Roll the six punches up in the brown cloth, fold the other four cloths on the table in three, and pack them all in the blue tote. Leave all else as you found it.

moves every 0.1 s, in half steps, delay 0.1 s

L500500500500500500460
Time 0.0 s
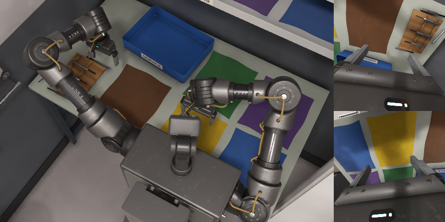C563 R522824408500600500412500548110e580741387 L426824477500600500412500548110e390745426

L500500500500502500460
L497502500500504500460e504494498
L492506504500508500460e505490496
L487512508500514500460e507490497
L482518512500520500473e504498501
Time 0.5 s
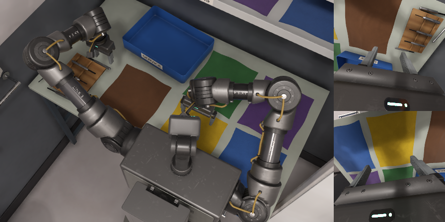C563 R522824408500600500412500548110e580740387 L425825477500600500414500551056e391744426

L477522515500526500500
L473526517500532500500
L470530521500536500500
L468532521500538500500
L467532523502538501500
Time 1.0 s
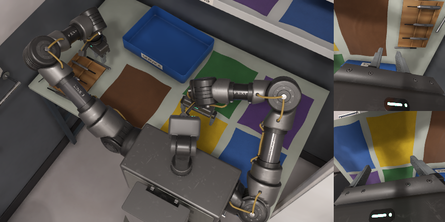C563 R522824408500600500412500548110e580741387 L420831481500600500429500570036e391745427

L467532523502538501500
L468530521502538501500
L468532521500538500500
L468532521500538500500
L468532521500536500500
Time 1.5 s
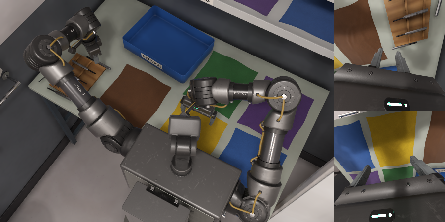C563 R522824408500600500412500548110e580741387 L412838487500600500454500589036e390749430

L467532523500538500500
L468532521500538500500
L468530521502538501500
L468530521502538501500
L467532523502538501500
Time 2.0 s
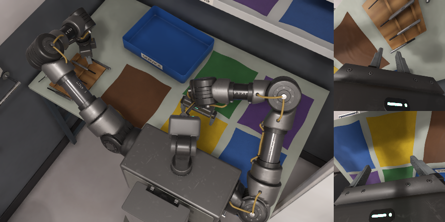C563 R522824408500600500412500548110e580741387 L404846492500600500483500599036e390752434

L468532521500538500500
L468532521500538500500
L468532521501538498500
L465532522503538500500
L467532523502538501500
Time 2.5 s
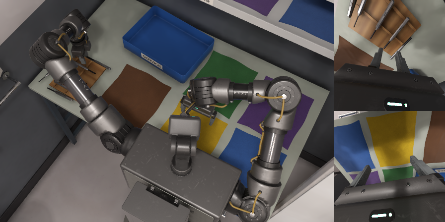C563 R522824408500600500412500548110e580741387 L396854497500600500515500599036e391756439

L468530521500538500500
L470530521500536500500
L472528519500534500500
L473524517502530501500
L478518514502524501500
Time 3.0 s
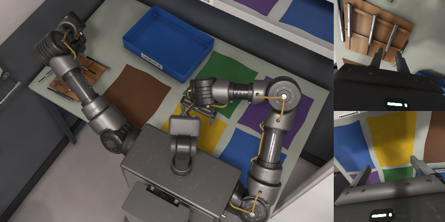C563 R522824408500600500412500548110e580741387 L389861502500600499543501590036e394761444

L486514510502516501500
L491510506500510500500
L495504504500506500500
hold
hold
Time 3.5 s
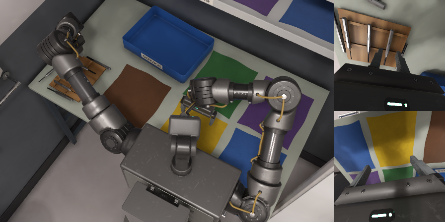C563 R522824408500600500412500548110e580741387 L386863504500600500553500585036e395764446

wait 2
L500504500
L500510500
L498520499
L498530499
L497542498
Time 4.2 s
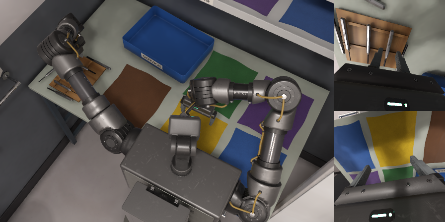C563 R522824408500600500412500548110e580741387 L386866504500600500553500585036e395765447

L497548498
L497546500500498500500
L497538500
L498528499
L498516499
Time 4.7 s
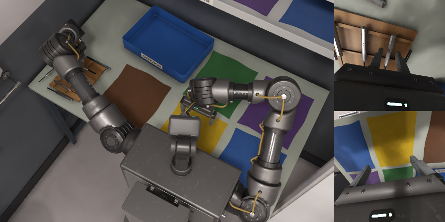C563 R522824408500600500412500548110e580741387 L385876504500600499552501585036e394771449

L500506500
hold
hold
L501500498500500500464
hold
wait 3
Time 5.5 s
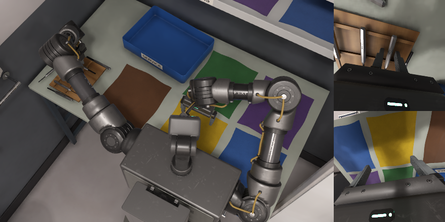C563 R522824408500600500412500548110e580741387 L385878504500600500552500585022e393772450

hold
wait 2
L500494500
L503486500
L504474498
L509464494
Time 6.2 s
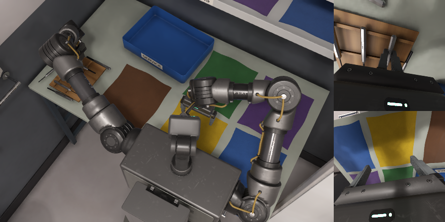C563 R522824408500600500412500548110e580741387 L385876504500600500552500585012e393772449

L521460488
L540462482
L565474470
L588484459
L603494453
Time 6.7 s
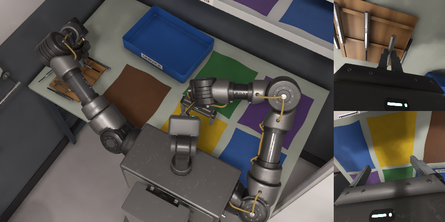C563 R522824408500600500412500548110e580741387 L394869500500600500552500585012e393765446

L606496451500502500500e510474493
L608498449e516476499
L609498450e523478506
L609498450e526482511
L609500450e534484517
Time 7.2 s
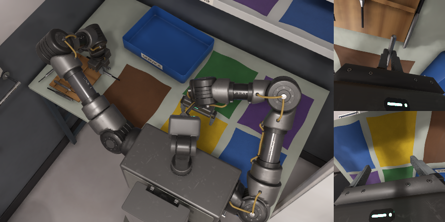C563 R522824408500600500412500548110e580741387 L419868488499600500553500585012e396759444

L609500450e542484520
L608500449e549484525
L600504453e553488528
L589512458e555494529
L565526470e545508530
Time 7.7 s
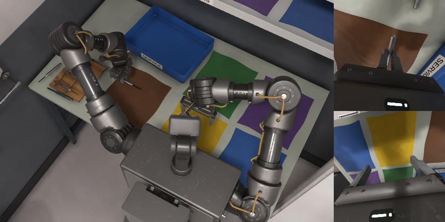C563 R522824408500600500412500548110e580740387 L443869476499600500553500585012e406755450

L545534478e533518529
L525536486e521522525
L514534490e515520520
L508526496e510516514
L507516497e506510509
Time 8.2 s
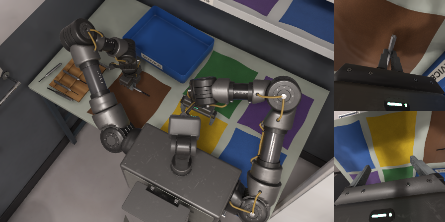C563 R522824408500600500412500548110e580740387 L452877472500600500553500585012e415759456

Le502504504
L501502498
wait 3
L500500500
L500504500
L500510500
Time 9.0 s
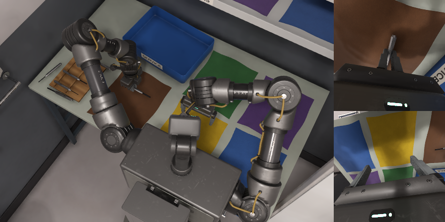C563 R522824408500600500412500548110e580740387 L452879472500600500553500585012e416760457

L500512500
L500512500
L501508498
hold
hold
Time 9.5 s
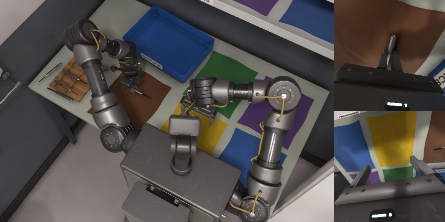C563 R522824408500600500412500548110e580740387 L452881472500600500553500585012e416762459

hold
L500500500500502500511
hold
hold
hold
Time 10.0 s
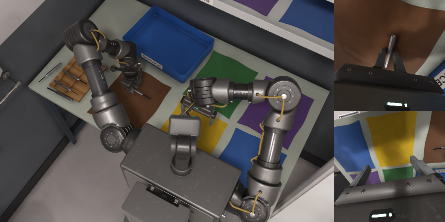C563 R522824408500600500412500548110e580740387 L452881472500600500554500584023e416762459

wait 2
L498494499
L498488499
L497478500
L495472504
L487466511
L479466519
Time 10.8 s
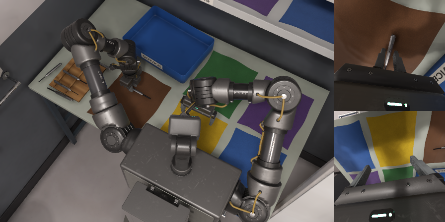C563 R522824408500600500412500548110e580740387 L451877472500600500554500584023e415760457

L462474537500498500500
L446486552
L431494569
L426498573
L427500575500498500500
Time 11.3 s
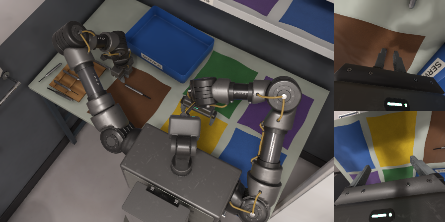C563 R522824408500600500412500548110e580740387 L440873483500600500553500585023e408759453

L429500572
L432502567
L442504557
L453508542
L466512527
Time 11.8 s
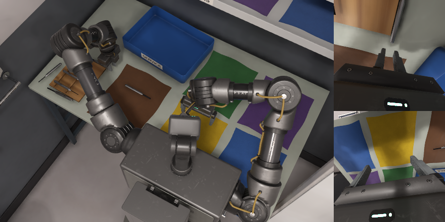C563 R522824408500600500412500548110e580740387 L425873499500600499552501585023e406763454

L480512515
L488512506
hold
L499502502
hold
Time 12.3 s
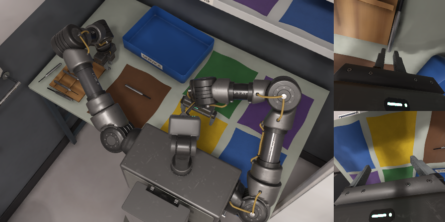C563 R522824408500600500412500548110e580740387 L421876502500600500552500585023e405766455

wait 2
L500502500
L500506500
L500514500
L498520499
L498522499
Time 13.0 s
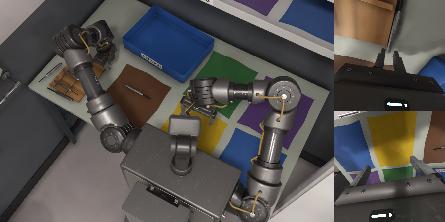C563 R522824408500600500412500548110e580740387 L421877502500600500552500585023e406766455

L500522500
L501518498
L500512500
hold
hold
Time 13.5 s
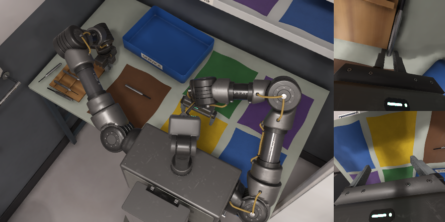C563 R522824408500600500412500548110e580740387 L421882502500600500552500585023e406769457

hold
L501500498500500500478
hold
hold
hold
hold
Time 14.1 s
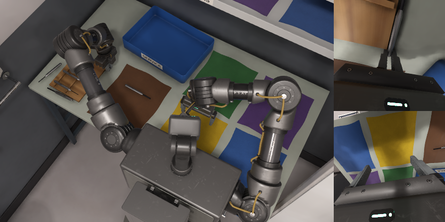C563 R522824408500600500412500548110e580740387 L421882502500600500552500585012e406770457

hold
L500494500
L500488500
L503478500
L505470496
L516466492
L527468483
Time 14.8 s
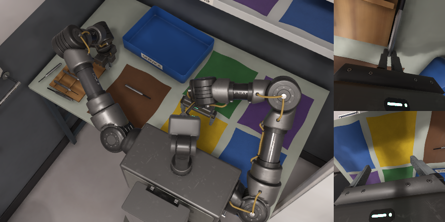C563 R522824408500600500412500548110e580740387 L421878502500600500552500585012e405767456

L548476468
L564484455
L578492445
L582494440e528478503
L585496440
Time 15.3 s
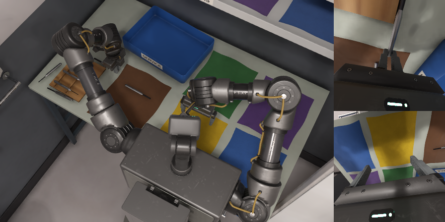C563 R522824408500600500412500548110e580740387 L434874493500600500552500585012e407762454

L586496438500502500500
L586496438
L585496440
L583496439e534502517
L581498442e536506518
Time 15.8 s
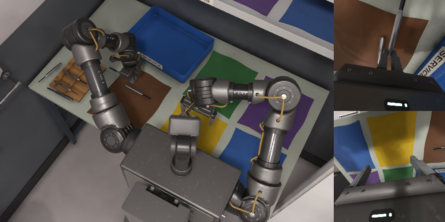C563 R522824408500600500412500548110e580741387 L454873478500600500553500585012e416758456

L570502450
L558508460e540508519
L540512472e524518517
L526514481e511522515
L514514490
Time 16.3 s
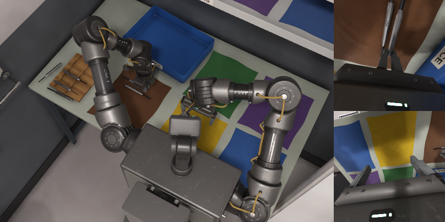C563 R522824408500600500412500548110e580740387 L468875468500600500553500585012e425760460

L506510495
L504504498
hold
hold
hold
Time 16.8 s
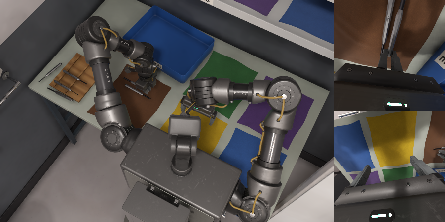C563 R522824408500600500412500548110e580741387 L469876467500600500553500585012e426762462

L500500500
L500502497
L498506496
L497508493
L496508492
L496508492
L496506495
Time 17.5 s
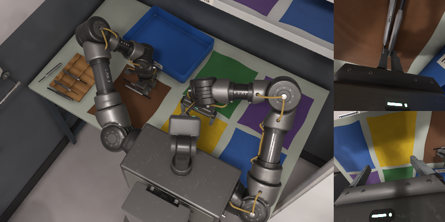C563 R522824408500600500412500548110e580741387 L469878466500600500553500585012e426763462

L498504496
hold
hold
L500500500
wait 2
L500500500500502500510
L500500500500502500505
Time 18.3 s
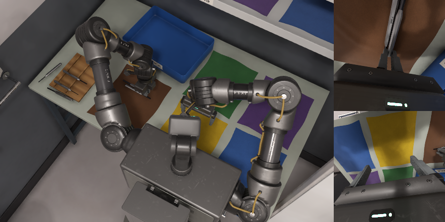C563 R522824408500600500412500548110e580741387 L468879465500600500553500585012e426764463

hold
hold
hold
hold
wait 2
L500492500
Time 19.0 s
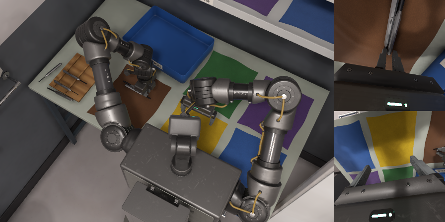C563 R522824408500600500412500548110e580741387 L468879465500600500554500584017e426764463

L500484500
L497474500
L492468501
L473466503
L452468502500498500500
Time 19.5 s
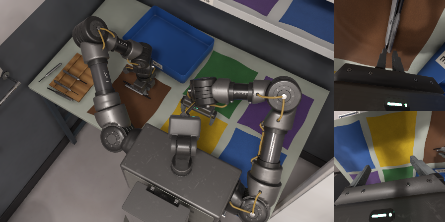C563 R522824408500600500412500548110e580741387 L467874466500600500554500584017e424761461

L422478503
L400488502500498500500
L384496504500498500500
L382498504
L382498504502498501500
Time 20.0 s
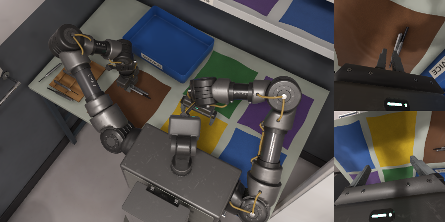C563 R522824408500600500412500548110e580741387 L447870467501600500552500585017e404761452

L380496503
L380496503500498503500
L379498504
L380498503499496502500
L380498503
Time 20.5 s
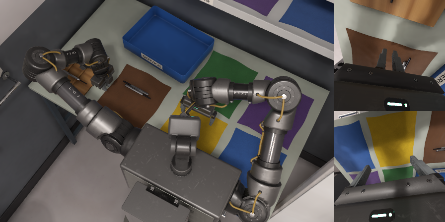C563 R522824408500600500412500548110e580741387 L419870468501600500551500586017e379771435

L379496504
L377496503500498503500
L379496504
L377496503
L379496504502498501500
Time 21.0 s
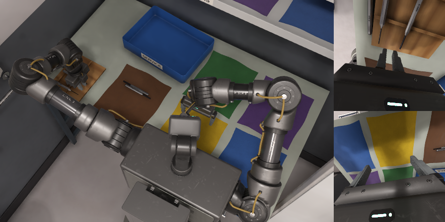C563 R522824408500600500412500548110e580741387 L391869469501600500550500587017e371769421

L379496504502496501500
L382496504
L384496504
L398502506
L415510506499498502500
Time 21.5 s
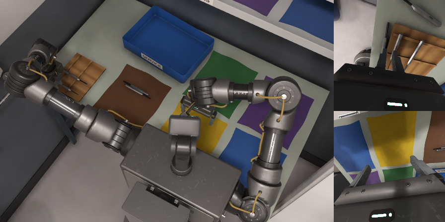C563 R522824408500600500412500548110e580741387 L363869471501600500548500588017e369767417

L438520507
L460524508
L479522509502500501500
L489518505
hold
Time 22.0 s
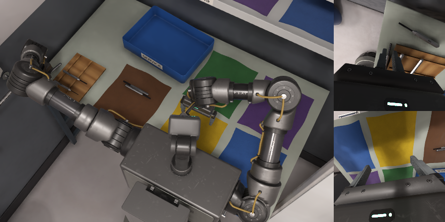C563 R522824408500600500412500548110e580741387 L351873473500600500547500588017e369772420

L498504499
L500500500
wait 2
L501502498
L501506498
L502512497
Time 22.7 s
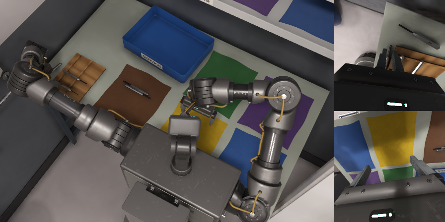C563 R522824408500600500412500548110e580741387 L351874473500600500547500588017e369773420

L502518497
L502522497
L501524498
L501522498
L501518498
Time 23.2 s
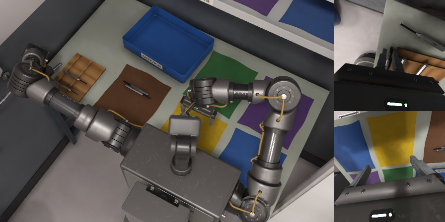C563 R522824408500600500412500548110e580741387 L351879472500600500548500588017e368775421

L501514498
L500508500
hold
L500500500
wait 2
L500498500500500500484
hold
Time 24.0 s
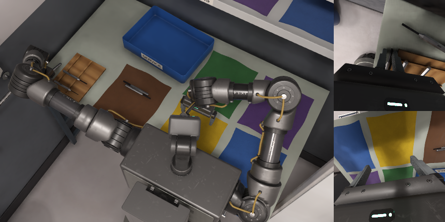C563 R522824408500600500412500548110e580741387 L351882472500600500547500588017e368777421

hold
hold
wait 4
L500496500
L500494500
L500486497
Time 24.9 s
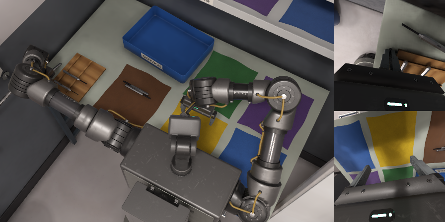C563 R522824408500600500412500548110e580741387 L351882472500600500547500588005e368777421

L501478496
L501468496
L500464497
L500466497
L500472497
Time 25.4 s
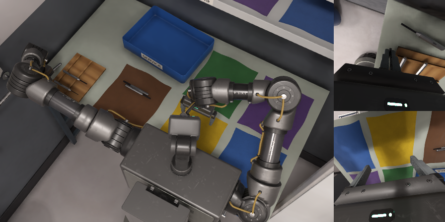C563 R522824408500600500412500548110e580741387 L351876472500600500547500588005e368773420

L500482497
L498486499
hold
hold
hold
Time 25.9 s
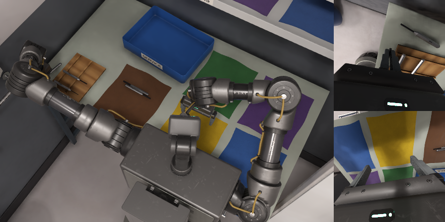C563 R522824408500600500412500548110e580741387 L351872471500600500547500588005e369770419

L510498500
L519494501
L532490500
L544488500
L562488500
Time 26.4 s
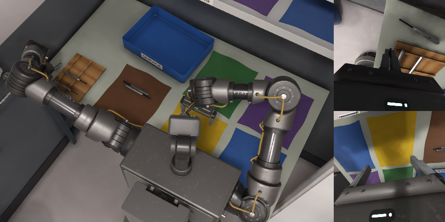C563 R522824408500600500412500548110e580741387 L354871471500600500547500588005e369770418

L575486502
L588486504
L594490506498502499500
L599496509
L601500510500504497500
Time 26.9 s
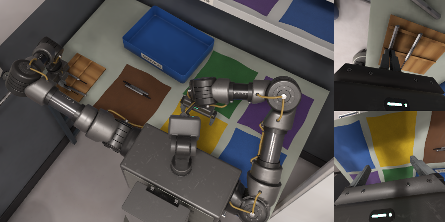C563 R522824408500600500412500548110e580741387 L373869472500600500548500588005e370767418

L602502512
L602502512
L604502513500502500500e513526541
L603502514500504500500e518528547
L601504513e525528555
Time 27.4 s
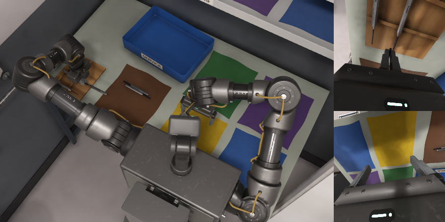C563 R522824408500600500412500548110e580741387 L397869475500600500550500587005e372772425

L601504513500504497500e532516555
L601502513e546494560
R501500498 L602502512500504497500
L601502513
L598506511501504498500
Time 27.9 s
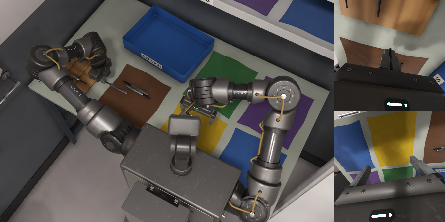C563 R522824408500600500412500548110e580740387 L420870477500600500552500585005e381773438

L585518504
L567528499
L542534496
L522532496
L508528496
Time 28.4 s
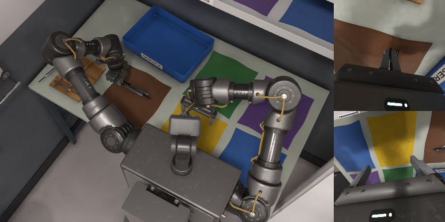C563 R522824408500600500412500548110e580740387 L437876477500600500553500585005e395769450

L503522500
L500514500
L500508500
hold
L500500500
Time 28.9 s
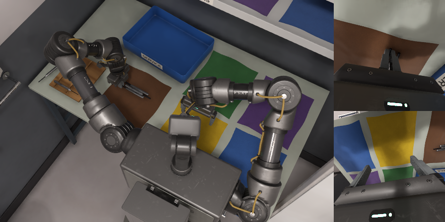C563 R522824408500600500412500548110e580740387 L437881477500600500553500585005e396772452

hold
hold
L501500498500500500511
hold
hold
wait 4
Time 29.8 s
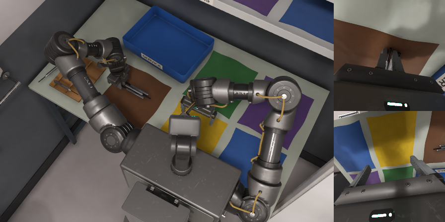C563 R522824408500600500412500548110e580740387 L437881477500600500553500585016e396772452

hold
L500492500
L499486502
L497474500
L492468501
L478462504
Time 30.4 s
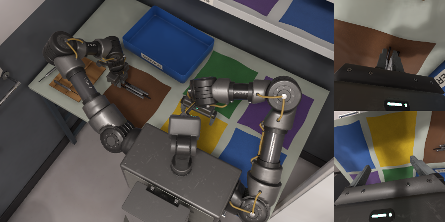C563 R522824408500600500412500548110e580740387 L437878477500600500553500585016e396771451

L457464506
L427472509
L405480513
L389486514
L385490514
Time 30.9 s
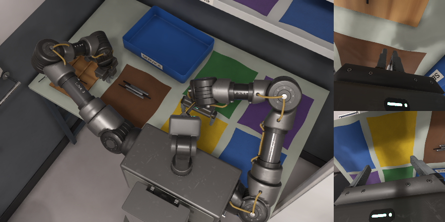C563 R522824408500600500412500548110e580740387 L422871480501600500553499585016e386770442

L387492513
L397492513
L413492512
L427494509
L447494506
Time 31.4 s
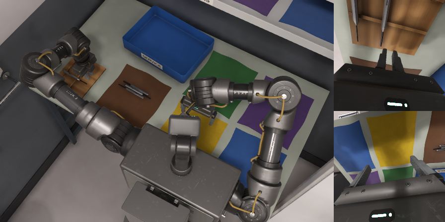C563 R522824408500600500412500548110e580740387 L399869483501600500553499585016e375776432

L465496504
L483496503
hold
hold
hold
L492500501499500502514
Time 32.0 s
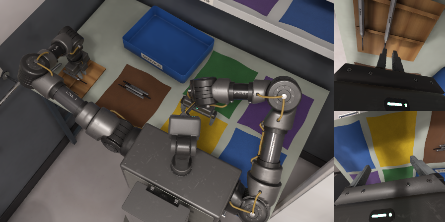C563 R522824408500600500412500548110e580740387 L393868484500600500553500585016e374775430

L484502506
L471504509
L461504514
L446506518
L436510521500498500500
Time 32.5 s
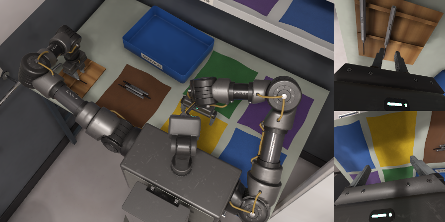C563 R522824408500600500412500548110e580740387 L388869486500600500553500585030e374775431

L443518518
L458524514
L476528510
L489528505
L497524500
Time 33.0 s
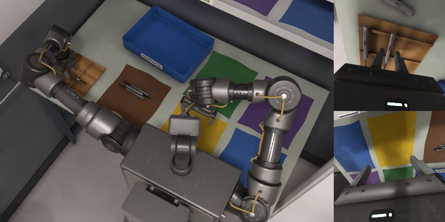C563 R522824408500600500412500548110e580740387 L376873490500600499552501585030e375779433

L500518500
hold
hold
hold
hold
hold
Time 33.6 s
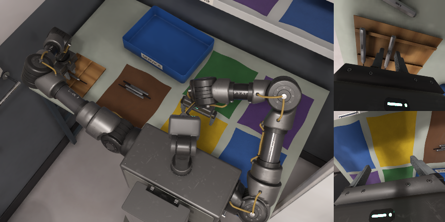C563 R522824408500600500412500548110e580740387 L376877490500600500552500585030e375781434

L501500498500500500470
hold
hold
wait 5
L500492500
L501486498
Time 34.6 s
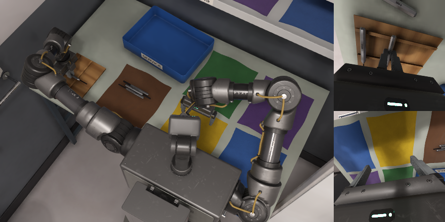C563 R522824408500600500412500548110e580740387 L376877490500600500552500585011e374781434

L504474498
L508468496
L520462492
L538464488
L566474480
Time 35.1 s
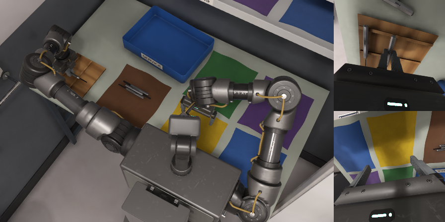C563 R522824408500600500412500548110e580740387 L377872489500600500552500585011e375778432

L587486474
L605494469
L609498467
L612500467
L610500466
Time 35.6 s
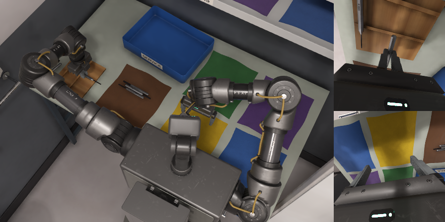C563 R522824408500600500412500548110e580740387 L397868483499600500552500585011e375775432

L612498467
L612498467500502497500
L612498467
L612500467
L612500467
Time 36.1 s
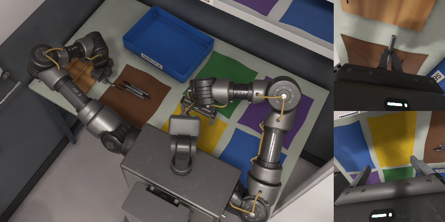C563 R522824408500600500412500548110e580740387 L423868475500600500553500585011e382771439

L606504468
L586512473
L565520478
L542526483
L525526489
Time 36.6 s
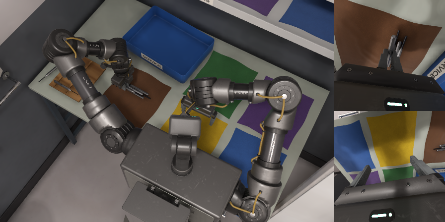C563 R522824408500600500412500548110e580740387 L445870468500600500553500585011e398765450

L513522492
L508514496
L504508498
hold
L500500500
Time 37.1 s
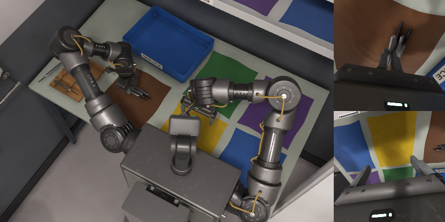C563 R522824408500600500412500548110e580740387 L449875466500600500553500585011e402766453

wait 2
L500500500
L500502500
L500506500
L500510500
L501512498
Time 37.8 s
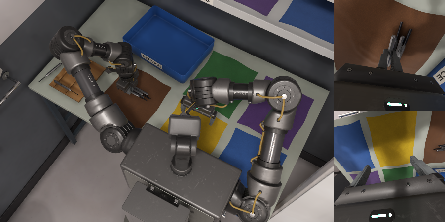C563 R522824408500600500412500548110e580740387 L448876466500600500553500585011e403767454

L500512497
L500508497
L498506499
L500502500
hold
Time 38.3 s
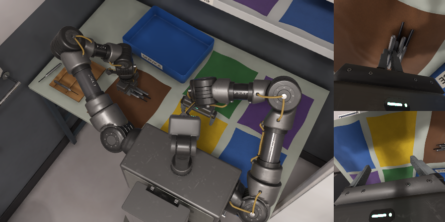C563 R522824408500600500412500548110e580740387 L448878466500600500553500585011e403768455

hold
hold
hold
L500500500502500501510
L500500500502500501505
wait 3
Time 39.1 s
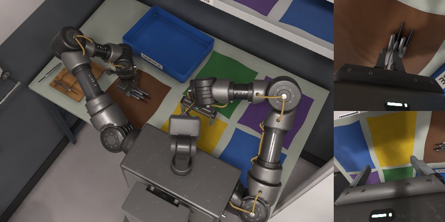C563 R522824408500600500412500548110e580740387 L448878466500600500553500585016e403768455

hold
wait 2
L500492500
L499486502
L496476502
L489470502
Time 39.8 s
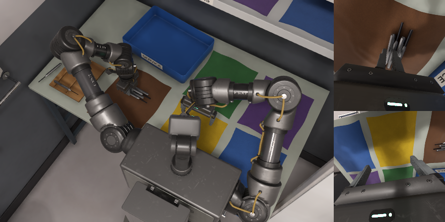C563 R522824408500600500412500548110e580740387 L448877466500600500553500585016e403767454

L470466504
L447470506
L418480508
L400490510
L387496510
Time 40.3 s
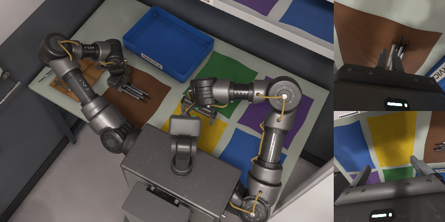C563 R522824408500600500412500548110e580740387 L437870468500600500553500585016e392767446

L383496510e416548428
L383496510e435524429
L383496510e455502436
L381496508e469486444
L381496508e479474450
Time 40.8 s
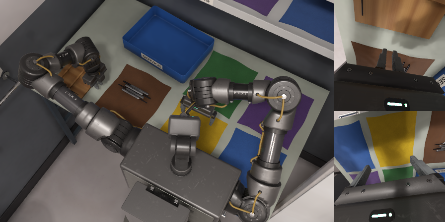C563 R522824408500600500412500548110e580741387 L410870471501600500553499585016e374775430

L380496510
L383494510499498502500
L388494509
L398494508
L411496508
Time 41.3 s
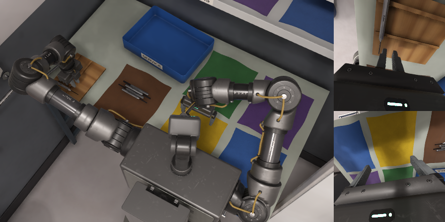C563 R522824408500600500412500548110e580740387 L383869473501600499553500585016e371769421

L429496506502500501500
L450498504
L466498503
hold
hold
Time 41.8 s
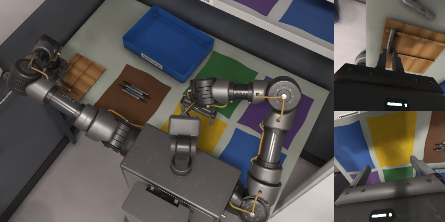C563 R522824408500600500412500548110e580740387 L369868474500600500553500585016e370768420

L500500500
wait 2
L500502500500500500514
L497506500
L495512504
L492518504
L492524504
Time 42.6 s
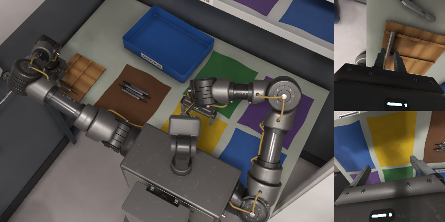C563 R522824408500600500412500548110e580740387 L368869475500600500553500585031e370769420

L494526501
L499526502
L500524500
L500518500
L500512500
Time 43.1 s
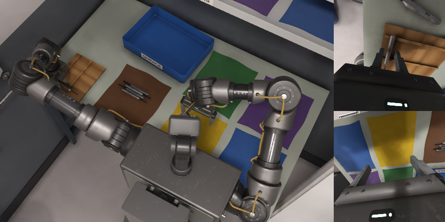C563 R522824408500600500412500548110e580740387 L367875475500600500553500585030e369773422

L500506500
hold
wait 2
L500500500500500500470
hold
hold
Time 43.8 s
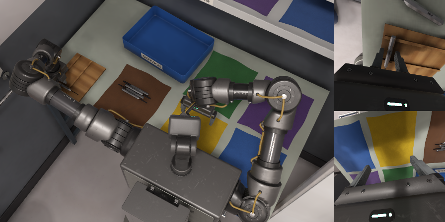C563 R522824408500600500412500548110e580740387 L367877475500600500553500585030e369774422

hold
hold
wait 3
L501492498
L503486500
L504474498
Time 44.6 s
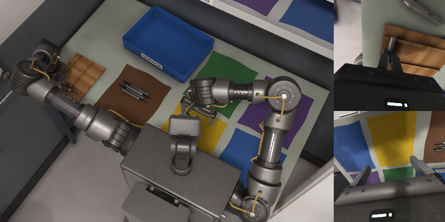C563 R522824408500600500412500548110e580740387 L367877475500600500553500585011e369774422

L508466499
L521460498
L540464499
L569474500
L593486500
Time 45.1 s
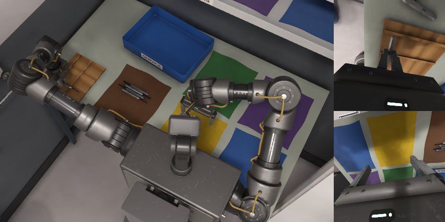C563 R522824408500600500412500548110e580740387 L371870475500600500553500585011e370770421

L610494500
L615498501
L616498502
L615498501
L616498502e524518549
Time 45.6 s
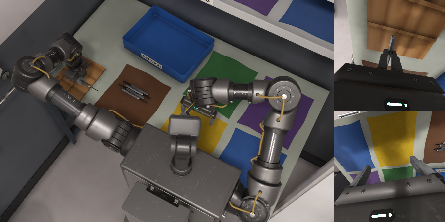C563 R522824408500600500412500548110e580740387 L395868475500600500553500585011e372772425

L616498502e538500557
L616498502e555478561
L618496503
L619496502501502498500
L619498502
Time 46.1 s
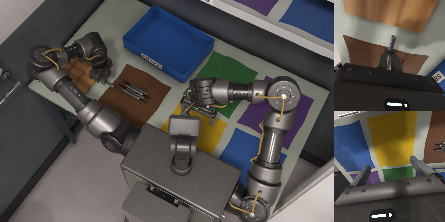C563 R522824408500600500412500548110e580741387 L422868475499600500552501585011e382770438

L616500499
L609502499
L587510496
L565518492
L541524490
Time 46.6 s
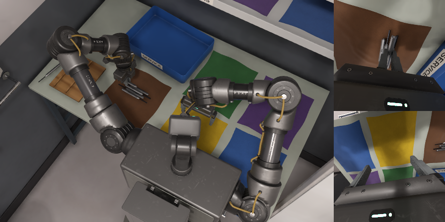C563 R522824408500600500412500548110e580741387 L447869474499600500553500585011e403763452

L527522490
L516518492
L512512494
hold
hold
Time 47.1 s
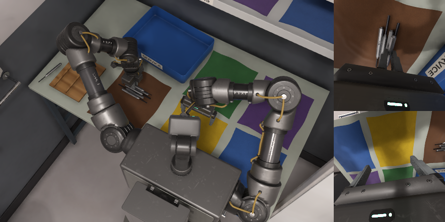C563 R522824408500600500412500548110e580741387 L454874472500600500553500585011e409764456

hold
L500502500
L500504500
L500508500
L500512500
L500516500
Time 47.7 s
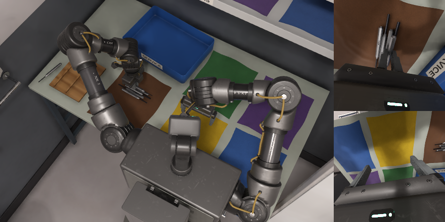C563 R522824408500600500412500548110e580741387 L454875472500600500553500585011e410765457

L500514500
L500510500
L501506498
hold
hold
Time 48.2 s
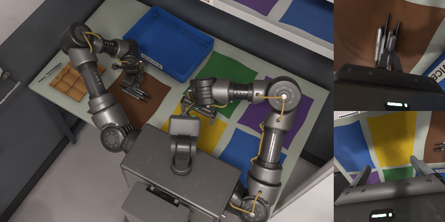C563 R522824408500600500412500548110e580741387 L454878472500600500553500585011e411767458

L500500500
hold
hold
L500498500500500500510
L500498500500500500505
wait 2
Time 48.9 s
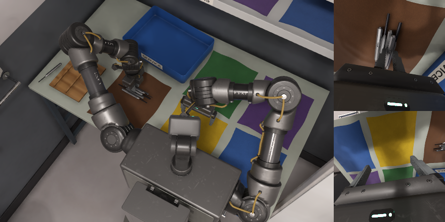C563 R522824408500600500412500548110e580741387 L454878472500600500553500585021e411767458

hold
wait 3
L498494499
L498486499
L498476499
L496468502
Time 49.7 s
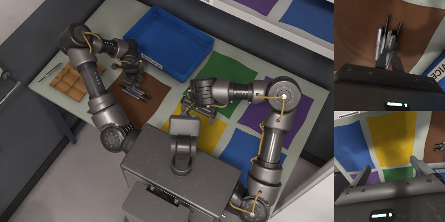C563 R522824408500600500412500548110e580741387 L454877472500600500553500585016e410766458

L485464504500494500500
L470466508500488500500
L446476513502476501500
L430484519503468502500
L418492522504462501500
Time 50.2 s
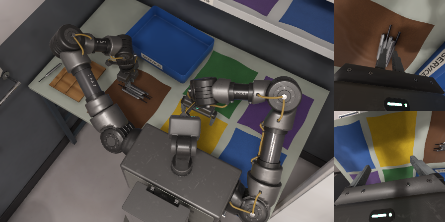C563 R522824408500600500412500548110e580741387 L447870474500600501544499590016e404763453

L416494521504462501500
L413496522504460501500
L413496522503460502500e437530460
L413496522503460502500e443534462
L412494523503460502500
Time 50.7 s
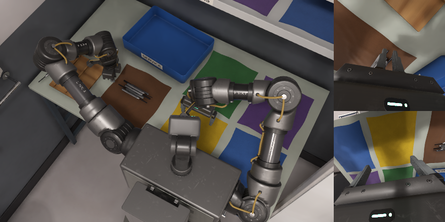C563 R522824408500600500412500548110e580741387 L427868480499600504514496599016e388768443

L412494523506462502500
L413494522506462502500
L413496522505462503500e472508470
L412494523503460502500e483494476
L411494525505460503500
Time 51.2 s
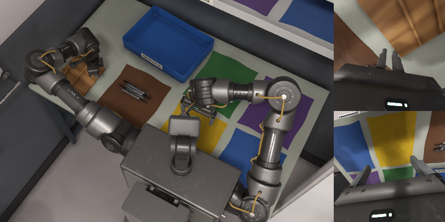C563 R522824408500600500412500548110e580741387 L407867485497600507483493598016e377776435

L415494523506460502500
L413494522503460502500
L412494521503460502500
L411494522503460502500
L412494523506460502500
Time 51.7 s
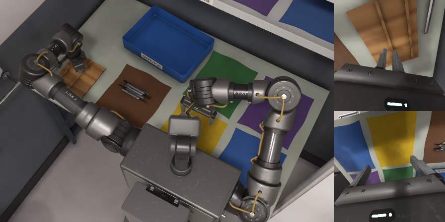C563 R522824408500600500412500548110e580741387 L386866491494599508452490587016e374776431

L413494522506462502500
L414498520504462501500
L417504520503466502500
L423512521503472502500
L434522520
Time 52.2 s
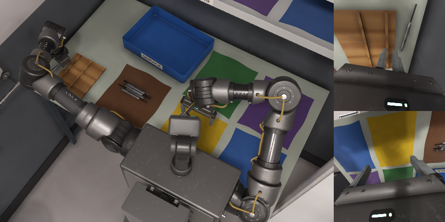C563 R522824408500600500412500548110e580741387 L366866496491599509428487569016e373779431

L444528517502494501500
L456530513
L466526510
L475520507
L484512506
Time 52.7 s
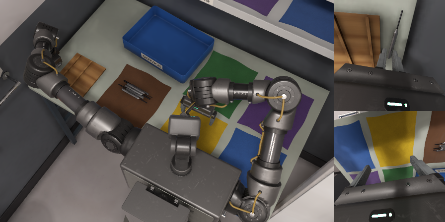C563 R522824408500600500412500548110e580741387 L355872500490599509425486565016e375783436

L490506503
hold
hold
hold
hold
L500502500500500500505
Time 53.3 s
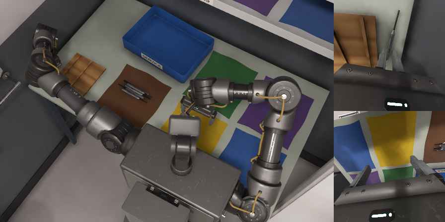C563 R522824408500600500412500548110e580741387 L353873500490599509425486565016e376784437

L500504500
L500508500
L500512500
L500516500
L500520500
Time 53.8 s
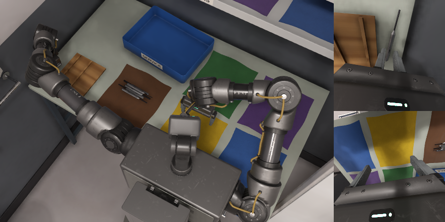C563 R522824408500600500412500548110e580741387 L353875500490599509425486565021e376785437

L499522502
L499522502
L499520502500502500500
L499516502
L499510502
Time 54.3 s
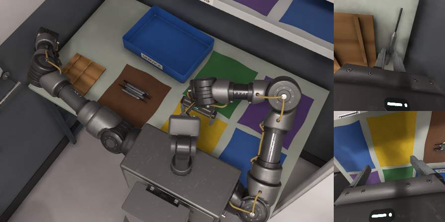C563 R522824408500600500412500548110e580741387 L353880501490599509426486566021e377787439

L499506502
hold
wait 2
L500500500500500500479
hold
hold
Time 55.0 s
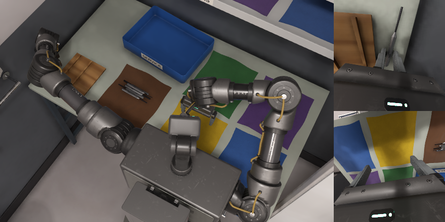C563 R522824408500600500412500548110e580741387 L353881501490599509426486566021e377788439

hold
hold
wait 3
L501494498
L501486498
L502476497
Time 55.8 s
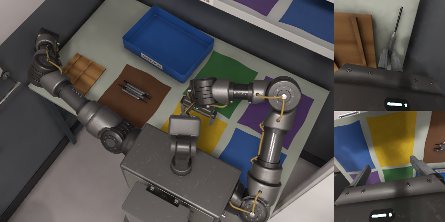C563 R522824408500600500412500548110e580741387 L353881501490599509426486566012e377788439

L505466496
L511454495
L519448491500502500500
L539450486495510497500
L560460481489520492500
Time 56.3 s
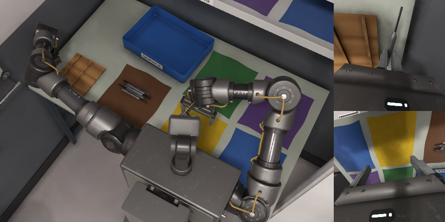C563 R522824408500600500412500548110e580741387 L355872500490599510427486566012e376784436

L581470476485528487500
L593478476485530487500
L596486473488534489500
L591492472493536493500
L587496471498538496500
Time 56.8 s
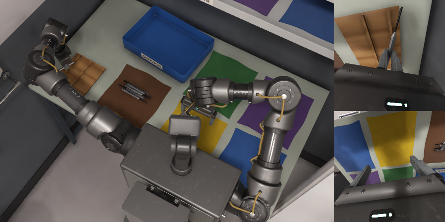C563 R522824408500600500412500548110e580741387 L374866494499600501443499582012e377778435

L586498473498538499500
L584500472498538499500
L584500472498540499500
L584502472500540500500
L583500473500538500500
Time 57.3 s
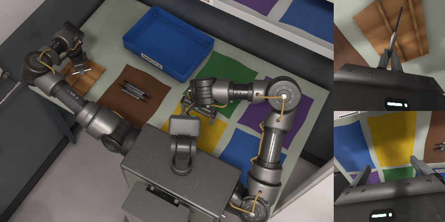C563 R522824408500600500412500548110e580741387 L394866487500600500472500596012e376776433

L584500472501538498500
L584500472500538497500
L584500472498538499500
L583500473498538499500
L584500472500538500500
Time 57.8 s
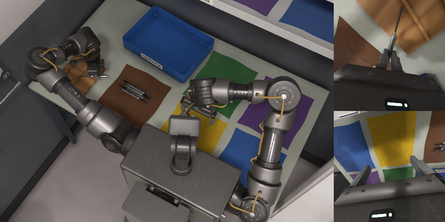C563 R522824408500600500412500548110e580741387 L413867481500600500503500600012e379773436

L583500473501540498500
L584500472500540500500
L583500473498538499500
L584500472498538499500
L583502473500538497500
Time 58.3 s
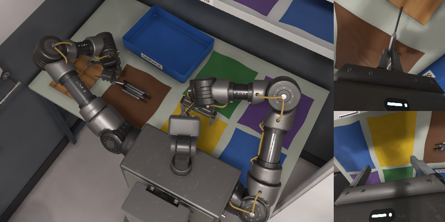C563 R522824408500600500412500548110e580740387 L432867474499600500533500594012e389766443

L577504471501534498500
L569510473500526500500
L557516475500516500500
L548522478
L537522480
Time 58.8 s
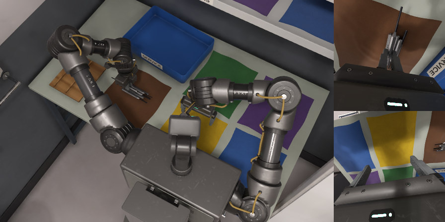C563 R522824408500600500412500548110e580740387 L449870468499600500553500585012e402762451

L527518483
L518514488
L513508492
hold
hold
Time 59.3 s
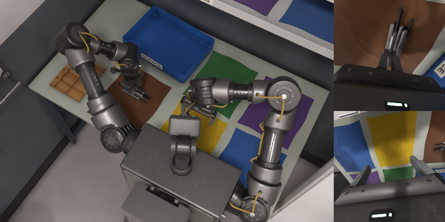C563 R522824408500600500412500548110e580741387 L454873464500600500553500585012e409763455

hold
L498502499
L500504500
L500506500
L500508500
L500514500
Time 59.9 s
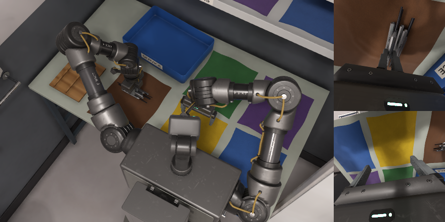C563 R522824408500600500412500548110e580741387 L454874464500600500553500585012e409763456

L501516498
L501516498
L500512500
L500508500
L500504500
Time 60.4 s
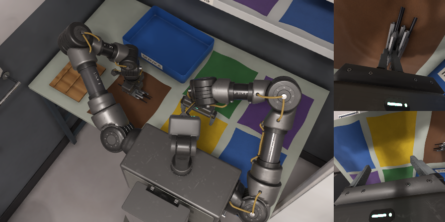C563 R522824408500600500412500548110e580741387 L454878464500600500553500585012e410765457

hold
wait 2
L500500500500500500510
L500500500500500500505
hold
hold
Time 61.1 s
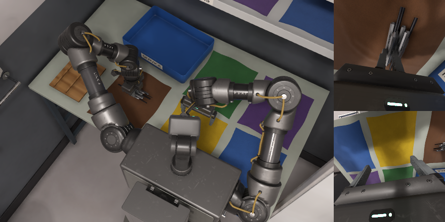C563 R522824408500600500412500548110e580741387 L454878464500600500553500585017e410766458

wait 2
L500494500
L500486500
L502476501
L504470505
L508470513
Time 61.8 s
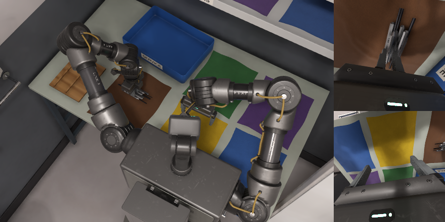C563 R522824408500600500412500548110e580741387 L454875465500600500553500585017e410764457

L513476526
L516484533
L517492534
L513496526
L509498519
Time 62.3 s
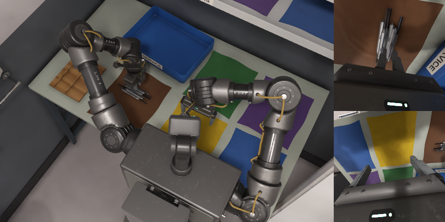C563 R522824408500600500412500548110e580741387 L457871471500600500553500585017e412761456

L505498511
hold
hold
hold
L504500505500500500524
L507500510
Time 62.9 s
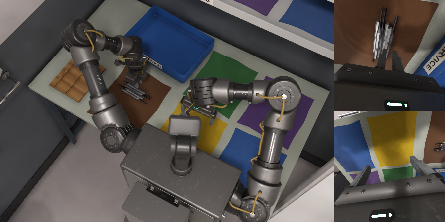C563 R522824408500600500412500548110e580741387 L458871473500600500553500585017e414761457

L512502521
L515502528
L521504540
L525504547
L527506549
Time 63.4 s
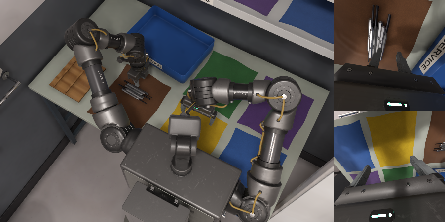C563 R522824408500600500412500548110e580741387 L461871478500600500553500585041e418761459

L526510546
L518518533
L509524521
L503524507
L500518503
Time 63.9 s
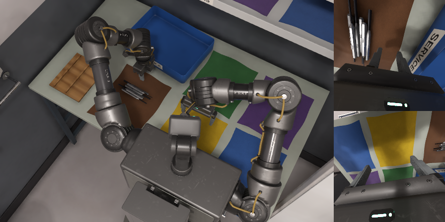C563 R522824408500600500412500548110e580741387 L466875487500600500553501585041e426764463

hold
hold
L500500500
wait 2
L501502498
L501506498
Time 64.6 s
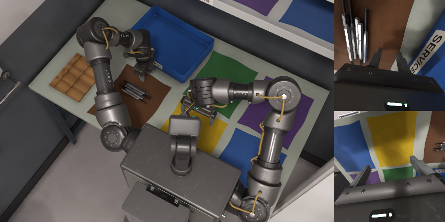C563 R522824408500600500412500548110e580741387 L466877488500600500553500585041e426765463

L501512498
L500516500
L500516500
L500516500
L500512500
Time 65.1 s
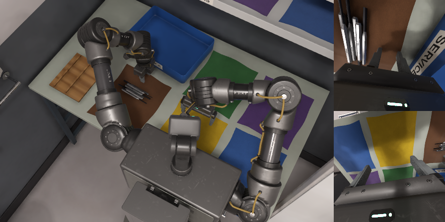C563 R522824408500600500412500548110e580741387 L466880487500600500553500585041e427767464

L500510500
L500506500
L500504500
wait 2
L498504496500500500497
L495504494
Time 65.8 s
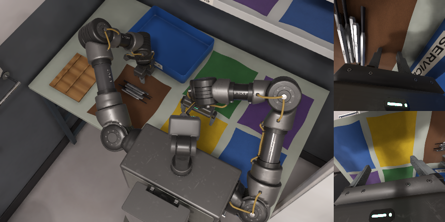C563 R522824408500600500412500548110e580741387 L466882487500600500553500585041e428768465

L494504491
L494504488
L494504488
L493504490
L493504490499500502497
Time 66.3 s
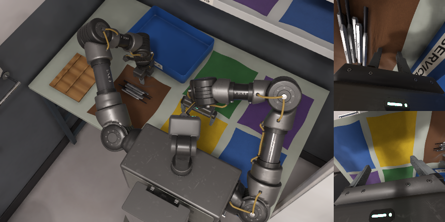C563 R522824408500600500412500548110e580741387 L466882486500600501553499585038e426768465

L493504490
L493504490500500500497
L493504490
L494504491498500499497
hold
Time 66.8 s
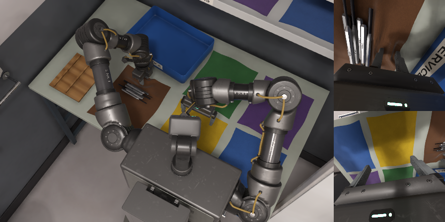C563 R522824408500600500412500548110e580741387 L464882484500600501553499585032e425768464

L497504498499500502497
L497504498499500502500
L498504499499500502497
hold
L498504499500500500496
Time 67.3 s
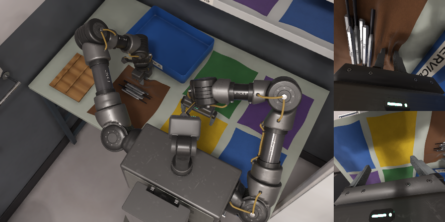C563 R522824408500600500412500548110e580741387 L464882484500600500553500585023e424768464

hold
L498504499500500500496
hold
L498504499499500502496
hold
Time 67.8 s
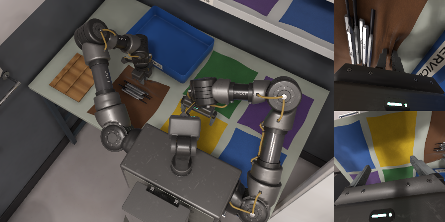C563 R522824408500600500412500548110e580741387 L464882484500600501553499585016e424768464

L498504499497500500497
L498502499
L500500497500500500497
L498494496
L496486495
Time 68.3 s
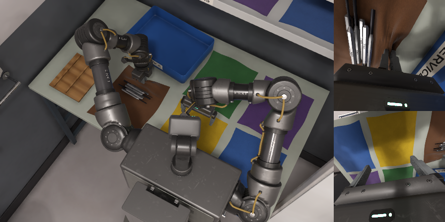C563 R522824408500600500412500548110e580741387 L464882484500600500553500585008e424768464

L496478495
L497472493
L497468490
L493466485
L488466482
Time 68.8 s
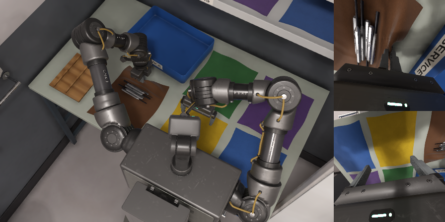C563 R522824408500600500412500548110e580741387 L463877482500600500553500585007e422765462

L486468478
L486474478
L488480482
L492484487
L495488489
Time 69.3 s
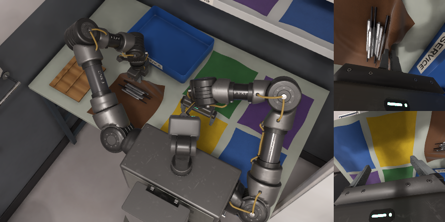C563 R522824408500600500412500548110e580741387 L460870478500600501553499585007e417760458

L496492492
L498496496
hold
hold
hold
L502502501
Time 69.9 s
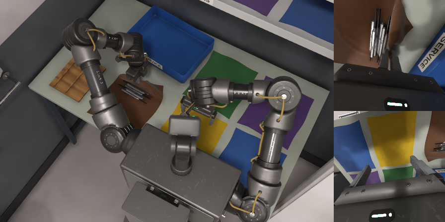C563 R522824408500600500412500548110e580741387 L459869476500600500553500585007e416759457

L502504504
L506508509
L508512513
L511518515
L512522518
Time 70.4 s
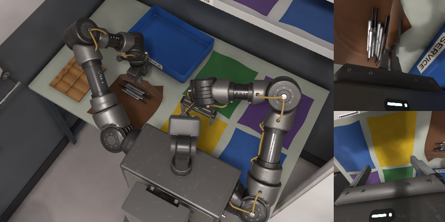C563 R522824408500600500412500548110e580741387 L460870478500600500553500585007e417760458

L514526522
L514530522
L512532518
L510532514
L507528510
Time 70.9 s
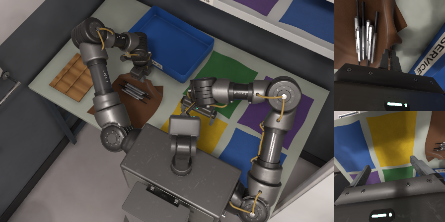C563 R522824408500600500412500548110e580741387 L463877483500600500553500585007e423764462

L504522508
L503518502
L500512500
hold
hold
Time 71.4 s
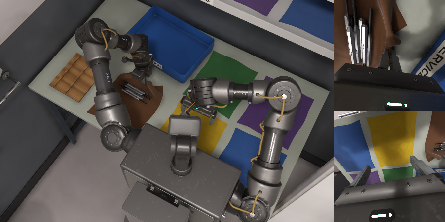C563 R522824408500600500412500548110e580741387 L464882484500600500553500585007e425768464

hold
L500502500500500500533
L504502508
L510502514
L512500521
L513500519
L508500513
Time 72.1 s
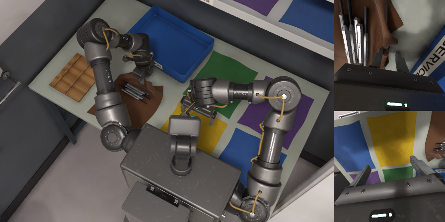C563 R522824408500600500412500548110e580741387 L466882486500600500553500585041e427768465

hold
L500500500500500500500
L500500500
hold
L500496500
L500488500
L498476499
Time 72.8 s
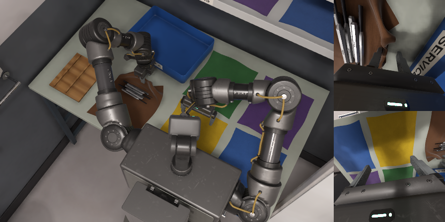C563 R522824408500600500412500548110e580741387 L467882488500600500553500585040e428768465

L497464498
L488452496
L475444494
L455442495e444472468
L436444494
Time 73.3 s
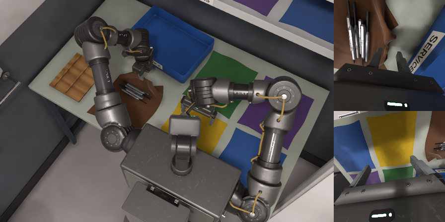C563 R522824408500600500412500548110e580741387 L464873487500600500553500585040e424762461

L426450494
L425454495
L433460494
L445466495
L458474497
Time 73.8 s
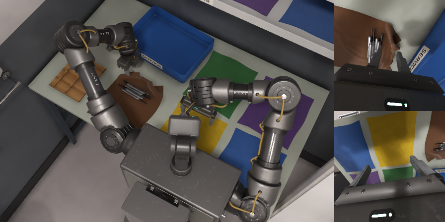C563 R522824408500600500412500548110e580741387 L449861486500600500553499585040e408758452

L470482498
L483488500
L491494499
hold
hold
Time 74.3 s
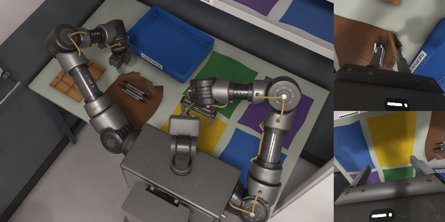C563 R522824408500600500412500548110e580741387 L442857486500600500553500585040e403756448

hold
R500496500 L502496501
R500486500e500486500 L502486501e502488501
R500472500e500472500 L500472500e500472500
R501456498e500456500 L501456498e500458500
R501444498e500448497 L501444498e500448497
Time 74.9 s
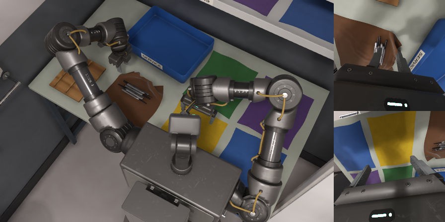C563 R522820408500600500412500548110e580738387 L442854486500600500553500585040e403754448

R501440498e501444496 L501438498e500444497
R500444500e500448497 L500444500e501446498
R500452500e500452500 L500452500e500452500
R500454500e500454500 L500454500e500454500
R500454500e500454500 L500454500e500454500
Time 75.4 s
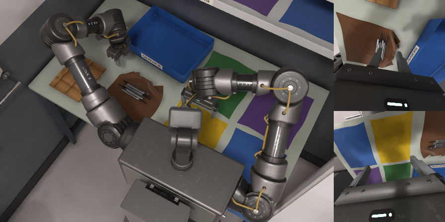C563 R522807408500600500412500548110e580726386 L442841486500600500553500585040e403742447

R500456500e500456500 L501456498e500456500
R500454500e500454500 L501454498e500454500
R501456498e499454502 L500454500e499454502
R501454498e502454501 L500454500e499454502
R500458500e500456503 L500458500e500456503
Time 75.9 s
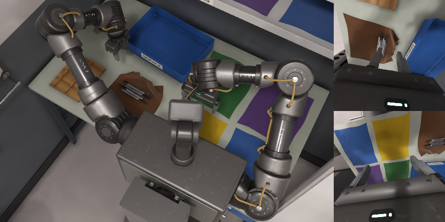C563 R522797408500600500412500548110e580715386 L442830486500600500553500585040e403731447

R500466500e501462506 L500468500e501460506
R500482500 L500482500
hold
hold
hold
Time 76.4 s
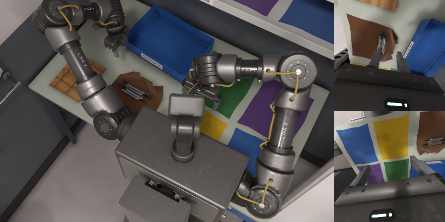C563 R522792408500600500412500548110e580708387 L442825486500600500553500585040e403724448

hold
hold
B498500500
B491500500
B481500500
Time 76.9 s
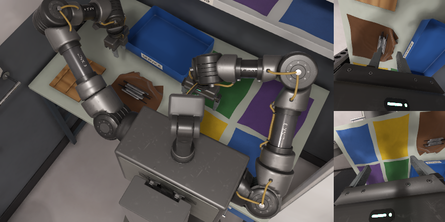C563 R522791407500600500412500548110e580708387 L442825486500600500553500585040e403724448

B470500499
B460500498
B451500498
B443500499
B436500499
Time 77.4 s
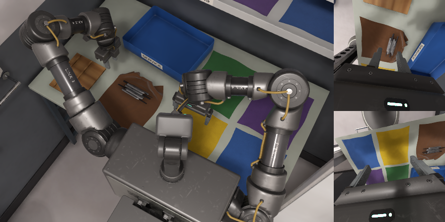C563 R513791391500600500412500548110e572708373 L432825469500600500553500585040e395724433

B432500499
B429500500
B428500500
B429500500
B433500500
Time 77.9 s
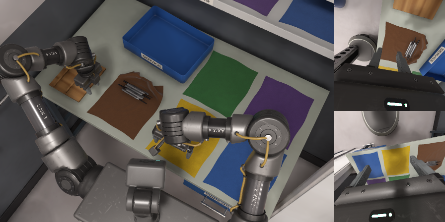C563 R495791359500600500412500548110e555708342 L415825437500600500553500585040e378724403

B436500501
B442500500
B449500500
B458500500
B468500500
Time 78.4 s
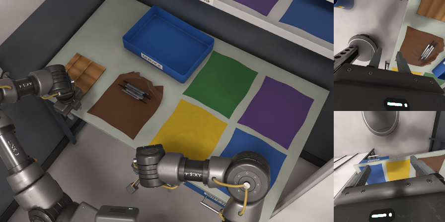C563 R481791333500600500412500548110e540708314 L401825411500600500553500585040e363724375

B479500500
B490500500
hold
hold
hold
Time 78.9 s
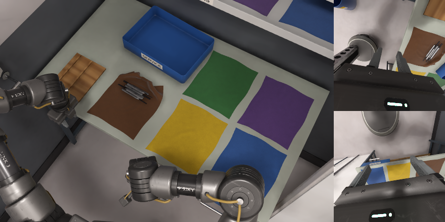C563 R478791326500600500412500548110e536708305 L398825405500600500553500585040e359724367

hold
hold
hold
hold
hold
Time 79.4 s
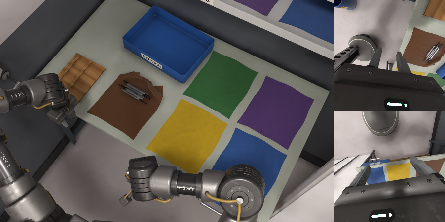C563 R477791326500600500412500548110e536708306 L397825405500600500553500585040e358724367

hold
L497500498
L492500497500496497500
L487500498499492494500
L480502498499490492500e470510484
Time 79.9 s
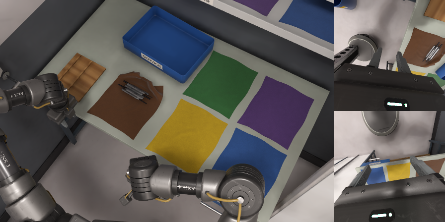C563 R478791326500600500412500548110e536708306 L397825405501600500552499585040e358724366

L473504496498488489500e463512479
L470508494495484487500e456518476
L468510490494482484500e447526472
L468516487493480478500e442536468
L472522485493478475500e437544465
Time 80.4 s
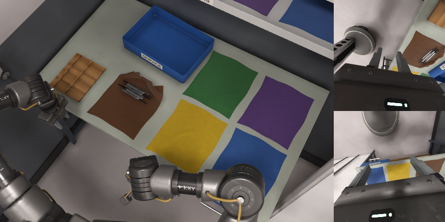C563 R478791327500600500412500548110e536708306 L390826403512599498541497591040e348728362

L476530483491478471500e435556464
L486536478489478467500e435568464
L496542475488480465500e438578463
L511548474486482461500
L530552475486484458500
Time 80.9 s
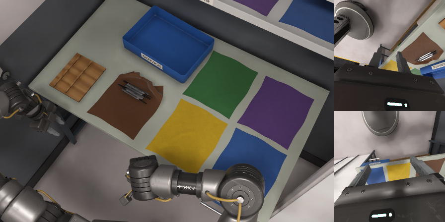C563 R477791327500600500412500548110e536708306 L386834399537593494524497597040e333742353

L550552482485486455500e464612482
L572548485485490452500e477620491
L593542490487494449500
L612534494488498447500e507624507
L631526495488502447500e524626522
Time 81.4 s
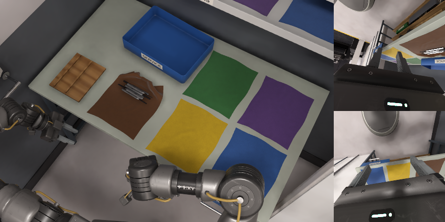C563 R477791327500600500412500548110e536708306 L401846395570571488515502599040e325768349

L652514498488508447500e545622537
L668504492488514447500e564620548
L676492488490518451500e580602557
L678488477495524459500e594586565
L675492468500530473500e608568572
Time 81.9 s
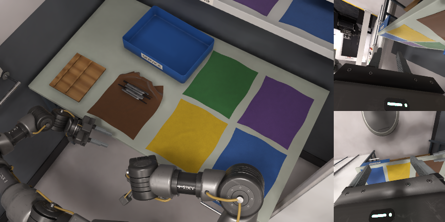C563 R477791327500600500412500548110e536708306 L438848392590536474526504596040e337796358

L668502458506534485500e619546578
L659512449514536498500e626526578
L644516446521538505500e630504576
L629514442527542510500e634484574
L617510443532544513500e637462570
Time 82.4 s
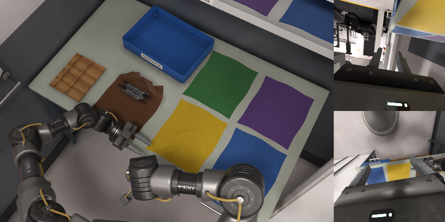C563 R478791327500600500412500548110e536708306 L475849381581532452553493585040e365807375

L602510450537544517500e638450562
L586508458540542519500e634432554
L569506468542542520500e630424541
L554504482547540521500e623408534
L541502497548538522500e617404522
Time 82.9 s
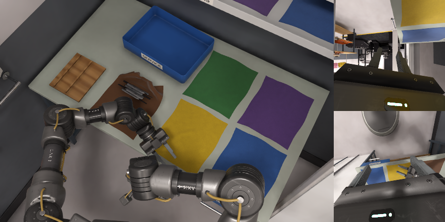C563 R478791327500600500412500548110e536708306 L497851371556558441580480556040e397794389

L529500511550534523500e608402511
L520494524550532523500e600400500
L512490535548530522500e592404492
L506486543547526521500e581410486
L501478547547524521500e572410482
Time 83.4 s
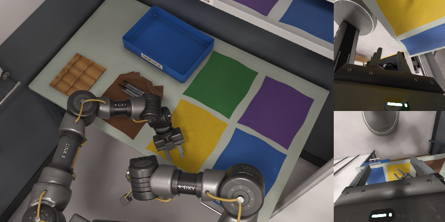C563 R478791326500600500412500548110e536708306 L502851375529586458595480524040e422772391

L497476552544520521500e565414478
L492476549539518521500e560426474
L491476547535514520500e554434472
L488478541532510520500e547442472
L488482533527508517500e540454475
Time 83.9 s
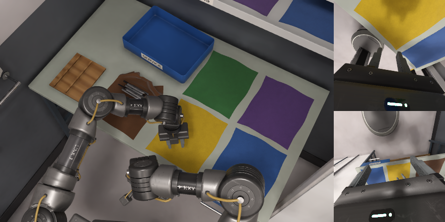C563 R478791327500600500412500548110e536708306 L501845386510598485599491504040e437754386

L489486526522506513500
L489490519516504512500
L492492511
L498496506505500503500
hold
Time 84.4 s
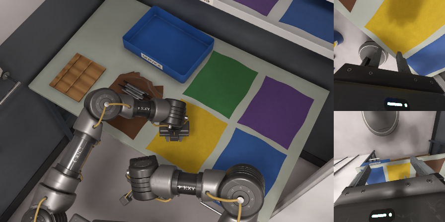C563 R478791327500600500412500548110e536708306 L499842392500600499600500500040e443746381

L500500500
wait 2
R503502502500502500460
R507506505500506500460
R516514509500510500460
R523520512500516500460
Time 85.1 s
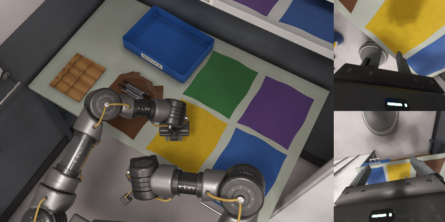C563 R478792327500600500413500549102e536708306 L499842392500600500600500500040e444746381

R533530519500522500460
R540536523500528500460
R546542528500532500471
R552546530500536500500
R556548532500536500500
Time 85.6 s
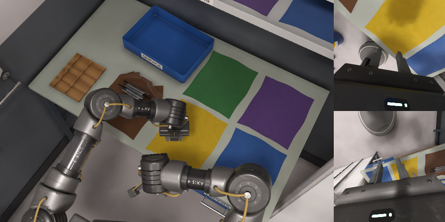C563 R486799331500600500423500564030e542714309 L499842392500600500600500500040e444746381

R556550532500536500500
R554550534501536498500
R553548533503538500500
R554548531503538500500
R554548531500538500500
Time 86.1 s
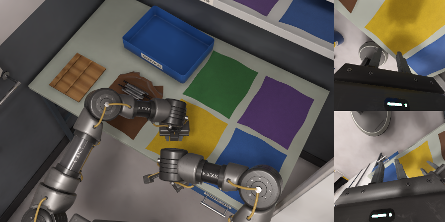C563 R499811339500600500446500584029e551723312 L499842392500600500600500500040e444746381

R554548531500536500500
R554548534500536500500
R556550532501536498500
R554550531501538498500
R554548531501538498500
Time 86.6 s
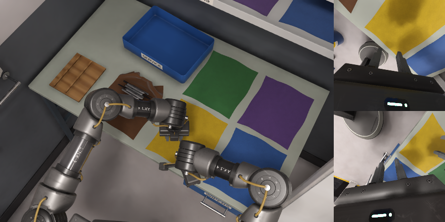C563 R512822346500600500474500596029e559733313 L499842392500600500600500500040e444746381

R554548531500538500500
R556548532502536501500
R554548531502536501500
R550546530501534498500
R545542527501532498500
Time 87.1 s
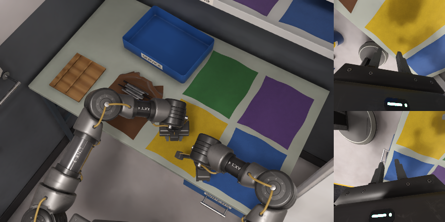C563 R525834354500600500504500600029e566743314 L499842392500600500600500500040e444746381

R537534524501526498500
R532526518500522500500
R521518512500514500500
R513512507500510500500
R505504503
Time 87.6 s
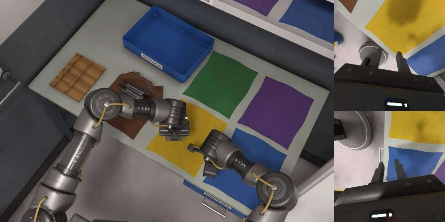C563 R533842359500600499524501597029e568750314 L499842392500600500600500500040e444746381

R502502501
hold
R500500500
hold
B500500502
B500500507
B500500515
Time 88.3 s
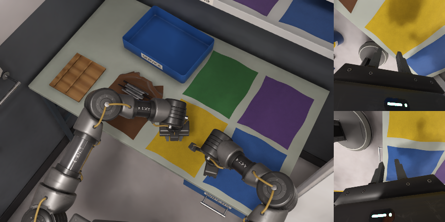C563 R534842359500600500526500597029e568750314 L499842392500600500600500500040e444746381

B500500523
L496500502 B500500531
R496500502 B500500539
B500500546
B500500552
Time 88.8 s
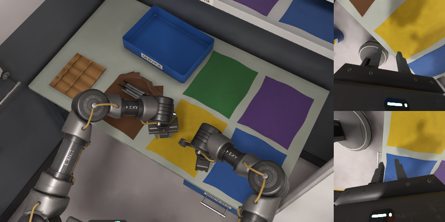C563 R524842366500600500517500598029e562750324 L486842395500600500600500509040e432746380

L498500499 B500500559
B500500565
B500500570
R497498500 L496500499 B500500574
R497498500502498501500 B500500578
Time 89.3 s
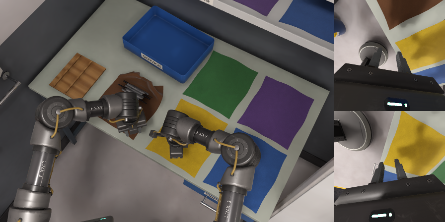C563 R497842379500600500496500600029e543751346 L454842399500600500595500530040e405746372

R498498499 B500500583
B500500584
B500500586
B500500588
B500500589
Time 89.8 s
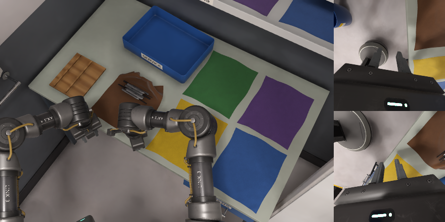C563 R458842386500600500466500594029e512750368 L411842393500600500582500557040e371746353

B500500589
B500500587
B500500584
B500500581
B500500580
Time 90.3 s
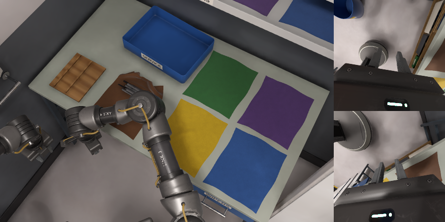C563 R416842381500600500439500579029e473750380 L369842373500600500561500579040e344746322

B500500575
B500500570
B500500565
B500500560
L502498501 B500500552
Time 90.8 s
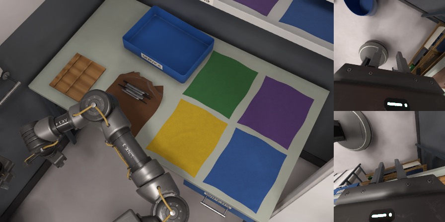C563 R383842366500600500420500560029e439750381 L340842346500600500538500592040e329746291

R502500501 B500500546
B500500539
R503500502 L503500502 B500500532
B500500523
R503500502500502500500 B500500515
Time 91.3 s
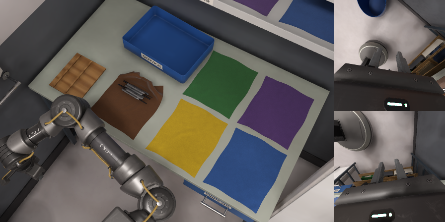C563 R366842354500600500412500547029e419750377 L327842327500600500523500597040e325746271

L502500504 B500500507
B502500498
R502500501 L502500501 B507500489
B513500479
R499502504 L499500504 B519500470
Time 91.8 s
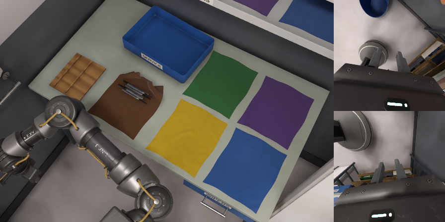C563 R364842353500600500411500546029e416751378 L325842326500600500521500598040e324746270

B525499461
B530499452
R502500504 L502502504 B535498445
R503500502 B539498438
B543497433
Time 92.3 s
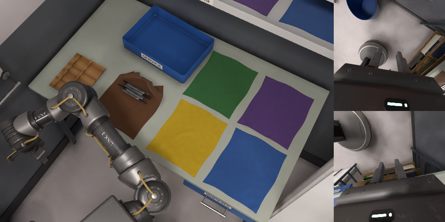C563 R371842375500600500419500559029e425750391 L328842354500600500535500594040e318746298

L500500503 B547497427
B551497422
B552496419
B554496414
R504500501 B555496414
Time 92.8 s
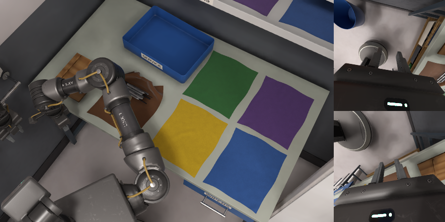C563 R390842410500600500437500578029e447750412 L343842402500600500559500581040e319746350

B556496414
L503500500 B555495413
B555495415
B552496421
L501498498 B549496425
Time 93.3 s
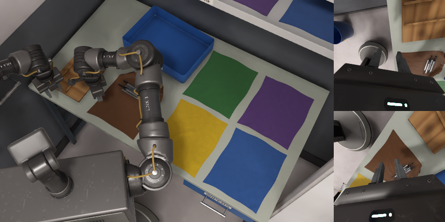C563 R424842444500600500464500593029e478751427 L376843450500600500581500559040e338746408

B546496428
B543497434
R500498497 B539497441
B534498448
B530498455
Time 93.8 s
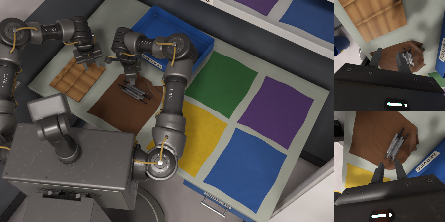C563 R457842462500600500489500599029e506751433 L413842480500600500593500537040e365746449

L498498496 B524499464
R497498498 L495498497 B518499472
B512499482
B506499489
R496498499 L497498498
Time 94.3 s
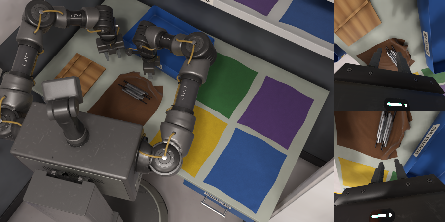C563 R475842469500600500501500600029e519751433 L433843491500600500597500525040e382746467

L497498498
hold
hold
hold
hold
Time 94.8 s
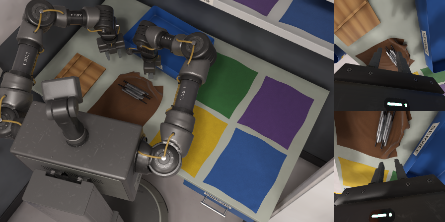C563 R475842469500600500502500600029e520751433 L433842491500600500597500525040e382746467

hold
hold
R502506501500500500496 L503506500500500500486 B500500500
R505512503 L507512500
R509524504500502500500 L515524503
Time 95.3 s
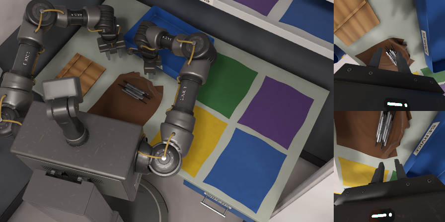C563 R475842469500600500502500600029e520751433 L434842491500600500597500524040e383746468

R513534507 L519534504500502500500
R517546507500502500500 L527546504
R521556512500504500500 L533556506500504500500
R524568515 L541566507
R528574515500506500500 L543574509500504500500
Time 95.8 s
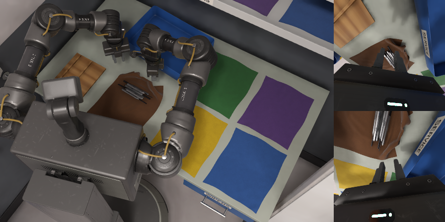C563 R478851470500600500503500600025e521757434 L439851492500600500597500523026e389753468

R527574514 L541576507
R522572511500504500500 L535572506
R513564507 L524562505503502500500
R507554505 L510552503e519550494
R503540502 L504542501e510540497
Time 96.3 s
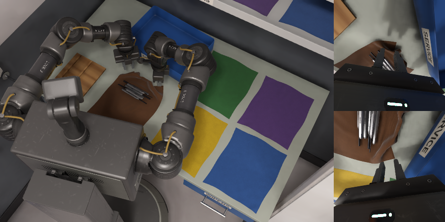C563 R484868473500600499507501600025e521769435 L447868494500600499598500521026e401768465

R500532500 L500534500e504532498
R498522499 L500524500
R500514500 L503512500
L501506498
hold
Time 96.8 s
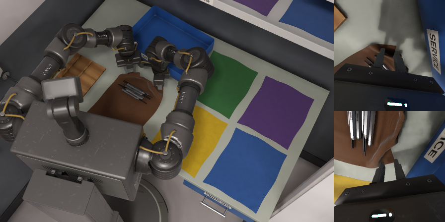C563 R484875474500600500507500600025e520774435 L448876494500600500598500521026e403775464

hold
hold
R500502500 L500502500
R498504499 L499504502
R500510497 L499510502
R500512497 L499512502
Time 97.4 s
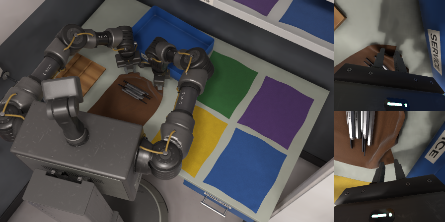C563 R484876473500600500507500600025e519775435 L448876494500600500598500521026e403775464

R501518496 L500518500
R501520496 L499520502
R499520494 L499520502e502526497
R500516497 L499514502e501524498
R500510497 L498512499
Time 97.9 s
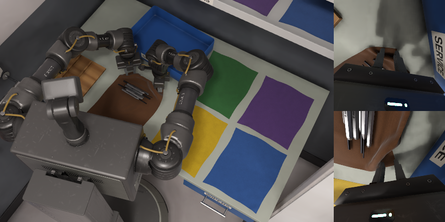C563 R484880473500600500507500600025e519777435 L448880495500600500598500521026e403779463

R500508500 L497508500
L500506500
R500504500
hold
hold
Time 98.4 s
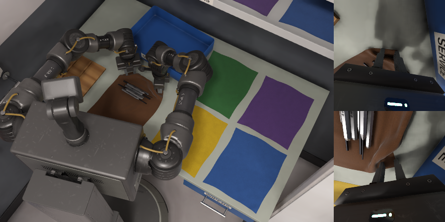C563 R484882472500600500507500600025e519779435 L448882495500600500598500521026e403782463

hold
R500502500500500500496 L500502500500500500496
hold
L500502500500500500496
R500502500500500500496
L500502500500500500496
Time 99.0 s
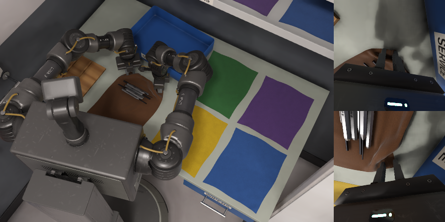C563 R484882472500600500507500600022e519779435 L448882495500600500598500521019e404782463

R500502500500500500496
L500502500500500500496
R500502500500500500496
L500502500498500499497
R500502500500500500497
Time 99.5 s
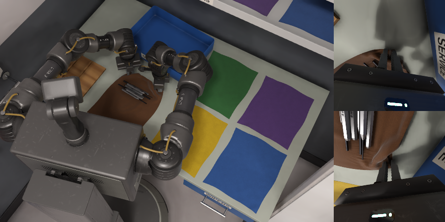C563 R484882472500600500507500600011e519779435 L448882495500600501598500521012e404782463

L500502500500500500497
R500502500500500500497
hold
hold
L500502500500500500497
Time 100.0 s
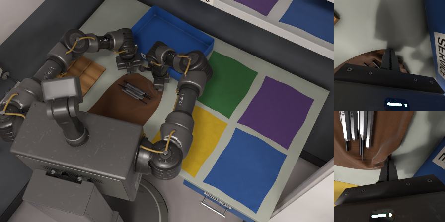C563 R484882472500600500507500600002e519779435 L448882495500600500598500520003e403782463

hold
R500502500500500500505
L500502500500500500505
hold
hold
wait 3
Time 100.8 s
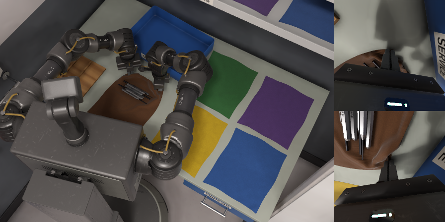C563 R484882472500600500507500600002e519779435 L448882495500600501598500520003e403782463

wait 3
R501502498500502500500 L499502502500498500500
R503500500500504500500 L497502500500494500500
R504500498500508500500 L495500504500488500500
R506498499500510500500 L494498505500484500500
R507496497500514500500 L491496509500476500500
R510494497500518500500 L491494509500472500500
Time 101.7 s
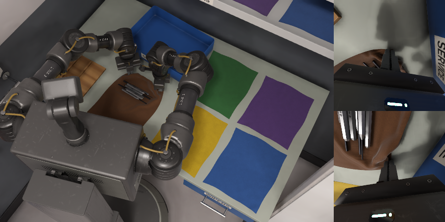C563 R485882472500600500511500599002e520779435 L447882495500600500596500527003e403782463

R510492497500522500500 L489494509500466500500
R511492495500524500500 L487492511500464500500
R509492494500524500500 L487492511500462500500
R509492494500522500500 L487492511500460500500
R509492494500522500500 L487492508500460500500
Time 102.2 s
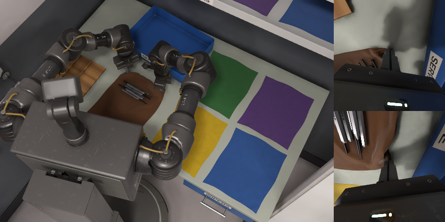C563 R487880471500600500528500596002e523779434 L444880497500600500586500551003e401783464

R509492494500522500500 L487492508500462500500
R507492493500524500500 L488492506500462500500
R506492492500524500500 L487492505500462500500
R507490490500522500500 L487488501500464500500
R504486488504520498500 L487486498501468498500
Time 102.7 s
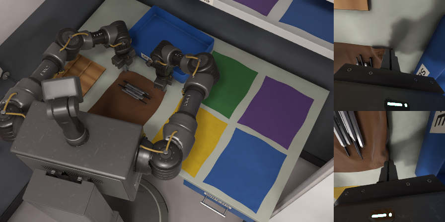C563 R489878470500600500545500589002e526778432 L442878499500600500565500576003e398783465

R498478486509512494500 L486478492509478494500
R491470481517506490500 L486472485515490489500
R487466476521502488500 L485466480522498486500
R486466475522500486500 L483466476522500486500
R484472474521500488500 L484470474522500486500
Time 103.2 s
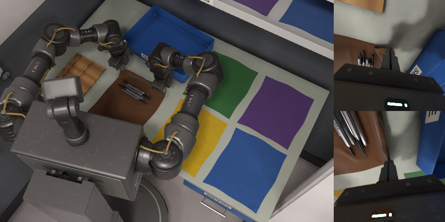C563 R488873466506599509553489584002e529775431 L438873497505599509553490584003e383780470

R484478474519500487500 L485478472519500487500e435484508
R485486477515500489500e472480512 L485486477515500489500e448490504
R488490479513500489500e468478514 L487490481511500491500e472492502
R492492484509500494500e473476510 L490492486509500494500e473502500
R494494488505500496500e480482508 L495496489
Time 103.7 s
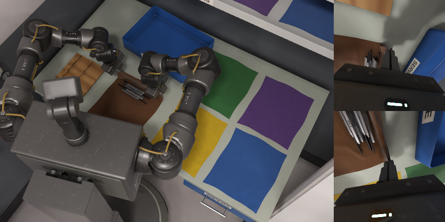C563 R485868461515596524551472581002e525771433 L435868492515596524551472582003e369777472

Re489488505 L497498493
hold
hold
hold
L500500500501500498500
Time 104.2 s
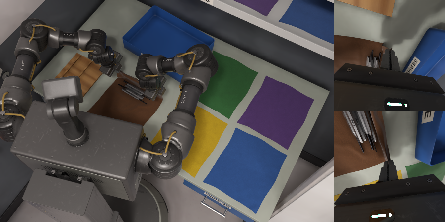C563 R484868459516595526551470581002e522768434 L434868490516595526550470581003e367778472

R500500500
hold
hold
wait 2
Le504490501
Le513468502
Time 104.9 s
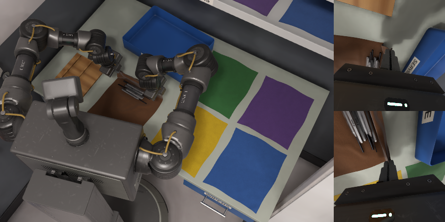C563 R484868459516595526551470581002e522768434 L434868490516595526550469581003e366778472

Le518456503
Le522450503
Le524452500
hold
hold
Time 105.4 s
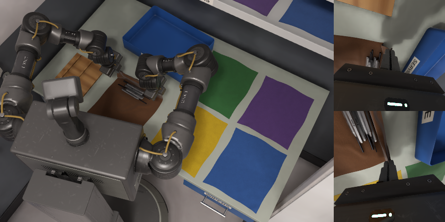C563 R484867459516595526551470581002e522768434 L434868490516595526550469581003e370769472

hold
hold
hold
R498500496503500500500 L498500496
R496500492 L496500492
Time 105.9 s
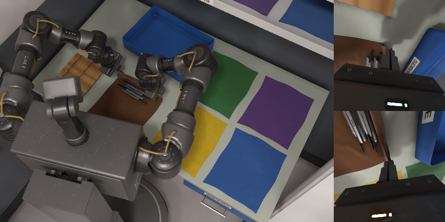C563 R484868459516595526551470581002e522768434 L434868490516595526550469581003e371767472

R492502487504500498500 L492502487503500500500
R489504485505500496500 L490502483505500496500
R486506478506500495500 L486504478508500496500
R484506471506500495500e458496514 L483506473508500496500
R480510469508500496500e445488515 L480512469508500496500
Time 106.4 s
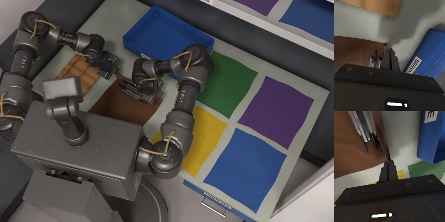C563 R481868456519594530550465579002e519769435 L432868487518594530550465580003e369768472

R480514469508500496500e442494515 L480516469506500495500
R482520470508500496500 L480522469506500495500
R482524470506500495500 L484524471508500496500
R485530472505500496500 L485528472
R486528478 L486528478504500498500
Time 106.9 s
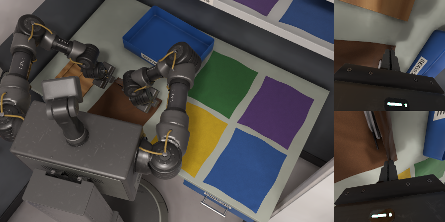C563 R477873449522591535548459577002e507770438 L428873480522591535548459577003e364772472

R490526483 L489526485
R494522488 L492522487
R494518491 L495516489e503508500
R497512493 L497512493
hold
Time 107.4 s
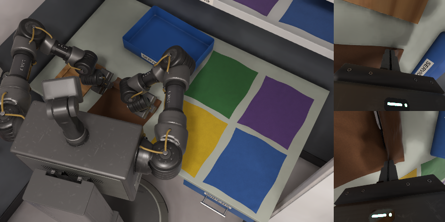C563 R475878445522591536548458577002e503776439 L425878476522591536548458577003e363777472

hold
hold
R500500497 L498500499
R498500496 L498500496
R496500492e486498500 L496502492
R494502491e477492501 L493502490
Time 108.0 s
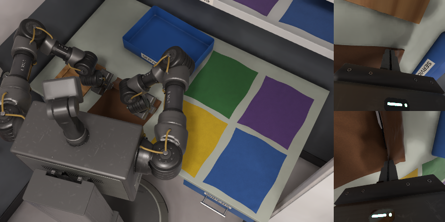C563 R475879445522591536548458577002e502777439 L425879476522591536548458577003e363778472

R494502488e473486503 L491502489
R491502489e472488502 L491502489
R494500491e480492500 L494500491
R497500493 L497500493
hold
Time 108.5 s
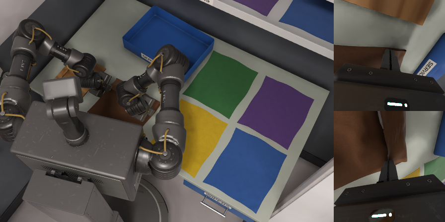C563 R473879443522591536548458577002e497775439 L423879473522591536548458577003e362778472

hold
hold
L498500499
hold
R498500499500500500516 L500500500500500500516
L500500500
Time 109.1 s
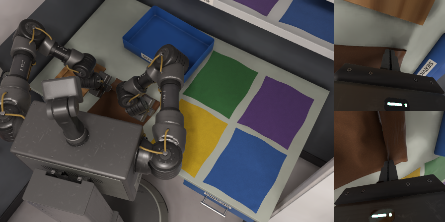C563 R473879442522591536548458577002e496775439 L423879473522591536548458577003e362778472

hold
hold
hold
hold
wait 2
R498494499 L500494497499500502500
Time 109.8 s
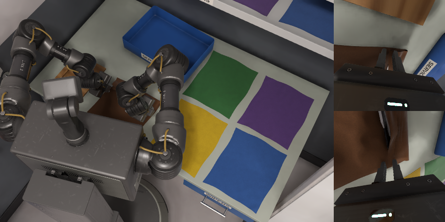C563 R473879442522591536548458577018e496775439 L423879473522591536548458577019e362778472

R497488498499500502500 L498488496
R495480494495500504500 L497480493495500504500
R493474490491500506500 L494472491491500506500
R489466485487500508500 L490466483487500508500
R485462480483500510500 L485462477483500510500
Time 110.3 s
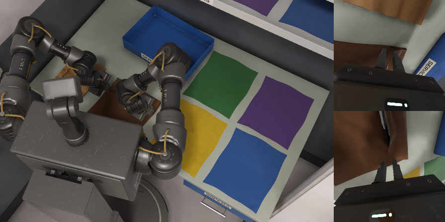C563 R472875441520593532549462578018e498772439 L422875472520593532549462579019e363775472

R481462472479500512500 L482464470479500512500
R479466468476500513500 L482466467477500515500
R480474469478500514500 L482474467478500514500
R484480474482500512500 L484480474482500512500
R490486480487500508500 L487486481487500508500
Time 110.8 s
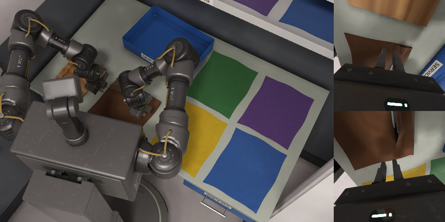C563 R467867434510598517552480583018e506764438 L418867465510598517552480583019e364766472

R492490487492500504500 L492490487492500504500
L496494492496500502500
R497498498
L500500500
R500500500
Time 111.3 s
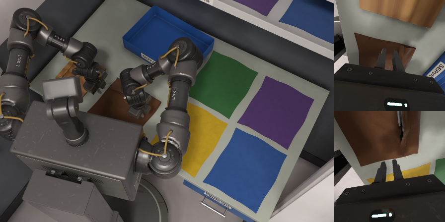C563 R466866432508599512552486584018e509763438 L417866463507599512553486584019e364763472

hold
R502500497 L504500501500500500540
R503500492 L512498501499500502540
R508498486499500502500 L523498502496500502540e530492499
R512496479496500502500 L535496503495500504540
R520494472 L551494504493500503540
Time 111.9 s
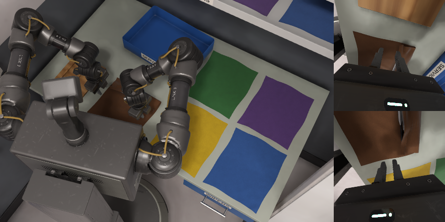C563 R466866431507599512552486584018e509763438 L419866463507599511553487584041e366763472

R524494463496500502500 L567492506492500504527
R529492457495500504500 L577492506488500506500
R532492452492500504500 L586494507487500508500
R532494452492500504500 L587500508490500507500
R530498455491500506500e538500488 L583510508494500505500
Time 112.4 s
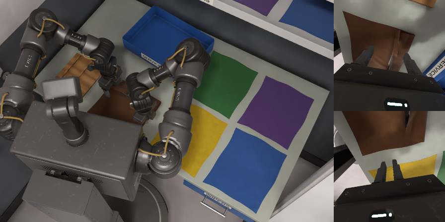C563 R472864422505600508553491585018e516763436 L434864464502600503553496585083e381763470

R525502461491500506500 L569518507
R522504469491500506500 L554522507
R517504476492500504500 L540522506
R512502484 L529518504
R507502490497500500500 L518512503
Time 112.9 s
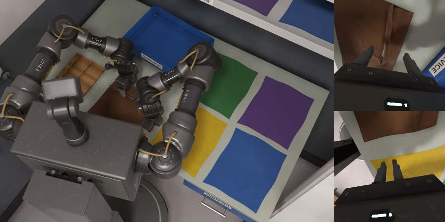C563 R478864414500600502553498585018e526764433 L449868466499600500553500585083e397767466

hold
hold
hold
hold
L500502500500500500492
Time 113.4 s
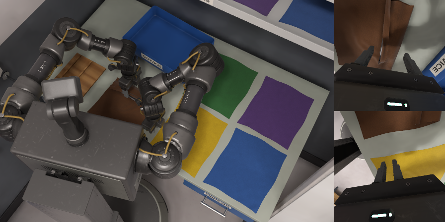C563 R479865413500600500553500585018e527764432 L452870466500600500553500585083e399769466

L500506500e504496501
L499512502
L500518503
L502524501
L502530501
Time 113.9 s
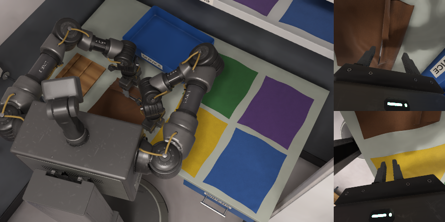C563 R479865413500600500553500585018e527764432 L452872466500600500553500585075e400769465

L502532501
L502532501
L502528501
L500524500
L500516500
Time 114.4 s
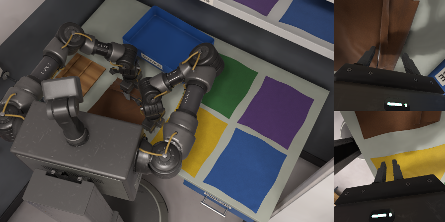C563 R479865413500600500553500585018e527764432 L452879467500600500553500585075e402775465

L498510499
hold
L500502500
hold
L500500500
hold
L500498500501500498497
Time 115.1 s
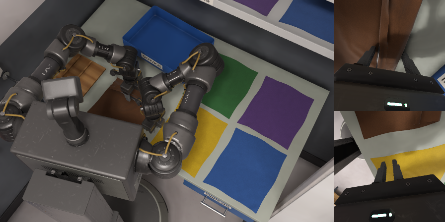C563 R479865413500600500553500585018e527764432 L452881467500600500553500585075e402777464

L500498500505500496496
L498496499509500494500
L498494499512500494497
L500494497513500492500
L500494497511500491497
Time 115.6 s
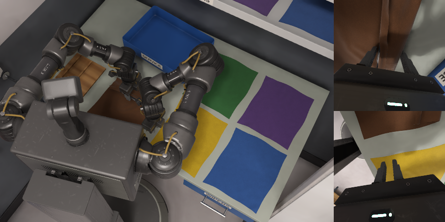C563 R479865413500600500553500585018e527764432 L452880467503600506553493585067e400776465

L498496496510500493500
L498496496510500493497
L498496496512500494500
L498496496512500494497
L498496496512500494500
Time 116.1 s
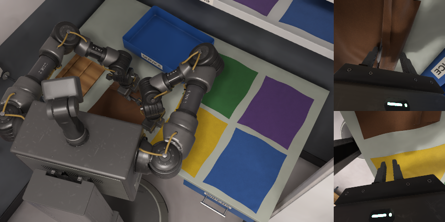C563 R479865413500600500553500585018e527764432 L452879466510598515552482583059e397775467

L498496496510500493497
L497496498510500493500
L498496499512500494497
L500496497512500494500
L498496496512500494497e500498500
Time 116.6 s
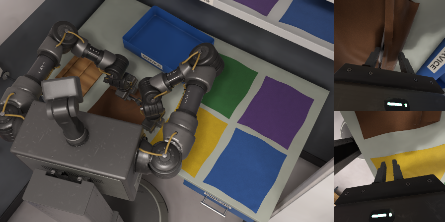C563 R479865413500600500553500585018e527764432 L451878465515596524551471581053e395775467

L498498496510500493500
L498498496512500494497
L498496496512500494500
L498496496512500494497
L500498497510500493500
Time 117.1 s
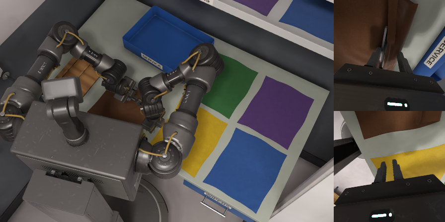C563 R479865413500600500553500585018e527764432 L451878464520592533549461578044e395776467

L500498497510500493497
L497498498512500494500
L497498498512500494497
L498500496513500492500
L500500497513500492497
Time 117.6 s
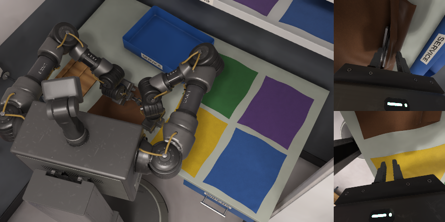C563 R479865413500600500553500585018e527764432 L450877464525588541546452574038e394777467

L500500497512500494500
L500498497512502494497
L500498497509500494500
L498500499505500496497e494512501
hold
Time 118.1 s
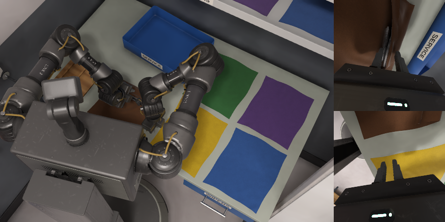C563 R479865413500600500553500585018e527764432 L450877463530582548544443570029e395779467

L500500500500500500497
L500500500
L500500500500500500497
hold
L500500500500500500497
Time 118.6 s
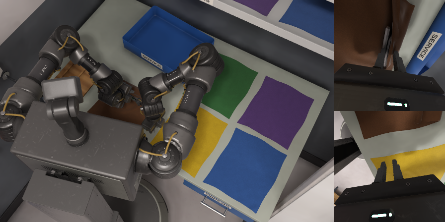C563 R479865413500600500553500585018e527764432 L450877463530582549543443569023e395780467

hold
L502502501500500500497
hold
L500502500500500500497
L500504500
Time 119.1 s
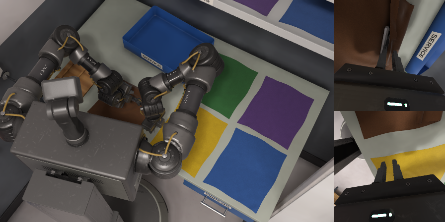C563 R479865412500600500553500585018e527764432 L450877463530582549543443569013e395780467

L500502500500500500497
hold
L500500500500500500497
hold
L500500500500500500497
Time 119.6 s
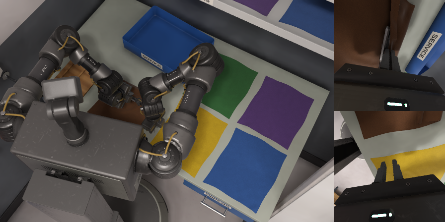C563 R479865413500600500553500585018e527764432 L450877463530582549543443569004e395781467

hold
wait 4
L498498499500500500512
L497494498
L495488494
L493482490
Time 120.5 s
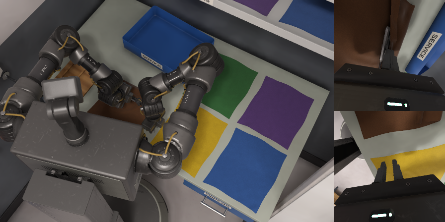C563 R479865413500600500553500585018e527764432 L450877463530582549543443569006e394780467

L494480488
L494480488
L494484491
L496490492
hold
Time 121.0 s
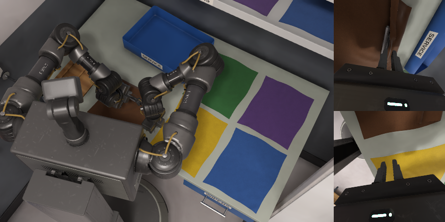C563 R479865413500600500553500585018e527764432 L448872460531582549543443569012e395778467

hold
hold
R499500504500500500516 L496498502499500502522
R499500512 L491496506496500502500
R497502525 L485494511491500506500
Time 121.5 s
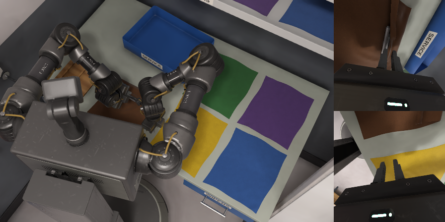C563 R479865413500600500553500585029e527764432 L448872460530582548544443570012e396777467

R497504535 L480492515486500510500
R497506549 L472490519481500513500
R495506558 L467488523475500514500
R494508570 L459486527471500516500
R492510573 L455486529470500518500e447464512
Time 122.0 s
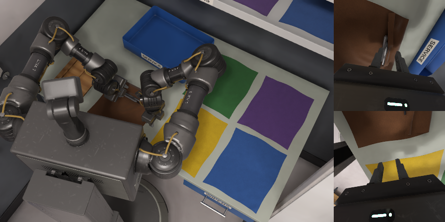C563 R478866423500600500553500585034e529764432 L442870464522591536548458577034e387772470

R492514573 L454494531469500520500e457466506
R490518566 L454504531467500518500
R490522559 L456512530468500517500
R487522552 L457518529471500516500
R489520543 L463520525477500515500
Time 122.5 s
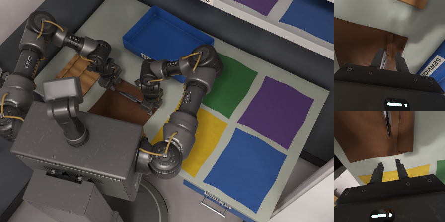C563 R476870439500600500553500585034e527767433 L431870471508599512553485584034e376766471

R491516533e485506507 L470518521482500512500
R495512524 L480512515487500508500
R497508515 L487508511
R498504506 L494504505498500503500
R499502502
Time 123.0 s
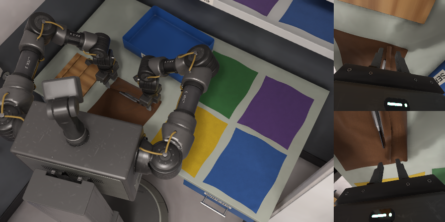C563 R474873446500600500553500585034e523769434 L426873476501600500553500585034e375768472

hold
hold
hold
R500502500500500500494 L498502499500500500494
R498506499 L500506497
R498510499 L502510497
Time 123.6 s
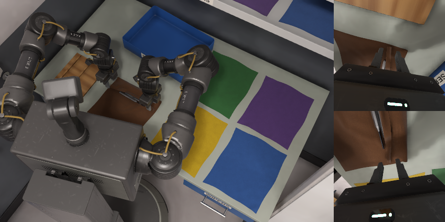C563 R474873446500600500553500585034e523769434 L425873476500600500553500585034e376769471

R497516498 L502516497
R496520499 L503520495
R496524499 L503524495
R497522500 L502522497
R498520499 L501520498
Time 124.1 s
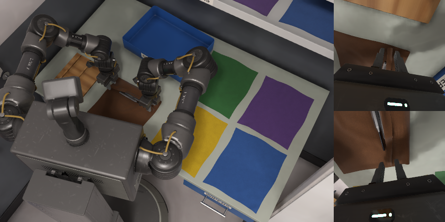C563 R474877446500600500553500585028e522772434 L426877475500600500553500585028e377772471

R501514498 L501514498
R501510498 L501510498
hold
L500502500
hold
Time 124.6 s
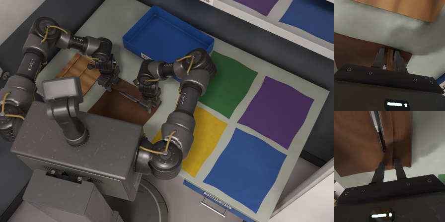C563 R474881445500600500553500585028e522775434 L426881475500600500553500585028e377774471

hold
R500500500500500500496 L500500500500500500496
hold
R500500500500500500496
R500500500500500500496 L500500500500500500496
R500500500500500500496
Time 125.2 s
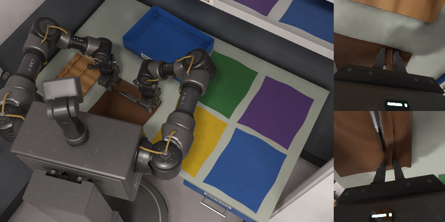C563 R474881445500600500553500585022e522775434 L426881475500600500553500585024e377774471

R500500500500500500496 L500498500500500500496
R498500499500500500496
R498500499500500500496 L500498500500500500496
R500498500500500500496
R500498500500500500497 L500500500500500500497
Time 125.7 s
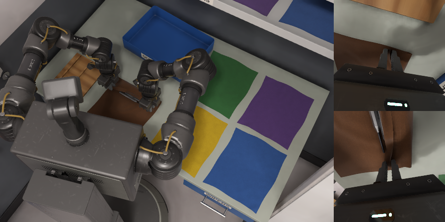C563 R473881445500600500553500585012e521775434 L426881475500600500553500585012e377774471

R500498500500500500497
L501500498500500500497
R500500500500500500497
L500500500500500500497
hold
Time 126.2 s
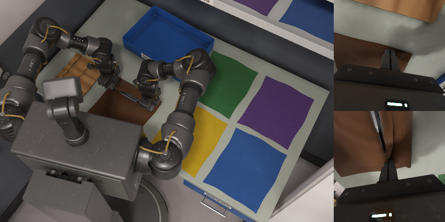C563 R473880445500600500553500585002e521775434 L426881475500600500553500585002e377774471

hold
L500500500500500500505
R501502498500500500505
hold
hold
hold
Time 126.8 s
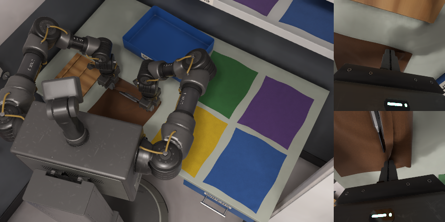C563 R474881445500600500553500585002e522775434 L426881475500600500553500585002e377774471

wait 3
R502496501 L500496500
R500492503 L500492503
R502486504 L502484504
R504478505 L501478506
R507470507 L501470508
R509464509 L503466512
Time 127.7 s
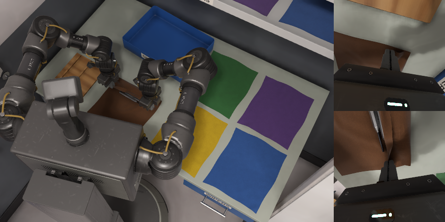C563 R474878446500600500553500585002e522773434 L426878476500600500553500585002e377773471

R512464514 L508464520
R518464520 L511464525
R521464525 L515464530e514472498
R522466531 L516466533e517472497
R522472531497500500500 L516470536499500502500e522478496
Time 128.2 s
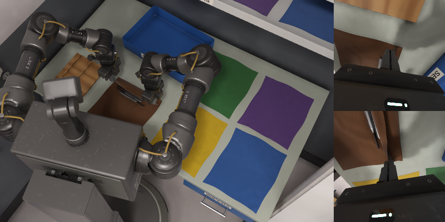C563 R477870450500600500553500585002e525766433 L428870480500600500553500585002e378767471

R523478533496500502500 L518478537496500502500e528488495
R524486535491500506500 L519488538491500506500
R525494537487500508500 L522496538487500508500
R523500536486500510500 L523502536486500510500
R521502532487500508500 L521502532487500508500
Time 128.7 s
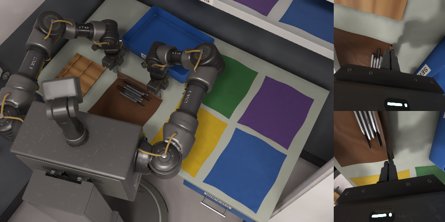C563 R483865457497600495553506585002e528763432 L433865489497600495553506584002e387765469

R517502527490500507500 L515502528490500507500
R514500522491500506500 L511500523491500506500
R510502514 L508500516
R507502510496500502500 L509500511498500503500
L504500505499500502500
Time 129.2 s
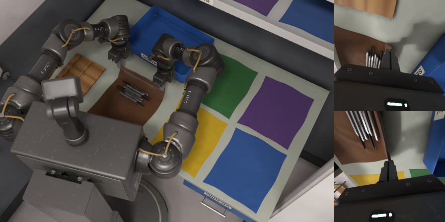C563 R487866464491599487552516584002e527765432 L436866495491599486553516583002e402770465

L502500501
hold
hold
R498498496501500498500 L497500498501500498500
R497498493504500498500 L495500494504500498500
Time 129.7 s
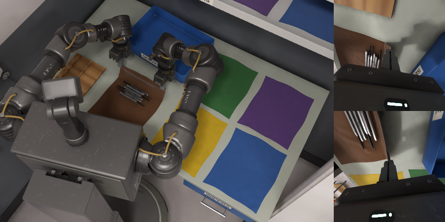C563 R487866464491599486552517584002e527765433 L437866496491599486552517583002e404771464

R494496488509500494500 L491498489509500494500
R490494486514500490500 L490494486514500490500
R487492481519500487500 L487492481521500488500
R485492477524500483500 L485490477526500484500
R484494471528500481500e488478503 L484492471530500482500
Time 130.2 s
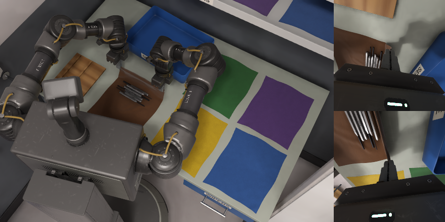C563 R486865462497600494553507585002e528763432 L435865493496600494553507584002e392766468

R480496469531500480500e474482509 L482494470531500480500
R480502466530500482500e461492514 L480502466528500481500
R478508465527500483500 L480508466526500481500
R480514466526500484500 L480514466524500483500
R480520466523500485500 L480520466525500486500
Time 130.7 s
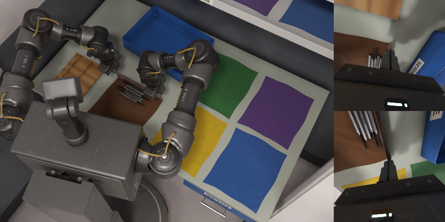C563 R482865455511598518552479583002e522760434 L431865486511598518552479583002e372764472

R480524466523500485500 L480522466524500487500
R480526469522500486500 L482526467521500488500
R482528470521500488500 L482530470518500488500
R483532473517500490500 L483532473515500489500
R485534477513500492500 L485534477513500492500
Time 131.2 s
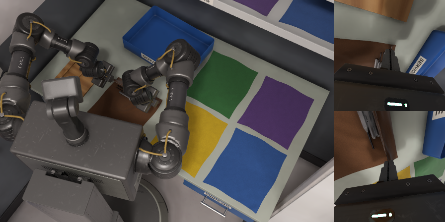C563 R477870447522591535548459577002e504767439 L426870479521591535548459577002e363771472

R488534479509500494500 L488534479510500493500e488534496
R492530484505500496500 L492530484e492528497
R494524488 L494526488e492524497
R497520493 L495518494
R498514496 L498514496
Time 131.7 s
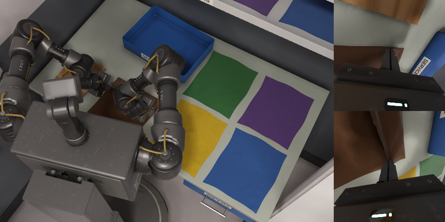C563 R474877443526587541546451574002e492776439 L424877474526588541546452574002e360779471

hold
hold
hold
R501500498500500500512 L500500500502500501512
hold
hold
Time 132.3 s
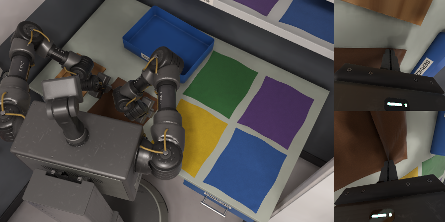C563 R474879442526587541546451574002e492778439 L423879474526587541546452574002e359781471

hold
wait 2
R498498499 L500498497
R498498496 L496498495
R496498492499500502500 L496498492497500500500
R494498488 L493498490
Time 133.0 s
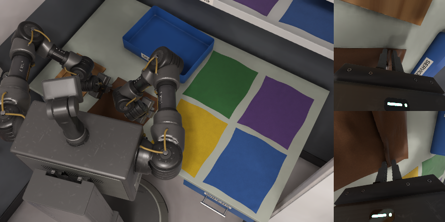C563 R474879442526587541546451574014e492778439 L423879474525587541546451574014e360781471

R490498486496500502500 L492496487496500502500
R488494482493500503500 L488494482495500504500
R486488478487500508500 L487488476487502508500
R485480472479500512500 L485480472478500514500
R482472470473500517500 L484472471473500517500
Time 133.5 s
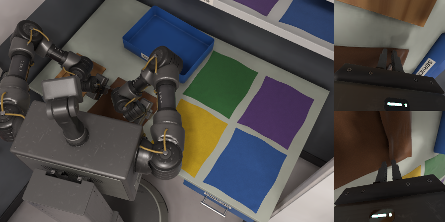C563 R471878438524590537548456576014e492777439 L421878470523590537548456576014e359779471

R483468468470500518500 L482466467470500518500
R480466469472500519500e561460497 L480466466472500519500
R479466468474500516500e548468495 L479466468474500516500
R479470470478500514500e538474495 L481470472478500514500e503474500
R486476475483500510500 L483476476483500510500e506468499
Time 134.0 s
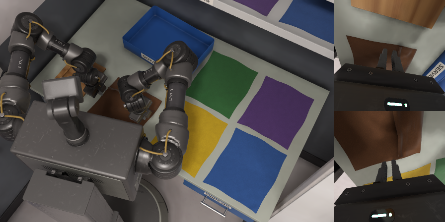C563 R467871431511598517552480583014e505768439 L416871463510598517552480583014e363768472

R490482483487500508500 L490484480487500508500
R494488488 L494488488
R497494493496500502500 L497494493496500502500
hold
hold
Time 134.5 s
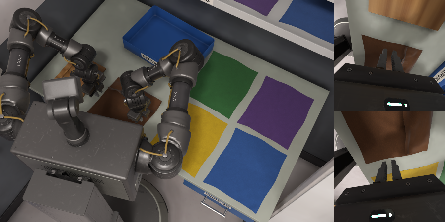C563 R464867427505600508553491584014e510766438 L414867459505600508553491584014e363763472

hold
R500500500
R498500496500500500504 L500500497499500502504
R493502493499500502500 L496502492
R489504485 L489502485497500500500
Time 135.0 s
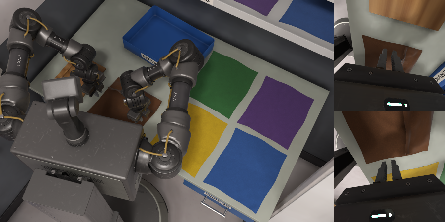C563 R464867427505600508553491584014e510766438 L414867459505600507553491584018e363763472

R483504476496500502500 L483504476496500502500
R476506465493500503500 L476506465495500504500
R469508458491500506500 L471510455491500506500
R466514454491500506500 L468514452491500506500
R468520455492500504500 L469520454492500504500
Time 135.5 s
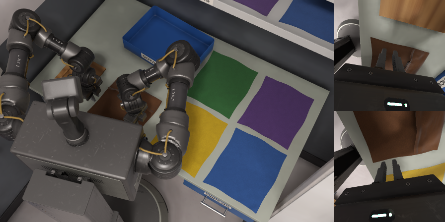C563 R460868421503600504553495585018e506768438 L409868453502600504553495585018e362765472

R472526460 L473526461495500504500
R479530470 L480530469
R487526481499500502500 L487528481
R494522488 L492522487
R496514492 L496512492
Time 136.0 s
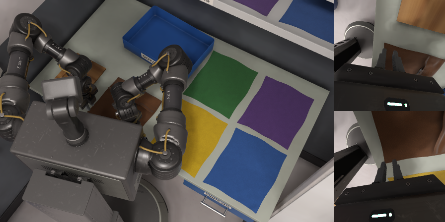C563 R454874413501600500553499585018e500776439 L404874444500600500553500585018e361771472

hold
hold
L500500500
hold
hold
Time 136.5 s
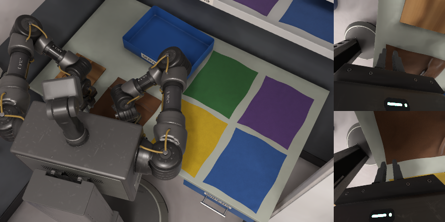C563 R453876412500600500553500585018e499778439 L403876443500600500553500585018e361773472

R503502500 L500502500
R503504500 L500506500
R500510500 L500510500
R500514500 L500514500
R500518500 L502518501
R503520500 L502520501e502512501
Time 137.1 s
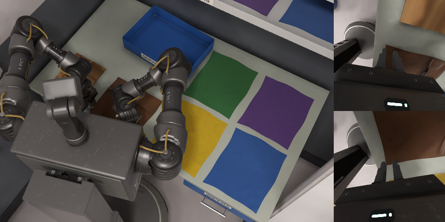C563 R453877412500600500553500585018e500779439 L403877443500600500553500585018e361774472

R503518500 L500518500e506510499
R502516501 L500516500
R500512500 L500512500
R500508500 L500508500
R500506500
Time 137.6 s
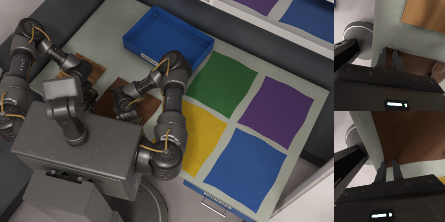C563 R454881412500600500553500585018e500783438 L403881444500600500553500585018e362777472

L500502500
hold
hold
R500502500500500500496 L500502500500500500496
hold
L500502500500500500496
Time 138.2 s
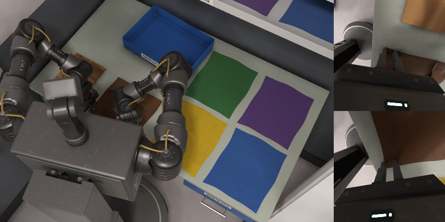C563 R454882412500600500553500585014e500784438 L403882444500600500553500585014e362777472

R500502500500500500496 L500502500500500500496
hold
R502502501500500500497 L500502500500500500497
hold
R500504500500500500497 L500502500500500500497
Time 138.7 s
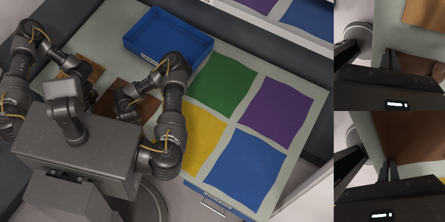C563 R454882412500600500553500585006e500784438 L403882444500600500553500585006e362777472

hold
hold
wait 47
L500500503
L503496507
L504492508
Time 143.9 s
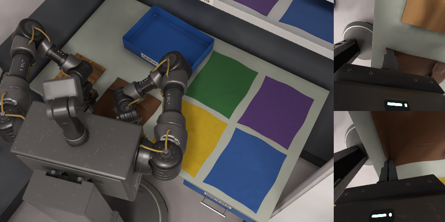C563 R454882412500600500553500585002e500784438 L403882444500600500553500585000e362777472

L504490508
hold
L500496503
hold
hold
hold
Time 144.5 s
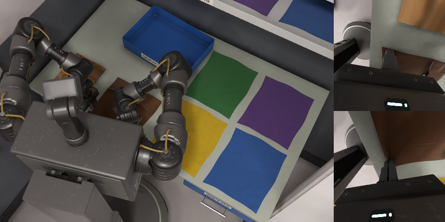C563 R454882412500600500553500585002e500784438 L404880445500600500553500585000e361776472

L500500500500500500527
hold
hold
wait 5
L500502500
hold
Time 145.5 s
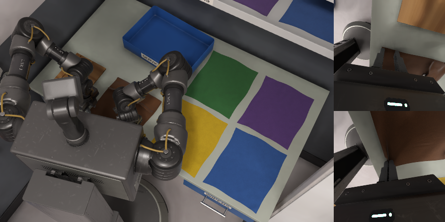C563 R454882412500600500553500585002e500784438 L404880445500600500553500585027e361776472

L500506500
L500506500
L500508500
L500508500
hold
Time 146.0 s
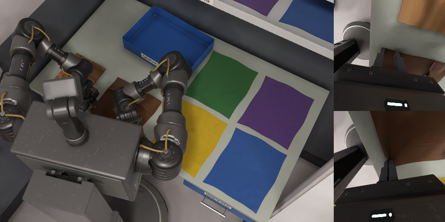C563 R454882412500600500553500585002e500784438 L404881445500600500553500585027e361777472

L500504500
hold
hold
L500504500500500500496
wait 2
L500502500500500500496
hold
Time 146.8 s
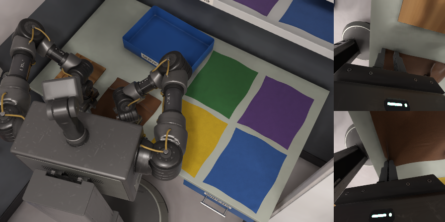C563 R454882412500600500553500585002e500784438 L404882445500600500553500585024e362777472

L500504500500500500496
hold
L500502500500500500496
hold
L500504503500500500496
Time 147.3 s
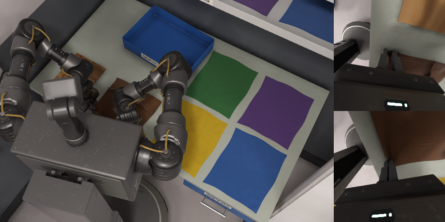C563 R454882412500600500553500585002e500784438 L404882445500600500553500585013e362777472

hold
L500502503500500500497
hold
L500502500500500500497
hold
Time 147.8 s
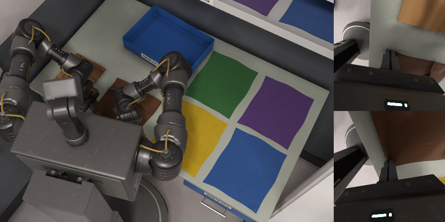C563 R454882412500600500553500585002e500784438 L404882445500600500553500585003e362777472

hold
hold
hold
L500504500500500500505
hold
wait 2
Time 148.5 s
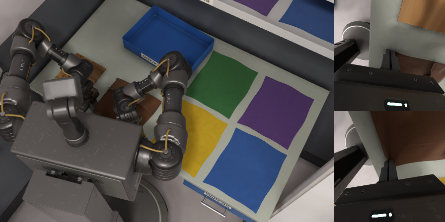C563 R454882412500600500553500585002e500784438 L404882445500600500553500585003e362777472

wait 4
R502498501 L500498503
R502490504 L502492504
R506480509 L504480508
R507468510 L509468509
R512458514 L511456513
R514450518e516444502 L514448515
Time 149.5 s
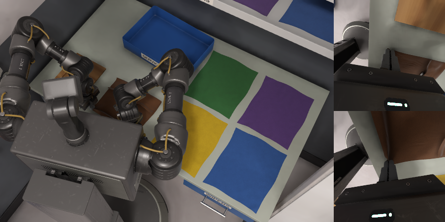C563 R455878414500600500553500585002e502780438 L405878447500600500553500585003e362775472

R515442523497500500500 L513442519496500502500
R516438526496500502500 L515438523495500504500
R518438530495500504500 L518438530495500504500e504440498
R521440532495500504500 L521440532495500504500e511442495
R525444537493500503500 L523444536495500504500e508448496
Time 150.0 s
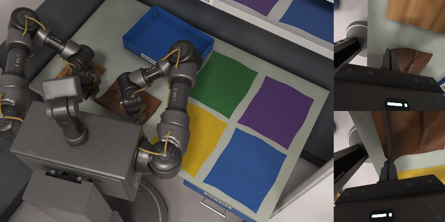C563 R459864420499600498553502585002e509767438 L409864452498600498553503585003e362763472

R526450543493500503500 L525450540495500504500e513456495
R527456549495500504500 L526456546495500504500
R530464551495500504500 L531462549493500503500
R535468554495500504500 L533468553493500503500
R537476556493500503500 L535476554495500504500
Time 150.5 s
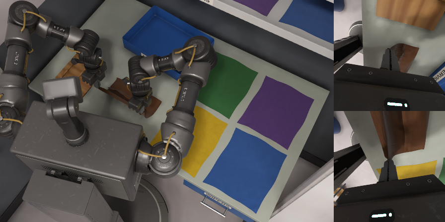C563 R465853430496600493553508585002e521756434 L415853462496600493553508584003e366753471

R537484558495500504500 L534486556495500504500
R536492560495500504500 L536492560
R536500560495500504500 L534500559495500504500
R536506560495500504500 L534506559
R537516558495500504500 L535516557495500504500
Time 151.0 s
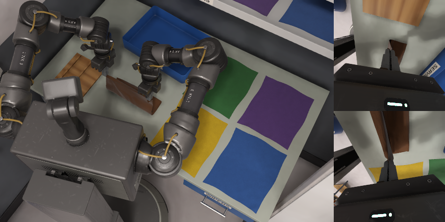C563 R474850444493599489552513584002e529754430 L424850475493599488553514584002e375752470

R535522557495500504500 L534522556495500504500
R532530555493500503500 L533530553495500504500
R530536551 L530536548495500504500
R529546545496500502500e483526510 L527546544495500504500
R526550543495500504500 L523552541495500504500
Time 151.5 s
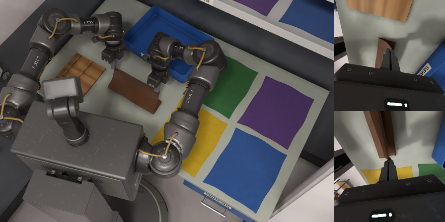C563 R482857457490598484552519583001e529759431 L431857488490598483552520583002e391759468

R523556536495500504500 L522556535497500505500
R520560531495500504500 L518560530497500505500
R515558523495500504500 L513560524496500502500
R510554517495500504500 L508554513496500502500e574604452
R506548509 L504534505e549582459
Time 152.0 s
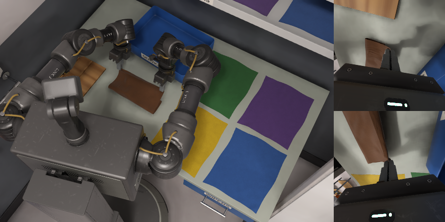C563 R487870464487597479551525582001e524768434 L436870495487597479552525582002e410776460

R503540507497500500500 L504516498e529548474
R502526504 Le507510493
hold
hold
hold
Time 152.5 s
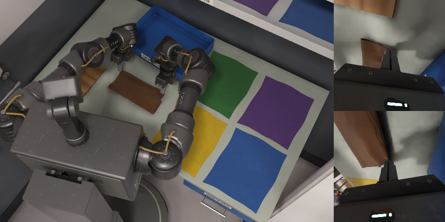C563 R487877466486596477551527582001e520775435 L436873495486597478551526582002e417786455

hold
L500502500501500498500
R502500501503502500500 L499504502504500498500e484490513
R502500501504502498500 L497510500509498494500e460486528
R502502504507500497500 L499508504513498492500e437478541
R503502507508500496500 L503508510518500488500e412474548
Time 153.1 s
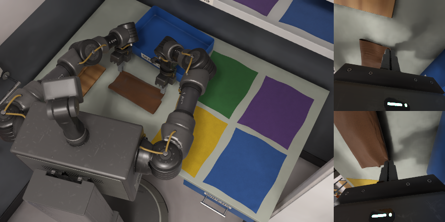C563 R488877466487597478552525582001e521775435 L436875495488597481552523583002e414785457

R503506507511500495500 L506510512522502486500e400480544
R505506506512500494500 L508512513524500483500
R505508506513500492500 L507516510523500485500
R505510506513500492500 L506518509518500488500
R504510505512500494500 L505518506513500492500
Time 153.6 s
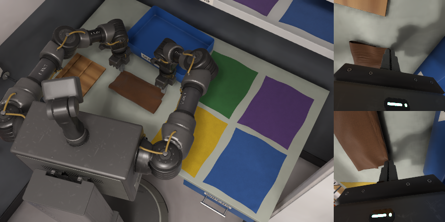C563 R488879467491599486552516584001e523774434 L437877498498600497553503585002e394782467

R503508502508500496500 L504512505507500493500
R503506502505500496500 L500510503505500496500
hold
hold
hold
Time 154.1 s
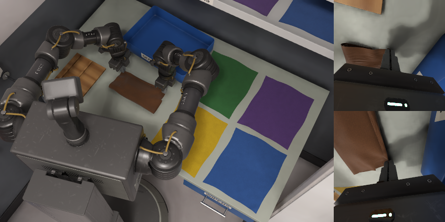C563 R489880468495600493553509584001e524774434 L438880499503600504553495585002e389784468

L500500500
hold
R500500500500500500514 L500500500500500500514
hold
hold
hold
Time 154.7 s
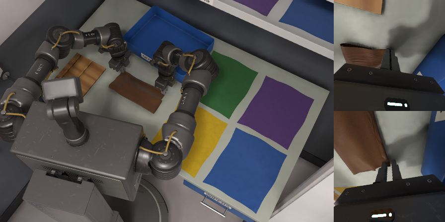C563 R489880468495600493553509584015e524775434 L438880499503600504553495585004e389784468

hold
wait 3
R500496503 L502496504
R504492505 L505492506
R508486506501500498500 L507486507
R512480504504500498500 L507480505499500502500
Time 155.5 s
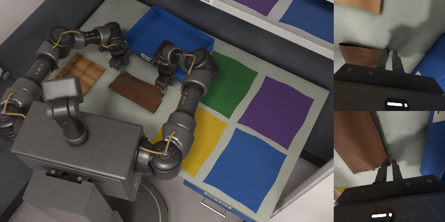C563 R489879469495600493553509584015e524774434 L439880499503600504553495585016e390783468

R514470498507500497500 L504470501496500502500
R513464492508500496500 L504464498495500504500
R513462489509500494500 L502462494495500504500
R511468488506500495500 L502468494496500502500
R509476491505500496500 L501474496
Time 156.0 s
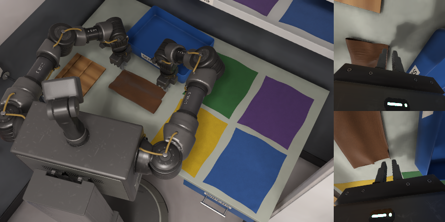C563 R493872468498600498553502585015e528768432 L440873499501600501553498585016e392779468

R505484493 L500484497497500500500
L500492497
R501496498
hold
hold
hold
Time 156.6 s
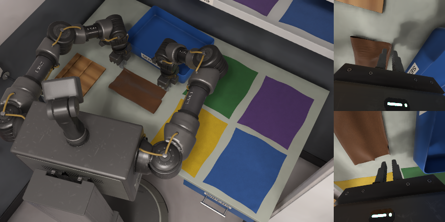C563 R493870467499600500553500585015e530765431 L440870499501600500553500585016e392777468

R503498495 L502498494500500500540
R511496488 L505496486500500500540
R521492478 L509494474500500500540
R526490470 L513492465500500500540
R536486457 L518490451500500500540
R543484450 L522488442500500500532e500482503
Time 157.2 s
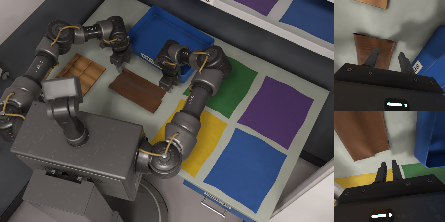C563 R497868463499600500553500585015e534764429 L441869495501600500553500585059e391776468

R552482441 L523488430e500476500
R555484436 L526490423e507484500
R554490435 L527498421e511498498
R549494439 L527504428
R539498449e551510460 L523508440
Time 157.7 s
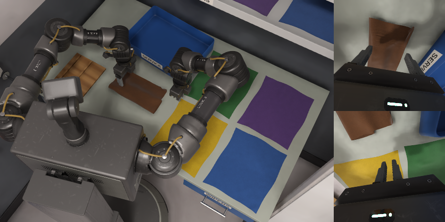C563 R508865450499600500553500585015e549760420 L446867479501600500553500585091e391773468

R529500459e542516466 L519508452
R521500471 L516506464
R515500479 L510504475
R508498489 L504502488
hold
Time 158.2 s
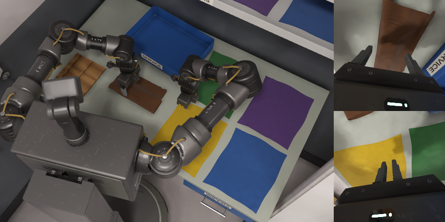C563 R515865440499600500553500585015e558762412 L451868468501600500553500585091e395775467

hold
L500500500
hold
R500500500 L500502500
L500506500
L500512500
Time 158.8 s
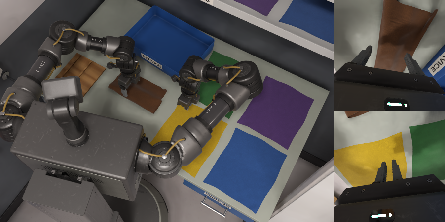C563 R515865440499600500553501585015e558762412 L451869467501600500553500585091e395775467

L500518500
L500526500
L500532500
L500534500
L500532500
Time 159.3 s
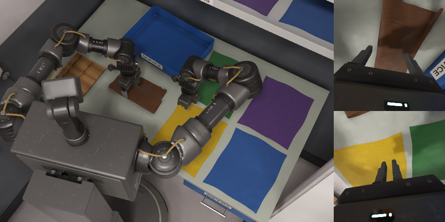C563 R515865440499600500553501585015e558762412 L451873467501600500553500585091e396779467

L498528499
L498524499
L500520500
L500516500
L500512500
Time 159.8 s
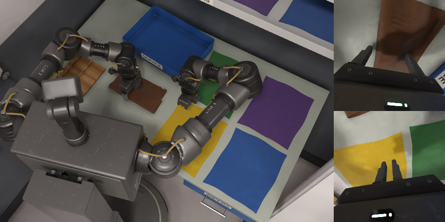C563 R515865440499600500553501585015e558762412 L451880467501600500553500585091e396783466

L500508500
hold
L500502500
hold
hold
L500500500500500500492
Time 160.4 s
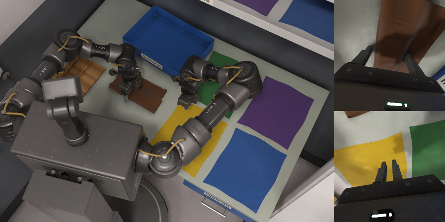C563 R515865440499600500553501585015e558762412 L451882467501600500553500585091e397785465

hold
hold
L498500499500500500492
hold
L498500499500500500492
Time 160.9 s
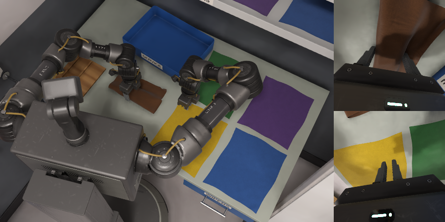C563 R515865440499600500553501585015e558762412 L451882467501600500553500585075e397785465

hold
L500500500500500500492
hold
L500500500500500500492
hold
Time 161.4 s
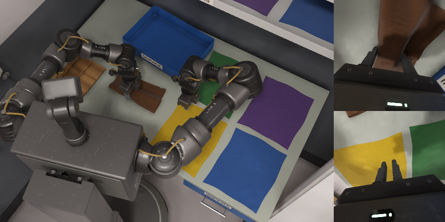C563 R515865440499600500553501585015e558762412 L451882467501600500553500585062e397785465

hold
hold
hold
hold
hold
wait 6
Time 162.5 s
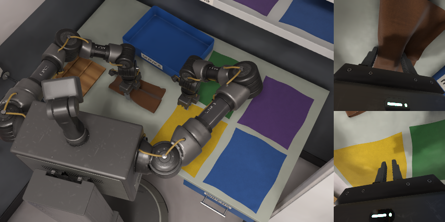C563 R515865440499600500553501585015e558762412 L451882467501600500553500585062e397785465

hold
hold
hold
hold
hold
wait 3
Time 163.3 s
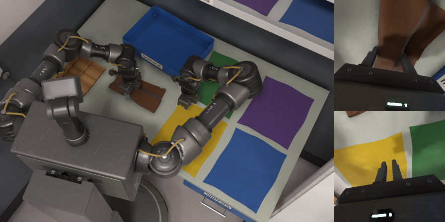C563 R515865440499600500553501585015e558762412 L451882467501600500553500585062e397785465

hold
hold
L500496500
L500494500
L500486500
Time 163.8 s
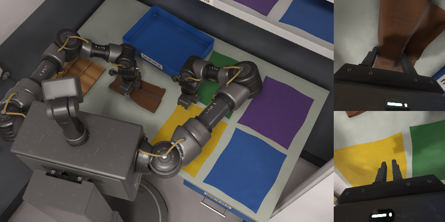C563 R515865440499600500553501585015e558762412 L451882467501600500553500585062e397785465

L500480500
L500470500
L498464499
L500454500
L501452498
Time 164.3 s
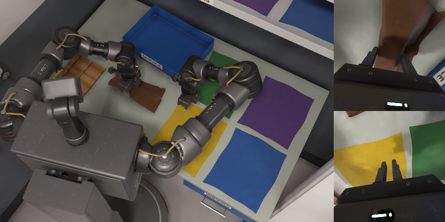C563 R515865440499600500553501585015e558762412 L451877467501600500553500585062e396782466

L500454500499500502492
L500468497e503474502
L499478502e502478501
L498492499500500500492e502486501
L500496500500500500492
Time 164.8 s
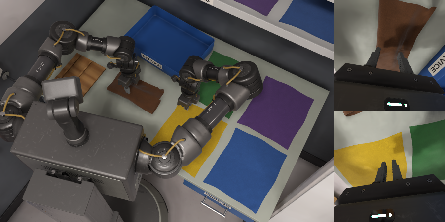C563 R515865440499600500553501585015e558762412 L451868467500600500553500585047e395775467

hold
L500500500500500500492
hold
L500500500500500500492
hold
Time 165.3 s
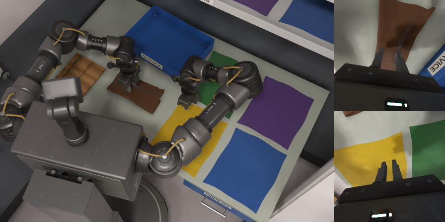C563 R515865440499600500553501585015e558762412 L451868467500600500553500585026e395774467

L498500499500500500492
hold
L500500500500500500493
hold
L500500500500500500497
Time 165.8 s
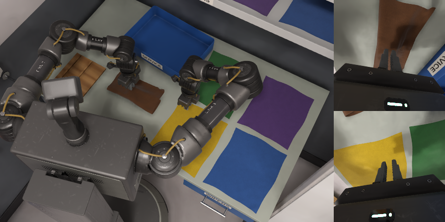C563 R515865440499600500553501585015e558762412 L451868467500600500553500585009e395775467

hold
R500500500500500500540 L498500499500500500540
R494500501500500500540 L497498500500500500540
R488500503500500500540 L493498503500500500540
R477500505500500500540 L488500506500500500540
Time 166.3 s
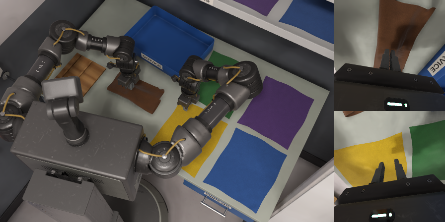C563 R515865440499600500553501585035e558762412 L451868467500600500553500585012e395775467

R464500509500500500540 L483500510500500500540
R447502512500500500540 L475500514500500500540
R432502516500500500528 L467500518500500500540
R420502519 L459500523500500500540
R411502522 L455500525500500500539
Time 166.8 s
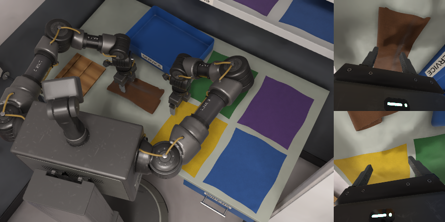C563 R504865443499600500553501585099e551763418 L445868470500600500553500585068e391774468

R408506523 L454502524
R407508524e422508547 L453504525
R415518523e421516542 L454510524
R426526521e431522534 L459520520
R442536515e444530527 L466526517
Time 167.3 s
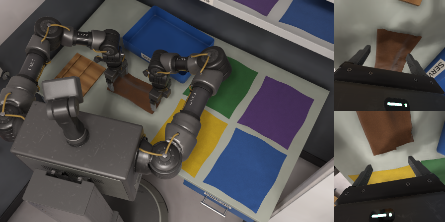C563 R483868449499600500553501585099e534765429 L435869476500600500553500585099e381774471

R456536513 L474526513
R470534508 L481524509
R480524508 L487518505
R488512503 L490510503
L494506501
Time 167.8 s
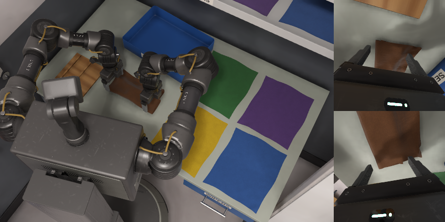C563 R474875451499600500553501585099e523772434 L429875479500600500553500585099e376777471

hold
hold
hold
R500514500500500500495 L502512501500500500495
R500528500 L502526501
R500538500 L500536500
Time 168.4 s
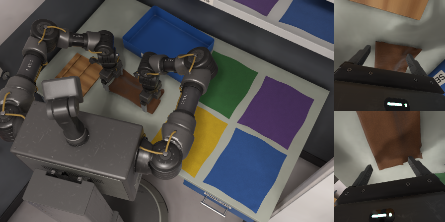C563 R474875451499600500553501585097e523773434 L429876479500600500553500585099e376778471

R502534501 L502534501
R500522500 L500522500
hold
hold
hold
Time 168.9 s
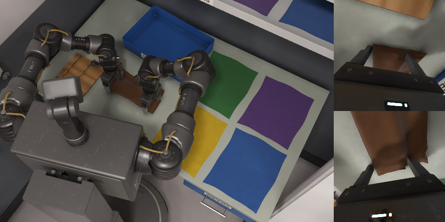C563 R474882451499600500553500585094e522777434 L429882479500600500553500585095e377782470

L500502500
R500500500500500500494 L500502500500500500494
hold
hold
R500500500500500500494 L498502499499500502494
hold
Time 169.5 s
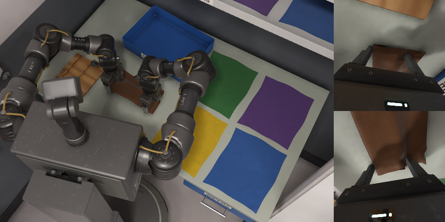C563 R474882451499600500553500585088e522778434 L429882479500600501553499585089e377783470

R500500500500500500494 L500502497499500502494
hold
R500500500500500500494 L500502497498500499494
hold
R500500500500500500494 L498502499499500502494
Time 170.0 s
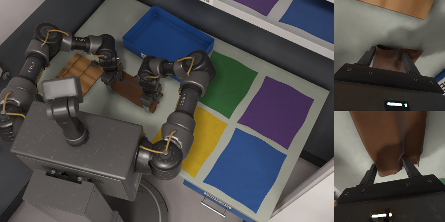C563 R474882451500600500553500585071e522777434 L429882479500600501553499585074e377783470

L498502499499500502500
R500500500499500502494 L498502499499500502494
hold
R500500500500500500494 L500502497497500500494
hold
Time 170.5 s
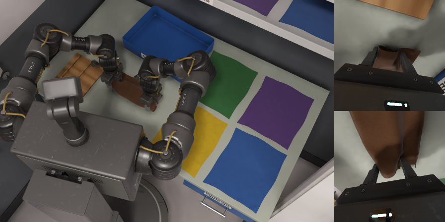C563 R474882451499600500553501585059e522777434 L429882479500600501553499585062e377783470

R498500499500500500494 L498502499499500502494
hold
R500502500500500500494 L498502499500500500494
R500502500
R500500500500500500494 L497502498500500500494
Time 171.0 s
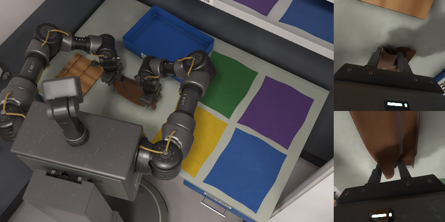C563 R474882451499600500553500585041e522778434 L430882480500600501553500585045e377783470

L497502498499500502500
R500500500500500500494 L498502499499500502494
hold
R498500499498500499494 L498502499499500502494
hold
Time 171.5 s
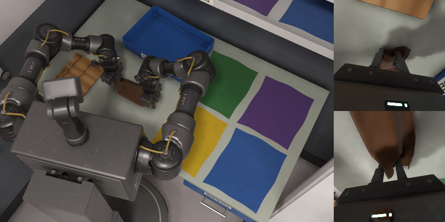C563 R474882451499600500553500585030e522777434 L430882480500600501553499585034e377783470

R500500500500500500494 L497502498499500502494
hold
R501502498500500500494 L497504498500500500494
hold
R500502500500500500495 L497504498499500502494
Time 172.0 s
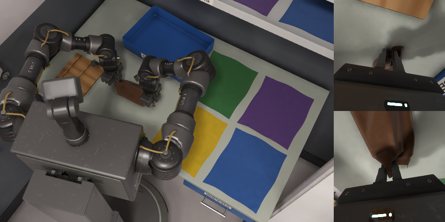C563 R474882451499600500553500585013e522777434 L430882480500600501553499585018e377782470

hold
R503502500500500500497 L497504498499500502496
hold
L498504499499500502496
R501502498498500499500
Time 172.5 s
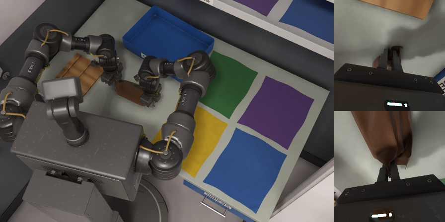C563 R474882451499600501553500585008e522778434 L430882479500600501553499585012e377783470

R501502498498500499497
hold
L498504499500500500497
hold
hold
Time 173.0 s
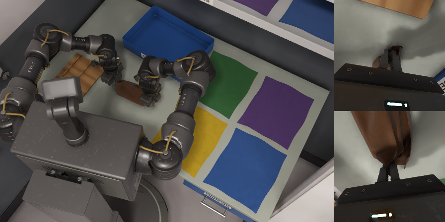C563 R474882451499600500553500585007e522777434 L430882479500600501553499585009e377782470

R502502501
hold
hold
L500504497
R500502500
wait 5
L500504497497500500500
hold
hold
R500502500
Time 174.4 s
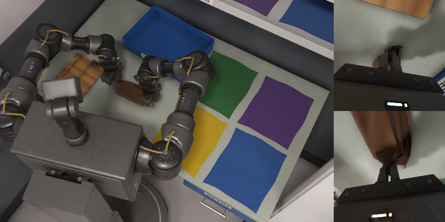C563 R474882451499600500553500585007e521777434 L430882479500600500553499585009e377783470

hold
L501504498
hold
hold
hold
hold
R499502502 L502504497
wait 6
L502504497
hold
hold
hold
R497502500
hold
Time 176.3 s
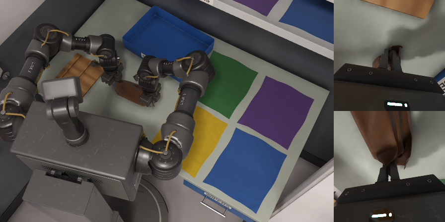C563 R473882452500600500553500585007e521778434 L430882479500600500553500585009e377783470

hold
hold
hold
hold
hold
L502504497
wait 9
L502504497
hold
hold
hold
hold
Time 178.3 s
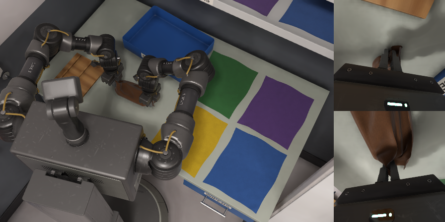C563 R473882452500600500553500585007e521778435 L430882479500600500553500585009e378783470

hold
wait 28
R498492499 L502494497
R498480499 L502484494e499482502
R493464495 L498466489
R489454487 L493452485500500500497
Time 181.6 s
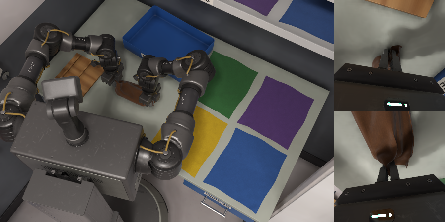C563 R473881452500600500553500585007e521777435 L430881479500600500553500585008e378782470

R486450478 L488448479
R486450475 L485450477
R486460478 L485460477
R488472482 L488472482
R494484488 L494486488
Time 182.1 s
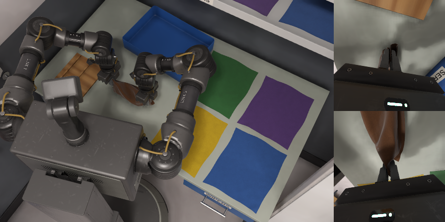C563 R470870448499600500553500585007e521769435 L427870474500600500553500585006e373774472

hold
hold
hold
hold
hold
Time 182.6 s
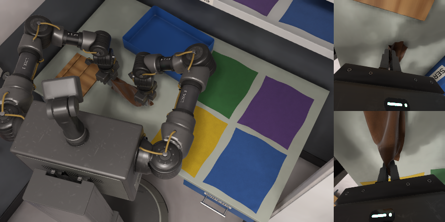C563 R469868446500600500553500585007e521768435 L427868473500600500553500585006e372773472

hold
hold
hold
hold
hold
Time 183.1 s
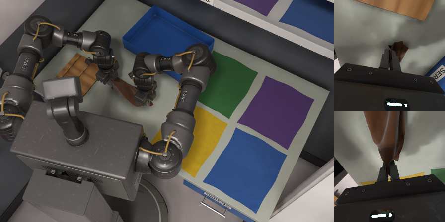C563 R469868446500600500553500585007e521768435 L427868473500600500553500585006e372773472

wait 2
L500498500
hold
R502504501 L503502502
R505510506 L505506506
R510520514 L510514514
R512532521 L513520519
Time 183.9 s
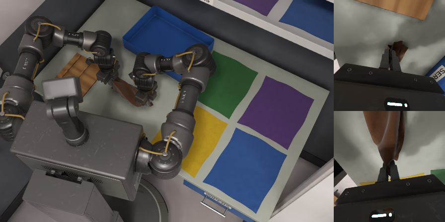C563 R470869447500600500553500585007e521769435 L427869474500600500553500585006e373774472

R513540524 L515526523
R513546524 L517526524
R513540519 L514522522
R511532513 L510516517
R504518508 L505510511
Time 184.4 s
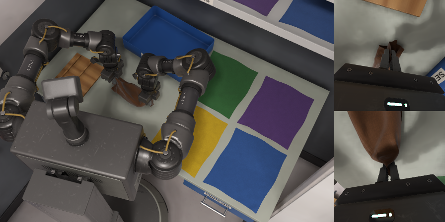C563 R473879452499600500553501585007e521775435 L431875479500600500553500585006e377777471

R500510503
hold
hold
hold
hold
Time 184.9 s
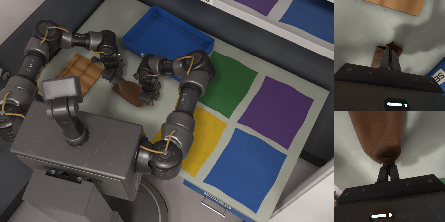C563 R473880453499600500553500585007e521777434 L431876480500600500553500585006e378778471

L501498498500500500540
L502494497500500500540
L505490496500500500540
L508486496500502500540
L508488496500502500540
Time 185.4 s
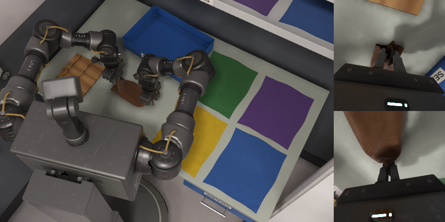C563 R473880453499600500553500585007e521777434 L432874479500600500553500585030e378778471

L508490496500500500540
L504494498500500500540
L501498498500500500539
hold
hold
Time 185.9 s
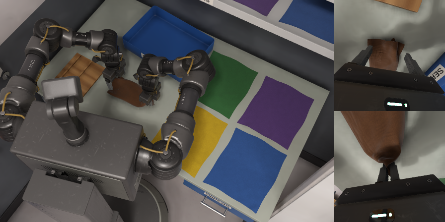C563 R473880453499600500553500585007e521777434 L433873479500600500553500585097e379777471

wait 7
L498502503500500500460
L494504508500500500460
L490508515500500500460
L486512520
L487512518500500500460
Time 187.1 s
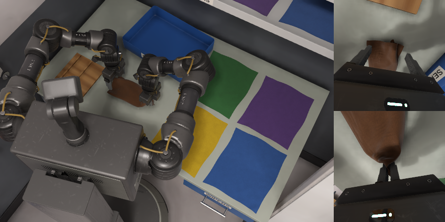C563 R473880453499600500553500585007e521777434 L432873480500600500553500585087e379777471

L489508512500500500468
L495502507
hold
L500500500
hold
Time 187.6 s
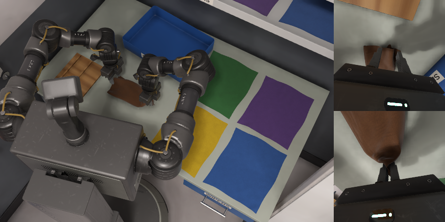C563 R473880453499600500553500585007e521777434 L430875483500600500553500585040e378778471

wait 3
L503508500
L504516498
L507522497
L507520497
L506514499
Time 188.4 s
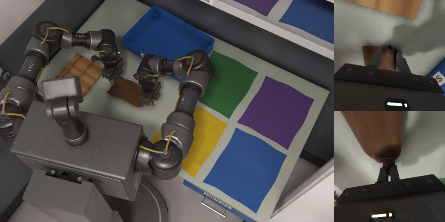C563 R473880453499600500553500585007e521777434 L431878483500600500553500585040e378780471

hold
hold
hold
L500500500500500500496
hold
L500500503
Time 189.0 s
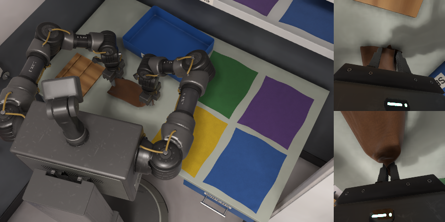C563 R473880453499600500553500585007e521777434 L431879483500600500553500585040e379781470

L500500503500500500496
L500500503
L502500501500500500496
L502500501
L502500501500500500496
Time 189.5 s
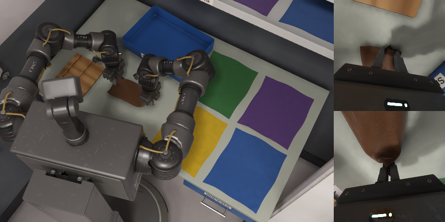C563 R473880453499600500553500585007e521777434 L432880483500600500553500585028e380781470

L500500503
L500500503500500500496
hold
L502498501500500500496
L503498502
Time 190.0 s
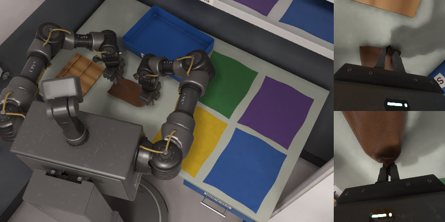C563 R473880453499600500553500585007e521777434 L432880484500600500553500585016e380781470

L503498502500500500496
L502500501
L500500503500500500497
hold
L500500500500500500497
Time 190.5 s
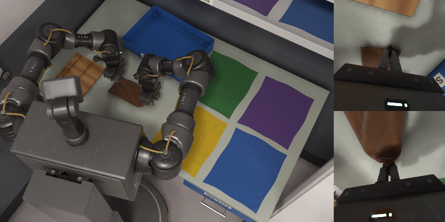C563 R473880453499600500553500585007e521777434 L432879484500600500553500585009e381781470

hold
hold
L500500500
hold
hold
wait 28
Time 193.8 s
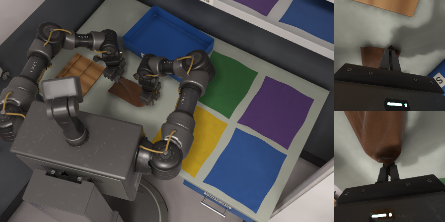C563 R473880453499600500553500585007e521777434 L432879484500600500553500585006e381781470

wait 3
L504492505
L509486511
L518480523
L524482532e535480496
L528488540e546488494
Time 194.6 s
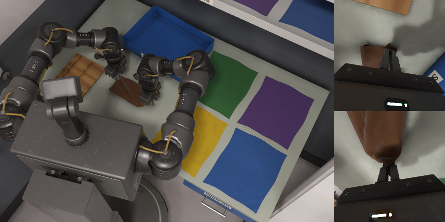C563 R473880453499600500553500585007e521777434 L434877487500600500553500585006e382780470

L530498541
L524508535
L516512526
L507508515503500500500
L504502505
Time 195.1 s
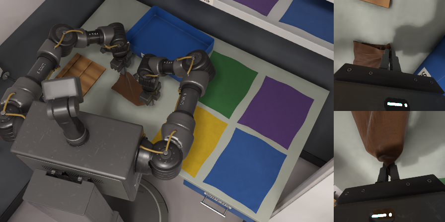C563 R473880453499600500553500585007e521777434 L440877495500600499553501585006e393780467

hold
hold
hold
hold
hold
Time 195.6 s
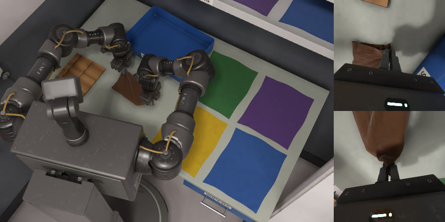C563 R473880453499600500553500585007e521777434 L440878495500600500553500585006e393780467

hold
hold
hold
hold
hold
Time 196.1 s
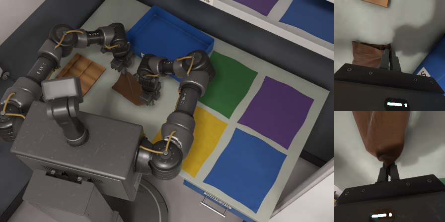C563 R473880453499600500553500585007e521777434 L440878495500600500553500585006e393780467

hold
hold
hold
hold
hold
hold
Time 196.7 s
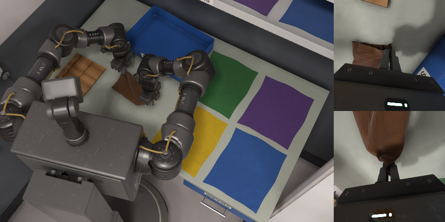C563 R473880453499600500553500585007e521777434 L440878495500600500553500585006e393780467

hold
hold
hold
hold
hold
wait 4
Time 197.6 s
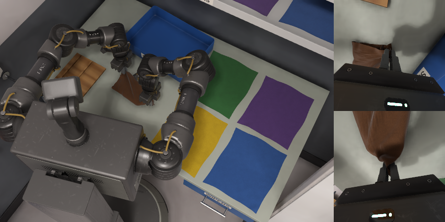C563 R473880453499600500553500585007e521777434 L440878495500600500553500585006e393780467

hold
hold
hold
hold
hold
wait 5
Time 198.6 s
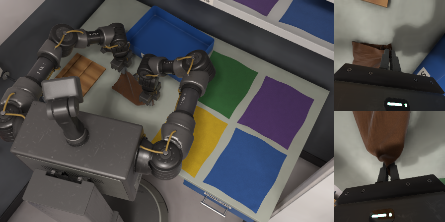C563 R473880453499600500553500585007e521777434 L440878495500600500553500585006e393780467

hold
hold
hold
hold
hold
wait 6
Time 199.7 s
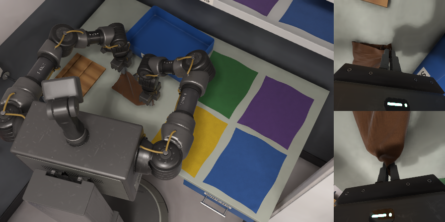C563 R473880453499600500553500585007e521777434 L440878495500600500553500585006e393780467

hold
hold
hold
hold
hold
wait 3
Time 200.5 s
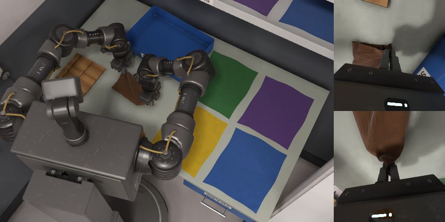C563 R473880453499600500553500585007e521777434 L440878495500600500553500585006e393780467

hold
hold
hold
hold
hold
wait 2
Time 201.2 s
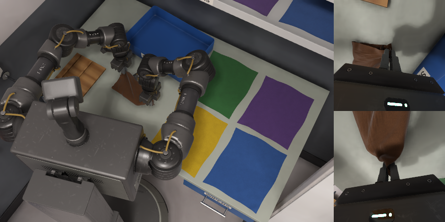C563 R473880453499600500553500585007e521777434 L440878495500600500553500585006e393780467

hold
hold
hold
hold
hold
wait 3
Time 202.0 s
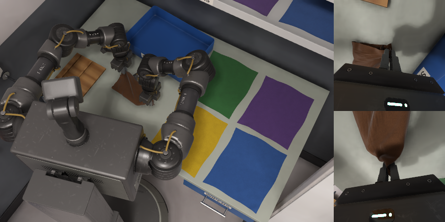C563 R473880453499600500553500585007e521777434 L440878495500600500553500585006e393780467

hold
hold
hold
hold
hold
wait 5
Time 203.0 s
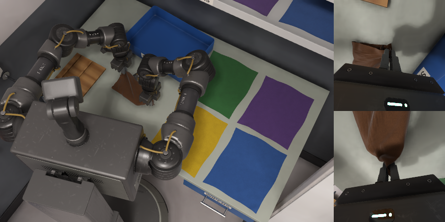C563 R473880453499600500553500585007e521777434 L440878495500600500553500585006e393780467

hold
hold
hold
hold
hold
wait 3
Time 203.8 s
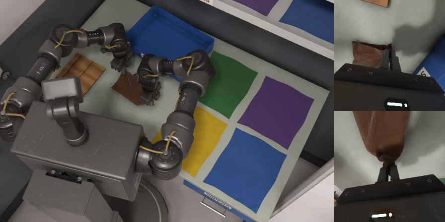C563 R473880453499600500553500585007e521777434 L440878495500600500553500585006e393780467

hold
L500506503
L500510503
L500514503
L500512503
hold
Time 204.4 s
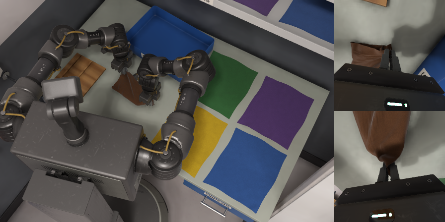C563 R473880453499600500553500585007e521777434 L440879495500600500553500585006e394781467

L500504500
hold
hold
hold
L500494503500500500510
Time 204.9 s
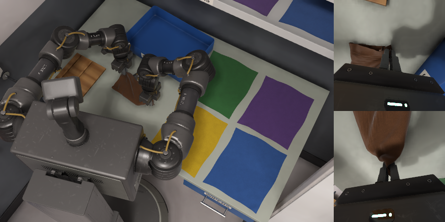C563 R473880453499600500553500585007e521777434 L440880495500600500553500585006e394782467

L502486504
L502476504
L500472503
L500472503
L502476501
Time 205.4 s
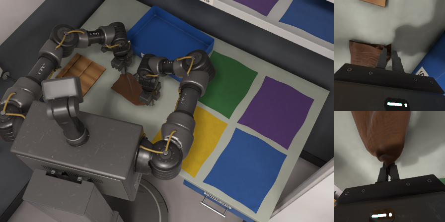C563 R473880453499600500553500585007e521777434 L441877496500600500553500585016e394780467

L500486500
hold
hold
hold
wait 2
L497496490499500502540
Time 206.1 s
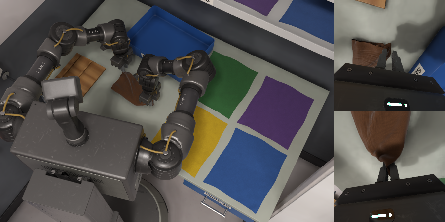C563 R473880453499600500553500585007e521777434 L441874496500600500553500585016e393778467

L493494478500500500540
L490492463500500500540
L486494451500500500540
L483500444500500500540
L483504444500500500540
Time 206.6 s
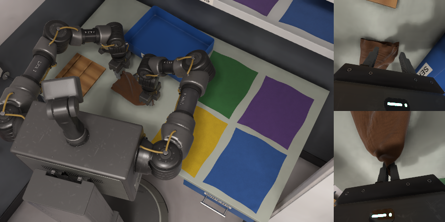C563 R473880453499600500553500585007e521777434 L439872489500600500553500585065e388777469

L488508452500500500532
L493506465
L497504480
hold
hold
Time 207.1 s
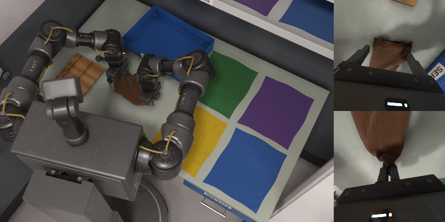C563 R473880453499600500553500585007e521777434 L436874480500600501553499585104e383778470

hold
hold
hold
hold
hold
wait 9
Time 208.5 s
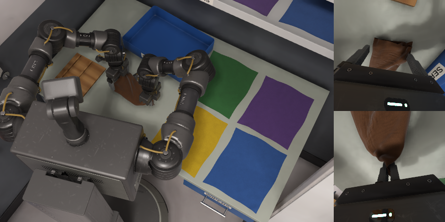C563 R473880453499600500553500585007e521777434 L436874480500600500553500585104e383778470

hold
hold
hold
hold
hold
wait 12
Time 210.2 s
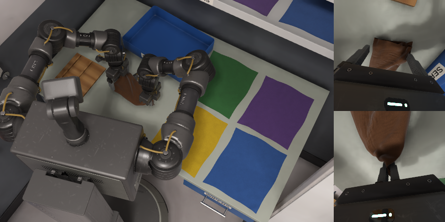C563 R473880453499600500553500585007e521777434 L436874480500600500553500585104e383778470

hold
hold
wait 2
L501508498500500500506
L501516498
L502530497
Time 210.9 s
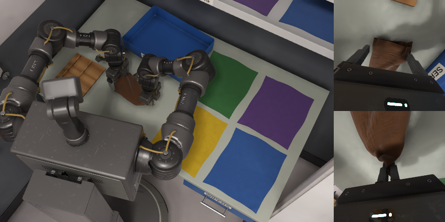C563 R473880453499600500553500585007e521777434 L436874480500600500553500585105e383778470

L502538497e512520497
L501538496
L501528498
hold
hold
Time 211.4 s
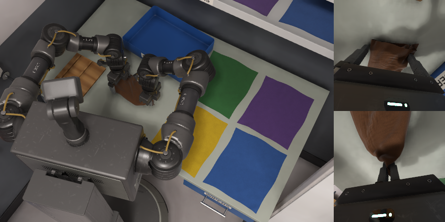C563 R473880453499600500553500585007e521777434 L437881480500600500553500585110e385782469

L498504499
hold
hold
L500502500497500500460
L500502500497500500460
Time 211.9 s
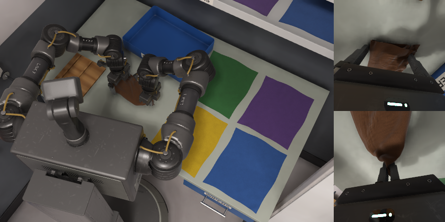C563 R473880452499600500553500585007e521777434 L437882480500600501553499585110e385783469

L498502499497500500460
L498504496499500502490
L498504496499500502490
L498504496499500502490
L500504500497500500490
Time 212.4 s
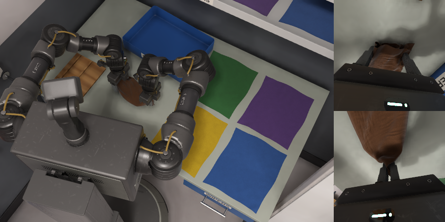C563 R473880452499600500553500585007e521777434 L437882479500600501553499585085e385783469

L500504500497500500490
L497504498497500500490
L498504499499500502490
L497504498499500502490
L498504496499500502490
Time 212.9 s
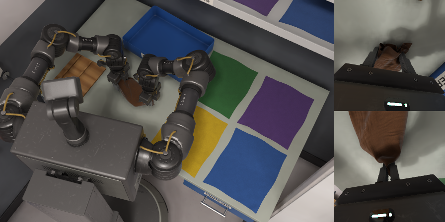C563 R473880452499600500553500585007e521777434 L437881480501600501553499585059e384783469

L498504499497500500490
L500504497497500500490
L500504497499500502490
L500504497499500502490
L500504497499500502490
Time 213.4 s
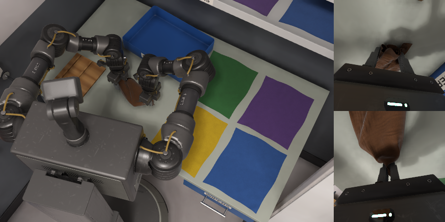C563 R473880453500600500553500585007e521777434 L437881480501600501553499585047e384783469

L498506499497500500490
L498506499497500500490
L500506500497500500490
L501506498499498502490
L500504497500498500490
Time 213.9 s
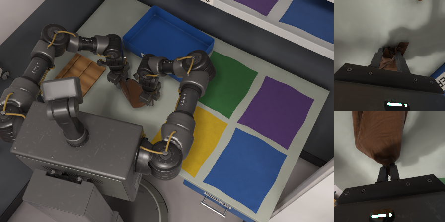C563 R473880453499600500553500585007e521777434 L437881480500600500554500584036e385782469

L500506497500498500490
L498506496499500502490
L500506497499500502490
L500506497499500502490
L500506497499500502490
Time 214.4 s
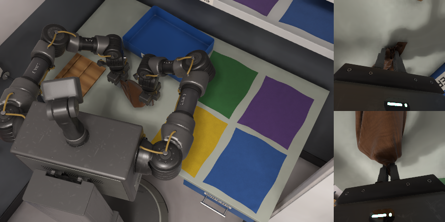C563 R473880452499600500553500585007e521777434 L437881480500600501553499585021e385782469

L498506496499500502492
L498506496499500502493
L498506496498500499494
L498506496497500500494
L499506494499500502494
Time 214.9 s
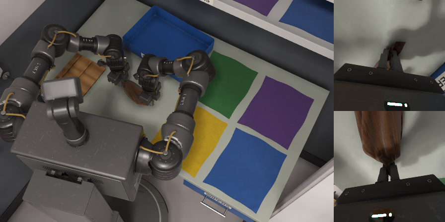C563 R473880452499600500553500585007e521777434 L437881480500600501553499585012e385782469

hold
hold
hold
hold
L499506494
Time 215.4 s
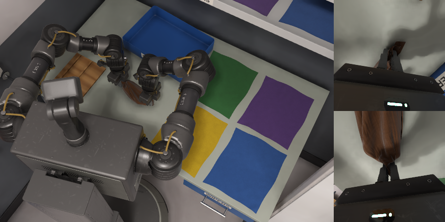C563 R473880452499600500553500585007e521777434 L437881479500600501553499585012e385782469

hold
hold
L499506494
hold
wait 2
L500506493
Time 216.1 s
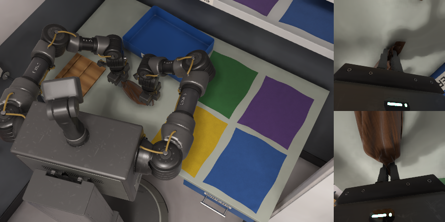C563 R473880452500600500553500585007e521777434 L437881479500600501553499585012e385782469

hold
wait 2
L500506493
hold
hold
L500506493
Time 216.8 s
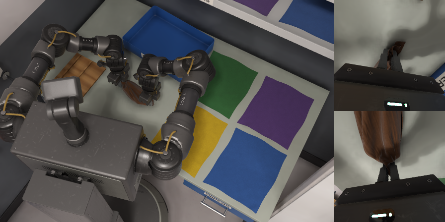C563 R473880452500600500553500585007e521777434 L437881479500600501553499585012e385782469

hold
hold
L500506493
hold
hold
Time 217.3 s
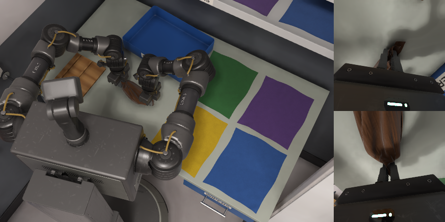C563 R473880452500600500553500585007e521777434 L437881479500600501553499585012e385782469

L500506493
hold
hold
hold
hold
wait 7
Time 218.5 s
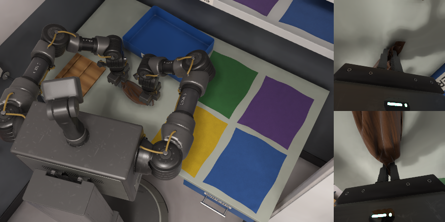C563 R473880452500600500553500585007e521777434 L437881479500600501553499585012e385782469

hold
hold
R499496502 L500500493
R497490500 L501492491
R494480501 L502478487
R490470500 L504462483498500499500
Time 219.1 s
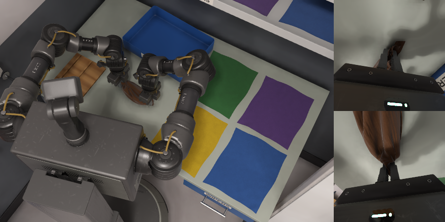C563 R473879453500600500553500585007e521777434 L437881478499600501553500585012e385782469

R486456495 L501450478
R484448491e495460504 L496444475
R485450487e496458502 L491446474
R486456485 L490452476500500500495
R488468486 L491466481500500500495
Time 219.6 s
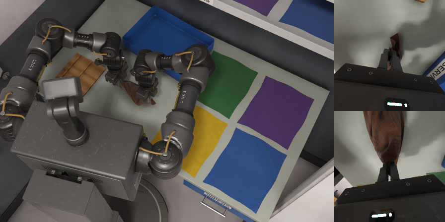C563 R470869451500600500553500585007e520769435 L436869473500600500553500585010e382776470

R493476490 L495476487500500500495
L497488493
R500494497
hold
L500498500
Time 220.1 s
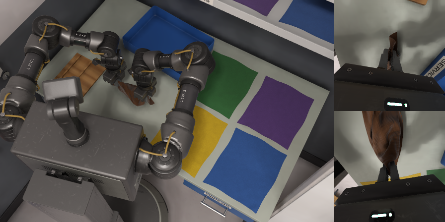C563 R469866450500600500553500585007e520766435 L435866471500600500553500585010e380773471

hold
hold
hold
hold
hold
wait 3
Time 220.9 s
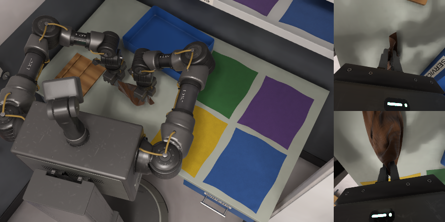C563 R469866450500600500553500585007e520766435 L435866471500600500553500585010e380773471

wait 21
R499504494 L495506497
R495514489 L491514491
R493528483 L488528486
R492540480 L484538484
R493546478 L484548484e491528499
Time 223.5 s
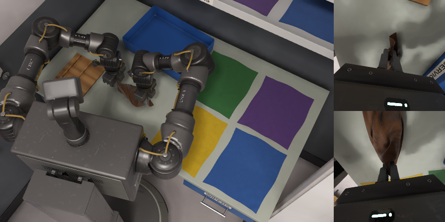C563 R468868448500600500553500585007e519768435 L434868470500600501553499585010e379775471

R497546480 L485546487
R499538484 L490538490
R499530487 L491528491
R499516494 L495516497
hold
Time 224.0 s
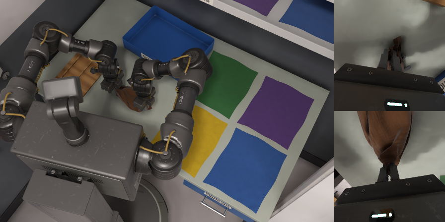C563 R467878444499600500553500585007e518776435 L431878467500600501553499585010e377781471

hold
L498504499499500502500
hold
hold
R505494496500500500523 L493496503500500500520
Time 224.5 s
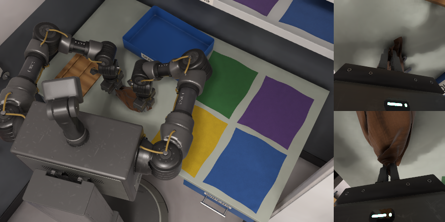C563 R467879444499600500553500585007e518777435 L431878467500600500553500585010e377781471

R510488493 L489492505
R520476490 L482478512
R527466490 L480466518499500502500
R539454493 L479452529
R544450500 L480450538
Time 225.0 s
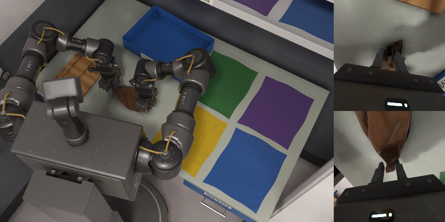C563 R470875442499600500553500585030e522774434 L428875469500600500553500585030e374779471

R547452504 L484452543
R543458506 L488458541
R533468506 L490468532
R522478503 L492478521
R510488503 L496490509
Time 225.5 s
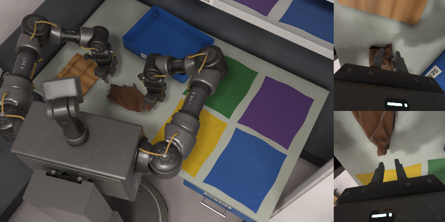C563 R480865443499600500553500585030e532765430 L425865478500600500553500585030e370771472

L499494504
hold
hold
hold
L501510498500500500506
L501520496
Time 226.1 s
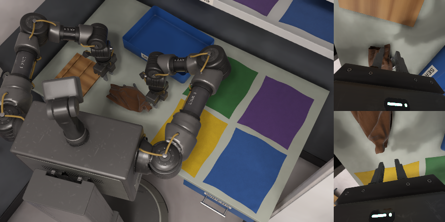C563 R482863443499600500553500585030e533764430 L424863479500600500553500585030e369770472

L499538494
L499546492
L499544494e504526498
L501532496e504514498
L500516497
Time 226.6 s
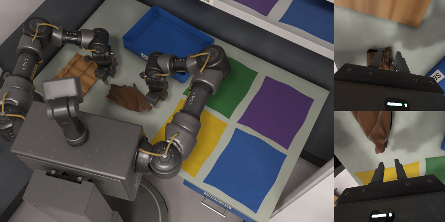C563 R482863443499600500553500585030e533764430 L424871478500600500553500585036e370776472

hold
hold
hold
hold
L500508500
L500516500
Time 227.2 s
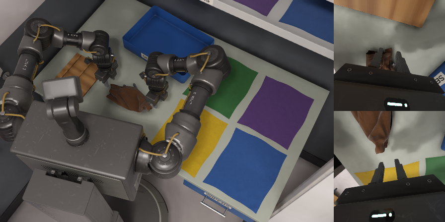C563 R482863443499600500553500585030e533764430 L424873477500600500553500585036e371776472

L501532498
L503540500
L503538500
L503526500
L501514498
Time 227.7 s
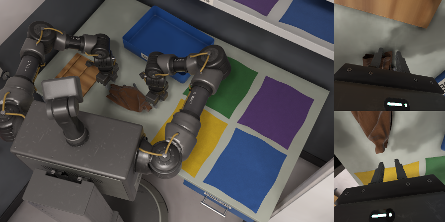C563 R482863443499600500553500585030e533764430 L425880477500600500553500585036e372781471

hold
hold
hold
L500500500500500500496
hold
hold
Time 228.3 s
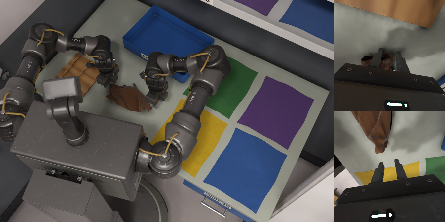C563 R482863443499600500553500585030e533764430 L425882477500600500553500585036e373783471

L498500499500500500496
hold
L500500500500500500496
hold
L500498500500500500496
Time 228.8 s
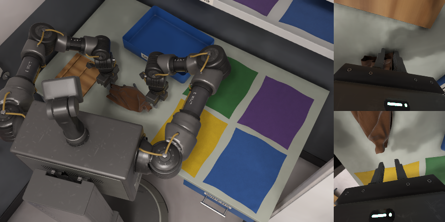C563 R482863443499600500553500585030e533764430 L425882477500600500553500585024e373783471

hold
L500500500500500500496
L500500500
L500500500500500500496
hold
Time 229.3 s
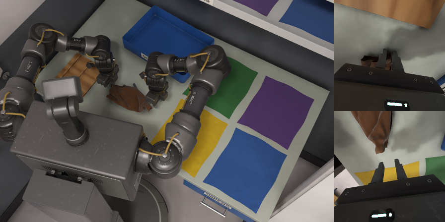C563 R482863443499600500553500585030e533764430 L425882477500600500553500585016e373783471

L500500500500500500497
hold
L500500500500500500497
hold
hold
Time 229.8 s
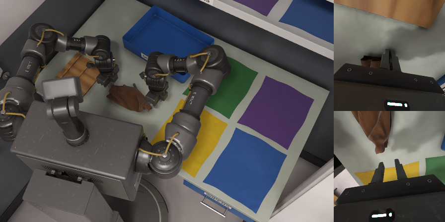C563 R482863443499600500553500585030e533764430 L425882477500600500553500585005e373783471

hold
L501500498500500500497
hold
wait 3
L498500499500500500505
hold
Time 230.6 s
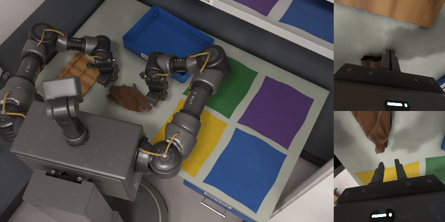C563 R482863443499600500553500585030e533764430 L425882477500600500553500585003e373783471

hold
hold
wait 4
L500486500
L500470500
L498448496
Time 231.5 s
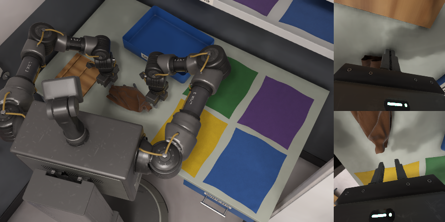C563 R482863443499600500553500585030e533764430 L425881477500600500553500585003e372782471

L495436489
L492430477
L489434470
Re500502500 L488450469e482462502
L490468473
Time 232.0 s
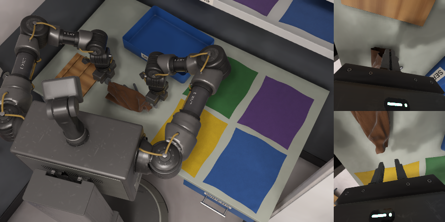C563 R482863443499600500553500585030e533764430 L423866473500600500553500585003e368774472

L492484484
hold
hold
hold
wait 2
R493508503500500500494
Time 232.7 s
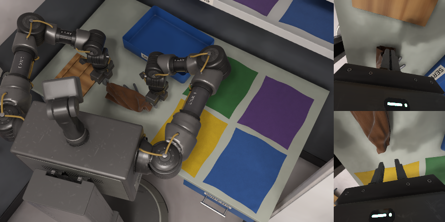C563 R482863443499600500553500585030e533764430 L422863470500600500553500585003e367770472

R486516510
R473530517
R465538524e462526519 L500500500
R467536523e460524518
R477526515
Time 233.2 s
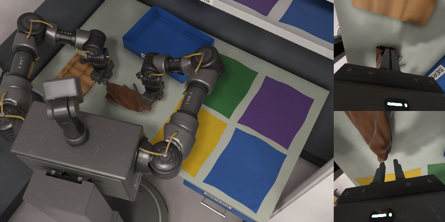C563 R477869446499600500553501585024e528768432 L422863470500600500553500585003e367770472

R490514507
R496506502
hold
hold
hold
R498502506500500500503
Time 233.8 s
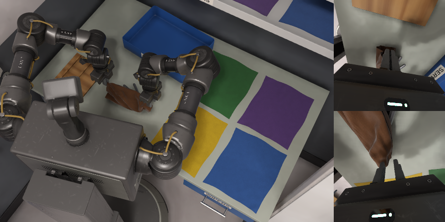C563 R474872448499600500553500585024e524770434 L422863470500600500553500585003e367770472

R497508510
R497518515
R497528515
R496536512
R497540508
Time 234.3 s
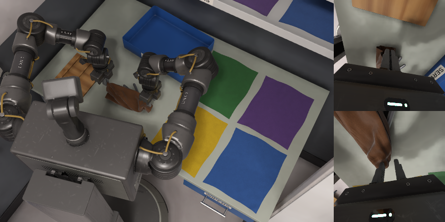C563 R474875451499600500553501585027e523772434 L422863470500600500553500585003e367770472

R498536503
R499526502
R500514500
R502508501500500500497
R502508501500500500496
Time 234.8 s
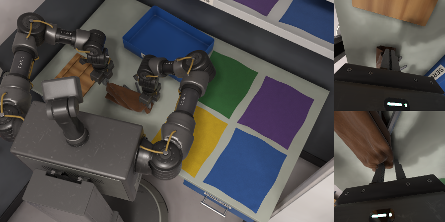C563 R473881452499600500553501585027e521777434 L422863470500600500553500585003e367770472

R502508501500500500509
hold
hold
hold
hold
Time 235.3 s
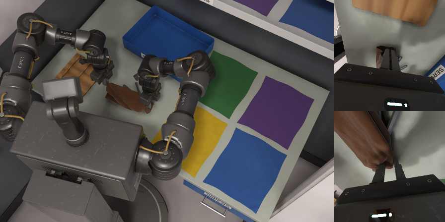C563 R473881452499600499553502585026e522777434 L422863470500600500553500585003e367770472

R500508500501500498496
R500508497
R500508497501500498496
R500508497503502500505
R500508500503502500505
R501508498501500498505
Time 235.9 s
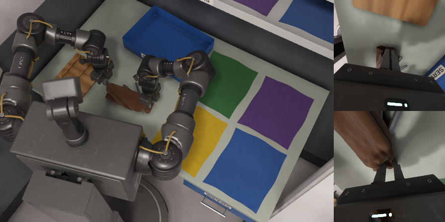C563 R473881451499600499553501585017e521777434 L422863470500600500553500585003e367770472

R500508500501500498505
R500508500501500498505
R502506501501500498505
R501506498501500498505
R501506498500500500505
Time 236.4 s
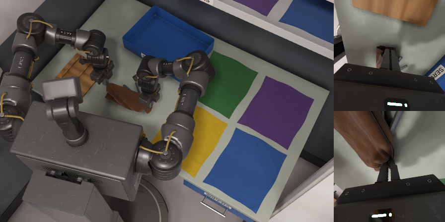C563 R473881451499600499553501585007e521778434 L422863470500600500553500585003e367770472

hold
R501506498500500500505
hold
R501506498500502500505
hold
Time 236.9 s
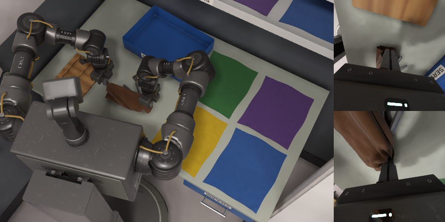C563 R473881450499600500553501585003e521778434 L422863470500600500553500585003e367770472

R501506498500500500500
R501498498
R500486497
R499466492
R496442485
R490428476
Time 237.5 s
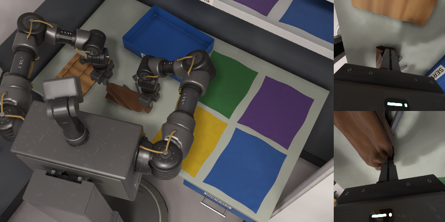C563 R473879450499600500553501585002e522776434 L422864470500600500553500585003e367770472

R483430466
R479444460
R481462464e486468502
R487478474
R493490485
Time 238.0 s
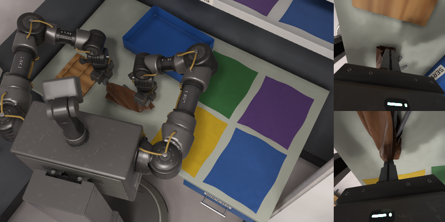C563 R469864443499600500553500585002e522766434 L422863470500600500553500585003e367770472

hold
hold
hold
R497494493 L497494493e499488502
R492486484496500502500 L492484484497500500500
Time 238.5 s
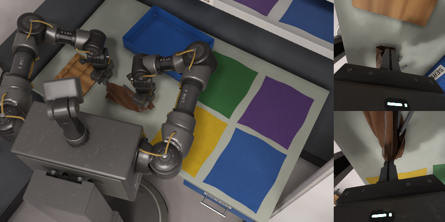C563 R468863441499600500553501585002e521764434 L422863470500600500553500585003e367770472

R484474471492500504500 L484472471492500504500e498460499
R477468459488500506500 L476468458488500506500e500454497
R467472442486500510500 L465472443485500511500e502450497
R457484425482500512500 L456484427482500512500e491468499
R449506412479500512500 L448506414479500512500e491496499
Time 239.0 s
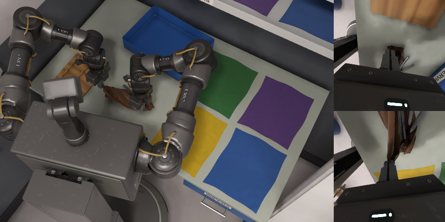C563 R463858432494600492553510584002e522761434 L416858461495600492553509585003e366762472

R447522413480500510500 L447524413480500510500
R451536421483500510500 L451538421483500510500
R460538435487500508500 L459538437487500508500
R470532452 L470532452491500506500
R480522466495500504500 L480522466495500504500
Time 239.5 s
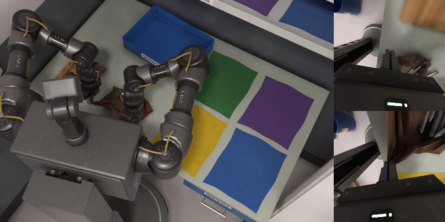C563 R452864414487597479551525582002e517771436 L405864444487597480551524582003e363766472

R488510482 L490512480
R496504492
hold
R501500498
hold
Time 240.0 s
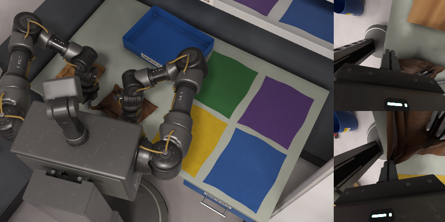C563 R450866411485596478551526582002e515776436 L403866440486597478551526582003e363769472

hold
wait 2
R499506494497500500500 L498506496497500500500
R495514489496500502500 L495514489496500502500
R490526480491500506500 L488526482491500506500
R486536478488500506500 L486536478490500507500
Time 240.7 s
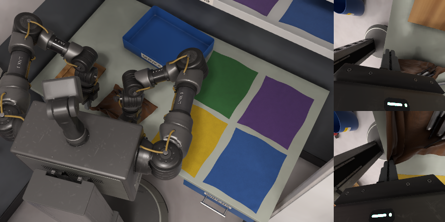C563 R450867411485596477551527582003e516777436 L403867440486596477551527582003e363770472

R486546475488500506500 L486544478490500507500
R488548479 L488548479
R490542483 L490542483497500500500
R494532488499500502500 L494534488
R496518492 L497518493
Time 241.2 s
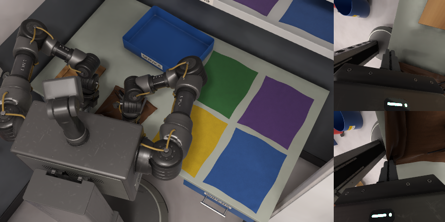C563 R447877406482594471550534580003e515788435 L400877435482594471550534580003e364779472

hold
hold
hold
hold
R500500497500500500523 L498498499500500500523
hold
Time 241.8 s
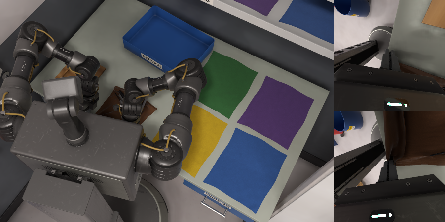C563 R446879405481594471550535580003e515790434 L400879434482594471550534580003e364781471

hold
R500498500
L500500500
hold
hold
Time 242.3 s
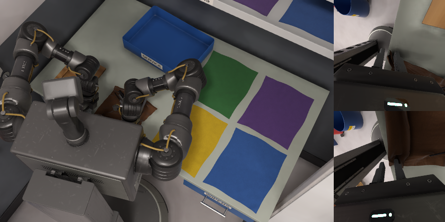C563 R446879405481594471550535579026e515790434 L400879434482594471550534580026e364781471

hold
R498498499 L498498499
R500496497 L497496498e502490501
R500488497 L496488499
R502476497 L496476499
R508462499 L498462506
R518450503501500498500 L500450514
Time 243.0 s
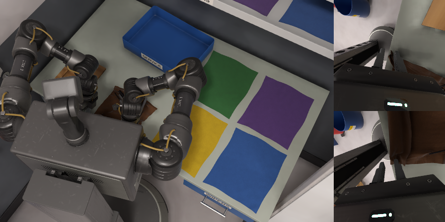C563 R446876405481594471550535580026e515789435 L399876434482594471550534580026e363779472

R533444512505500496500 L506444529504500498500
R554446524509500494500 L519446546509500494500
R573450532513500492500e547428492 L529450560514500490500
R584452538516500492500 L533452570517500490500
R586458542517500490500 L534456573516500492500
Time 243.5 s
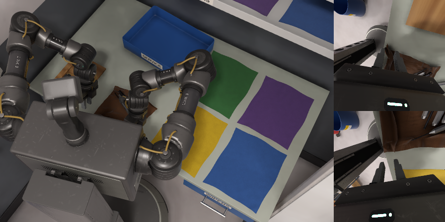C563 R458864409485596477551527582026e523776434 L403864444486596477551527582026e361768472

R588464546515500489500 L537462576516500492500e510460497
R588474548513500489500 L543474575514502490500e513468499
R590484552511500491500 L547486578513500492500e526478499
R591494555513500492500 L549494579512500494500
R591500555513500492500 L554498580512500494500
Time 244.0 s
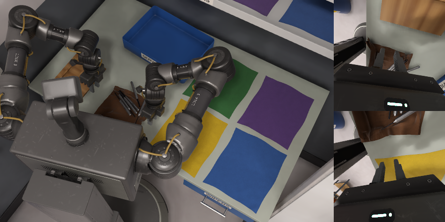C563 R478857420492599488553514584026e537763427 L412857461493599488552514584026e363760472

R588498556512500494500 L551498576513500492500
R582500551510500493500 L548500571513500492500
R571500546509500494500 L539500562512500494500
R559500537509500494500 L535500554509500494500
R545498527e517488483 L525500540508500496500
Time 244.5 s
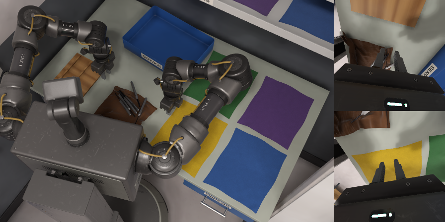C563 R498857432497600497553504585026e550761418 L423857478498600497553503585026e370760471

R532498520505500496500e510490490 L519500528
R518498513 L511500515
hold
hold
hold
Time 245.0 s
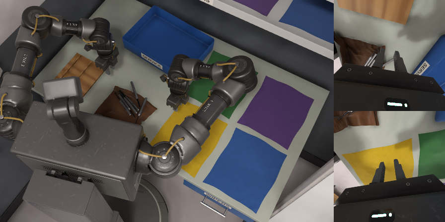C563 R503857435499600500553501585026e554759415 L427857483500600500553500585026e374760471

L503500500500502500497
L507502497500504500497
L513506495500510500500
L520510492500514500500
L529512491500520500500
L534514490500526500500
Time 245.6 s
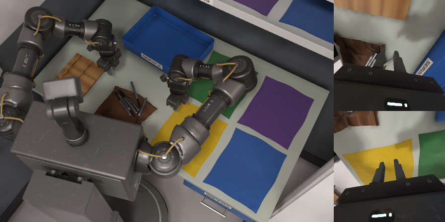C563 R503857435499600500553501585026e554759415 L430859482500600500559500581023e376761471

L538518488500532500500
L542520486501534498500
L546520486501536498500
L548520485500536500500e555504488
L546522486500536500500
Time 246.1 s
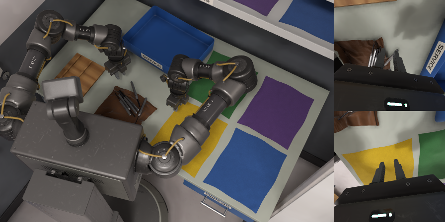C563 R503857435499600500553501585026e554759415 L439863479500600500578500563023e385763470

L546526484500536500500
L540530485500532500500
L534536487500530500500
R500500500 L529534491501524498500
L522530493501520498500
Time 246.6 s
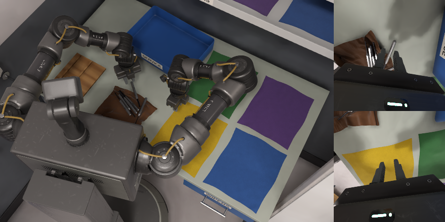C563 R503857435499600500553501585026e554759415 L449870476500600500592501539023e397767466

L515522493500514500500
L511516495500508500500
hold
hold
hold
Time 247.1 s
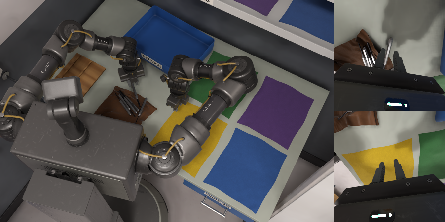C563 R504857435499600500553501585026e554759415 L452874475500600500595500532023e402770465

L500502500
L500506500
L500512500
L498516499
L497520500
L497524500
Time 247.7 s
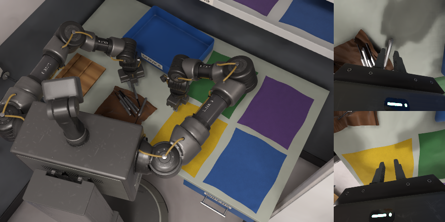C563 R504857435499600500553501585026e554759415 L452877475500600500595500532023e402772465

L499524502
L500522500
L501514498
L501510498
hold
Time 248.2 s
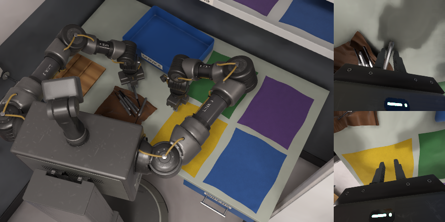C563 R504857435499600500553501585026e554759415 L452881475500600500595500532023e403776464

hold
hold
L500500500500502500483
hold
hold
hold
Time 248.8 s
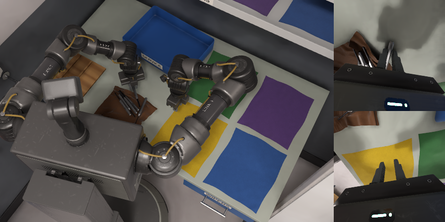C563 R504857435499600500553501585026e554759415 L452882475500600500595500531012e403776464

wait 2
L498494499
L498490499
L500482500
L500474500
L498464499
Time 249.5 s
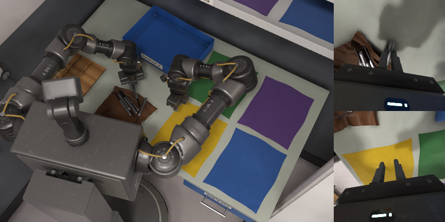C563 R504857435499600500553501585026e554759415 L452880475500600500595500531012e402775464

L496460495500498500500
L490464483500490500500
L482468467500482500500
L470478449500472500500e466480513
L462486436500466500500
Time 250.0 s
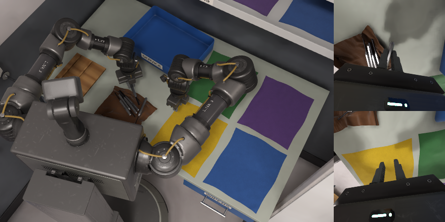C563 R504857435499600500553501585026e554759415 L449872471500600500592500538012e399769466

L459490427500462500500
L457494423497460500500
L457498423497460500500
L456506424497460500500
L454514423500460500500e482520504
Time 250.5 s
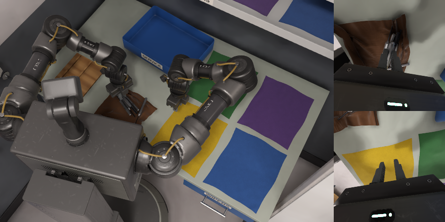C563 R504857435499600500553501585026e554759415 L440870454500600500576500565012e390769469

L456518424500462500500
L460520429499464502500
L467522440499468502500
L478526462499480502500
L488530479
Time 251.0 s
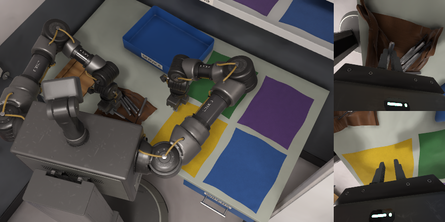C563 R503857435499600500553501585026e554759415 L430875438500600500554500584012e388775469

L495528494
L500524497
L500516500
L500510500
L500504500
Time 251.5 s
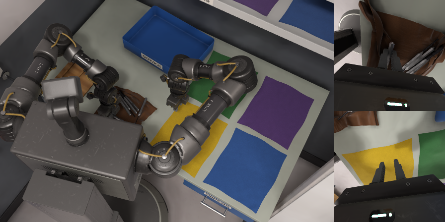C563 R504857435499600500553501585026e554759415 L429881437499600500553500585012e388781469

hold
hold
L500500500500500500510
hold
hold
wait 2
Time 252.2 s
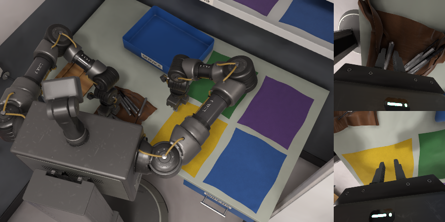C563 R504857435499600500553501585026e554759415 L429881437499600500553500585022e388782469

L500496500
L500492500
L500482500
L500474500
L502464501
L506462502501502498500
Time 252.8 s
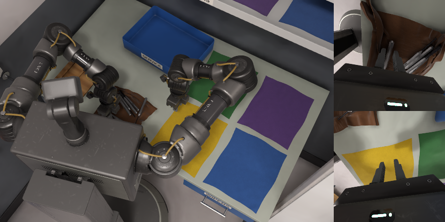C563 R504857435499600500553501585026e554759415 L429878437499600500553500585022e388779469

L515468503500514500500
L521480505500528500500e520472497
L529488508500538500500
L530494509500540500500
L532496510500540500500
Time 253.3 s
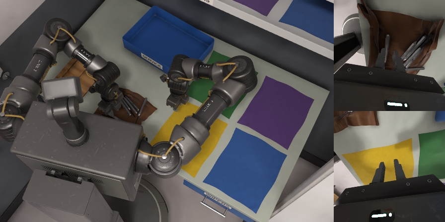C563 R503857435499600500553501585026e554759415 L433872438500600500565500576022e390773469

L532496510500540500500
L533496512500540500500
L532496510500538500500
L532496510500538500500
L533496509500540500500
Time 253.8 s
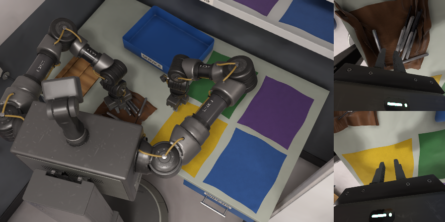C563 R503857435499600500553501585026e554759415 L440871440500600500586500551022e396771467

L533496512500540500500
L533496512500540500500
L532496510500538500500
L532498510501538498500
L533500512501538498500e529486486
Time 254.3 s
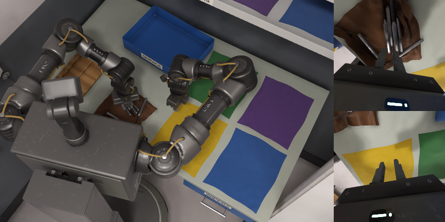C563 R504857435499600500553501585026e554759415 L448870443499600500598501521022e402769465

L536504516500538500500
L539508518500540500500
L539512518500540500500
L536514518500538500500
L534512517500534500500
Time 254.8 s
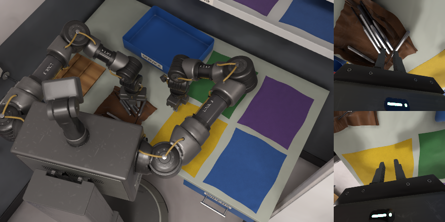C563 R504857435499600500553501585026e554759415 L457871446500600500599500489022e409767461

L528510515500528500500
L525508513501524498500
L517506510501516498500
Re499500502 L513504507500510500500e504510498
hold
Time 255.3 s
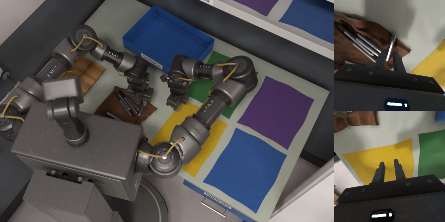C563 R504857435499600500553501585026e554759415 L464874449500600500595500467022e414769458

hold
hold
hold
L500504500
L500508500
L498516499
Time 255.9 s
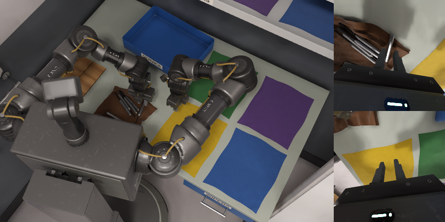C563 R504857435499600500553501585026e554759415 L464874450500600500594501466022e415770458

L497520500
L499524502
L499524502e497530500
L500520500e492530501
L498514499e490526503
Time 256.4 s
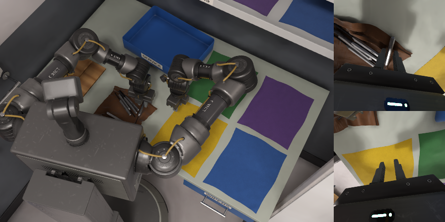C563 R504857435499600500553501585026e554759415 L464879450499600500594501466022e415774458

hold
hold
hold
hold
L500500500500500500490
L500500500500500500490
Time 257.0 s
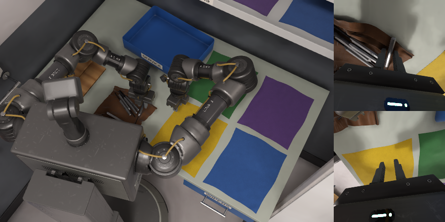C563 R504857435499600500553501585026e554759415 L464881450500600500594501466022e414777458

L500500500500500500490
L500500500500500500493
hold
hold
hold
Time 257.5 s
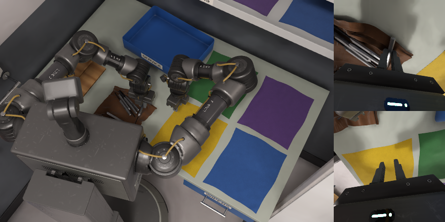C563 R504857435499600500553501585026e554759415 L464881450500600500594500466012e414777458

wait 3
L500496500
L500492500
L500484500
L500478500
L500468500
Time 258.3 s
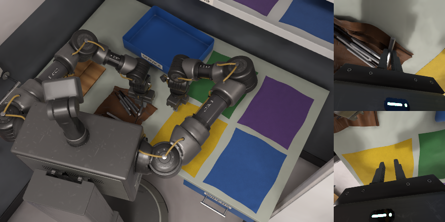C563 R504857435499600500553501585026e554759415 L464879450500600500594501466012e414777458

L500464497
L495464497500494500500
L488470496500488500500
L482478494498476499500
L477488494498468499500
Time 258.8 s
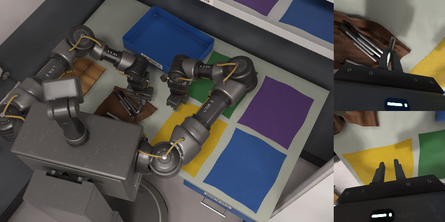C563 R504857435499600500553501585026e554759415 L463872450500600501596500470012e412772460

L474494491498462499500
L473496490499462502500
L474496489499462502500
L472496487499462502500
L472498487500462500500
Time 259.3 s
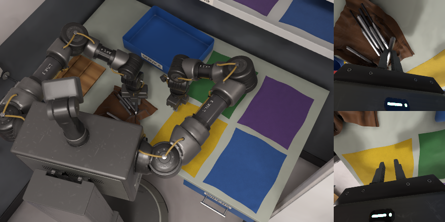C563 R504857435499600500553501585026e554759415 L457870448500600500600500500012e406772463

L473498490500462500500
L473496490500462500500e479504509
L473496490500462500500e480500508
L471496489499462502500
L473498490497464500500
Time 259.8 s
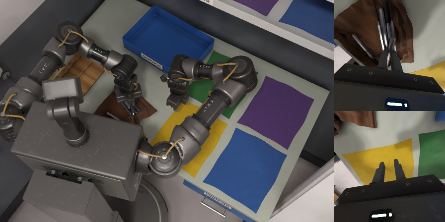C563 R504857435499600500553501585026e554759415 L450870445500600500595500531012e401774465

L471502489498464499500
L471502489500462500500
L471504489500462500500
L471506489500462500500
L471508489500464500500e481502506
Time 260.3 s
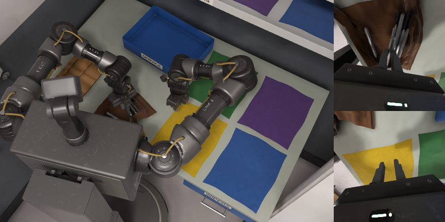C563 R504857435499600500553501585026e554759416 L444871443500600500581500559012e395776467

L471508489500462500500e487490505
L471508489500462500500e487490505
L471508489500464500500e485502504
L476514493500470500500e482510504
L480520493499478502500
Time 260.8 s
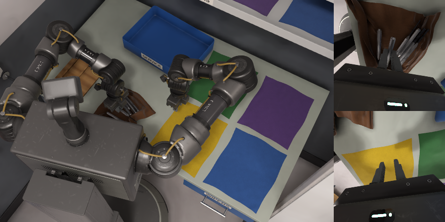C563 R504857435499600500553501585026e554759415 L437873441500600500560500580012e391776468

L488524496497488500500
L495528497500494500500
L500524500
L501520498
L500514500
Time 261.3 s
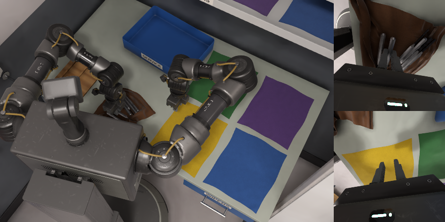C563 R504857435499600500553501585026e554759415 L435879440500600500553500585012e389781468

L500510500
hold
L500502500
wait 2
R494502501500502500503
R487504501
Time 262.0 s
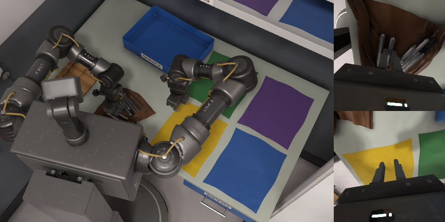C563 R504857435499600500553501585026e554759415 L435880440500600500553500585012e389783468

R477508501500504500500
R470512504500508500500
R458516507500512500500
R450520508500514500500
R440524509500516500500
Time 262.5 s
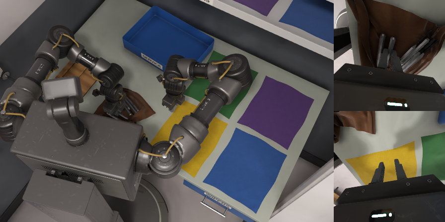C563 R498859436499600500557501582029e549761419 L435880440500600500553500585012e389783468

R437526509500518500500
R435530508500520500500
R439536510502520501500
R444540509502522501500
R453538511500522500500
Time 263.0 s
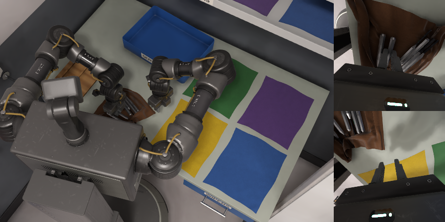C563 R484866438499600500569501573029e537768428 L435880440500600500553500585012e389783468

R463534508500518500500
R471528506500514500500
R478520504502510501500
R486514502e484508506
R492506501
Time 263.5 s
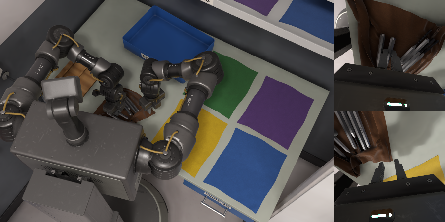C563 R475874440499600500578501562029e528776432 L435880440500600500553500585012e389783468

R497502500
hold
hold
R500502500
R500506500
R498512499
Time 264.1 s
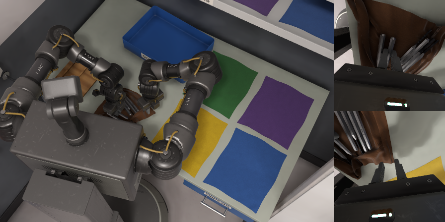C563 R474875441499600500579501562029e527776432 L435880440500600500553500585012e389783468

R496516499
R494522498
R494526498
R494524498
R494520501
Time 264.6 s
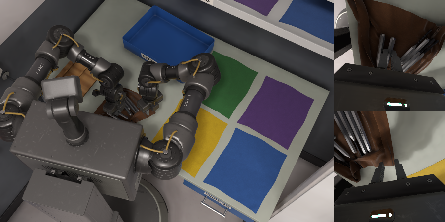C563 R473879440499600500579501562029e526779432 L435880440500600500553500585012e389783468

R497514500
R498510499500502500497
R498504499500502500496
R498502499500500500490
R500502500500500500503
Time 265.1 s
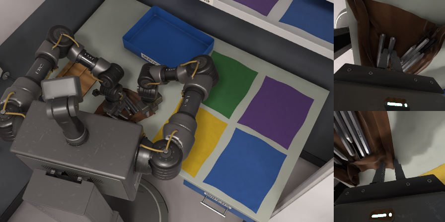C563 R473882440499600500579501561025e525782432 L435880440500600500553500585012e389783468

R500502500
hold
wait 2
R500502500500500500496
hold
hold
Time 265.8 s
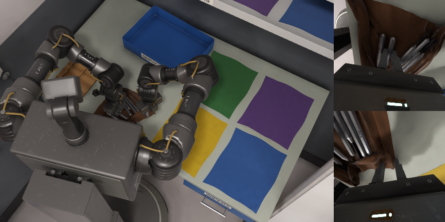C563 R473882440499600500579501561027e525782432 L435880440500600500553500585012e389783468

R500502500500500500505
R500502500500500500505
R500502500500500500505
R500502500500500500505
R500502500500500500505
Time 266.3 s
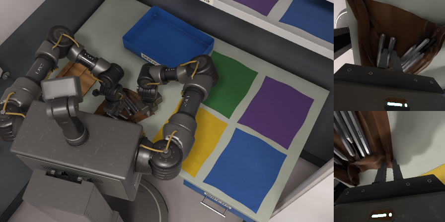C563 R473882441499600500579500561017e525782432 L435880440500600500553500585012e389783468

R501502498500500500505
R501502498500500500505
R501502498500500500505
R498502499498500499505
R498502499498500499505
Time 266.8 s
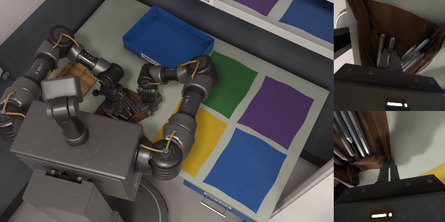C563 R473882441499600501579500561007e525782432 L435880440500600500553500585012e389783468

hold
R500502500499500502505
hold
R500504500
hold
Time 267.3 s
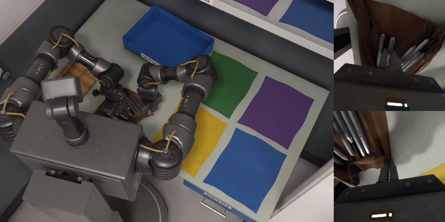C563 R473882441499600500579501561004e525781432 L435880440500600500553500585012e389783468

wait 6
L499500502
R500504497 L496500502
R500502497 L495500504
R501502496 L492498504
R501500496500500500505 L491498506
R502500494 L487498508
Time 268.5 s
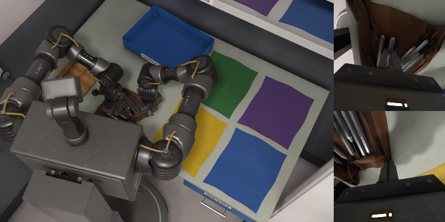C563 R473882440499600500579501561003e525782432 L434880441500600500553500585012e389783468

R502498494 L486498510
R503498492 L483498510
R503496492 L483498510
R503496492 L483498510
R502498494 L483498510
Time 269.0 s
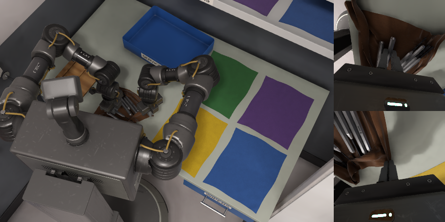C563 R473881439499600500579501561002e526781432 L431880443500600500553500585012e385782469

R502498494 L483496510
R502498494 L483496510
R502498494 L483496510
R501498496 L487498508
R501500496 L487498508
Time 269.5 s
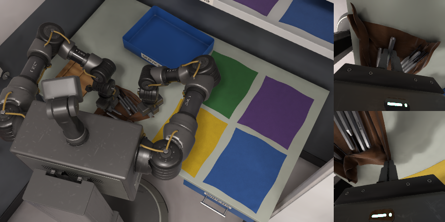C563 R474881437499600500579501561002e527781432 L427879445500600500553500585012e380781470

R502500497 L488498506
R502500497 L489498505
L492500504
hold
L496500502
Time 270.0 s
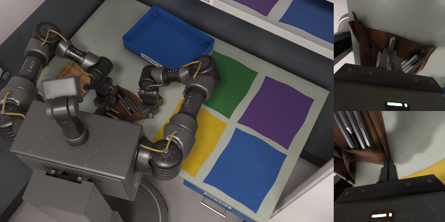C563 R474881436499600500579501561002e527781432 L425879447500600500553500585012e377781471

R501500498501500498500
hold
hold
hold
hold
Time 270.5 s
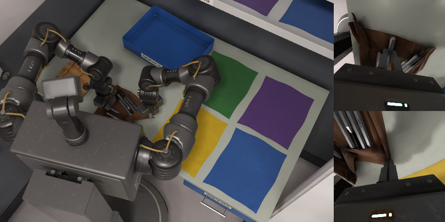C563 R474881436499600500579501561002e527781432 L424879447500600500553500585012e377781471

L496498499
L493498503
L489498505
L488498506
R503500500 L485498507
L484496508
L484496508
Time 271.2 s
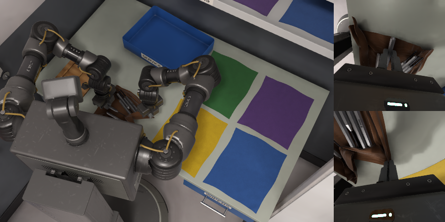C563 R473881436499600500579501561003e527781432 L423879448500600500552500585012e375780471

L484498508
L485498507
L487498505
hold
L490500500
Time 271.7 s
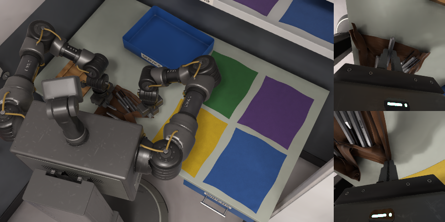C563 R473880436498600500579501561003e527781432 L421878450501600500552499586012e372780471

hold
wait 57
L491498499500500503500
L491498499500496503500
L491496496500494503500
L491496496499490502500
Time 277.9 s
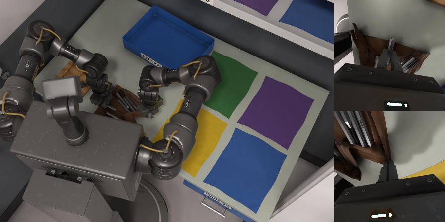C563 R473880436498600500579501561003e527781432 L421878450501600500550499586012e371780471

L492494494499486502500
L490494493500482503500
L490494493499482504500e503490502
L490494493500480503500
L490494493499480502500
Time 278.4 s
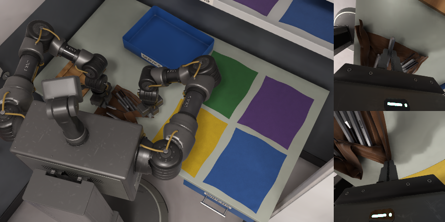C563 R473880436498600500579501561003e527781432 L420877449501600500539499592012e371779471

L490494490499480502500
L490496490499480502500
L491498489500480503500
L490498490500480503500
L491498491500478503500
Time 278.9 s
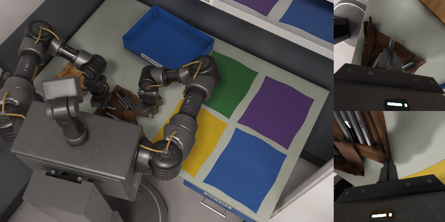C563 R473880436498600500579501561003e527781432 L419876447501600500523500597012e371779471

L491498491500478503500
L490498493500482503500
L489498495500486503500
L488500499
L486500502
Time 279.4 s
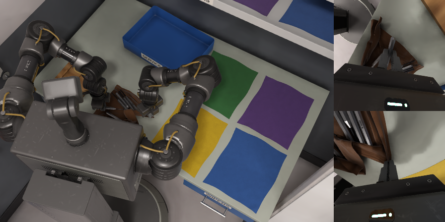C563 R473880437498600500579501561003e527781432 L419876444500600500509500600012e371780471

L485500504
L485498504
L485500504
L485500504
hold
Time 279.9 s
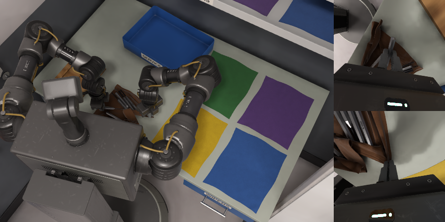C563 R473880437498600501579502561003e527781432 L418876445501600500508500600012e370780471

hold
hold
L500498500
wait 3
R502498501500498500500
R502498504500496500500
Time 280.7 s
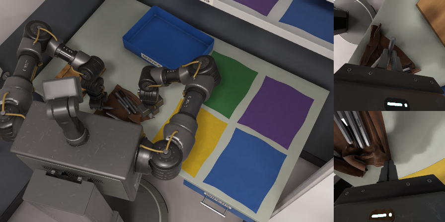C563 R474881436499600500579500561002e527781432 L416876445499600500507500600012e369780471

R504498508500494500500
R505498511500490500500
R508496513500486500500
R510496517500484500500
R512496521500480500500
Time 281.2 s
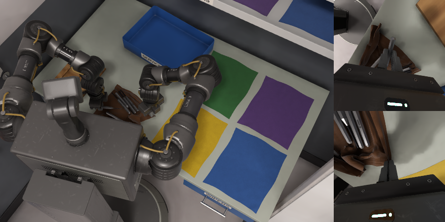C563 R475880438499600500575500566002e528780432 L416876445499600500507500600012e369780471

R511498523500478500500
R509498526500478500500
R509500526500480500500
R507500525500482500500
R507502522500484500500
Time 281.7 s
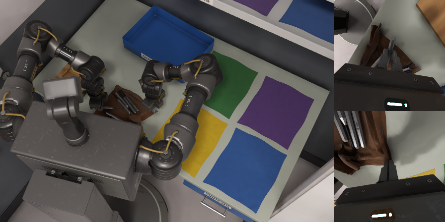C563 R477880444499600500563501578002e528778432 L416876445499600500507500600012e369780471

R503500520500486500500
R504500515502488501500
R502500511502492501500
R503500507500496500500
hold
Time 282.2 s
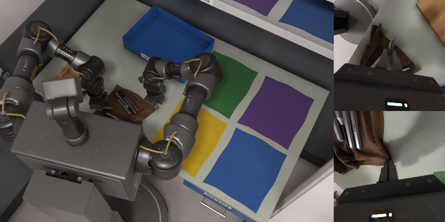C563 R479880448499600500554501584002e528778432 L416876445499600500507500600012e369780471

hold
hold
R500500500500498500522
hold
hold
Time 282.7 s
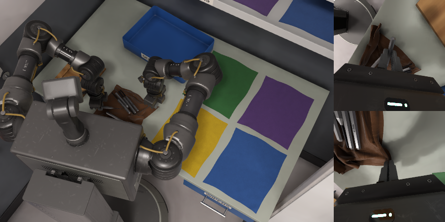C563 R479880448499600500553501585002e528778432 L416876445499600500507500600012e369780471

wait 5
R500500500
hold
hold
R500500500
hold
R500496500
R500488500e499484502
R500476500
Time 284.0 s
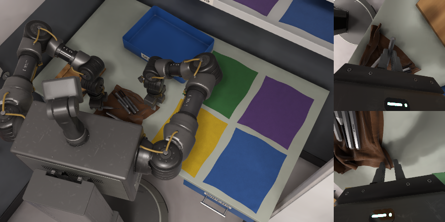C563 R479880449499600499553501585024e528778432 L416876445499600500507500600012e369780471

R498466499
R495458494
R486456482
R474462464
R461470448
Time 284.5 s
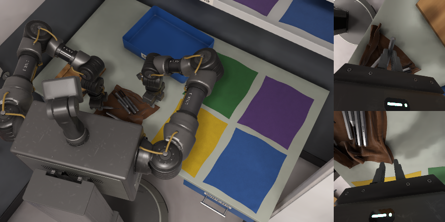C563 R477871447499600500553501585024e528771432 L416876445499600500507500600012e369780471

R454474437
R449482434 L500500500501500498500
R449492434
R451502438
R456508441
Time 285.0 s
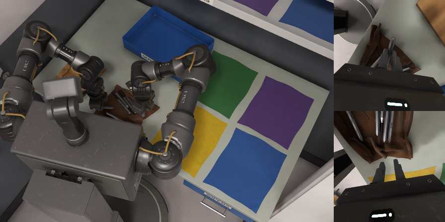C563 R466867433499600500553501585024e521769435 L416876445500600500507500600012e369780471

R463512449
R469512458e456508510
R476510468e465508507
R482506477
R490504486
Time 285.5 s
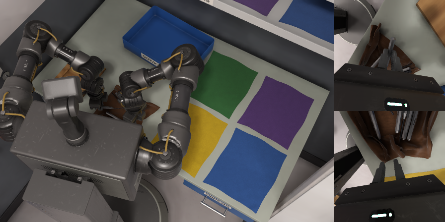C563 R458869422499600500553501585024e511772437 L416876445500600500507500600012e369780471

hold
hold
hold
R500502500
R500506500
R499514502
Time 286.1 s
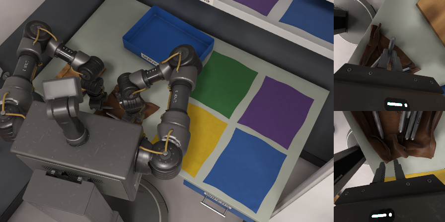C563 R457870421499600500553501585024e509773438 L416876445500600500507500600012e369780471

R499520502
R497528500
R497532500
R497532500
R498526503
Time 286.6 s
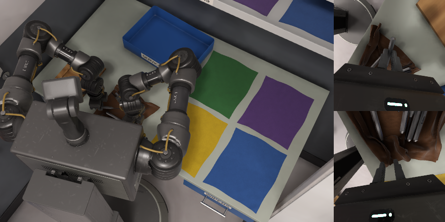C563 R457876422499600499553501585024e509778438 L416876445500600500507500600012e369780471

R499520502
R499512502
hold
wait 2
R501500498500500500496
hold
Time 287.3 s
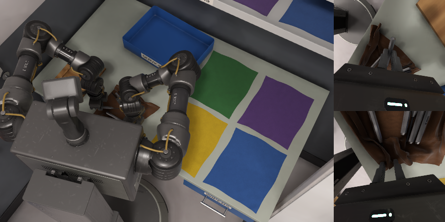C563 R456879422499600500553501585024e509782437 L416876445500600500507500600012e369780471

hold
R500500500500502500496
hold
R500500500500500500496
hold
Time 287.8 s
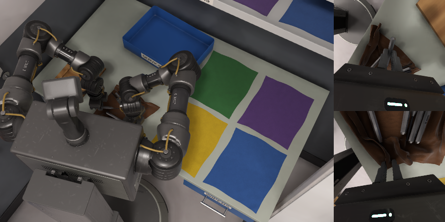C563 R456879422499600499553501585016e509782437 L416876445500600500507500600012e369780471

R500500500500500500497
hold
R498500499500500500497
hold
R500498500500500500497
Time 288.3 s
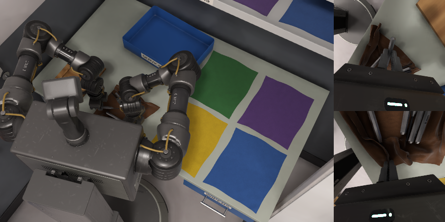C563 R456879422499600499553501585002e509782437 L416876445500600500507500600012e369780471

R500498500
hold
R500500500500500500505
hold
hold
hold
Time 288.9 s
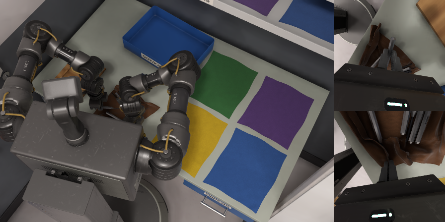C563 R456879422499600499553501585002e509782437 L416876445500600500507500600012e369780471

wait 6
R500496497
R500494493499500502500
R498488489495500504500
R499482484491500506500
R498476479487500508500
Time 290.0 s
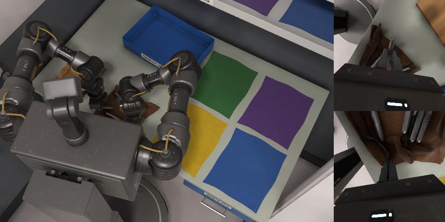C563 R456878421498600498553503585002e509781437 L416876445500600500507500600012e369780471

R497474473483500510500
R493478465479500512500
R489484460479500512500
R486492454478500514500
R486496451478500514500
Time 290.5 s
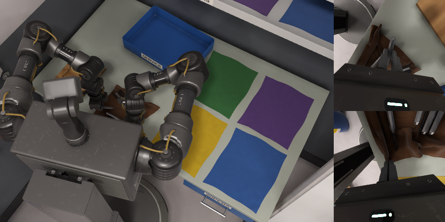C563 R454873413489598484552520583002e516780436 L416876445500600500507500600012e368780471

R484500450477500515500
R483502451477500515500
R483508451479500512500e517528490
R483512456483500510500
R483516458484500508500
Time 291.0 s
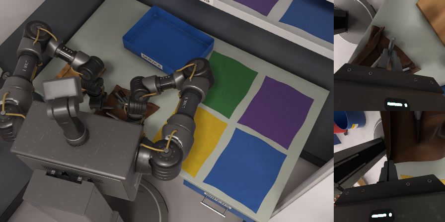C563 R451873402479592467549539578002e522787433 L416876445500600500507500600012e368780471

R484516464487500508500
R488516469488500506500
R490512476491500506500
R493510483
R495506489496500502500
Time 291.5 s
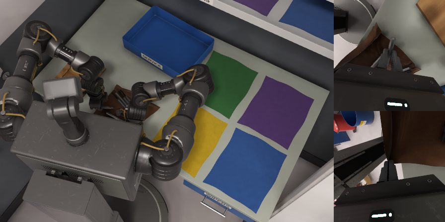C563 R447877394473587458546549574002e522794431 L416876445500600500507500600012e368780471

R497502493
R498500496499500502500
R500500497
hold
hold
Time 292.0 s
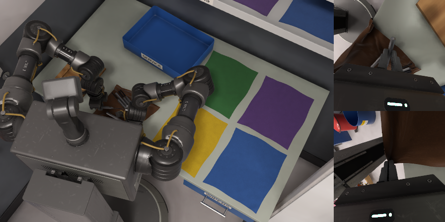C563 R447877393473586458546551573002e523796430 L416876445500600500507500600012e369780471

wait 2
R501500498
R501502496
R502504494497500500500
R501506491
R501508488497500500500
R502510484498500503500
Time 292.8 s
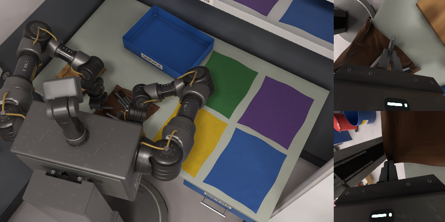C563 R447878393472586457546551573002e523797430 L416876445500600500507500600012e369780471

R502510484
R502508487496500502500
R501506491
R501504496
R500502497
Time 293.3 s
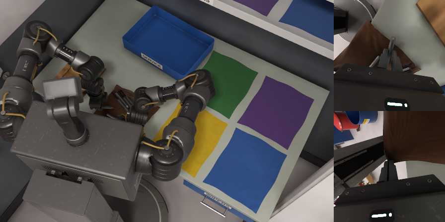C563 R447880390471584455545554571002e524799428 L416876445500600500507500600012e368780471

hold
hold
R501500498500500500526
hold
hold
hold
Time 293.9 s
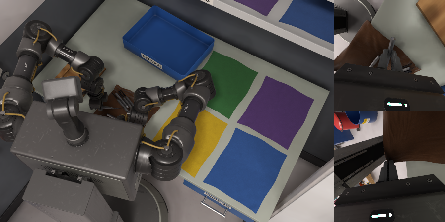C563 R447880389471584455545554571009e524800428 L416876445500600500507500600012e369780471

hold
hold
hold
hold
R500500497
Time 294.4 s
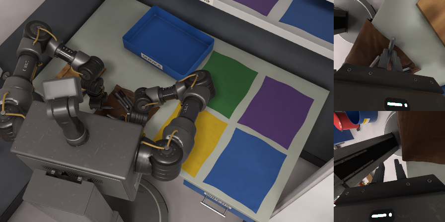C563 R447880389471584455545554571028e524800428 L416876445500600500507500600012e369780471

hold
R500498497
R502492497
R505484496503500500500
R512470494
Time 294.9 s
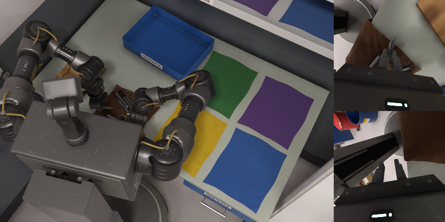C563 R447880389471584455545554571028e524800428 L416876445500600500507500600012e369780471

R517456493504500498500
R527448500506500495500
R539450511510500493500
R555456529515500489500
R570464547521500488500
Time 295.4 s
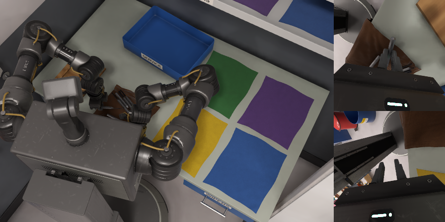C563 R453870389474587459547549574028e528791430 L416876445500600500507500600012e368780471

R580468560526498484500e540418496
R584470562526498484500e539420491
R583474566524500483500
R578478570523500485500
R575486578520500485500
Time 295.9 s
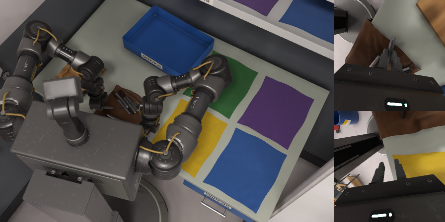C563 R470863402484596476551528581028e537774428 L416876445500600500507500600012e369780471

R568494583517500490500
R565500588514500490500
R563504587514500490500e531478480
R560502585514500490500
R555502581514500490500
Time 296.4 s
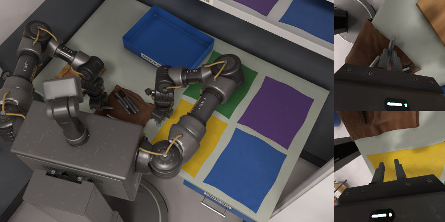C563 R487861421493599490553512584028e546766422 L416876445500600500507500600012e368780471

R549502569513500492500
R539502555511500495500
R528502540507500497500
R519500528504500498500
R510500514
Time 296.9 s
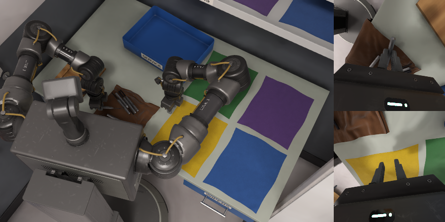C563 R498862436498600499553502585028e550764419 L416876445500600500507500600012e368780471

hold
R500500500501500498500
hold
hold
L504498498500502500500
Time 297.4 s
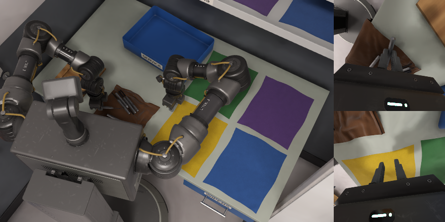C563 R499862438499600500553501585028e550764419 L416876445500600500507500600012e368780471

L507498497500504500500
L513498495500510500500
L519498494500516500500
L527496493500522500500
L535496493500526500500
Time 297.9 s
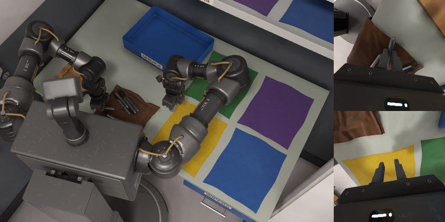C563 R499862438500600500553500585028e550764419 L418876444500600500513500599012e371780471

L541496490500530500500
L544496490500534500500e551492494
L545498488500536500500e551490494
L544502487500536500500
L539508486500532500500
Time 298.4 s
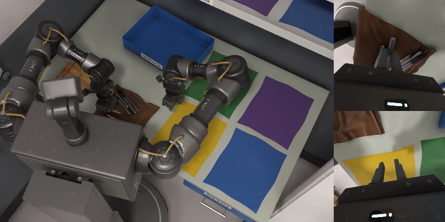C563 R499862438500600500553500585028e550764419 L427875442500600500537500593012e381779470

L531512490500526500500
L520516492
L510518497501506498500
L501516498
L500514500
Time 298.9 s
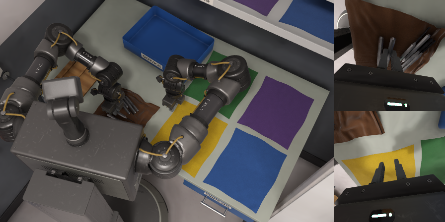C563 R499862438500600500553500585028e550764419 L434878440500600500553500585012e389781468

L500510500
L500508500
hold
hold
hold
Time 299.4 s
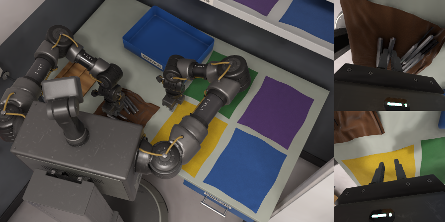C563 R499862438500600500553500585028e550764419 L434881440500600501553500585012e389783468

L500500500499500502510
L500500500499500502508
hold
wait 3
L500498500
L500496500
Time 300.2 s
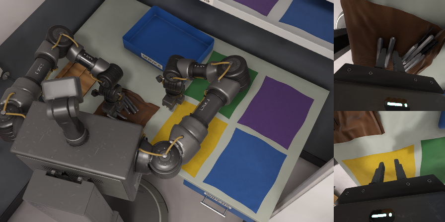C563 R499862438500600500553500585028e550764419 L434881440499600500553500585020e389783468

L498492499
L498484499
L497476500
L499472502
L499474502
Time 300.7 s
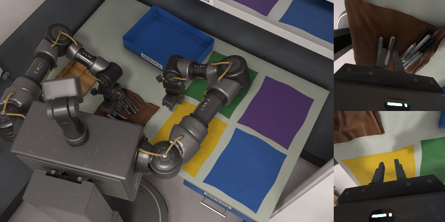C563 R499862438500600500553500585028e550764419 L434877440499600500553500585020e388781468

L500480500
L498484499
hold
hold
hold
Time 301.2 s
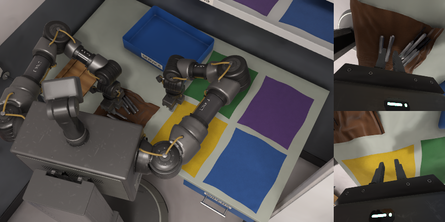C563 R499862438500600500553500585028e550764419 L433873440499600500553500585020e388777469

L498500506500502500481
L497500515500504500500
L494500525500506500500
L490500535500510500500
L486500544500514500500
L482500556500518500500
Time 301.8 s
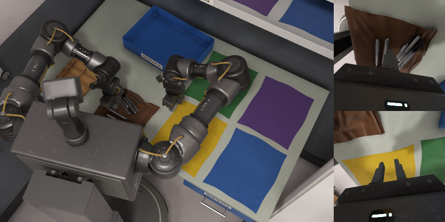C563 R499862438500600500553500585028e550764419 L432873445499600500557500582000e385777470

L482500566501520498500e465480507
L482500570501522498500e464482506
L481498572500524500500e469484505
L481498572500524500500e470488504
L481502568500522500500e476490503
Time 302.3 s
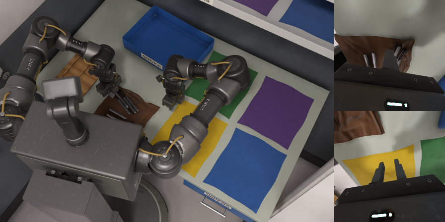C563 R499862438500600500553500585028e550764419 L428874461500600500571500571000e378774471

L484504560500520500500e484492501
L487514542
L491516526500506500500
L496520512
L499516504
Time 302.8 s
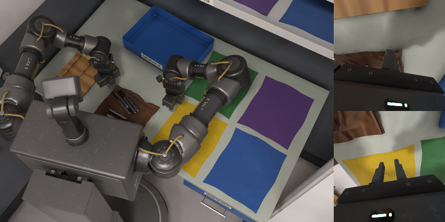C563 R499862438500600500553501585028e550764419 L425876472500600500578501562000e374773471

L500510500
hold
hold
L501502498
L501504498
L501506498
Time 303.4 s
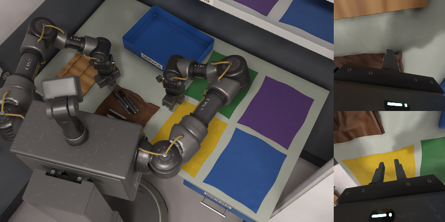C563 R499862438500600500553500585028e550764419 L425878472500600500578500562000e374775471

L500508497
L501512496
L502514494
L506512492
L508506489
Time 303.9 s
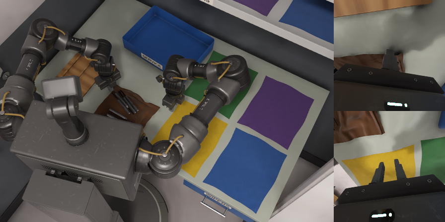C563 R499862438500600500553500585028e550764419 L425880471500600500578500562000e375777471

L510502485
L512500484
L514500483
L514500483
L514500483
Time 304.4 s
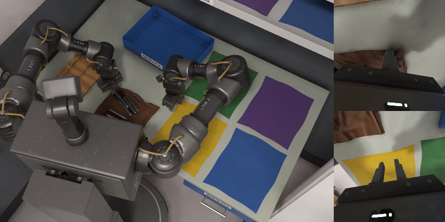C563 R499862438500600500553500585028e550764419 L428881468500600500578500563000e377778471

L513500482
L513500482
L512500484
L513500485
L512500487
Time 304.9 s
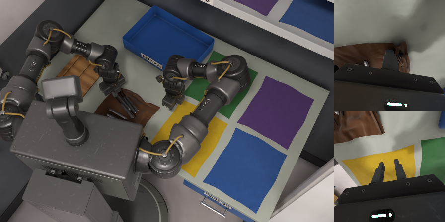C563 R499862438500600500553500585028e550764419 L431881464500600500578500562000e380779470

L512500487
L508498489
L506500492
hold
L501500498
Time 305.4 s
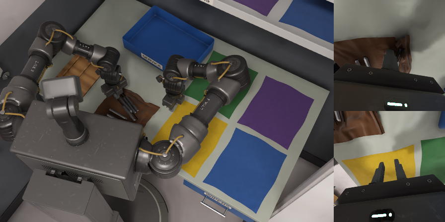C563 R499862438500600500553500585028e550764419 L433881461500600500578500562000e382779470

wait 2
L499498502
L498496503
L494492508
L493488513
L493484517
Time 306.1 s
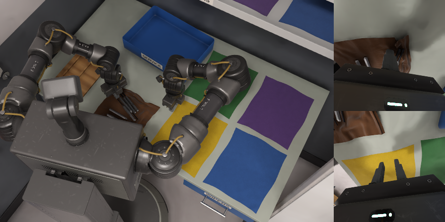C563 R499862438500600500553500585028e550764419 L433880462500600500578500562000e382779470

L495482521
L495482524
L497484528
L501492530
L502498531
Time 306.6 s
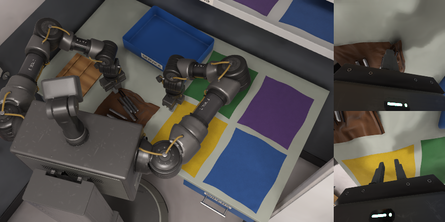C563 R499862438500600500553500585028e550764419 L432876468500600500578500562000e380775471

L505502528e510494500
L504502522
L504502515
L503500510
hold
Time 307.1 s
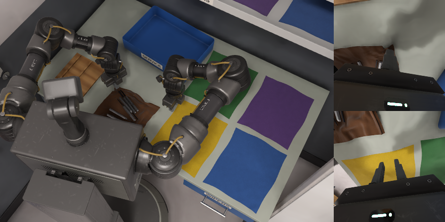C563 R499862438499600500553500585028e550764419 L433877473500600500578500562000e381774471

hold
hold
L500502500
hold
L500506500
L500508500
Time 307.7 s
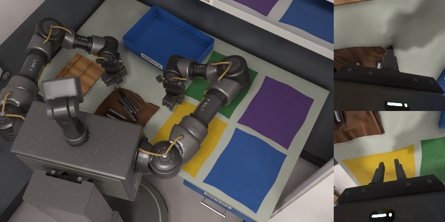C563 R499862438500600500553500585028e550764419 L433877474500600500578500562000e382775470

L500512500
L501512498
L502514497
L503514495
L506510492
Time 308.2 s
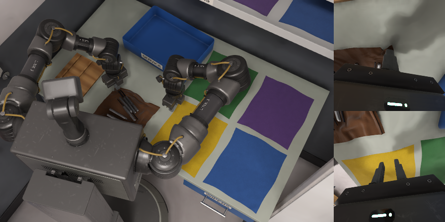C563 R499862438500600500553500585028e550764419 L433880473500600500578501562000e382777470

L508504489
L510500485
L512500484
L514500483
L513500485
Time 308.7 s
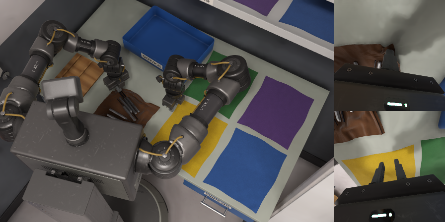C563 R499862438500600500553500585028e550764419 L435881470500600500578500562000e384778470

L512500487
L509500487
L508500489
L507498490
L505498493
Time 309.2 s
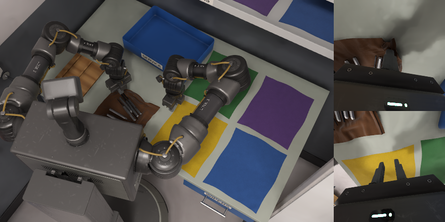C563 R499862438500600500553500585028e550764419 L437881467500600500578500562000e386779469

L503500495
hold
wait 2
L498496503
L497494505
L493486510
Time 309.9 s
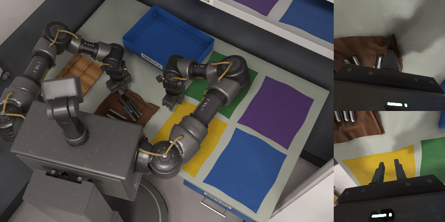C563 R499862438500600500553500585028e550764419 L438881467500600500578500562000e387779469

L490482510
L487476515
L484474518500496500500
L479474522500484500500
L478480524500472500500
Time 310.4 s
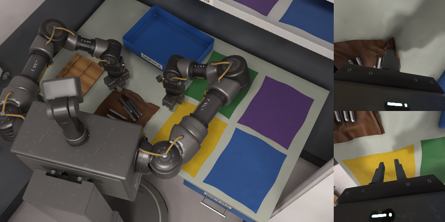C563 R499862438500600500553500585028e550764419 L436876470500600500578500563000e384775470

L477486525500466500500
L477490525500466500500
L480492520500470500500
L483494517500476500500
L489496512500484500500e492494501
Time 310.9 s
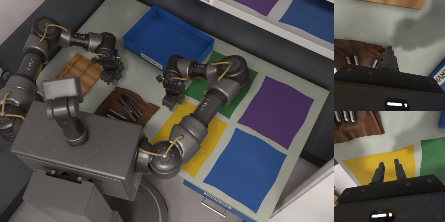C563 R499862438500600500553500585028e550764419 L431873475500600500560500580000e378774471

L491498509500488500500
L497498505
hold
hold
hold
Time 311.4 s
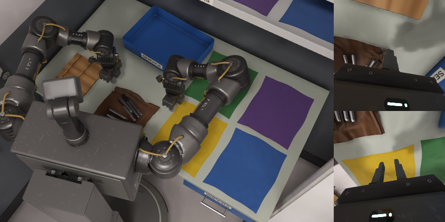C563 R499862438500600500553500585028e550764419 L429872477500600500553500585000e376773471

R496502502 L501500498500500500528
R489506505
R479512509 L502502497
R466518513 L502502497
R452524520 L505504493
R444530524 L507506493
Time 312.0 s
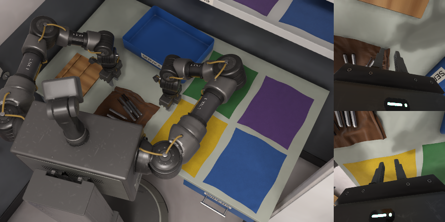C563 R495865440500600500553501585028e546766422 L429872477500600500553500585028e377774471

R437534526 L507506493
R437534526e440524533 L507506493
R445530522e447520529 L507504493e507502497
R457524519 L505504493
R469514512 L504498498
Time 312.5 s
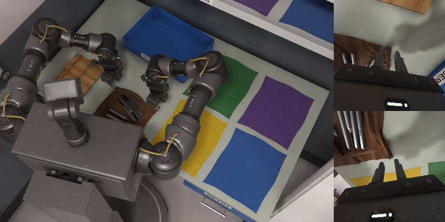C563 R481872446500600499553501585028e533772430 L431874475500600500553500585028e378776471

R481514506
hold
hold
hold
R500502500500500500496 L501502498500500500497
R500506500 L502506497
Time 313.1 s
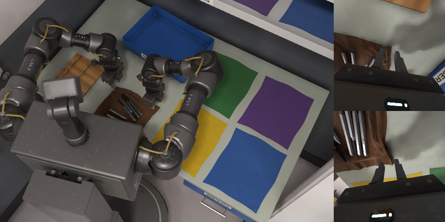C563 R478874447500600500553501585028e528774432 L431874475500600500553500585028e379775471

R498512499 L501512496
R500516500 L502518494
R500524497 L501524491
R500528497 L503528490
R500528497 L501526491
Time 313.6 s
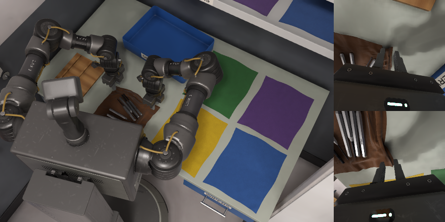C563 R478877447500600500553501585024e528777432 L432877474500600500553500585025e380777471

R500522500 L502522494
R500516500 L501516496
R500510500 L502510497
hold
L501506498
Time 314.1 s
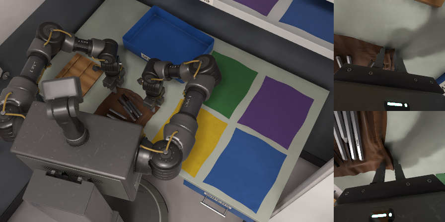C563 R478882447500600500553501585024e527780432 L432881473500600500553500585025e380780470

hold
hold
R500502500500500500494 L501506498500500500494
hold
hold
R500500500500500500494
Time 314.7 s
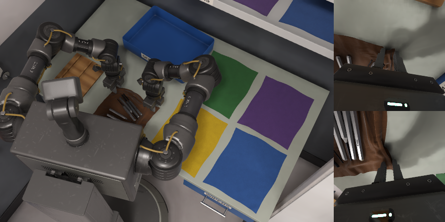C563 R478882447500600500553500585018e527780432 L432881472499600500553501585020e381781470

L502506501501500498494
R500502500500500500496
L502506501501500498495
R500502500499500502497
L502506501500500500497
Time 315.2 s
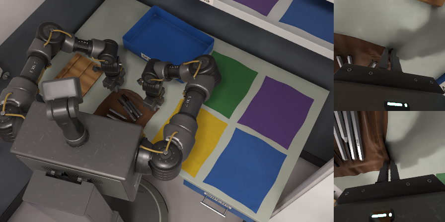C563 R478882447500600500553500585002e527780432 L432881472500600500553500585009e381781470

R500502503
L502506501500500500497
R500502503500500500497
hold
L502506501501500498504
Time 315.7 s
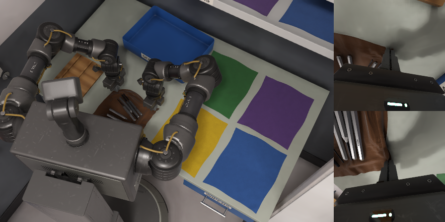C563 R478882447499600499553501585002e528780432 L432881472499600500553500585002e381781470

R502502501500500500504
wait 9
R500500503 L500506503
L502504504
R502498504 L503504507
R504498505 L503502507
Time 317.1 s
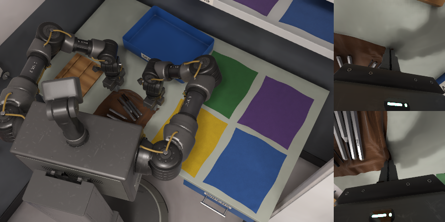C563 R478882447499600500553501585002e528780432 L432881472500600500553500585003e380781470

R505496506 L503500510500500500500
R505494506 L503498512
R507494507 L505496513
R507494510 L507496515
R510498514 L507496517
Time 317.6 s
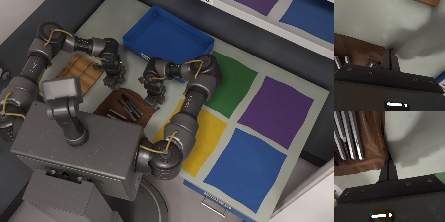C563 R479881448499600499553501585002e528779431 L433881474500600500553500585003e381780470

R512498518 L510498520
R513500519 L511498523
R515500520 L514500522
R515500520 L514500522
R515500520 L514500522
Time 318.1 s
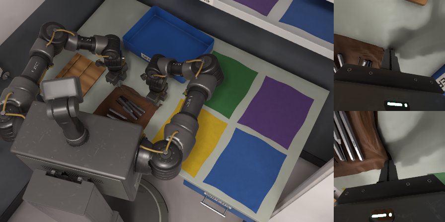C563 R481880452499600499553501585002e529779431 L435880479500600500553500585003e384780470

R517500522 L513500524
R517500522 L513500524
R515500523 L514500522
R515500523 L514500522
R515500523 L513500524
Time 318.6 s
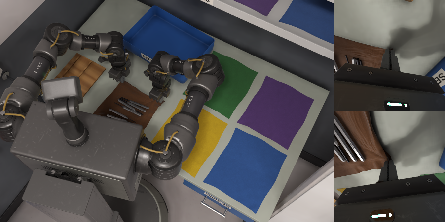C563 R485880457499600499553501585002e530778431 L438880484500600500553500585003e388780469

R517500522 L513500524
R517500522 L513500524
R515500523 L513500524
R515500523 L513500524
R514500522 L514500522
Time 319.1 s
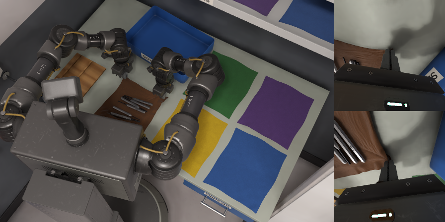C563 R488880462499600499553501585002e530778431 L441880490500600500553500585003e393781467

R514500522 L514500522
R512498521 L512500521
R513498519 L509500521
R511500515 L509502519
R510500514 L508502516
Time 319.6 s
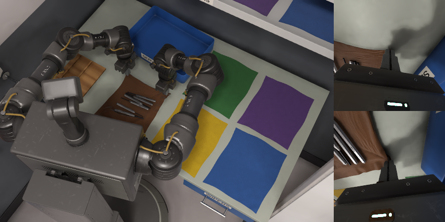C563 R491880467499600499553501585002e529778431 L444880495500600500553500585003e399782465

R508500513 L508500513
R507500510 L506500512
R506500509 L505500511
R504500505
R502500504 L502500504
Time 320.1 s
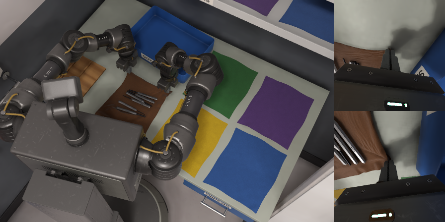C563 R493880469499600499553501585002e528778432 L446881498500600500553500585003e403783463

R503500502
hold
hold
R500498500 L502498501
R500496500 L500496500
R501492498 L500492500
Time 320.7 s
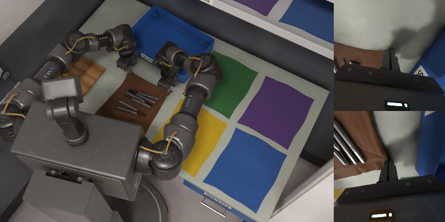C563 R493880470499600499553501585002e528778432 L446880498500600500553500585003e404783463

R500488497 L498490499
R498484496 L498484499
R496480495 L500480497
R497476493 L498476496
R495474489 L496474492
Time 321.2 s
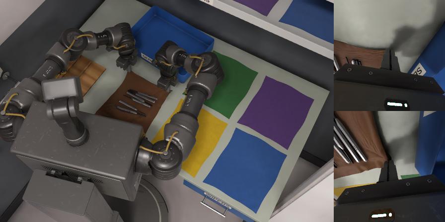C563 R493877469499600500553501585002e529776431 L446877498500600500553500585003e402781464

R492472484 L492472487497500500500
R486472478497500500500 L490472480496500502500e481472509
R484472471496500502500 L485474472495500504500e479472509
R482474467495500504500e507478497 L482474467495500504500e475474511
R481476462494500505500 L479478460493500503500e472476512
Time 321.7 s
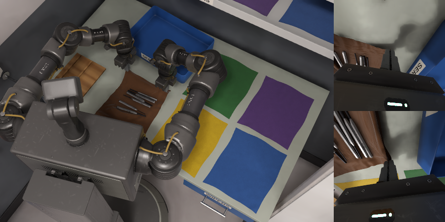C563 R491871465499600499553502585002e531772431 L444871494499600499553502585003e398775466

R481480462492500504500 L479480460493500503500e471480509
R477492457492500504500 L476492458492500504500
R476496458492500504500 L476496458491500506500
R477498459491500506500 L477496459491500506500
R476500458491500506500 L477500457491500506500
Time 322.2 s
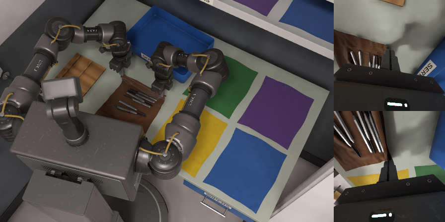C563 R486867456495600494553508584002e533769430 L439868485496600493553508585003e391772468

R477502459491500506500 L477502459491500506500
R476504461492500504500 L479506460492500504500
R481508464492500504500 L480508466492500504500
R482512467 L482512467
R483512468495500504500 L483512468495500504500
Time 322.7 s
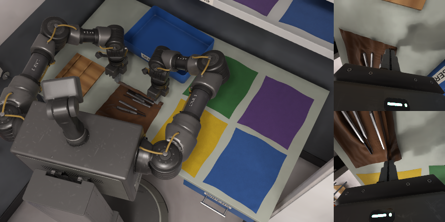C563 R480868447491599487553516584002e534771430 L434868476492599487552515584003e387773469

R482514467495500504500 L483512468495500504500
R483512468495500504500 L482512470495500504500e496498502
R484512471495498504500 L482512470495500504500e497490500
R485512472495500504500 L484512471e494492501
R486512475495500504500 L487512474494500501500
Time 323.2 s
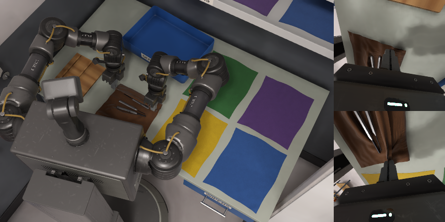C563 R476871440489598483552520583002e534775429 L430872469489598484552520583003e385773470

R487512476496500502500 L487512476494500501500
R488510479496500502500 L488512479495500504500
R489512477496500502500 L488512479
R489512477496500502500 L488512479496500502500
R489512477496500502500 L489512477496500502500
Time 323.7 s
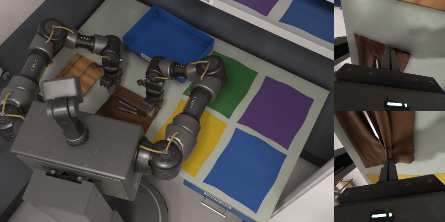C563 R473874434487597480552524582002e533779429 L427874463487597480551523583003e384775470

R490512480496500502500 L490512480496500502500
R490512483 L490512483
R493512485 L492510487
R494510488 L495510489
R495508489 L497508490
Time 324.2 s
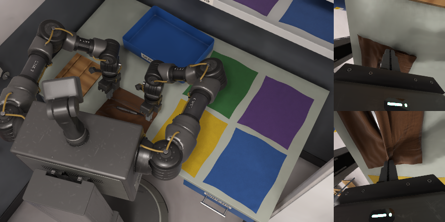C563 R471877430485596478551527582002e533782429 L424877459486597478551526582003e382778470

R496506492 L497508490
R497506493 L497506493
L498504496
R500502497 L498502496
R500502497
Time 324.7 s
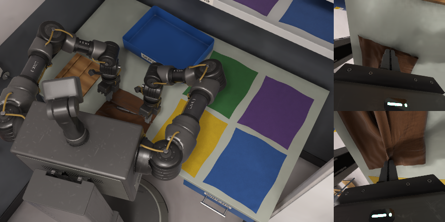C563 R470879428485596478551527582002e532784429 L424879457486597478551526582003e382779470

hold
hold
hold
R500500500500500500513 L500500500500500500513
hold
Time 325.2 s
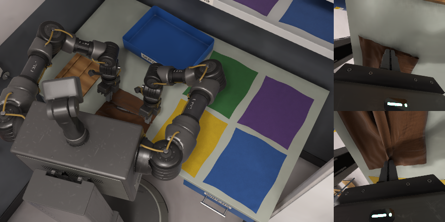C563 R470879428485596478551527582002e532784429 L424879457486597478551526582003e382779470

hold
hold
hold
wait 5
R500500497 L498502499
R497502493 L496502495
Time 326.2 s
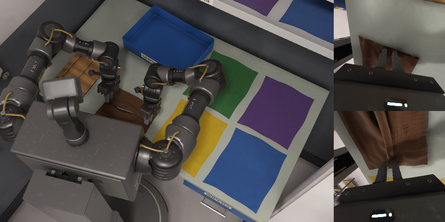C563 R470879428485596478551527582015e532784429 L424879457486597478551526582016e382779470

R494502491 L494502491
R492502487 L492500487
R490500483 L492500484
R488498482 L490500483
R490496483501500498500 L490496483
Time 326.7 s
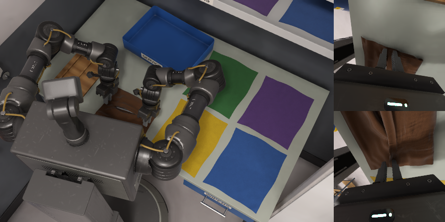C563 R468879425485596478551527582015e532785429 L422879455486597478551526582016e380780470

R490488486504500498500 L490488486504500498500
R492480487505500496500 L492480487505500496500
R493478490505500496500 L494478488505500496500
R496480492505500496500 L495480489504500498500
R497486493 L496486495
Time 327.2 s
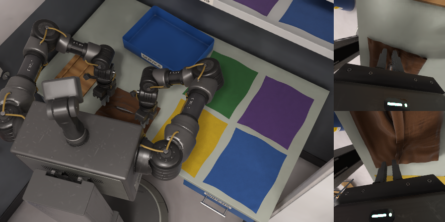C563 R466876422487597481552523582015e530783430 L420876451488598481552522583016e377778471

R498490496 L497492498
L498496499501500498500
hold
hold
hold
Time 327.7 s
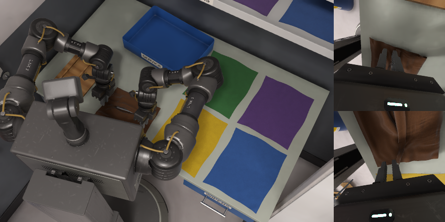C563 R466874422488598482552522583015e530782431 L420875451489598483552521583016e375777471

hold
R500500497503500500512 L498498496500500500512
R497498493504500498500 L496498492503500500500
R494496488508500496500 L492498487507500497500e494492501
R492496484509500494500 L488496482511500495500
R491494479513500492500 L484494474514500490500
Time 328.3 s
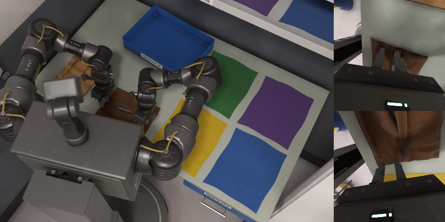C563 R466874421489598484552519583027e529782431 L419874450490598484552519583028e374776471

R489494475517500490500 L482494467516500487500
R487492474519500487500 L480494466518500488500
R485496472518500488500e425490523 L480494466518500488500
R489500475513500492500e437486519 L482498470
R491504479e455488512 L484504474505500496500
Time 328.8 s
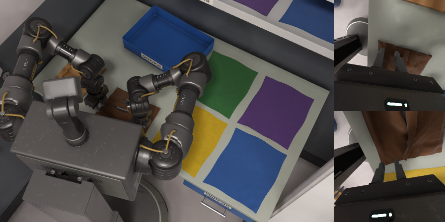C563 R463873415497600497553504584027e517780435 L415873443498600497553503585028e370776472

R496504485e469488505 L490506483
R498506489e482490504 L494506488
hold
L498502496
hold
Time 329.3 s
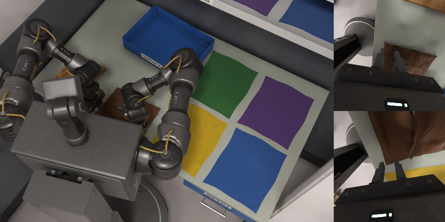C563 R462874412499600500554501584027e510778437 L412874439500600500553500585028e369778472

hold
R500502500 L500502500
R501506498 L500506500
R501512498 L500512500
R503518500 L500518500
R504524501 L500524500
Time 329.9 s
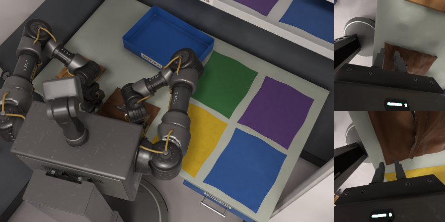C563 R462875412499600500553501585027e511778437 L412875439500600500553500585028e369779472

R506528499 L502528501
R506526499 L500526503
R504522498 L502522501
R503516500 L500516500
R501510498 L500510500
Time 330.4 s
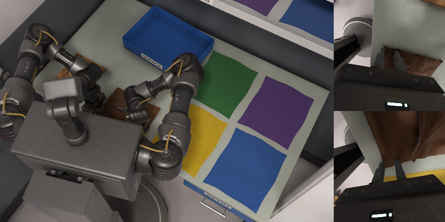C563 R463881412499600500553501585027e512784436 L412881439500600499553501585028e369784471

hold
R500502500 L500502500
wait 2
R500502500500500500496 L500502500500500500496
hold
R500502500500500500496
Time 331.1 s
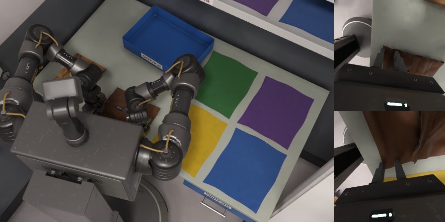C563 R463882411499600500553501585027e512785436 L412882439500600500553500585027e369785471

R500502500500500500505 L500502500500500500496
R500502500500500500505
R500502500500500500505 L500502500500500500496
R500502500500500500505
R500502500500500500505 L498502499500500500496
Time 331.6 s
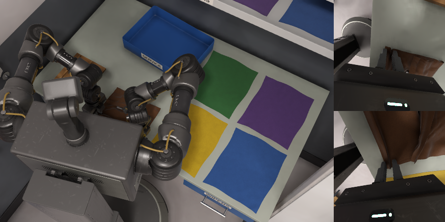C563 R463882412499600500553500585017e512785436 L412882439500600500553500585016e369785471

R500502500500500500505
R500500500500500500505 L498502499500500500497
R500502500500500500505
R500502500500500500505 L500502500499500502497
R500502500500500500505
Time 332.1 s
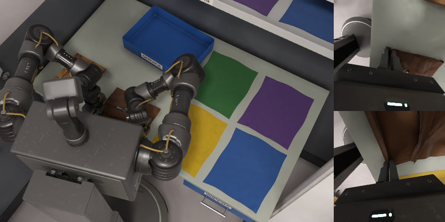C563 R463882412499600500553500585004e512785436 L412882439500600500553500585010e369785471

R500502500500500500505
hold
L500504500500500500497
hold
hold
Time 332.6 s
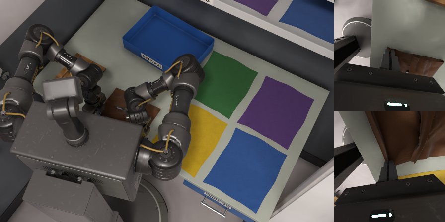C563 R463882411499600500553500585002e512785436 L412882439500600500553500585003e369784471

hold
hold
L500504500500500500505
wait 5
R500500500 L500502500
R500496500 L500500500
R502492501 L499494502
R502488501 L499490502
R502484501 L500484503
R502480501 L502480501
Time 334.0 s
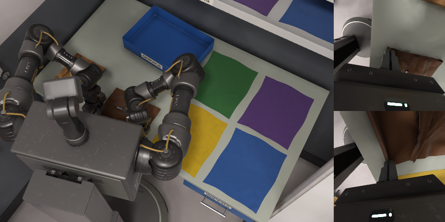C563 R463881412499600500553500585002e512784436 L412881439500600500553500585003e369784471

R500476503 L502474504
R502472504 L504472505
R505470506 L504470508
R507468510 L506468512501500498500e504466501
R510468517502500497500 L512466518504500498500
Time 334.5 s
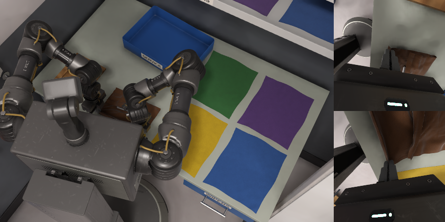C563 R464875412499600500553500585002e513779437 L413875440500600500553500585003e369779472

R514468522505500496500 L515468523505500496500
R516470526505500496500 L517470527505500496500
R518472530505500496500 L518472533505500496500
R520478534506500495500 L522478535507500497500
R522484538508500496500 L522484538508500496500
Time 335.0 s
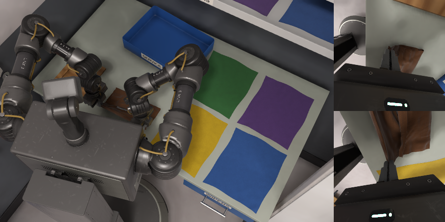C563 R467868418501600503553496585002e515770437 L417868446502600504553496585003e369771472

R524490539509500494500 L525490540509500494500
R524492539509500494500e512482497 L525492540509500494500
R522496538509500494500e507482497 L525496540509500494500
R522498538508500496500 L522498538508500496500
R522502535507500497500 L522504535508500496500
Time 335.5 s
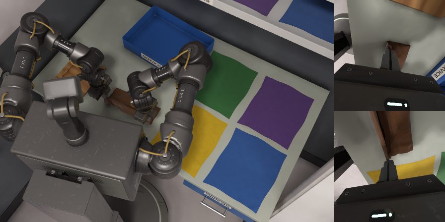C563 R472865426506599510553489584002e518766436 L422865455506599510552488584003e369769472

R520506531505500496500 L520508531
R519512528505500496500 L519512528505500496500
R517514527505500496500 L518514530505500496500
R516514529505500496500 L517514532505500496500e506506499
R516514529507500497500 L516514529505500496500
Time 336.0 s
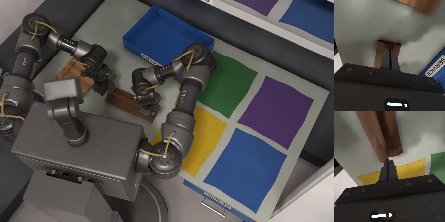C563 R477867434509599514553483583002e521766435 L427867463509599514552483584003e370771472

R516514526507500497500 L516512526507500497500
R515514520 L514514522
R512512518504500498500 L512512521504500498500
R510512517504500498500 L510512517504500498500
R508512516 L511510515505500496500
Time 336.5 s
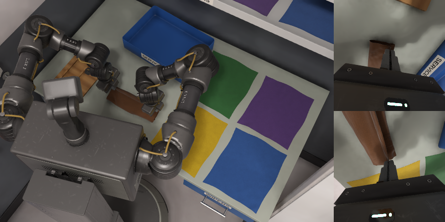C563 R480870440510598518552479583002e523768434 L431870469511598518552479583003e372773472

R508512516504500498500 L510510514
R510510514 L510510514504500498500
R508512513504500498500 L508512516
R508512513 L510512514504500498500
R508512513504500498500 L510512514
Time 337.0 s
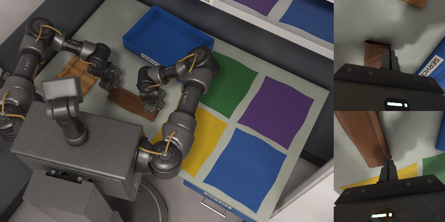C563 R483873443512597521552476582002e524771434 L433873472512597521551476582003e373776472

R508510513 L508510513
R506510509 L506510512
R504510508 L505510511
R504510508 L504510508
R505508506 L503508507
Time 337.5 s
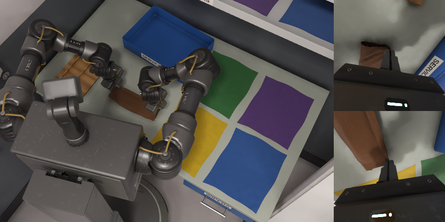C563 R484875446513597522552475582002e525773433 L435876475513597522551475582003e374778471

R504506505 L504508505
R502504504 L504506505
R500504503
R502504501 L500502503
R502502501 L502502501
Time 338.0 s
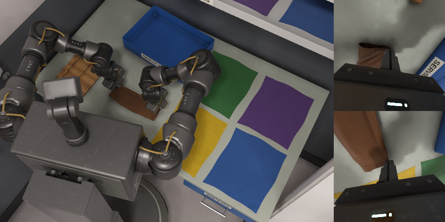C563 R485877447513597522552475582002e525774433 L436877477513597522551475582003e374779471

hold
hold
hold
hold
R500502503497500500500 L499500502
L500502503497500500500
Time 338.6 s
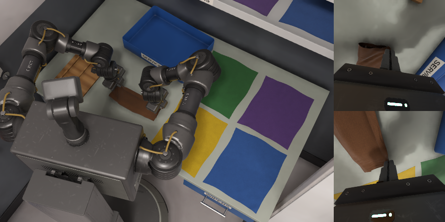C563 R485877447513597522552475582002e525774433 L436878477513597522551475582003e375779471

R502504504496500502500 L502504504496500502500
R502504504495500504500 L504506505495500504500
R504506505492500504500 L504506505494500505500
R504508505491500506500 L504506505491500506500
R504508505490500507500 L504508505488500506500
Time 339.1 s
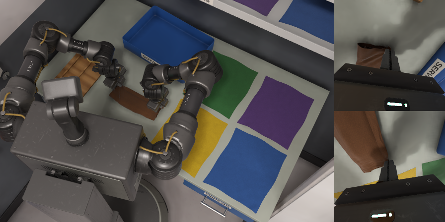C563 R485878448510598517552480583002e527775432 L437879478511598518552479583003e376780471

R504508505490500507500 L502508504488500506500
R502508504490500507500 L502508504490500507500
R503508502491500506500 L502508501491500506500
R502508501492500504500 L500508500492500504500
L500506500
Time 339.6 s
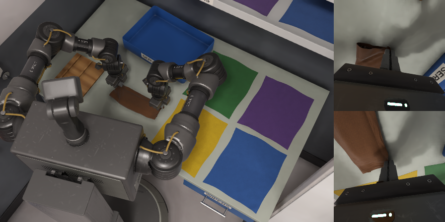C563 R486880449505599509553489584002e531776431 L437880479506599509553489584003e380781470

R500504500497500500500 L499506502498500503500
hold
hold
L498502499500500500500
R500502500
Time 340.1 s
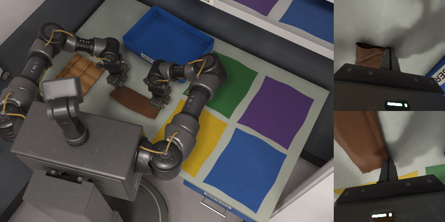C563 R486881449504600508553491584002e531776430 L437881479504600508553491584003e382781470

L497502500
R500502500499500502512 L497502500500500500511
hold
hold
hold
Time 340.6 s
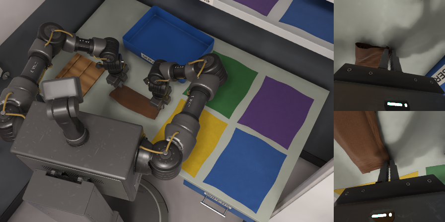C563 R486881449503600507553492584013e532777430 L437881479505600508553491584014e381781470

hold
hold
hold
L500502500
hold
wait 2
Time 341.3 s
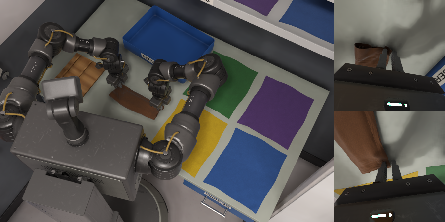C563 R486881449503600507553492584014e532777430 L437881479505600508553491584014e381781470

R502502504 L500502503
R504502505 L504502505
R506502509 L506502509
R506502512 L508502513
R508500513 L508502513
R508500513 L508500513
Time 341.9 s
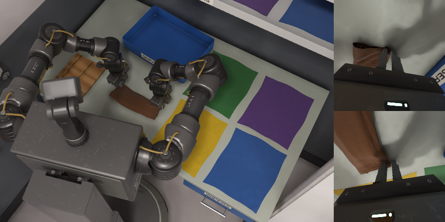C563 R487881451503600507553492584014e532777430 L438881480504600508553491584014e383781470

R508500513 L508500513
R508500513 L508500513
R508494513 L508494513
R506484512498500499500 L507486510497500500500
R505476511497500500500 L506476512496500502500
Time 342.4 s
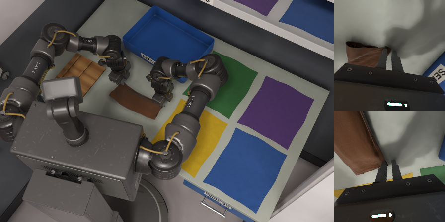C563 R489881454503600507553492584014e533776430 L440881483504600507553491584014e385781469

R504468508496500502500 L506470509496500502500e514474500
R505466506495500504500 L504464508495500504500
R504464505494500505500 L504464505495500504500
R500468503492500504500e504470501 L502468501494500505500
R500472503493500503500 L502472501494500505500
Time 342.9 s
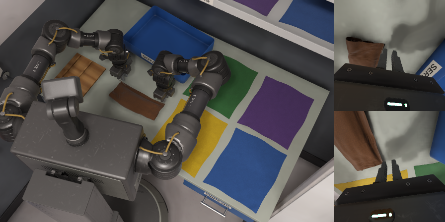C563 R490874456501600504553496585014e534771429 L441874485502600504553496585014e387776469

R500480500496500502500 L500478500495500504500
R500486500496500502500 L499486502496500502500
R500492500 L500492500
hold
hold
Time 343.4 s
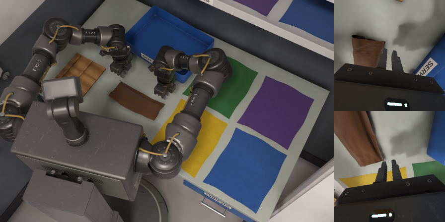C563 R490869456499600500553500585014e534767429 L441870485500600500553500585014e389773469

hold
R502498497 L500500497500502500536
R505498493 L502500494500506500500
R510496490 L506498492500512500500
R514494488 L508496489500518500500
R520490485 L510496485500524500500
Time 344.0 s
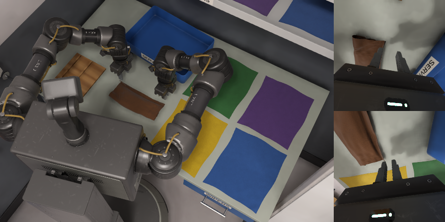C563 R491869455499600500553501585014e535767429 L441870485500600500556500583045e390773469

R523490482 L510496483500530500500
R528488478 L511496481500536500500
R529488476 L511494478500538500500
R530486475 L512494477500540500500
R530486475 L515494476500540500500
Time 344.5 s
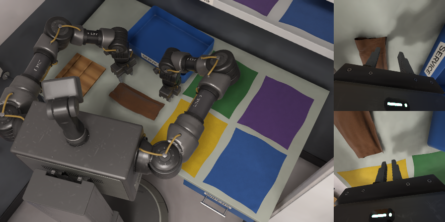C563 R496867451499600500553500585014e542765425 L444869481500600500575500566050e392771468

R530486475 L515494476500540500500
R530486475 L515494476500538500500
R530488475 L515494476500538500500e516482494
R530488475 L513496478500540500500
R527490475 L513498478500540500500
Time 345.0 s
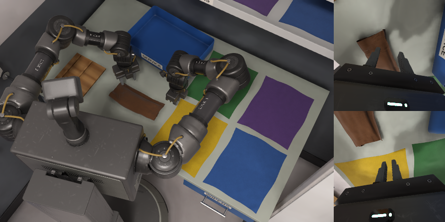C563 R504863445499600500553500585014e549762419 L447867475500600500592500539050e395768467

R527490475 L513500478500540500500
R523492477 L513504478500538500500
R522494476 L516506477500540500500
R522494476 L516508477498540499500
R522494476 L515508479500540500500
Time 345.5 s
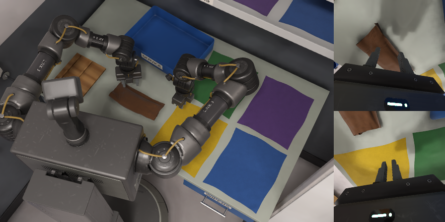C563 R510861439499600500553500585014e556761414 L451868470500600501600500508050e399766466

R522496476 L513510478500538500500
R520496475 L515510476500538500500
R522496476e521492478 L513510478500538500500
R522496476e521488478 L513508478500540500500
R521496478e517490480 L514508480500538500500
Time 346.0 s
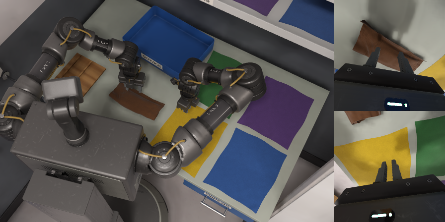C563 R515860433499600500553501585014e561760408 L454870464500600500597500476050e403766464

R517496480e521496478 L513508482500534500500
R514496483 L510508485500528500500
R512496487 L509504487500524500500
R510498490 L507504490500516500500
R506498492 L503502492500510500500
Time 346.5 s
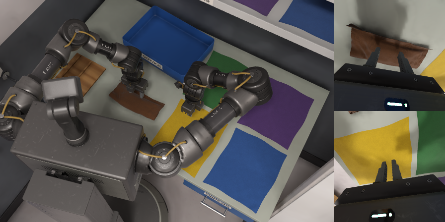C563 R519859429499600500553501585014e565759404 L457872460500600500587500451050e407765462

hold
hold
hold
L500502500
R500500500
L500506500
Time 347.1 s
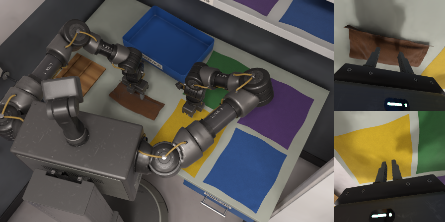C563 R519859428499600500553501585014e565759403 L457872459500600500585500447050e408765462

L500508500
R500500500 L500514500
L500516500
L500518500e499522502
L500516500e493528503
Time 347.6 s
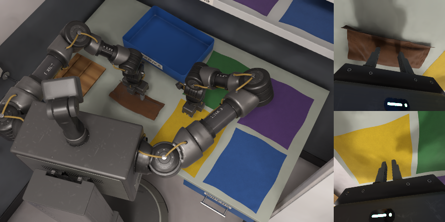C563 R519859428499600500553501585014e565759403 L457875460500600500585500447050e409767462

L500514500e496522502
L500512500
L498508499
L498506499
hold
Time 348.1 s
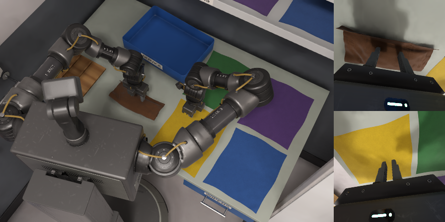C563 R519859428499600500553501585014e565759403 L457878459500600500585500447050e408772462

hold
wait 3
L500500500
L500502500
L500502497
L497502493
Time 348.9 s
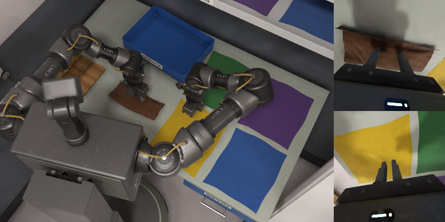C563 R519859428499600500553501585014e565759403 L457878459500600500585500447050e408772462

L493500490
L492500487
L490500486
L490502483
L489502485
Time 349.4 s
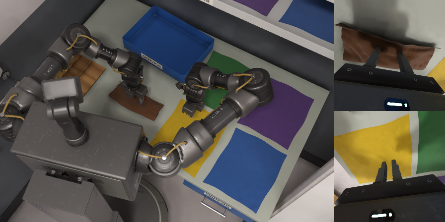C563 R519859428499600500553501585014e565759403 L456878457500600500585500447050e407772462

L490500486
L490500486
L492500487
L494500488
L494500491
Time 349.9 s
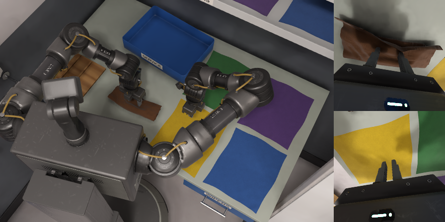C563 R519859428499600500553501585014e565759403 L454878454500600500585500447050e406772463

hold
L496500495
hold
hold
hold
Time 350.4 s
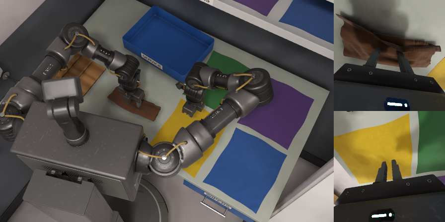C563 R519859428499600500553501585014e565759403 L453878452500600500585500447050e405772463

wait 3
L500500503
L502500504
L503500507
L504500508
L507500510
L508500513
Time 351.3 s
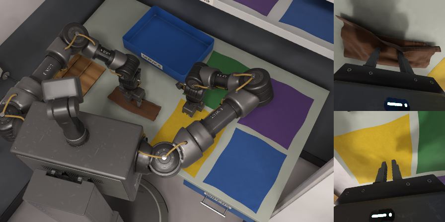C563 R519859428499600500553501585014e565759403 L454878454500600500585500447050e406772463

L508500513
L508500513
L508500513
L508500516
L508500516
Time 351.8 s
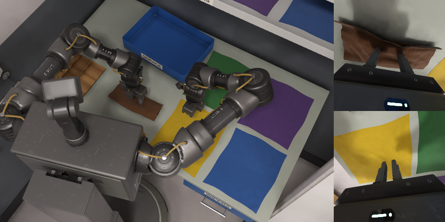C563 R519859428499600500553501585014e565759403 L456878457500600500585500447050e407772462

L508500513
L506502512
L506502509
L504500508
L504500505
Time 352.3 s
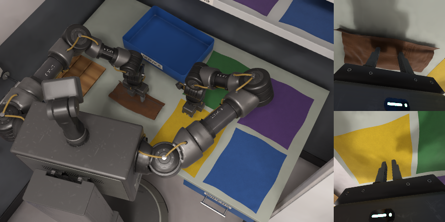C563 R519859428499600500553501585014e565759403 L458878460500600500585500447050e408773462

hold
hold
hold
L500498500
L499494502
L499488502
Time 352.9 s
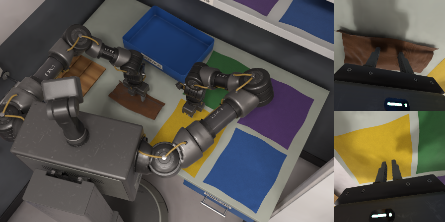C563 R519859428499600500553501585014e565759403 L458878460500600500585500447050e408773462

L500482500
L500476500
L497472500
L492476501500490500500
L485480504500478500500
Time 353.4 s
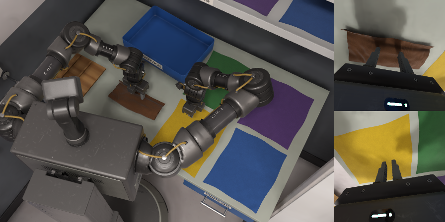C563 R520859428499600500553501585014e565759403 L458873460500600500585500447050e407769462

L480486508500468500500
L474488509500464500500
L473490510500462500500
L471490509500462500500
L473490510500460500500e472492512
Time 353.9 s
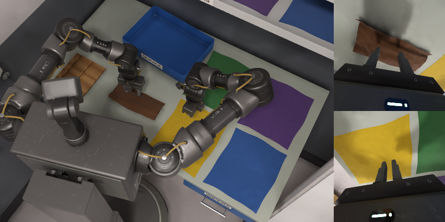C563 R519859428499600500553501585014e565759403 L452870462500600501596500472050e402768465

L471492509500460500500
L471492509500462500500
L473492507500462500500
L473492510500462500500
L474492509500460500500
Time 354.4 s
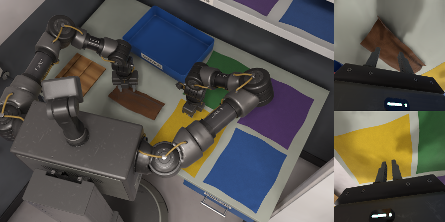C563 R519859428499600500553501585014e565759403 L446868464500600501600500503050e394767467

L473494510500460500500
L474494509500462500500
L475496511500462500500
L477498511498462499500
L476500513500462500500
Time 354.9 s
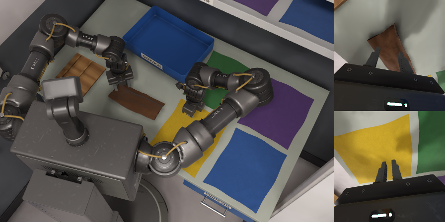C563 R519859428499600500553501585014e565759403 L440867467500600501594500535050e387768469

L476500510500462500500
L475500511500460500500
L476500510500460500500
L476500513500460500500
L477500511500462500500
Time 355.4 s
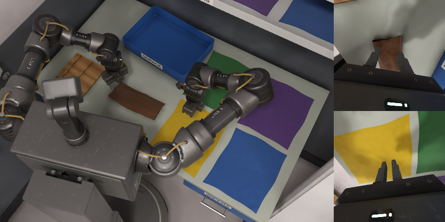C563 R519859428499600500553501585014e565759403 L434867470500600500578500563050e381770471

L479500512500464500500e480500503
L481500509500466500500
L484500508500472500500
L485500507500478500500
L489500505500486500500
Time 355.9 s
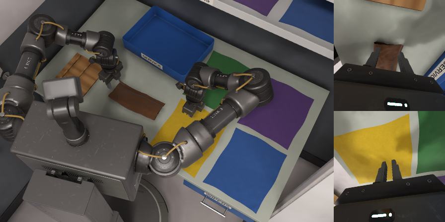C563 R519859428499600500553501585014e565759403 L430867472500600500558500581050e376771471

L493500503500490500500
L497500500
hold
hold
B500500497
B500500487
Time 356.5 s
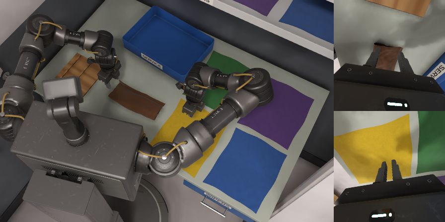C563 R520859428499600500553501585014e565759403 L429867473500600500553500585050e374771472

B500500472
R504500498 B500500457
L504498498 B500500444
B500500435
L504498498 B500500428
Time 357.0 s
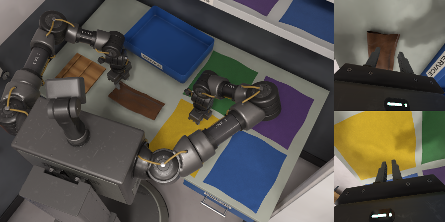C563 R528859417499600500562501578014e571759387 L443867472500600500562500578050e389771476

R500500497 B500500423
B500500422
B500500424
L500500500 B500500429
B500500437
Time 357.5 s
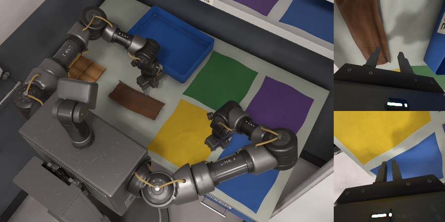C563 R544859386499600500581501559014e577759345 L477867461500600500581500559050e426771481

B500500448
R498498503 B500500459
L497500500 B500500474
L496500502
R497500505
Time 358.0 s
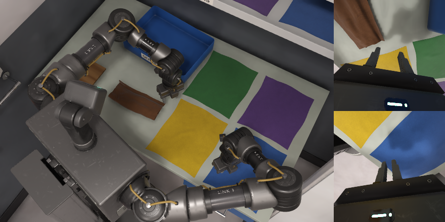C563 R550859364499600500590501544014e575759319 L497867450500600500590500544050e449771478

hold
R498500503 L499500502
hold
hold
hold
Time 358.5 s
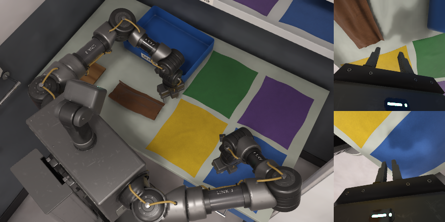C563 R549859365499600500590501543014e575759319 L496867451500600500590500544050e449771478

R500498500
hold
hold
hold
R498502503500498500516 L497500493500498500480
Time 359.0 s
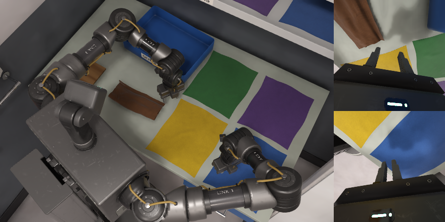C563 R549859365499600500590501544014e575759319 L496867451500600500590500544050e449771478

R493504507500496500500 L497500488500496500500
R488506513500490500500 L492502477500490500500
R482510519500486500500 L489504467500486500500
R477514525500480500500 L486506454500480500500
R471516533500474500500 L483506444500474500500
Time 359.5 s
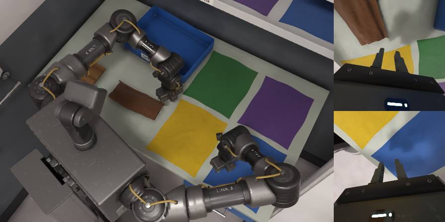C563 R547861367499600500587501550030e575759322 L495867446500600500587500550030e450772478

R468518538501468498500 L482506433500470500500e524498480
R463522542501466498500 L476508427500466500500e530496475
R461524544501466498500 L476508424500466500500e531500473
R461526544500466500500 L476512424499464502500e529516474
R465530542500466500500 L478514430497468500500
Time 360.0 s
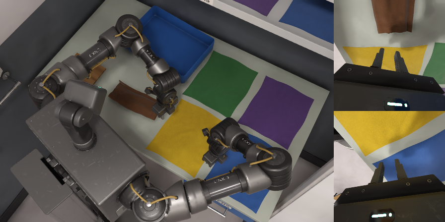C563 R539866377500600500571500570030e572763336 L490869430500600501571499570030e456774473

R472532539500470500500 L481518440500472500500
R478534531500478500500 L483522451500476500500e524516473
R481530526500482500500 L488520462500482500500e525498476
R486524517500488500500 L491516471500488500500e520498480
R492518511500492500500 L494510481500492500500e512504487
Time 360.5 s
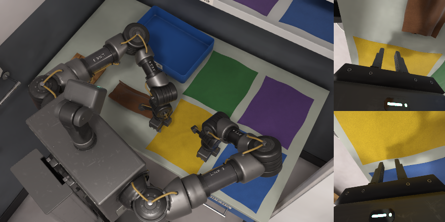C563 R533873385500600500555500583030e568769347 L486874418500600500556500583030e462777467

R497506508 L497504490e503506495
Le500502500
hold
hold
hold
R500502500 L500502500
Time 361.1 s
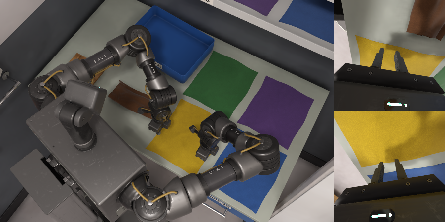C563 R533875386500600500554500584030e567771349 L485875416500600500553500585030e463778465

R500506500 L500506500
R498512499 L500512500
R498516499 L498516499
R497522500 L500522500
R499526502 L500526500
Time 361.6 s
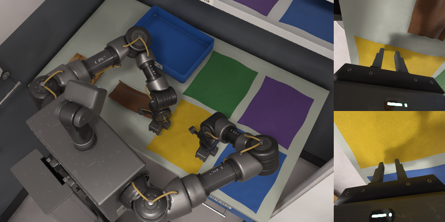C563 R533877386500600500554500584030e567772350 L485877416500600500553500584030e463780465

R499526502 L500524500
R499522502 L500522500
R499514502 L500514500
R498508499 L498510499
R498504499
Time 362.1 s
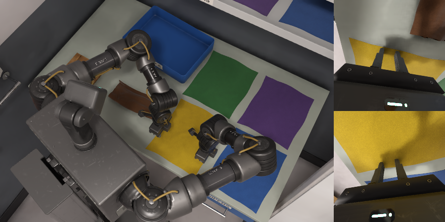C563 R532882386500600500554500584030e566777350 L485882416500600500553500585030e463784464

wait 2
R498504499500500500496 L498504499500500500496
hold
L500504500500500500496
R500504500500500500496 L499504502500500500496
hold
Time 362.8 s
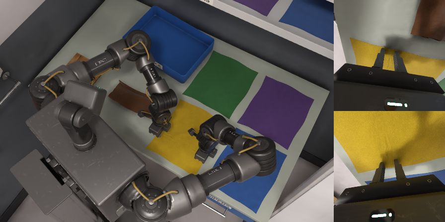C563 R532882386500600500554500584026e566777351 L485882416500600500553500585025e463784464

R500504500500500500496 L499504502500500500496
hold
R500504500500500500496 L500504500500500500496
hold
R502504501500500500496 L500504500499500502496
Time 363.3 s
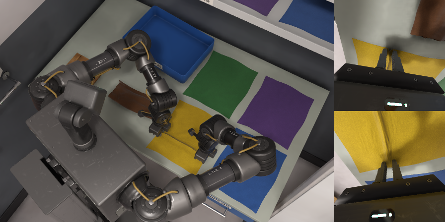C563 R532882386500600500554500584016e566777351 L485882416501600500553500585015e463784464

hold
R502504501500500500496 L500504500500500500497
hold
R500504500500500500497 L498504499500500500497
hold
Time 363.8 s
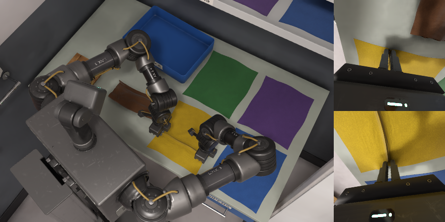C563 R532882386500600500554500584009e566777351 L485882416501600500553500585008e463784464

R500504500500500500497 L499504502
hold
L499504502499500502497
hold
hold
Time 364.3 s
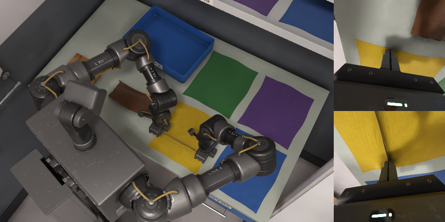C563 R532882386500600500554500584001e566777351 L485882416501600500553500585002e463784465

R501504498500500500505 L499504502502500501505
hold
hold
L499504502500500500500
hold
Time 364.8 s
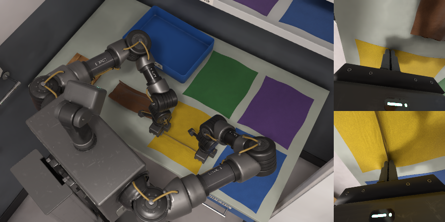C563 R532882386500600500554500584002e566777350 L485882416500600500553500585002e463784464

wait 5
R500500500 L499502502
R502496501 L499498502
R502490501 L500490503
R503482502 L500482503
R502474501 L500474503
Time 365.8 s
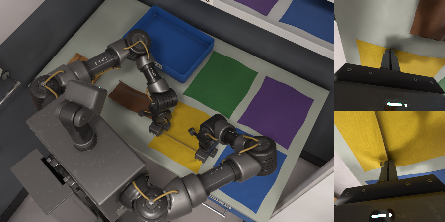C563 R532881386500600500554500584002e566776350 L485881416500600500553500585002e463784465

R503470502 L499470504
R505464503 L503464507
R505462506e502464501 L503462507e500460507
R507458507e500458500 L503460510e500462503
R507460510 L505460511e498460506
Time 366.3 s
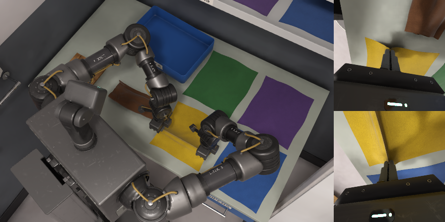C563 R533873387500600500554500584002e567770350 L486873417501600500553500585002e462778466

R509460511 L506460512e494468508
R509462511 L507462515e494468508
R508462513 L507464515
R506468512 L505468513
R506474509 L505474511
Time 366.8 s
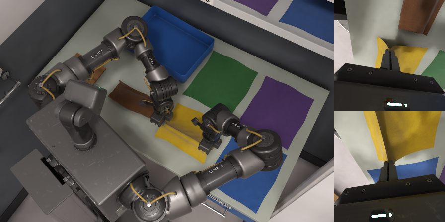C563 R535864390500600500554500584002e567762350 L488864420500600500553500585002e461769468

R505478506 L504478508
R505484503 L504484505
R505488503 L502488504
hold
hold
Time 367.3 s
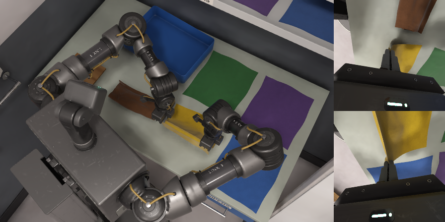C563 R536860392500600500554500584002e566759350 L489860422500600500553500585002e460765469

hold
hold
hold
hold
hold
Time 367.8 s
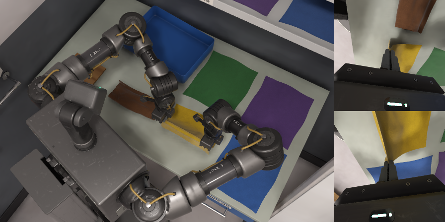C563 R536860392500600500554500584002e566758350 L489860422500600500553500585002e460765469

hold
hold
hold
hold
hold
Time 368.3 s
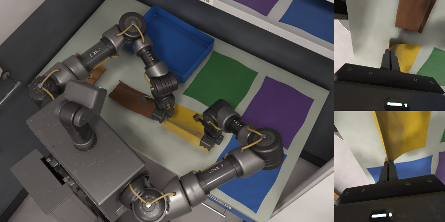C563 R536860392500600500554500584002e566758350 L489860422500600500553500585002e460765469

hold
hold
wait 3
R502502501 L499502502
R504502505 L501502506
R507502510 L505502511
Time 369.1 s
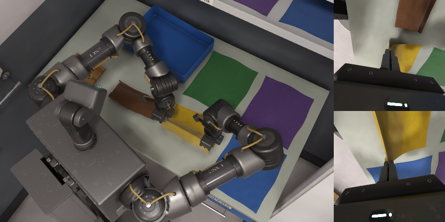C563 R536860392500600500554500584002e566758350 L489860422500600500553500585002e460765469

R508502516 L507502515
R512504521 L509504521
R516506526 L511506525
R521506532 L515506530
R523506536 L518508533
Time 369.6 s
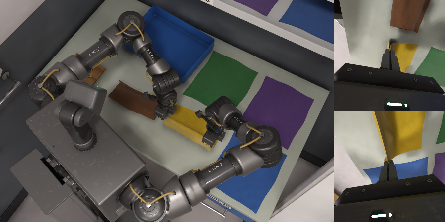C563 R539860397500600500554500584002e566759351 L491860426500600500553500585002e459765470

R525508540499500502500 L520508537
R525510540 L521510540499500502500
R525512540497500500500 L523512541496500502500
R524512539497500500500 L523514541
R523516536496500502500 L521516540496500502500
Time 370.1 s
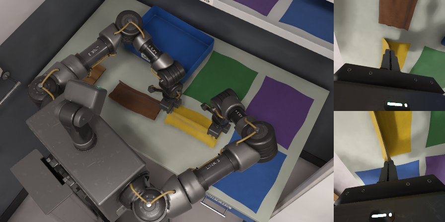C563 R545863406499600499554502584002e563761356 L496863434499600498553502585002e457767472

R522518535496500502500 L519518536498500503500
R521522530 L517524532498500503500
R517524527497500500500 L515526528498500503500
R515528523497500500500 L513528526
R514528522496498502500 L513528524497500500500e507514497
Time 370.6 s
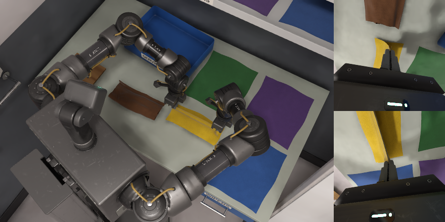C563 R549867413497600496554505584002e559765363 L501867442497600495553505585002e456770473

R513528519 L510528520497500500500
R510526517497500500500 L507526517
R509524511 L505524513499500502500
R506524509498500499500 L505524511
R507524507 L503524510
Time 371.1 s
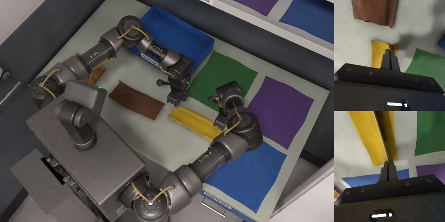C563 R552873417496600494554507584002e555771369 L503873446497600493553507584002e457774472

R507522507 L504524508499500502500
R505518506 L503522507
R504518505497500500500 L503518507
R505514503 L503514507
R503512502 L501512506
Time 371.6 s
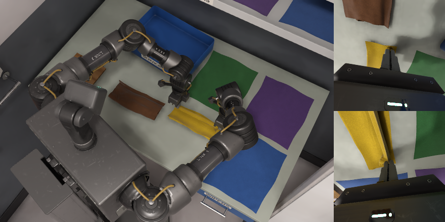C563 R553878419495600493553509584002e552775372 L505878448496600493553508584002e458777471

R503508502 L499510504
hold
L499504502
R500502500
hold
hold
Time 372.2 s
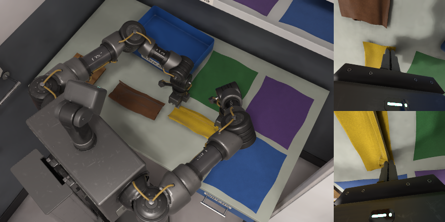C563 R553880420495600493553509584002e551776373 L505879448496600493553508584002e458779470

hold
R501500498500500500512 L499502502499500502512
hold
hold
hold
hold
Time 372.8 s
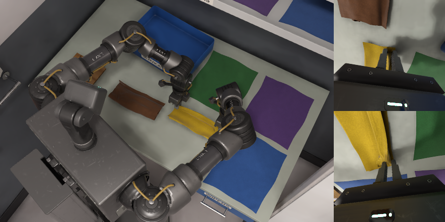C563 R553880419495600493553509584014e551776373 L505880448495600492553509584014e458779470

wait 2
R499502502 L500502500
hold
R500502500 L500502500
R500502500 L500502500
R503502502501500498500 L502502504503500500500
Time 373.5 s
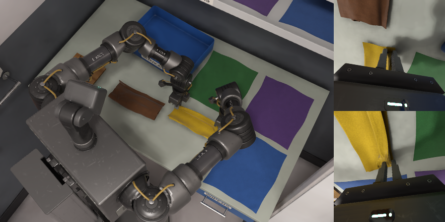C563 R553880420495600493553509584014e551777373 L505880449495600492553509584014e458779470

R506502509 L506502509504500498500
R508502513504500498500 L510500514504500498500
R510502517504500498500 L510500517504500498500
R510496517505500496500 L510496517505500496500
R511490515505500496500 L510490514505500496500
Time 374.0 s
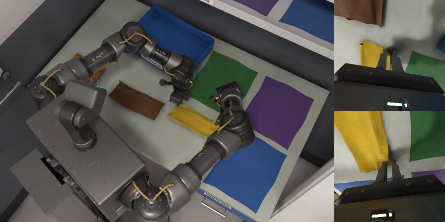C563 R555881422497600495553506584014e550777374 L506880451497600495553506585014e459779470

R506480512507500497500 L508480513505500496500
R506472509507500497500 L506472509505500496500
R504468505505500496500 L504470505505500496500
R504472505 L502474504504500498500
R500480503501500498500 L500480503503500500500
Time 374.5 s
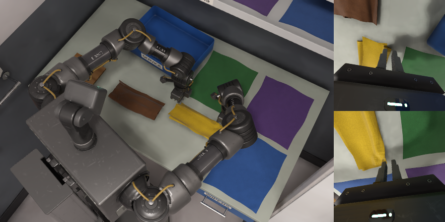C563 R556875425499600499553501584014e552774373 L508875453500600499553501585014e458776471

R500488503 L500488503
L502494501
hold
L500498500
hold
hold
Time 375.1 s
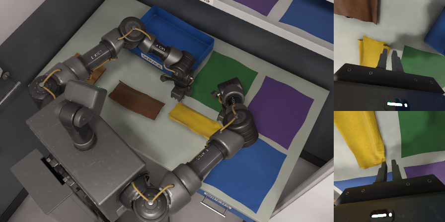C563 R557873425500600499554501584014e552772372 L508873454500600500553500585014e458774471

hold
R500498500
L500498500
hold
Re503502495 Le499498502
Le497506505
hold
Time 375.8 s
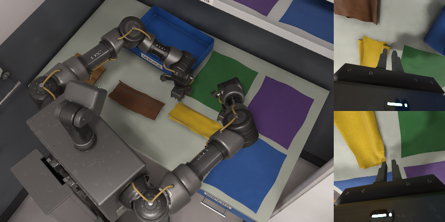C563 R557873425500600500553500585014e552772372 L508873454500600500553500585014e458773471

R500496500e507506490 Le495508504
Re507506493 Le495508504
Re508516489 Le492518504
R500498500500500500500e505506493 Le496508502
Re503510492 Le496508502
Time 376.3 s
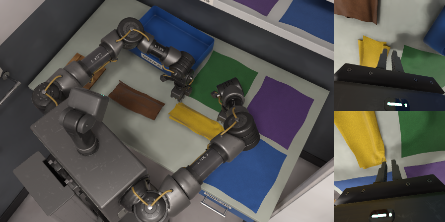C563 R557873425500600500553500584014e553774371 L508873454500600500553500585014e457776472

Re503516492 Le494512501
Re501514491 Le493514503
R500498500500500500500e501516491 Le494516501
Re501516491 Le493516500
R500500500e500516493 L500500500e493516500
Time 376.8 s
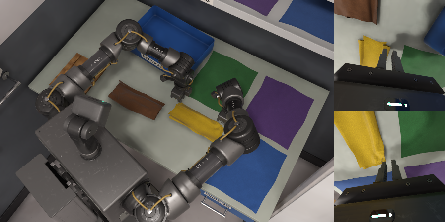C563 R557873425500600500554500584014e554777369 L508873454500600500553500585014e456779472

Re499512494 Le496512499
Re498510496 Le496510499
L500500500
R498502499e498508499 Le498508499
hold
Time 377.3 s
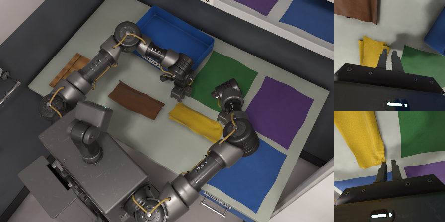C563 R557873425500600500554500584014e554780368 L508873454500600500553500585014e454782472

hold
R500500500
hold
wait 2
R498500496500498500516 L498500496500500500516
R496500495500496500500 L494500488500498500500
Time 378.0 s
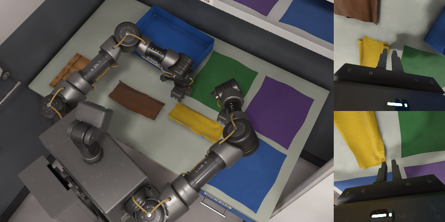C563 R557873425500600500553500584014e553780368 L508873454500600500553500585014e454782472

R493496490500494500500 L489498477501494498500
R489494485500490500500 L484496464501490498500e500486497
R483492476500486500500 L479494450500486500500e500474493
R480492469500482500500 L473492439500482500500
R475492463500480500500 L466492427499478502500
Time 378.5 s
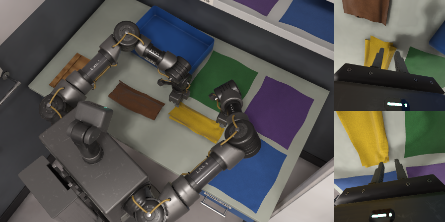C563 R555872422500600500548500588030e555779365 L505872448501600500548500588030e454780472

R473490461500478500500 L464488420500476500500
R472490460500476500500 L462490416500476500500e515476479
R471490457500474500500 L461490413500476500500e521470471
R473488456500476500500 L461490413499476502500e523474467
R473488456499476502500 L460488415499476502500
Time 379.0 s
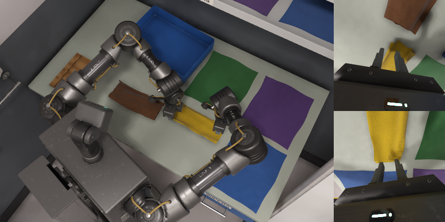C563 R548870413500600500531500595030e559775358 L497870430501600501531499595030e457776468

R473490461499478502500 L463490422499478502500
R476492468499480502500 L468492431500480500500
R480494473500482500500 L475494443500484500500
R486494478500486500500 L479494453500486500500
R490496483500490500500 L485496470
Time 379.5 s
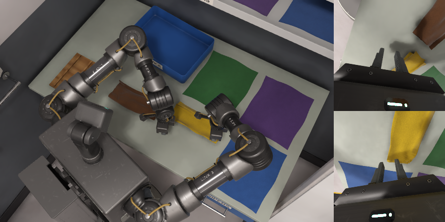C563 R543868405500600500514500599030e561771352 L489868412500600501514499599030e463774461

R494498491 L490498480499494502500
L494500491
R498500499 L498500496
hold
hold
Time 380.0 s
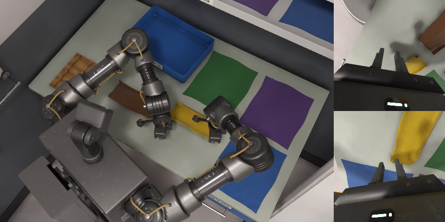C563 R541867403500600500510500600030e561771351 L486867408500600500509500600030e464774458

hold
B500500496
B500500483
B500500464
R502500497 L502500497 B500500447
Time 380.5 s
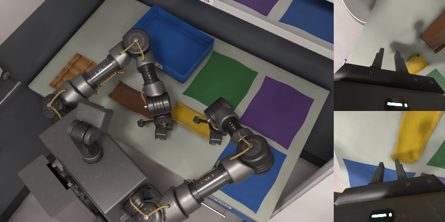C563 R542867399500600500513500599030e561771349 L488867406500600500513500599030e466774458

R503500495 B500500437
B500500432
L500500497 B500500434
R498498499 B500500444
B500500457
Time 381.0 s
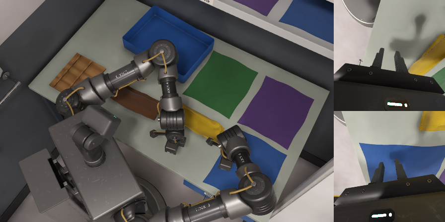C563 R552867371500600500534500594030e559771319 L501868390500600501534500594030e490774446

R499500502 L498498503 B500500475
R499500504 B504500490
R498500506 L498500506 B516500491
B532500482
B545499472
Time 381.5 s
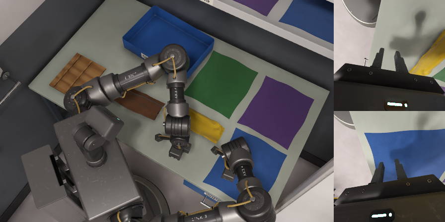C563 R556866363501600500541499591030e559771308 L506867386501600501541499591030e501774440

L511504498 B554498466
B557498464
B551499469
B540499476
L494498501 B523500485
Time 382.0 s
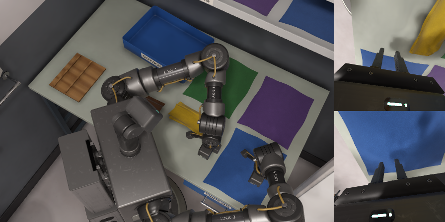C563 R584868358500600500551500586030e578771303 L536868386499600500551500586030e535774441

hold
hold
R494496501
hold
hold
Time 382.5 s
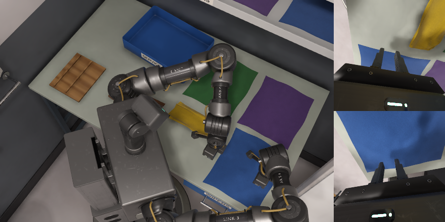C563 R586867356500600500553500585030e582771301 L539867385500600500553500585030e543774441

hold
hold
L497498500
hold
hold
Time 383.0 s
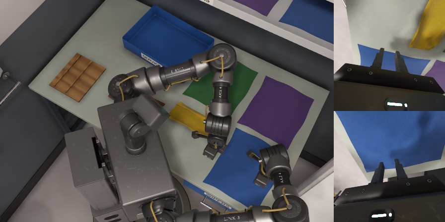C563 R586867356500600500553500585030e582771301 L540867385500600500553500585030e543774441

hold
R502502497 L502502497
R505506493 L505506493
R512514487 L511514488
R517520483 L516520484
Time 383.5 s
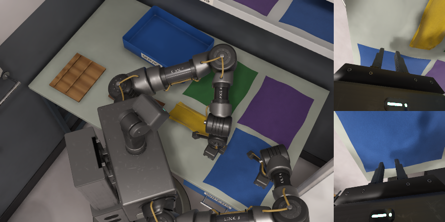C563 R587868356500600500553500585030e582771301 L540868385500600500553500585030e543774440

R523528475 L521526478
R525532471 L526530474
R525536471 L523536475
R523536477 L521538478
R515536486 L512536487
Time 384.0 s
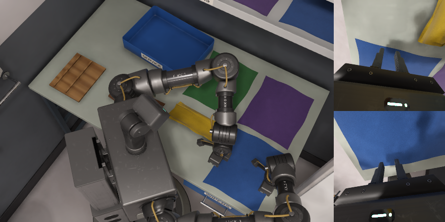C563 R592875350500600500553500585030e583776297 L545875379500600501553500585030e545780435

R507530493 L506530495
R501524498 L503524500
R500518500 L500518500
R500514500 L500514500
R500510500 L500510500
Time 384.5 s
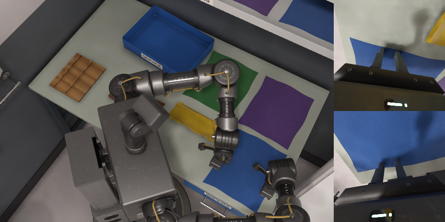C563 R594881349500600500553500585030e584780296 L547881378500600501553500585030e546786433

hold
hold
R500502500
hold
hold
R500502500500500500496 L500504500500500500496
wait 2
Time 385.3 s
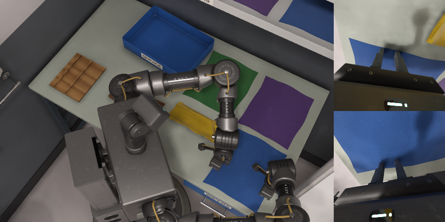C563 R594882349500600500553500585030e584781297 L547882378500600500553500585030e547786433

R500502500500500500496 L500504500500500500496
hold
R500502500500500500496 L500504500500500500496
hold
R500502500500500500496 L500504500500500500496
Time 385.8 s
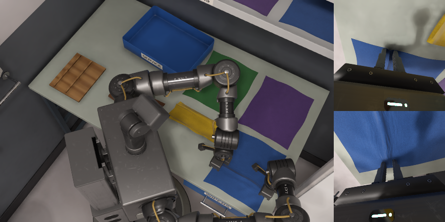C563 R594882348500600500553500585018e584781297 L547882378500600500553500585020e547786433

hold
R502502501500500500496 L499504502500500500496
hold
R500502500500500500497 L500504500500500500497
hold
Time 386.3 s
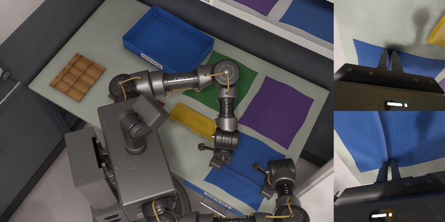C563 R594882348500600500553500585011e584781297 L547882378500600500553500585012e547786433

R500502500500500500497 L500504500500500500497
hold
L499504502500500500497
hold
R500502500500500500497
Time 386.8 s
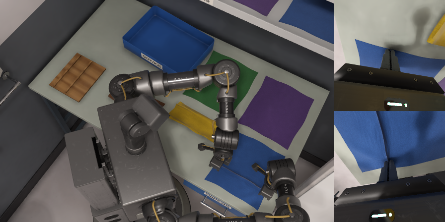C563 R594882348500600500553500585002e584781297 L547882378501600500553500585002e547786433

L499504502502500501505
hold
R500502500500500500505
hold
hold
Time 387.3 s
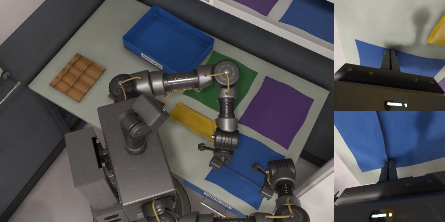C563 R594882348500600500553500585001e584781297 L547882378500600500553500585002e547786433

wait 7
R502498501 L499500502
R502494501 L499494502
R500486503 L499486502
R499478502 L498478503
R499468502 L497470505
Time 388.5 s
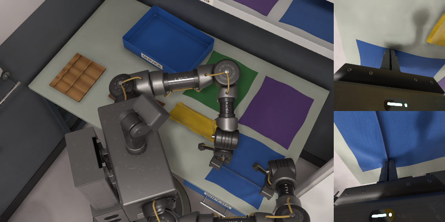C563 R594881349500600500553500585002e584781297 L547881378500600500553500585002e546786433

R499464502 L497464505
R500458503 L498458506e491462509
R502456504 L500456507e490460510
R504452508 L501454508e489460512
R504454508 L501456508e490464515
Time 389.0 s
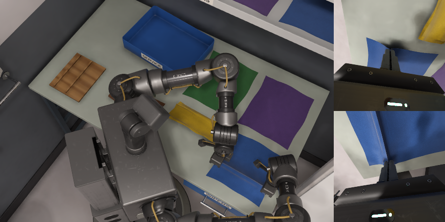C563 R594872349500600500553500585002e583775296 L547872379500600500553499585002e545778435

R506456509 L503458510
R505460506 L504460508
R505466506 L503466507
R504474505 L503472507
R502482504 L502480504
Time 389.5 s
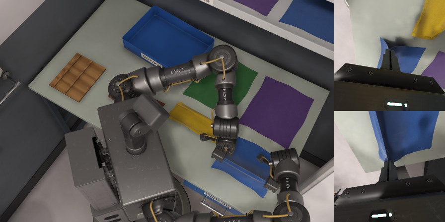C563 R595863351500600500553500585002e581768296 L547863381500600500553500585002e542771437

R503486502 L502486504
hold
hold
R500500500
hold
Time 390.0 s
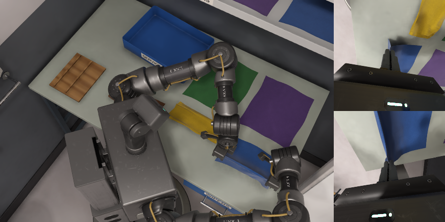C563 R595860352500600500553500585002e580767297 L548860382500600500553500585002e542769438

hold
hold
hold
hold
hold
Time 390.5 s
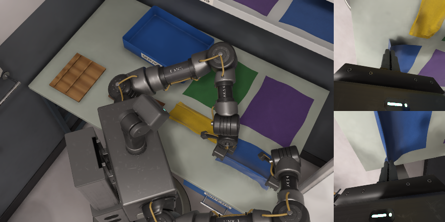C563 R595860352500600500553500585002e580767297 L548860382500600500553499585002e542769438

hold
hold
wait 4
R502500504 L500500503
R505500506 L503500507
R508502513 L506502512
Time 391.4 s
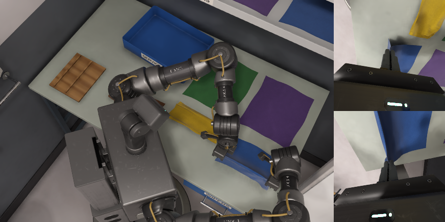C563 R595860352500600500553500585002e580767297 L548860382500600500553499585002e542769438

R510504517 L508502516
R514504522 L511504523
R517504527500500500500 L515504528
R522506535 L518506533
R524508539 L520508537
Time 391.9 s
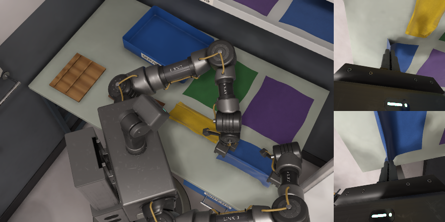C563 R598860356500600500553500585002e581768302 L550860386500600500553500585002e541770442

R524510542 L523510541
R526512543 L524512542
R524514542 L524514542
R524516539 L523518541
R522520535 L520522537
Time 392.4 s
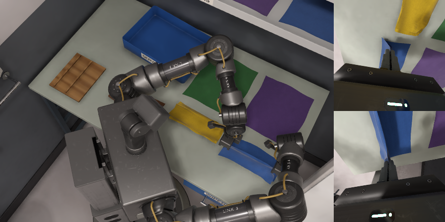C563 R604863366500600500553500585002e581771313 L556863395500600500553500585002e540772449

R520524531 L518524530
R517528527 L515526528500500500500
R514528525 L514528525e500514514
R514528522 L513528524
R510526520 L512526521
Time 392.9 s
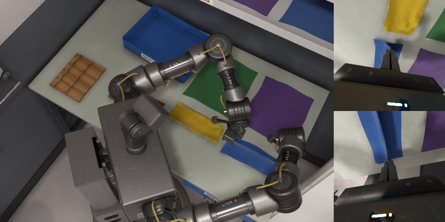C563 R608869373500600500553500585002e580776323 L560869402500600500553500585002e540776454

R510526514 L508526516
R507524510 L506524512
R506524509 L504524508
R504522508 L504522508
R506520509 L504520508
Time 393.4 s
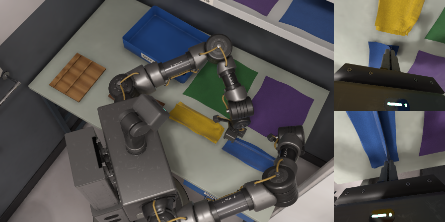C563 R610875377500600500553500585002e580781328 L563875406500600500553500585002e540780456

R505518506 L504518508
R504516505 L504514505
R502512504 L502512504
R503508502 L500508503
R502504501 L500506503
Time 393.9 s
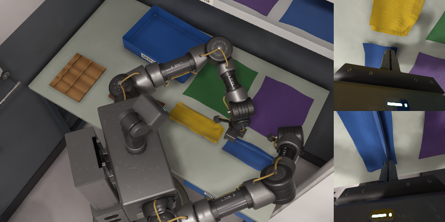C563 R611879378500600500553500585002e580785330 L564879407500600500553500585002e540783457

hold
R500502500
hold
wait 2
R500500500500500500512 L500502500500500500512
hold
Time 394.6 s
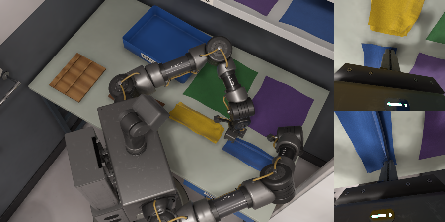C563 R611880379500600500553500585002e580785331 L564879408500600500553500585002e540783457

hold
hold
hold
R500500500 L500500500
R502502504 L502500504
R506502509 L506502509
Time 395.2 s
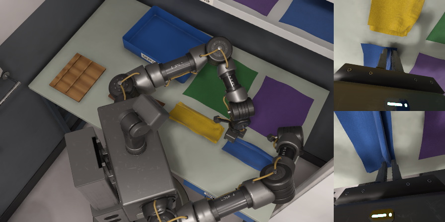C563 R612880379500600500553500585014e580785331 L564880408500600500553500585014e540784457

R507500515 L507500515
R508496516 L508496516
R507486515 L507486515
R507474510 L506474509
R505468506 L505468506
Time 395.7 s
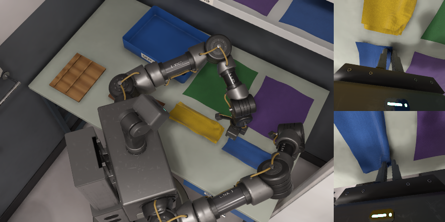C563 R613879382500600500553500585014e578786334 L566878411500600500553500585014e540783459

R504470505 L504470505
R502476504 L502478504
R502484504 L500486503
R500492503 L500490503
R500496500
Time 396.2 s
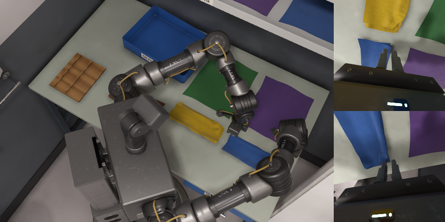C563 R614873383500600500553500585014e577782336 L566873412500600500553500585014e538779460

L500498500
hold
hold
B500500501
B500500511
B500500529
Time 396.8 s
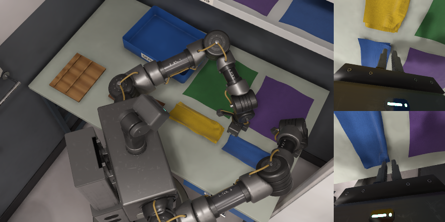C563 R614872383500600500553500585014e577782336 L566873412500600500553500585014e538779460

R498500503 L498500503 B500500546
R497500508 B500500555
B500500553
B500500539
B500500519
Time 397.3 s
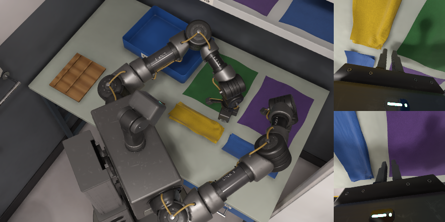C563 R607873410500600500538500592014e579782355 L555873430500600500538500592014e522779472

R503500492
L503500495
hold
hold
hold
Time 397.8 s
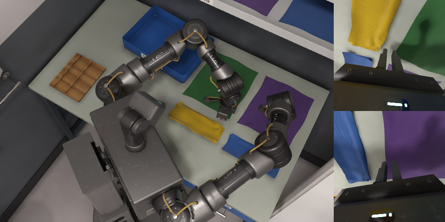C563 R607873411500600500537500593014e579782359 L555873431500600500537500593014e518779474

hold
hold
R504500498500500500516 L506500499500500500516
R508502496500502500500 L510502500500502500500
R515504493500504500500 L520504500500504500500
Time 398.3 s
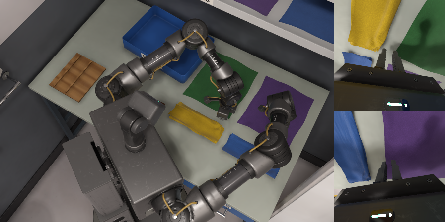C563 R607873411500600500537500593015e579782359 L555873431500600500537500593025e518779473

R520506490500506500500 L529504501500506500500
R528506485500508500500 L540506499500508500500
R534508483500510500500 L547508499500510500500
R541510480500512500500 L557510499500514500500
R545510478500514500500 L564510499500514500500
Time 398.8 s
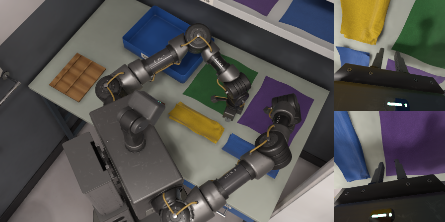C563 R613874408500600500542500591030e580784358 L563874431500600500542500591030e521780469

R546510476500516500500 L566512500500514500500
R545512478500514500500 L562512500501514498500
R534516483500512500500 L550514499501512498500
R525518489 L534518500501508498500
R513522492 L519522501
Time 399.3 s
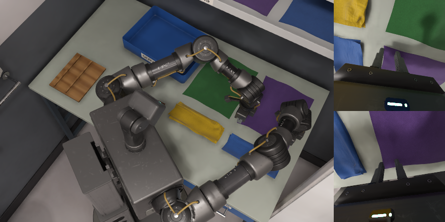C563 R623877403500600500552500585030e580790359 L577877431500600500552500585030e527784459

R507520497 L507522500
R500518500 L501518498
R500514500 L500514500
R500512500 L500510500
L500506500
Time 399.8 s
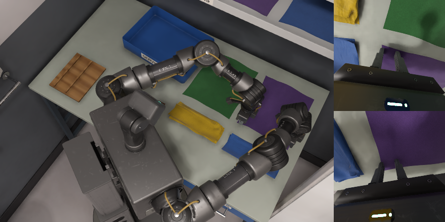C563 R624882403500600500552500585030e580794360 L579882431500600500553500585030e528787457

R500504500
hold
hold
R498502499 L498504499
R497502498 L497502498
R495502494500502500500 L495502494
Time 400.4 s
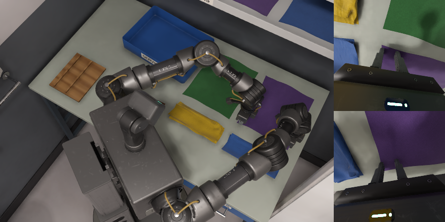C563 R624882403500600500552500585030e580794360 L579882431500600501553499585030e529788457

R493502490 L491502489
R489502485 L488502486
R486502482 L486502482e499496502
R482502480 L482502480e499496502
R481502479 L482502477e499496502
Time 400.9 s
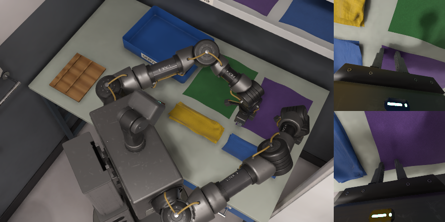C563 R622882400500600500553500585029e583792355 L577882428500600500553499585030e528787457

R480502476 L480502476e499498502
R480502476 L480502476e499498502
R482502477 L482502477e499498502
R484500481 L484502481
R487502484 L486502485
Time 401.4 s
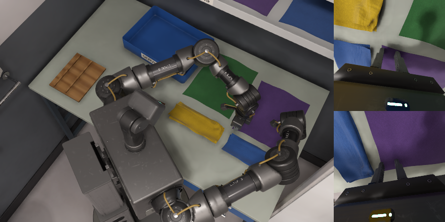C563 R617882395500600500553500585029e587788347 L572882423501600500553499585030e528787457

R489502487 L489502487
R493502490 L491502491
R495502494 L495504494
hold
hold
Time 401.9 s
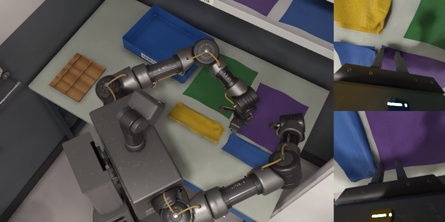C563 R615882393500600500553500585029e588787343 L570882421500600501553499585030e528786457

hold
R500500500 L498500499
R500496500 L498498499
R500492500 L498492499
R502486501 L500488500
R502480504500500497500 L502482504
R504478508 L504480508
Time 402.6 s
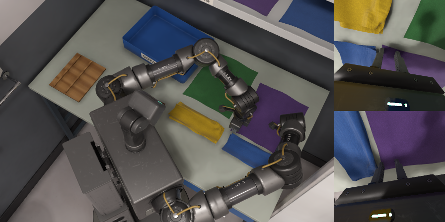C563 R616880393500600500553500585030e588786342 L570881421500600500553500585030e528786457

R513482516498500496500 L510480517
R521488525496500495500 L517486527
R530492536497500493500 L525492540
R536496543496500492500 L530496548
R539500545496500492500 L530498551
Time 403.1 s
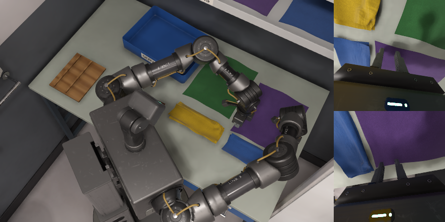C563 R620877398504600498553499585030e585785349 L574877427500600500553500585030e527784458

R536504543497500493500 L528502547
R529506535499500494500 L522506538
R520510527 L517510527
R512510518 L510512517
R508512513 L507512510500500500500
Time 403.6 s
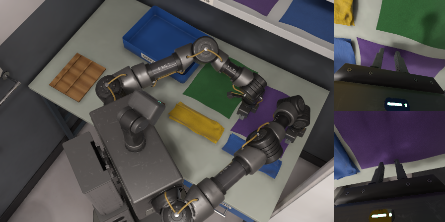C563 R627878406508600496553499585030e576794366 L580878436500600500553500585030e527785459

R505508506 L505508506
R502506504 L504506505
R502502501
hold
hold
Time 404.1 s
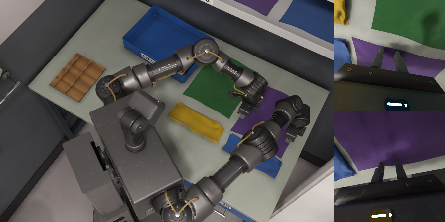C563 R628880408508600496553499585030e573798369 L581880437500600500553500585030e528787458

hold
R500500500
L500502500
R500502500 L500504500
R498506499 L500506500
R497508500 L498506499
R496508499 L498508499
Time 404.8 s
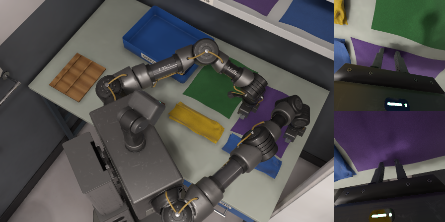C563 R628881408508600496553499585030e573799369 L581881437500600500553500585030e528787458

R497508500 L498508499
R498506499500500497500 L500508500
R498504499
R498502499
hold
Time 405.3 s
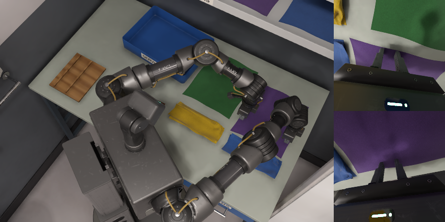C563 R627882408509599496553498585029e573799369 L581882437500600500553500585030e528788458

hold
R500502500500500500496 L500504500500500500496
Le501492496
hold
R500502500500500500496 L500504500500500500496
hold
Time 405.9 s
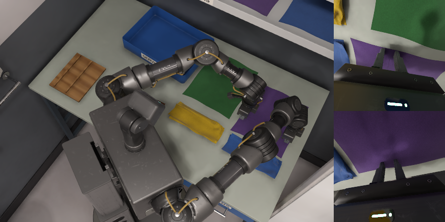C563 R627882408509599496553498585022e573799368 L581882437500600500553500585023e528787458

R502502501500500500496 L502504501500500500496
hold
R502502501500500500496 L500504500500500500496
hold
R502502501500500500496 L500504500500500500496
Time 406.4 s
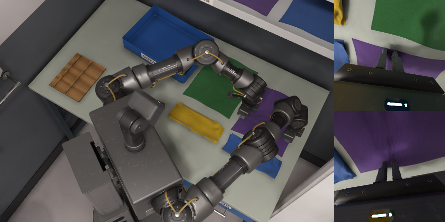C563 R627882408509599496553499585014e573799368 L581882437500600500552500585016e528787458

hold
R502502501500500500497 L500504500500500500497
hold
R500502500500500500497 L500504500500500500497
hold
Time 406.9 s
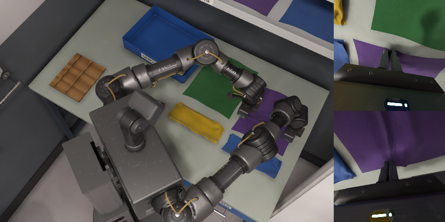C563 R627882408509600496553499585000e573799369 L581882437500600500552500585004e528787458

L500504500500500500497
hold
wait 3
L502504501500500500505
hold
hold
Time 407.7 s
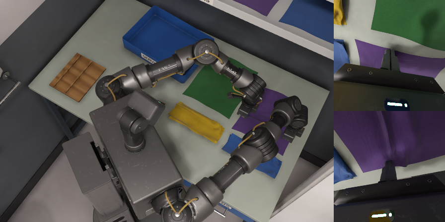C563 R627882408509599496553499585000e573799368 L581882437500600500552500585002e528787458

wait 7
R502502501500500500530
hold
hold
hold
hold
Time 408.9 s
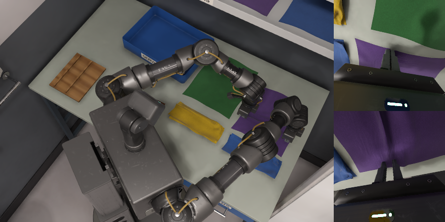C563 R627882408509599496553498585024e573799369 L581882437500600500552500585002e528787458

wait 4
R501502498498500499500
R501504498497500498500
R500504500495500497500
R500504500495500497500
hold
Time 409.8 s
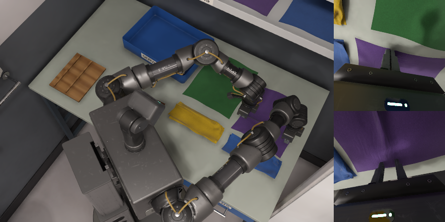C563 R627882408510599494553499585030e573799369 L581882437500600500552500585002e528787458

hold
R500504500498498499496
hold
R500504500500500500496
R502504501500500500500
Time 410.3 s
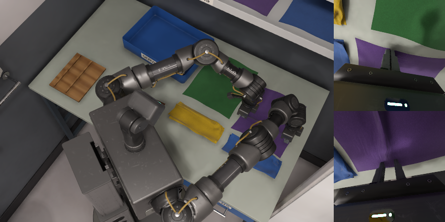C563 R627882407512599492553500585026e572799370 L581882437500600500552500585002e528787458

R502504501500500500496
hold
R502504501500500500496
hold
R502504501500500500496
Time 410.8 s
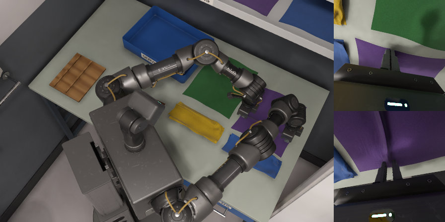C563 R627882407512599492553500585015e572799370 L581882437500600500552500585002e528787458

hold
R503504502500500500497
hold
R502504501501500498497
R502504501
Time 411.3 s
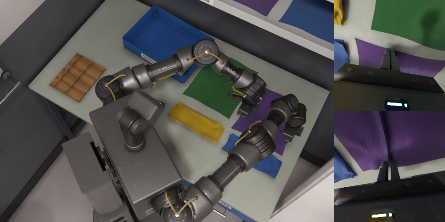C563 R627882407511599492553501585008e571800371 L581882437501600500552500585002e528787458

hold
hold
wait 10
R502502501 L500502500
R501500498 L500500500
R500496497 L500496497
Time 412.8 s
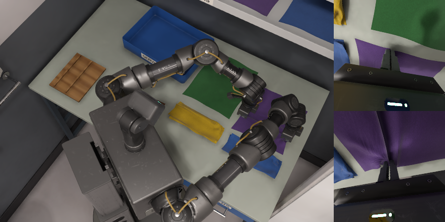C563 R627882407512599492553500585005e572799370 L581882437501600500553500585002e528787458

R500492497 L498492496
R498488496500500500505 L496486495
R496484495500500500505 L496482495
R496480492 L495478494
R494476491 L494476491
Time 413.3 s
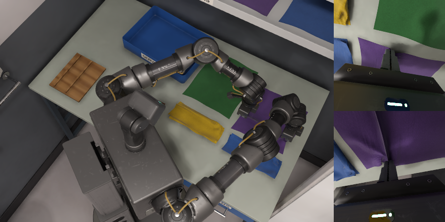C563 R627879407512599492553500585002e573796368 L580879436501600500552499585002e527785458

R495472489 L494474488
R492470487 L492472484
R490468483 L490468483
R487464481 L487466481
R488462479 L486464478
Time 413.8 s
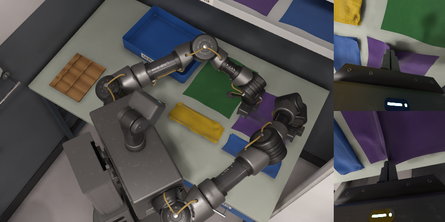C563 R625873404512599492553500585002e577788363 L578873433501600500552499585002e526781459

R486464478 L486464478499500502500
R486466478 L486464478
R486468475 L485468477
R484472474 L484472474
R484476474 L483476473
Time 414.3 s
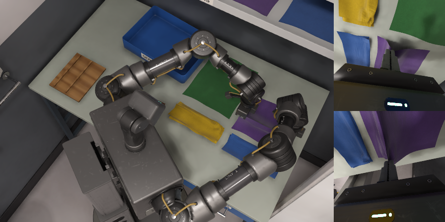C563 R622865398512599493553500585002e581778354 L575864428500600500553500585002e525775459

R484480474 L483482473
R486484475 L486484475
R486488478 L488488479
R490490483 L490490483
R492492487 L492492487
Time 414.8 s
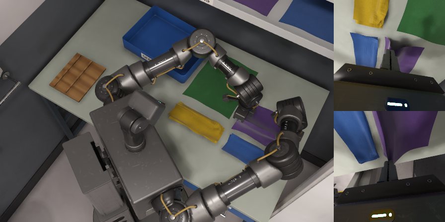C563 R618861393512599493553500585002e583772346 L571860422500600500552500585002e525772458

R494494491 L494496491
hold
L498500499
hold
hold
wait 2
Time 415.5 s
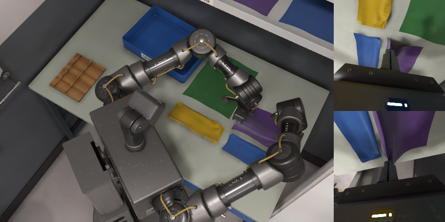C563 R617860391512599492553500585002e584770344 L570860421500600500553500585002e525772457

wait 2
R500500503 L500500503
R504502505 L503500507
R506502512502500501500 L506502512
R510502517 L510502517
R514504522503500500500 L514504525
R517506527 L518504530503500500500
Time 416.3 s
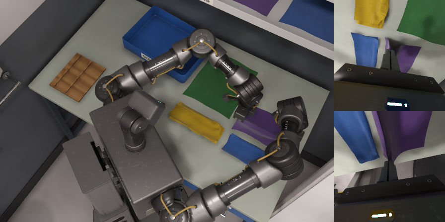C563 R619860394511599493553500585002e583771346 L572860423500600500553500585002e525772458

R521506532503500500500 L522506535
R525506537506498499500 L522506538
R525508540510498497500 L524510542501500498500
R527512541511500495500 L526512543502500497500
R527512541512500494500 L526514543505500496500e502504497
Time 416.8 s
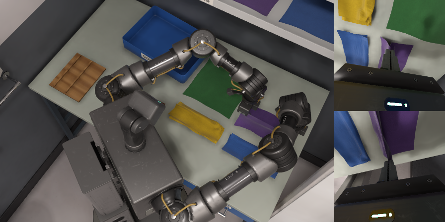C563 R624862402512599498552496585002e581776353 L577862432500600501553499585002e525774458

R527516541515500493500 L524514542505500496500
R523520536512500494500 L522518538505500496500
R521522530511500495500 L518522533504500498500
R519526528510500497500 L516526529504500498500
R519528526510500497500 L516528526
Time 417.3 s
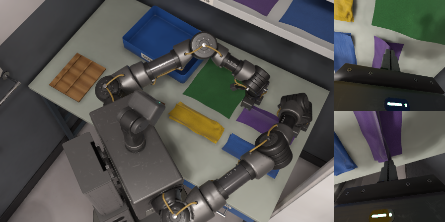C563 R630866410516598507552486584002e580783358 L583866441503600504553495585002e526776458

R515530523508500496500 L513528524504500498500
R515526520508500496500 L512528521
R511526515505500496500 L507528517
R511524513505500496500 L508526513
R507524510 L505524511
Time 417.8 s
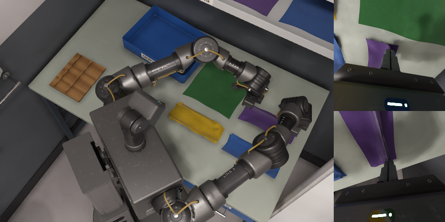C563 R633873415518598512552480583002e579789360 L586873446504600506553493585002e527781457

R506520509504500498500 L504522508503500500500
R504520508 L503520507
R505518506 L503516507
R504514505501500498500 L503514507
R504510505 L503512507
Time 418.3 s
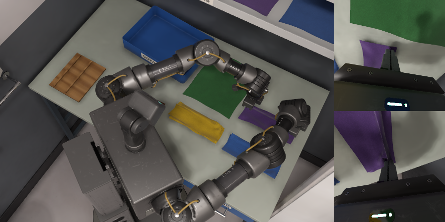C563 R634878417519597514551478583002e578794362 L587878447504600507553492585002e528785457

R502508501503500500500 L500508503
R502506501 L500506500
hold
hold
L499500502
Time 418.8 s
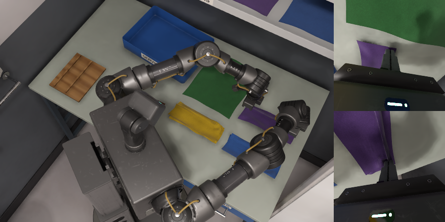C563 R634879418519597516551476582002e578796362 L588879448504600507553492585002e529787456

hold
R501500498
R501500498500500500512 L499500502500500500512
hold
hold
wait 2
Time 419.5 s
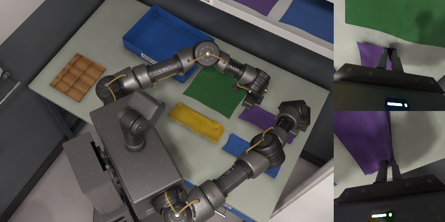C563 R635879418519597516551476582014e578796362 L587879448504600507553492585014e528787457

L501498498
R500500503 L502498501
R504500508501500498500 L504500505
R506500512502500497500 L506502512
R508498516505500496500 L508502516
R507492515505500496500 L508494516501500498500
R506480512505500496500 L506482512
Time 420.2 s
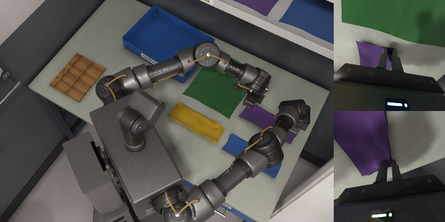C563 R636879420521596517551474582014e577797364 L589879450504600507553492585014e529788456

R501468506504502498500 L503470507503502500500
R493462495502504501500 L499464502503504500500
R475468480498510506500 L491468491500510500500
R456476459495518511500 L483474483499518502500
R438484446491524516500 L475480477497526505500
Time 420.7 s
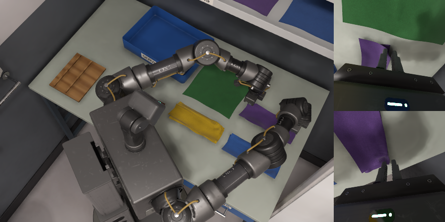C563 R635873420522596518553473580014e579792361 L589874451505600508555490583014e528783457

R433484440490528517500 L471484472497528505500e489472512
R431486438490528517500 L471486472494528505500e487468511
R430486440489528519500 L471486472494528505500e487472511
R431488441489526519500 L473486473494528505500
R435488444490526517500 L474486474495526504500
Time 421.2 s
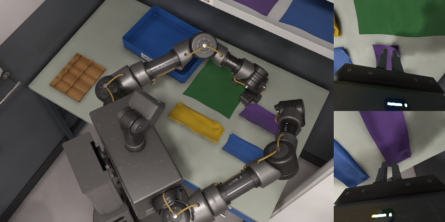C563 R620869407512599508572485568014e585782348 L583870445503600504572495569014e525777460

R443490449491522516500 L476488478495522504500
R453492459493518513500 L481488482498518503500
R465494470495514511500e503484485 L485492487498514503500
R477496481495510507500e500482490 L491496491499510502500
R485498490e497484498 L493498495
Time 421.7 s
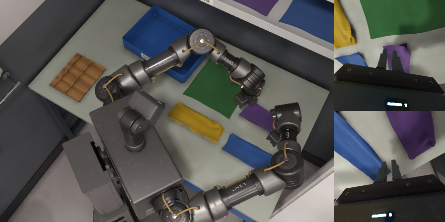C563 R607867396502600501583497556014e588779340 L578867440501600501583499556014e523773461

hold
R497500498499500502500
hold
hold
B500500501
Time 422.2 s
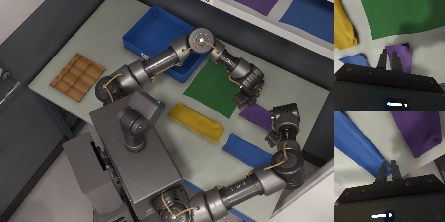C563 R605867395500600500584500554014e587777340 L577867440500600500584500554014e523773461

L500500500 B500500509
B500500523
B500500540
R498498506500500500500 L497500505 B500500554
B500500566
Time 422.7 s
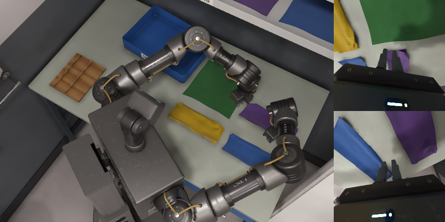C563 R603867403500600500581500559014e588777347 L572867446500600501581500559014e517773465

B500500571
R497500500 L499498502 B500500574
B500500571
B500500566
B500500553
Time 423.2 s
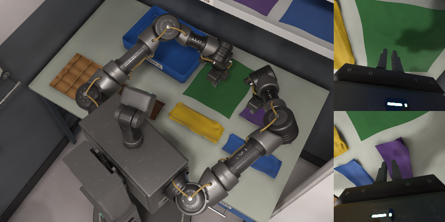C563 R587867439500600500564500577014e586777381 L546867473500600500564500577014e488773477

L502500497 B500500539
R505500496 B500500523
hold
R505500496 L503500495
L502500497
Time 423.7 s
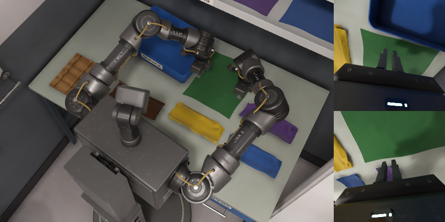C563 R575867455500600500554500584014e582777397 L531867483500600500554500584014e473773480

hold
hold
R499504502500500500516 L499504502500500500517
R500508500 L497508500
R499516502 L496516502
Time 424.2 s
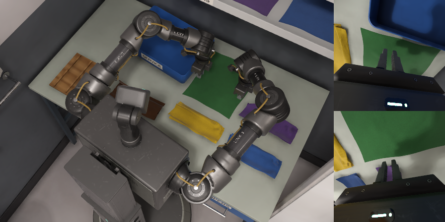C563 R576867454500600500554500584014e582777396 L531867483500600500554500584018e473773480

R499522502 L494524505
R498532503 L490532507
R497538505 L489538509
R495540504 L489540509
R497538505 L491538509
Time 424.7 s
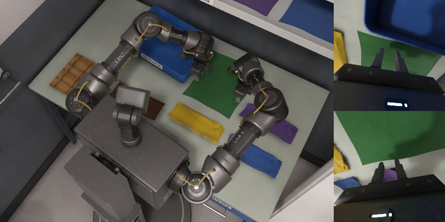C563 R576873455500600500554500584030e582781398 L530873484500600500554500584031e473777482

R499532502 L494530505
R500524500 L497524500
R498518499 L498518499
R500516500 L500516500
R500512500 L500514500
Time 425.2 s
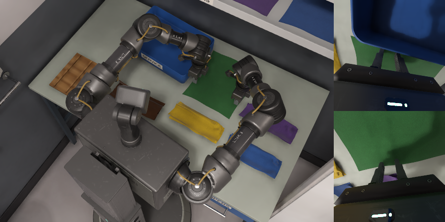C563 R575880455500600500554500584030e582786399 L528880485500600500554500584031e473782483

R500510500 L500510500
R500506500 L500506500
R500504500 L500504500
R500502500
hold
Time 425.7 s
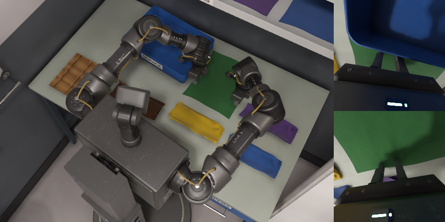C563 R575882455500600500554500584030e582788399 L528882485500600500554500584031e473783483

hold
R500502500500500500496 L500504500500500500496
hold
R500502500500500500496 L500504500500500500496
hold
R500502500500500500496 L499504502500500500496
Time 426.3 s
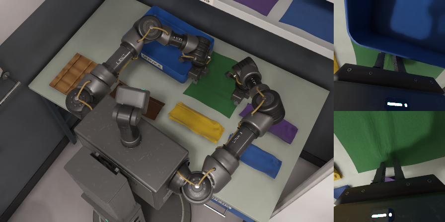C563 R575882455500600500554500584023e582788399 L528882485500600500554500584023e473783483

hold
R502502501500500500496 L499504502500500500496
hold
R502502501500500500496 L500504500500500500496
hold
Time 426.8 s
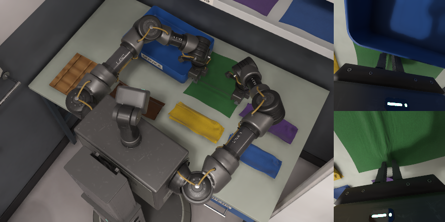C563 R575882455500600500554500584015e582788399 L528882485500600500554500584016e473783483

R500502500500500500497 L500504500500500500497
hold
R500502500500500500497 L499504502500500500497
hold
R500502500500500500497 L499504502500500500497
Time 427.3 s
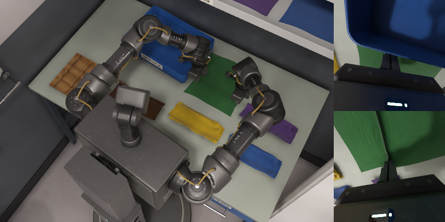C563 R575882455500600500554500584002e582788399 L528882485500600500554500584003e473783483

hold
hold
R500502500498500499505 L500504500500500500505
hold
hold
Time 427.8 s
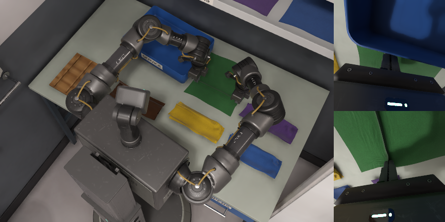C563 R575882455500600500554500584001e582788399 L528882485501600500554500584002e473783484

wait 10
R500500497 L500502500
R500498497 L498500499
R498494496 L497496498
R498490496 L496492495
R495486494 L495486494
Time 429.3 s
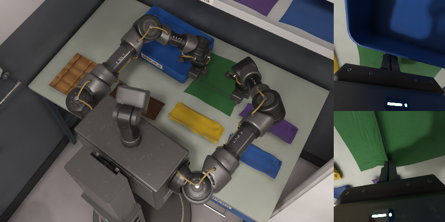C563 R575882455501600500554500584002e582787399 L528882485501600500554500584002e473783484

R496482492 L494482491
R494478491 L494478491
R494476488 L494476488
R490474486 L490474486
R488472482 L488472482e491472499
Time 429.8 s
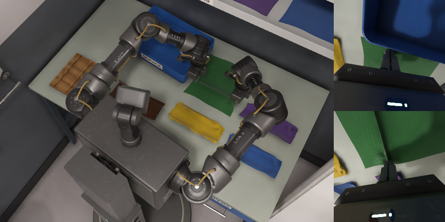C563 R574877453501600500554500584002e583784397 L527878483501600500554499584002e471780484

R486468478 L485470477499500502500
R484468474 L484466474
R483466473 L484466471
R484468471499500502500 L483466473
R484468471 L483468473
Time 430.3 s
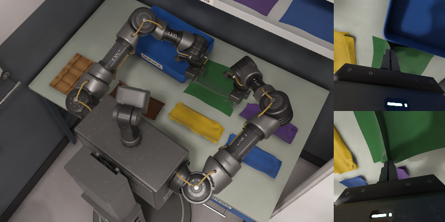C563 R570870448501600500554499584002e586779393 L524870477500600500554500584002e468774484

R481470472 L483470473
R482474470 L482474470
R480478469 L479478468
R480482469e506474482 L479482468
R479484468500500500500e500464483 L480484469
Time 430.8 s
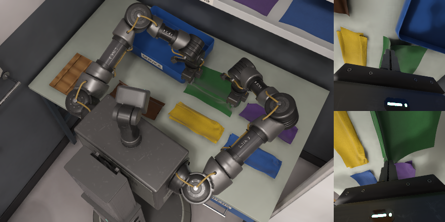C563 R566864441500600500554500584002e589774388 L519864471500600500554500584002e465768485

R482488467e500468483 L482488470
R484488471 L483490473
R486490478 L485490477
R488492482 L488492482
R490494486 L492494487
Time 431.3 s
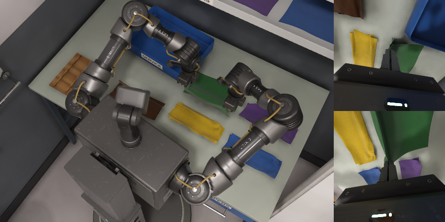C563 R562860434500600500554500584002e589768384 L515861464500600500554500584002e462766485

R494496491 L494496491
R498498496
hold
hold
hold
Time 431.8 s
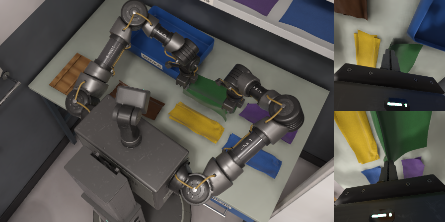C563 R561860432500600500554500584002e589767383 L514860462500600500554500584002e462765485

hold
hold
hold
hold
hold
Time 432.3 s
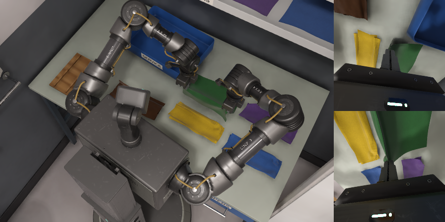C563 R561860432500600500554500584002e589767383 L514860462500600500554500584002e462765485

hold
hold
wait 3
R500500503 L502500501
R503500507 L504500505
R506502512 L505502511
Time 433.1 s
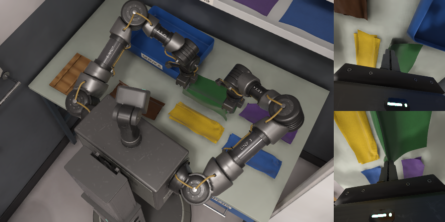C563 R561860432500600500554500584002e589768383 L514860462500600500554500584002e462765485

R510502517 L508504516e502494497
R514504522 L513504524e504498498
R518504530 L517504527
R522506535 L518506533
R523508541 L520508537
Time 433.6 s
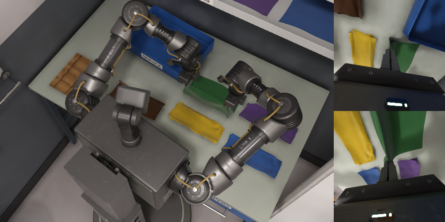C563 R563860437500600500554500584002e588768386 L516860466500600500554500584002e463765484

R524510542 L523510541
R524512542 L524512542
R524514542 L524514542
R524516542 L524516539
R520520537 L522520535
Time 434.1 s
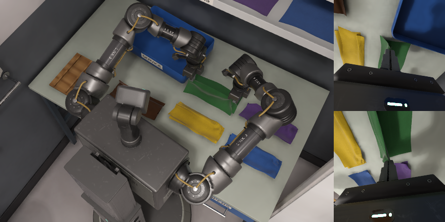C563 R569863446500600500554500584002e585771391 L522863476500600499554501584002e466769484

R518522533 L518524530
R515526528 L515526528
R514528525 L514526525
R513528524 L513528524
R512528521 L512528521
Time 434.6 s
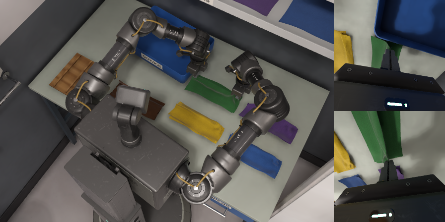C563 R573868454500600499554500584002e581776397 L526868483500600500554501584002e469774483

R510526517 L510526517501500498500
R507524510 L506524512
R506524509 L506524509
R504522508 L504522508
R504520508 L505522506
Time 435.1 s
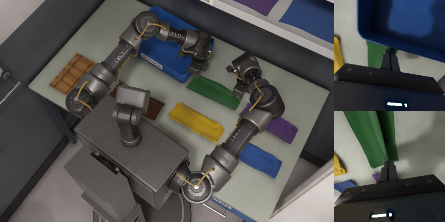C563 R576875458500600500554500584002e579781401 L528875487500600500554500584002e472779483

R503518507 L504518505
R504516505 L504514505
R504512505 L502510504e505502496
R503508502 L502508504
R500506503 L500506503
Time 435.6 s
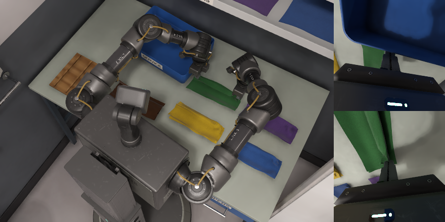C563 R577879459500600500554500584002e578785402 L529879488500600500554500584002e473782483

R500502500
hold
hold
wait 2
R500502500500500500512 L500502500500500500512
hold
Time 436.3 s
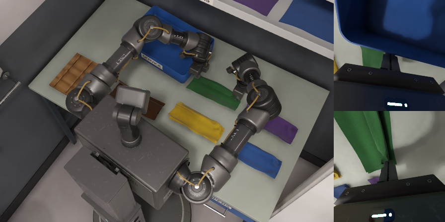C563 R577879459500600500554500584002e578785402 L529879488500600500554500584002e473782483

hold
hold
R500498500
hold
hold
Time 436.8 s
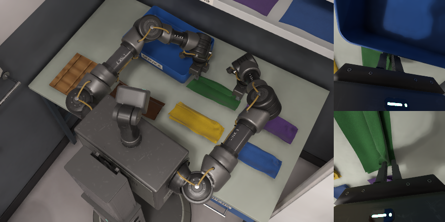C563 R577880460500600500554500584014e578785402 L529880488500600500554500584014e473782483

L500498500
R500498503 L502498501
R504498505 L502498504
R506500509 L504500508
R508502513 L508502513
R507500515 L511500515
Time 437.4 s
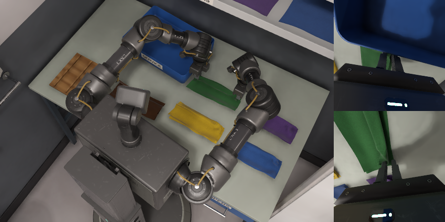C563 R578879461500600500554500584014e577785403 L530879489500600500554500584014e474782482

R508492513 L510492514
R507480510 L507480510
R506466509 L507466507
R498460499 L502460497
R489462487 L493462483
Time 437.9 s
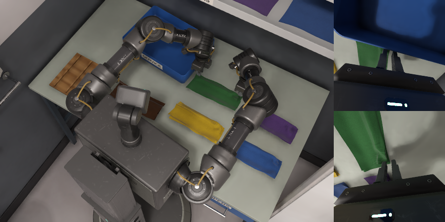C563 R579875464500600500554500584014e574785405 L532876492500600500554500584014e475781481

R478468472 L483468468
R471476462 L477474457
R465480453 L473480449
R464484450 L470486446
R468492455 L472492450e483482507
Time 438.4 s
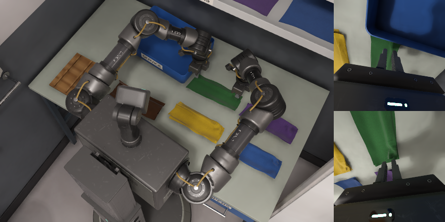C563 R573869456500600500554500584014e579778399 L528869483500600500554499584014e471775483

R472504460 L476502458
R477512467 L481510464
R483514473 L484514471
R488510479 L487512481
R492506487 L490508486
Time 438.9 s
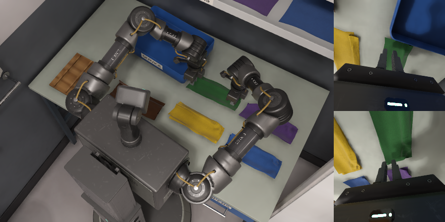C563 R568870448500600500554500584014e584776394 L522870475500600500554500584014e468773485

R494504491
R498502496 L498500496
hold
hold
R500502500500500500514 L498502499500500500514
R500504500503500500500 L497506500503500500500
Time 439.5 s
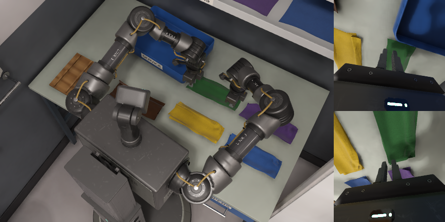C563 R567871446500600500554500584014e585777393 L522871473500600500554500584014e467774485

R500510500504500498500 L497510500504500498500
R503514500505500496500 L498514503505500496500
R503520500509500494500 L498520503508500496500
R503524500510500493500 L495524504512500494500
R503526500510500493500 L495526504512500494500
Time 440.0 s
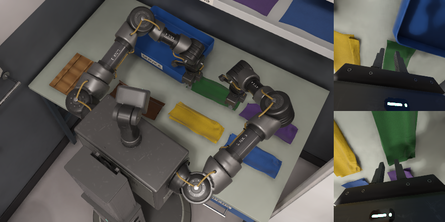C563 R567874446502600503554496584028e586778392 L521874474502600503554496584028e467775486

R503526500510500493500 L495526504510500493500
R503524500508500496500 L496524502
R500520500 L497520500
R500516500 L500514500
R500512500 L500512500
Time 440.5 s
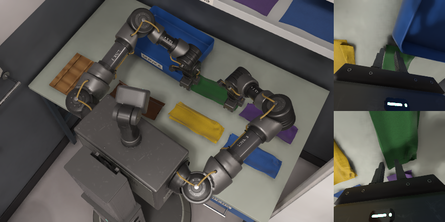C563 R567879446507599510553488584028e588782391 L520879474507599510553488584028e467779487

R500510500 L500510500
R500508500 L500508500
L500506500
R500502500
R500502500
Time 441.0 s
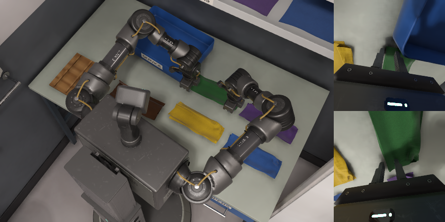C563 R567882446507599510553488584028e588784392 L520881474507599510553488584028e467780487

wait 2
R500502500500500500496 L500504500500500500496
hold
R500502500500500500496
R500502500500500500496 L502502501503500500496
hold
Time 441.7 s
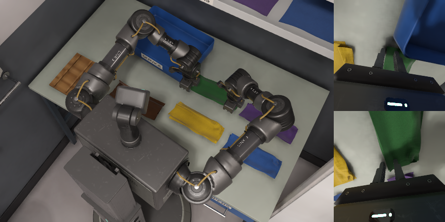C563 R567882446507599510553488584019e588784392 L520882474506599510553488584021e467781487

R500502500500500500496 L502502501501500498496
hold
R502500501500500500496 L500502503500500500496
hold
R502500501500500500497 L500502500500500500496
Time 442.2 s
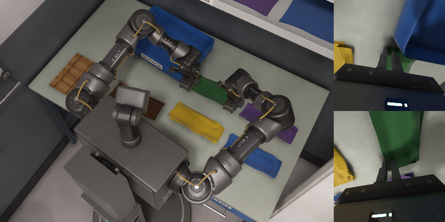C563 R567882446507599510553488584011e588784392 L520882474507599510554488584014e467781487

R500500500
R500500500500500500497 L500502500500500500497
hold
L500504503
L500506503500500500497
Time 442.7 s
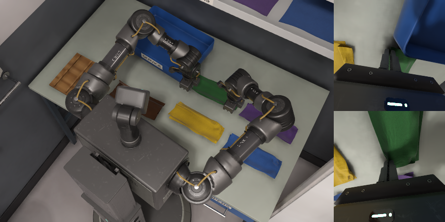C563 R567882446507599510553488584003e589784392 L520881474507599510554488584006e467780487

R499502502500500500497
hold
hold
R502502501500500500505
L498508503499498502505
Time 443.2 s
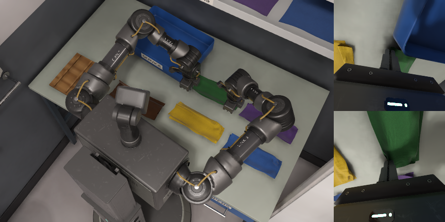C563 R567882446507599510553488584002e588784392 L520881474507599510554487583004e467780487

Le505498496
hold
L500508503502500501500
hold
L498508503
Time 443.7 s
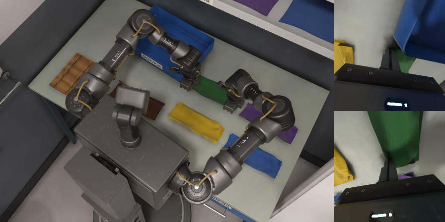C563 R567882446507599511553487584002e589784392 L520881474507599510553487584004e467779487

L498508503
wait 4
R500502503
hold
hold
R500502503
hold
hold
L499506504
R500498503 L499504504
R500492503 L499498504
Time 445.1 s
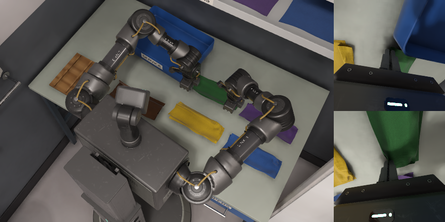C563 R567882446507599511553488584002e588784392 L520881474507599511553487584004e468779486

R502486504501500498500 L499492504
R502480504 L499486504503500500500
R502476504502500497500 L500480503
R502472501504500498500 L502472501504500498505
R502470501 L500468503
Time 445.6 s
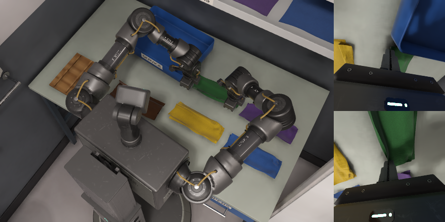C563 R568878447508599512553486584002e588782391 L521878475507599512553486584003e467777486

R503470502503500500500 L500468503504500498500
R502472504501500498500 L502472504
R500476503501500498500 L503476502
R500480503501500498500 L502482501501500498500
R500486503503500500500 L502488501
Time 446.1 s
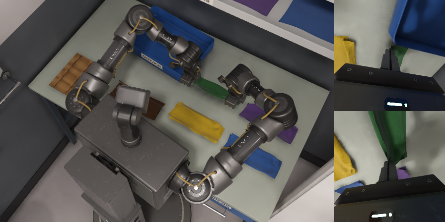C563 R568871448509599514553484583002e588777390 L521871476509599514553484583002e466773486

R502492501 L499492502
hold
L500498500
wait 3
R498500499
hold
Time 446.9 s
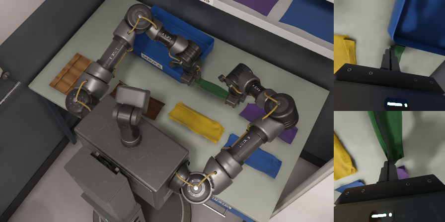C563 R568870448509599515553483583002e589776389 L521870476509599514553483583002e465771486

R498498499
R498498499
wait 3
R500498500 L499496502503500500500
R502494501501500498500 L500492503
R502488504e496486499 L502488504
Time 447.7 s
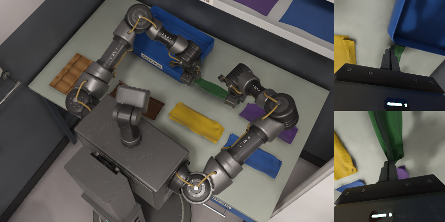C563 R568869448509599515553483583002e589776389 L521869476509598515553482583002e465771486

R504482505504500498500e495482497 L504484505502500497500
R504478508505500496500 L504478508505500496500
R506472509505500496500 L506472509505500496500
R507468510506500495500 L507468510507500497500
R509464511508500496500 L508466513508500496500e497472490
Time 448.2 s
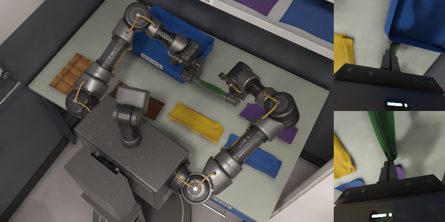C563 R569865449512598518553479582002e588772388 L522865478512598518552479583002e464769485

R508464513508500496500 L507464515508500496500e494470491
R510462514508500496500 L508462516508500496500e491470491
R508460516506502495500 L508460516508502496500
R510456517506502495500 L510456520508504496500
R510452520508504496500 L513452524508504496500
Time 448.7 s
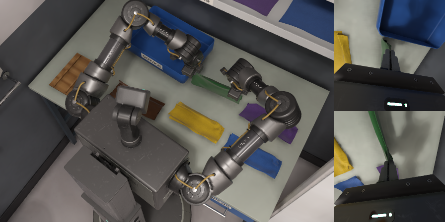C563 R571856453515596523552472581002e587767386 L524856481515596524552472581002e463762483

R512452521508504496500 L513452526506504495500
R512452521508504496500 L515452528507504493500
R511452523506504495500 L515452528507504493500
R510454524506506495500 L515454530508504496500
R509460526506506495500 L516458536508506496500
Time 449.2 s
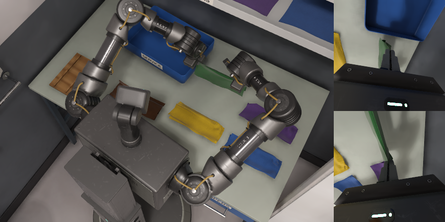C563 R574845458520594528553466577002e585761385 L528845487520594529553465577002e459756482

R508468530506508495500 L519468546505508496500e492486497
R507476535505512496500 L520476554505512496500
R507482539504514498500 L522484562504514498500
R505486541504516498500 L524486566504514498500
R504488542502514497500 L524490566502514497500
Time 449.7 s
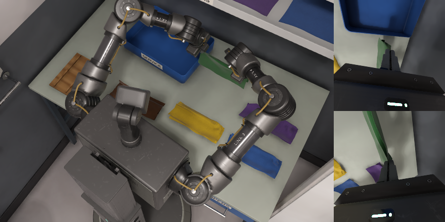C563 R576838465525592530559461571002e580758389 L532838499525592530559461571002e457754482

R504492542503514495500 L525490565503514495500
R504494542503514495500 L524494566503516495500
R504498542505516496500 L524496566505516496500
R503498544504516498500 L526500567505516496500
R503500544504516498500 L527500566505514496500e517518500
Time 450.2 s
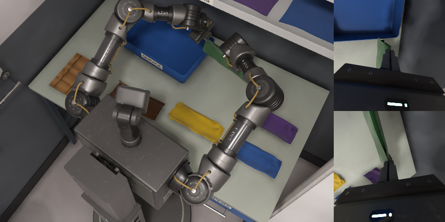C563 R577837475531591529566458562002e572760397 L538837515531591529566458562002e457758484

R503500544503514495500 L527500566502514497500
R501500543503514495500 L526498563502514497500
R501500540503514495500 L526498560503514495500e523538506
R502498538502514497500 L523500553503514495500
R502500531502512497500 L519500546502510497500
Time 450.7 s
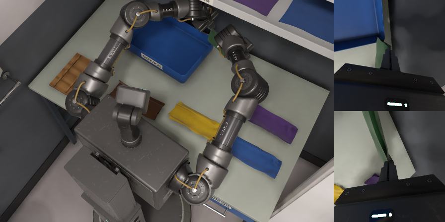C563 R578837485536589527572455553002e562764407 L545837530537589527572455553002e463764484

R501500526501508498500 L515500538502508497500
R500500517501506498500 L511498525503506500500
R501498513 L508498516
L506498509
hold
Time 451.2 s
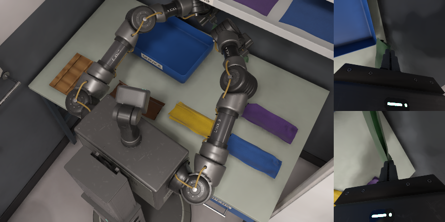C563 R578837491539589525574454549002e553768412 L548837537539588526574453548002e468770483

L500500500
hold
hold
hold
hold
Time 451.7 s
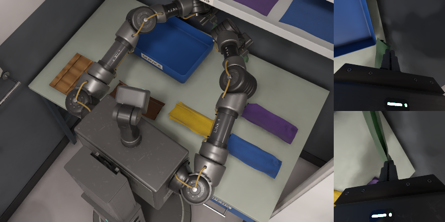C563 R578837491539589525574453549002e553768413 L548837537539588526574453548002e468770483

hold
hold
hold
hold
B500500506
B500500520
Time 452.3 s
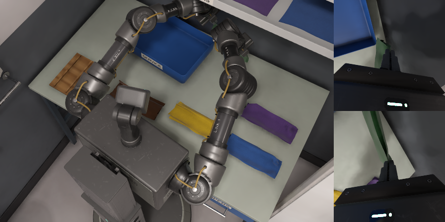C563 R578837491539589525574453549002e553768413 L548837537539588526574453548002e468770483

R497498500 L496500502 B500500538
R492498504 L492500504 B500500554
L489500505 B500500564
B500500570
B500500569
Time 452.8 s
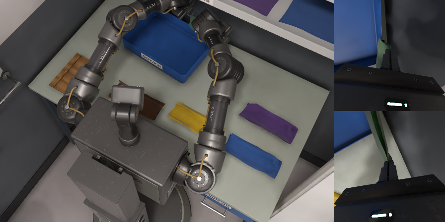C563 R554837510534589531565454560002e543768426 L516837550534588532565453560002e450770484

B500500561
B500500549
L504498498500500500500 B500500535
R504500498 B500500517
L506498499
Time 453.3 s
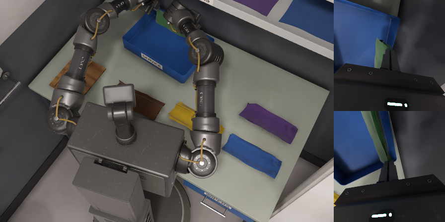C563 R524837525528588537553453571002e528768442 L480837558528588538553453571002e424770480

R507500497 L508500499
R506500499 L506500499
hold
hold
hold
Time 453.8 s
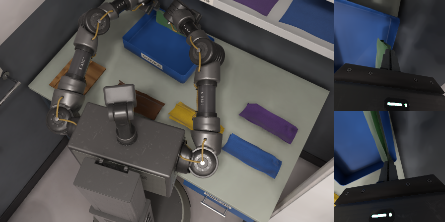C563 R525837525528589537553454571002e528768443 L481837558528588538553453571002e424770480

hold
hold
hold
hold
hold
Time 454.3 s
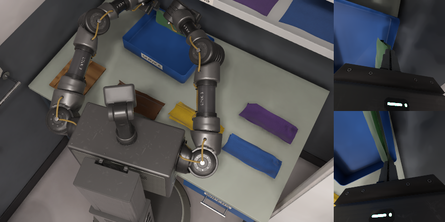C563 R525837525528589537553454571002e528768443 L481837558528588538553453571002e424770480

hold
hold
R503502502 L503502502
R505506506501500498500 L505506506501500498500
R511510513504500498500 L511512513504500498500e514524505
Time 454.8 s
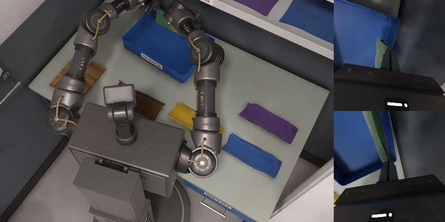C563 R525837525528588537553453571002e528768443 L481837558528588538553453571002e424770480

R514516518505500496500 L513516519505500496500
R520522527506500495500 L520524527506500495500
R526528533508500496500 L526528533506500495500
R529532538509500494500 L529534538509500494500
R531536539510500493500 L531536539509500494500
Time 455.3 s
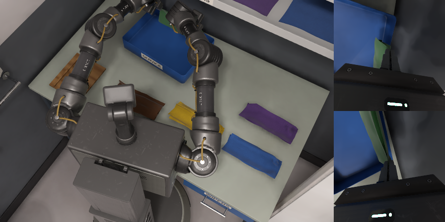C563 R530842530531586541552449569002e527773444 L485842564531586541551449569002e429778480

R526538533509500494500 L526538533509500494500
R519540526508500496500 L521538525508500496500
R512540518505500496500 L513540519508500496500
R508542513505500496500e500540507 L511542515505500496500
R505540506e505536506 L504540508
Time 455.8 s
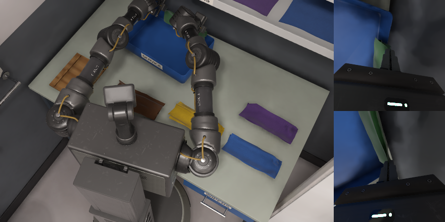C563 R535851537534582546549443566002e526782447 L490851570534582546549442565002e439792479

R501538498500500500500 L500538500500500500500
R496532492496500502500 L494534491498500503500
R489530485495500504500 L489530485495500504500
R483526478494500505500 L483526478492498504500
R481524474493500507500 L481522474491500506500
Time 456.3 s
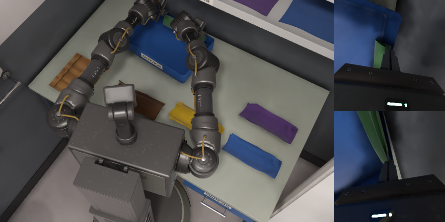C563 R534859536533583545550444566002e526788447 L490860569534583545550444566002e439798479

R481522474491500506500 L483520473491500506500
R480522473491498506500 L480520473493500507500
R480522473491500506500 L480524473491500506500
R481524474491500506500 L479524475491500506500
R483524476493500507500 L484524474491500506500
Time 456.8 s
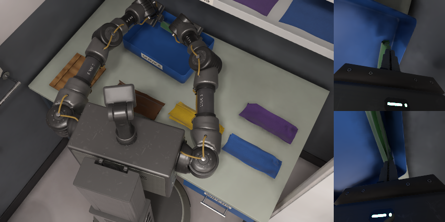C563 R529865530529587539552451570002e529788447 L485865563529587539552451570002e433794482

R485526477494500505500 L483524476494500505500
R485524477494500505500 L485524477494500505500
R485526477492500504500 L483524478492500504500
R485526480492500504500 L485526480491500506500
R487528481491500506500 L485528480491500506500
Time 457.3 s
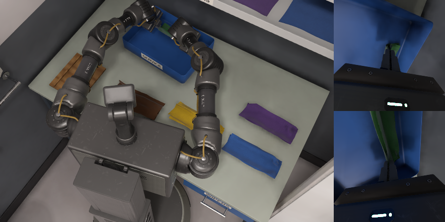C563 R526871525525591534554458572002e531790447 L481871558526590534554457573002e429794483

R487526481494500505500 L488528482493500507500
R488524482494500505500 L487524484494500505500
R489522485495500504500 L489522485495500504500
R491520489495500504500 L490518486495500504500
R493516490496500502500 L493516490
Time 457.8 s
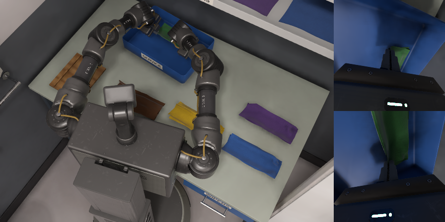C563 R523877521522593529556464574002e531793448 L478877554522593529556464575002e428796483

R494512491 L496512492
R497508493499500502500 L496508495499500502500
R498504496499500502500 L498506496
R498502499
hold
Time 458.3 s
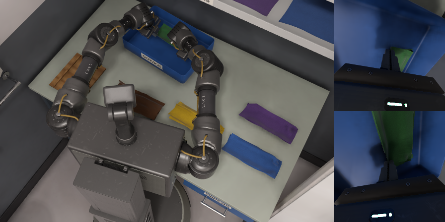C563 R522879519521594528556466575002e531794448 L477879553521594528556465575002e428797483

hold
hold
R500500500500500500513 L498502499500500500514
hold
hold
hold
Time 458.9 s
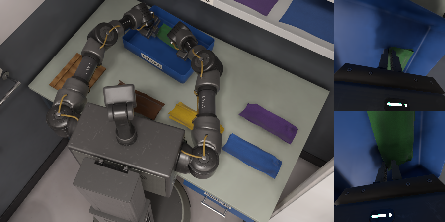C563 R521879519520594528556466575015e531794448 L477879552521594528556465575016e427797484

hold
L501498498
hold
R500498500 L500498500
R500496497 L500496500
L498496499
R496496495499500502500 L496496495497500500500
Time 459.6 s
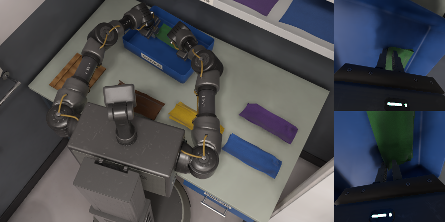C563 R521879519520594527556466575015e531794448 L477879552521594528556465575016e427797483

R493498490496500502500 L493498490496500502500
R490496486496500502500 L490494486495500504500
R489490485496500502500 L487490484
R489478485496500502500 L489478485496500502500
R490464486496500502500 L489466485496500502500
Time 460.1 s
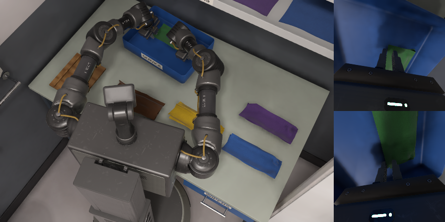C563 R520878517519595526557468576015e532793447 L476878550519595525557468576016e426794484

R490454486498500503500 L492454484496500502500
R488448482497500505500 L488446482498500503500e481448499
R483444476495500504500 L483444476495500504500
R479444470495500504500e500446493 L479444470495500504500
R478448472495500504500 L478450472495500504500
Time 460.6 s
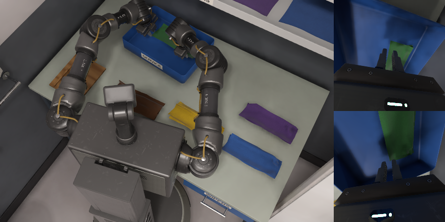C563 R517868513517596523558472577015e534785446 L473868546517596523558471577016e421785484

R481456474 L480458476495500504500
R487470481496500502500e496466492 L487468481
R492480487e493470493 L492478487
R495488494497500500500e493482495 L496488492
Re497492498
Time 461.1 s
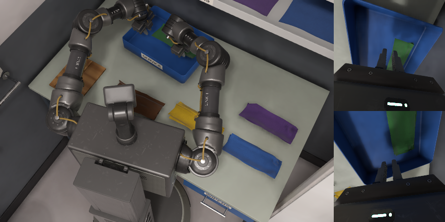C563 R513858508515597520558475577015e534775444 L469858541515597520558475577016e416777484

L498498499499500502500
hold
hold
hold
hold
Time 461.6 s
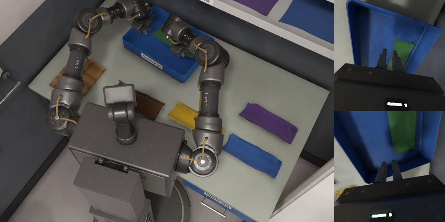C563 R513858508515597519558476578015e534774444 L468858541514597520558476578016e416776483

R500500493500498500513 L500500493500500500526
R502500487 L502500484498498499500
R502498477499496502500 L500500468498496499500
R502498470497494500500 L499498457497492500500
R501500457496490502500 L497498442497490500500
R503500448496488502500 L498500427496488502500
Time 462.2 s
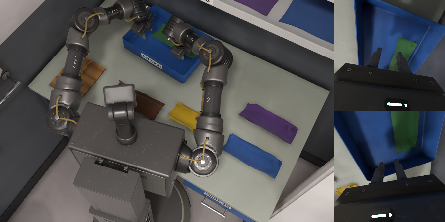C563 R513858504514597519556476579028e537773443 L468858536514597519556476579042e412775484

R504500439496486502500 L497502414496488502500e470482498
R503500434496486502500e546474481 L499502406495486504500
R504500429494484501500e541466477 L498500400496484502500
R503500426493484503500e538468478 L499500398494484501500
R505500427493484503500 L497500397494484501500
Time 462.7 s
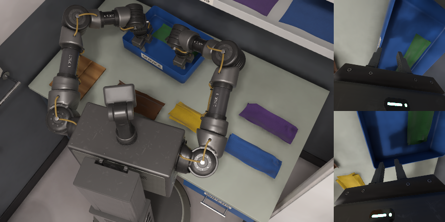C563 R513858490510598518547479586028e548768439 L468858516510598518548479586042e406771483

R505502427493484503500 L496500399493484503500
R504502429494484501500 L498502400493484503500
R504500429494484501500 L499502398493484503500
R504502429494486501500 L498502400493484503500e517482493
R504502429495486504500 L498504400493486503500e529468486
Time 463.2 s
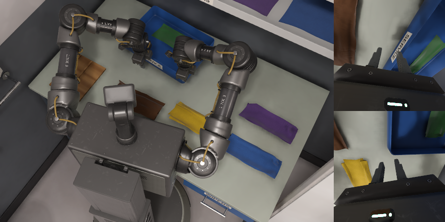C563 R514858473507599515536484592028e557764435 L467858493507599515536483592042e404769483

R504508429495486504500 L500506404493486503500e535470486
R504510432495486504500 L500512407493486503500e536486491
R504516436494486501500 L499516411493486503500
R503518441494486501500 L497518414494486501500
R502518445494488501500 L497518422496488502500
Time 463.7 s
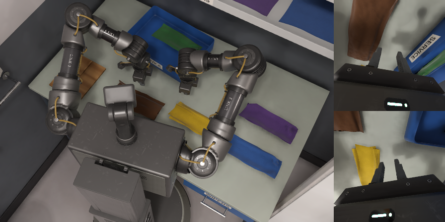C563 R515860457503599512525487596028e564764431 L466860470504599512525488596042e412765481

R503516448496488502500 L499516426496490502500
R503514458496490502500 L500512438496492502500
R503510465497492500500 L500510451496492502500
R500508476 L499508467497494500500
R500504483498496499500 L499506477
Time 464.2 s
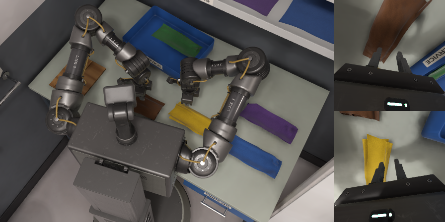C563 R516863446501600509517491598028e567766430 L466863454502600510517490598042e421766479

L499502487
hold
hold
R500500500
hold
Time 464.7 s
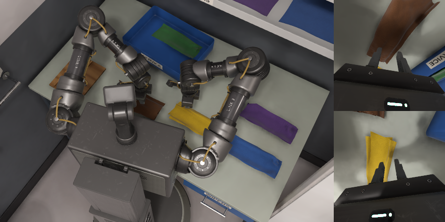C563 R516864444502600509515491598028e567766430 L465864451502600509516491598042e423767479

B500500496
B500500485
L500500500 B500500468
L503500500 B500500452
R504500498 B500500440
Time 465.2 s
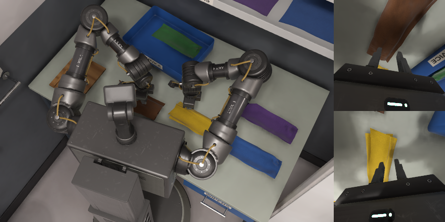C563 R519864441502600508519491598028e570766426 L469864451502600509520491598042e428767480

R504500498 L504500498 B500500431
B500500427
B500500428
B500500433
B500500444
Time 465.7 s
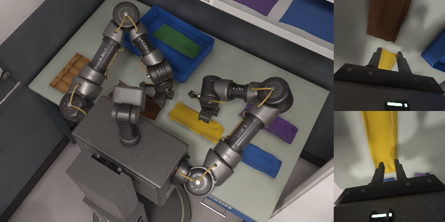C563 R538864423504600508542491590028e584766396 L492864445504600508542491590042e458767483

B500500457
B500500474
R496500502 L496500502
hold
R498500503
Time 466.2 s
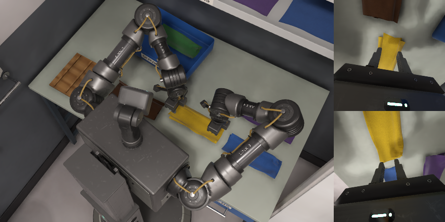C563 R546864412505600507554491584028e588766378 L503864439505600507554491584042e475767482

L499500502
hold
hold
hold
R498502499 L498504499500500500520
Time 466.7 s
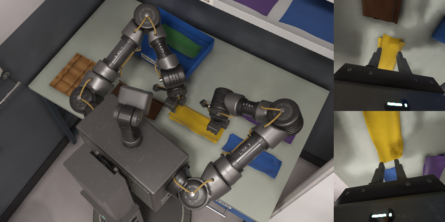C563 R546864412505600507553491584028e588766379 L503864439505600507554491584042e474767482

R497506498 L498508496
R496514495 L497514493499500502500
R494520491501500498500 L496518492
R494528488 L493526490497500500500
R492532487503500500500 L490532486496500502500
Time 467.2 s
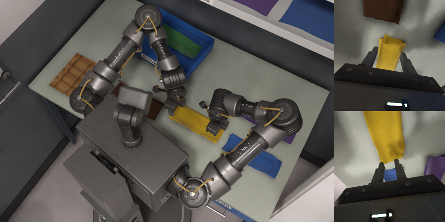C563 R545866411505600507553491584028e588768380 L502866439504600507554492584062e476769482

R489538485503500500500 L490538483
R489540485504500498500 L490540483496498502500
R490538486 L492538484
R493534490503500500500 L492534487496500502500
R493528495 L496528492
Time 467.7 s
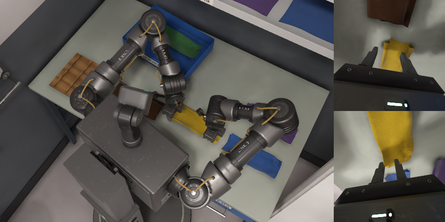C563 R543875408507599510553488584028e587775384 L500875435503600504553495584062e479777482

R498522496 L498522496
R498518499 L500518500
R500516500 L500514500
R500512500 L500512500
R500510500 L500510500
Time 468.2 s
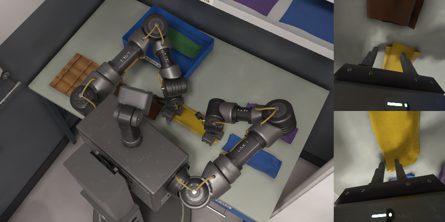C563 R542880407506599510553488584028e588781386 L499880434502600503554496584062e481783482

hold
R500504500 L500504500
hold
hold
hold
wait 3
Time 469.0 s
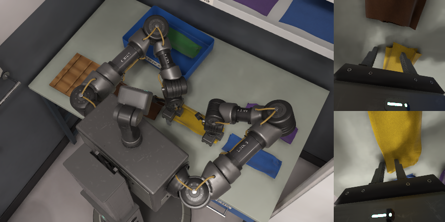C563 R542882407506599510553488584028e588782386 L499882434502600503554496584062e481784482

L501502498
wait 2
L501502498500500500496
hold
L501502498501500498496
L502502501501500498496
hold
L502502501500498500496
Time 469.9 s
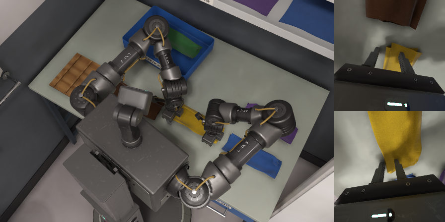C563 R542882407506599510553488584028e588782386 L499882434503600504554496584054e481784482

hold
L500502500500500500496
hold
L500500500500500500496
hold
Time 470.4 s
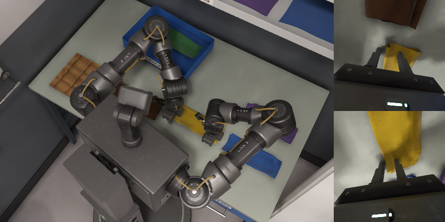C563 R542882407506599510553488584028e588782386 L500882434502600504554496584042e481784482

L500500500500500500496
hold
L500502500500500500496
hold
L500502500500500500496
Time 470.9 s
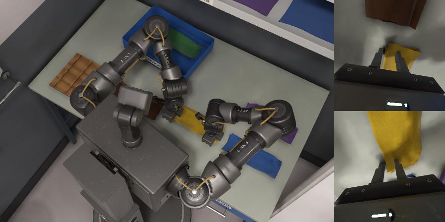C563 R542882407506599510553488584028e588782386 L500882434503600504553495584034e481784482

hold
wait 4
L498500499499500502497
hold
hold
L500502500
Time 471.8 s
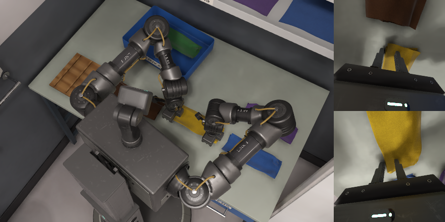C563 R542882407506599510553488584028e588782386 L499882434502600504554496584028e481784482

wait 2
L500502500501500498500
hold
L500502500504500498500
L500502500505500496500
L500502500508500496500
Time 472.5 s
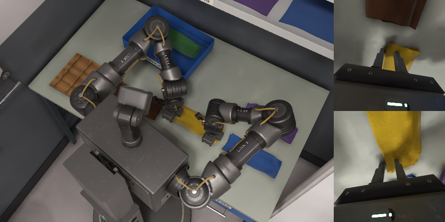C563 R542882407506599510553488584028e588782386 L500882434503600505553494584028e482784481

L500502500508500496500
L500502500505500496500
L500504500504500498500
hold
hold
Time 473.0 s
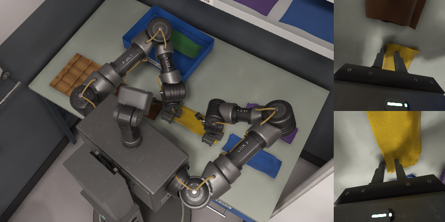C563 R542882407506599510553488584028e588782386 L499882434506599509553489584027e484783479

hold
R500504500500500500496 L500504500501500498496
hold
hold
R502502501500500500496 L503504502500500500496
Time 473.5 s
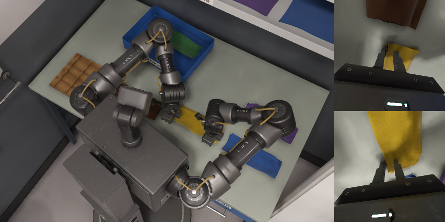C563 R542882407506599510553488584024e588782386 L499882434507599510553488584023e485783478

hold
R502502501500500500496 L502504501500500500496
hold
R500502500501500498496 L502502501500500500496
hold
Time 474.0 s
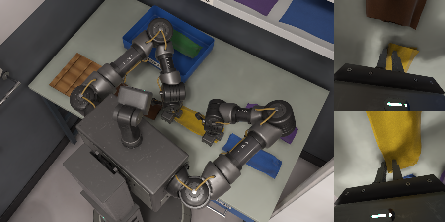C563 R542882407506599510553488584012e588782386 L499882434506599510553488584012e485783478

R499502502500500500497 L500502503501500498497
hold
R502502501500500500497 L500502503500500500497
hold
R502502501500500500497 L502502501500500500497
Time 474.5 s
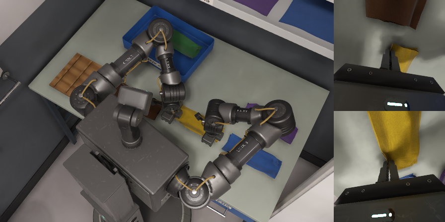C563 R542882407507599510553488584005e588782386 L500882434507599510553488584003e485783478

hold
L500502500
L500502500500500500505
hold
R499502502500500500505
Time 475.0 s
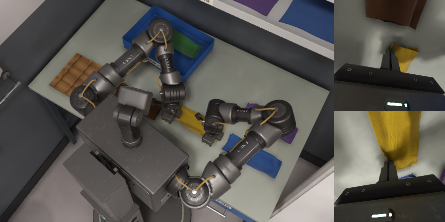C563 R542882407506599510553488584002e588782386 L500882434507599510553488584003e485783478

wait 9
R502500501
R502498501 L500498503
R500494503 L500494503
R500490503 L500490503
R500484503 L500486503e497478498
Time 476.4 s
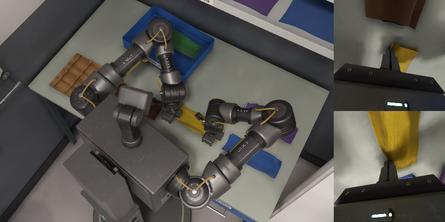C563 R542881408506599510553488584002e588782386 L500881434507599510553488584003e485783478

R503482502 L502480504e495474497
R504476505501500498500 L502476504
R504474505 L502474504501500498500
R502472504e495468494 L503474507
R502474504 L504474505
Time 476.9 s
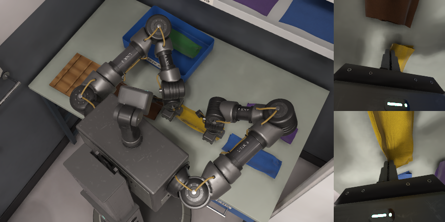C563 R543877408507599511553487584002e588777385 L500877435507599510553487584003e483777478

R504476505 L504474505502500501500
R504478505 L502478504
R502482504503500500500 L502482504
R502486501 L500486503
R500490503 L502490501501500498500
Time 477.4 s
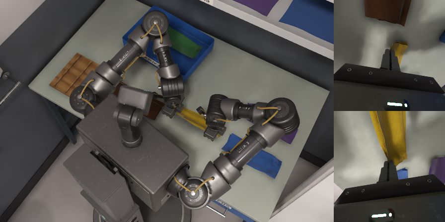C563 R543871409507599511553487584002e587772383 L501871436507599511553487584003e481772478

R502492501 L500494500
hold
L500498500
hold
hold
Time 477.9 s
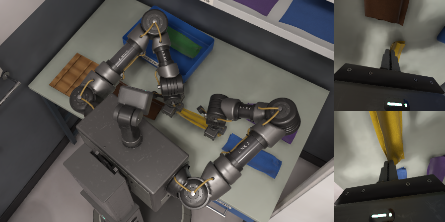C563 R544870410507599512553486584002e587771382 L501870436508599512553486584003e481771478

R499498502 L502498501
R502494504 L502494504
R504490508 L504490508
R507486510501500498500 L506486512501500498500
R510482514 L508482516
R512476518504502498500 L512476518504500498500
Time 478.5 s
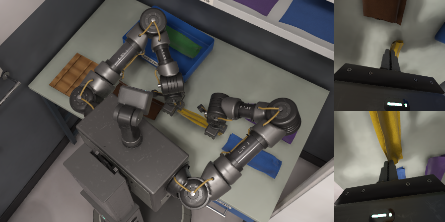C563 R544868411507599512553486584002e587769381 L502868438508599512553486584003e479769479

R514472522 L512472521
R514470522504500498500 L514470522504500498500
R515470523502500497500 L514470525504500498500e480460498
R516470526505500496500 L516470526504500498500e481450489
R519472528505500496500 L520472531505500496500e480456490
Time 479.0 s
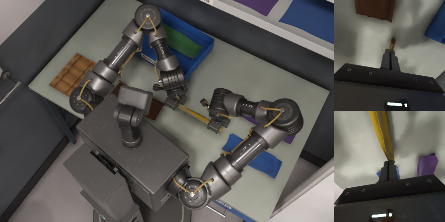C563 R548862416509599514553483583002e587765379 L505862442509598515553483583003e475764480

R524476532505502496500 L524476535505502496500e480474500
R529480538506502495500 L530482544508504496500
R534482546509504494500 L537484551508504496500
R535486547509504494500 L538486554509504494500
R536486546509504494500e498496499 L539486552509504494500
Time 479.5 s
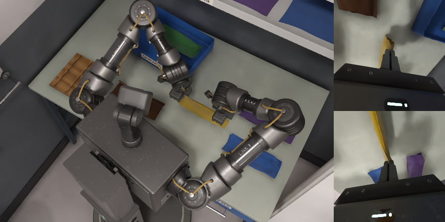C563 R553856424513597519553477581002e587762377 L511857451512597519554477581003e471757479

R535486544509504494500e496492499 L539484552510504493500
R535484544509506494500 L540484553509504494500
R535480547509506494500 L542478555507506493500
R537474548509506494500 L544474556506506495500
R536470546506506495500 L544470556507508493500
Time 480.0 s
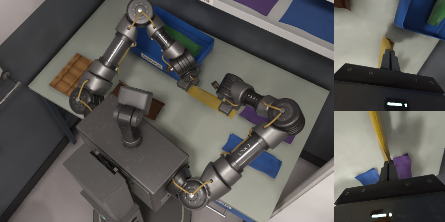C563 R562853435518595525556470577002e587761377 L521853464518595525555470578003e469758481

R536468546506508495500 L545468557507508493500e490488500
R536466546506508495500 L545468557507508493500
R536466546507508493500 L545466557506508495500
R536468546506508495500 L544468556506508495500
R534470546506508495500 L543468557506508495500
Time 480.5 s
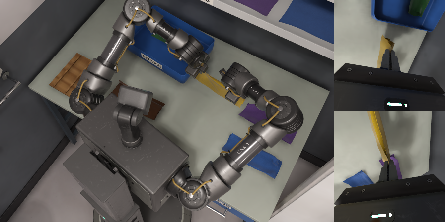C563 R571845445523593528559463572002e585759378 L531846477524593528559463572003e466756482

R528472547505510496500 L539472562506510495500
R520476548505512496500 L537476566505512496500
R514480549505516496500 L532482569505514496500
R510482551505516496500 L531484571504514498500
R510484551502516497500 L529484570502516497500
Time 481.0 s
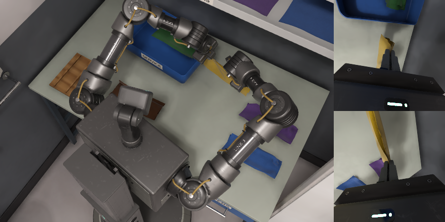C563 R577839456529591530564459565002e580758383 L541839492529591530563459565003e464757484

R510484551502516497500 L530484568502516497500
R508488550502516497500 L529488570503516495500
R507492552504516498500 L531492571502516497500
R507496552502516497500 L531494571502516497500
R509498553502516497500 L532496569502516497500
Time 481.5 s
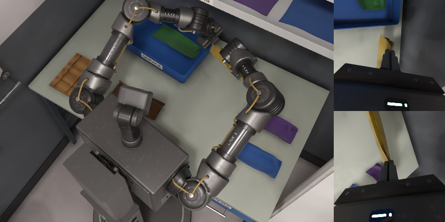C563 R579836468534590527571456556002e571759393 L548837508535590527570456556003e464760486

R508498550502514497500 L530498565503514495500
R506498546502514497500 L527500559502514497500
R505500538502512497500 L521498550504512498500
R505498531502510497500 L518498540502510497500
R505500521 L514498529
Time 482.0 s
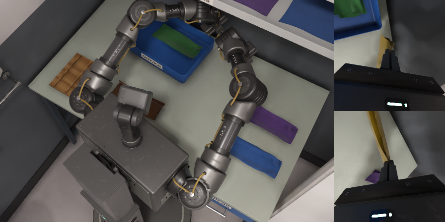C563 R581836480539589524576454546002e559764404 L555836523539589524576454547003e469766486

R502498514 L509500519501502498500
R500500507501502498500 L504500508
hold
L500498500
hold
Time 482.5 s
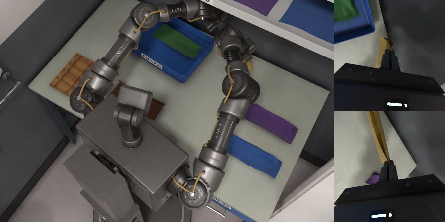C563 R582836483541588523577453544002e555767407 L557836527541588524576453544003e471768485

hold
hold
L500500500500502500500
R501498498
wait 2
R501500498
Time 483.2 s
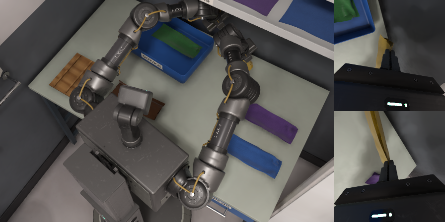C563 R582836483541588523577453544002e555767407 L557836527541588523577453544003e471768485

hold
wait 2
B500500505
B500500518
R499500502 B500500535
R495498504 L493500503 B500500551
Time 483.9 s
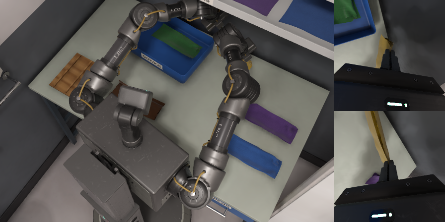C563 R580836485540588524576453545002e554767408 L554836529540588524576453545003e469768485

R492498504 L492500504 B500500563
R493498503 L493498503500498500500 B500500569
L497498500 B500500573
R500500497500498500500 B500500572
B500500565
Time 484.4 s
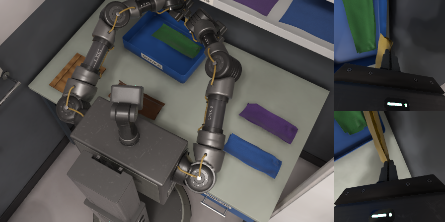C563 R548836510534588532564453561002e539767429 L513836547534588533564453561003e440768485

B500500554
R503498500 B500500540
L507498497 B500500524
R507500497
R507500497500502500500 L508500499
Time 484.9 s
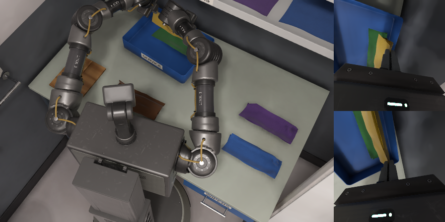C563 R519836524528588538552453571002e526767443 L478836554528588538552453571003e417768481

hold
hold
hold
hold
hold
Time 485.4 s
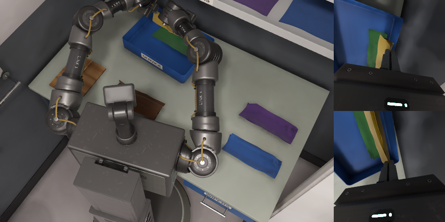C563 R520836523528588538552453571002e526767443 L479836554527588538552453571003e418768480

hold
hold
hold
hold
R503500502 L503500502
R507504507501500498500 L507504507501500498500
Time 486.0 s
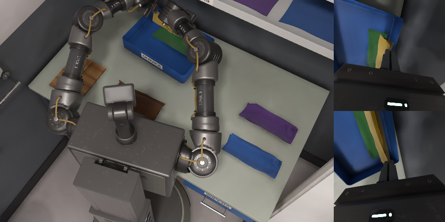C563 R520836523528588538552453571002e526767443 L479836554527588538552453571003e418768480

R514508515504500498500 L514508515504500498500
R519512521505500496500 L518512523505500496500
R528514530505500496500 L527514531506502495500
R532518535506500495500 L533518536506502495500
R537522541509500494500 L536520543509502494500
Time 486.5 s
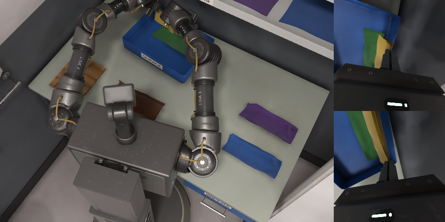C563 R523838527530587540552450570002e525769444 L483838557530587540551450570003e422772481

R537526544510500493500 L540524543509502494500
R532530538509500494500 L534528539509500494500
R524534529508500496500 L527534531508500496500
R517538522 L517538522508500496500
R511542515504500498500 L513540516
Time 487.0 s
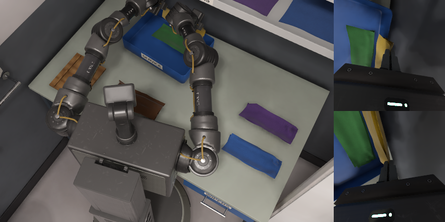C563 R531844536534583545549444566002e523778446 L491845566534583545550444566003e435784479

R507542510e497540508 L507542510
R504542505e500538507 L504542505
R500538497499500502500 L500538497499500502500
R493532490496500502500 L493534490496500502500
R487528481494500505500 L486528482494500505500
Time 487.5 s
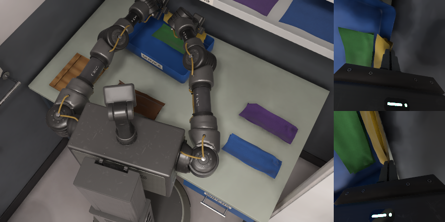C563 R533854538534582546549443566002e523787448 L492854569535582546549443565003e439794479

R483526478492500504500 L482526477491500506500
R483524476491500506500 L481524474491500506500
R481526474491500506500 L481524474491500506500
R481524474493500507500 L481524474491500506500
R481524474493500507500 L481524474493500507500
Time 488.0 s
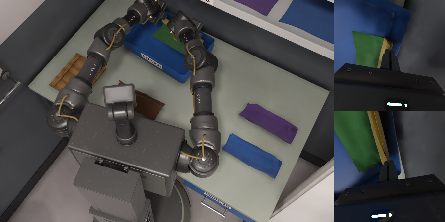C563 R529861533531586541551449569002e525788448 L489861564531586541552449568003e435793480

R484524474493500507500 L481524474494500505500
R484526474491500506500 L483524476494500505500
R483526476492500504500 L482526477492500504500
R482528477492500504500 L483526478491500506500
R485528480492500504500 L485528480491500506500
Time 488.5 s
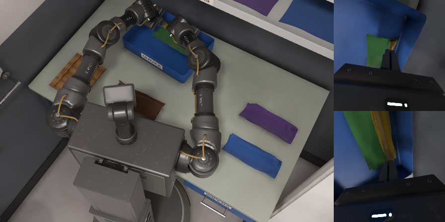C563 R525867528527590536554456572002e527789448 L484867558527589536554455571003e430792482

R487528481491500506500 L487528481493500507500
R488526482494500505500 L488528482494500505500
R487526484494500505500 L488526482494500505500
R489524485495500504500 L487522484495500504500
R490520486495500504500 L489520485495500504500
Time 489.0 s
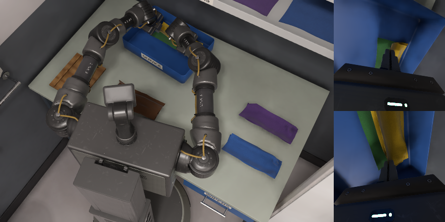C563 R522873523523592531555462574002e528792448 L481873554523592531556462574003e429794483

R491516489495500504500 L491516489496498502500
R494512491 L494512491496500502500
R496508495 L496508495
R498504496 L498506496499500502500
hold
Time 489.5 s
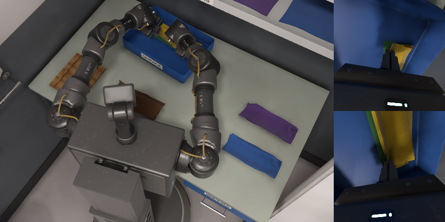C563 R520877521521594527556466575002e528794448 L479877551521594528557465575003e428795483

R500500497
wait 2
R500500500
hold
L498498499
hold
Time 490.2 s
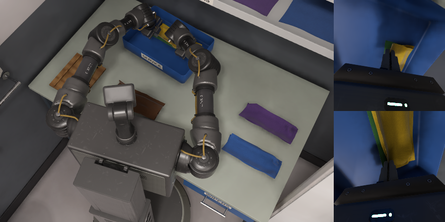C563 R520877521521594527556465575002e528794448 L479877551521594528556466575003e429795483

hold
hold
R500500500500500500514 L500500500500500500513
hold
hold
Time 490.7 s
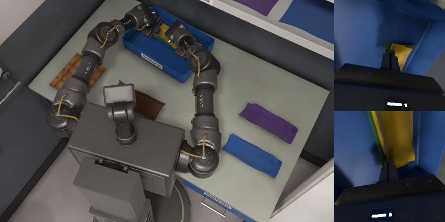C563 R520877521521594528556465575009e528794448 L479877551521594528556466575003e428795483

L498498499
hold
R498498499
hold
R498496496499500502500 L500498497
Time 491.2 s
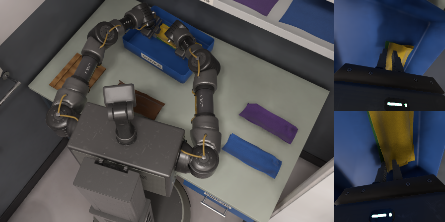C563 R520877521521594527556465575016e528794448 L479877551521594528556466575016e428794483

R497496493 L496498495499500502500
R494498491498500503500 L493496490496500502500
R492498487496500502500 L490498486
R490492486496500502500 L489492485496500502500
R489484485496500502500 L489484485496500502500
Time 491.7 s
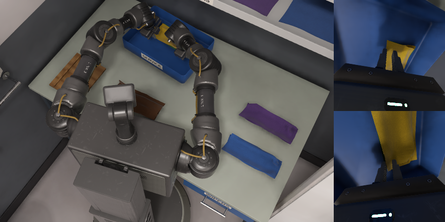C563 R518877519519595526557468576016e529793448 L478877549520595526557467576016e427793483

R490470486 L490470486496500502500
R490460486498500503500 L492460487496500502500
R489452485496500502500 L490454483498500503500
R487450481495500504500 L487448481497500505500
R482450477495500504500 L482450477495500504500
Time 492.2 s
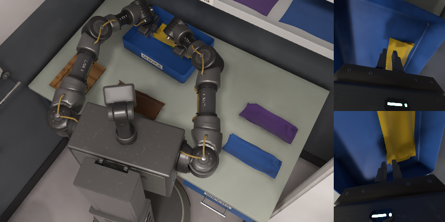C563 R516869515517596523557471577016e531787447 L475869546517596524557471576016e423787484

R483452476495500504500e503454492 L482452477493500503500
R485460477495500504500e497458493 L485460477495500504500
R487466481e497464493 L487466481
R490478486496500502500e499478494 L489476487498500503500
R494486491e498484496 L493486493
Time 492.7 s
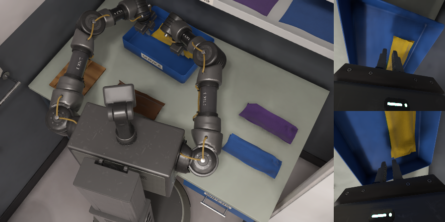C563 R512859510515597520558475577016e532778446 L471859541515597521558475577016e419778483

R498494496e497490498 L498494496
hold
hold
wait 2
R503500500500498500512 L502500497498498499513
R506500502500496500500 L504500491498496499500
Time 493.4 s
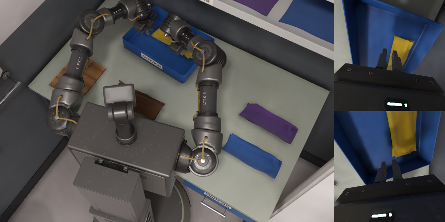C563 R512858510515597519558476578016e531776445 L471858540514597520558475577016e418777483

R513500502500490500500 L507500483498490499500
R519498501499484502500 L512498477499484502500
R526500501497478500500 L516498467499476502500
R535500503497472500500 L523500457497472500500
R538500505497468500500 L524502449497468500500
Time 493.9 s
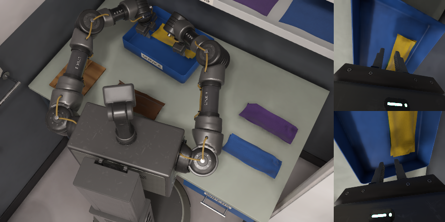C563 R515858510512597520550477583028e535775444 L473858536512597520550476583029e418776483

R541500505497464500500 L525502444494464501500
R541500505496462502500 L526500443496462502500
R545502503496462502500 L528500444496462502500
R544500504496462502500 L529502442497464500500e529492491
R544502504496462499500 L529502442496464499500e533486489
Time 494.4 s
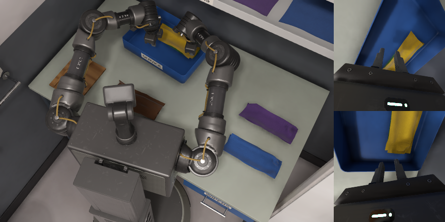C563 R524858511506598520525480595028e544774442 L479858523506598520524479595029e422776482

R544500504496462499500 L527500441494462501500e536480484
R542500503497464500500 L526500443494462501500e537480482
R542500503497466500500 L527502445496464502500e538482481
R539500503497468500500 L525500451497468500500e533482482
R530500502497474500500 L520500458497474500500e528488485
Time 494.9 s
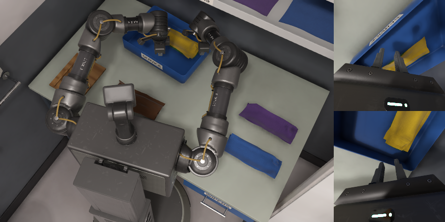C563 R534858512500598517495483598028e550773441 L485858510500598518495482598029e430772478

R522500503497478500500 L513500468497480500500e520494490
R516500502499486502500 L509500477497486500500e515496493
R510500500500490500500 L506500485497490500500e509494494
R506500499500496500500
hold
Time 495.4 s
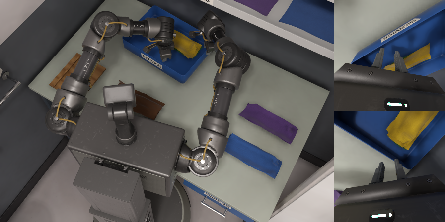C563 R540859512496599515479484597028e552773440 L488858503497599516479484597029e435770476

hold
R499500502
hold
hold
B500500498
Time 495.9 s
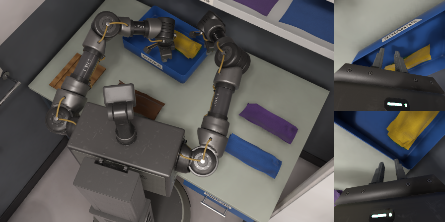C563 R540859512497599515479484596028e551773440 L488858502496599515479484597029e435770475

B500500490
B500500478
R504500498 L504500498 B500500465
B500500454
R505498496 B500500444
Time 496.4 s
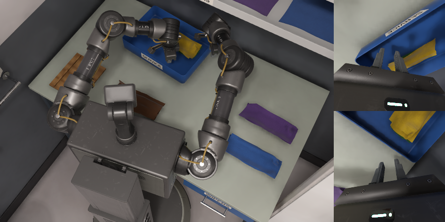C563 R548859508498599515484485597028e556773435 L496858500498599515484485598029e442770476

B500500436
R501498498 L501500498 B500500428
B500500422
B500500420
R502500497 L501498498 B500500418
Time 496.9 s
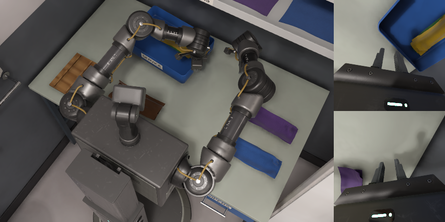C563 R581858481501599516507484599028e572773409 L529858487501599515507485599029e470770476

L500498500 B500500417
B500500420
B500500422
B500500429
B500500436
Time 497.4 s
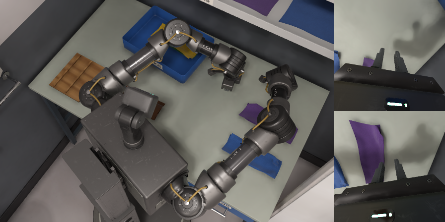C563 R612859439505599515535484592028e582773373 L564858460505599515535484592029e504770467

R498498503 B500500445
B500500455
R498500503 L498500503 B500500465
R498500503 L498500503 B500500477
B500500489
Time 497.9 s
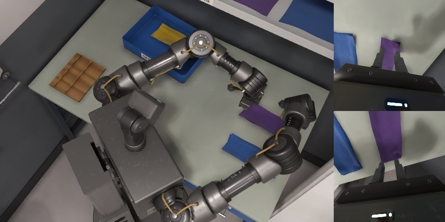C563 R625858409508599513552484584028e583773350 L581858438508599513552484584029e524770455

R498500506 L497500505
R498500503
R499500502
hold
hold
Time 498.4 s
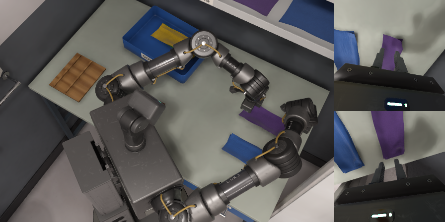C563 R626859406508599513553484583028e582773348 L582858436508599513554484583029e526770455

R500504500 L500504500
R499510502 L499510502
R497520500 L497520500
R498528499499500502500 L497526500499500502500
R498536499 L497536500
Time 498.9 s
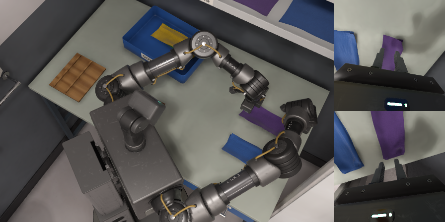C563 R626860407508599513553484583028e583774348 L582860436508599513554484583029e526771455

R499544502497500500500 L499544502497498500500
R499552502497498500500 L497554500497498500500
R498556503496498502500 L497556500
R499552502 L497554500499500502500
R497548500 L497548500497500500500
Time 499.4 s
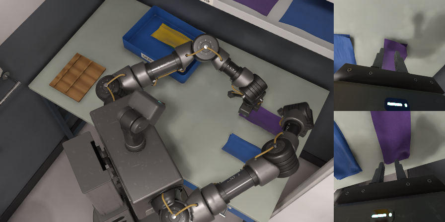C563 R625871407507599511553487584028e583781351 L581871436507599512553486584029e528779457

R498536499 L498536499
R498528499 L498528499
R500520500 L500518500500500500500
R500518500 L499516502
R500512500 L500514500
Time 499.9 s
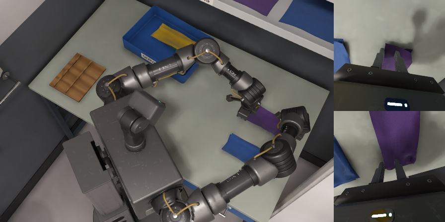C563 R625879407507599511553487584028e583787352 L581879436507599510553488584029e529785457

R500510500 L500512500
R500506500
R500506500 L498504499
hold
hold
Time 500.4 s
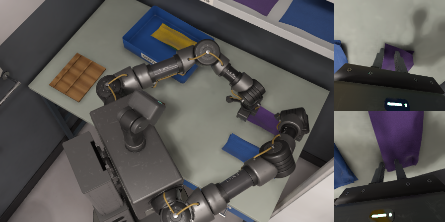C563 R625882407507599511553487584028e583789352 L581881436507599510553488584029e529787457

hold
R500502500499500502496 L500504500500500500496
hold
R500502500500500500496
R500502500500500500496 L500504500500500500496
hold
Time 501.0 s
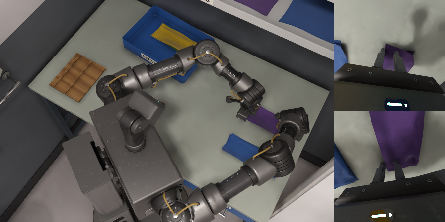C563 R625882407506599510553488584023e583789353 L581882436507599510553488584025e529787457

R500502500500500500496 L500502500500500500496
hold
R500500500500500500496 L500502503500500500496
hold
R502502501500500500496 L500502503500500500496
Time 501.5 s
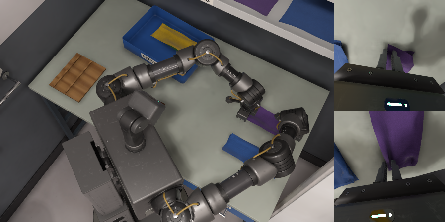C563 R625882406506599510553488584013e583789353 L581882436507599510553488584014e529787457

L500502500
R502504501500500500497 L500502500500500500497
hold
R500502500500500500497
hold
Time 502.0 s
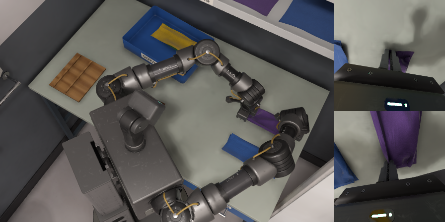C563 R625882407506599510553488584003e583789353 L581882436507599510553488584007e529787457

L502504501500500500497
R503502500500500500505
hold
hold
hold
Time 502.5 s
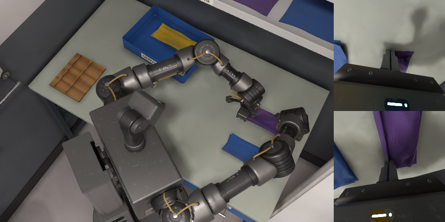C563 R625882407506599510553488584003e583789353 L581882436507599510553488584002e529787457

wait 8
R502500501 L500502500
R502498501 L500500500502500501500
R502494501 L502496501
R502490501501500498500 L500490503e500488497
R502484501 L500484503501500498500e498484499
R502480504 L500480503e498482499
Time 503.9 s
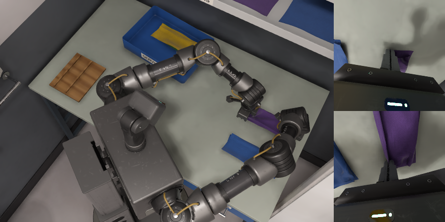C563 R625881407507599511553487584003e583788353 L581881437507599511553487584002e529786457

R504476505501500498500 L502476504503500500500
R504474505504500498500 L503474507503500500500
R504474505504500498500 L503474507504500498500
R502472504504500498500 L503472507
R502474504 L501474506504500498500
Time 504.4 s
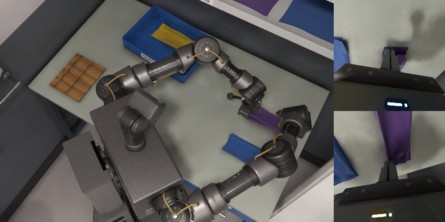C563 R626875408508599513553485584003e583785351 L582875438508599513553485583002e528782457

R502476504501500498500 L501478506
R503482502501500498500 L500482503
R503486502 L502484501
R502490501 L502490501
R502492501 L500494503501500498500
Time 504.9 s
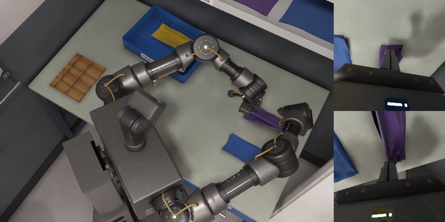C563 R627870409509599514553483583003e583782351 L583870438509599514553483583002e527778457

hold
hold
hold
R500502497 L498502499
R500506497 L498504499
R498510496 L498510496499500502500
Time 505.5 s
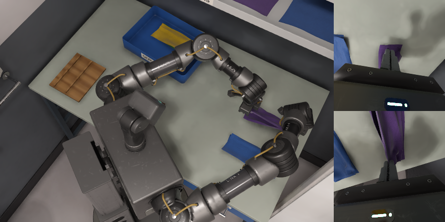C563 R627870409509599514553483583003e583781351 L583870439510598515553482583002e527778457

R498514496499500502500 L496514495498500503500
R496518495496500502500 L495520494
R495524494495500504500 L495522494496500502500
R495526494 L495526494495500504500
R495528494496500502500 L496528492495500504500
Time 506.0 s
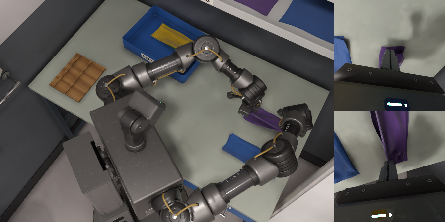C563 R626873408508599512553485584003e583783351 L582873438508599513553484583002e528780457

R496524495496500502500 L497528493
R498522496 L498522496
R500518497 L498518499
R498514499 L498516499
R498510499 L498514499
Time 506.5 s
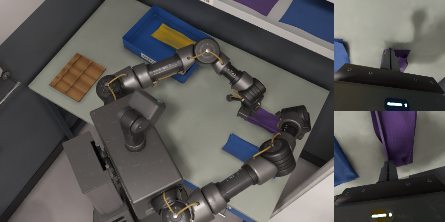C563 R625879407506599510553488584003e583787353 L581879436507599511553487584002e529785457

R498510499 L498510499
L500508500
R500508500
R500508500500500500505
L500502500
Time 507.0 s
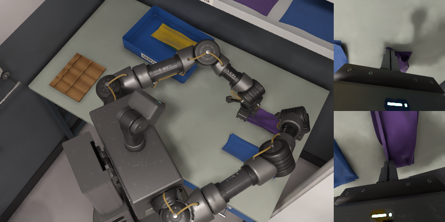C563 R625880407507599510553488584003e583788353 L581881436507599511553487584002e529787457

hold
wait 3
L500502500499500502526
hold
hold
hold
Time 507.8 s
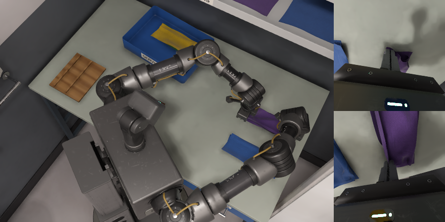C563 R625880407507599510553487584003e583788353 L581881436506599510553488584007e529787457

L500502500500500500500
hold
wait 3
L498500499
L498496499
L500492497
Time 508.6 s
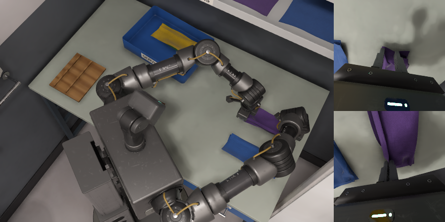C563 R625881407507599510553488584003e583788353 L581881436507599511553488584028e529786457

L500486497e498482496
L500482497
L498480499
L498484499
L498490499
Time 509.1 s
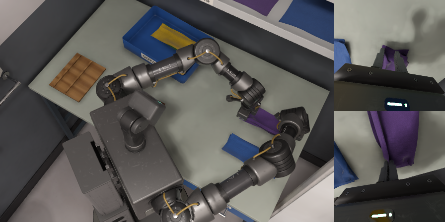C563 R625881407507599510553488584003e583788353 L581878436506599511553488584028e528783456

L500494500
hold
L500498500
hold
hold
hold
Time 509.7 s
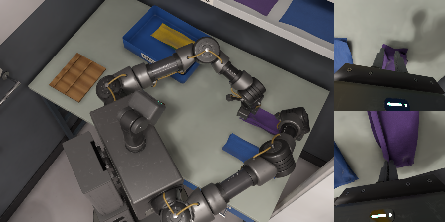C563 R625881407507599510553488584003e583788353 L581877436506599511553488584028e528782457

hold
L501502498
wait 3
L500500497500500500507
L500502497
L500504493
L501506491499500502500
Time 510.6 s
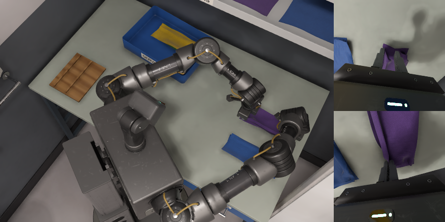C563 R625881407507599510553488584003e583788353 L581877435506599511553488584033e528783456

L501508488497500500500
L501510488497500500500
L500512490
L500512493
L500512497
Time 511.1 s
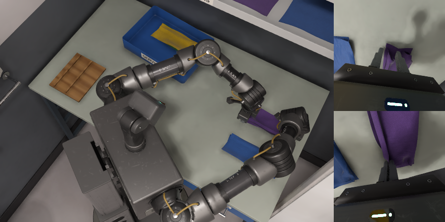C563 R625881407507599510553488584003e583788353 L581879433506599509553489584035e529784455

L500512500
L499510502
L500508500
L500506500
hold
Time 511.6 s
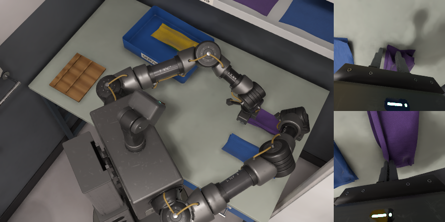C563 R625881407507599510553488584003e583788353 L581881432506599509553489584035e530786455

hold
L500504500500500500496
hold
hold
L502504501500500500496
hold
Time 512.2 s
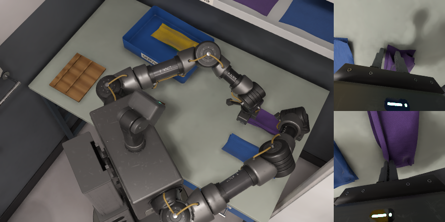C563 R625881407507599510553488584003e583788353 L581882432506599509553489584031e530786455

L502504501500500500496
hold
L500504500500500500496
hold
L499502502500500500496
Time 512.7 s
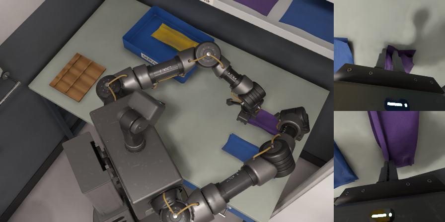C563 R625881407507599510553488584003e583788353 L581882432506599509553490584019e530787455

hold
L500502503502500501496
hold
L500502500500500500497
L500502500
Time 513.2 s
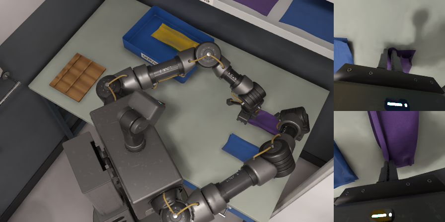C563 R625881407507599510553488584003e583788353 L581882432505599509553490584012e530787454

L500502500500500500497
hold
L500502500500500500497
hold
hold
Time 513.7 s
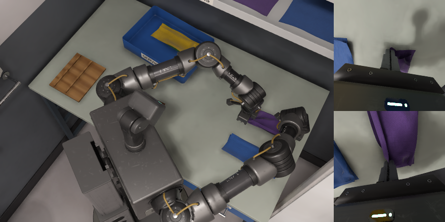C563 R625881407507599510553488584003e583788353 L581882433505599509553489584002e530787455

L500502500500500500505
hold
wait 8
R500500500
R500498500 L500500500
R500494500 L500494500501500498500
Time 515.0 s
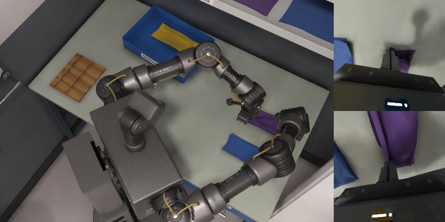C563 R625881407507599510553488584003e583788353 L581882433506599509553489584002e530787455

R502490501 L502490501
R502484501501500498500 L502484504503500500500
R500480503 L502480504503500500500
R500478503504500498500 L502476504504500498500
R500478503 L500474503504500498500
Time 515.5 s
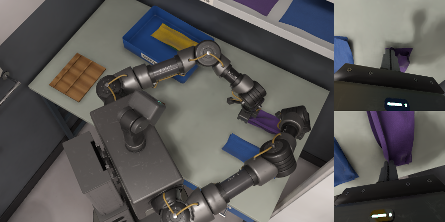C563 R625878407507599511553487584003e583786352 L582879433507599511553488584002e529785455

R503476502504500498500 L501474506504500498500
R503474502 L502472504504500498500
R503476502 L504474505
R500480503503500500500 L502478504504500498500
R500484503 L502482504
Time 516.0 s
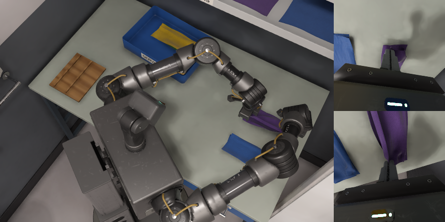C563 R626872408508599513553484583003e584783350 L582873434508599513553484583002e529780455

R502486501 L500486503
R502490501501500498500 L502490501
R500494500 L499494502
R500498500
L500498500501500498500
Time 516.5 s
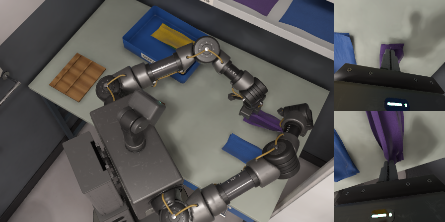C563 R626870408509598515553483583003e584781349 L582870435509599514553483583002e528778454

hold
hold
hold
L500502500
L502504501499500502500
L505506503
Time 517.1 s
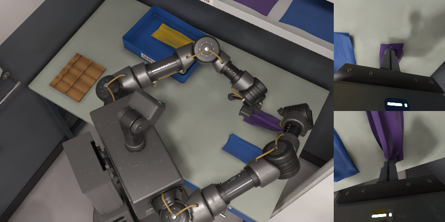C563 R626870408509598515553483583003e584780349 L583870435510598515553482583002e528778454

L508510506496500502500
L510514507496500502500
L511516508495500504500
L514516508493500503500
L514518508492500504500
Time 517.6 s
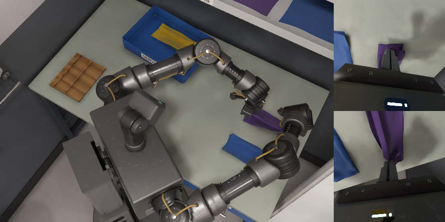C563 R626870408509598515553483583003e584780349 L585873436507599512553486584002e529781454

L511522505492500504500
L508522503495500504500
L503520502496500502500
L502518501496500502500
L502514501496500502500
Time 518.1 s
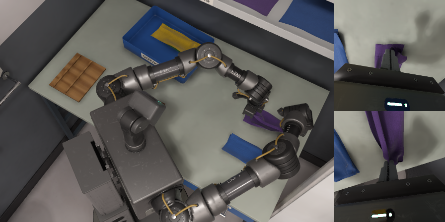C563 R626870408509598515553483583003e584780349 L587878437504600507553492584002e530786453

L502512501
L502508501497500500500
L500506500
hold
hold
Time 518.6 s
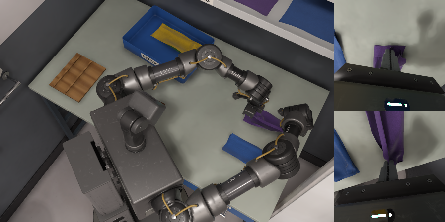C563 R626870408509598515553483583003e584780349 L587880437503600505553494584002e530788453

hold
L500500500500500500514
hold
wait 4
L500498497
hold
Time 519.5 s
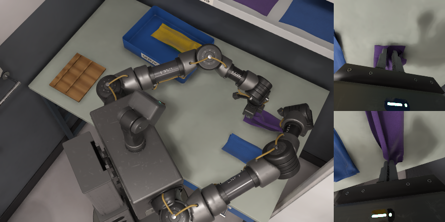C563 R626870408509598515553483583003e584780349 L587880437503600505553494584016e530788453

L498498496
L496498492499500502500e501492496
L494496491
L497490490499500502500
L500484493499500502500
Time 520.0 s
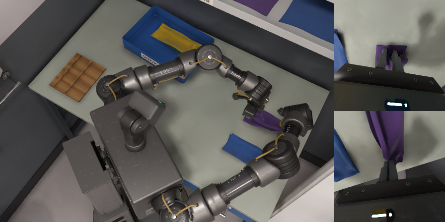C563 R626870408509598515553483583003e584780349 L587880436503600504554495584016e531787452

L505482493
L503484495499500502500
L502488497
L501492498
L501496498
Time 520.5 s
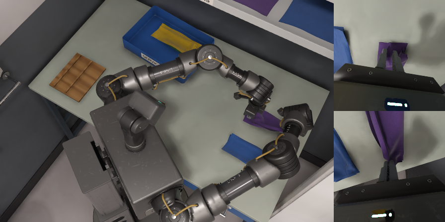C563 R626870408509598515553483583003e584780349 L587876435502600503554496584016e531785451

hold
hold
hold
L500500500498500499526
L500502500
hold
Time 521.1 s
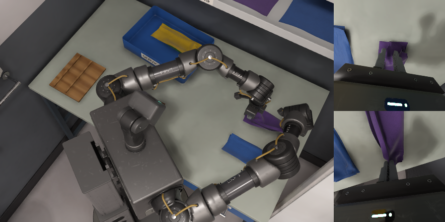C563 R626870408509598515553483583003e584780349 L587876435502600503553497584029e531785451

hold
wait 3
L500502500
L500506500
L501508498
L501510498
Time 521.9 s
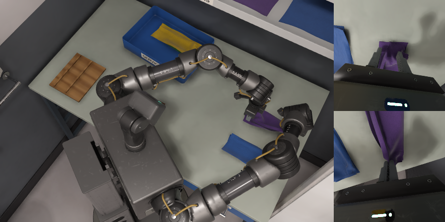C563 R626870408509598515553483583003e584780349 L587877435502600502553497584042e531786451

L501512498
L498514499
L498514499
L500512500
L500512500
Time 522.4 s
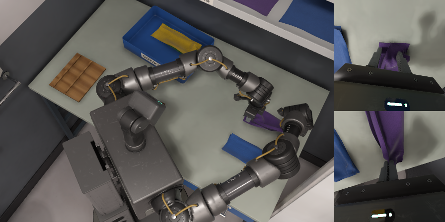C563 R626870408509598515553483583003e584780349 L587879434502600502554497584042e531788451

L500510500
L500510500
L500506500
L500504500
L500504500
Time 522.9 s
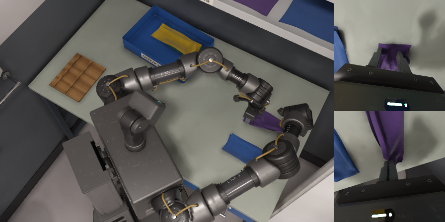C563 R626870408509598515553483583003e584780349 L587882434502600502554497584042e531789451

R500500500
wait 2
L499504502500500500496
hold
L499504502502500501496
hold
L502504501500500500496
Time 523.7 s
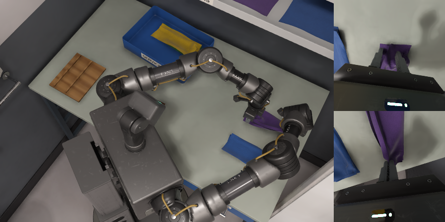C563 R626870408509598515553482583003e584780349 L587882434502600502554497584035e531789451

hold
L500504503500500500496
hold
L499504502501500498496
hold
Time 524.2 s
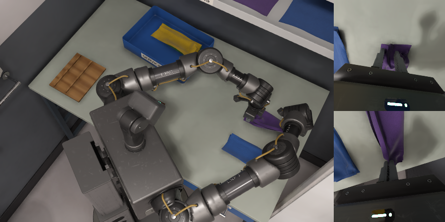C563 R626870408510598515553482583003e584780349 L587882434501600502554497584028e532790450

L500504503500500500496
hold
L502504501502500501496
hold
L499504502500500500496
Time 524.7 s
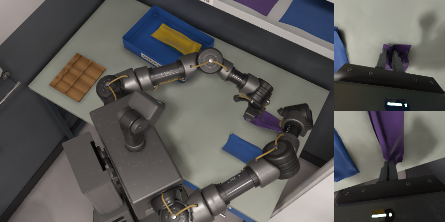C563 R626870408509598515553482583003e584780349 L587882434501600503554497584017e532790450

hold
L499504502500500500496
hold
L500504500500500500497
hold
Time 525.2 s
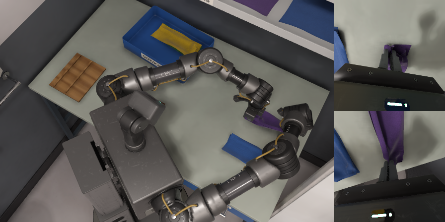C563 R626870408509598515553483583003e584780349 L587882434501600503554497584009e532789450

L502504501500500500497
hold
hold
L499504502500500500505
hold
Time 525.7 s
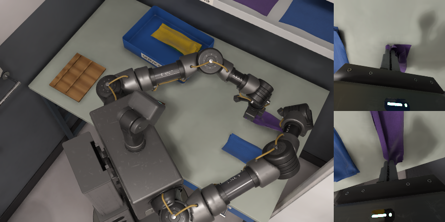C563 R626870408509598515553482583003e584780349 L587882434501600503554497584003e532790450

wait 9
L500502503
L499500502
R500498500 L499494502501498498500
L499490502502498497500
R500496500 L497482500504500498500
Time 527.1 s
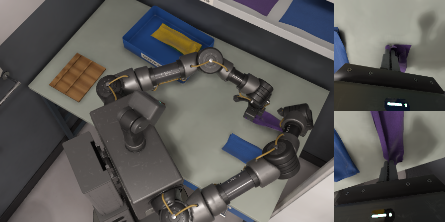C563 R626870408509598515553483583003e584780349 L587881434501600503554497584003e531789450

L496480499504500498500
R500496500 L496476499505500496500
R500496500 L494474501506500495500
R499494502 L494472501508500496500
R499494502 L493472503508500496500
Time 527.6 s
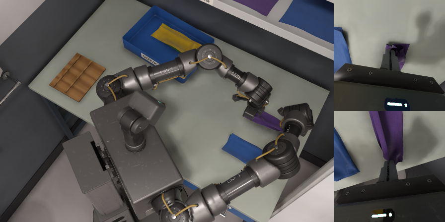C563 R626869408509598515553483583003e584780349 L587877434505600507553492584003e530785452

R500492500501500498500 L493474503507500497500
L493472503508500496500
R500494500 L493474503508500496500e494470498
R500494500 L493478503508500496500
R500494500503500500500 L495480504
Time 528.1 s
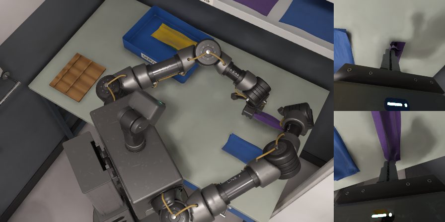C563 R626868408510598515553482583003e584779348 L585870435508599513553485584003e529779453

R500496500 L494484501504500498500
L496488502
R503498500 L497492500503500500500
hold
hold
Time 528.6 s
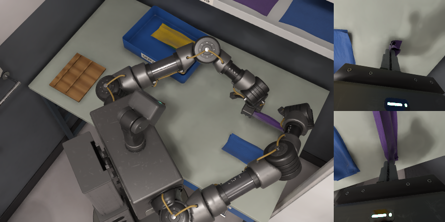C563 R626867408510598516552481583003e584778347 L584867435510598516553481583003e528776453

hold
R501496498 L499498502
R502492501 L499494502501500498500
R503486502501500498500 L499488504
R502482504502500497500 L499482504504500498500
R504474505505500496500 L501474506506500499500
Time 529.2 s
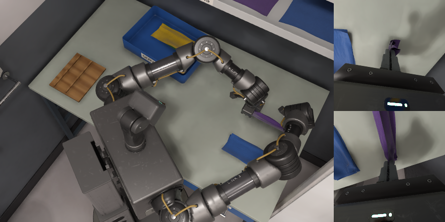C563 R626866409510598517552481583003e584778348 L584866436511598517552480583003e528775453

R504470505506500495500 L503470507507500497500
R505464506506500495500 L503464510508500496500
R506462509506502495500 L502464514508500496500
R506462512506506495500 L507462522508504496500
R506466512506512495500 L515466530506510495500
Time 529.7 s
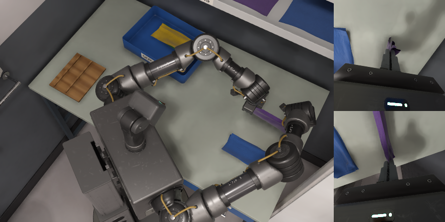C563 R627859410513597521552475582003e584773345 L585859437513597522552475582003e527770452

R505468513506518495500 L523470541506518495500
R502472514506526495500 L528472550505526496500
R501476516506530495500 L533476558505530496500
R500480517506532495500 L536478563506532495500
R500480520506532495500 L541480563507534493500
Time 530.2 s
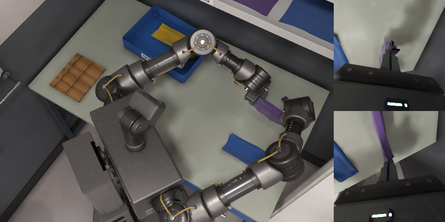C563 R628851414521595524563469571003e583770344 L590852447520595523563469572003e524766455

R499480522505534493500 L542480565507534493500e485490524
R497480525505534493500 L544480563506534492500e487492522
R496482527503536492500 L545480564506536492500
R494480525503536492500 L546478563504536491500
R495476528503534492500 L549476559504536491500e493516527
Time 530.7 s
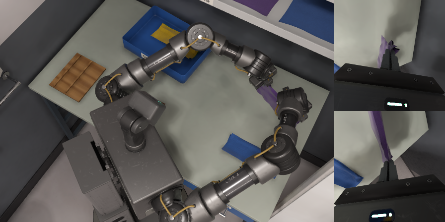C563 R628847419531593520578463550003e580769350 L600847461531593521578463551003e521765461

R494472530504534491500 L547474558504534491500
R494470530504534491500 L546472553503534492500
R493470527501532491500 L544468549503532492500
R493470524500528493500 L540468543503530492500e507520505
R494474523501524496500 L533472536503524492500
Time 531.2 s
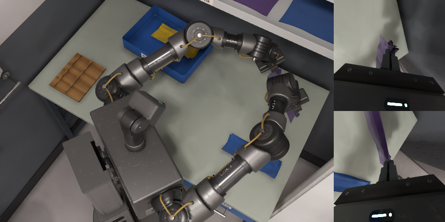C563 R626841426542590513586456526003e572769362 L611841473541590512586457527003e521768464

R494478518501520496500 L528478530502518494500
R496484512501514496500 L520482520501512496500
R497488508 L513488512501508498500
R500492503501504498500 L507492507501504498500
R500498500500502500500
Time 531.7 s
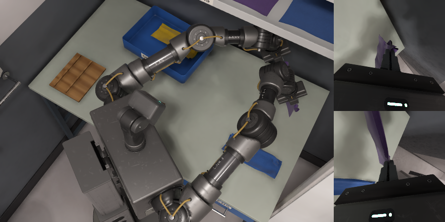C563 R625836430547588507587453514003e564770371 L618836480546588507587453514003e522771463

hold
hold
hold
hold
B500500504
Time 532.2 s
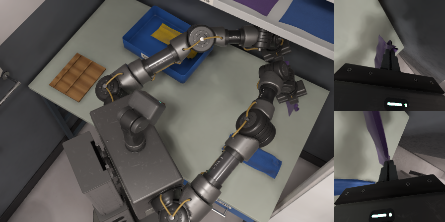C563 R625836430547588507587453513003e564770372 L618836480547588507587453513003e522771463

L500500500 B500500513
B500500526
R498498503 L497500505 B500500538
R497498505 B500500549
L494498505 B500500558
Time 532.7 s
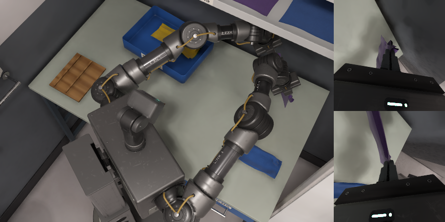C563 R619836444546588511586453520003e563770379 L608836493546588511586453520003e516772467

R497500500 B500500567
R497500500 L496498502 B500500574
B500500578
R497498500 B500500581
B500500582
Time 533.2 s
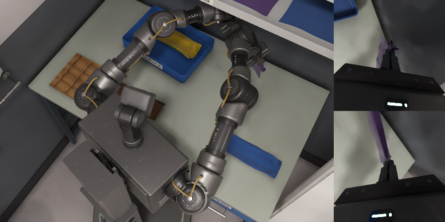C563 R591836483542588522578453541003e553771404 L568836527542588522578453541003e487771479

B500500582
B500500581
B500500577
B500500571
B500500562
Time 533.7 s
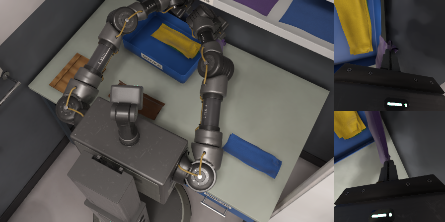C563 R550836516534588532563453561003e535771430 L515836552534588533563453561003e450771483

R504500498 B500500554
B500500544
R504500498 L504500498 B500500533
R504500498 B500500520
L506500499 B500500509
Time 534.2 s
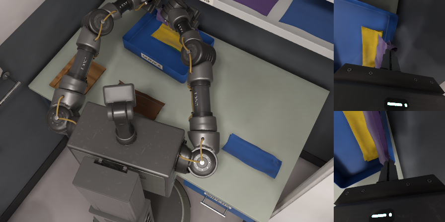C563 R523836529528588538553453571003e521771443 L482836559528588538552453571003e427771480

R507500497
hold
hold
hold
L498500499
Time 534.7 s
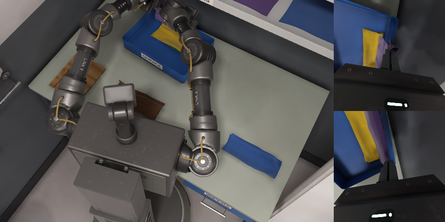C563 R522836529528588538552453571003e520771444 L481836559528588538552453571003e426771479

hold
hold
hold
hold
hold
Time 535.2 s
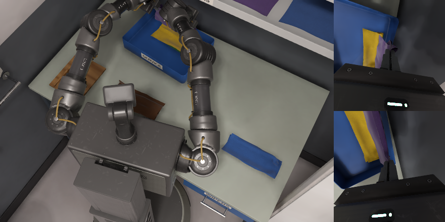C563 R522836529528588538552453571003e520771444 L481836559528588538552453571003e426771479

hold
hold
hold
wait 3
R503502502 L503500502
R507504505501500498500 L507504507501500498500
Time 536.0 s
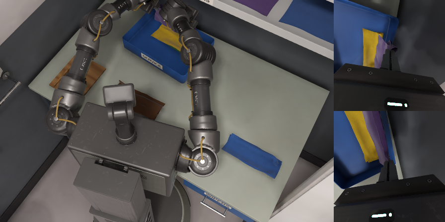C563 R522836529528588538552453571003e520771444 L481836559528588538552453571003e426771479

R513508509502500497500 L513508512504500498500
R518510516506500495500 L519512518505502496500
R527516521509502494500 L527514524508502496500
R533520526509502494500 L531520529509502494500
R535526527509502494500 L534524532510500493500
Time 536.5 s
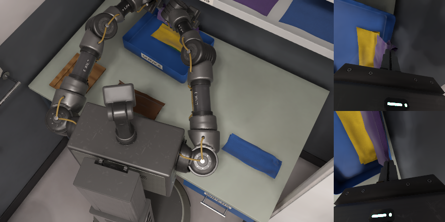C563 R526838532531586541551449569003e521773445 L486838562530586541551449569003e430776479

R532530528509500494500 L531532529510500493500
R524536522507500493500 L521536525509500494500
R517538517 L515538520
R511540513503500495500e500542507 L510540517504500498500
R509540511 L508540513504500498500
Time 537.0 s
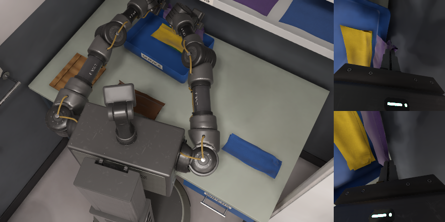C563 R532846538534582545549443566003e522780447 L491846568534582545549443566003e437787478

R505540503 L502538504503500500500
R498536496498500503500 L497534498499500502500
R490530486495500504500 L489530487495500504500
R487528481494500505500 L486528482494500505500
R486526478492502504500 L483524478493498507500
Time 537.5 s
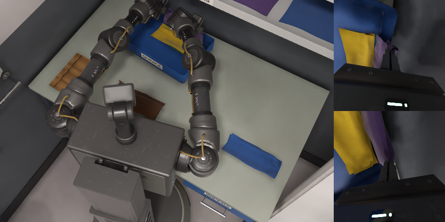C563 R531855538534583545549444567003e522787448 L491855568534583545550444566003e440794478

R483524476491502506500 L480524476491498506500
R483522473491500506500 L481522474491500506500
R483522473493500507500 L481522474491500506500
R484522474493500507500 L481520474493500507500
R483522476492500504500 L481522474494500505500
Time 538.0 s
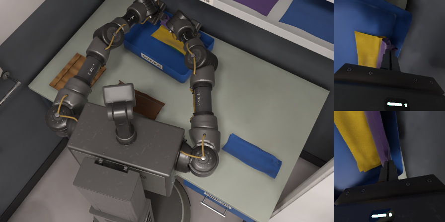C563 R527860532530587540552451570003e525787448 L487861563530587539552451570003e435792480

R483522476492500504500 L480522476494500505500
R483522476492500504500 L480522476492500504500
R483522476492500504500 L482522477491500506500
R486522475491500506500 L483522476491500506500
R483522476491500506500 L483522478493500507500
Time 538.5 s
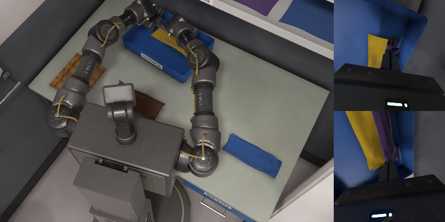C563 R523866527526590534554457572003e527788448 L483866557526590534554457572003e430790482

R485522477493500507500 L482520477493500507500
R483522478491500506500 L483520478493500507500
R487520481491500506500 L486518482491500506500
R490518483491500506500 L489518485491500506500
R494516488494500505500 L491518491493500507500
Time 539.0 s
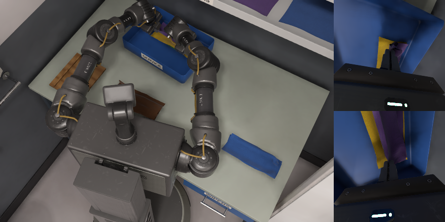C563 R520871522521594528556465575003e527790448 L479871552521594528556465575003e428790482

R499516494494500505500 L496518495494500505500
R503514502495500504500 L502516501495500504500
R505514506495500504500 L503512507495498504500
R505512506496500502500 L504510508
R505510506496500502500 L504510505498500503500
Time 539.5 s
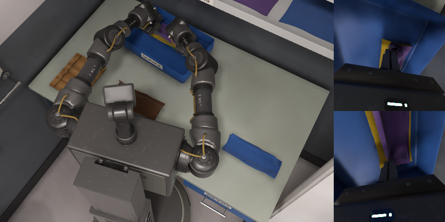C563 R519874522517596524557471577003e526793449 L479874552518596523557471577003e435795480

R505506503 L504506505
R503504502 L502504504499500502500
L502502504
R502502501
hold
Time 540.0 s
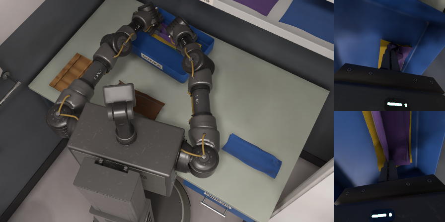C563 R520876523517596522557472577003e523795449 L480876553517596522558472577003e441801477

hold
hold
R501500498
hold
L498502499
R501502498
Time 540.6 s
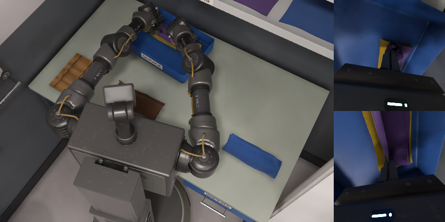C563 R520876523517596522557472577003e522795449 L480876553517596522558472577003e441801477

R501504498 L498504499
hold
R501504498 L498504499
hold
R498504499 L498502499
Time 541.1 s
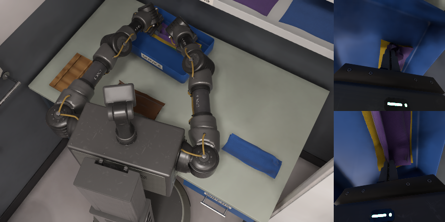C563 R520877522517596522557472577003e523796449 L480877553517596522558472577003e441801478

R500502500
L500502500
R501500498
hold
hold
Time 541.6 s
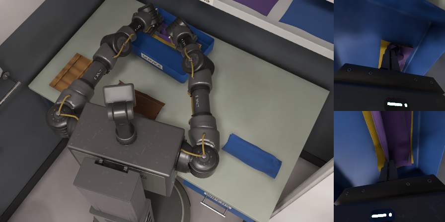C563 R520877522517596522557472577003e522796449 L480877553517596522557472577003e441802477

hold
R500500500499500502531 L497500500500500500532
hold
hold
L501498498
hold
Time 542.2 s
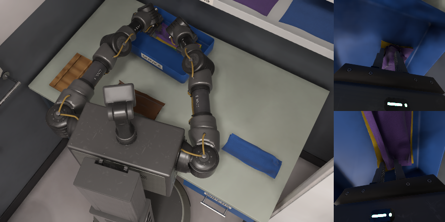C563 R520877522516596522558473577032e523796449 L479877553517596522557472577034e441802478

hold
hold
hold
hold
hold
hold
hold
hold
hold
hold
hold
hold
hold
L500500500
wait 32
R501498498
L500498500
R500496500
L500496500
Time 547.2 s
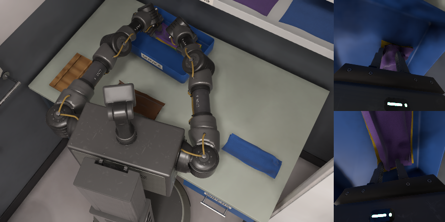C563 R520877522516596522558473577034e523796449 L480877553517596522557472577035e441801478

hold
R500498497 L500498497
hold
R500498497 L500498497
hold
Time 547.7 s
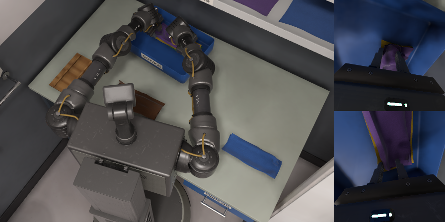C563 R520877522516596522558473577034e523796449 L480877553517596522557472577035e440801478

R498498499 L498498499
hold
L498498499
R500500497
hold
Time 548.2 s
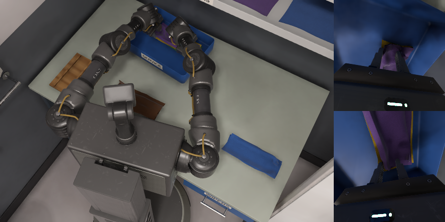C563 R520876522516596522558473577034e523795449 L479876552517596522557472577035e440800478

hold
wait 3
R497500500
L498500499
hold
hold
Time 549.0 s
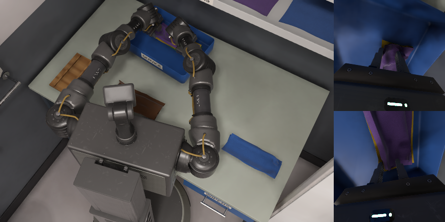C563 R519876522516596522558473577034e523795449 L479876552517596522558472577035e439800478

L500498500
hold
R500498500
L500498500
R498494499 L498496499
R498492499501500498500 L500490497
R500486497 L500486497
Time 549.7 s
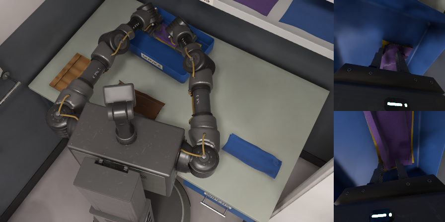C563 R519876522516596522558473577034e523795449 L479876552517596522558472577035e439799478

R498484496 L498482496
R498478496501500498500 L495482497501500498500
R495474494 L495476494
R495468494503500500500 L493468493503500500500
R493468490503500500500 L493466490503500500500
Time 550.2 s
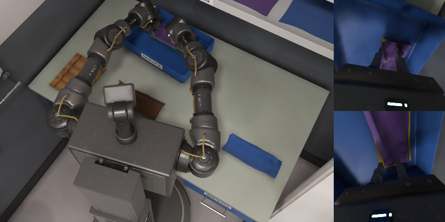C563 R519871521518596523557471577034e525791448 L478871551518596523557471577035e435794480

R494468488 L494464488
R494470488501500498500 L494472488501500498500
R494476491 L493476493
R496482495 L495484494
R498490496 L497488498
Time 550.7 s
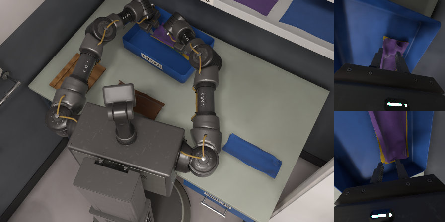C563 R517864519518595525557469576034e529785448 L477864549518595525557469576035e428786482

L500494497
R498498499
hold
hold
hold
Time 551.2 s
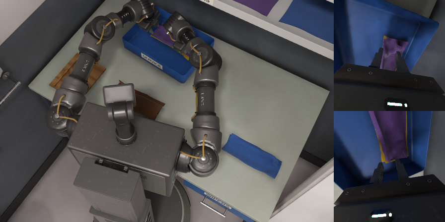C563 R517863518518595524557470576034e529784447 L477863549518595525557469576035e427785482

R502502501501500498466 L503502500501500498466
R504502505 L506504502
R506506512504500498500 L510506507504500498500
R508508516505500496500 L515508510505500496500
R512512521509500494500 L521510512507500493500
R513514526510500493500 L526512516510500493500
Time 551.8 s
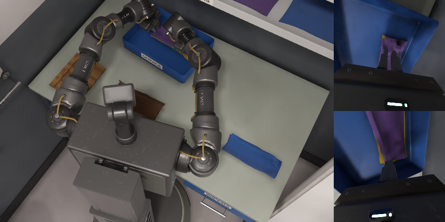C563 R518864520520594526556467576000e528785448 L478864550520594526557467576003e427786482

R514516532510500493500 L526514519510500493500
R516516536511500491500 L529518521511500491500
R516518533510500493500 L528520520510500493500
R515518528510500493500 L524518517510500493500
R509518519508500496500 L517518510508500496500
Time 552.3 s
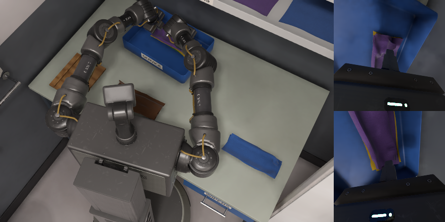C563 R521868527525591534554458573000e524790448 L484868554526591534554458573000e429791482

R506518509 L510518507
R504518505 L505518503
R502518504501500498500 L502520504501500498500
R500520503 L503518502
R500518503501500498500 L500518503
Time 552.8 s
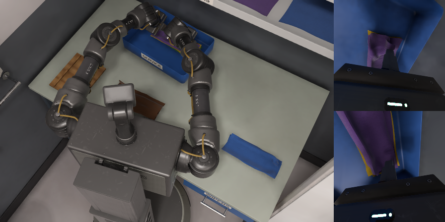C563 R523873530527589537553454571000e522795449 L487873556527589537553454571000e430795482

R502516501 L502516501
R502516501 L502516501
R502514501 L502512501
R499510502 L500510503
R500506500 L499508502501500498500
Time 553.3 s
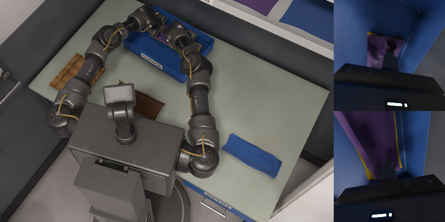C563 R523877531528589537553454571000e521798449 L487877556528589537553454571000e432799482

R500504500
hold
L500500500
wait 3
R500500500 L500500500
R500502500 L500502500
L502502501
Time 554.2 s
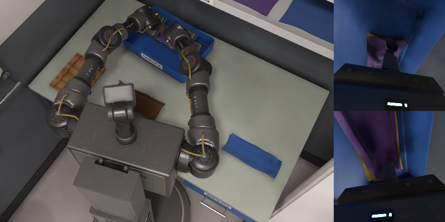C563 R523878531528589537553454571000e520799449 L487878557528588537553453571000e431800482

R502502501503500500500 L502502504
R503502502 L501500508502500501500
R507500505 L500500510503500500500
R505500506501500498500 L502500511
R505500506502500497500 L501500513502500497500
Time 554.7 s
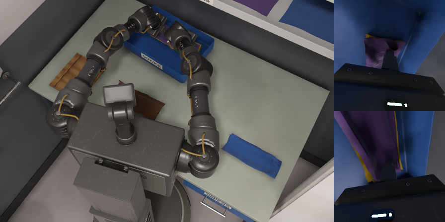C563 R524878531528588538553453570000e521799449 L488878558528588538553453570000e433801481

R505500506 L502500514504500498500
R507500507504500498500 L501498516504500498500
R507500507 L504500515
R505500506504500498500 L502500514501500498500
R507498505 L502500511501500498500
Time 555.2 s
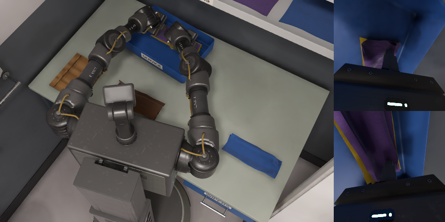C563 R525878533530587540552450570000e520800449 L488878561530587540552450569000e436804480

R505500503 L500498510504500498500
R505500503501500498500 L501500508
hold
L500500503
hold
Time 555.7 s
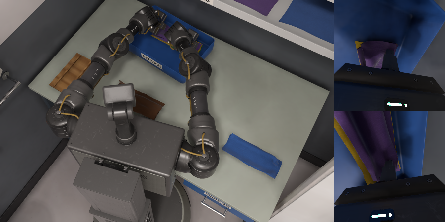C563 R526878534531586541551449569000e520801449 L488878563531586541552449568000e438807479

hold
hold
hold
R500496500 L500498500
R500494500 L500496500
R500490500 L500490500
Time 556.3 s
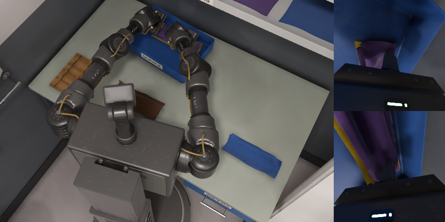C563 R526878534531586541551449569000e520801449 L488878564531586541552449568000e438807478

R500488500 L498488499
R498482499499500502500 L500482497497500500500
R498478496 L498478496
R496474492496500502500 L497472493498500503500
R494468488495500504500 L493468490498500503500
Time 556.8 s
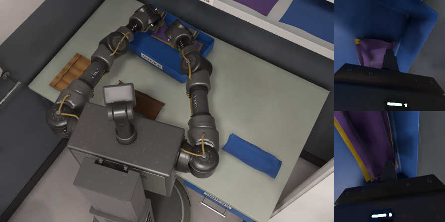C563 R526874534530586541552449569000e521798449 L488874563531586540552449569000e438804479

R486464482493500507500 L487464481494500505500
R482460477490500507500 L479460475490500507500
R480462473489500509500 L478460469487500508500
R481464472490500507500 L479462470487500508500
R486468475491500506500 L480468476490500507500
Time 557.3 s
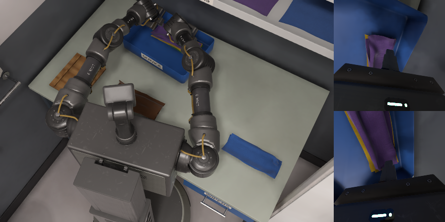C563 R523866529525590535554457572000e522791448 L484866558526590535554457572000e434794481

R487474481492500504500 L485476480493500507500
R490482486492500504500 L489482485495500504500
R491488491 L493488490496500502500
hold
hold
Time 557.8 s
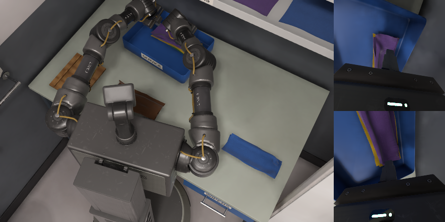C563 R520861526523593530555463574000e523786448 L481861555523593530556462574000e431788481

hold
hold
hold
R500498497500498500528 L499498492500498500528
R500496493498496499500 L498496482497494500500
R501492488497490500500 L498492469497490500500e469468505
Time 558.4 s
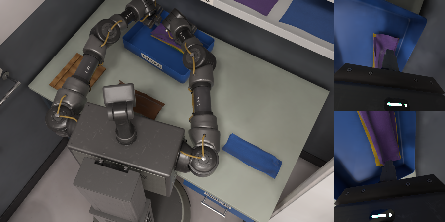C563 R520861525522593530555463575000e523785448 L481861554522593530555463574000e431788481

R500490483496484499500 L497490456496484499500e468468507
R501486478494478498500 L496486440494478501500e459464505
R500484473491474496500 L496484426492474501500e460468504
R500486468490470497500 L494484415492470501500e462468502
R500488466488466496500 L493488407490466500500e469474502
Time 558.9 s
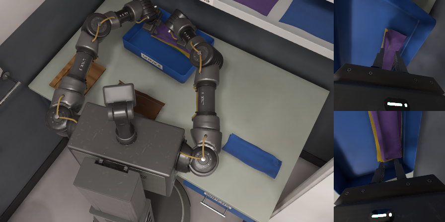C563 R520859521520594529544465583028e530781447 L481859543518594530544466583028e423780482

R501492464488466496500 L494492402489464502500e476480500
R501496464488464496500 L494496398489462502500e486486500
R501500464488464496500 L494500398489462502500e492484497
R501502464488466496500 L493502399487462501500e500474493
R498500464488466496500 L493502399487464501500e509462487
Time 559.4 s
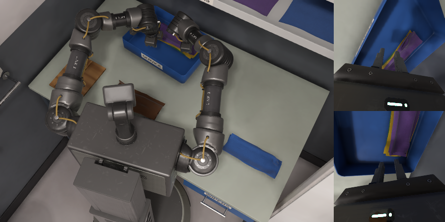C563 R520857513515596525518473595028e538775444 L479857521509596527519472594028e417776483

R500500463488466496500 L493504397487464501500e514456483
R500502463488464496500 L493504397489464502500e519462484
R501502464488464496500 L494508398489462502500e519474487
R503502465488464496500 L496514399489462502500e524478487
R500504466488466496500 L495520403487464501500e524490490
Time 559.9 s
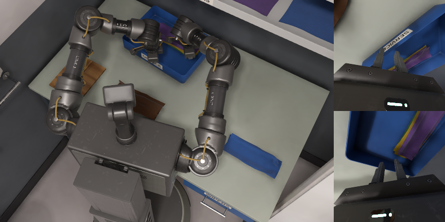C563 R520857505512597520489482598028e543771442 L477858497502598520490480597028e419767480

R502504467488468496500 L495526408487466501500e523500495
R502504470490472497500 L494528415489470502500
R500502476491476499500 L496524430492476501500
R500502480493482500500 L498520444493480503500
R500500486496488499500 L499514460494486501500
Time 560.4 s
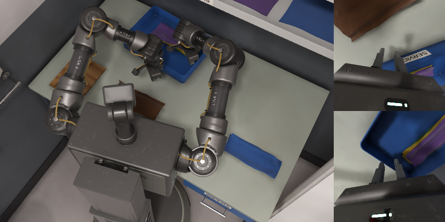C563 R520858497510599514464491593028e546768441 L476863477497599512465487593028e424767478

R500500490497492498500 L498510472497492500500
L499506484498496499500
hold
hold
hold
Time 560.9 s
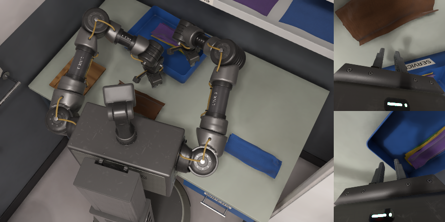C563 R520858495510599512458493591028e547768440 L475865471496599510458489590028e426769479

hold
B500500496
B500500487
B500500476
R504500498 B500500465
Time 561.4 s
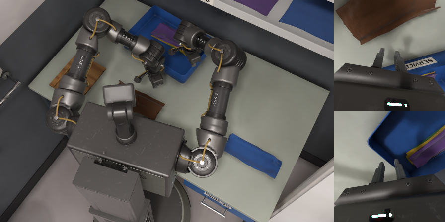C563 R523858494511599512460493592028e548768439 L477865470496599510461490591028e427769479

L504500498 B500500457
R504500498 B500500448
B500500440
L503498500 B500500434
B500500427
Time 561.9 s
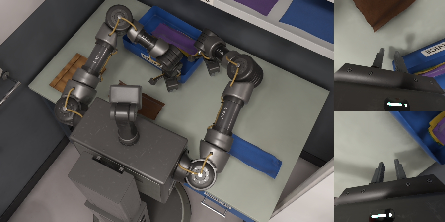C563 R546859480512599510477493597028e560768423 L497865464498599510477490597028e447769482

R502500497 B500500423
B500500418
R501498498 B500500416
B500500414
B500500414
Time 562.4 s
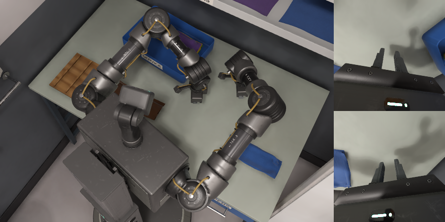C563 R578859449514599506506493600028e575768391 L527865448501599510506490599028e483769479

B500500416
L498500499 B500500418
B500500421
B500500426
B500500431
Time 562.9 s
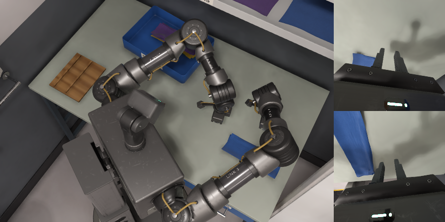C563 R599858409515599501534493594028e580767355 L550865423504599510534490593028e517769466

B500500439
B500500447
R498500503 B500500455
L499500502 B500500464
B500500474
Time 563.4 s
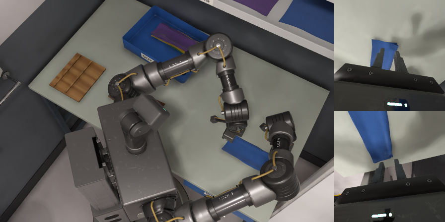C563 R607859380515599498552493585028e576768329 L561865403506599509552490585028e539769450

L498500503 B500500484
R499498504
hold
hold
hold
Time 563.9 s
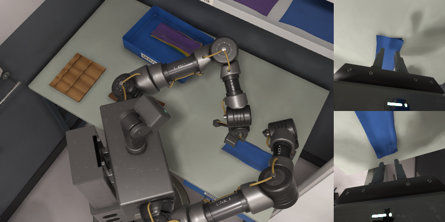C563 R608858375515599498555493583028e575768323 L563865400506599509555490583028e544769446

hold
R500504497500500500503 L498502499500500500503
R498510496 L497506498
R496520492502500501500 L495512494
R494526488503498502500 L493518490500498500500
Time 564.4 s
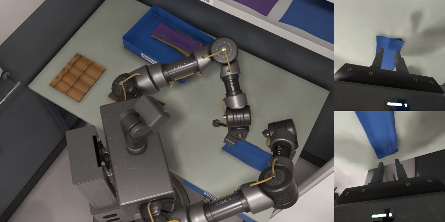C563 R607860374515599498555493583031e575768323 L563866399506599508555490583031e544770446

R493536483505498503500 L489524487
R490544480507498505500 L486528485
R488552479507498505500 L484534484499498502500
R486554478507496505500 L484536484
R488552479505496503500 L486534485
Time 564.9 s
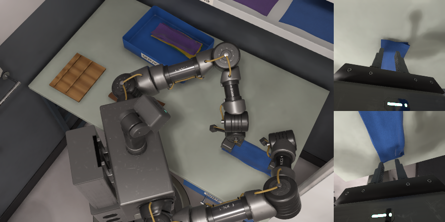C563 R605869370512599502554491584031e578773317 L560872396505600508554490584031e546774444

R491546481504498505500 L488532486500498500500
R492538487 L491526491
R497528493503500502500 L495522497
R497522498 L500518500
R498518499502500501500 L500518500
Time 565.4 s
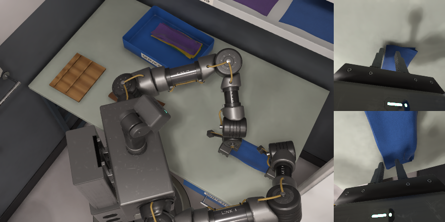C563 R603879367510599505553490584031e581780312 L558879394505600508553490584031e548780441

R498514499 L500514500
R500512497 L500510500
R500508500 L500508500
R500506500
R500502500
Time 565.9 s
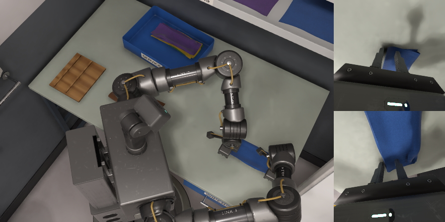C563 R603882367509599505553490584031e581783311 L558882394505600508553490584031e548783441

hold
hold
R500502500500500500496 L499504502500500500496
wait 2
R502502501500500500496 L499504502500500500496
L499502502500500500496
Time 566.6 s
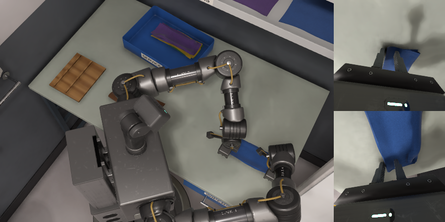C563 R603882367509599505553491584027e581783312 L558882394505600508553491584027e548783441

R500500500500500500496 L500502503500500500496
L500502503502500501496
R500500500500500500496 L502502501500500500496
L500502500501500498496
R502500501500500500496 L500502500501500498496
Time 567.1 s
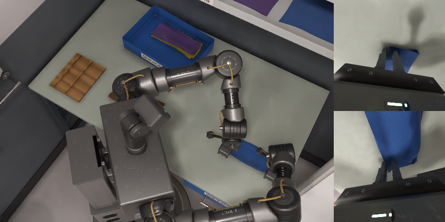C563 R603882367509599505553491584015e581783312 L558882394505600508553491584018e548783441

L499502502500500500496
R500500500500500500497 L500502500500500500496
L500502500500500500497
R500500500500500500497
R500502500 L499502502499500502497
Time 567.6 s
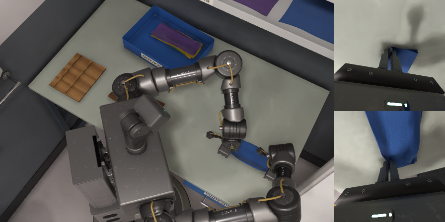C563 R603882367509599505553491584006e581783312 L558882394506600508553490584009e548783441

hold
L499502502500500500497
hold
hold
L500502500499500502505
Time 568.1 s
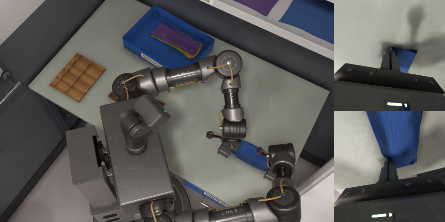C563 R603882367509599505553491584002e581783312 L558882394506600508553490584003e548783441

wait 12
R501502498
hold
hold
hold
R503500500 L499500502
R503498500 L499498502
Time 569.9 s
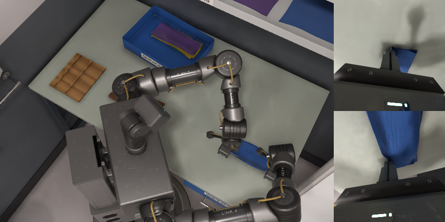C563 R603882367509599506553491584002e581783311 L558882394505600508553491584003e548783441

R503494500 L500494503503500500500
R502490501501500498500 L500490503
R500484503 L500484503e497480493
R502480504501500498500 L500480503
R504476505501500498500 L502476504501500498500
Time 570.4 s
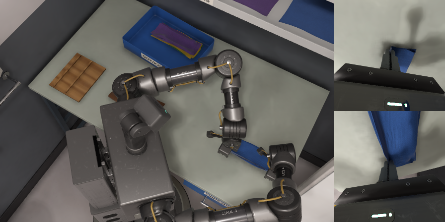C563 R603880367509599506553490584002e581782311 L558880395505599509553490584003e548781441

R504474505502500497500 L503476507
R504474505 L503474507504500498500
R502474504501500496500 L504472505
R502474504 L502474504
R502476504 L502476504503500500500
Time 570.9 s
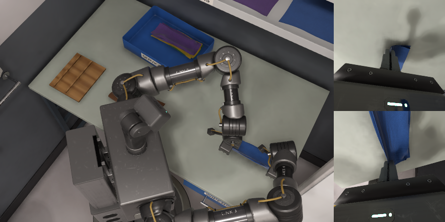C563 R604874368511599507553488584002e580778310 L559874396507599510553488584003e547776441

R502480504501500498500 L501482506
R502486504 L500486503
R502492501501500498500 L502490501
R502494501 L500494500
hold
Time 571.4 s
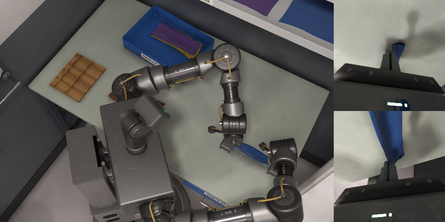C563 R605870369513599508553487584002e580775310 L559870396507599512553486584003e546773441

hold
L500498500
hold
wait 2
R500498503 L500498503e497488498
R502494504 L502496504501500498500e495480494
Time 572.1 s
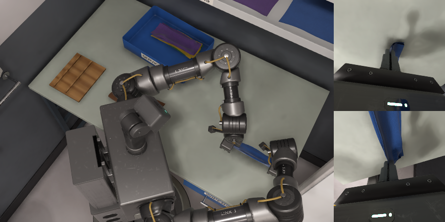C563 R605870369513599508553486584002e580775310 L559870396507599512553486584003e546773441

R504490508498500499500 L504490508e492472494
R507486510 L505486511e491474499
R510482514496502499500 L508480516503500500500e490474503
R512478518496502499500 L510478520e490478507
R514474522494500498500 L513476524504500498500
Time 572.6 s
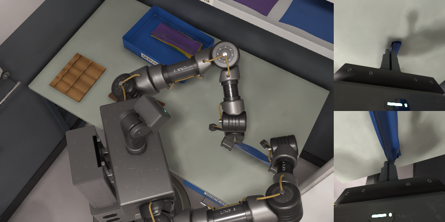C563 R606867371513599507553487584002e579774313 L560867398508599512553485584003e544767441

R514474525494500498500 L514474525504500498500
R517476527495500497500 L515476528505500496500
R518480530495500497500 L518480530507500497500
R519484528 L518484530508500496500
R517486527497500498500 L516486529508500496500
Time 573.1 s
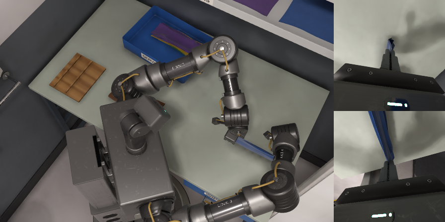C563 R610862377515599502553490584002e576771322 L564862404510598516552481583003e542763443

R515488523497502498500 L513488524
R510490520 L510490520504500498500
R507492515 L507494515
R506496509498500499500 L506496509
R505498503 L502498504501500498500
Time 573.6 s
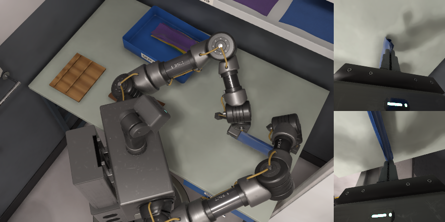C563 R613859382516599500553491584002e573771330 L567859410512597520552477582003e541761445

hold
hold
hold
hold
B500500504
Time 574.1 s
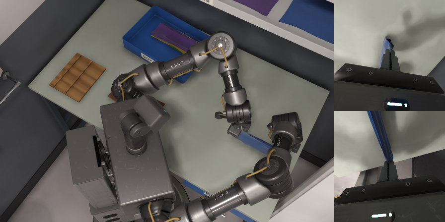C563 R613859383516599500553492584002e573771332 L568859410513597520552476582003e540760445

B500500515
B500500530
R499498504 B500500544
R498498506 L498500506 B500500556
B500500565
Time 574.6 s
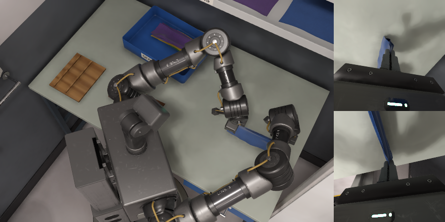C563 R611859394516599501547492588002e575771340 L563859418512597521545476586003e534760451

R499500502 B500500573
L497498500 B500500577
R499500502 B500500579
B500500578
B500500573
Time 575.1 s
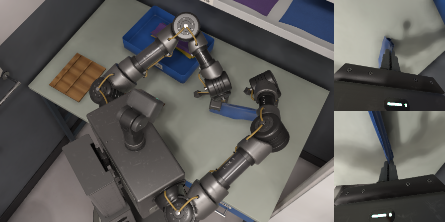C563 R596859433515599505523492597002e574771372 L544859444506597523522476595003e507760468

L498500499502498501500 B500500567
B500500556
R502500497 L501500498 B500500545
L501500498500500500500 B500500530
R503500495 L502500497 B500500516
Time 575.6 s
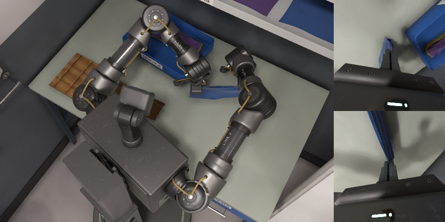C563 R575859463514599508501492600002e568771398 L522859462500597524500476597003e481760477

L503500495
R505498496
hold
hold
hold
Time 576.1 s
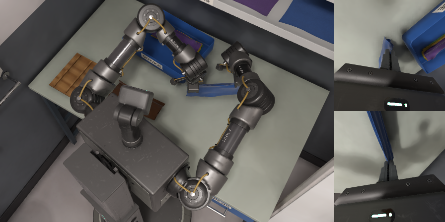C563 R573859465513599509498492600002e567771401 L519859463499597524497476597003e478761477

hold
hold
hold
hold
hold
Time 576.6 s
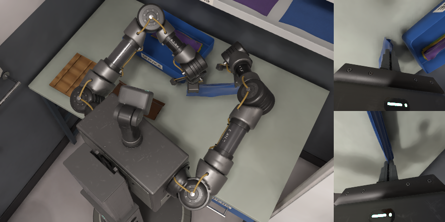C563 R573859465513599509498492600002e567771400 L520859463500597524497476597003e478761477

L500500500
R506498499500502500500 L505498503500502500500
R510498500503504500500 L510498510500504500500
R517496500504510498500 L518496520503510500500
R523496499506514499500 L525494527504514498500
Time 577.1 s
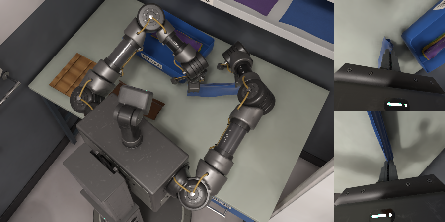C563 R574859465514599509500491600002e568771400 L521859464500597524499476597003e478761477

R533492499508520499500 L535492537505520496500
R540490499511522498500 L542490545505524496500
R542488500512526497500 L548490554507530497500
R542488503512528497500 L551488559508532496500
R539488503512530497500 L551488563508532496500e492496504
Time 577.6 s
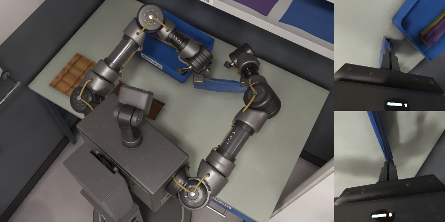C563 R582857465517598514517483597002e572771397 L530857474507596528517472594003e477761478

R535486506514530498500 L550486565506530495500e493496503
R531484508514530498500 L548482564506530495500
R527480510514530498500 L548480564508530496500
R522478513511528498500 L545478564508530496500
R517476514511528498500 L541476566508530496500
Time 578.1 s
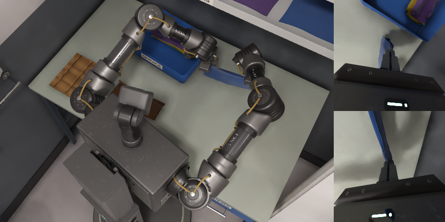C563 R590853467523595519539473588002e575771394 L542853489517594530538466586003e476761479

R512476518512528497500 L538474567506530495500
R508474520512526497500 L536472567505530496500
R502472521512526497500 L534472566505528496500
R500470524511526498500 L533470568508528496500
R495468528511526498500 L528470567508528496500
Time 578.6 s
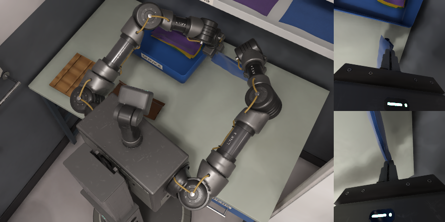C563 R593847471530593522556464574002e573770396 L551847504527592528556461573003e474762481

R491468530511526498500 L524468569506528495500e490516517
R485468531511526498500 L522468570505528496500e494524518
R484468533511526498500 L522468570505526496500
R483470534510526497500 L522468565507526497500
R485472531510524497500 L523472558507524497500e513524499
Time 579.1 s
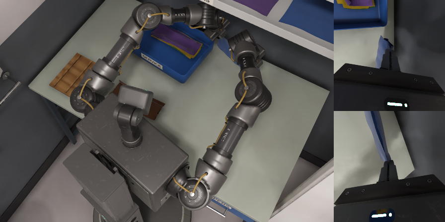C563 R590840479536590523570457557002e565769401 L557840521535590526570457557003e473765483

R486476527510520497500 L517476549507520497500
R489480522507516497500 L514480539504516498500
R493486517504510498500 L511486530502512497500
R495490511504506498500 L508490520501508498500
L503494510
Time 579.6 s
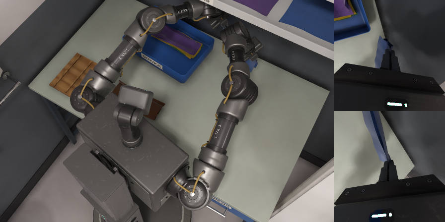C563 R587835484541588523576453545002e554770408 L560835531540589523576453545003e477770482

hold
hold
hold
hold
hold
R500498500
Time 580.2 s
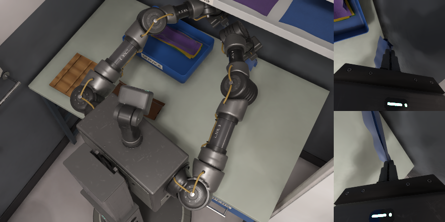C563 R587835485541588524576453544002e554770408 L561835531541588523577453544003e478770482

R500498500499502502500
hold
hold
L500500500
hold
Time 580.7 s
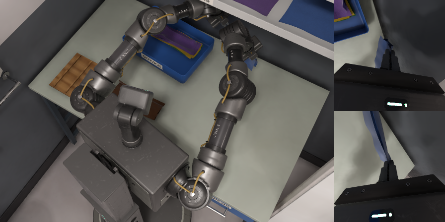C563 R587834485541588523577453544002e553771409 L561835531541588523577453544003e478770482

hold
hold
B500500506
B500500519
R497498500 L497500500 B500500536
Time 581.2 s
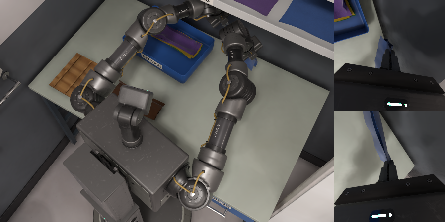C563 R587835485541588523577453544002e552771409 L560835532541588523577453544003e477770482

R493498503 L492500504 B500500551
R492498504 B500500563
R495498504 B500500570
L497498500 B500500573
R498500499501498498500 B500500571
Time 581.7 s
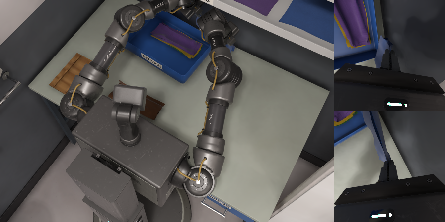C563 R560834508536588530568453557002e540771426 L526835548536588530567453558003e453770484

R500500497 B500500564
B500500553
L504498498 B500500538
R506500499 B500500521
R507500497 L508500499
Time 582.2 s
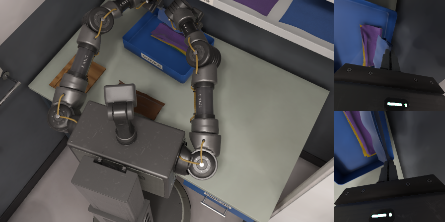C563 R526834526529588538553453570002e525771442 L484835559529588537554453570003e427770481

R508500499499502502500 L508500499502500501500
hold
hold
hold
hold
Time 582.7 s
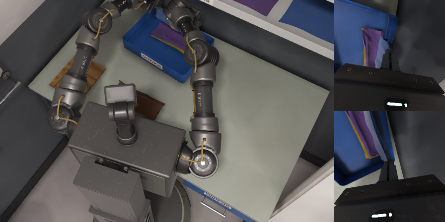C563 R525834527528588537553453571002e523771443 L482835559528588538553453571003e426770480

hold
hold
hold
hold
hold
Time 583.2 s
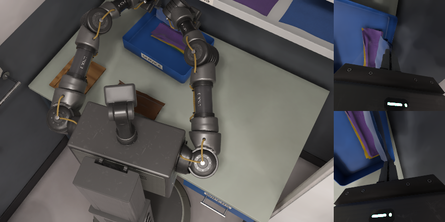C563 R525834527528588537553453571002e523771443 L482835559528588538553453570003e426770480

hold
hold
R503502502 L503502502
R505504506501500498500 L505504506501500498500
R510510514504500498500 L510510514504500498500
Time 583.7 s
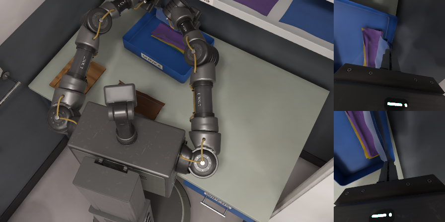C563 R525834527528588537553453571002e523771443 L482835559528588538553453570003e426770480

R517514522506500495500 L514514522506500495500
R522520531509500494500 L521520530509500494500
R526524536510498493500 L526522536510500493500
R524530535510498493500 L525530537510500493500
R522536531510500493500 L521534532509500494500
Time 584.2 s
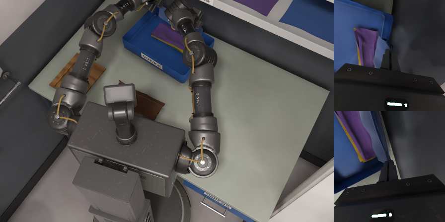C563 R529838532531585542551448568002e522776444 L486838564531585542551448568003e430776481

R517540524 L517540524506500495500
R512542518505500496500 L512542518505498496500
R510542514 L510542514504498498500
R509542511504500498500 L509542511504500498500
R505540506501500498500 L505540506
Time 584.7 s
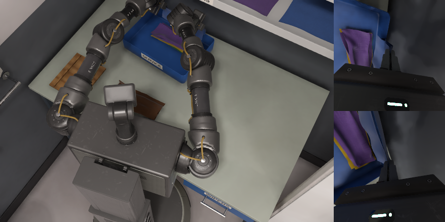C563 R533847538535582546549443566002e521784446 L490848570534582546549443566003e436787481

R500538500499500502500 L500538500499500502500
R491534491495500504500 L493534493495500504500
R489530485494500505500 L489530485494500505500
R486526478492500504500 L485526480493500507500
R483524476491500506500 L483524476491500506500
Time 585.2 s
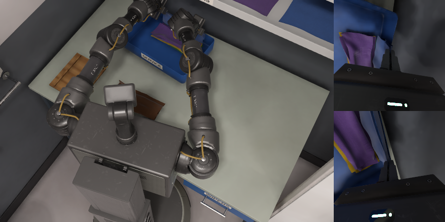C563 R533856537533583544550445567002e520790447 L490856570534583544550444566003e438794481

R481522474491500506500 L481522474490500507500
R483524473491500506500 L480522473491500506500
R483522473491500506500 L481522474491500506500
R481522474493500507500 L481522474491500506500
R481524474493500507500 L481524474491500506500
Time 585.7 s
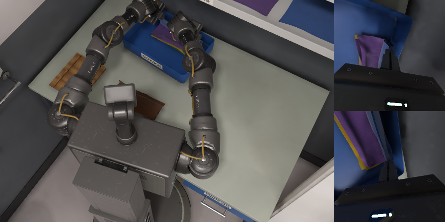C563 R529862532529588538552452570002e523790447 L486862564529588538553452570003e433792482

R485526477493500507500 L483524476494500505500
R486526478492500504500 L485526477494500505500
R485526480492500504500 L485526480494500505500
R485524480495500504500 L486526482494500505500
R488524482494500505500 L486526482494498505500
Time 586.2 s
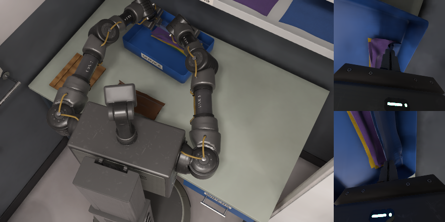C563 R525868526525591533554458573002e525791447 L482868558525591533555458572003e429791484

R490522483495500504500 L487524484495500504500
R490522486495500504500 L490520486495500504500
R493516490496500502500 L493514490496500502500
R495512494496500502500 L494512491
R496508495 L496508495499500502500
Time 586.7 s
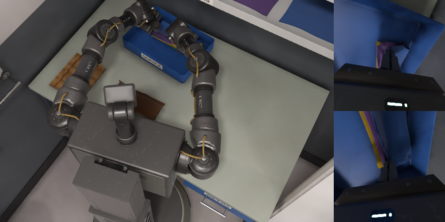C563 R522873523522593530556463574002e527793447 L479873555522593529556463574003e428793484

R496506495 L498506496499500502500
L498502499
hold
hold
hold
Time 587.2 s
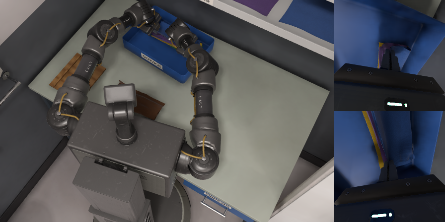C563 R521874522522593529556464575002e526793447 L479875554522593529556464575003e428793484

hold
R500500500500500500514 L500500500500500500513
L500498500
hold
hold
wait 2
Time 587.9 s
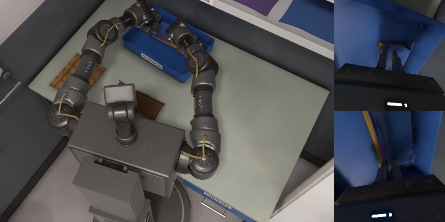C563 R521874522522593529556464575016e526793447 L478874554522593529556464575016e428793484

R501498498
hold
R501496498 L500498497
R498496499 L500496497
R496496495499500502500 L496496495
R493496490498500503500 L494496491496500502500
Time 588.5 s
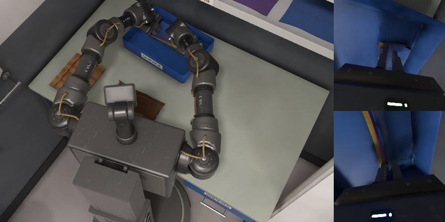C563 R521874522522593529556464575016e527793447 L478874554522593529556464575016e428793484

R490498486495500504500 L490498486495500504500
R489498485495500504500 L490498483494500505500
R488492482495500504500 L487492481495500504500
R486480482495500504500 L486480482495500504500
R487466481495500504500 L486466482496500502500
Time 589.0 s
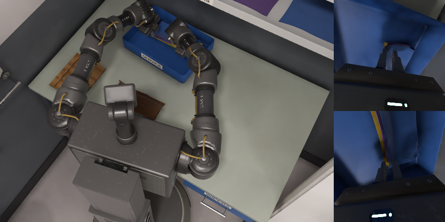C563 R519873519519595525557468576016e528792447 L476873551519595525557468576016e426791485

R483456478495500504500 L483456478495500504500
R483452473495500504500 L480452473495500504500
R476450468494500505500e507452493 L479450468492500504500
R477454467492500504500e504450491 L477454467492500504500
R478460469492500504500e500452490 L479460470492500504500
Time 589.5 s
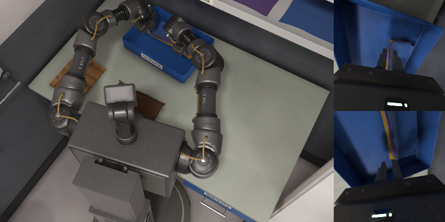C563 R514863513516596521558473577016e530783446 L472863545516596521558473577016e420782485

R483472476495500504500e499460492 L482470477495500504500
R489480485496500502500e500476493 L489480485
R494488491e500490497 L494488491498500503500
Re501498498
R498498499499500502500
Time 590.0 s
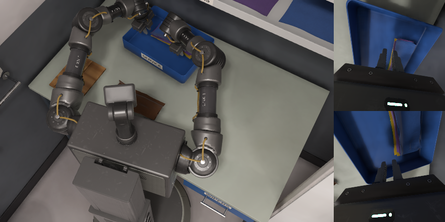C563 R511857509514597518558477578016e530775444 L468857541514597518558477578016e416775484

R500500500
hold
R500500500500500500484
R500502503
R503504507501500498500
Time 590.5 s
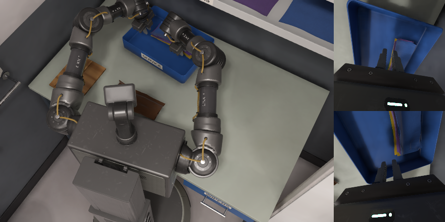C563 R511857509514597518558478578015e531775444 L468857541513597518558478578016e417775484

R504508515504500498500
R507510525505500496500
R509514536508500496500
R510518544509500494500
R513522551511500491500
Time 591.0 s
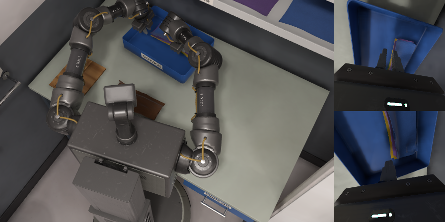C563 R513859514516596521558474577000e528778445 L468857541513597518558478578016e417775484

R515526555511500491500
R515526555511500491500
R513526551510500493500
R512528538509500494500
R510532527
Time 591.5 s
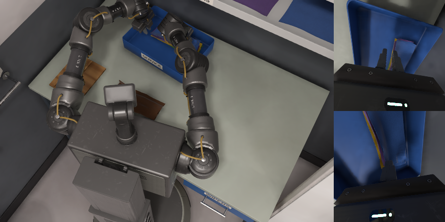C563 R516865526522593529556464575000e516789447 L468857541513597518558478578016e417775484

R512534518504500498500
R511534515504500498500
R506530509
R500526500500500500500
R495518494496500502500
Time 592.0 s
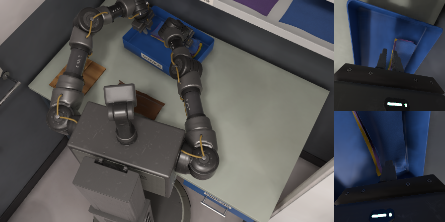C563 R518873530524592531555461574000e511799447 L468857541513597518558478578016e417775484

R491514489 L500500497
R489508485495500504500
R487504481495500504500
R487502481495500504500
R487500481495500504500
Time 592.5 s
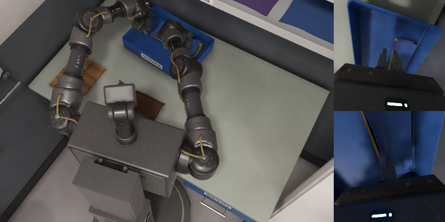C563 R516876527521594528556465575000e511800447 L468857541513597518558478578016e417775484

R487498481495500504500
R485494480494500505500
R485484480
R486474478495500504500
R483460473495500504500
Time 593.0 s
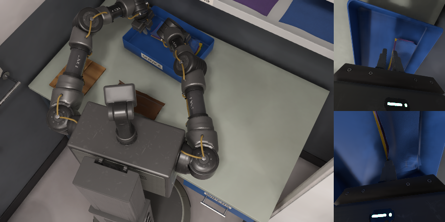C563 R512874522518595524557470576000e515795447 L468857541513597518558478578016e417775484

R480448469494500505500
R478440469494500505500 L500498500
R478444469494500505500
R481452474495500504500
R485462480496500502500
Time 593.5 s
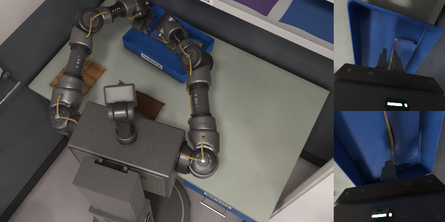C563 R507862516515597520558475578000e520784446 L468857541513597518558478578016e417775484

R490474486496500502500
R493482490
hold
R500496497
hold
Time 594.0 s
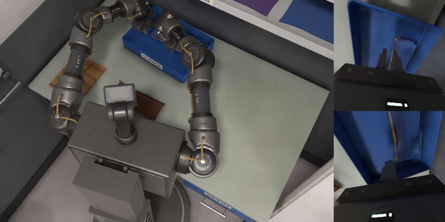C563 R506857513514597518558477578000e521779445 L468857541513597518558478578016e417775484

hold
R497498493500500500540 L496500492500500500540
R493498483497500500540 L493500483500500500540
R486498471497498500540 L486498468497498500540
R483498458496498502540e529476494 L483496456496498502540
R476498444496496502540e536468491 L474496440495498504540
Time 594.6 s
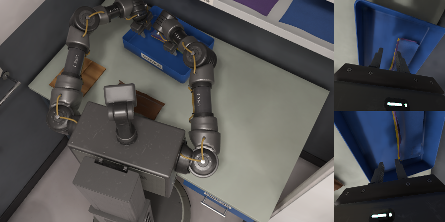C563 R504857509513598517558478579038e523777445 L467857537513598517558478579043e413774484

R473498431495496504540e534458487 L470498425495498504540
R466498420494496505540e533464489 L464498413492496504540
R464498413491496506536e533470489 L461498406492496504532
R462500409491496506500e525470489 L459500402491496506500
R463502410491496506500e518472488 L461502403491496506500
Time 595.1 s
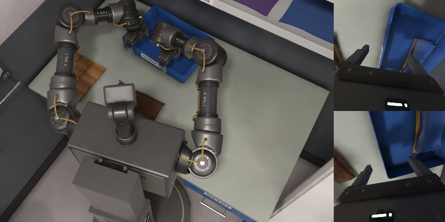C563 R496856492509599513556484581109e531769442 L459857518509599513556484581110e401770484

R463504410491496506500e514478490 L459504402491494506500
R462506409491496506500 L459506402492494504500
R463510414492496504500 L461510406492496504500
R465514418492496504500 L462514412492496504500
R469520426492496504500 L468520421492496504500
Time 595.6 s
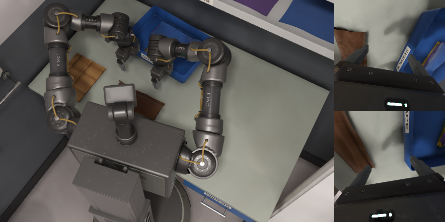C563 R488858472505600508554491584110e534765440 L449858496505600508554490584110e389768483

R473526431492496504500 L469528426492496504500
R475530435 L471532430492498504500
R473530439495496504500 L473530431492498504500
R475528443495496504500 L475528435492498504500e496510502
R477526447495498504500 L476526441
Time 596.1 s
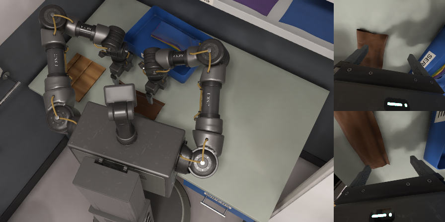C563 R481864456502600503551496586110e534769442 L442864479502600503552496585110e385772484

R483522456495498504500 L480522452496498502500
R485518462 L485518460496498502500
R490514473 L488512472
R493508483 L492508480
R497504490 L495504489499500502500
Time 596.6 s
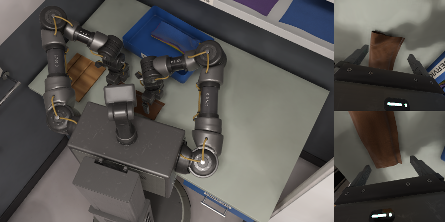C563 R477869447500600501550499586110e532774443 L438869470501600500551499586110e384774484

hold
hold
R500500500
hold
L500500500
R500502500 L500502500
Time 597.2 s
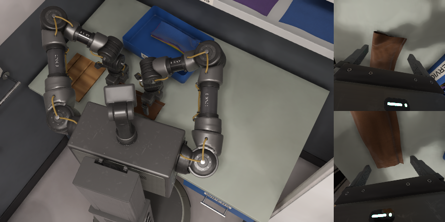C563 R477869446500600501550499586110e532774444 L437869469500600500551500586110e385774484

R501506498 L500506497
R500512497 L500510497
R500516497 L499514494
R498518496 L499520494
R501520496 L499522494
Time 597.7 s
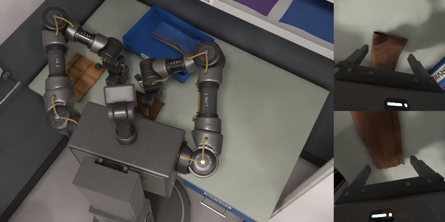C563 R477871446500600501550499586110e531775444 L437871468500600500551500586110e385776485

R499524494 L499524494
R501524496 L499522494
R500522497499502502500 L499522494500502500500
R501518498 L500518497
R500516500 L500516500
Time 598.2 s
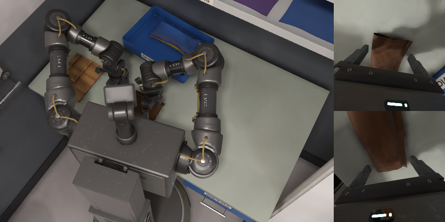C563 R477877445500600500551500586110e531780445 L437877467500600500551500586110e386780486

R500514500 L500514500
R498514499 L500514500
R500514500 L501514498
R500514500 L501514498
R500510500 L500510500
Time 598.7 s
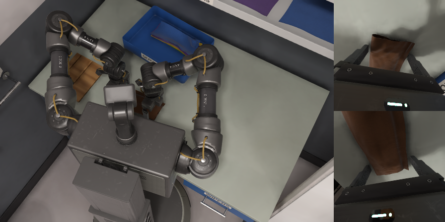C563 R477880445500600500551500586110e531783446 L437880467500600500551500586110e387783487

R501508498 L500508500
R500506500 L500506500
hold
R500502500 L500502500
hold
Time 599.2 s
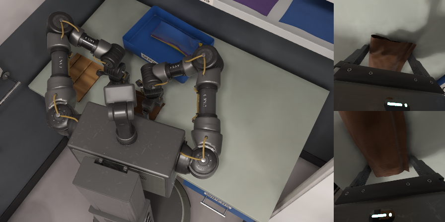C563 R477882445500600500551500586110e531784446 L437882467500600500551500586110e387785487

hold
R500500500501500498494 L500500500500500500494
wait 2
R500500500500500500494 L500500500500500500494
hold
R501500498499500502494 L500500500500500500494
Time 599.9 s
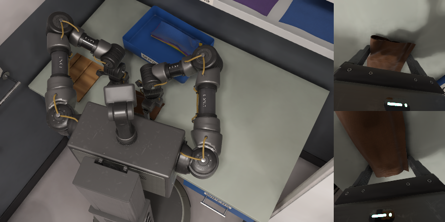C563 R477882445500600500551499586097e530784446 L437882467500600500551500586098e387785487

hold
R500500500500500500494 L500500500500500500494
hold
R500500500500500500494 L500500500500500500494
R500500500500500500500
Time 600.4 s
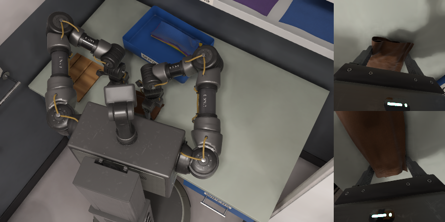C563 R477882445500600500551500586086e530784446 L437882467500600500551500586086e387785487

R500500500500500500494 L501500498500500500494
hold
R500500500500500500494 L500500500500500500494
hold
R500500500500500500494 L502500501500500500494
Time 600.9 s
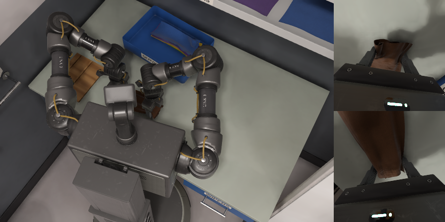C563 R477882445500600500551500586068e530784446 L437882467500600500551500586069e387785487

hold
R500500500500500500494 L500500500500500500494
hold
R500500500500500500497 L500500500500500500497
hold
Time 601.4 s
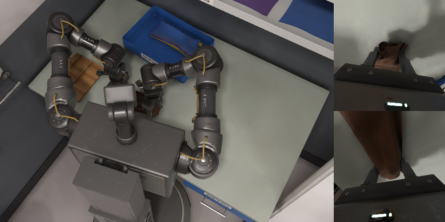C563 R477882445500600500551500586056e530785446 L437882467500600500551500586057e387785487

hold
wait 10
R500500500500500500492 L500498500500500500492
hold
hold
R500500500500500500492
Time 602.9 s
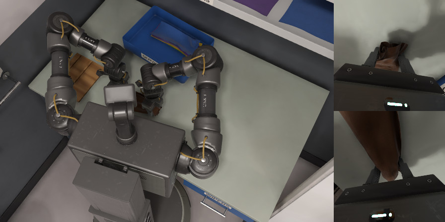C563 R477882445500600500551500586046e530785446 L437882467500600500551500586054e387785487

hold
R500500500500500500492
hold
R500500500500500500492 L500500500500500500492
hold
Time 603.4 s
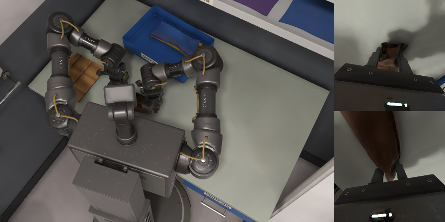C563 R477882445500600500551500586030e530785446 L437882467500600500551500586046e387785487

R500500500500500500492 L500500500500500500492
hold
R500500500500500500493 L500500500500498500492
hold
R500500500500500500496 L501500498500500500492
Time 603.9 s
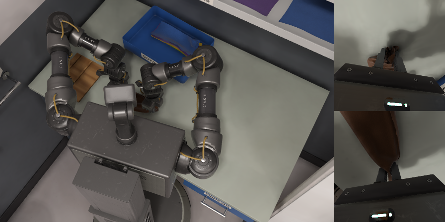C563 R477882445500600500551500586011e530784446 L437882467500600500551500586023e387785487

hold
R500500500500500500496 L502500501500500500493
hold
L503502500501500498495
R500500500500500500497
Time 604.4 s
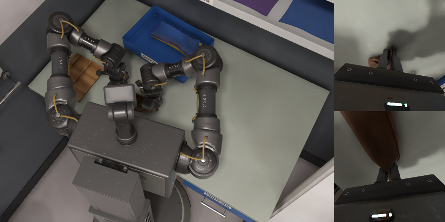C563 R477882445500600500551500586009e530784446 L437882467500600500551500586012e387785487

L501502498
R500500500500500500497
R500500500500500500497 L501502498500500500496
R500500500502500501497
L501502496
R500500497
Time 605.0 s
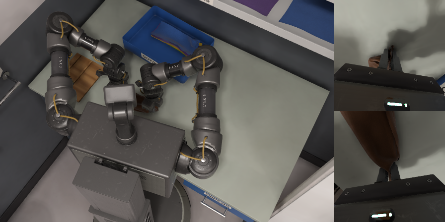C563 R477882445500600500551500586009e530784446 L437882467500600501551499586010e387785487

L501502496
R500500497500500500497 L501502496
R500500497500500500497 L499502494
R500500497500500500497
R500500497500500500497 L499502494
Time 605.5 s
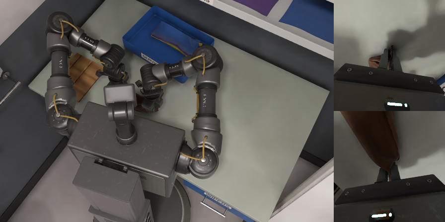C563 R476882445500600500551500586009e530784446 L437882467500600501551499586010e387785487

R498500499500500500497
R498500499500500500497
R498500499500500500497 L501502496
R500500500500500500497 Le504494501
R500500500500500500497
R500500500500500500497
R500500500500500500497
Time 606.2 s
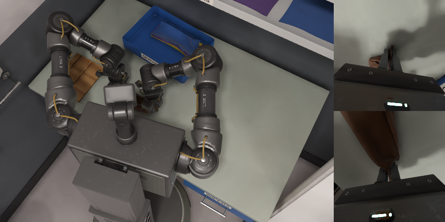C563 R476882444500600500551500586009e530784446 L437882466500600501551499586010e387784487

R500500500500500500495
hold
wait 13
L500500497
R500498500 L500498497
R500496500 L500496497
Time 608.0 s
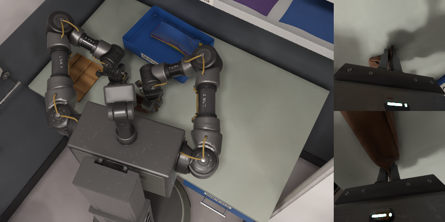C563 R476882444500600500551500586009e530784446 L436882466500600501551499586010e387784487

R500494500 L500496497
R498492499 L501492498
R498488499 L501490498
R500488500 L501488498
R500488500 L501490498
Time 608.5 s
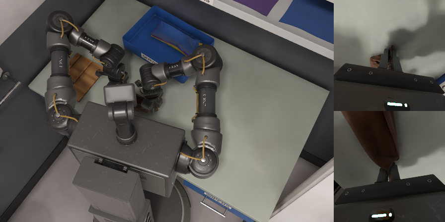C563 R476881444500600500551500586008e530783446 L437880466500600500551500586009e387783487

R500488500 L501490498
R500488500 L500490500
R500488500 L500488500
R500490500 L502488501
R500490500 L503486500
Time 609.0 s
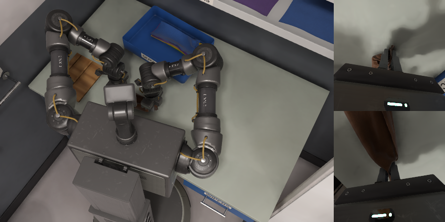C563 R476878444500600500551500586008e530781445 L436878466500600500551500586009e387781486

R500490500 L501488498
R500488500 L501488498
R500488500 L501488498
R500488500 L501488498
R500490500 L501488498
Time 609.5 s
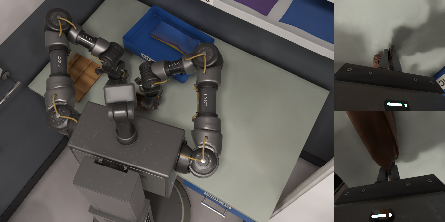C563 R476876444500600500551500586008e530780445 L437876466500600500551500586009e387779486

R500490500 L501490498
R498490499e500488497 L500490500
Re500488497 L498492499
R498494499
R500496500 L501496498
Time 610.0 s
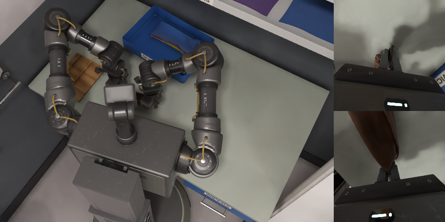C563 R476874445500600500551500586008e530778445 L437874466500600500551500586009e386778485

hold
hold
hold
hold
hold
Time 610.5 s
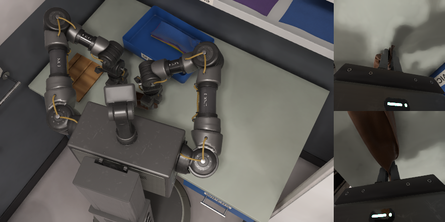C563 R476874445501600500551500586008e530777444 L437874466500600500551500586009e386778485

hold
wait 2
R501496498 L500496500
R500494500 L500494500
R500492500 L500492500
R500490500 L500490500
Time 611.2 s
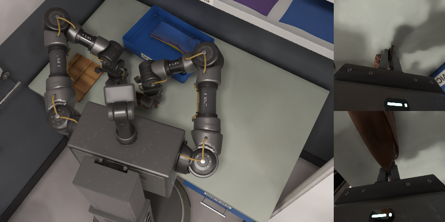C563 R476873445500600500551500586008e530777444 L437873466500600500551500586009e386777485

R500490500 L500490500
R502488501 L502488501
R502486501 L503486500
R502484501 L502484501
R502484501 L502482501
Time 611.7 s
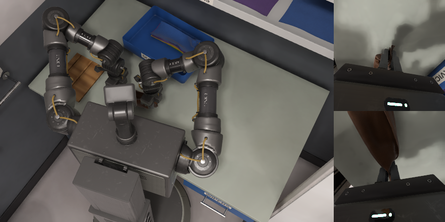C563 R476871445501600500551500586008e531775444 L437871466500600500551500586009e386776485

R502484501 L502482501
R502482501 L502482501
R502482501 L502484501
R503482502 L503484502
R503484502 L503484502
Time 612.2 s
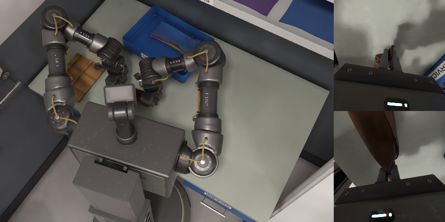C563 R476868445500600500551500586008e531773443 L437868467500600500551500586009e385773484

R502482504 L502482504
R503482507 L505482506
R506482509 L507482510
R506482512 L509482511
R508482513 L508482513
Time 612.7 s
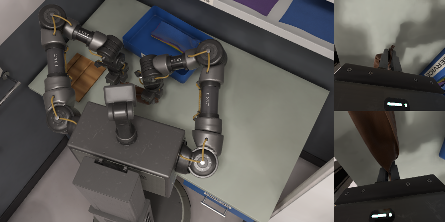C563 R477864447501600500551500586008e533770442 L438864468500600500551500586009e385771483

R506482512 L508480513
R506482512 L508480513501502498500
R506482512503502500500 L508482513
R508480513 L508482513
R508480513 L508482513e503482495
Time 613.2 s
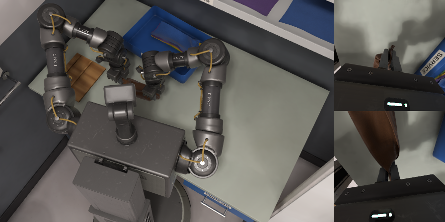C563 R479861450501600500551499586008e534768441 L440860471501600501552499585009e385768482

R510482514 L510482514
R510484514 L510482517
R510486517501502498500 L510484520501502498500
R512486521 L513486524
R513488524 L514488525
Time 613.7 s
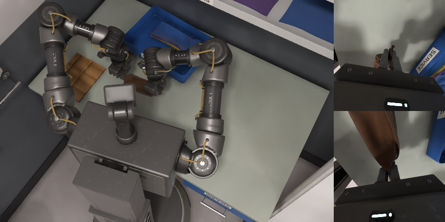C563 R481857453501600501552498585008e536765440 L442857475501600501552499585009e385765482

R514488525503502500500 L516488526503500500500
R516488526 L516488526503502500500
R516488526 L515488528
R513488526 L515488528501502498500
R511488525503502500500 L515490528
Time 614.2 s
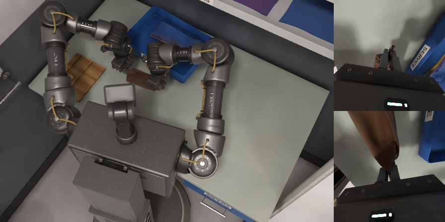C563 R485855459502600502553497585008e538764439 L446855482502600502553497585009e387765482

R511488525 L515490528501502498500
R513490524503502500500 L514490525503502500500
R512490521 L514488522
R512492518 L512490518
R510492517501502498500 L510492517501500498500
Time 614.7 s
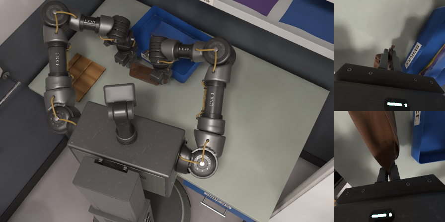C563 R487853465502600503554496584008e538763439 L449853488502600504554496584009e390764482

R508492513 L508494513
R505492511 L506494512
R504494505 L504494508501502498500
R502496504
L502496501
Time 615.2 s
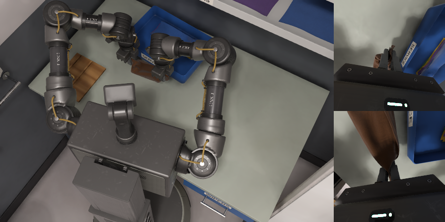C563 R489852468503600504555495584008e538762439 L451852491503600504555495584009e391764482

hold
hold
hold
hold
hold
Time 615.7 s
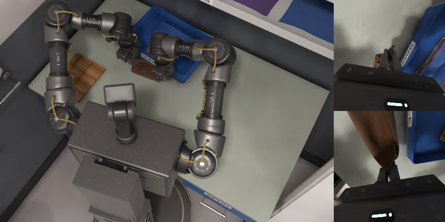C563 R489851469503600504555495584008e538762439 L451851492503600504555495583009e391764482

R500496497 L501496498
hold
hold
hold
R502498501 L501498498
R503498502 L502498501
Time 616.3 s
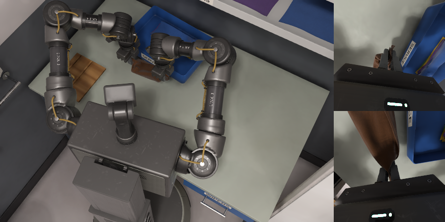C563 R489851468503600504555495584008e538762439 L452851492503600504555495583009e391764482

R504498505 L504498505
R504496508 L505498511
R505496513503502500500 L507498515
R507498517 L509496519501502498500
R509498521503502500500 L511496523e514494498
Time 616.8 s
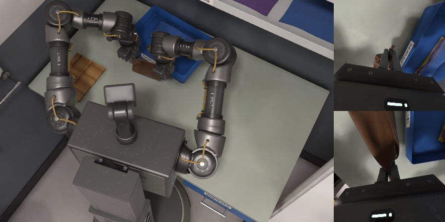C563 R490851470503600504555495583008e539762439 L452851493503600504555495583009e392764482

R510496524 L512496528503502500500
R511496525503502500500 L512496531503502500500
R512496528503504500500 L514496532501504498500
R511496530 L514496532501504498500
R511496530501504498500 L514496532
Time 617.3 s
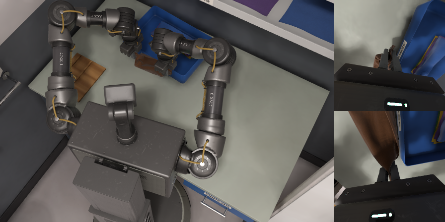C563 R493851476504600506556493582008e538763439 L455851500504600505557493582009e396764482

R512496531 L516496533503502500500
R514496529503504500500 L516496533503502500500
R514496529503502500500 L516496533502504497500
R512498528503502500500 L514496532
R512498528503502500500 L512498531501502498500
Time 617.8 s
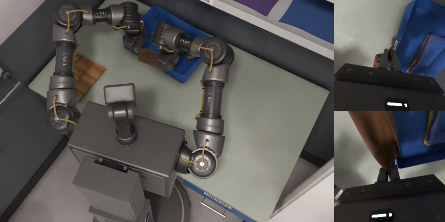C563 R496851483505600506558492581008e536763439 L459851508505600506558492581009e400765482

R510498527503504500500 L512498531502502501500
R510498527 L514498529
R511500525 L515498528501502498500
R510498524500502500500 L513498526501502498500
R510498524 L510498527501504498500
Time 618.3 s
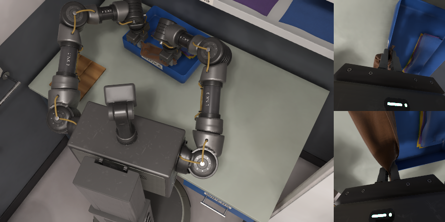C563 R498851490505600507560491580008e534765440 L462851515505600507560492580009e406766483

R509498526 L512498528
R511498525501502498500 L513500526500502500500
R511498525503504500500 L515500528500502500500
R511498525 L512498528
R510500524502504501500 L512498528500502500500
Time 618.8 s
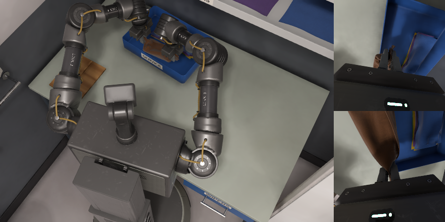C563 R501851496506600507561491579008e530767441 L465852522505600506561492579009e412768483

R508500523 L511500525
R508506520500502500500 L510506520500504500500
R507512515 L507512515
R504518508 L506516509
R502520504499500502500 L504520505500500500500
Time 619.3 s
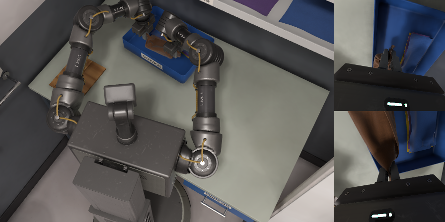C563 R503853501505600506562492578008e527769443 L468853528505600506563492577009e419771482

R503522502 L503522502
R503522502 L502522501499500502500
R502522501 L502522501
R500520500 L501522498
R498520499499502502500 L500520500
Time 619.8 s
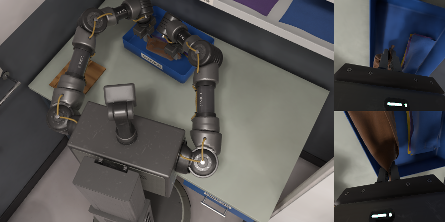C563 R504859502505600506562493578008e527774444 L468859529504600505563493577009e421775483

R498522499 L500520497500500500500
R498522499 L498520499
R501520498 L500520497
R501520498 L501520498500500500500
R501520498500500500500 L501520498
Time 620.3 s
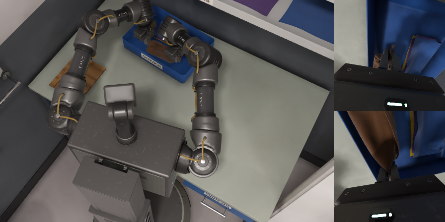C563 R504864502504600505563494578008e527777445 L468864529504600505563494578009e421778484

R498520499 L500522497
R498520499 L498520499499500502500
R498520499499500502500 L498520499
R501520498 L501520498e510510500
R503518500 L501518498e504508501
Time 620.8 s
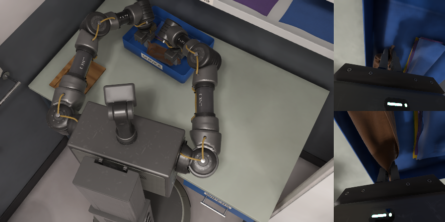C563 R503870502504600504563494578008e527781446 L468870529503600504563495578009e423782484

R502514501 L501514498e504508501
R500510500 L502510501e507508500
R500508503 L502508501
R502506501499500502500 L503506502497500500500
R503506502 L503506502
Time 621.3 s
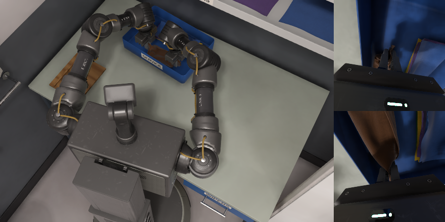C563 R504874503504600504562495578008e527784446 L468874529503600504563495578009e424784484

R502506504 L503506502
R504508505 L500508503
R502508504 L502508504500502500500
R503508502 L502506504
R502508504499502502500 L505506503
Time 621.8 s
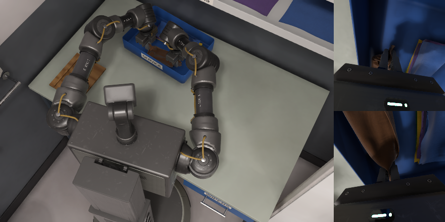C563 R505876503503600503562496578008e526786446 L469876530503600503563496578009e427786484

R504510505 L505508503499500502500
R502508504 L505508503
R504508505 L504508505
R503504502
hold
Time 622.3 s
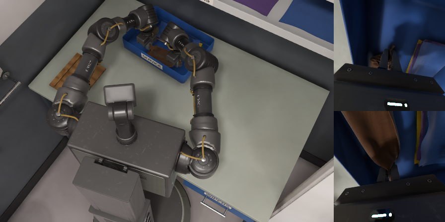C563 R505878504502600502563497578008e525788447 L470878531502600502563497578009e430789483

hold
hold
R502502501 L500500500
R503504502 L502502501
L502504501
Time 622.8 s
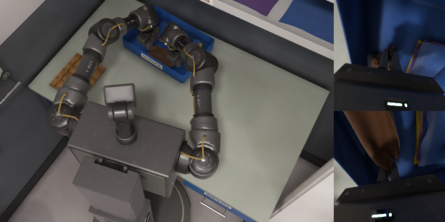C563 R505878505502600502563497578008e525788447 L470878531502600502563497578009e430789483

R500504503 L503504502
hold
L502502501
hold
hold
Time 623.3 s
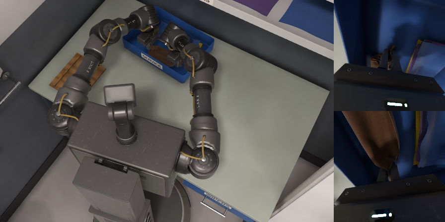C563 R506879505502600502563497578008e524789447 L470879531502600502563497578009e431790483

hold
hold
hold
hold
hold
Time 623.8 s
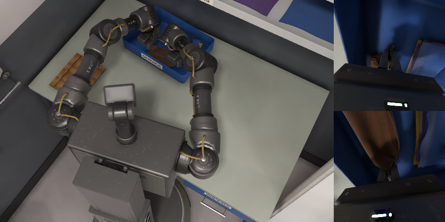C563 R506879505502600502563497578008e524789447 L470879531502600502563497578009e431790483

R502502501500500500532 L500500500500500500532
hold
R500502500
hold
hold
hold
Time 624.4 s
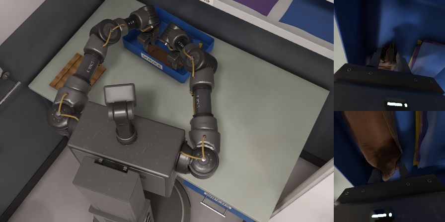C563 R506879505502600502563497578040e524789447 L470879532502600502563497578041e431790483

hold
hold
hold
hold
hold
L500500500
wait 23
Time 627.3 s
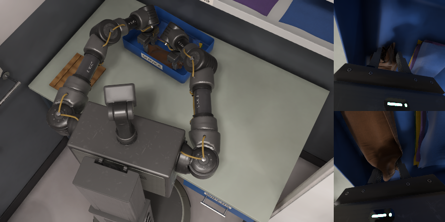C563 R506879505502600502563497578040e524789447 L470879532502600502563497578041e431790483

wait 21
R500500500 L500500500
hold
hold
R500498500 L499500502
R501496498 L499496502
R503494500 L497494500
R504490498 L497490500
R504488498 L496486502
R505484496 L495484504
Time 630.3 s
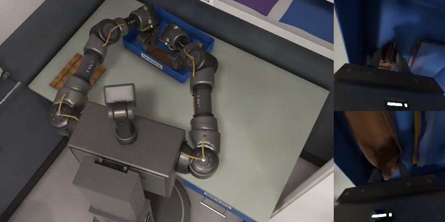C563 R506878505502600502563497578040e525789447 L470878532502600502563497578041e431790483

R505482496 L495480504
R505478496 L495480504
R503474495501500498500 L495474504501500498500
R505470493 L493472503
R503466495504500498500 L494464501504500498500
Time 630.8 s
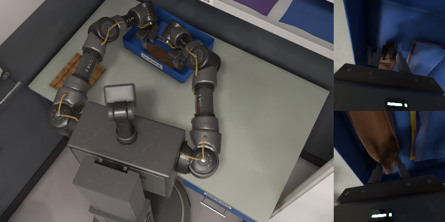C563 R507873504503600503563496578040e527785446 L469873533502600503563496578041e430787483

R505460496 L496462499
R503458495502500497500 L496458502504500498500
R503458495 L496458502502500497500
R501462496502500497500 L494460501502500497500
R502464497 L494464501
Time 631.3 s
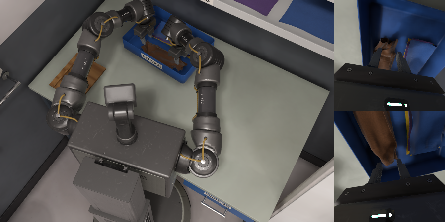C563 R508864503504600505563493578040e529778445 L468864533504600505563493577041e425780483

R503470495503500500500 L496470502501500498500
R505474496503500500500 L499474502501500498500
R502482497 L500482500
R500488500 L498488499
hold
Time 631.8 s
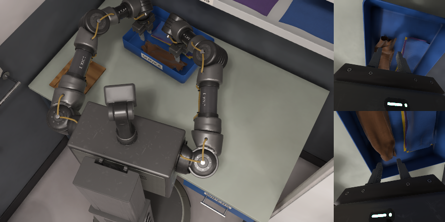C563 R509858502505600507563491577040e531772443 L467858534506600506563492577041e423776483

hold
hold
R500498493500500500540 L498498496502500501540
R498498486500498500540 L493498490502498501540
R494496474500498500540 L485496480500498500540
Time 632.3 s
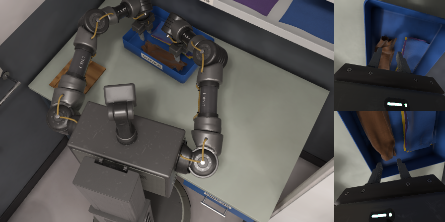C563 R509857502505600507563491577048e531772443 L467857533505600507563492577043e422775483

R494494464500498500540 L479494470500496500540
R490492451499496502540 L472492460500496500540
R489492440497494500500 L466492451499496502531
R487492429497494500500 L459490444497496500500
R489490423499494502500e543474481 L457490440497494500500
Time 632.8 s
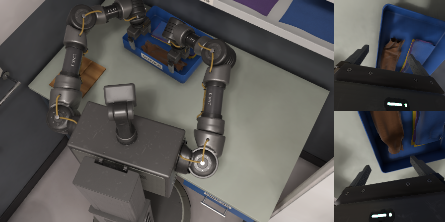C563 R507856492505600506560492580110e538768441 L461856525505600507560492579110e411772484

R492492418499494502500 L454492437497494500500
R496496416496494502500 L456496434496494502500
R500500414 L456498434
R506504416495498504500 L458500435496496502500
R509506415495498504500 L458502435495498504500e453486491
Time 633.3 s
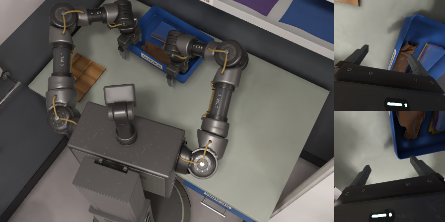C563 R505855472504600505557493582110e549764437 L450855510504600505557493582110e395769484

R512506415 L460502435495498504500e463472486
R512506415494498501500 L460504435495498504500e463474486
R510506417494498501500 L459504437e459486488
R509506423493498503500 L463504442496498502500e463496490
R508506430 L464504447494498501500e467498491
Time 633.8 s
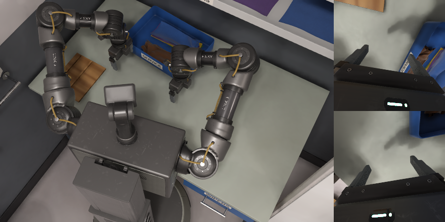C563 R507856453502600502555497583110e558763433 L440855495501600503556497583110e384765481

R509506443496498502500 L473502456e473500493
R506504453 L478500465496500502500
R504504466 L484502474
R501502478 L490502483
R501500488 L494502491
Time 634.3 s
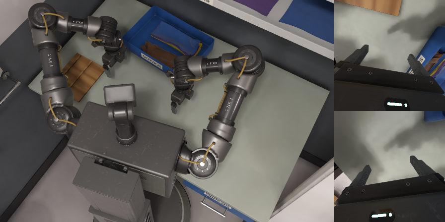C563 R509857441501600501555499584110e563763431 L434856487500600500555500583110e378765480

R501500496 L498500496
hold
hold
hold
hold
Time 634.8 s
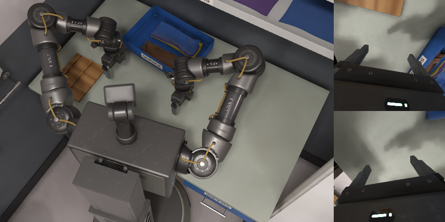C563 R509857440501600500555499584110e564763430 L434856486500600500555500583110e377765480

hold
hold
hold
hold
hold
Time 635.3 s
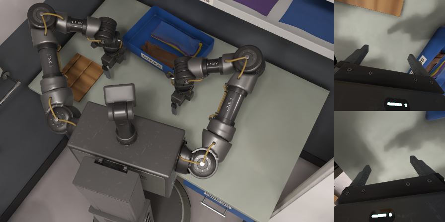C563 R509857440501600500555499584110e564763430 L434856486500600500555500583110e377765480

done
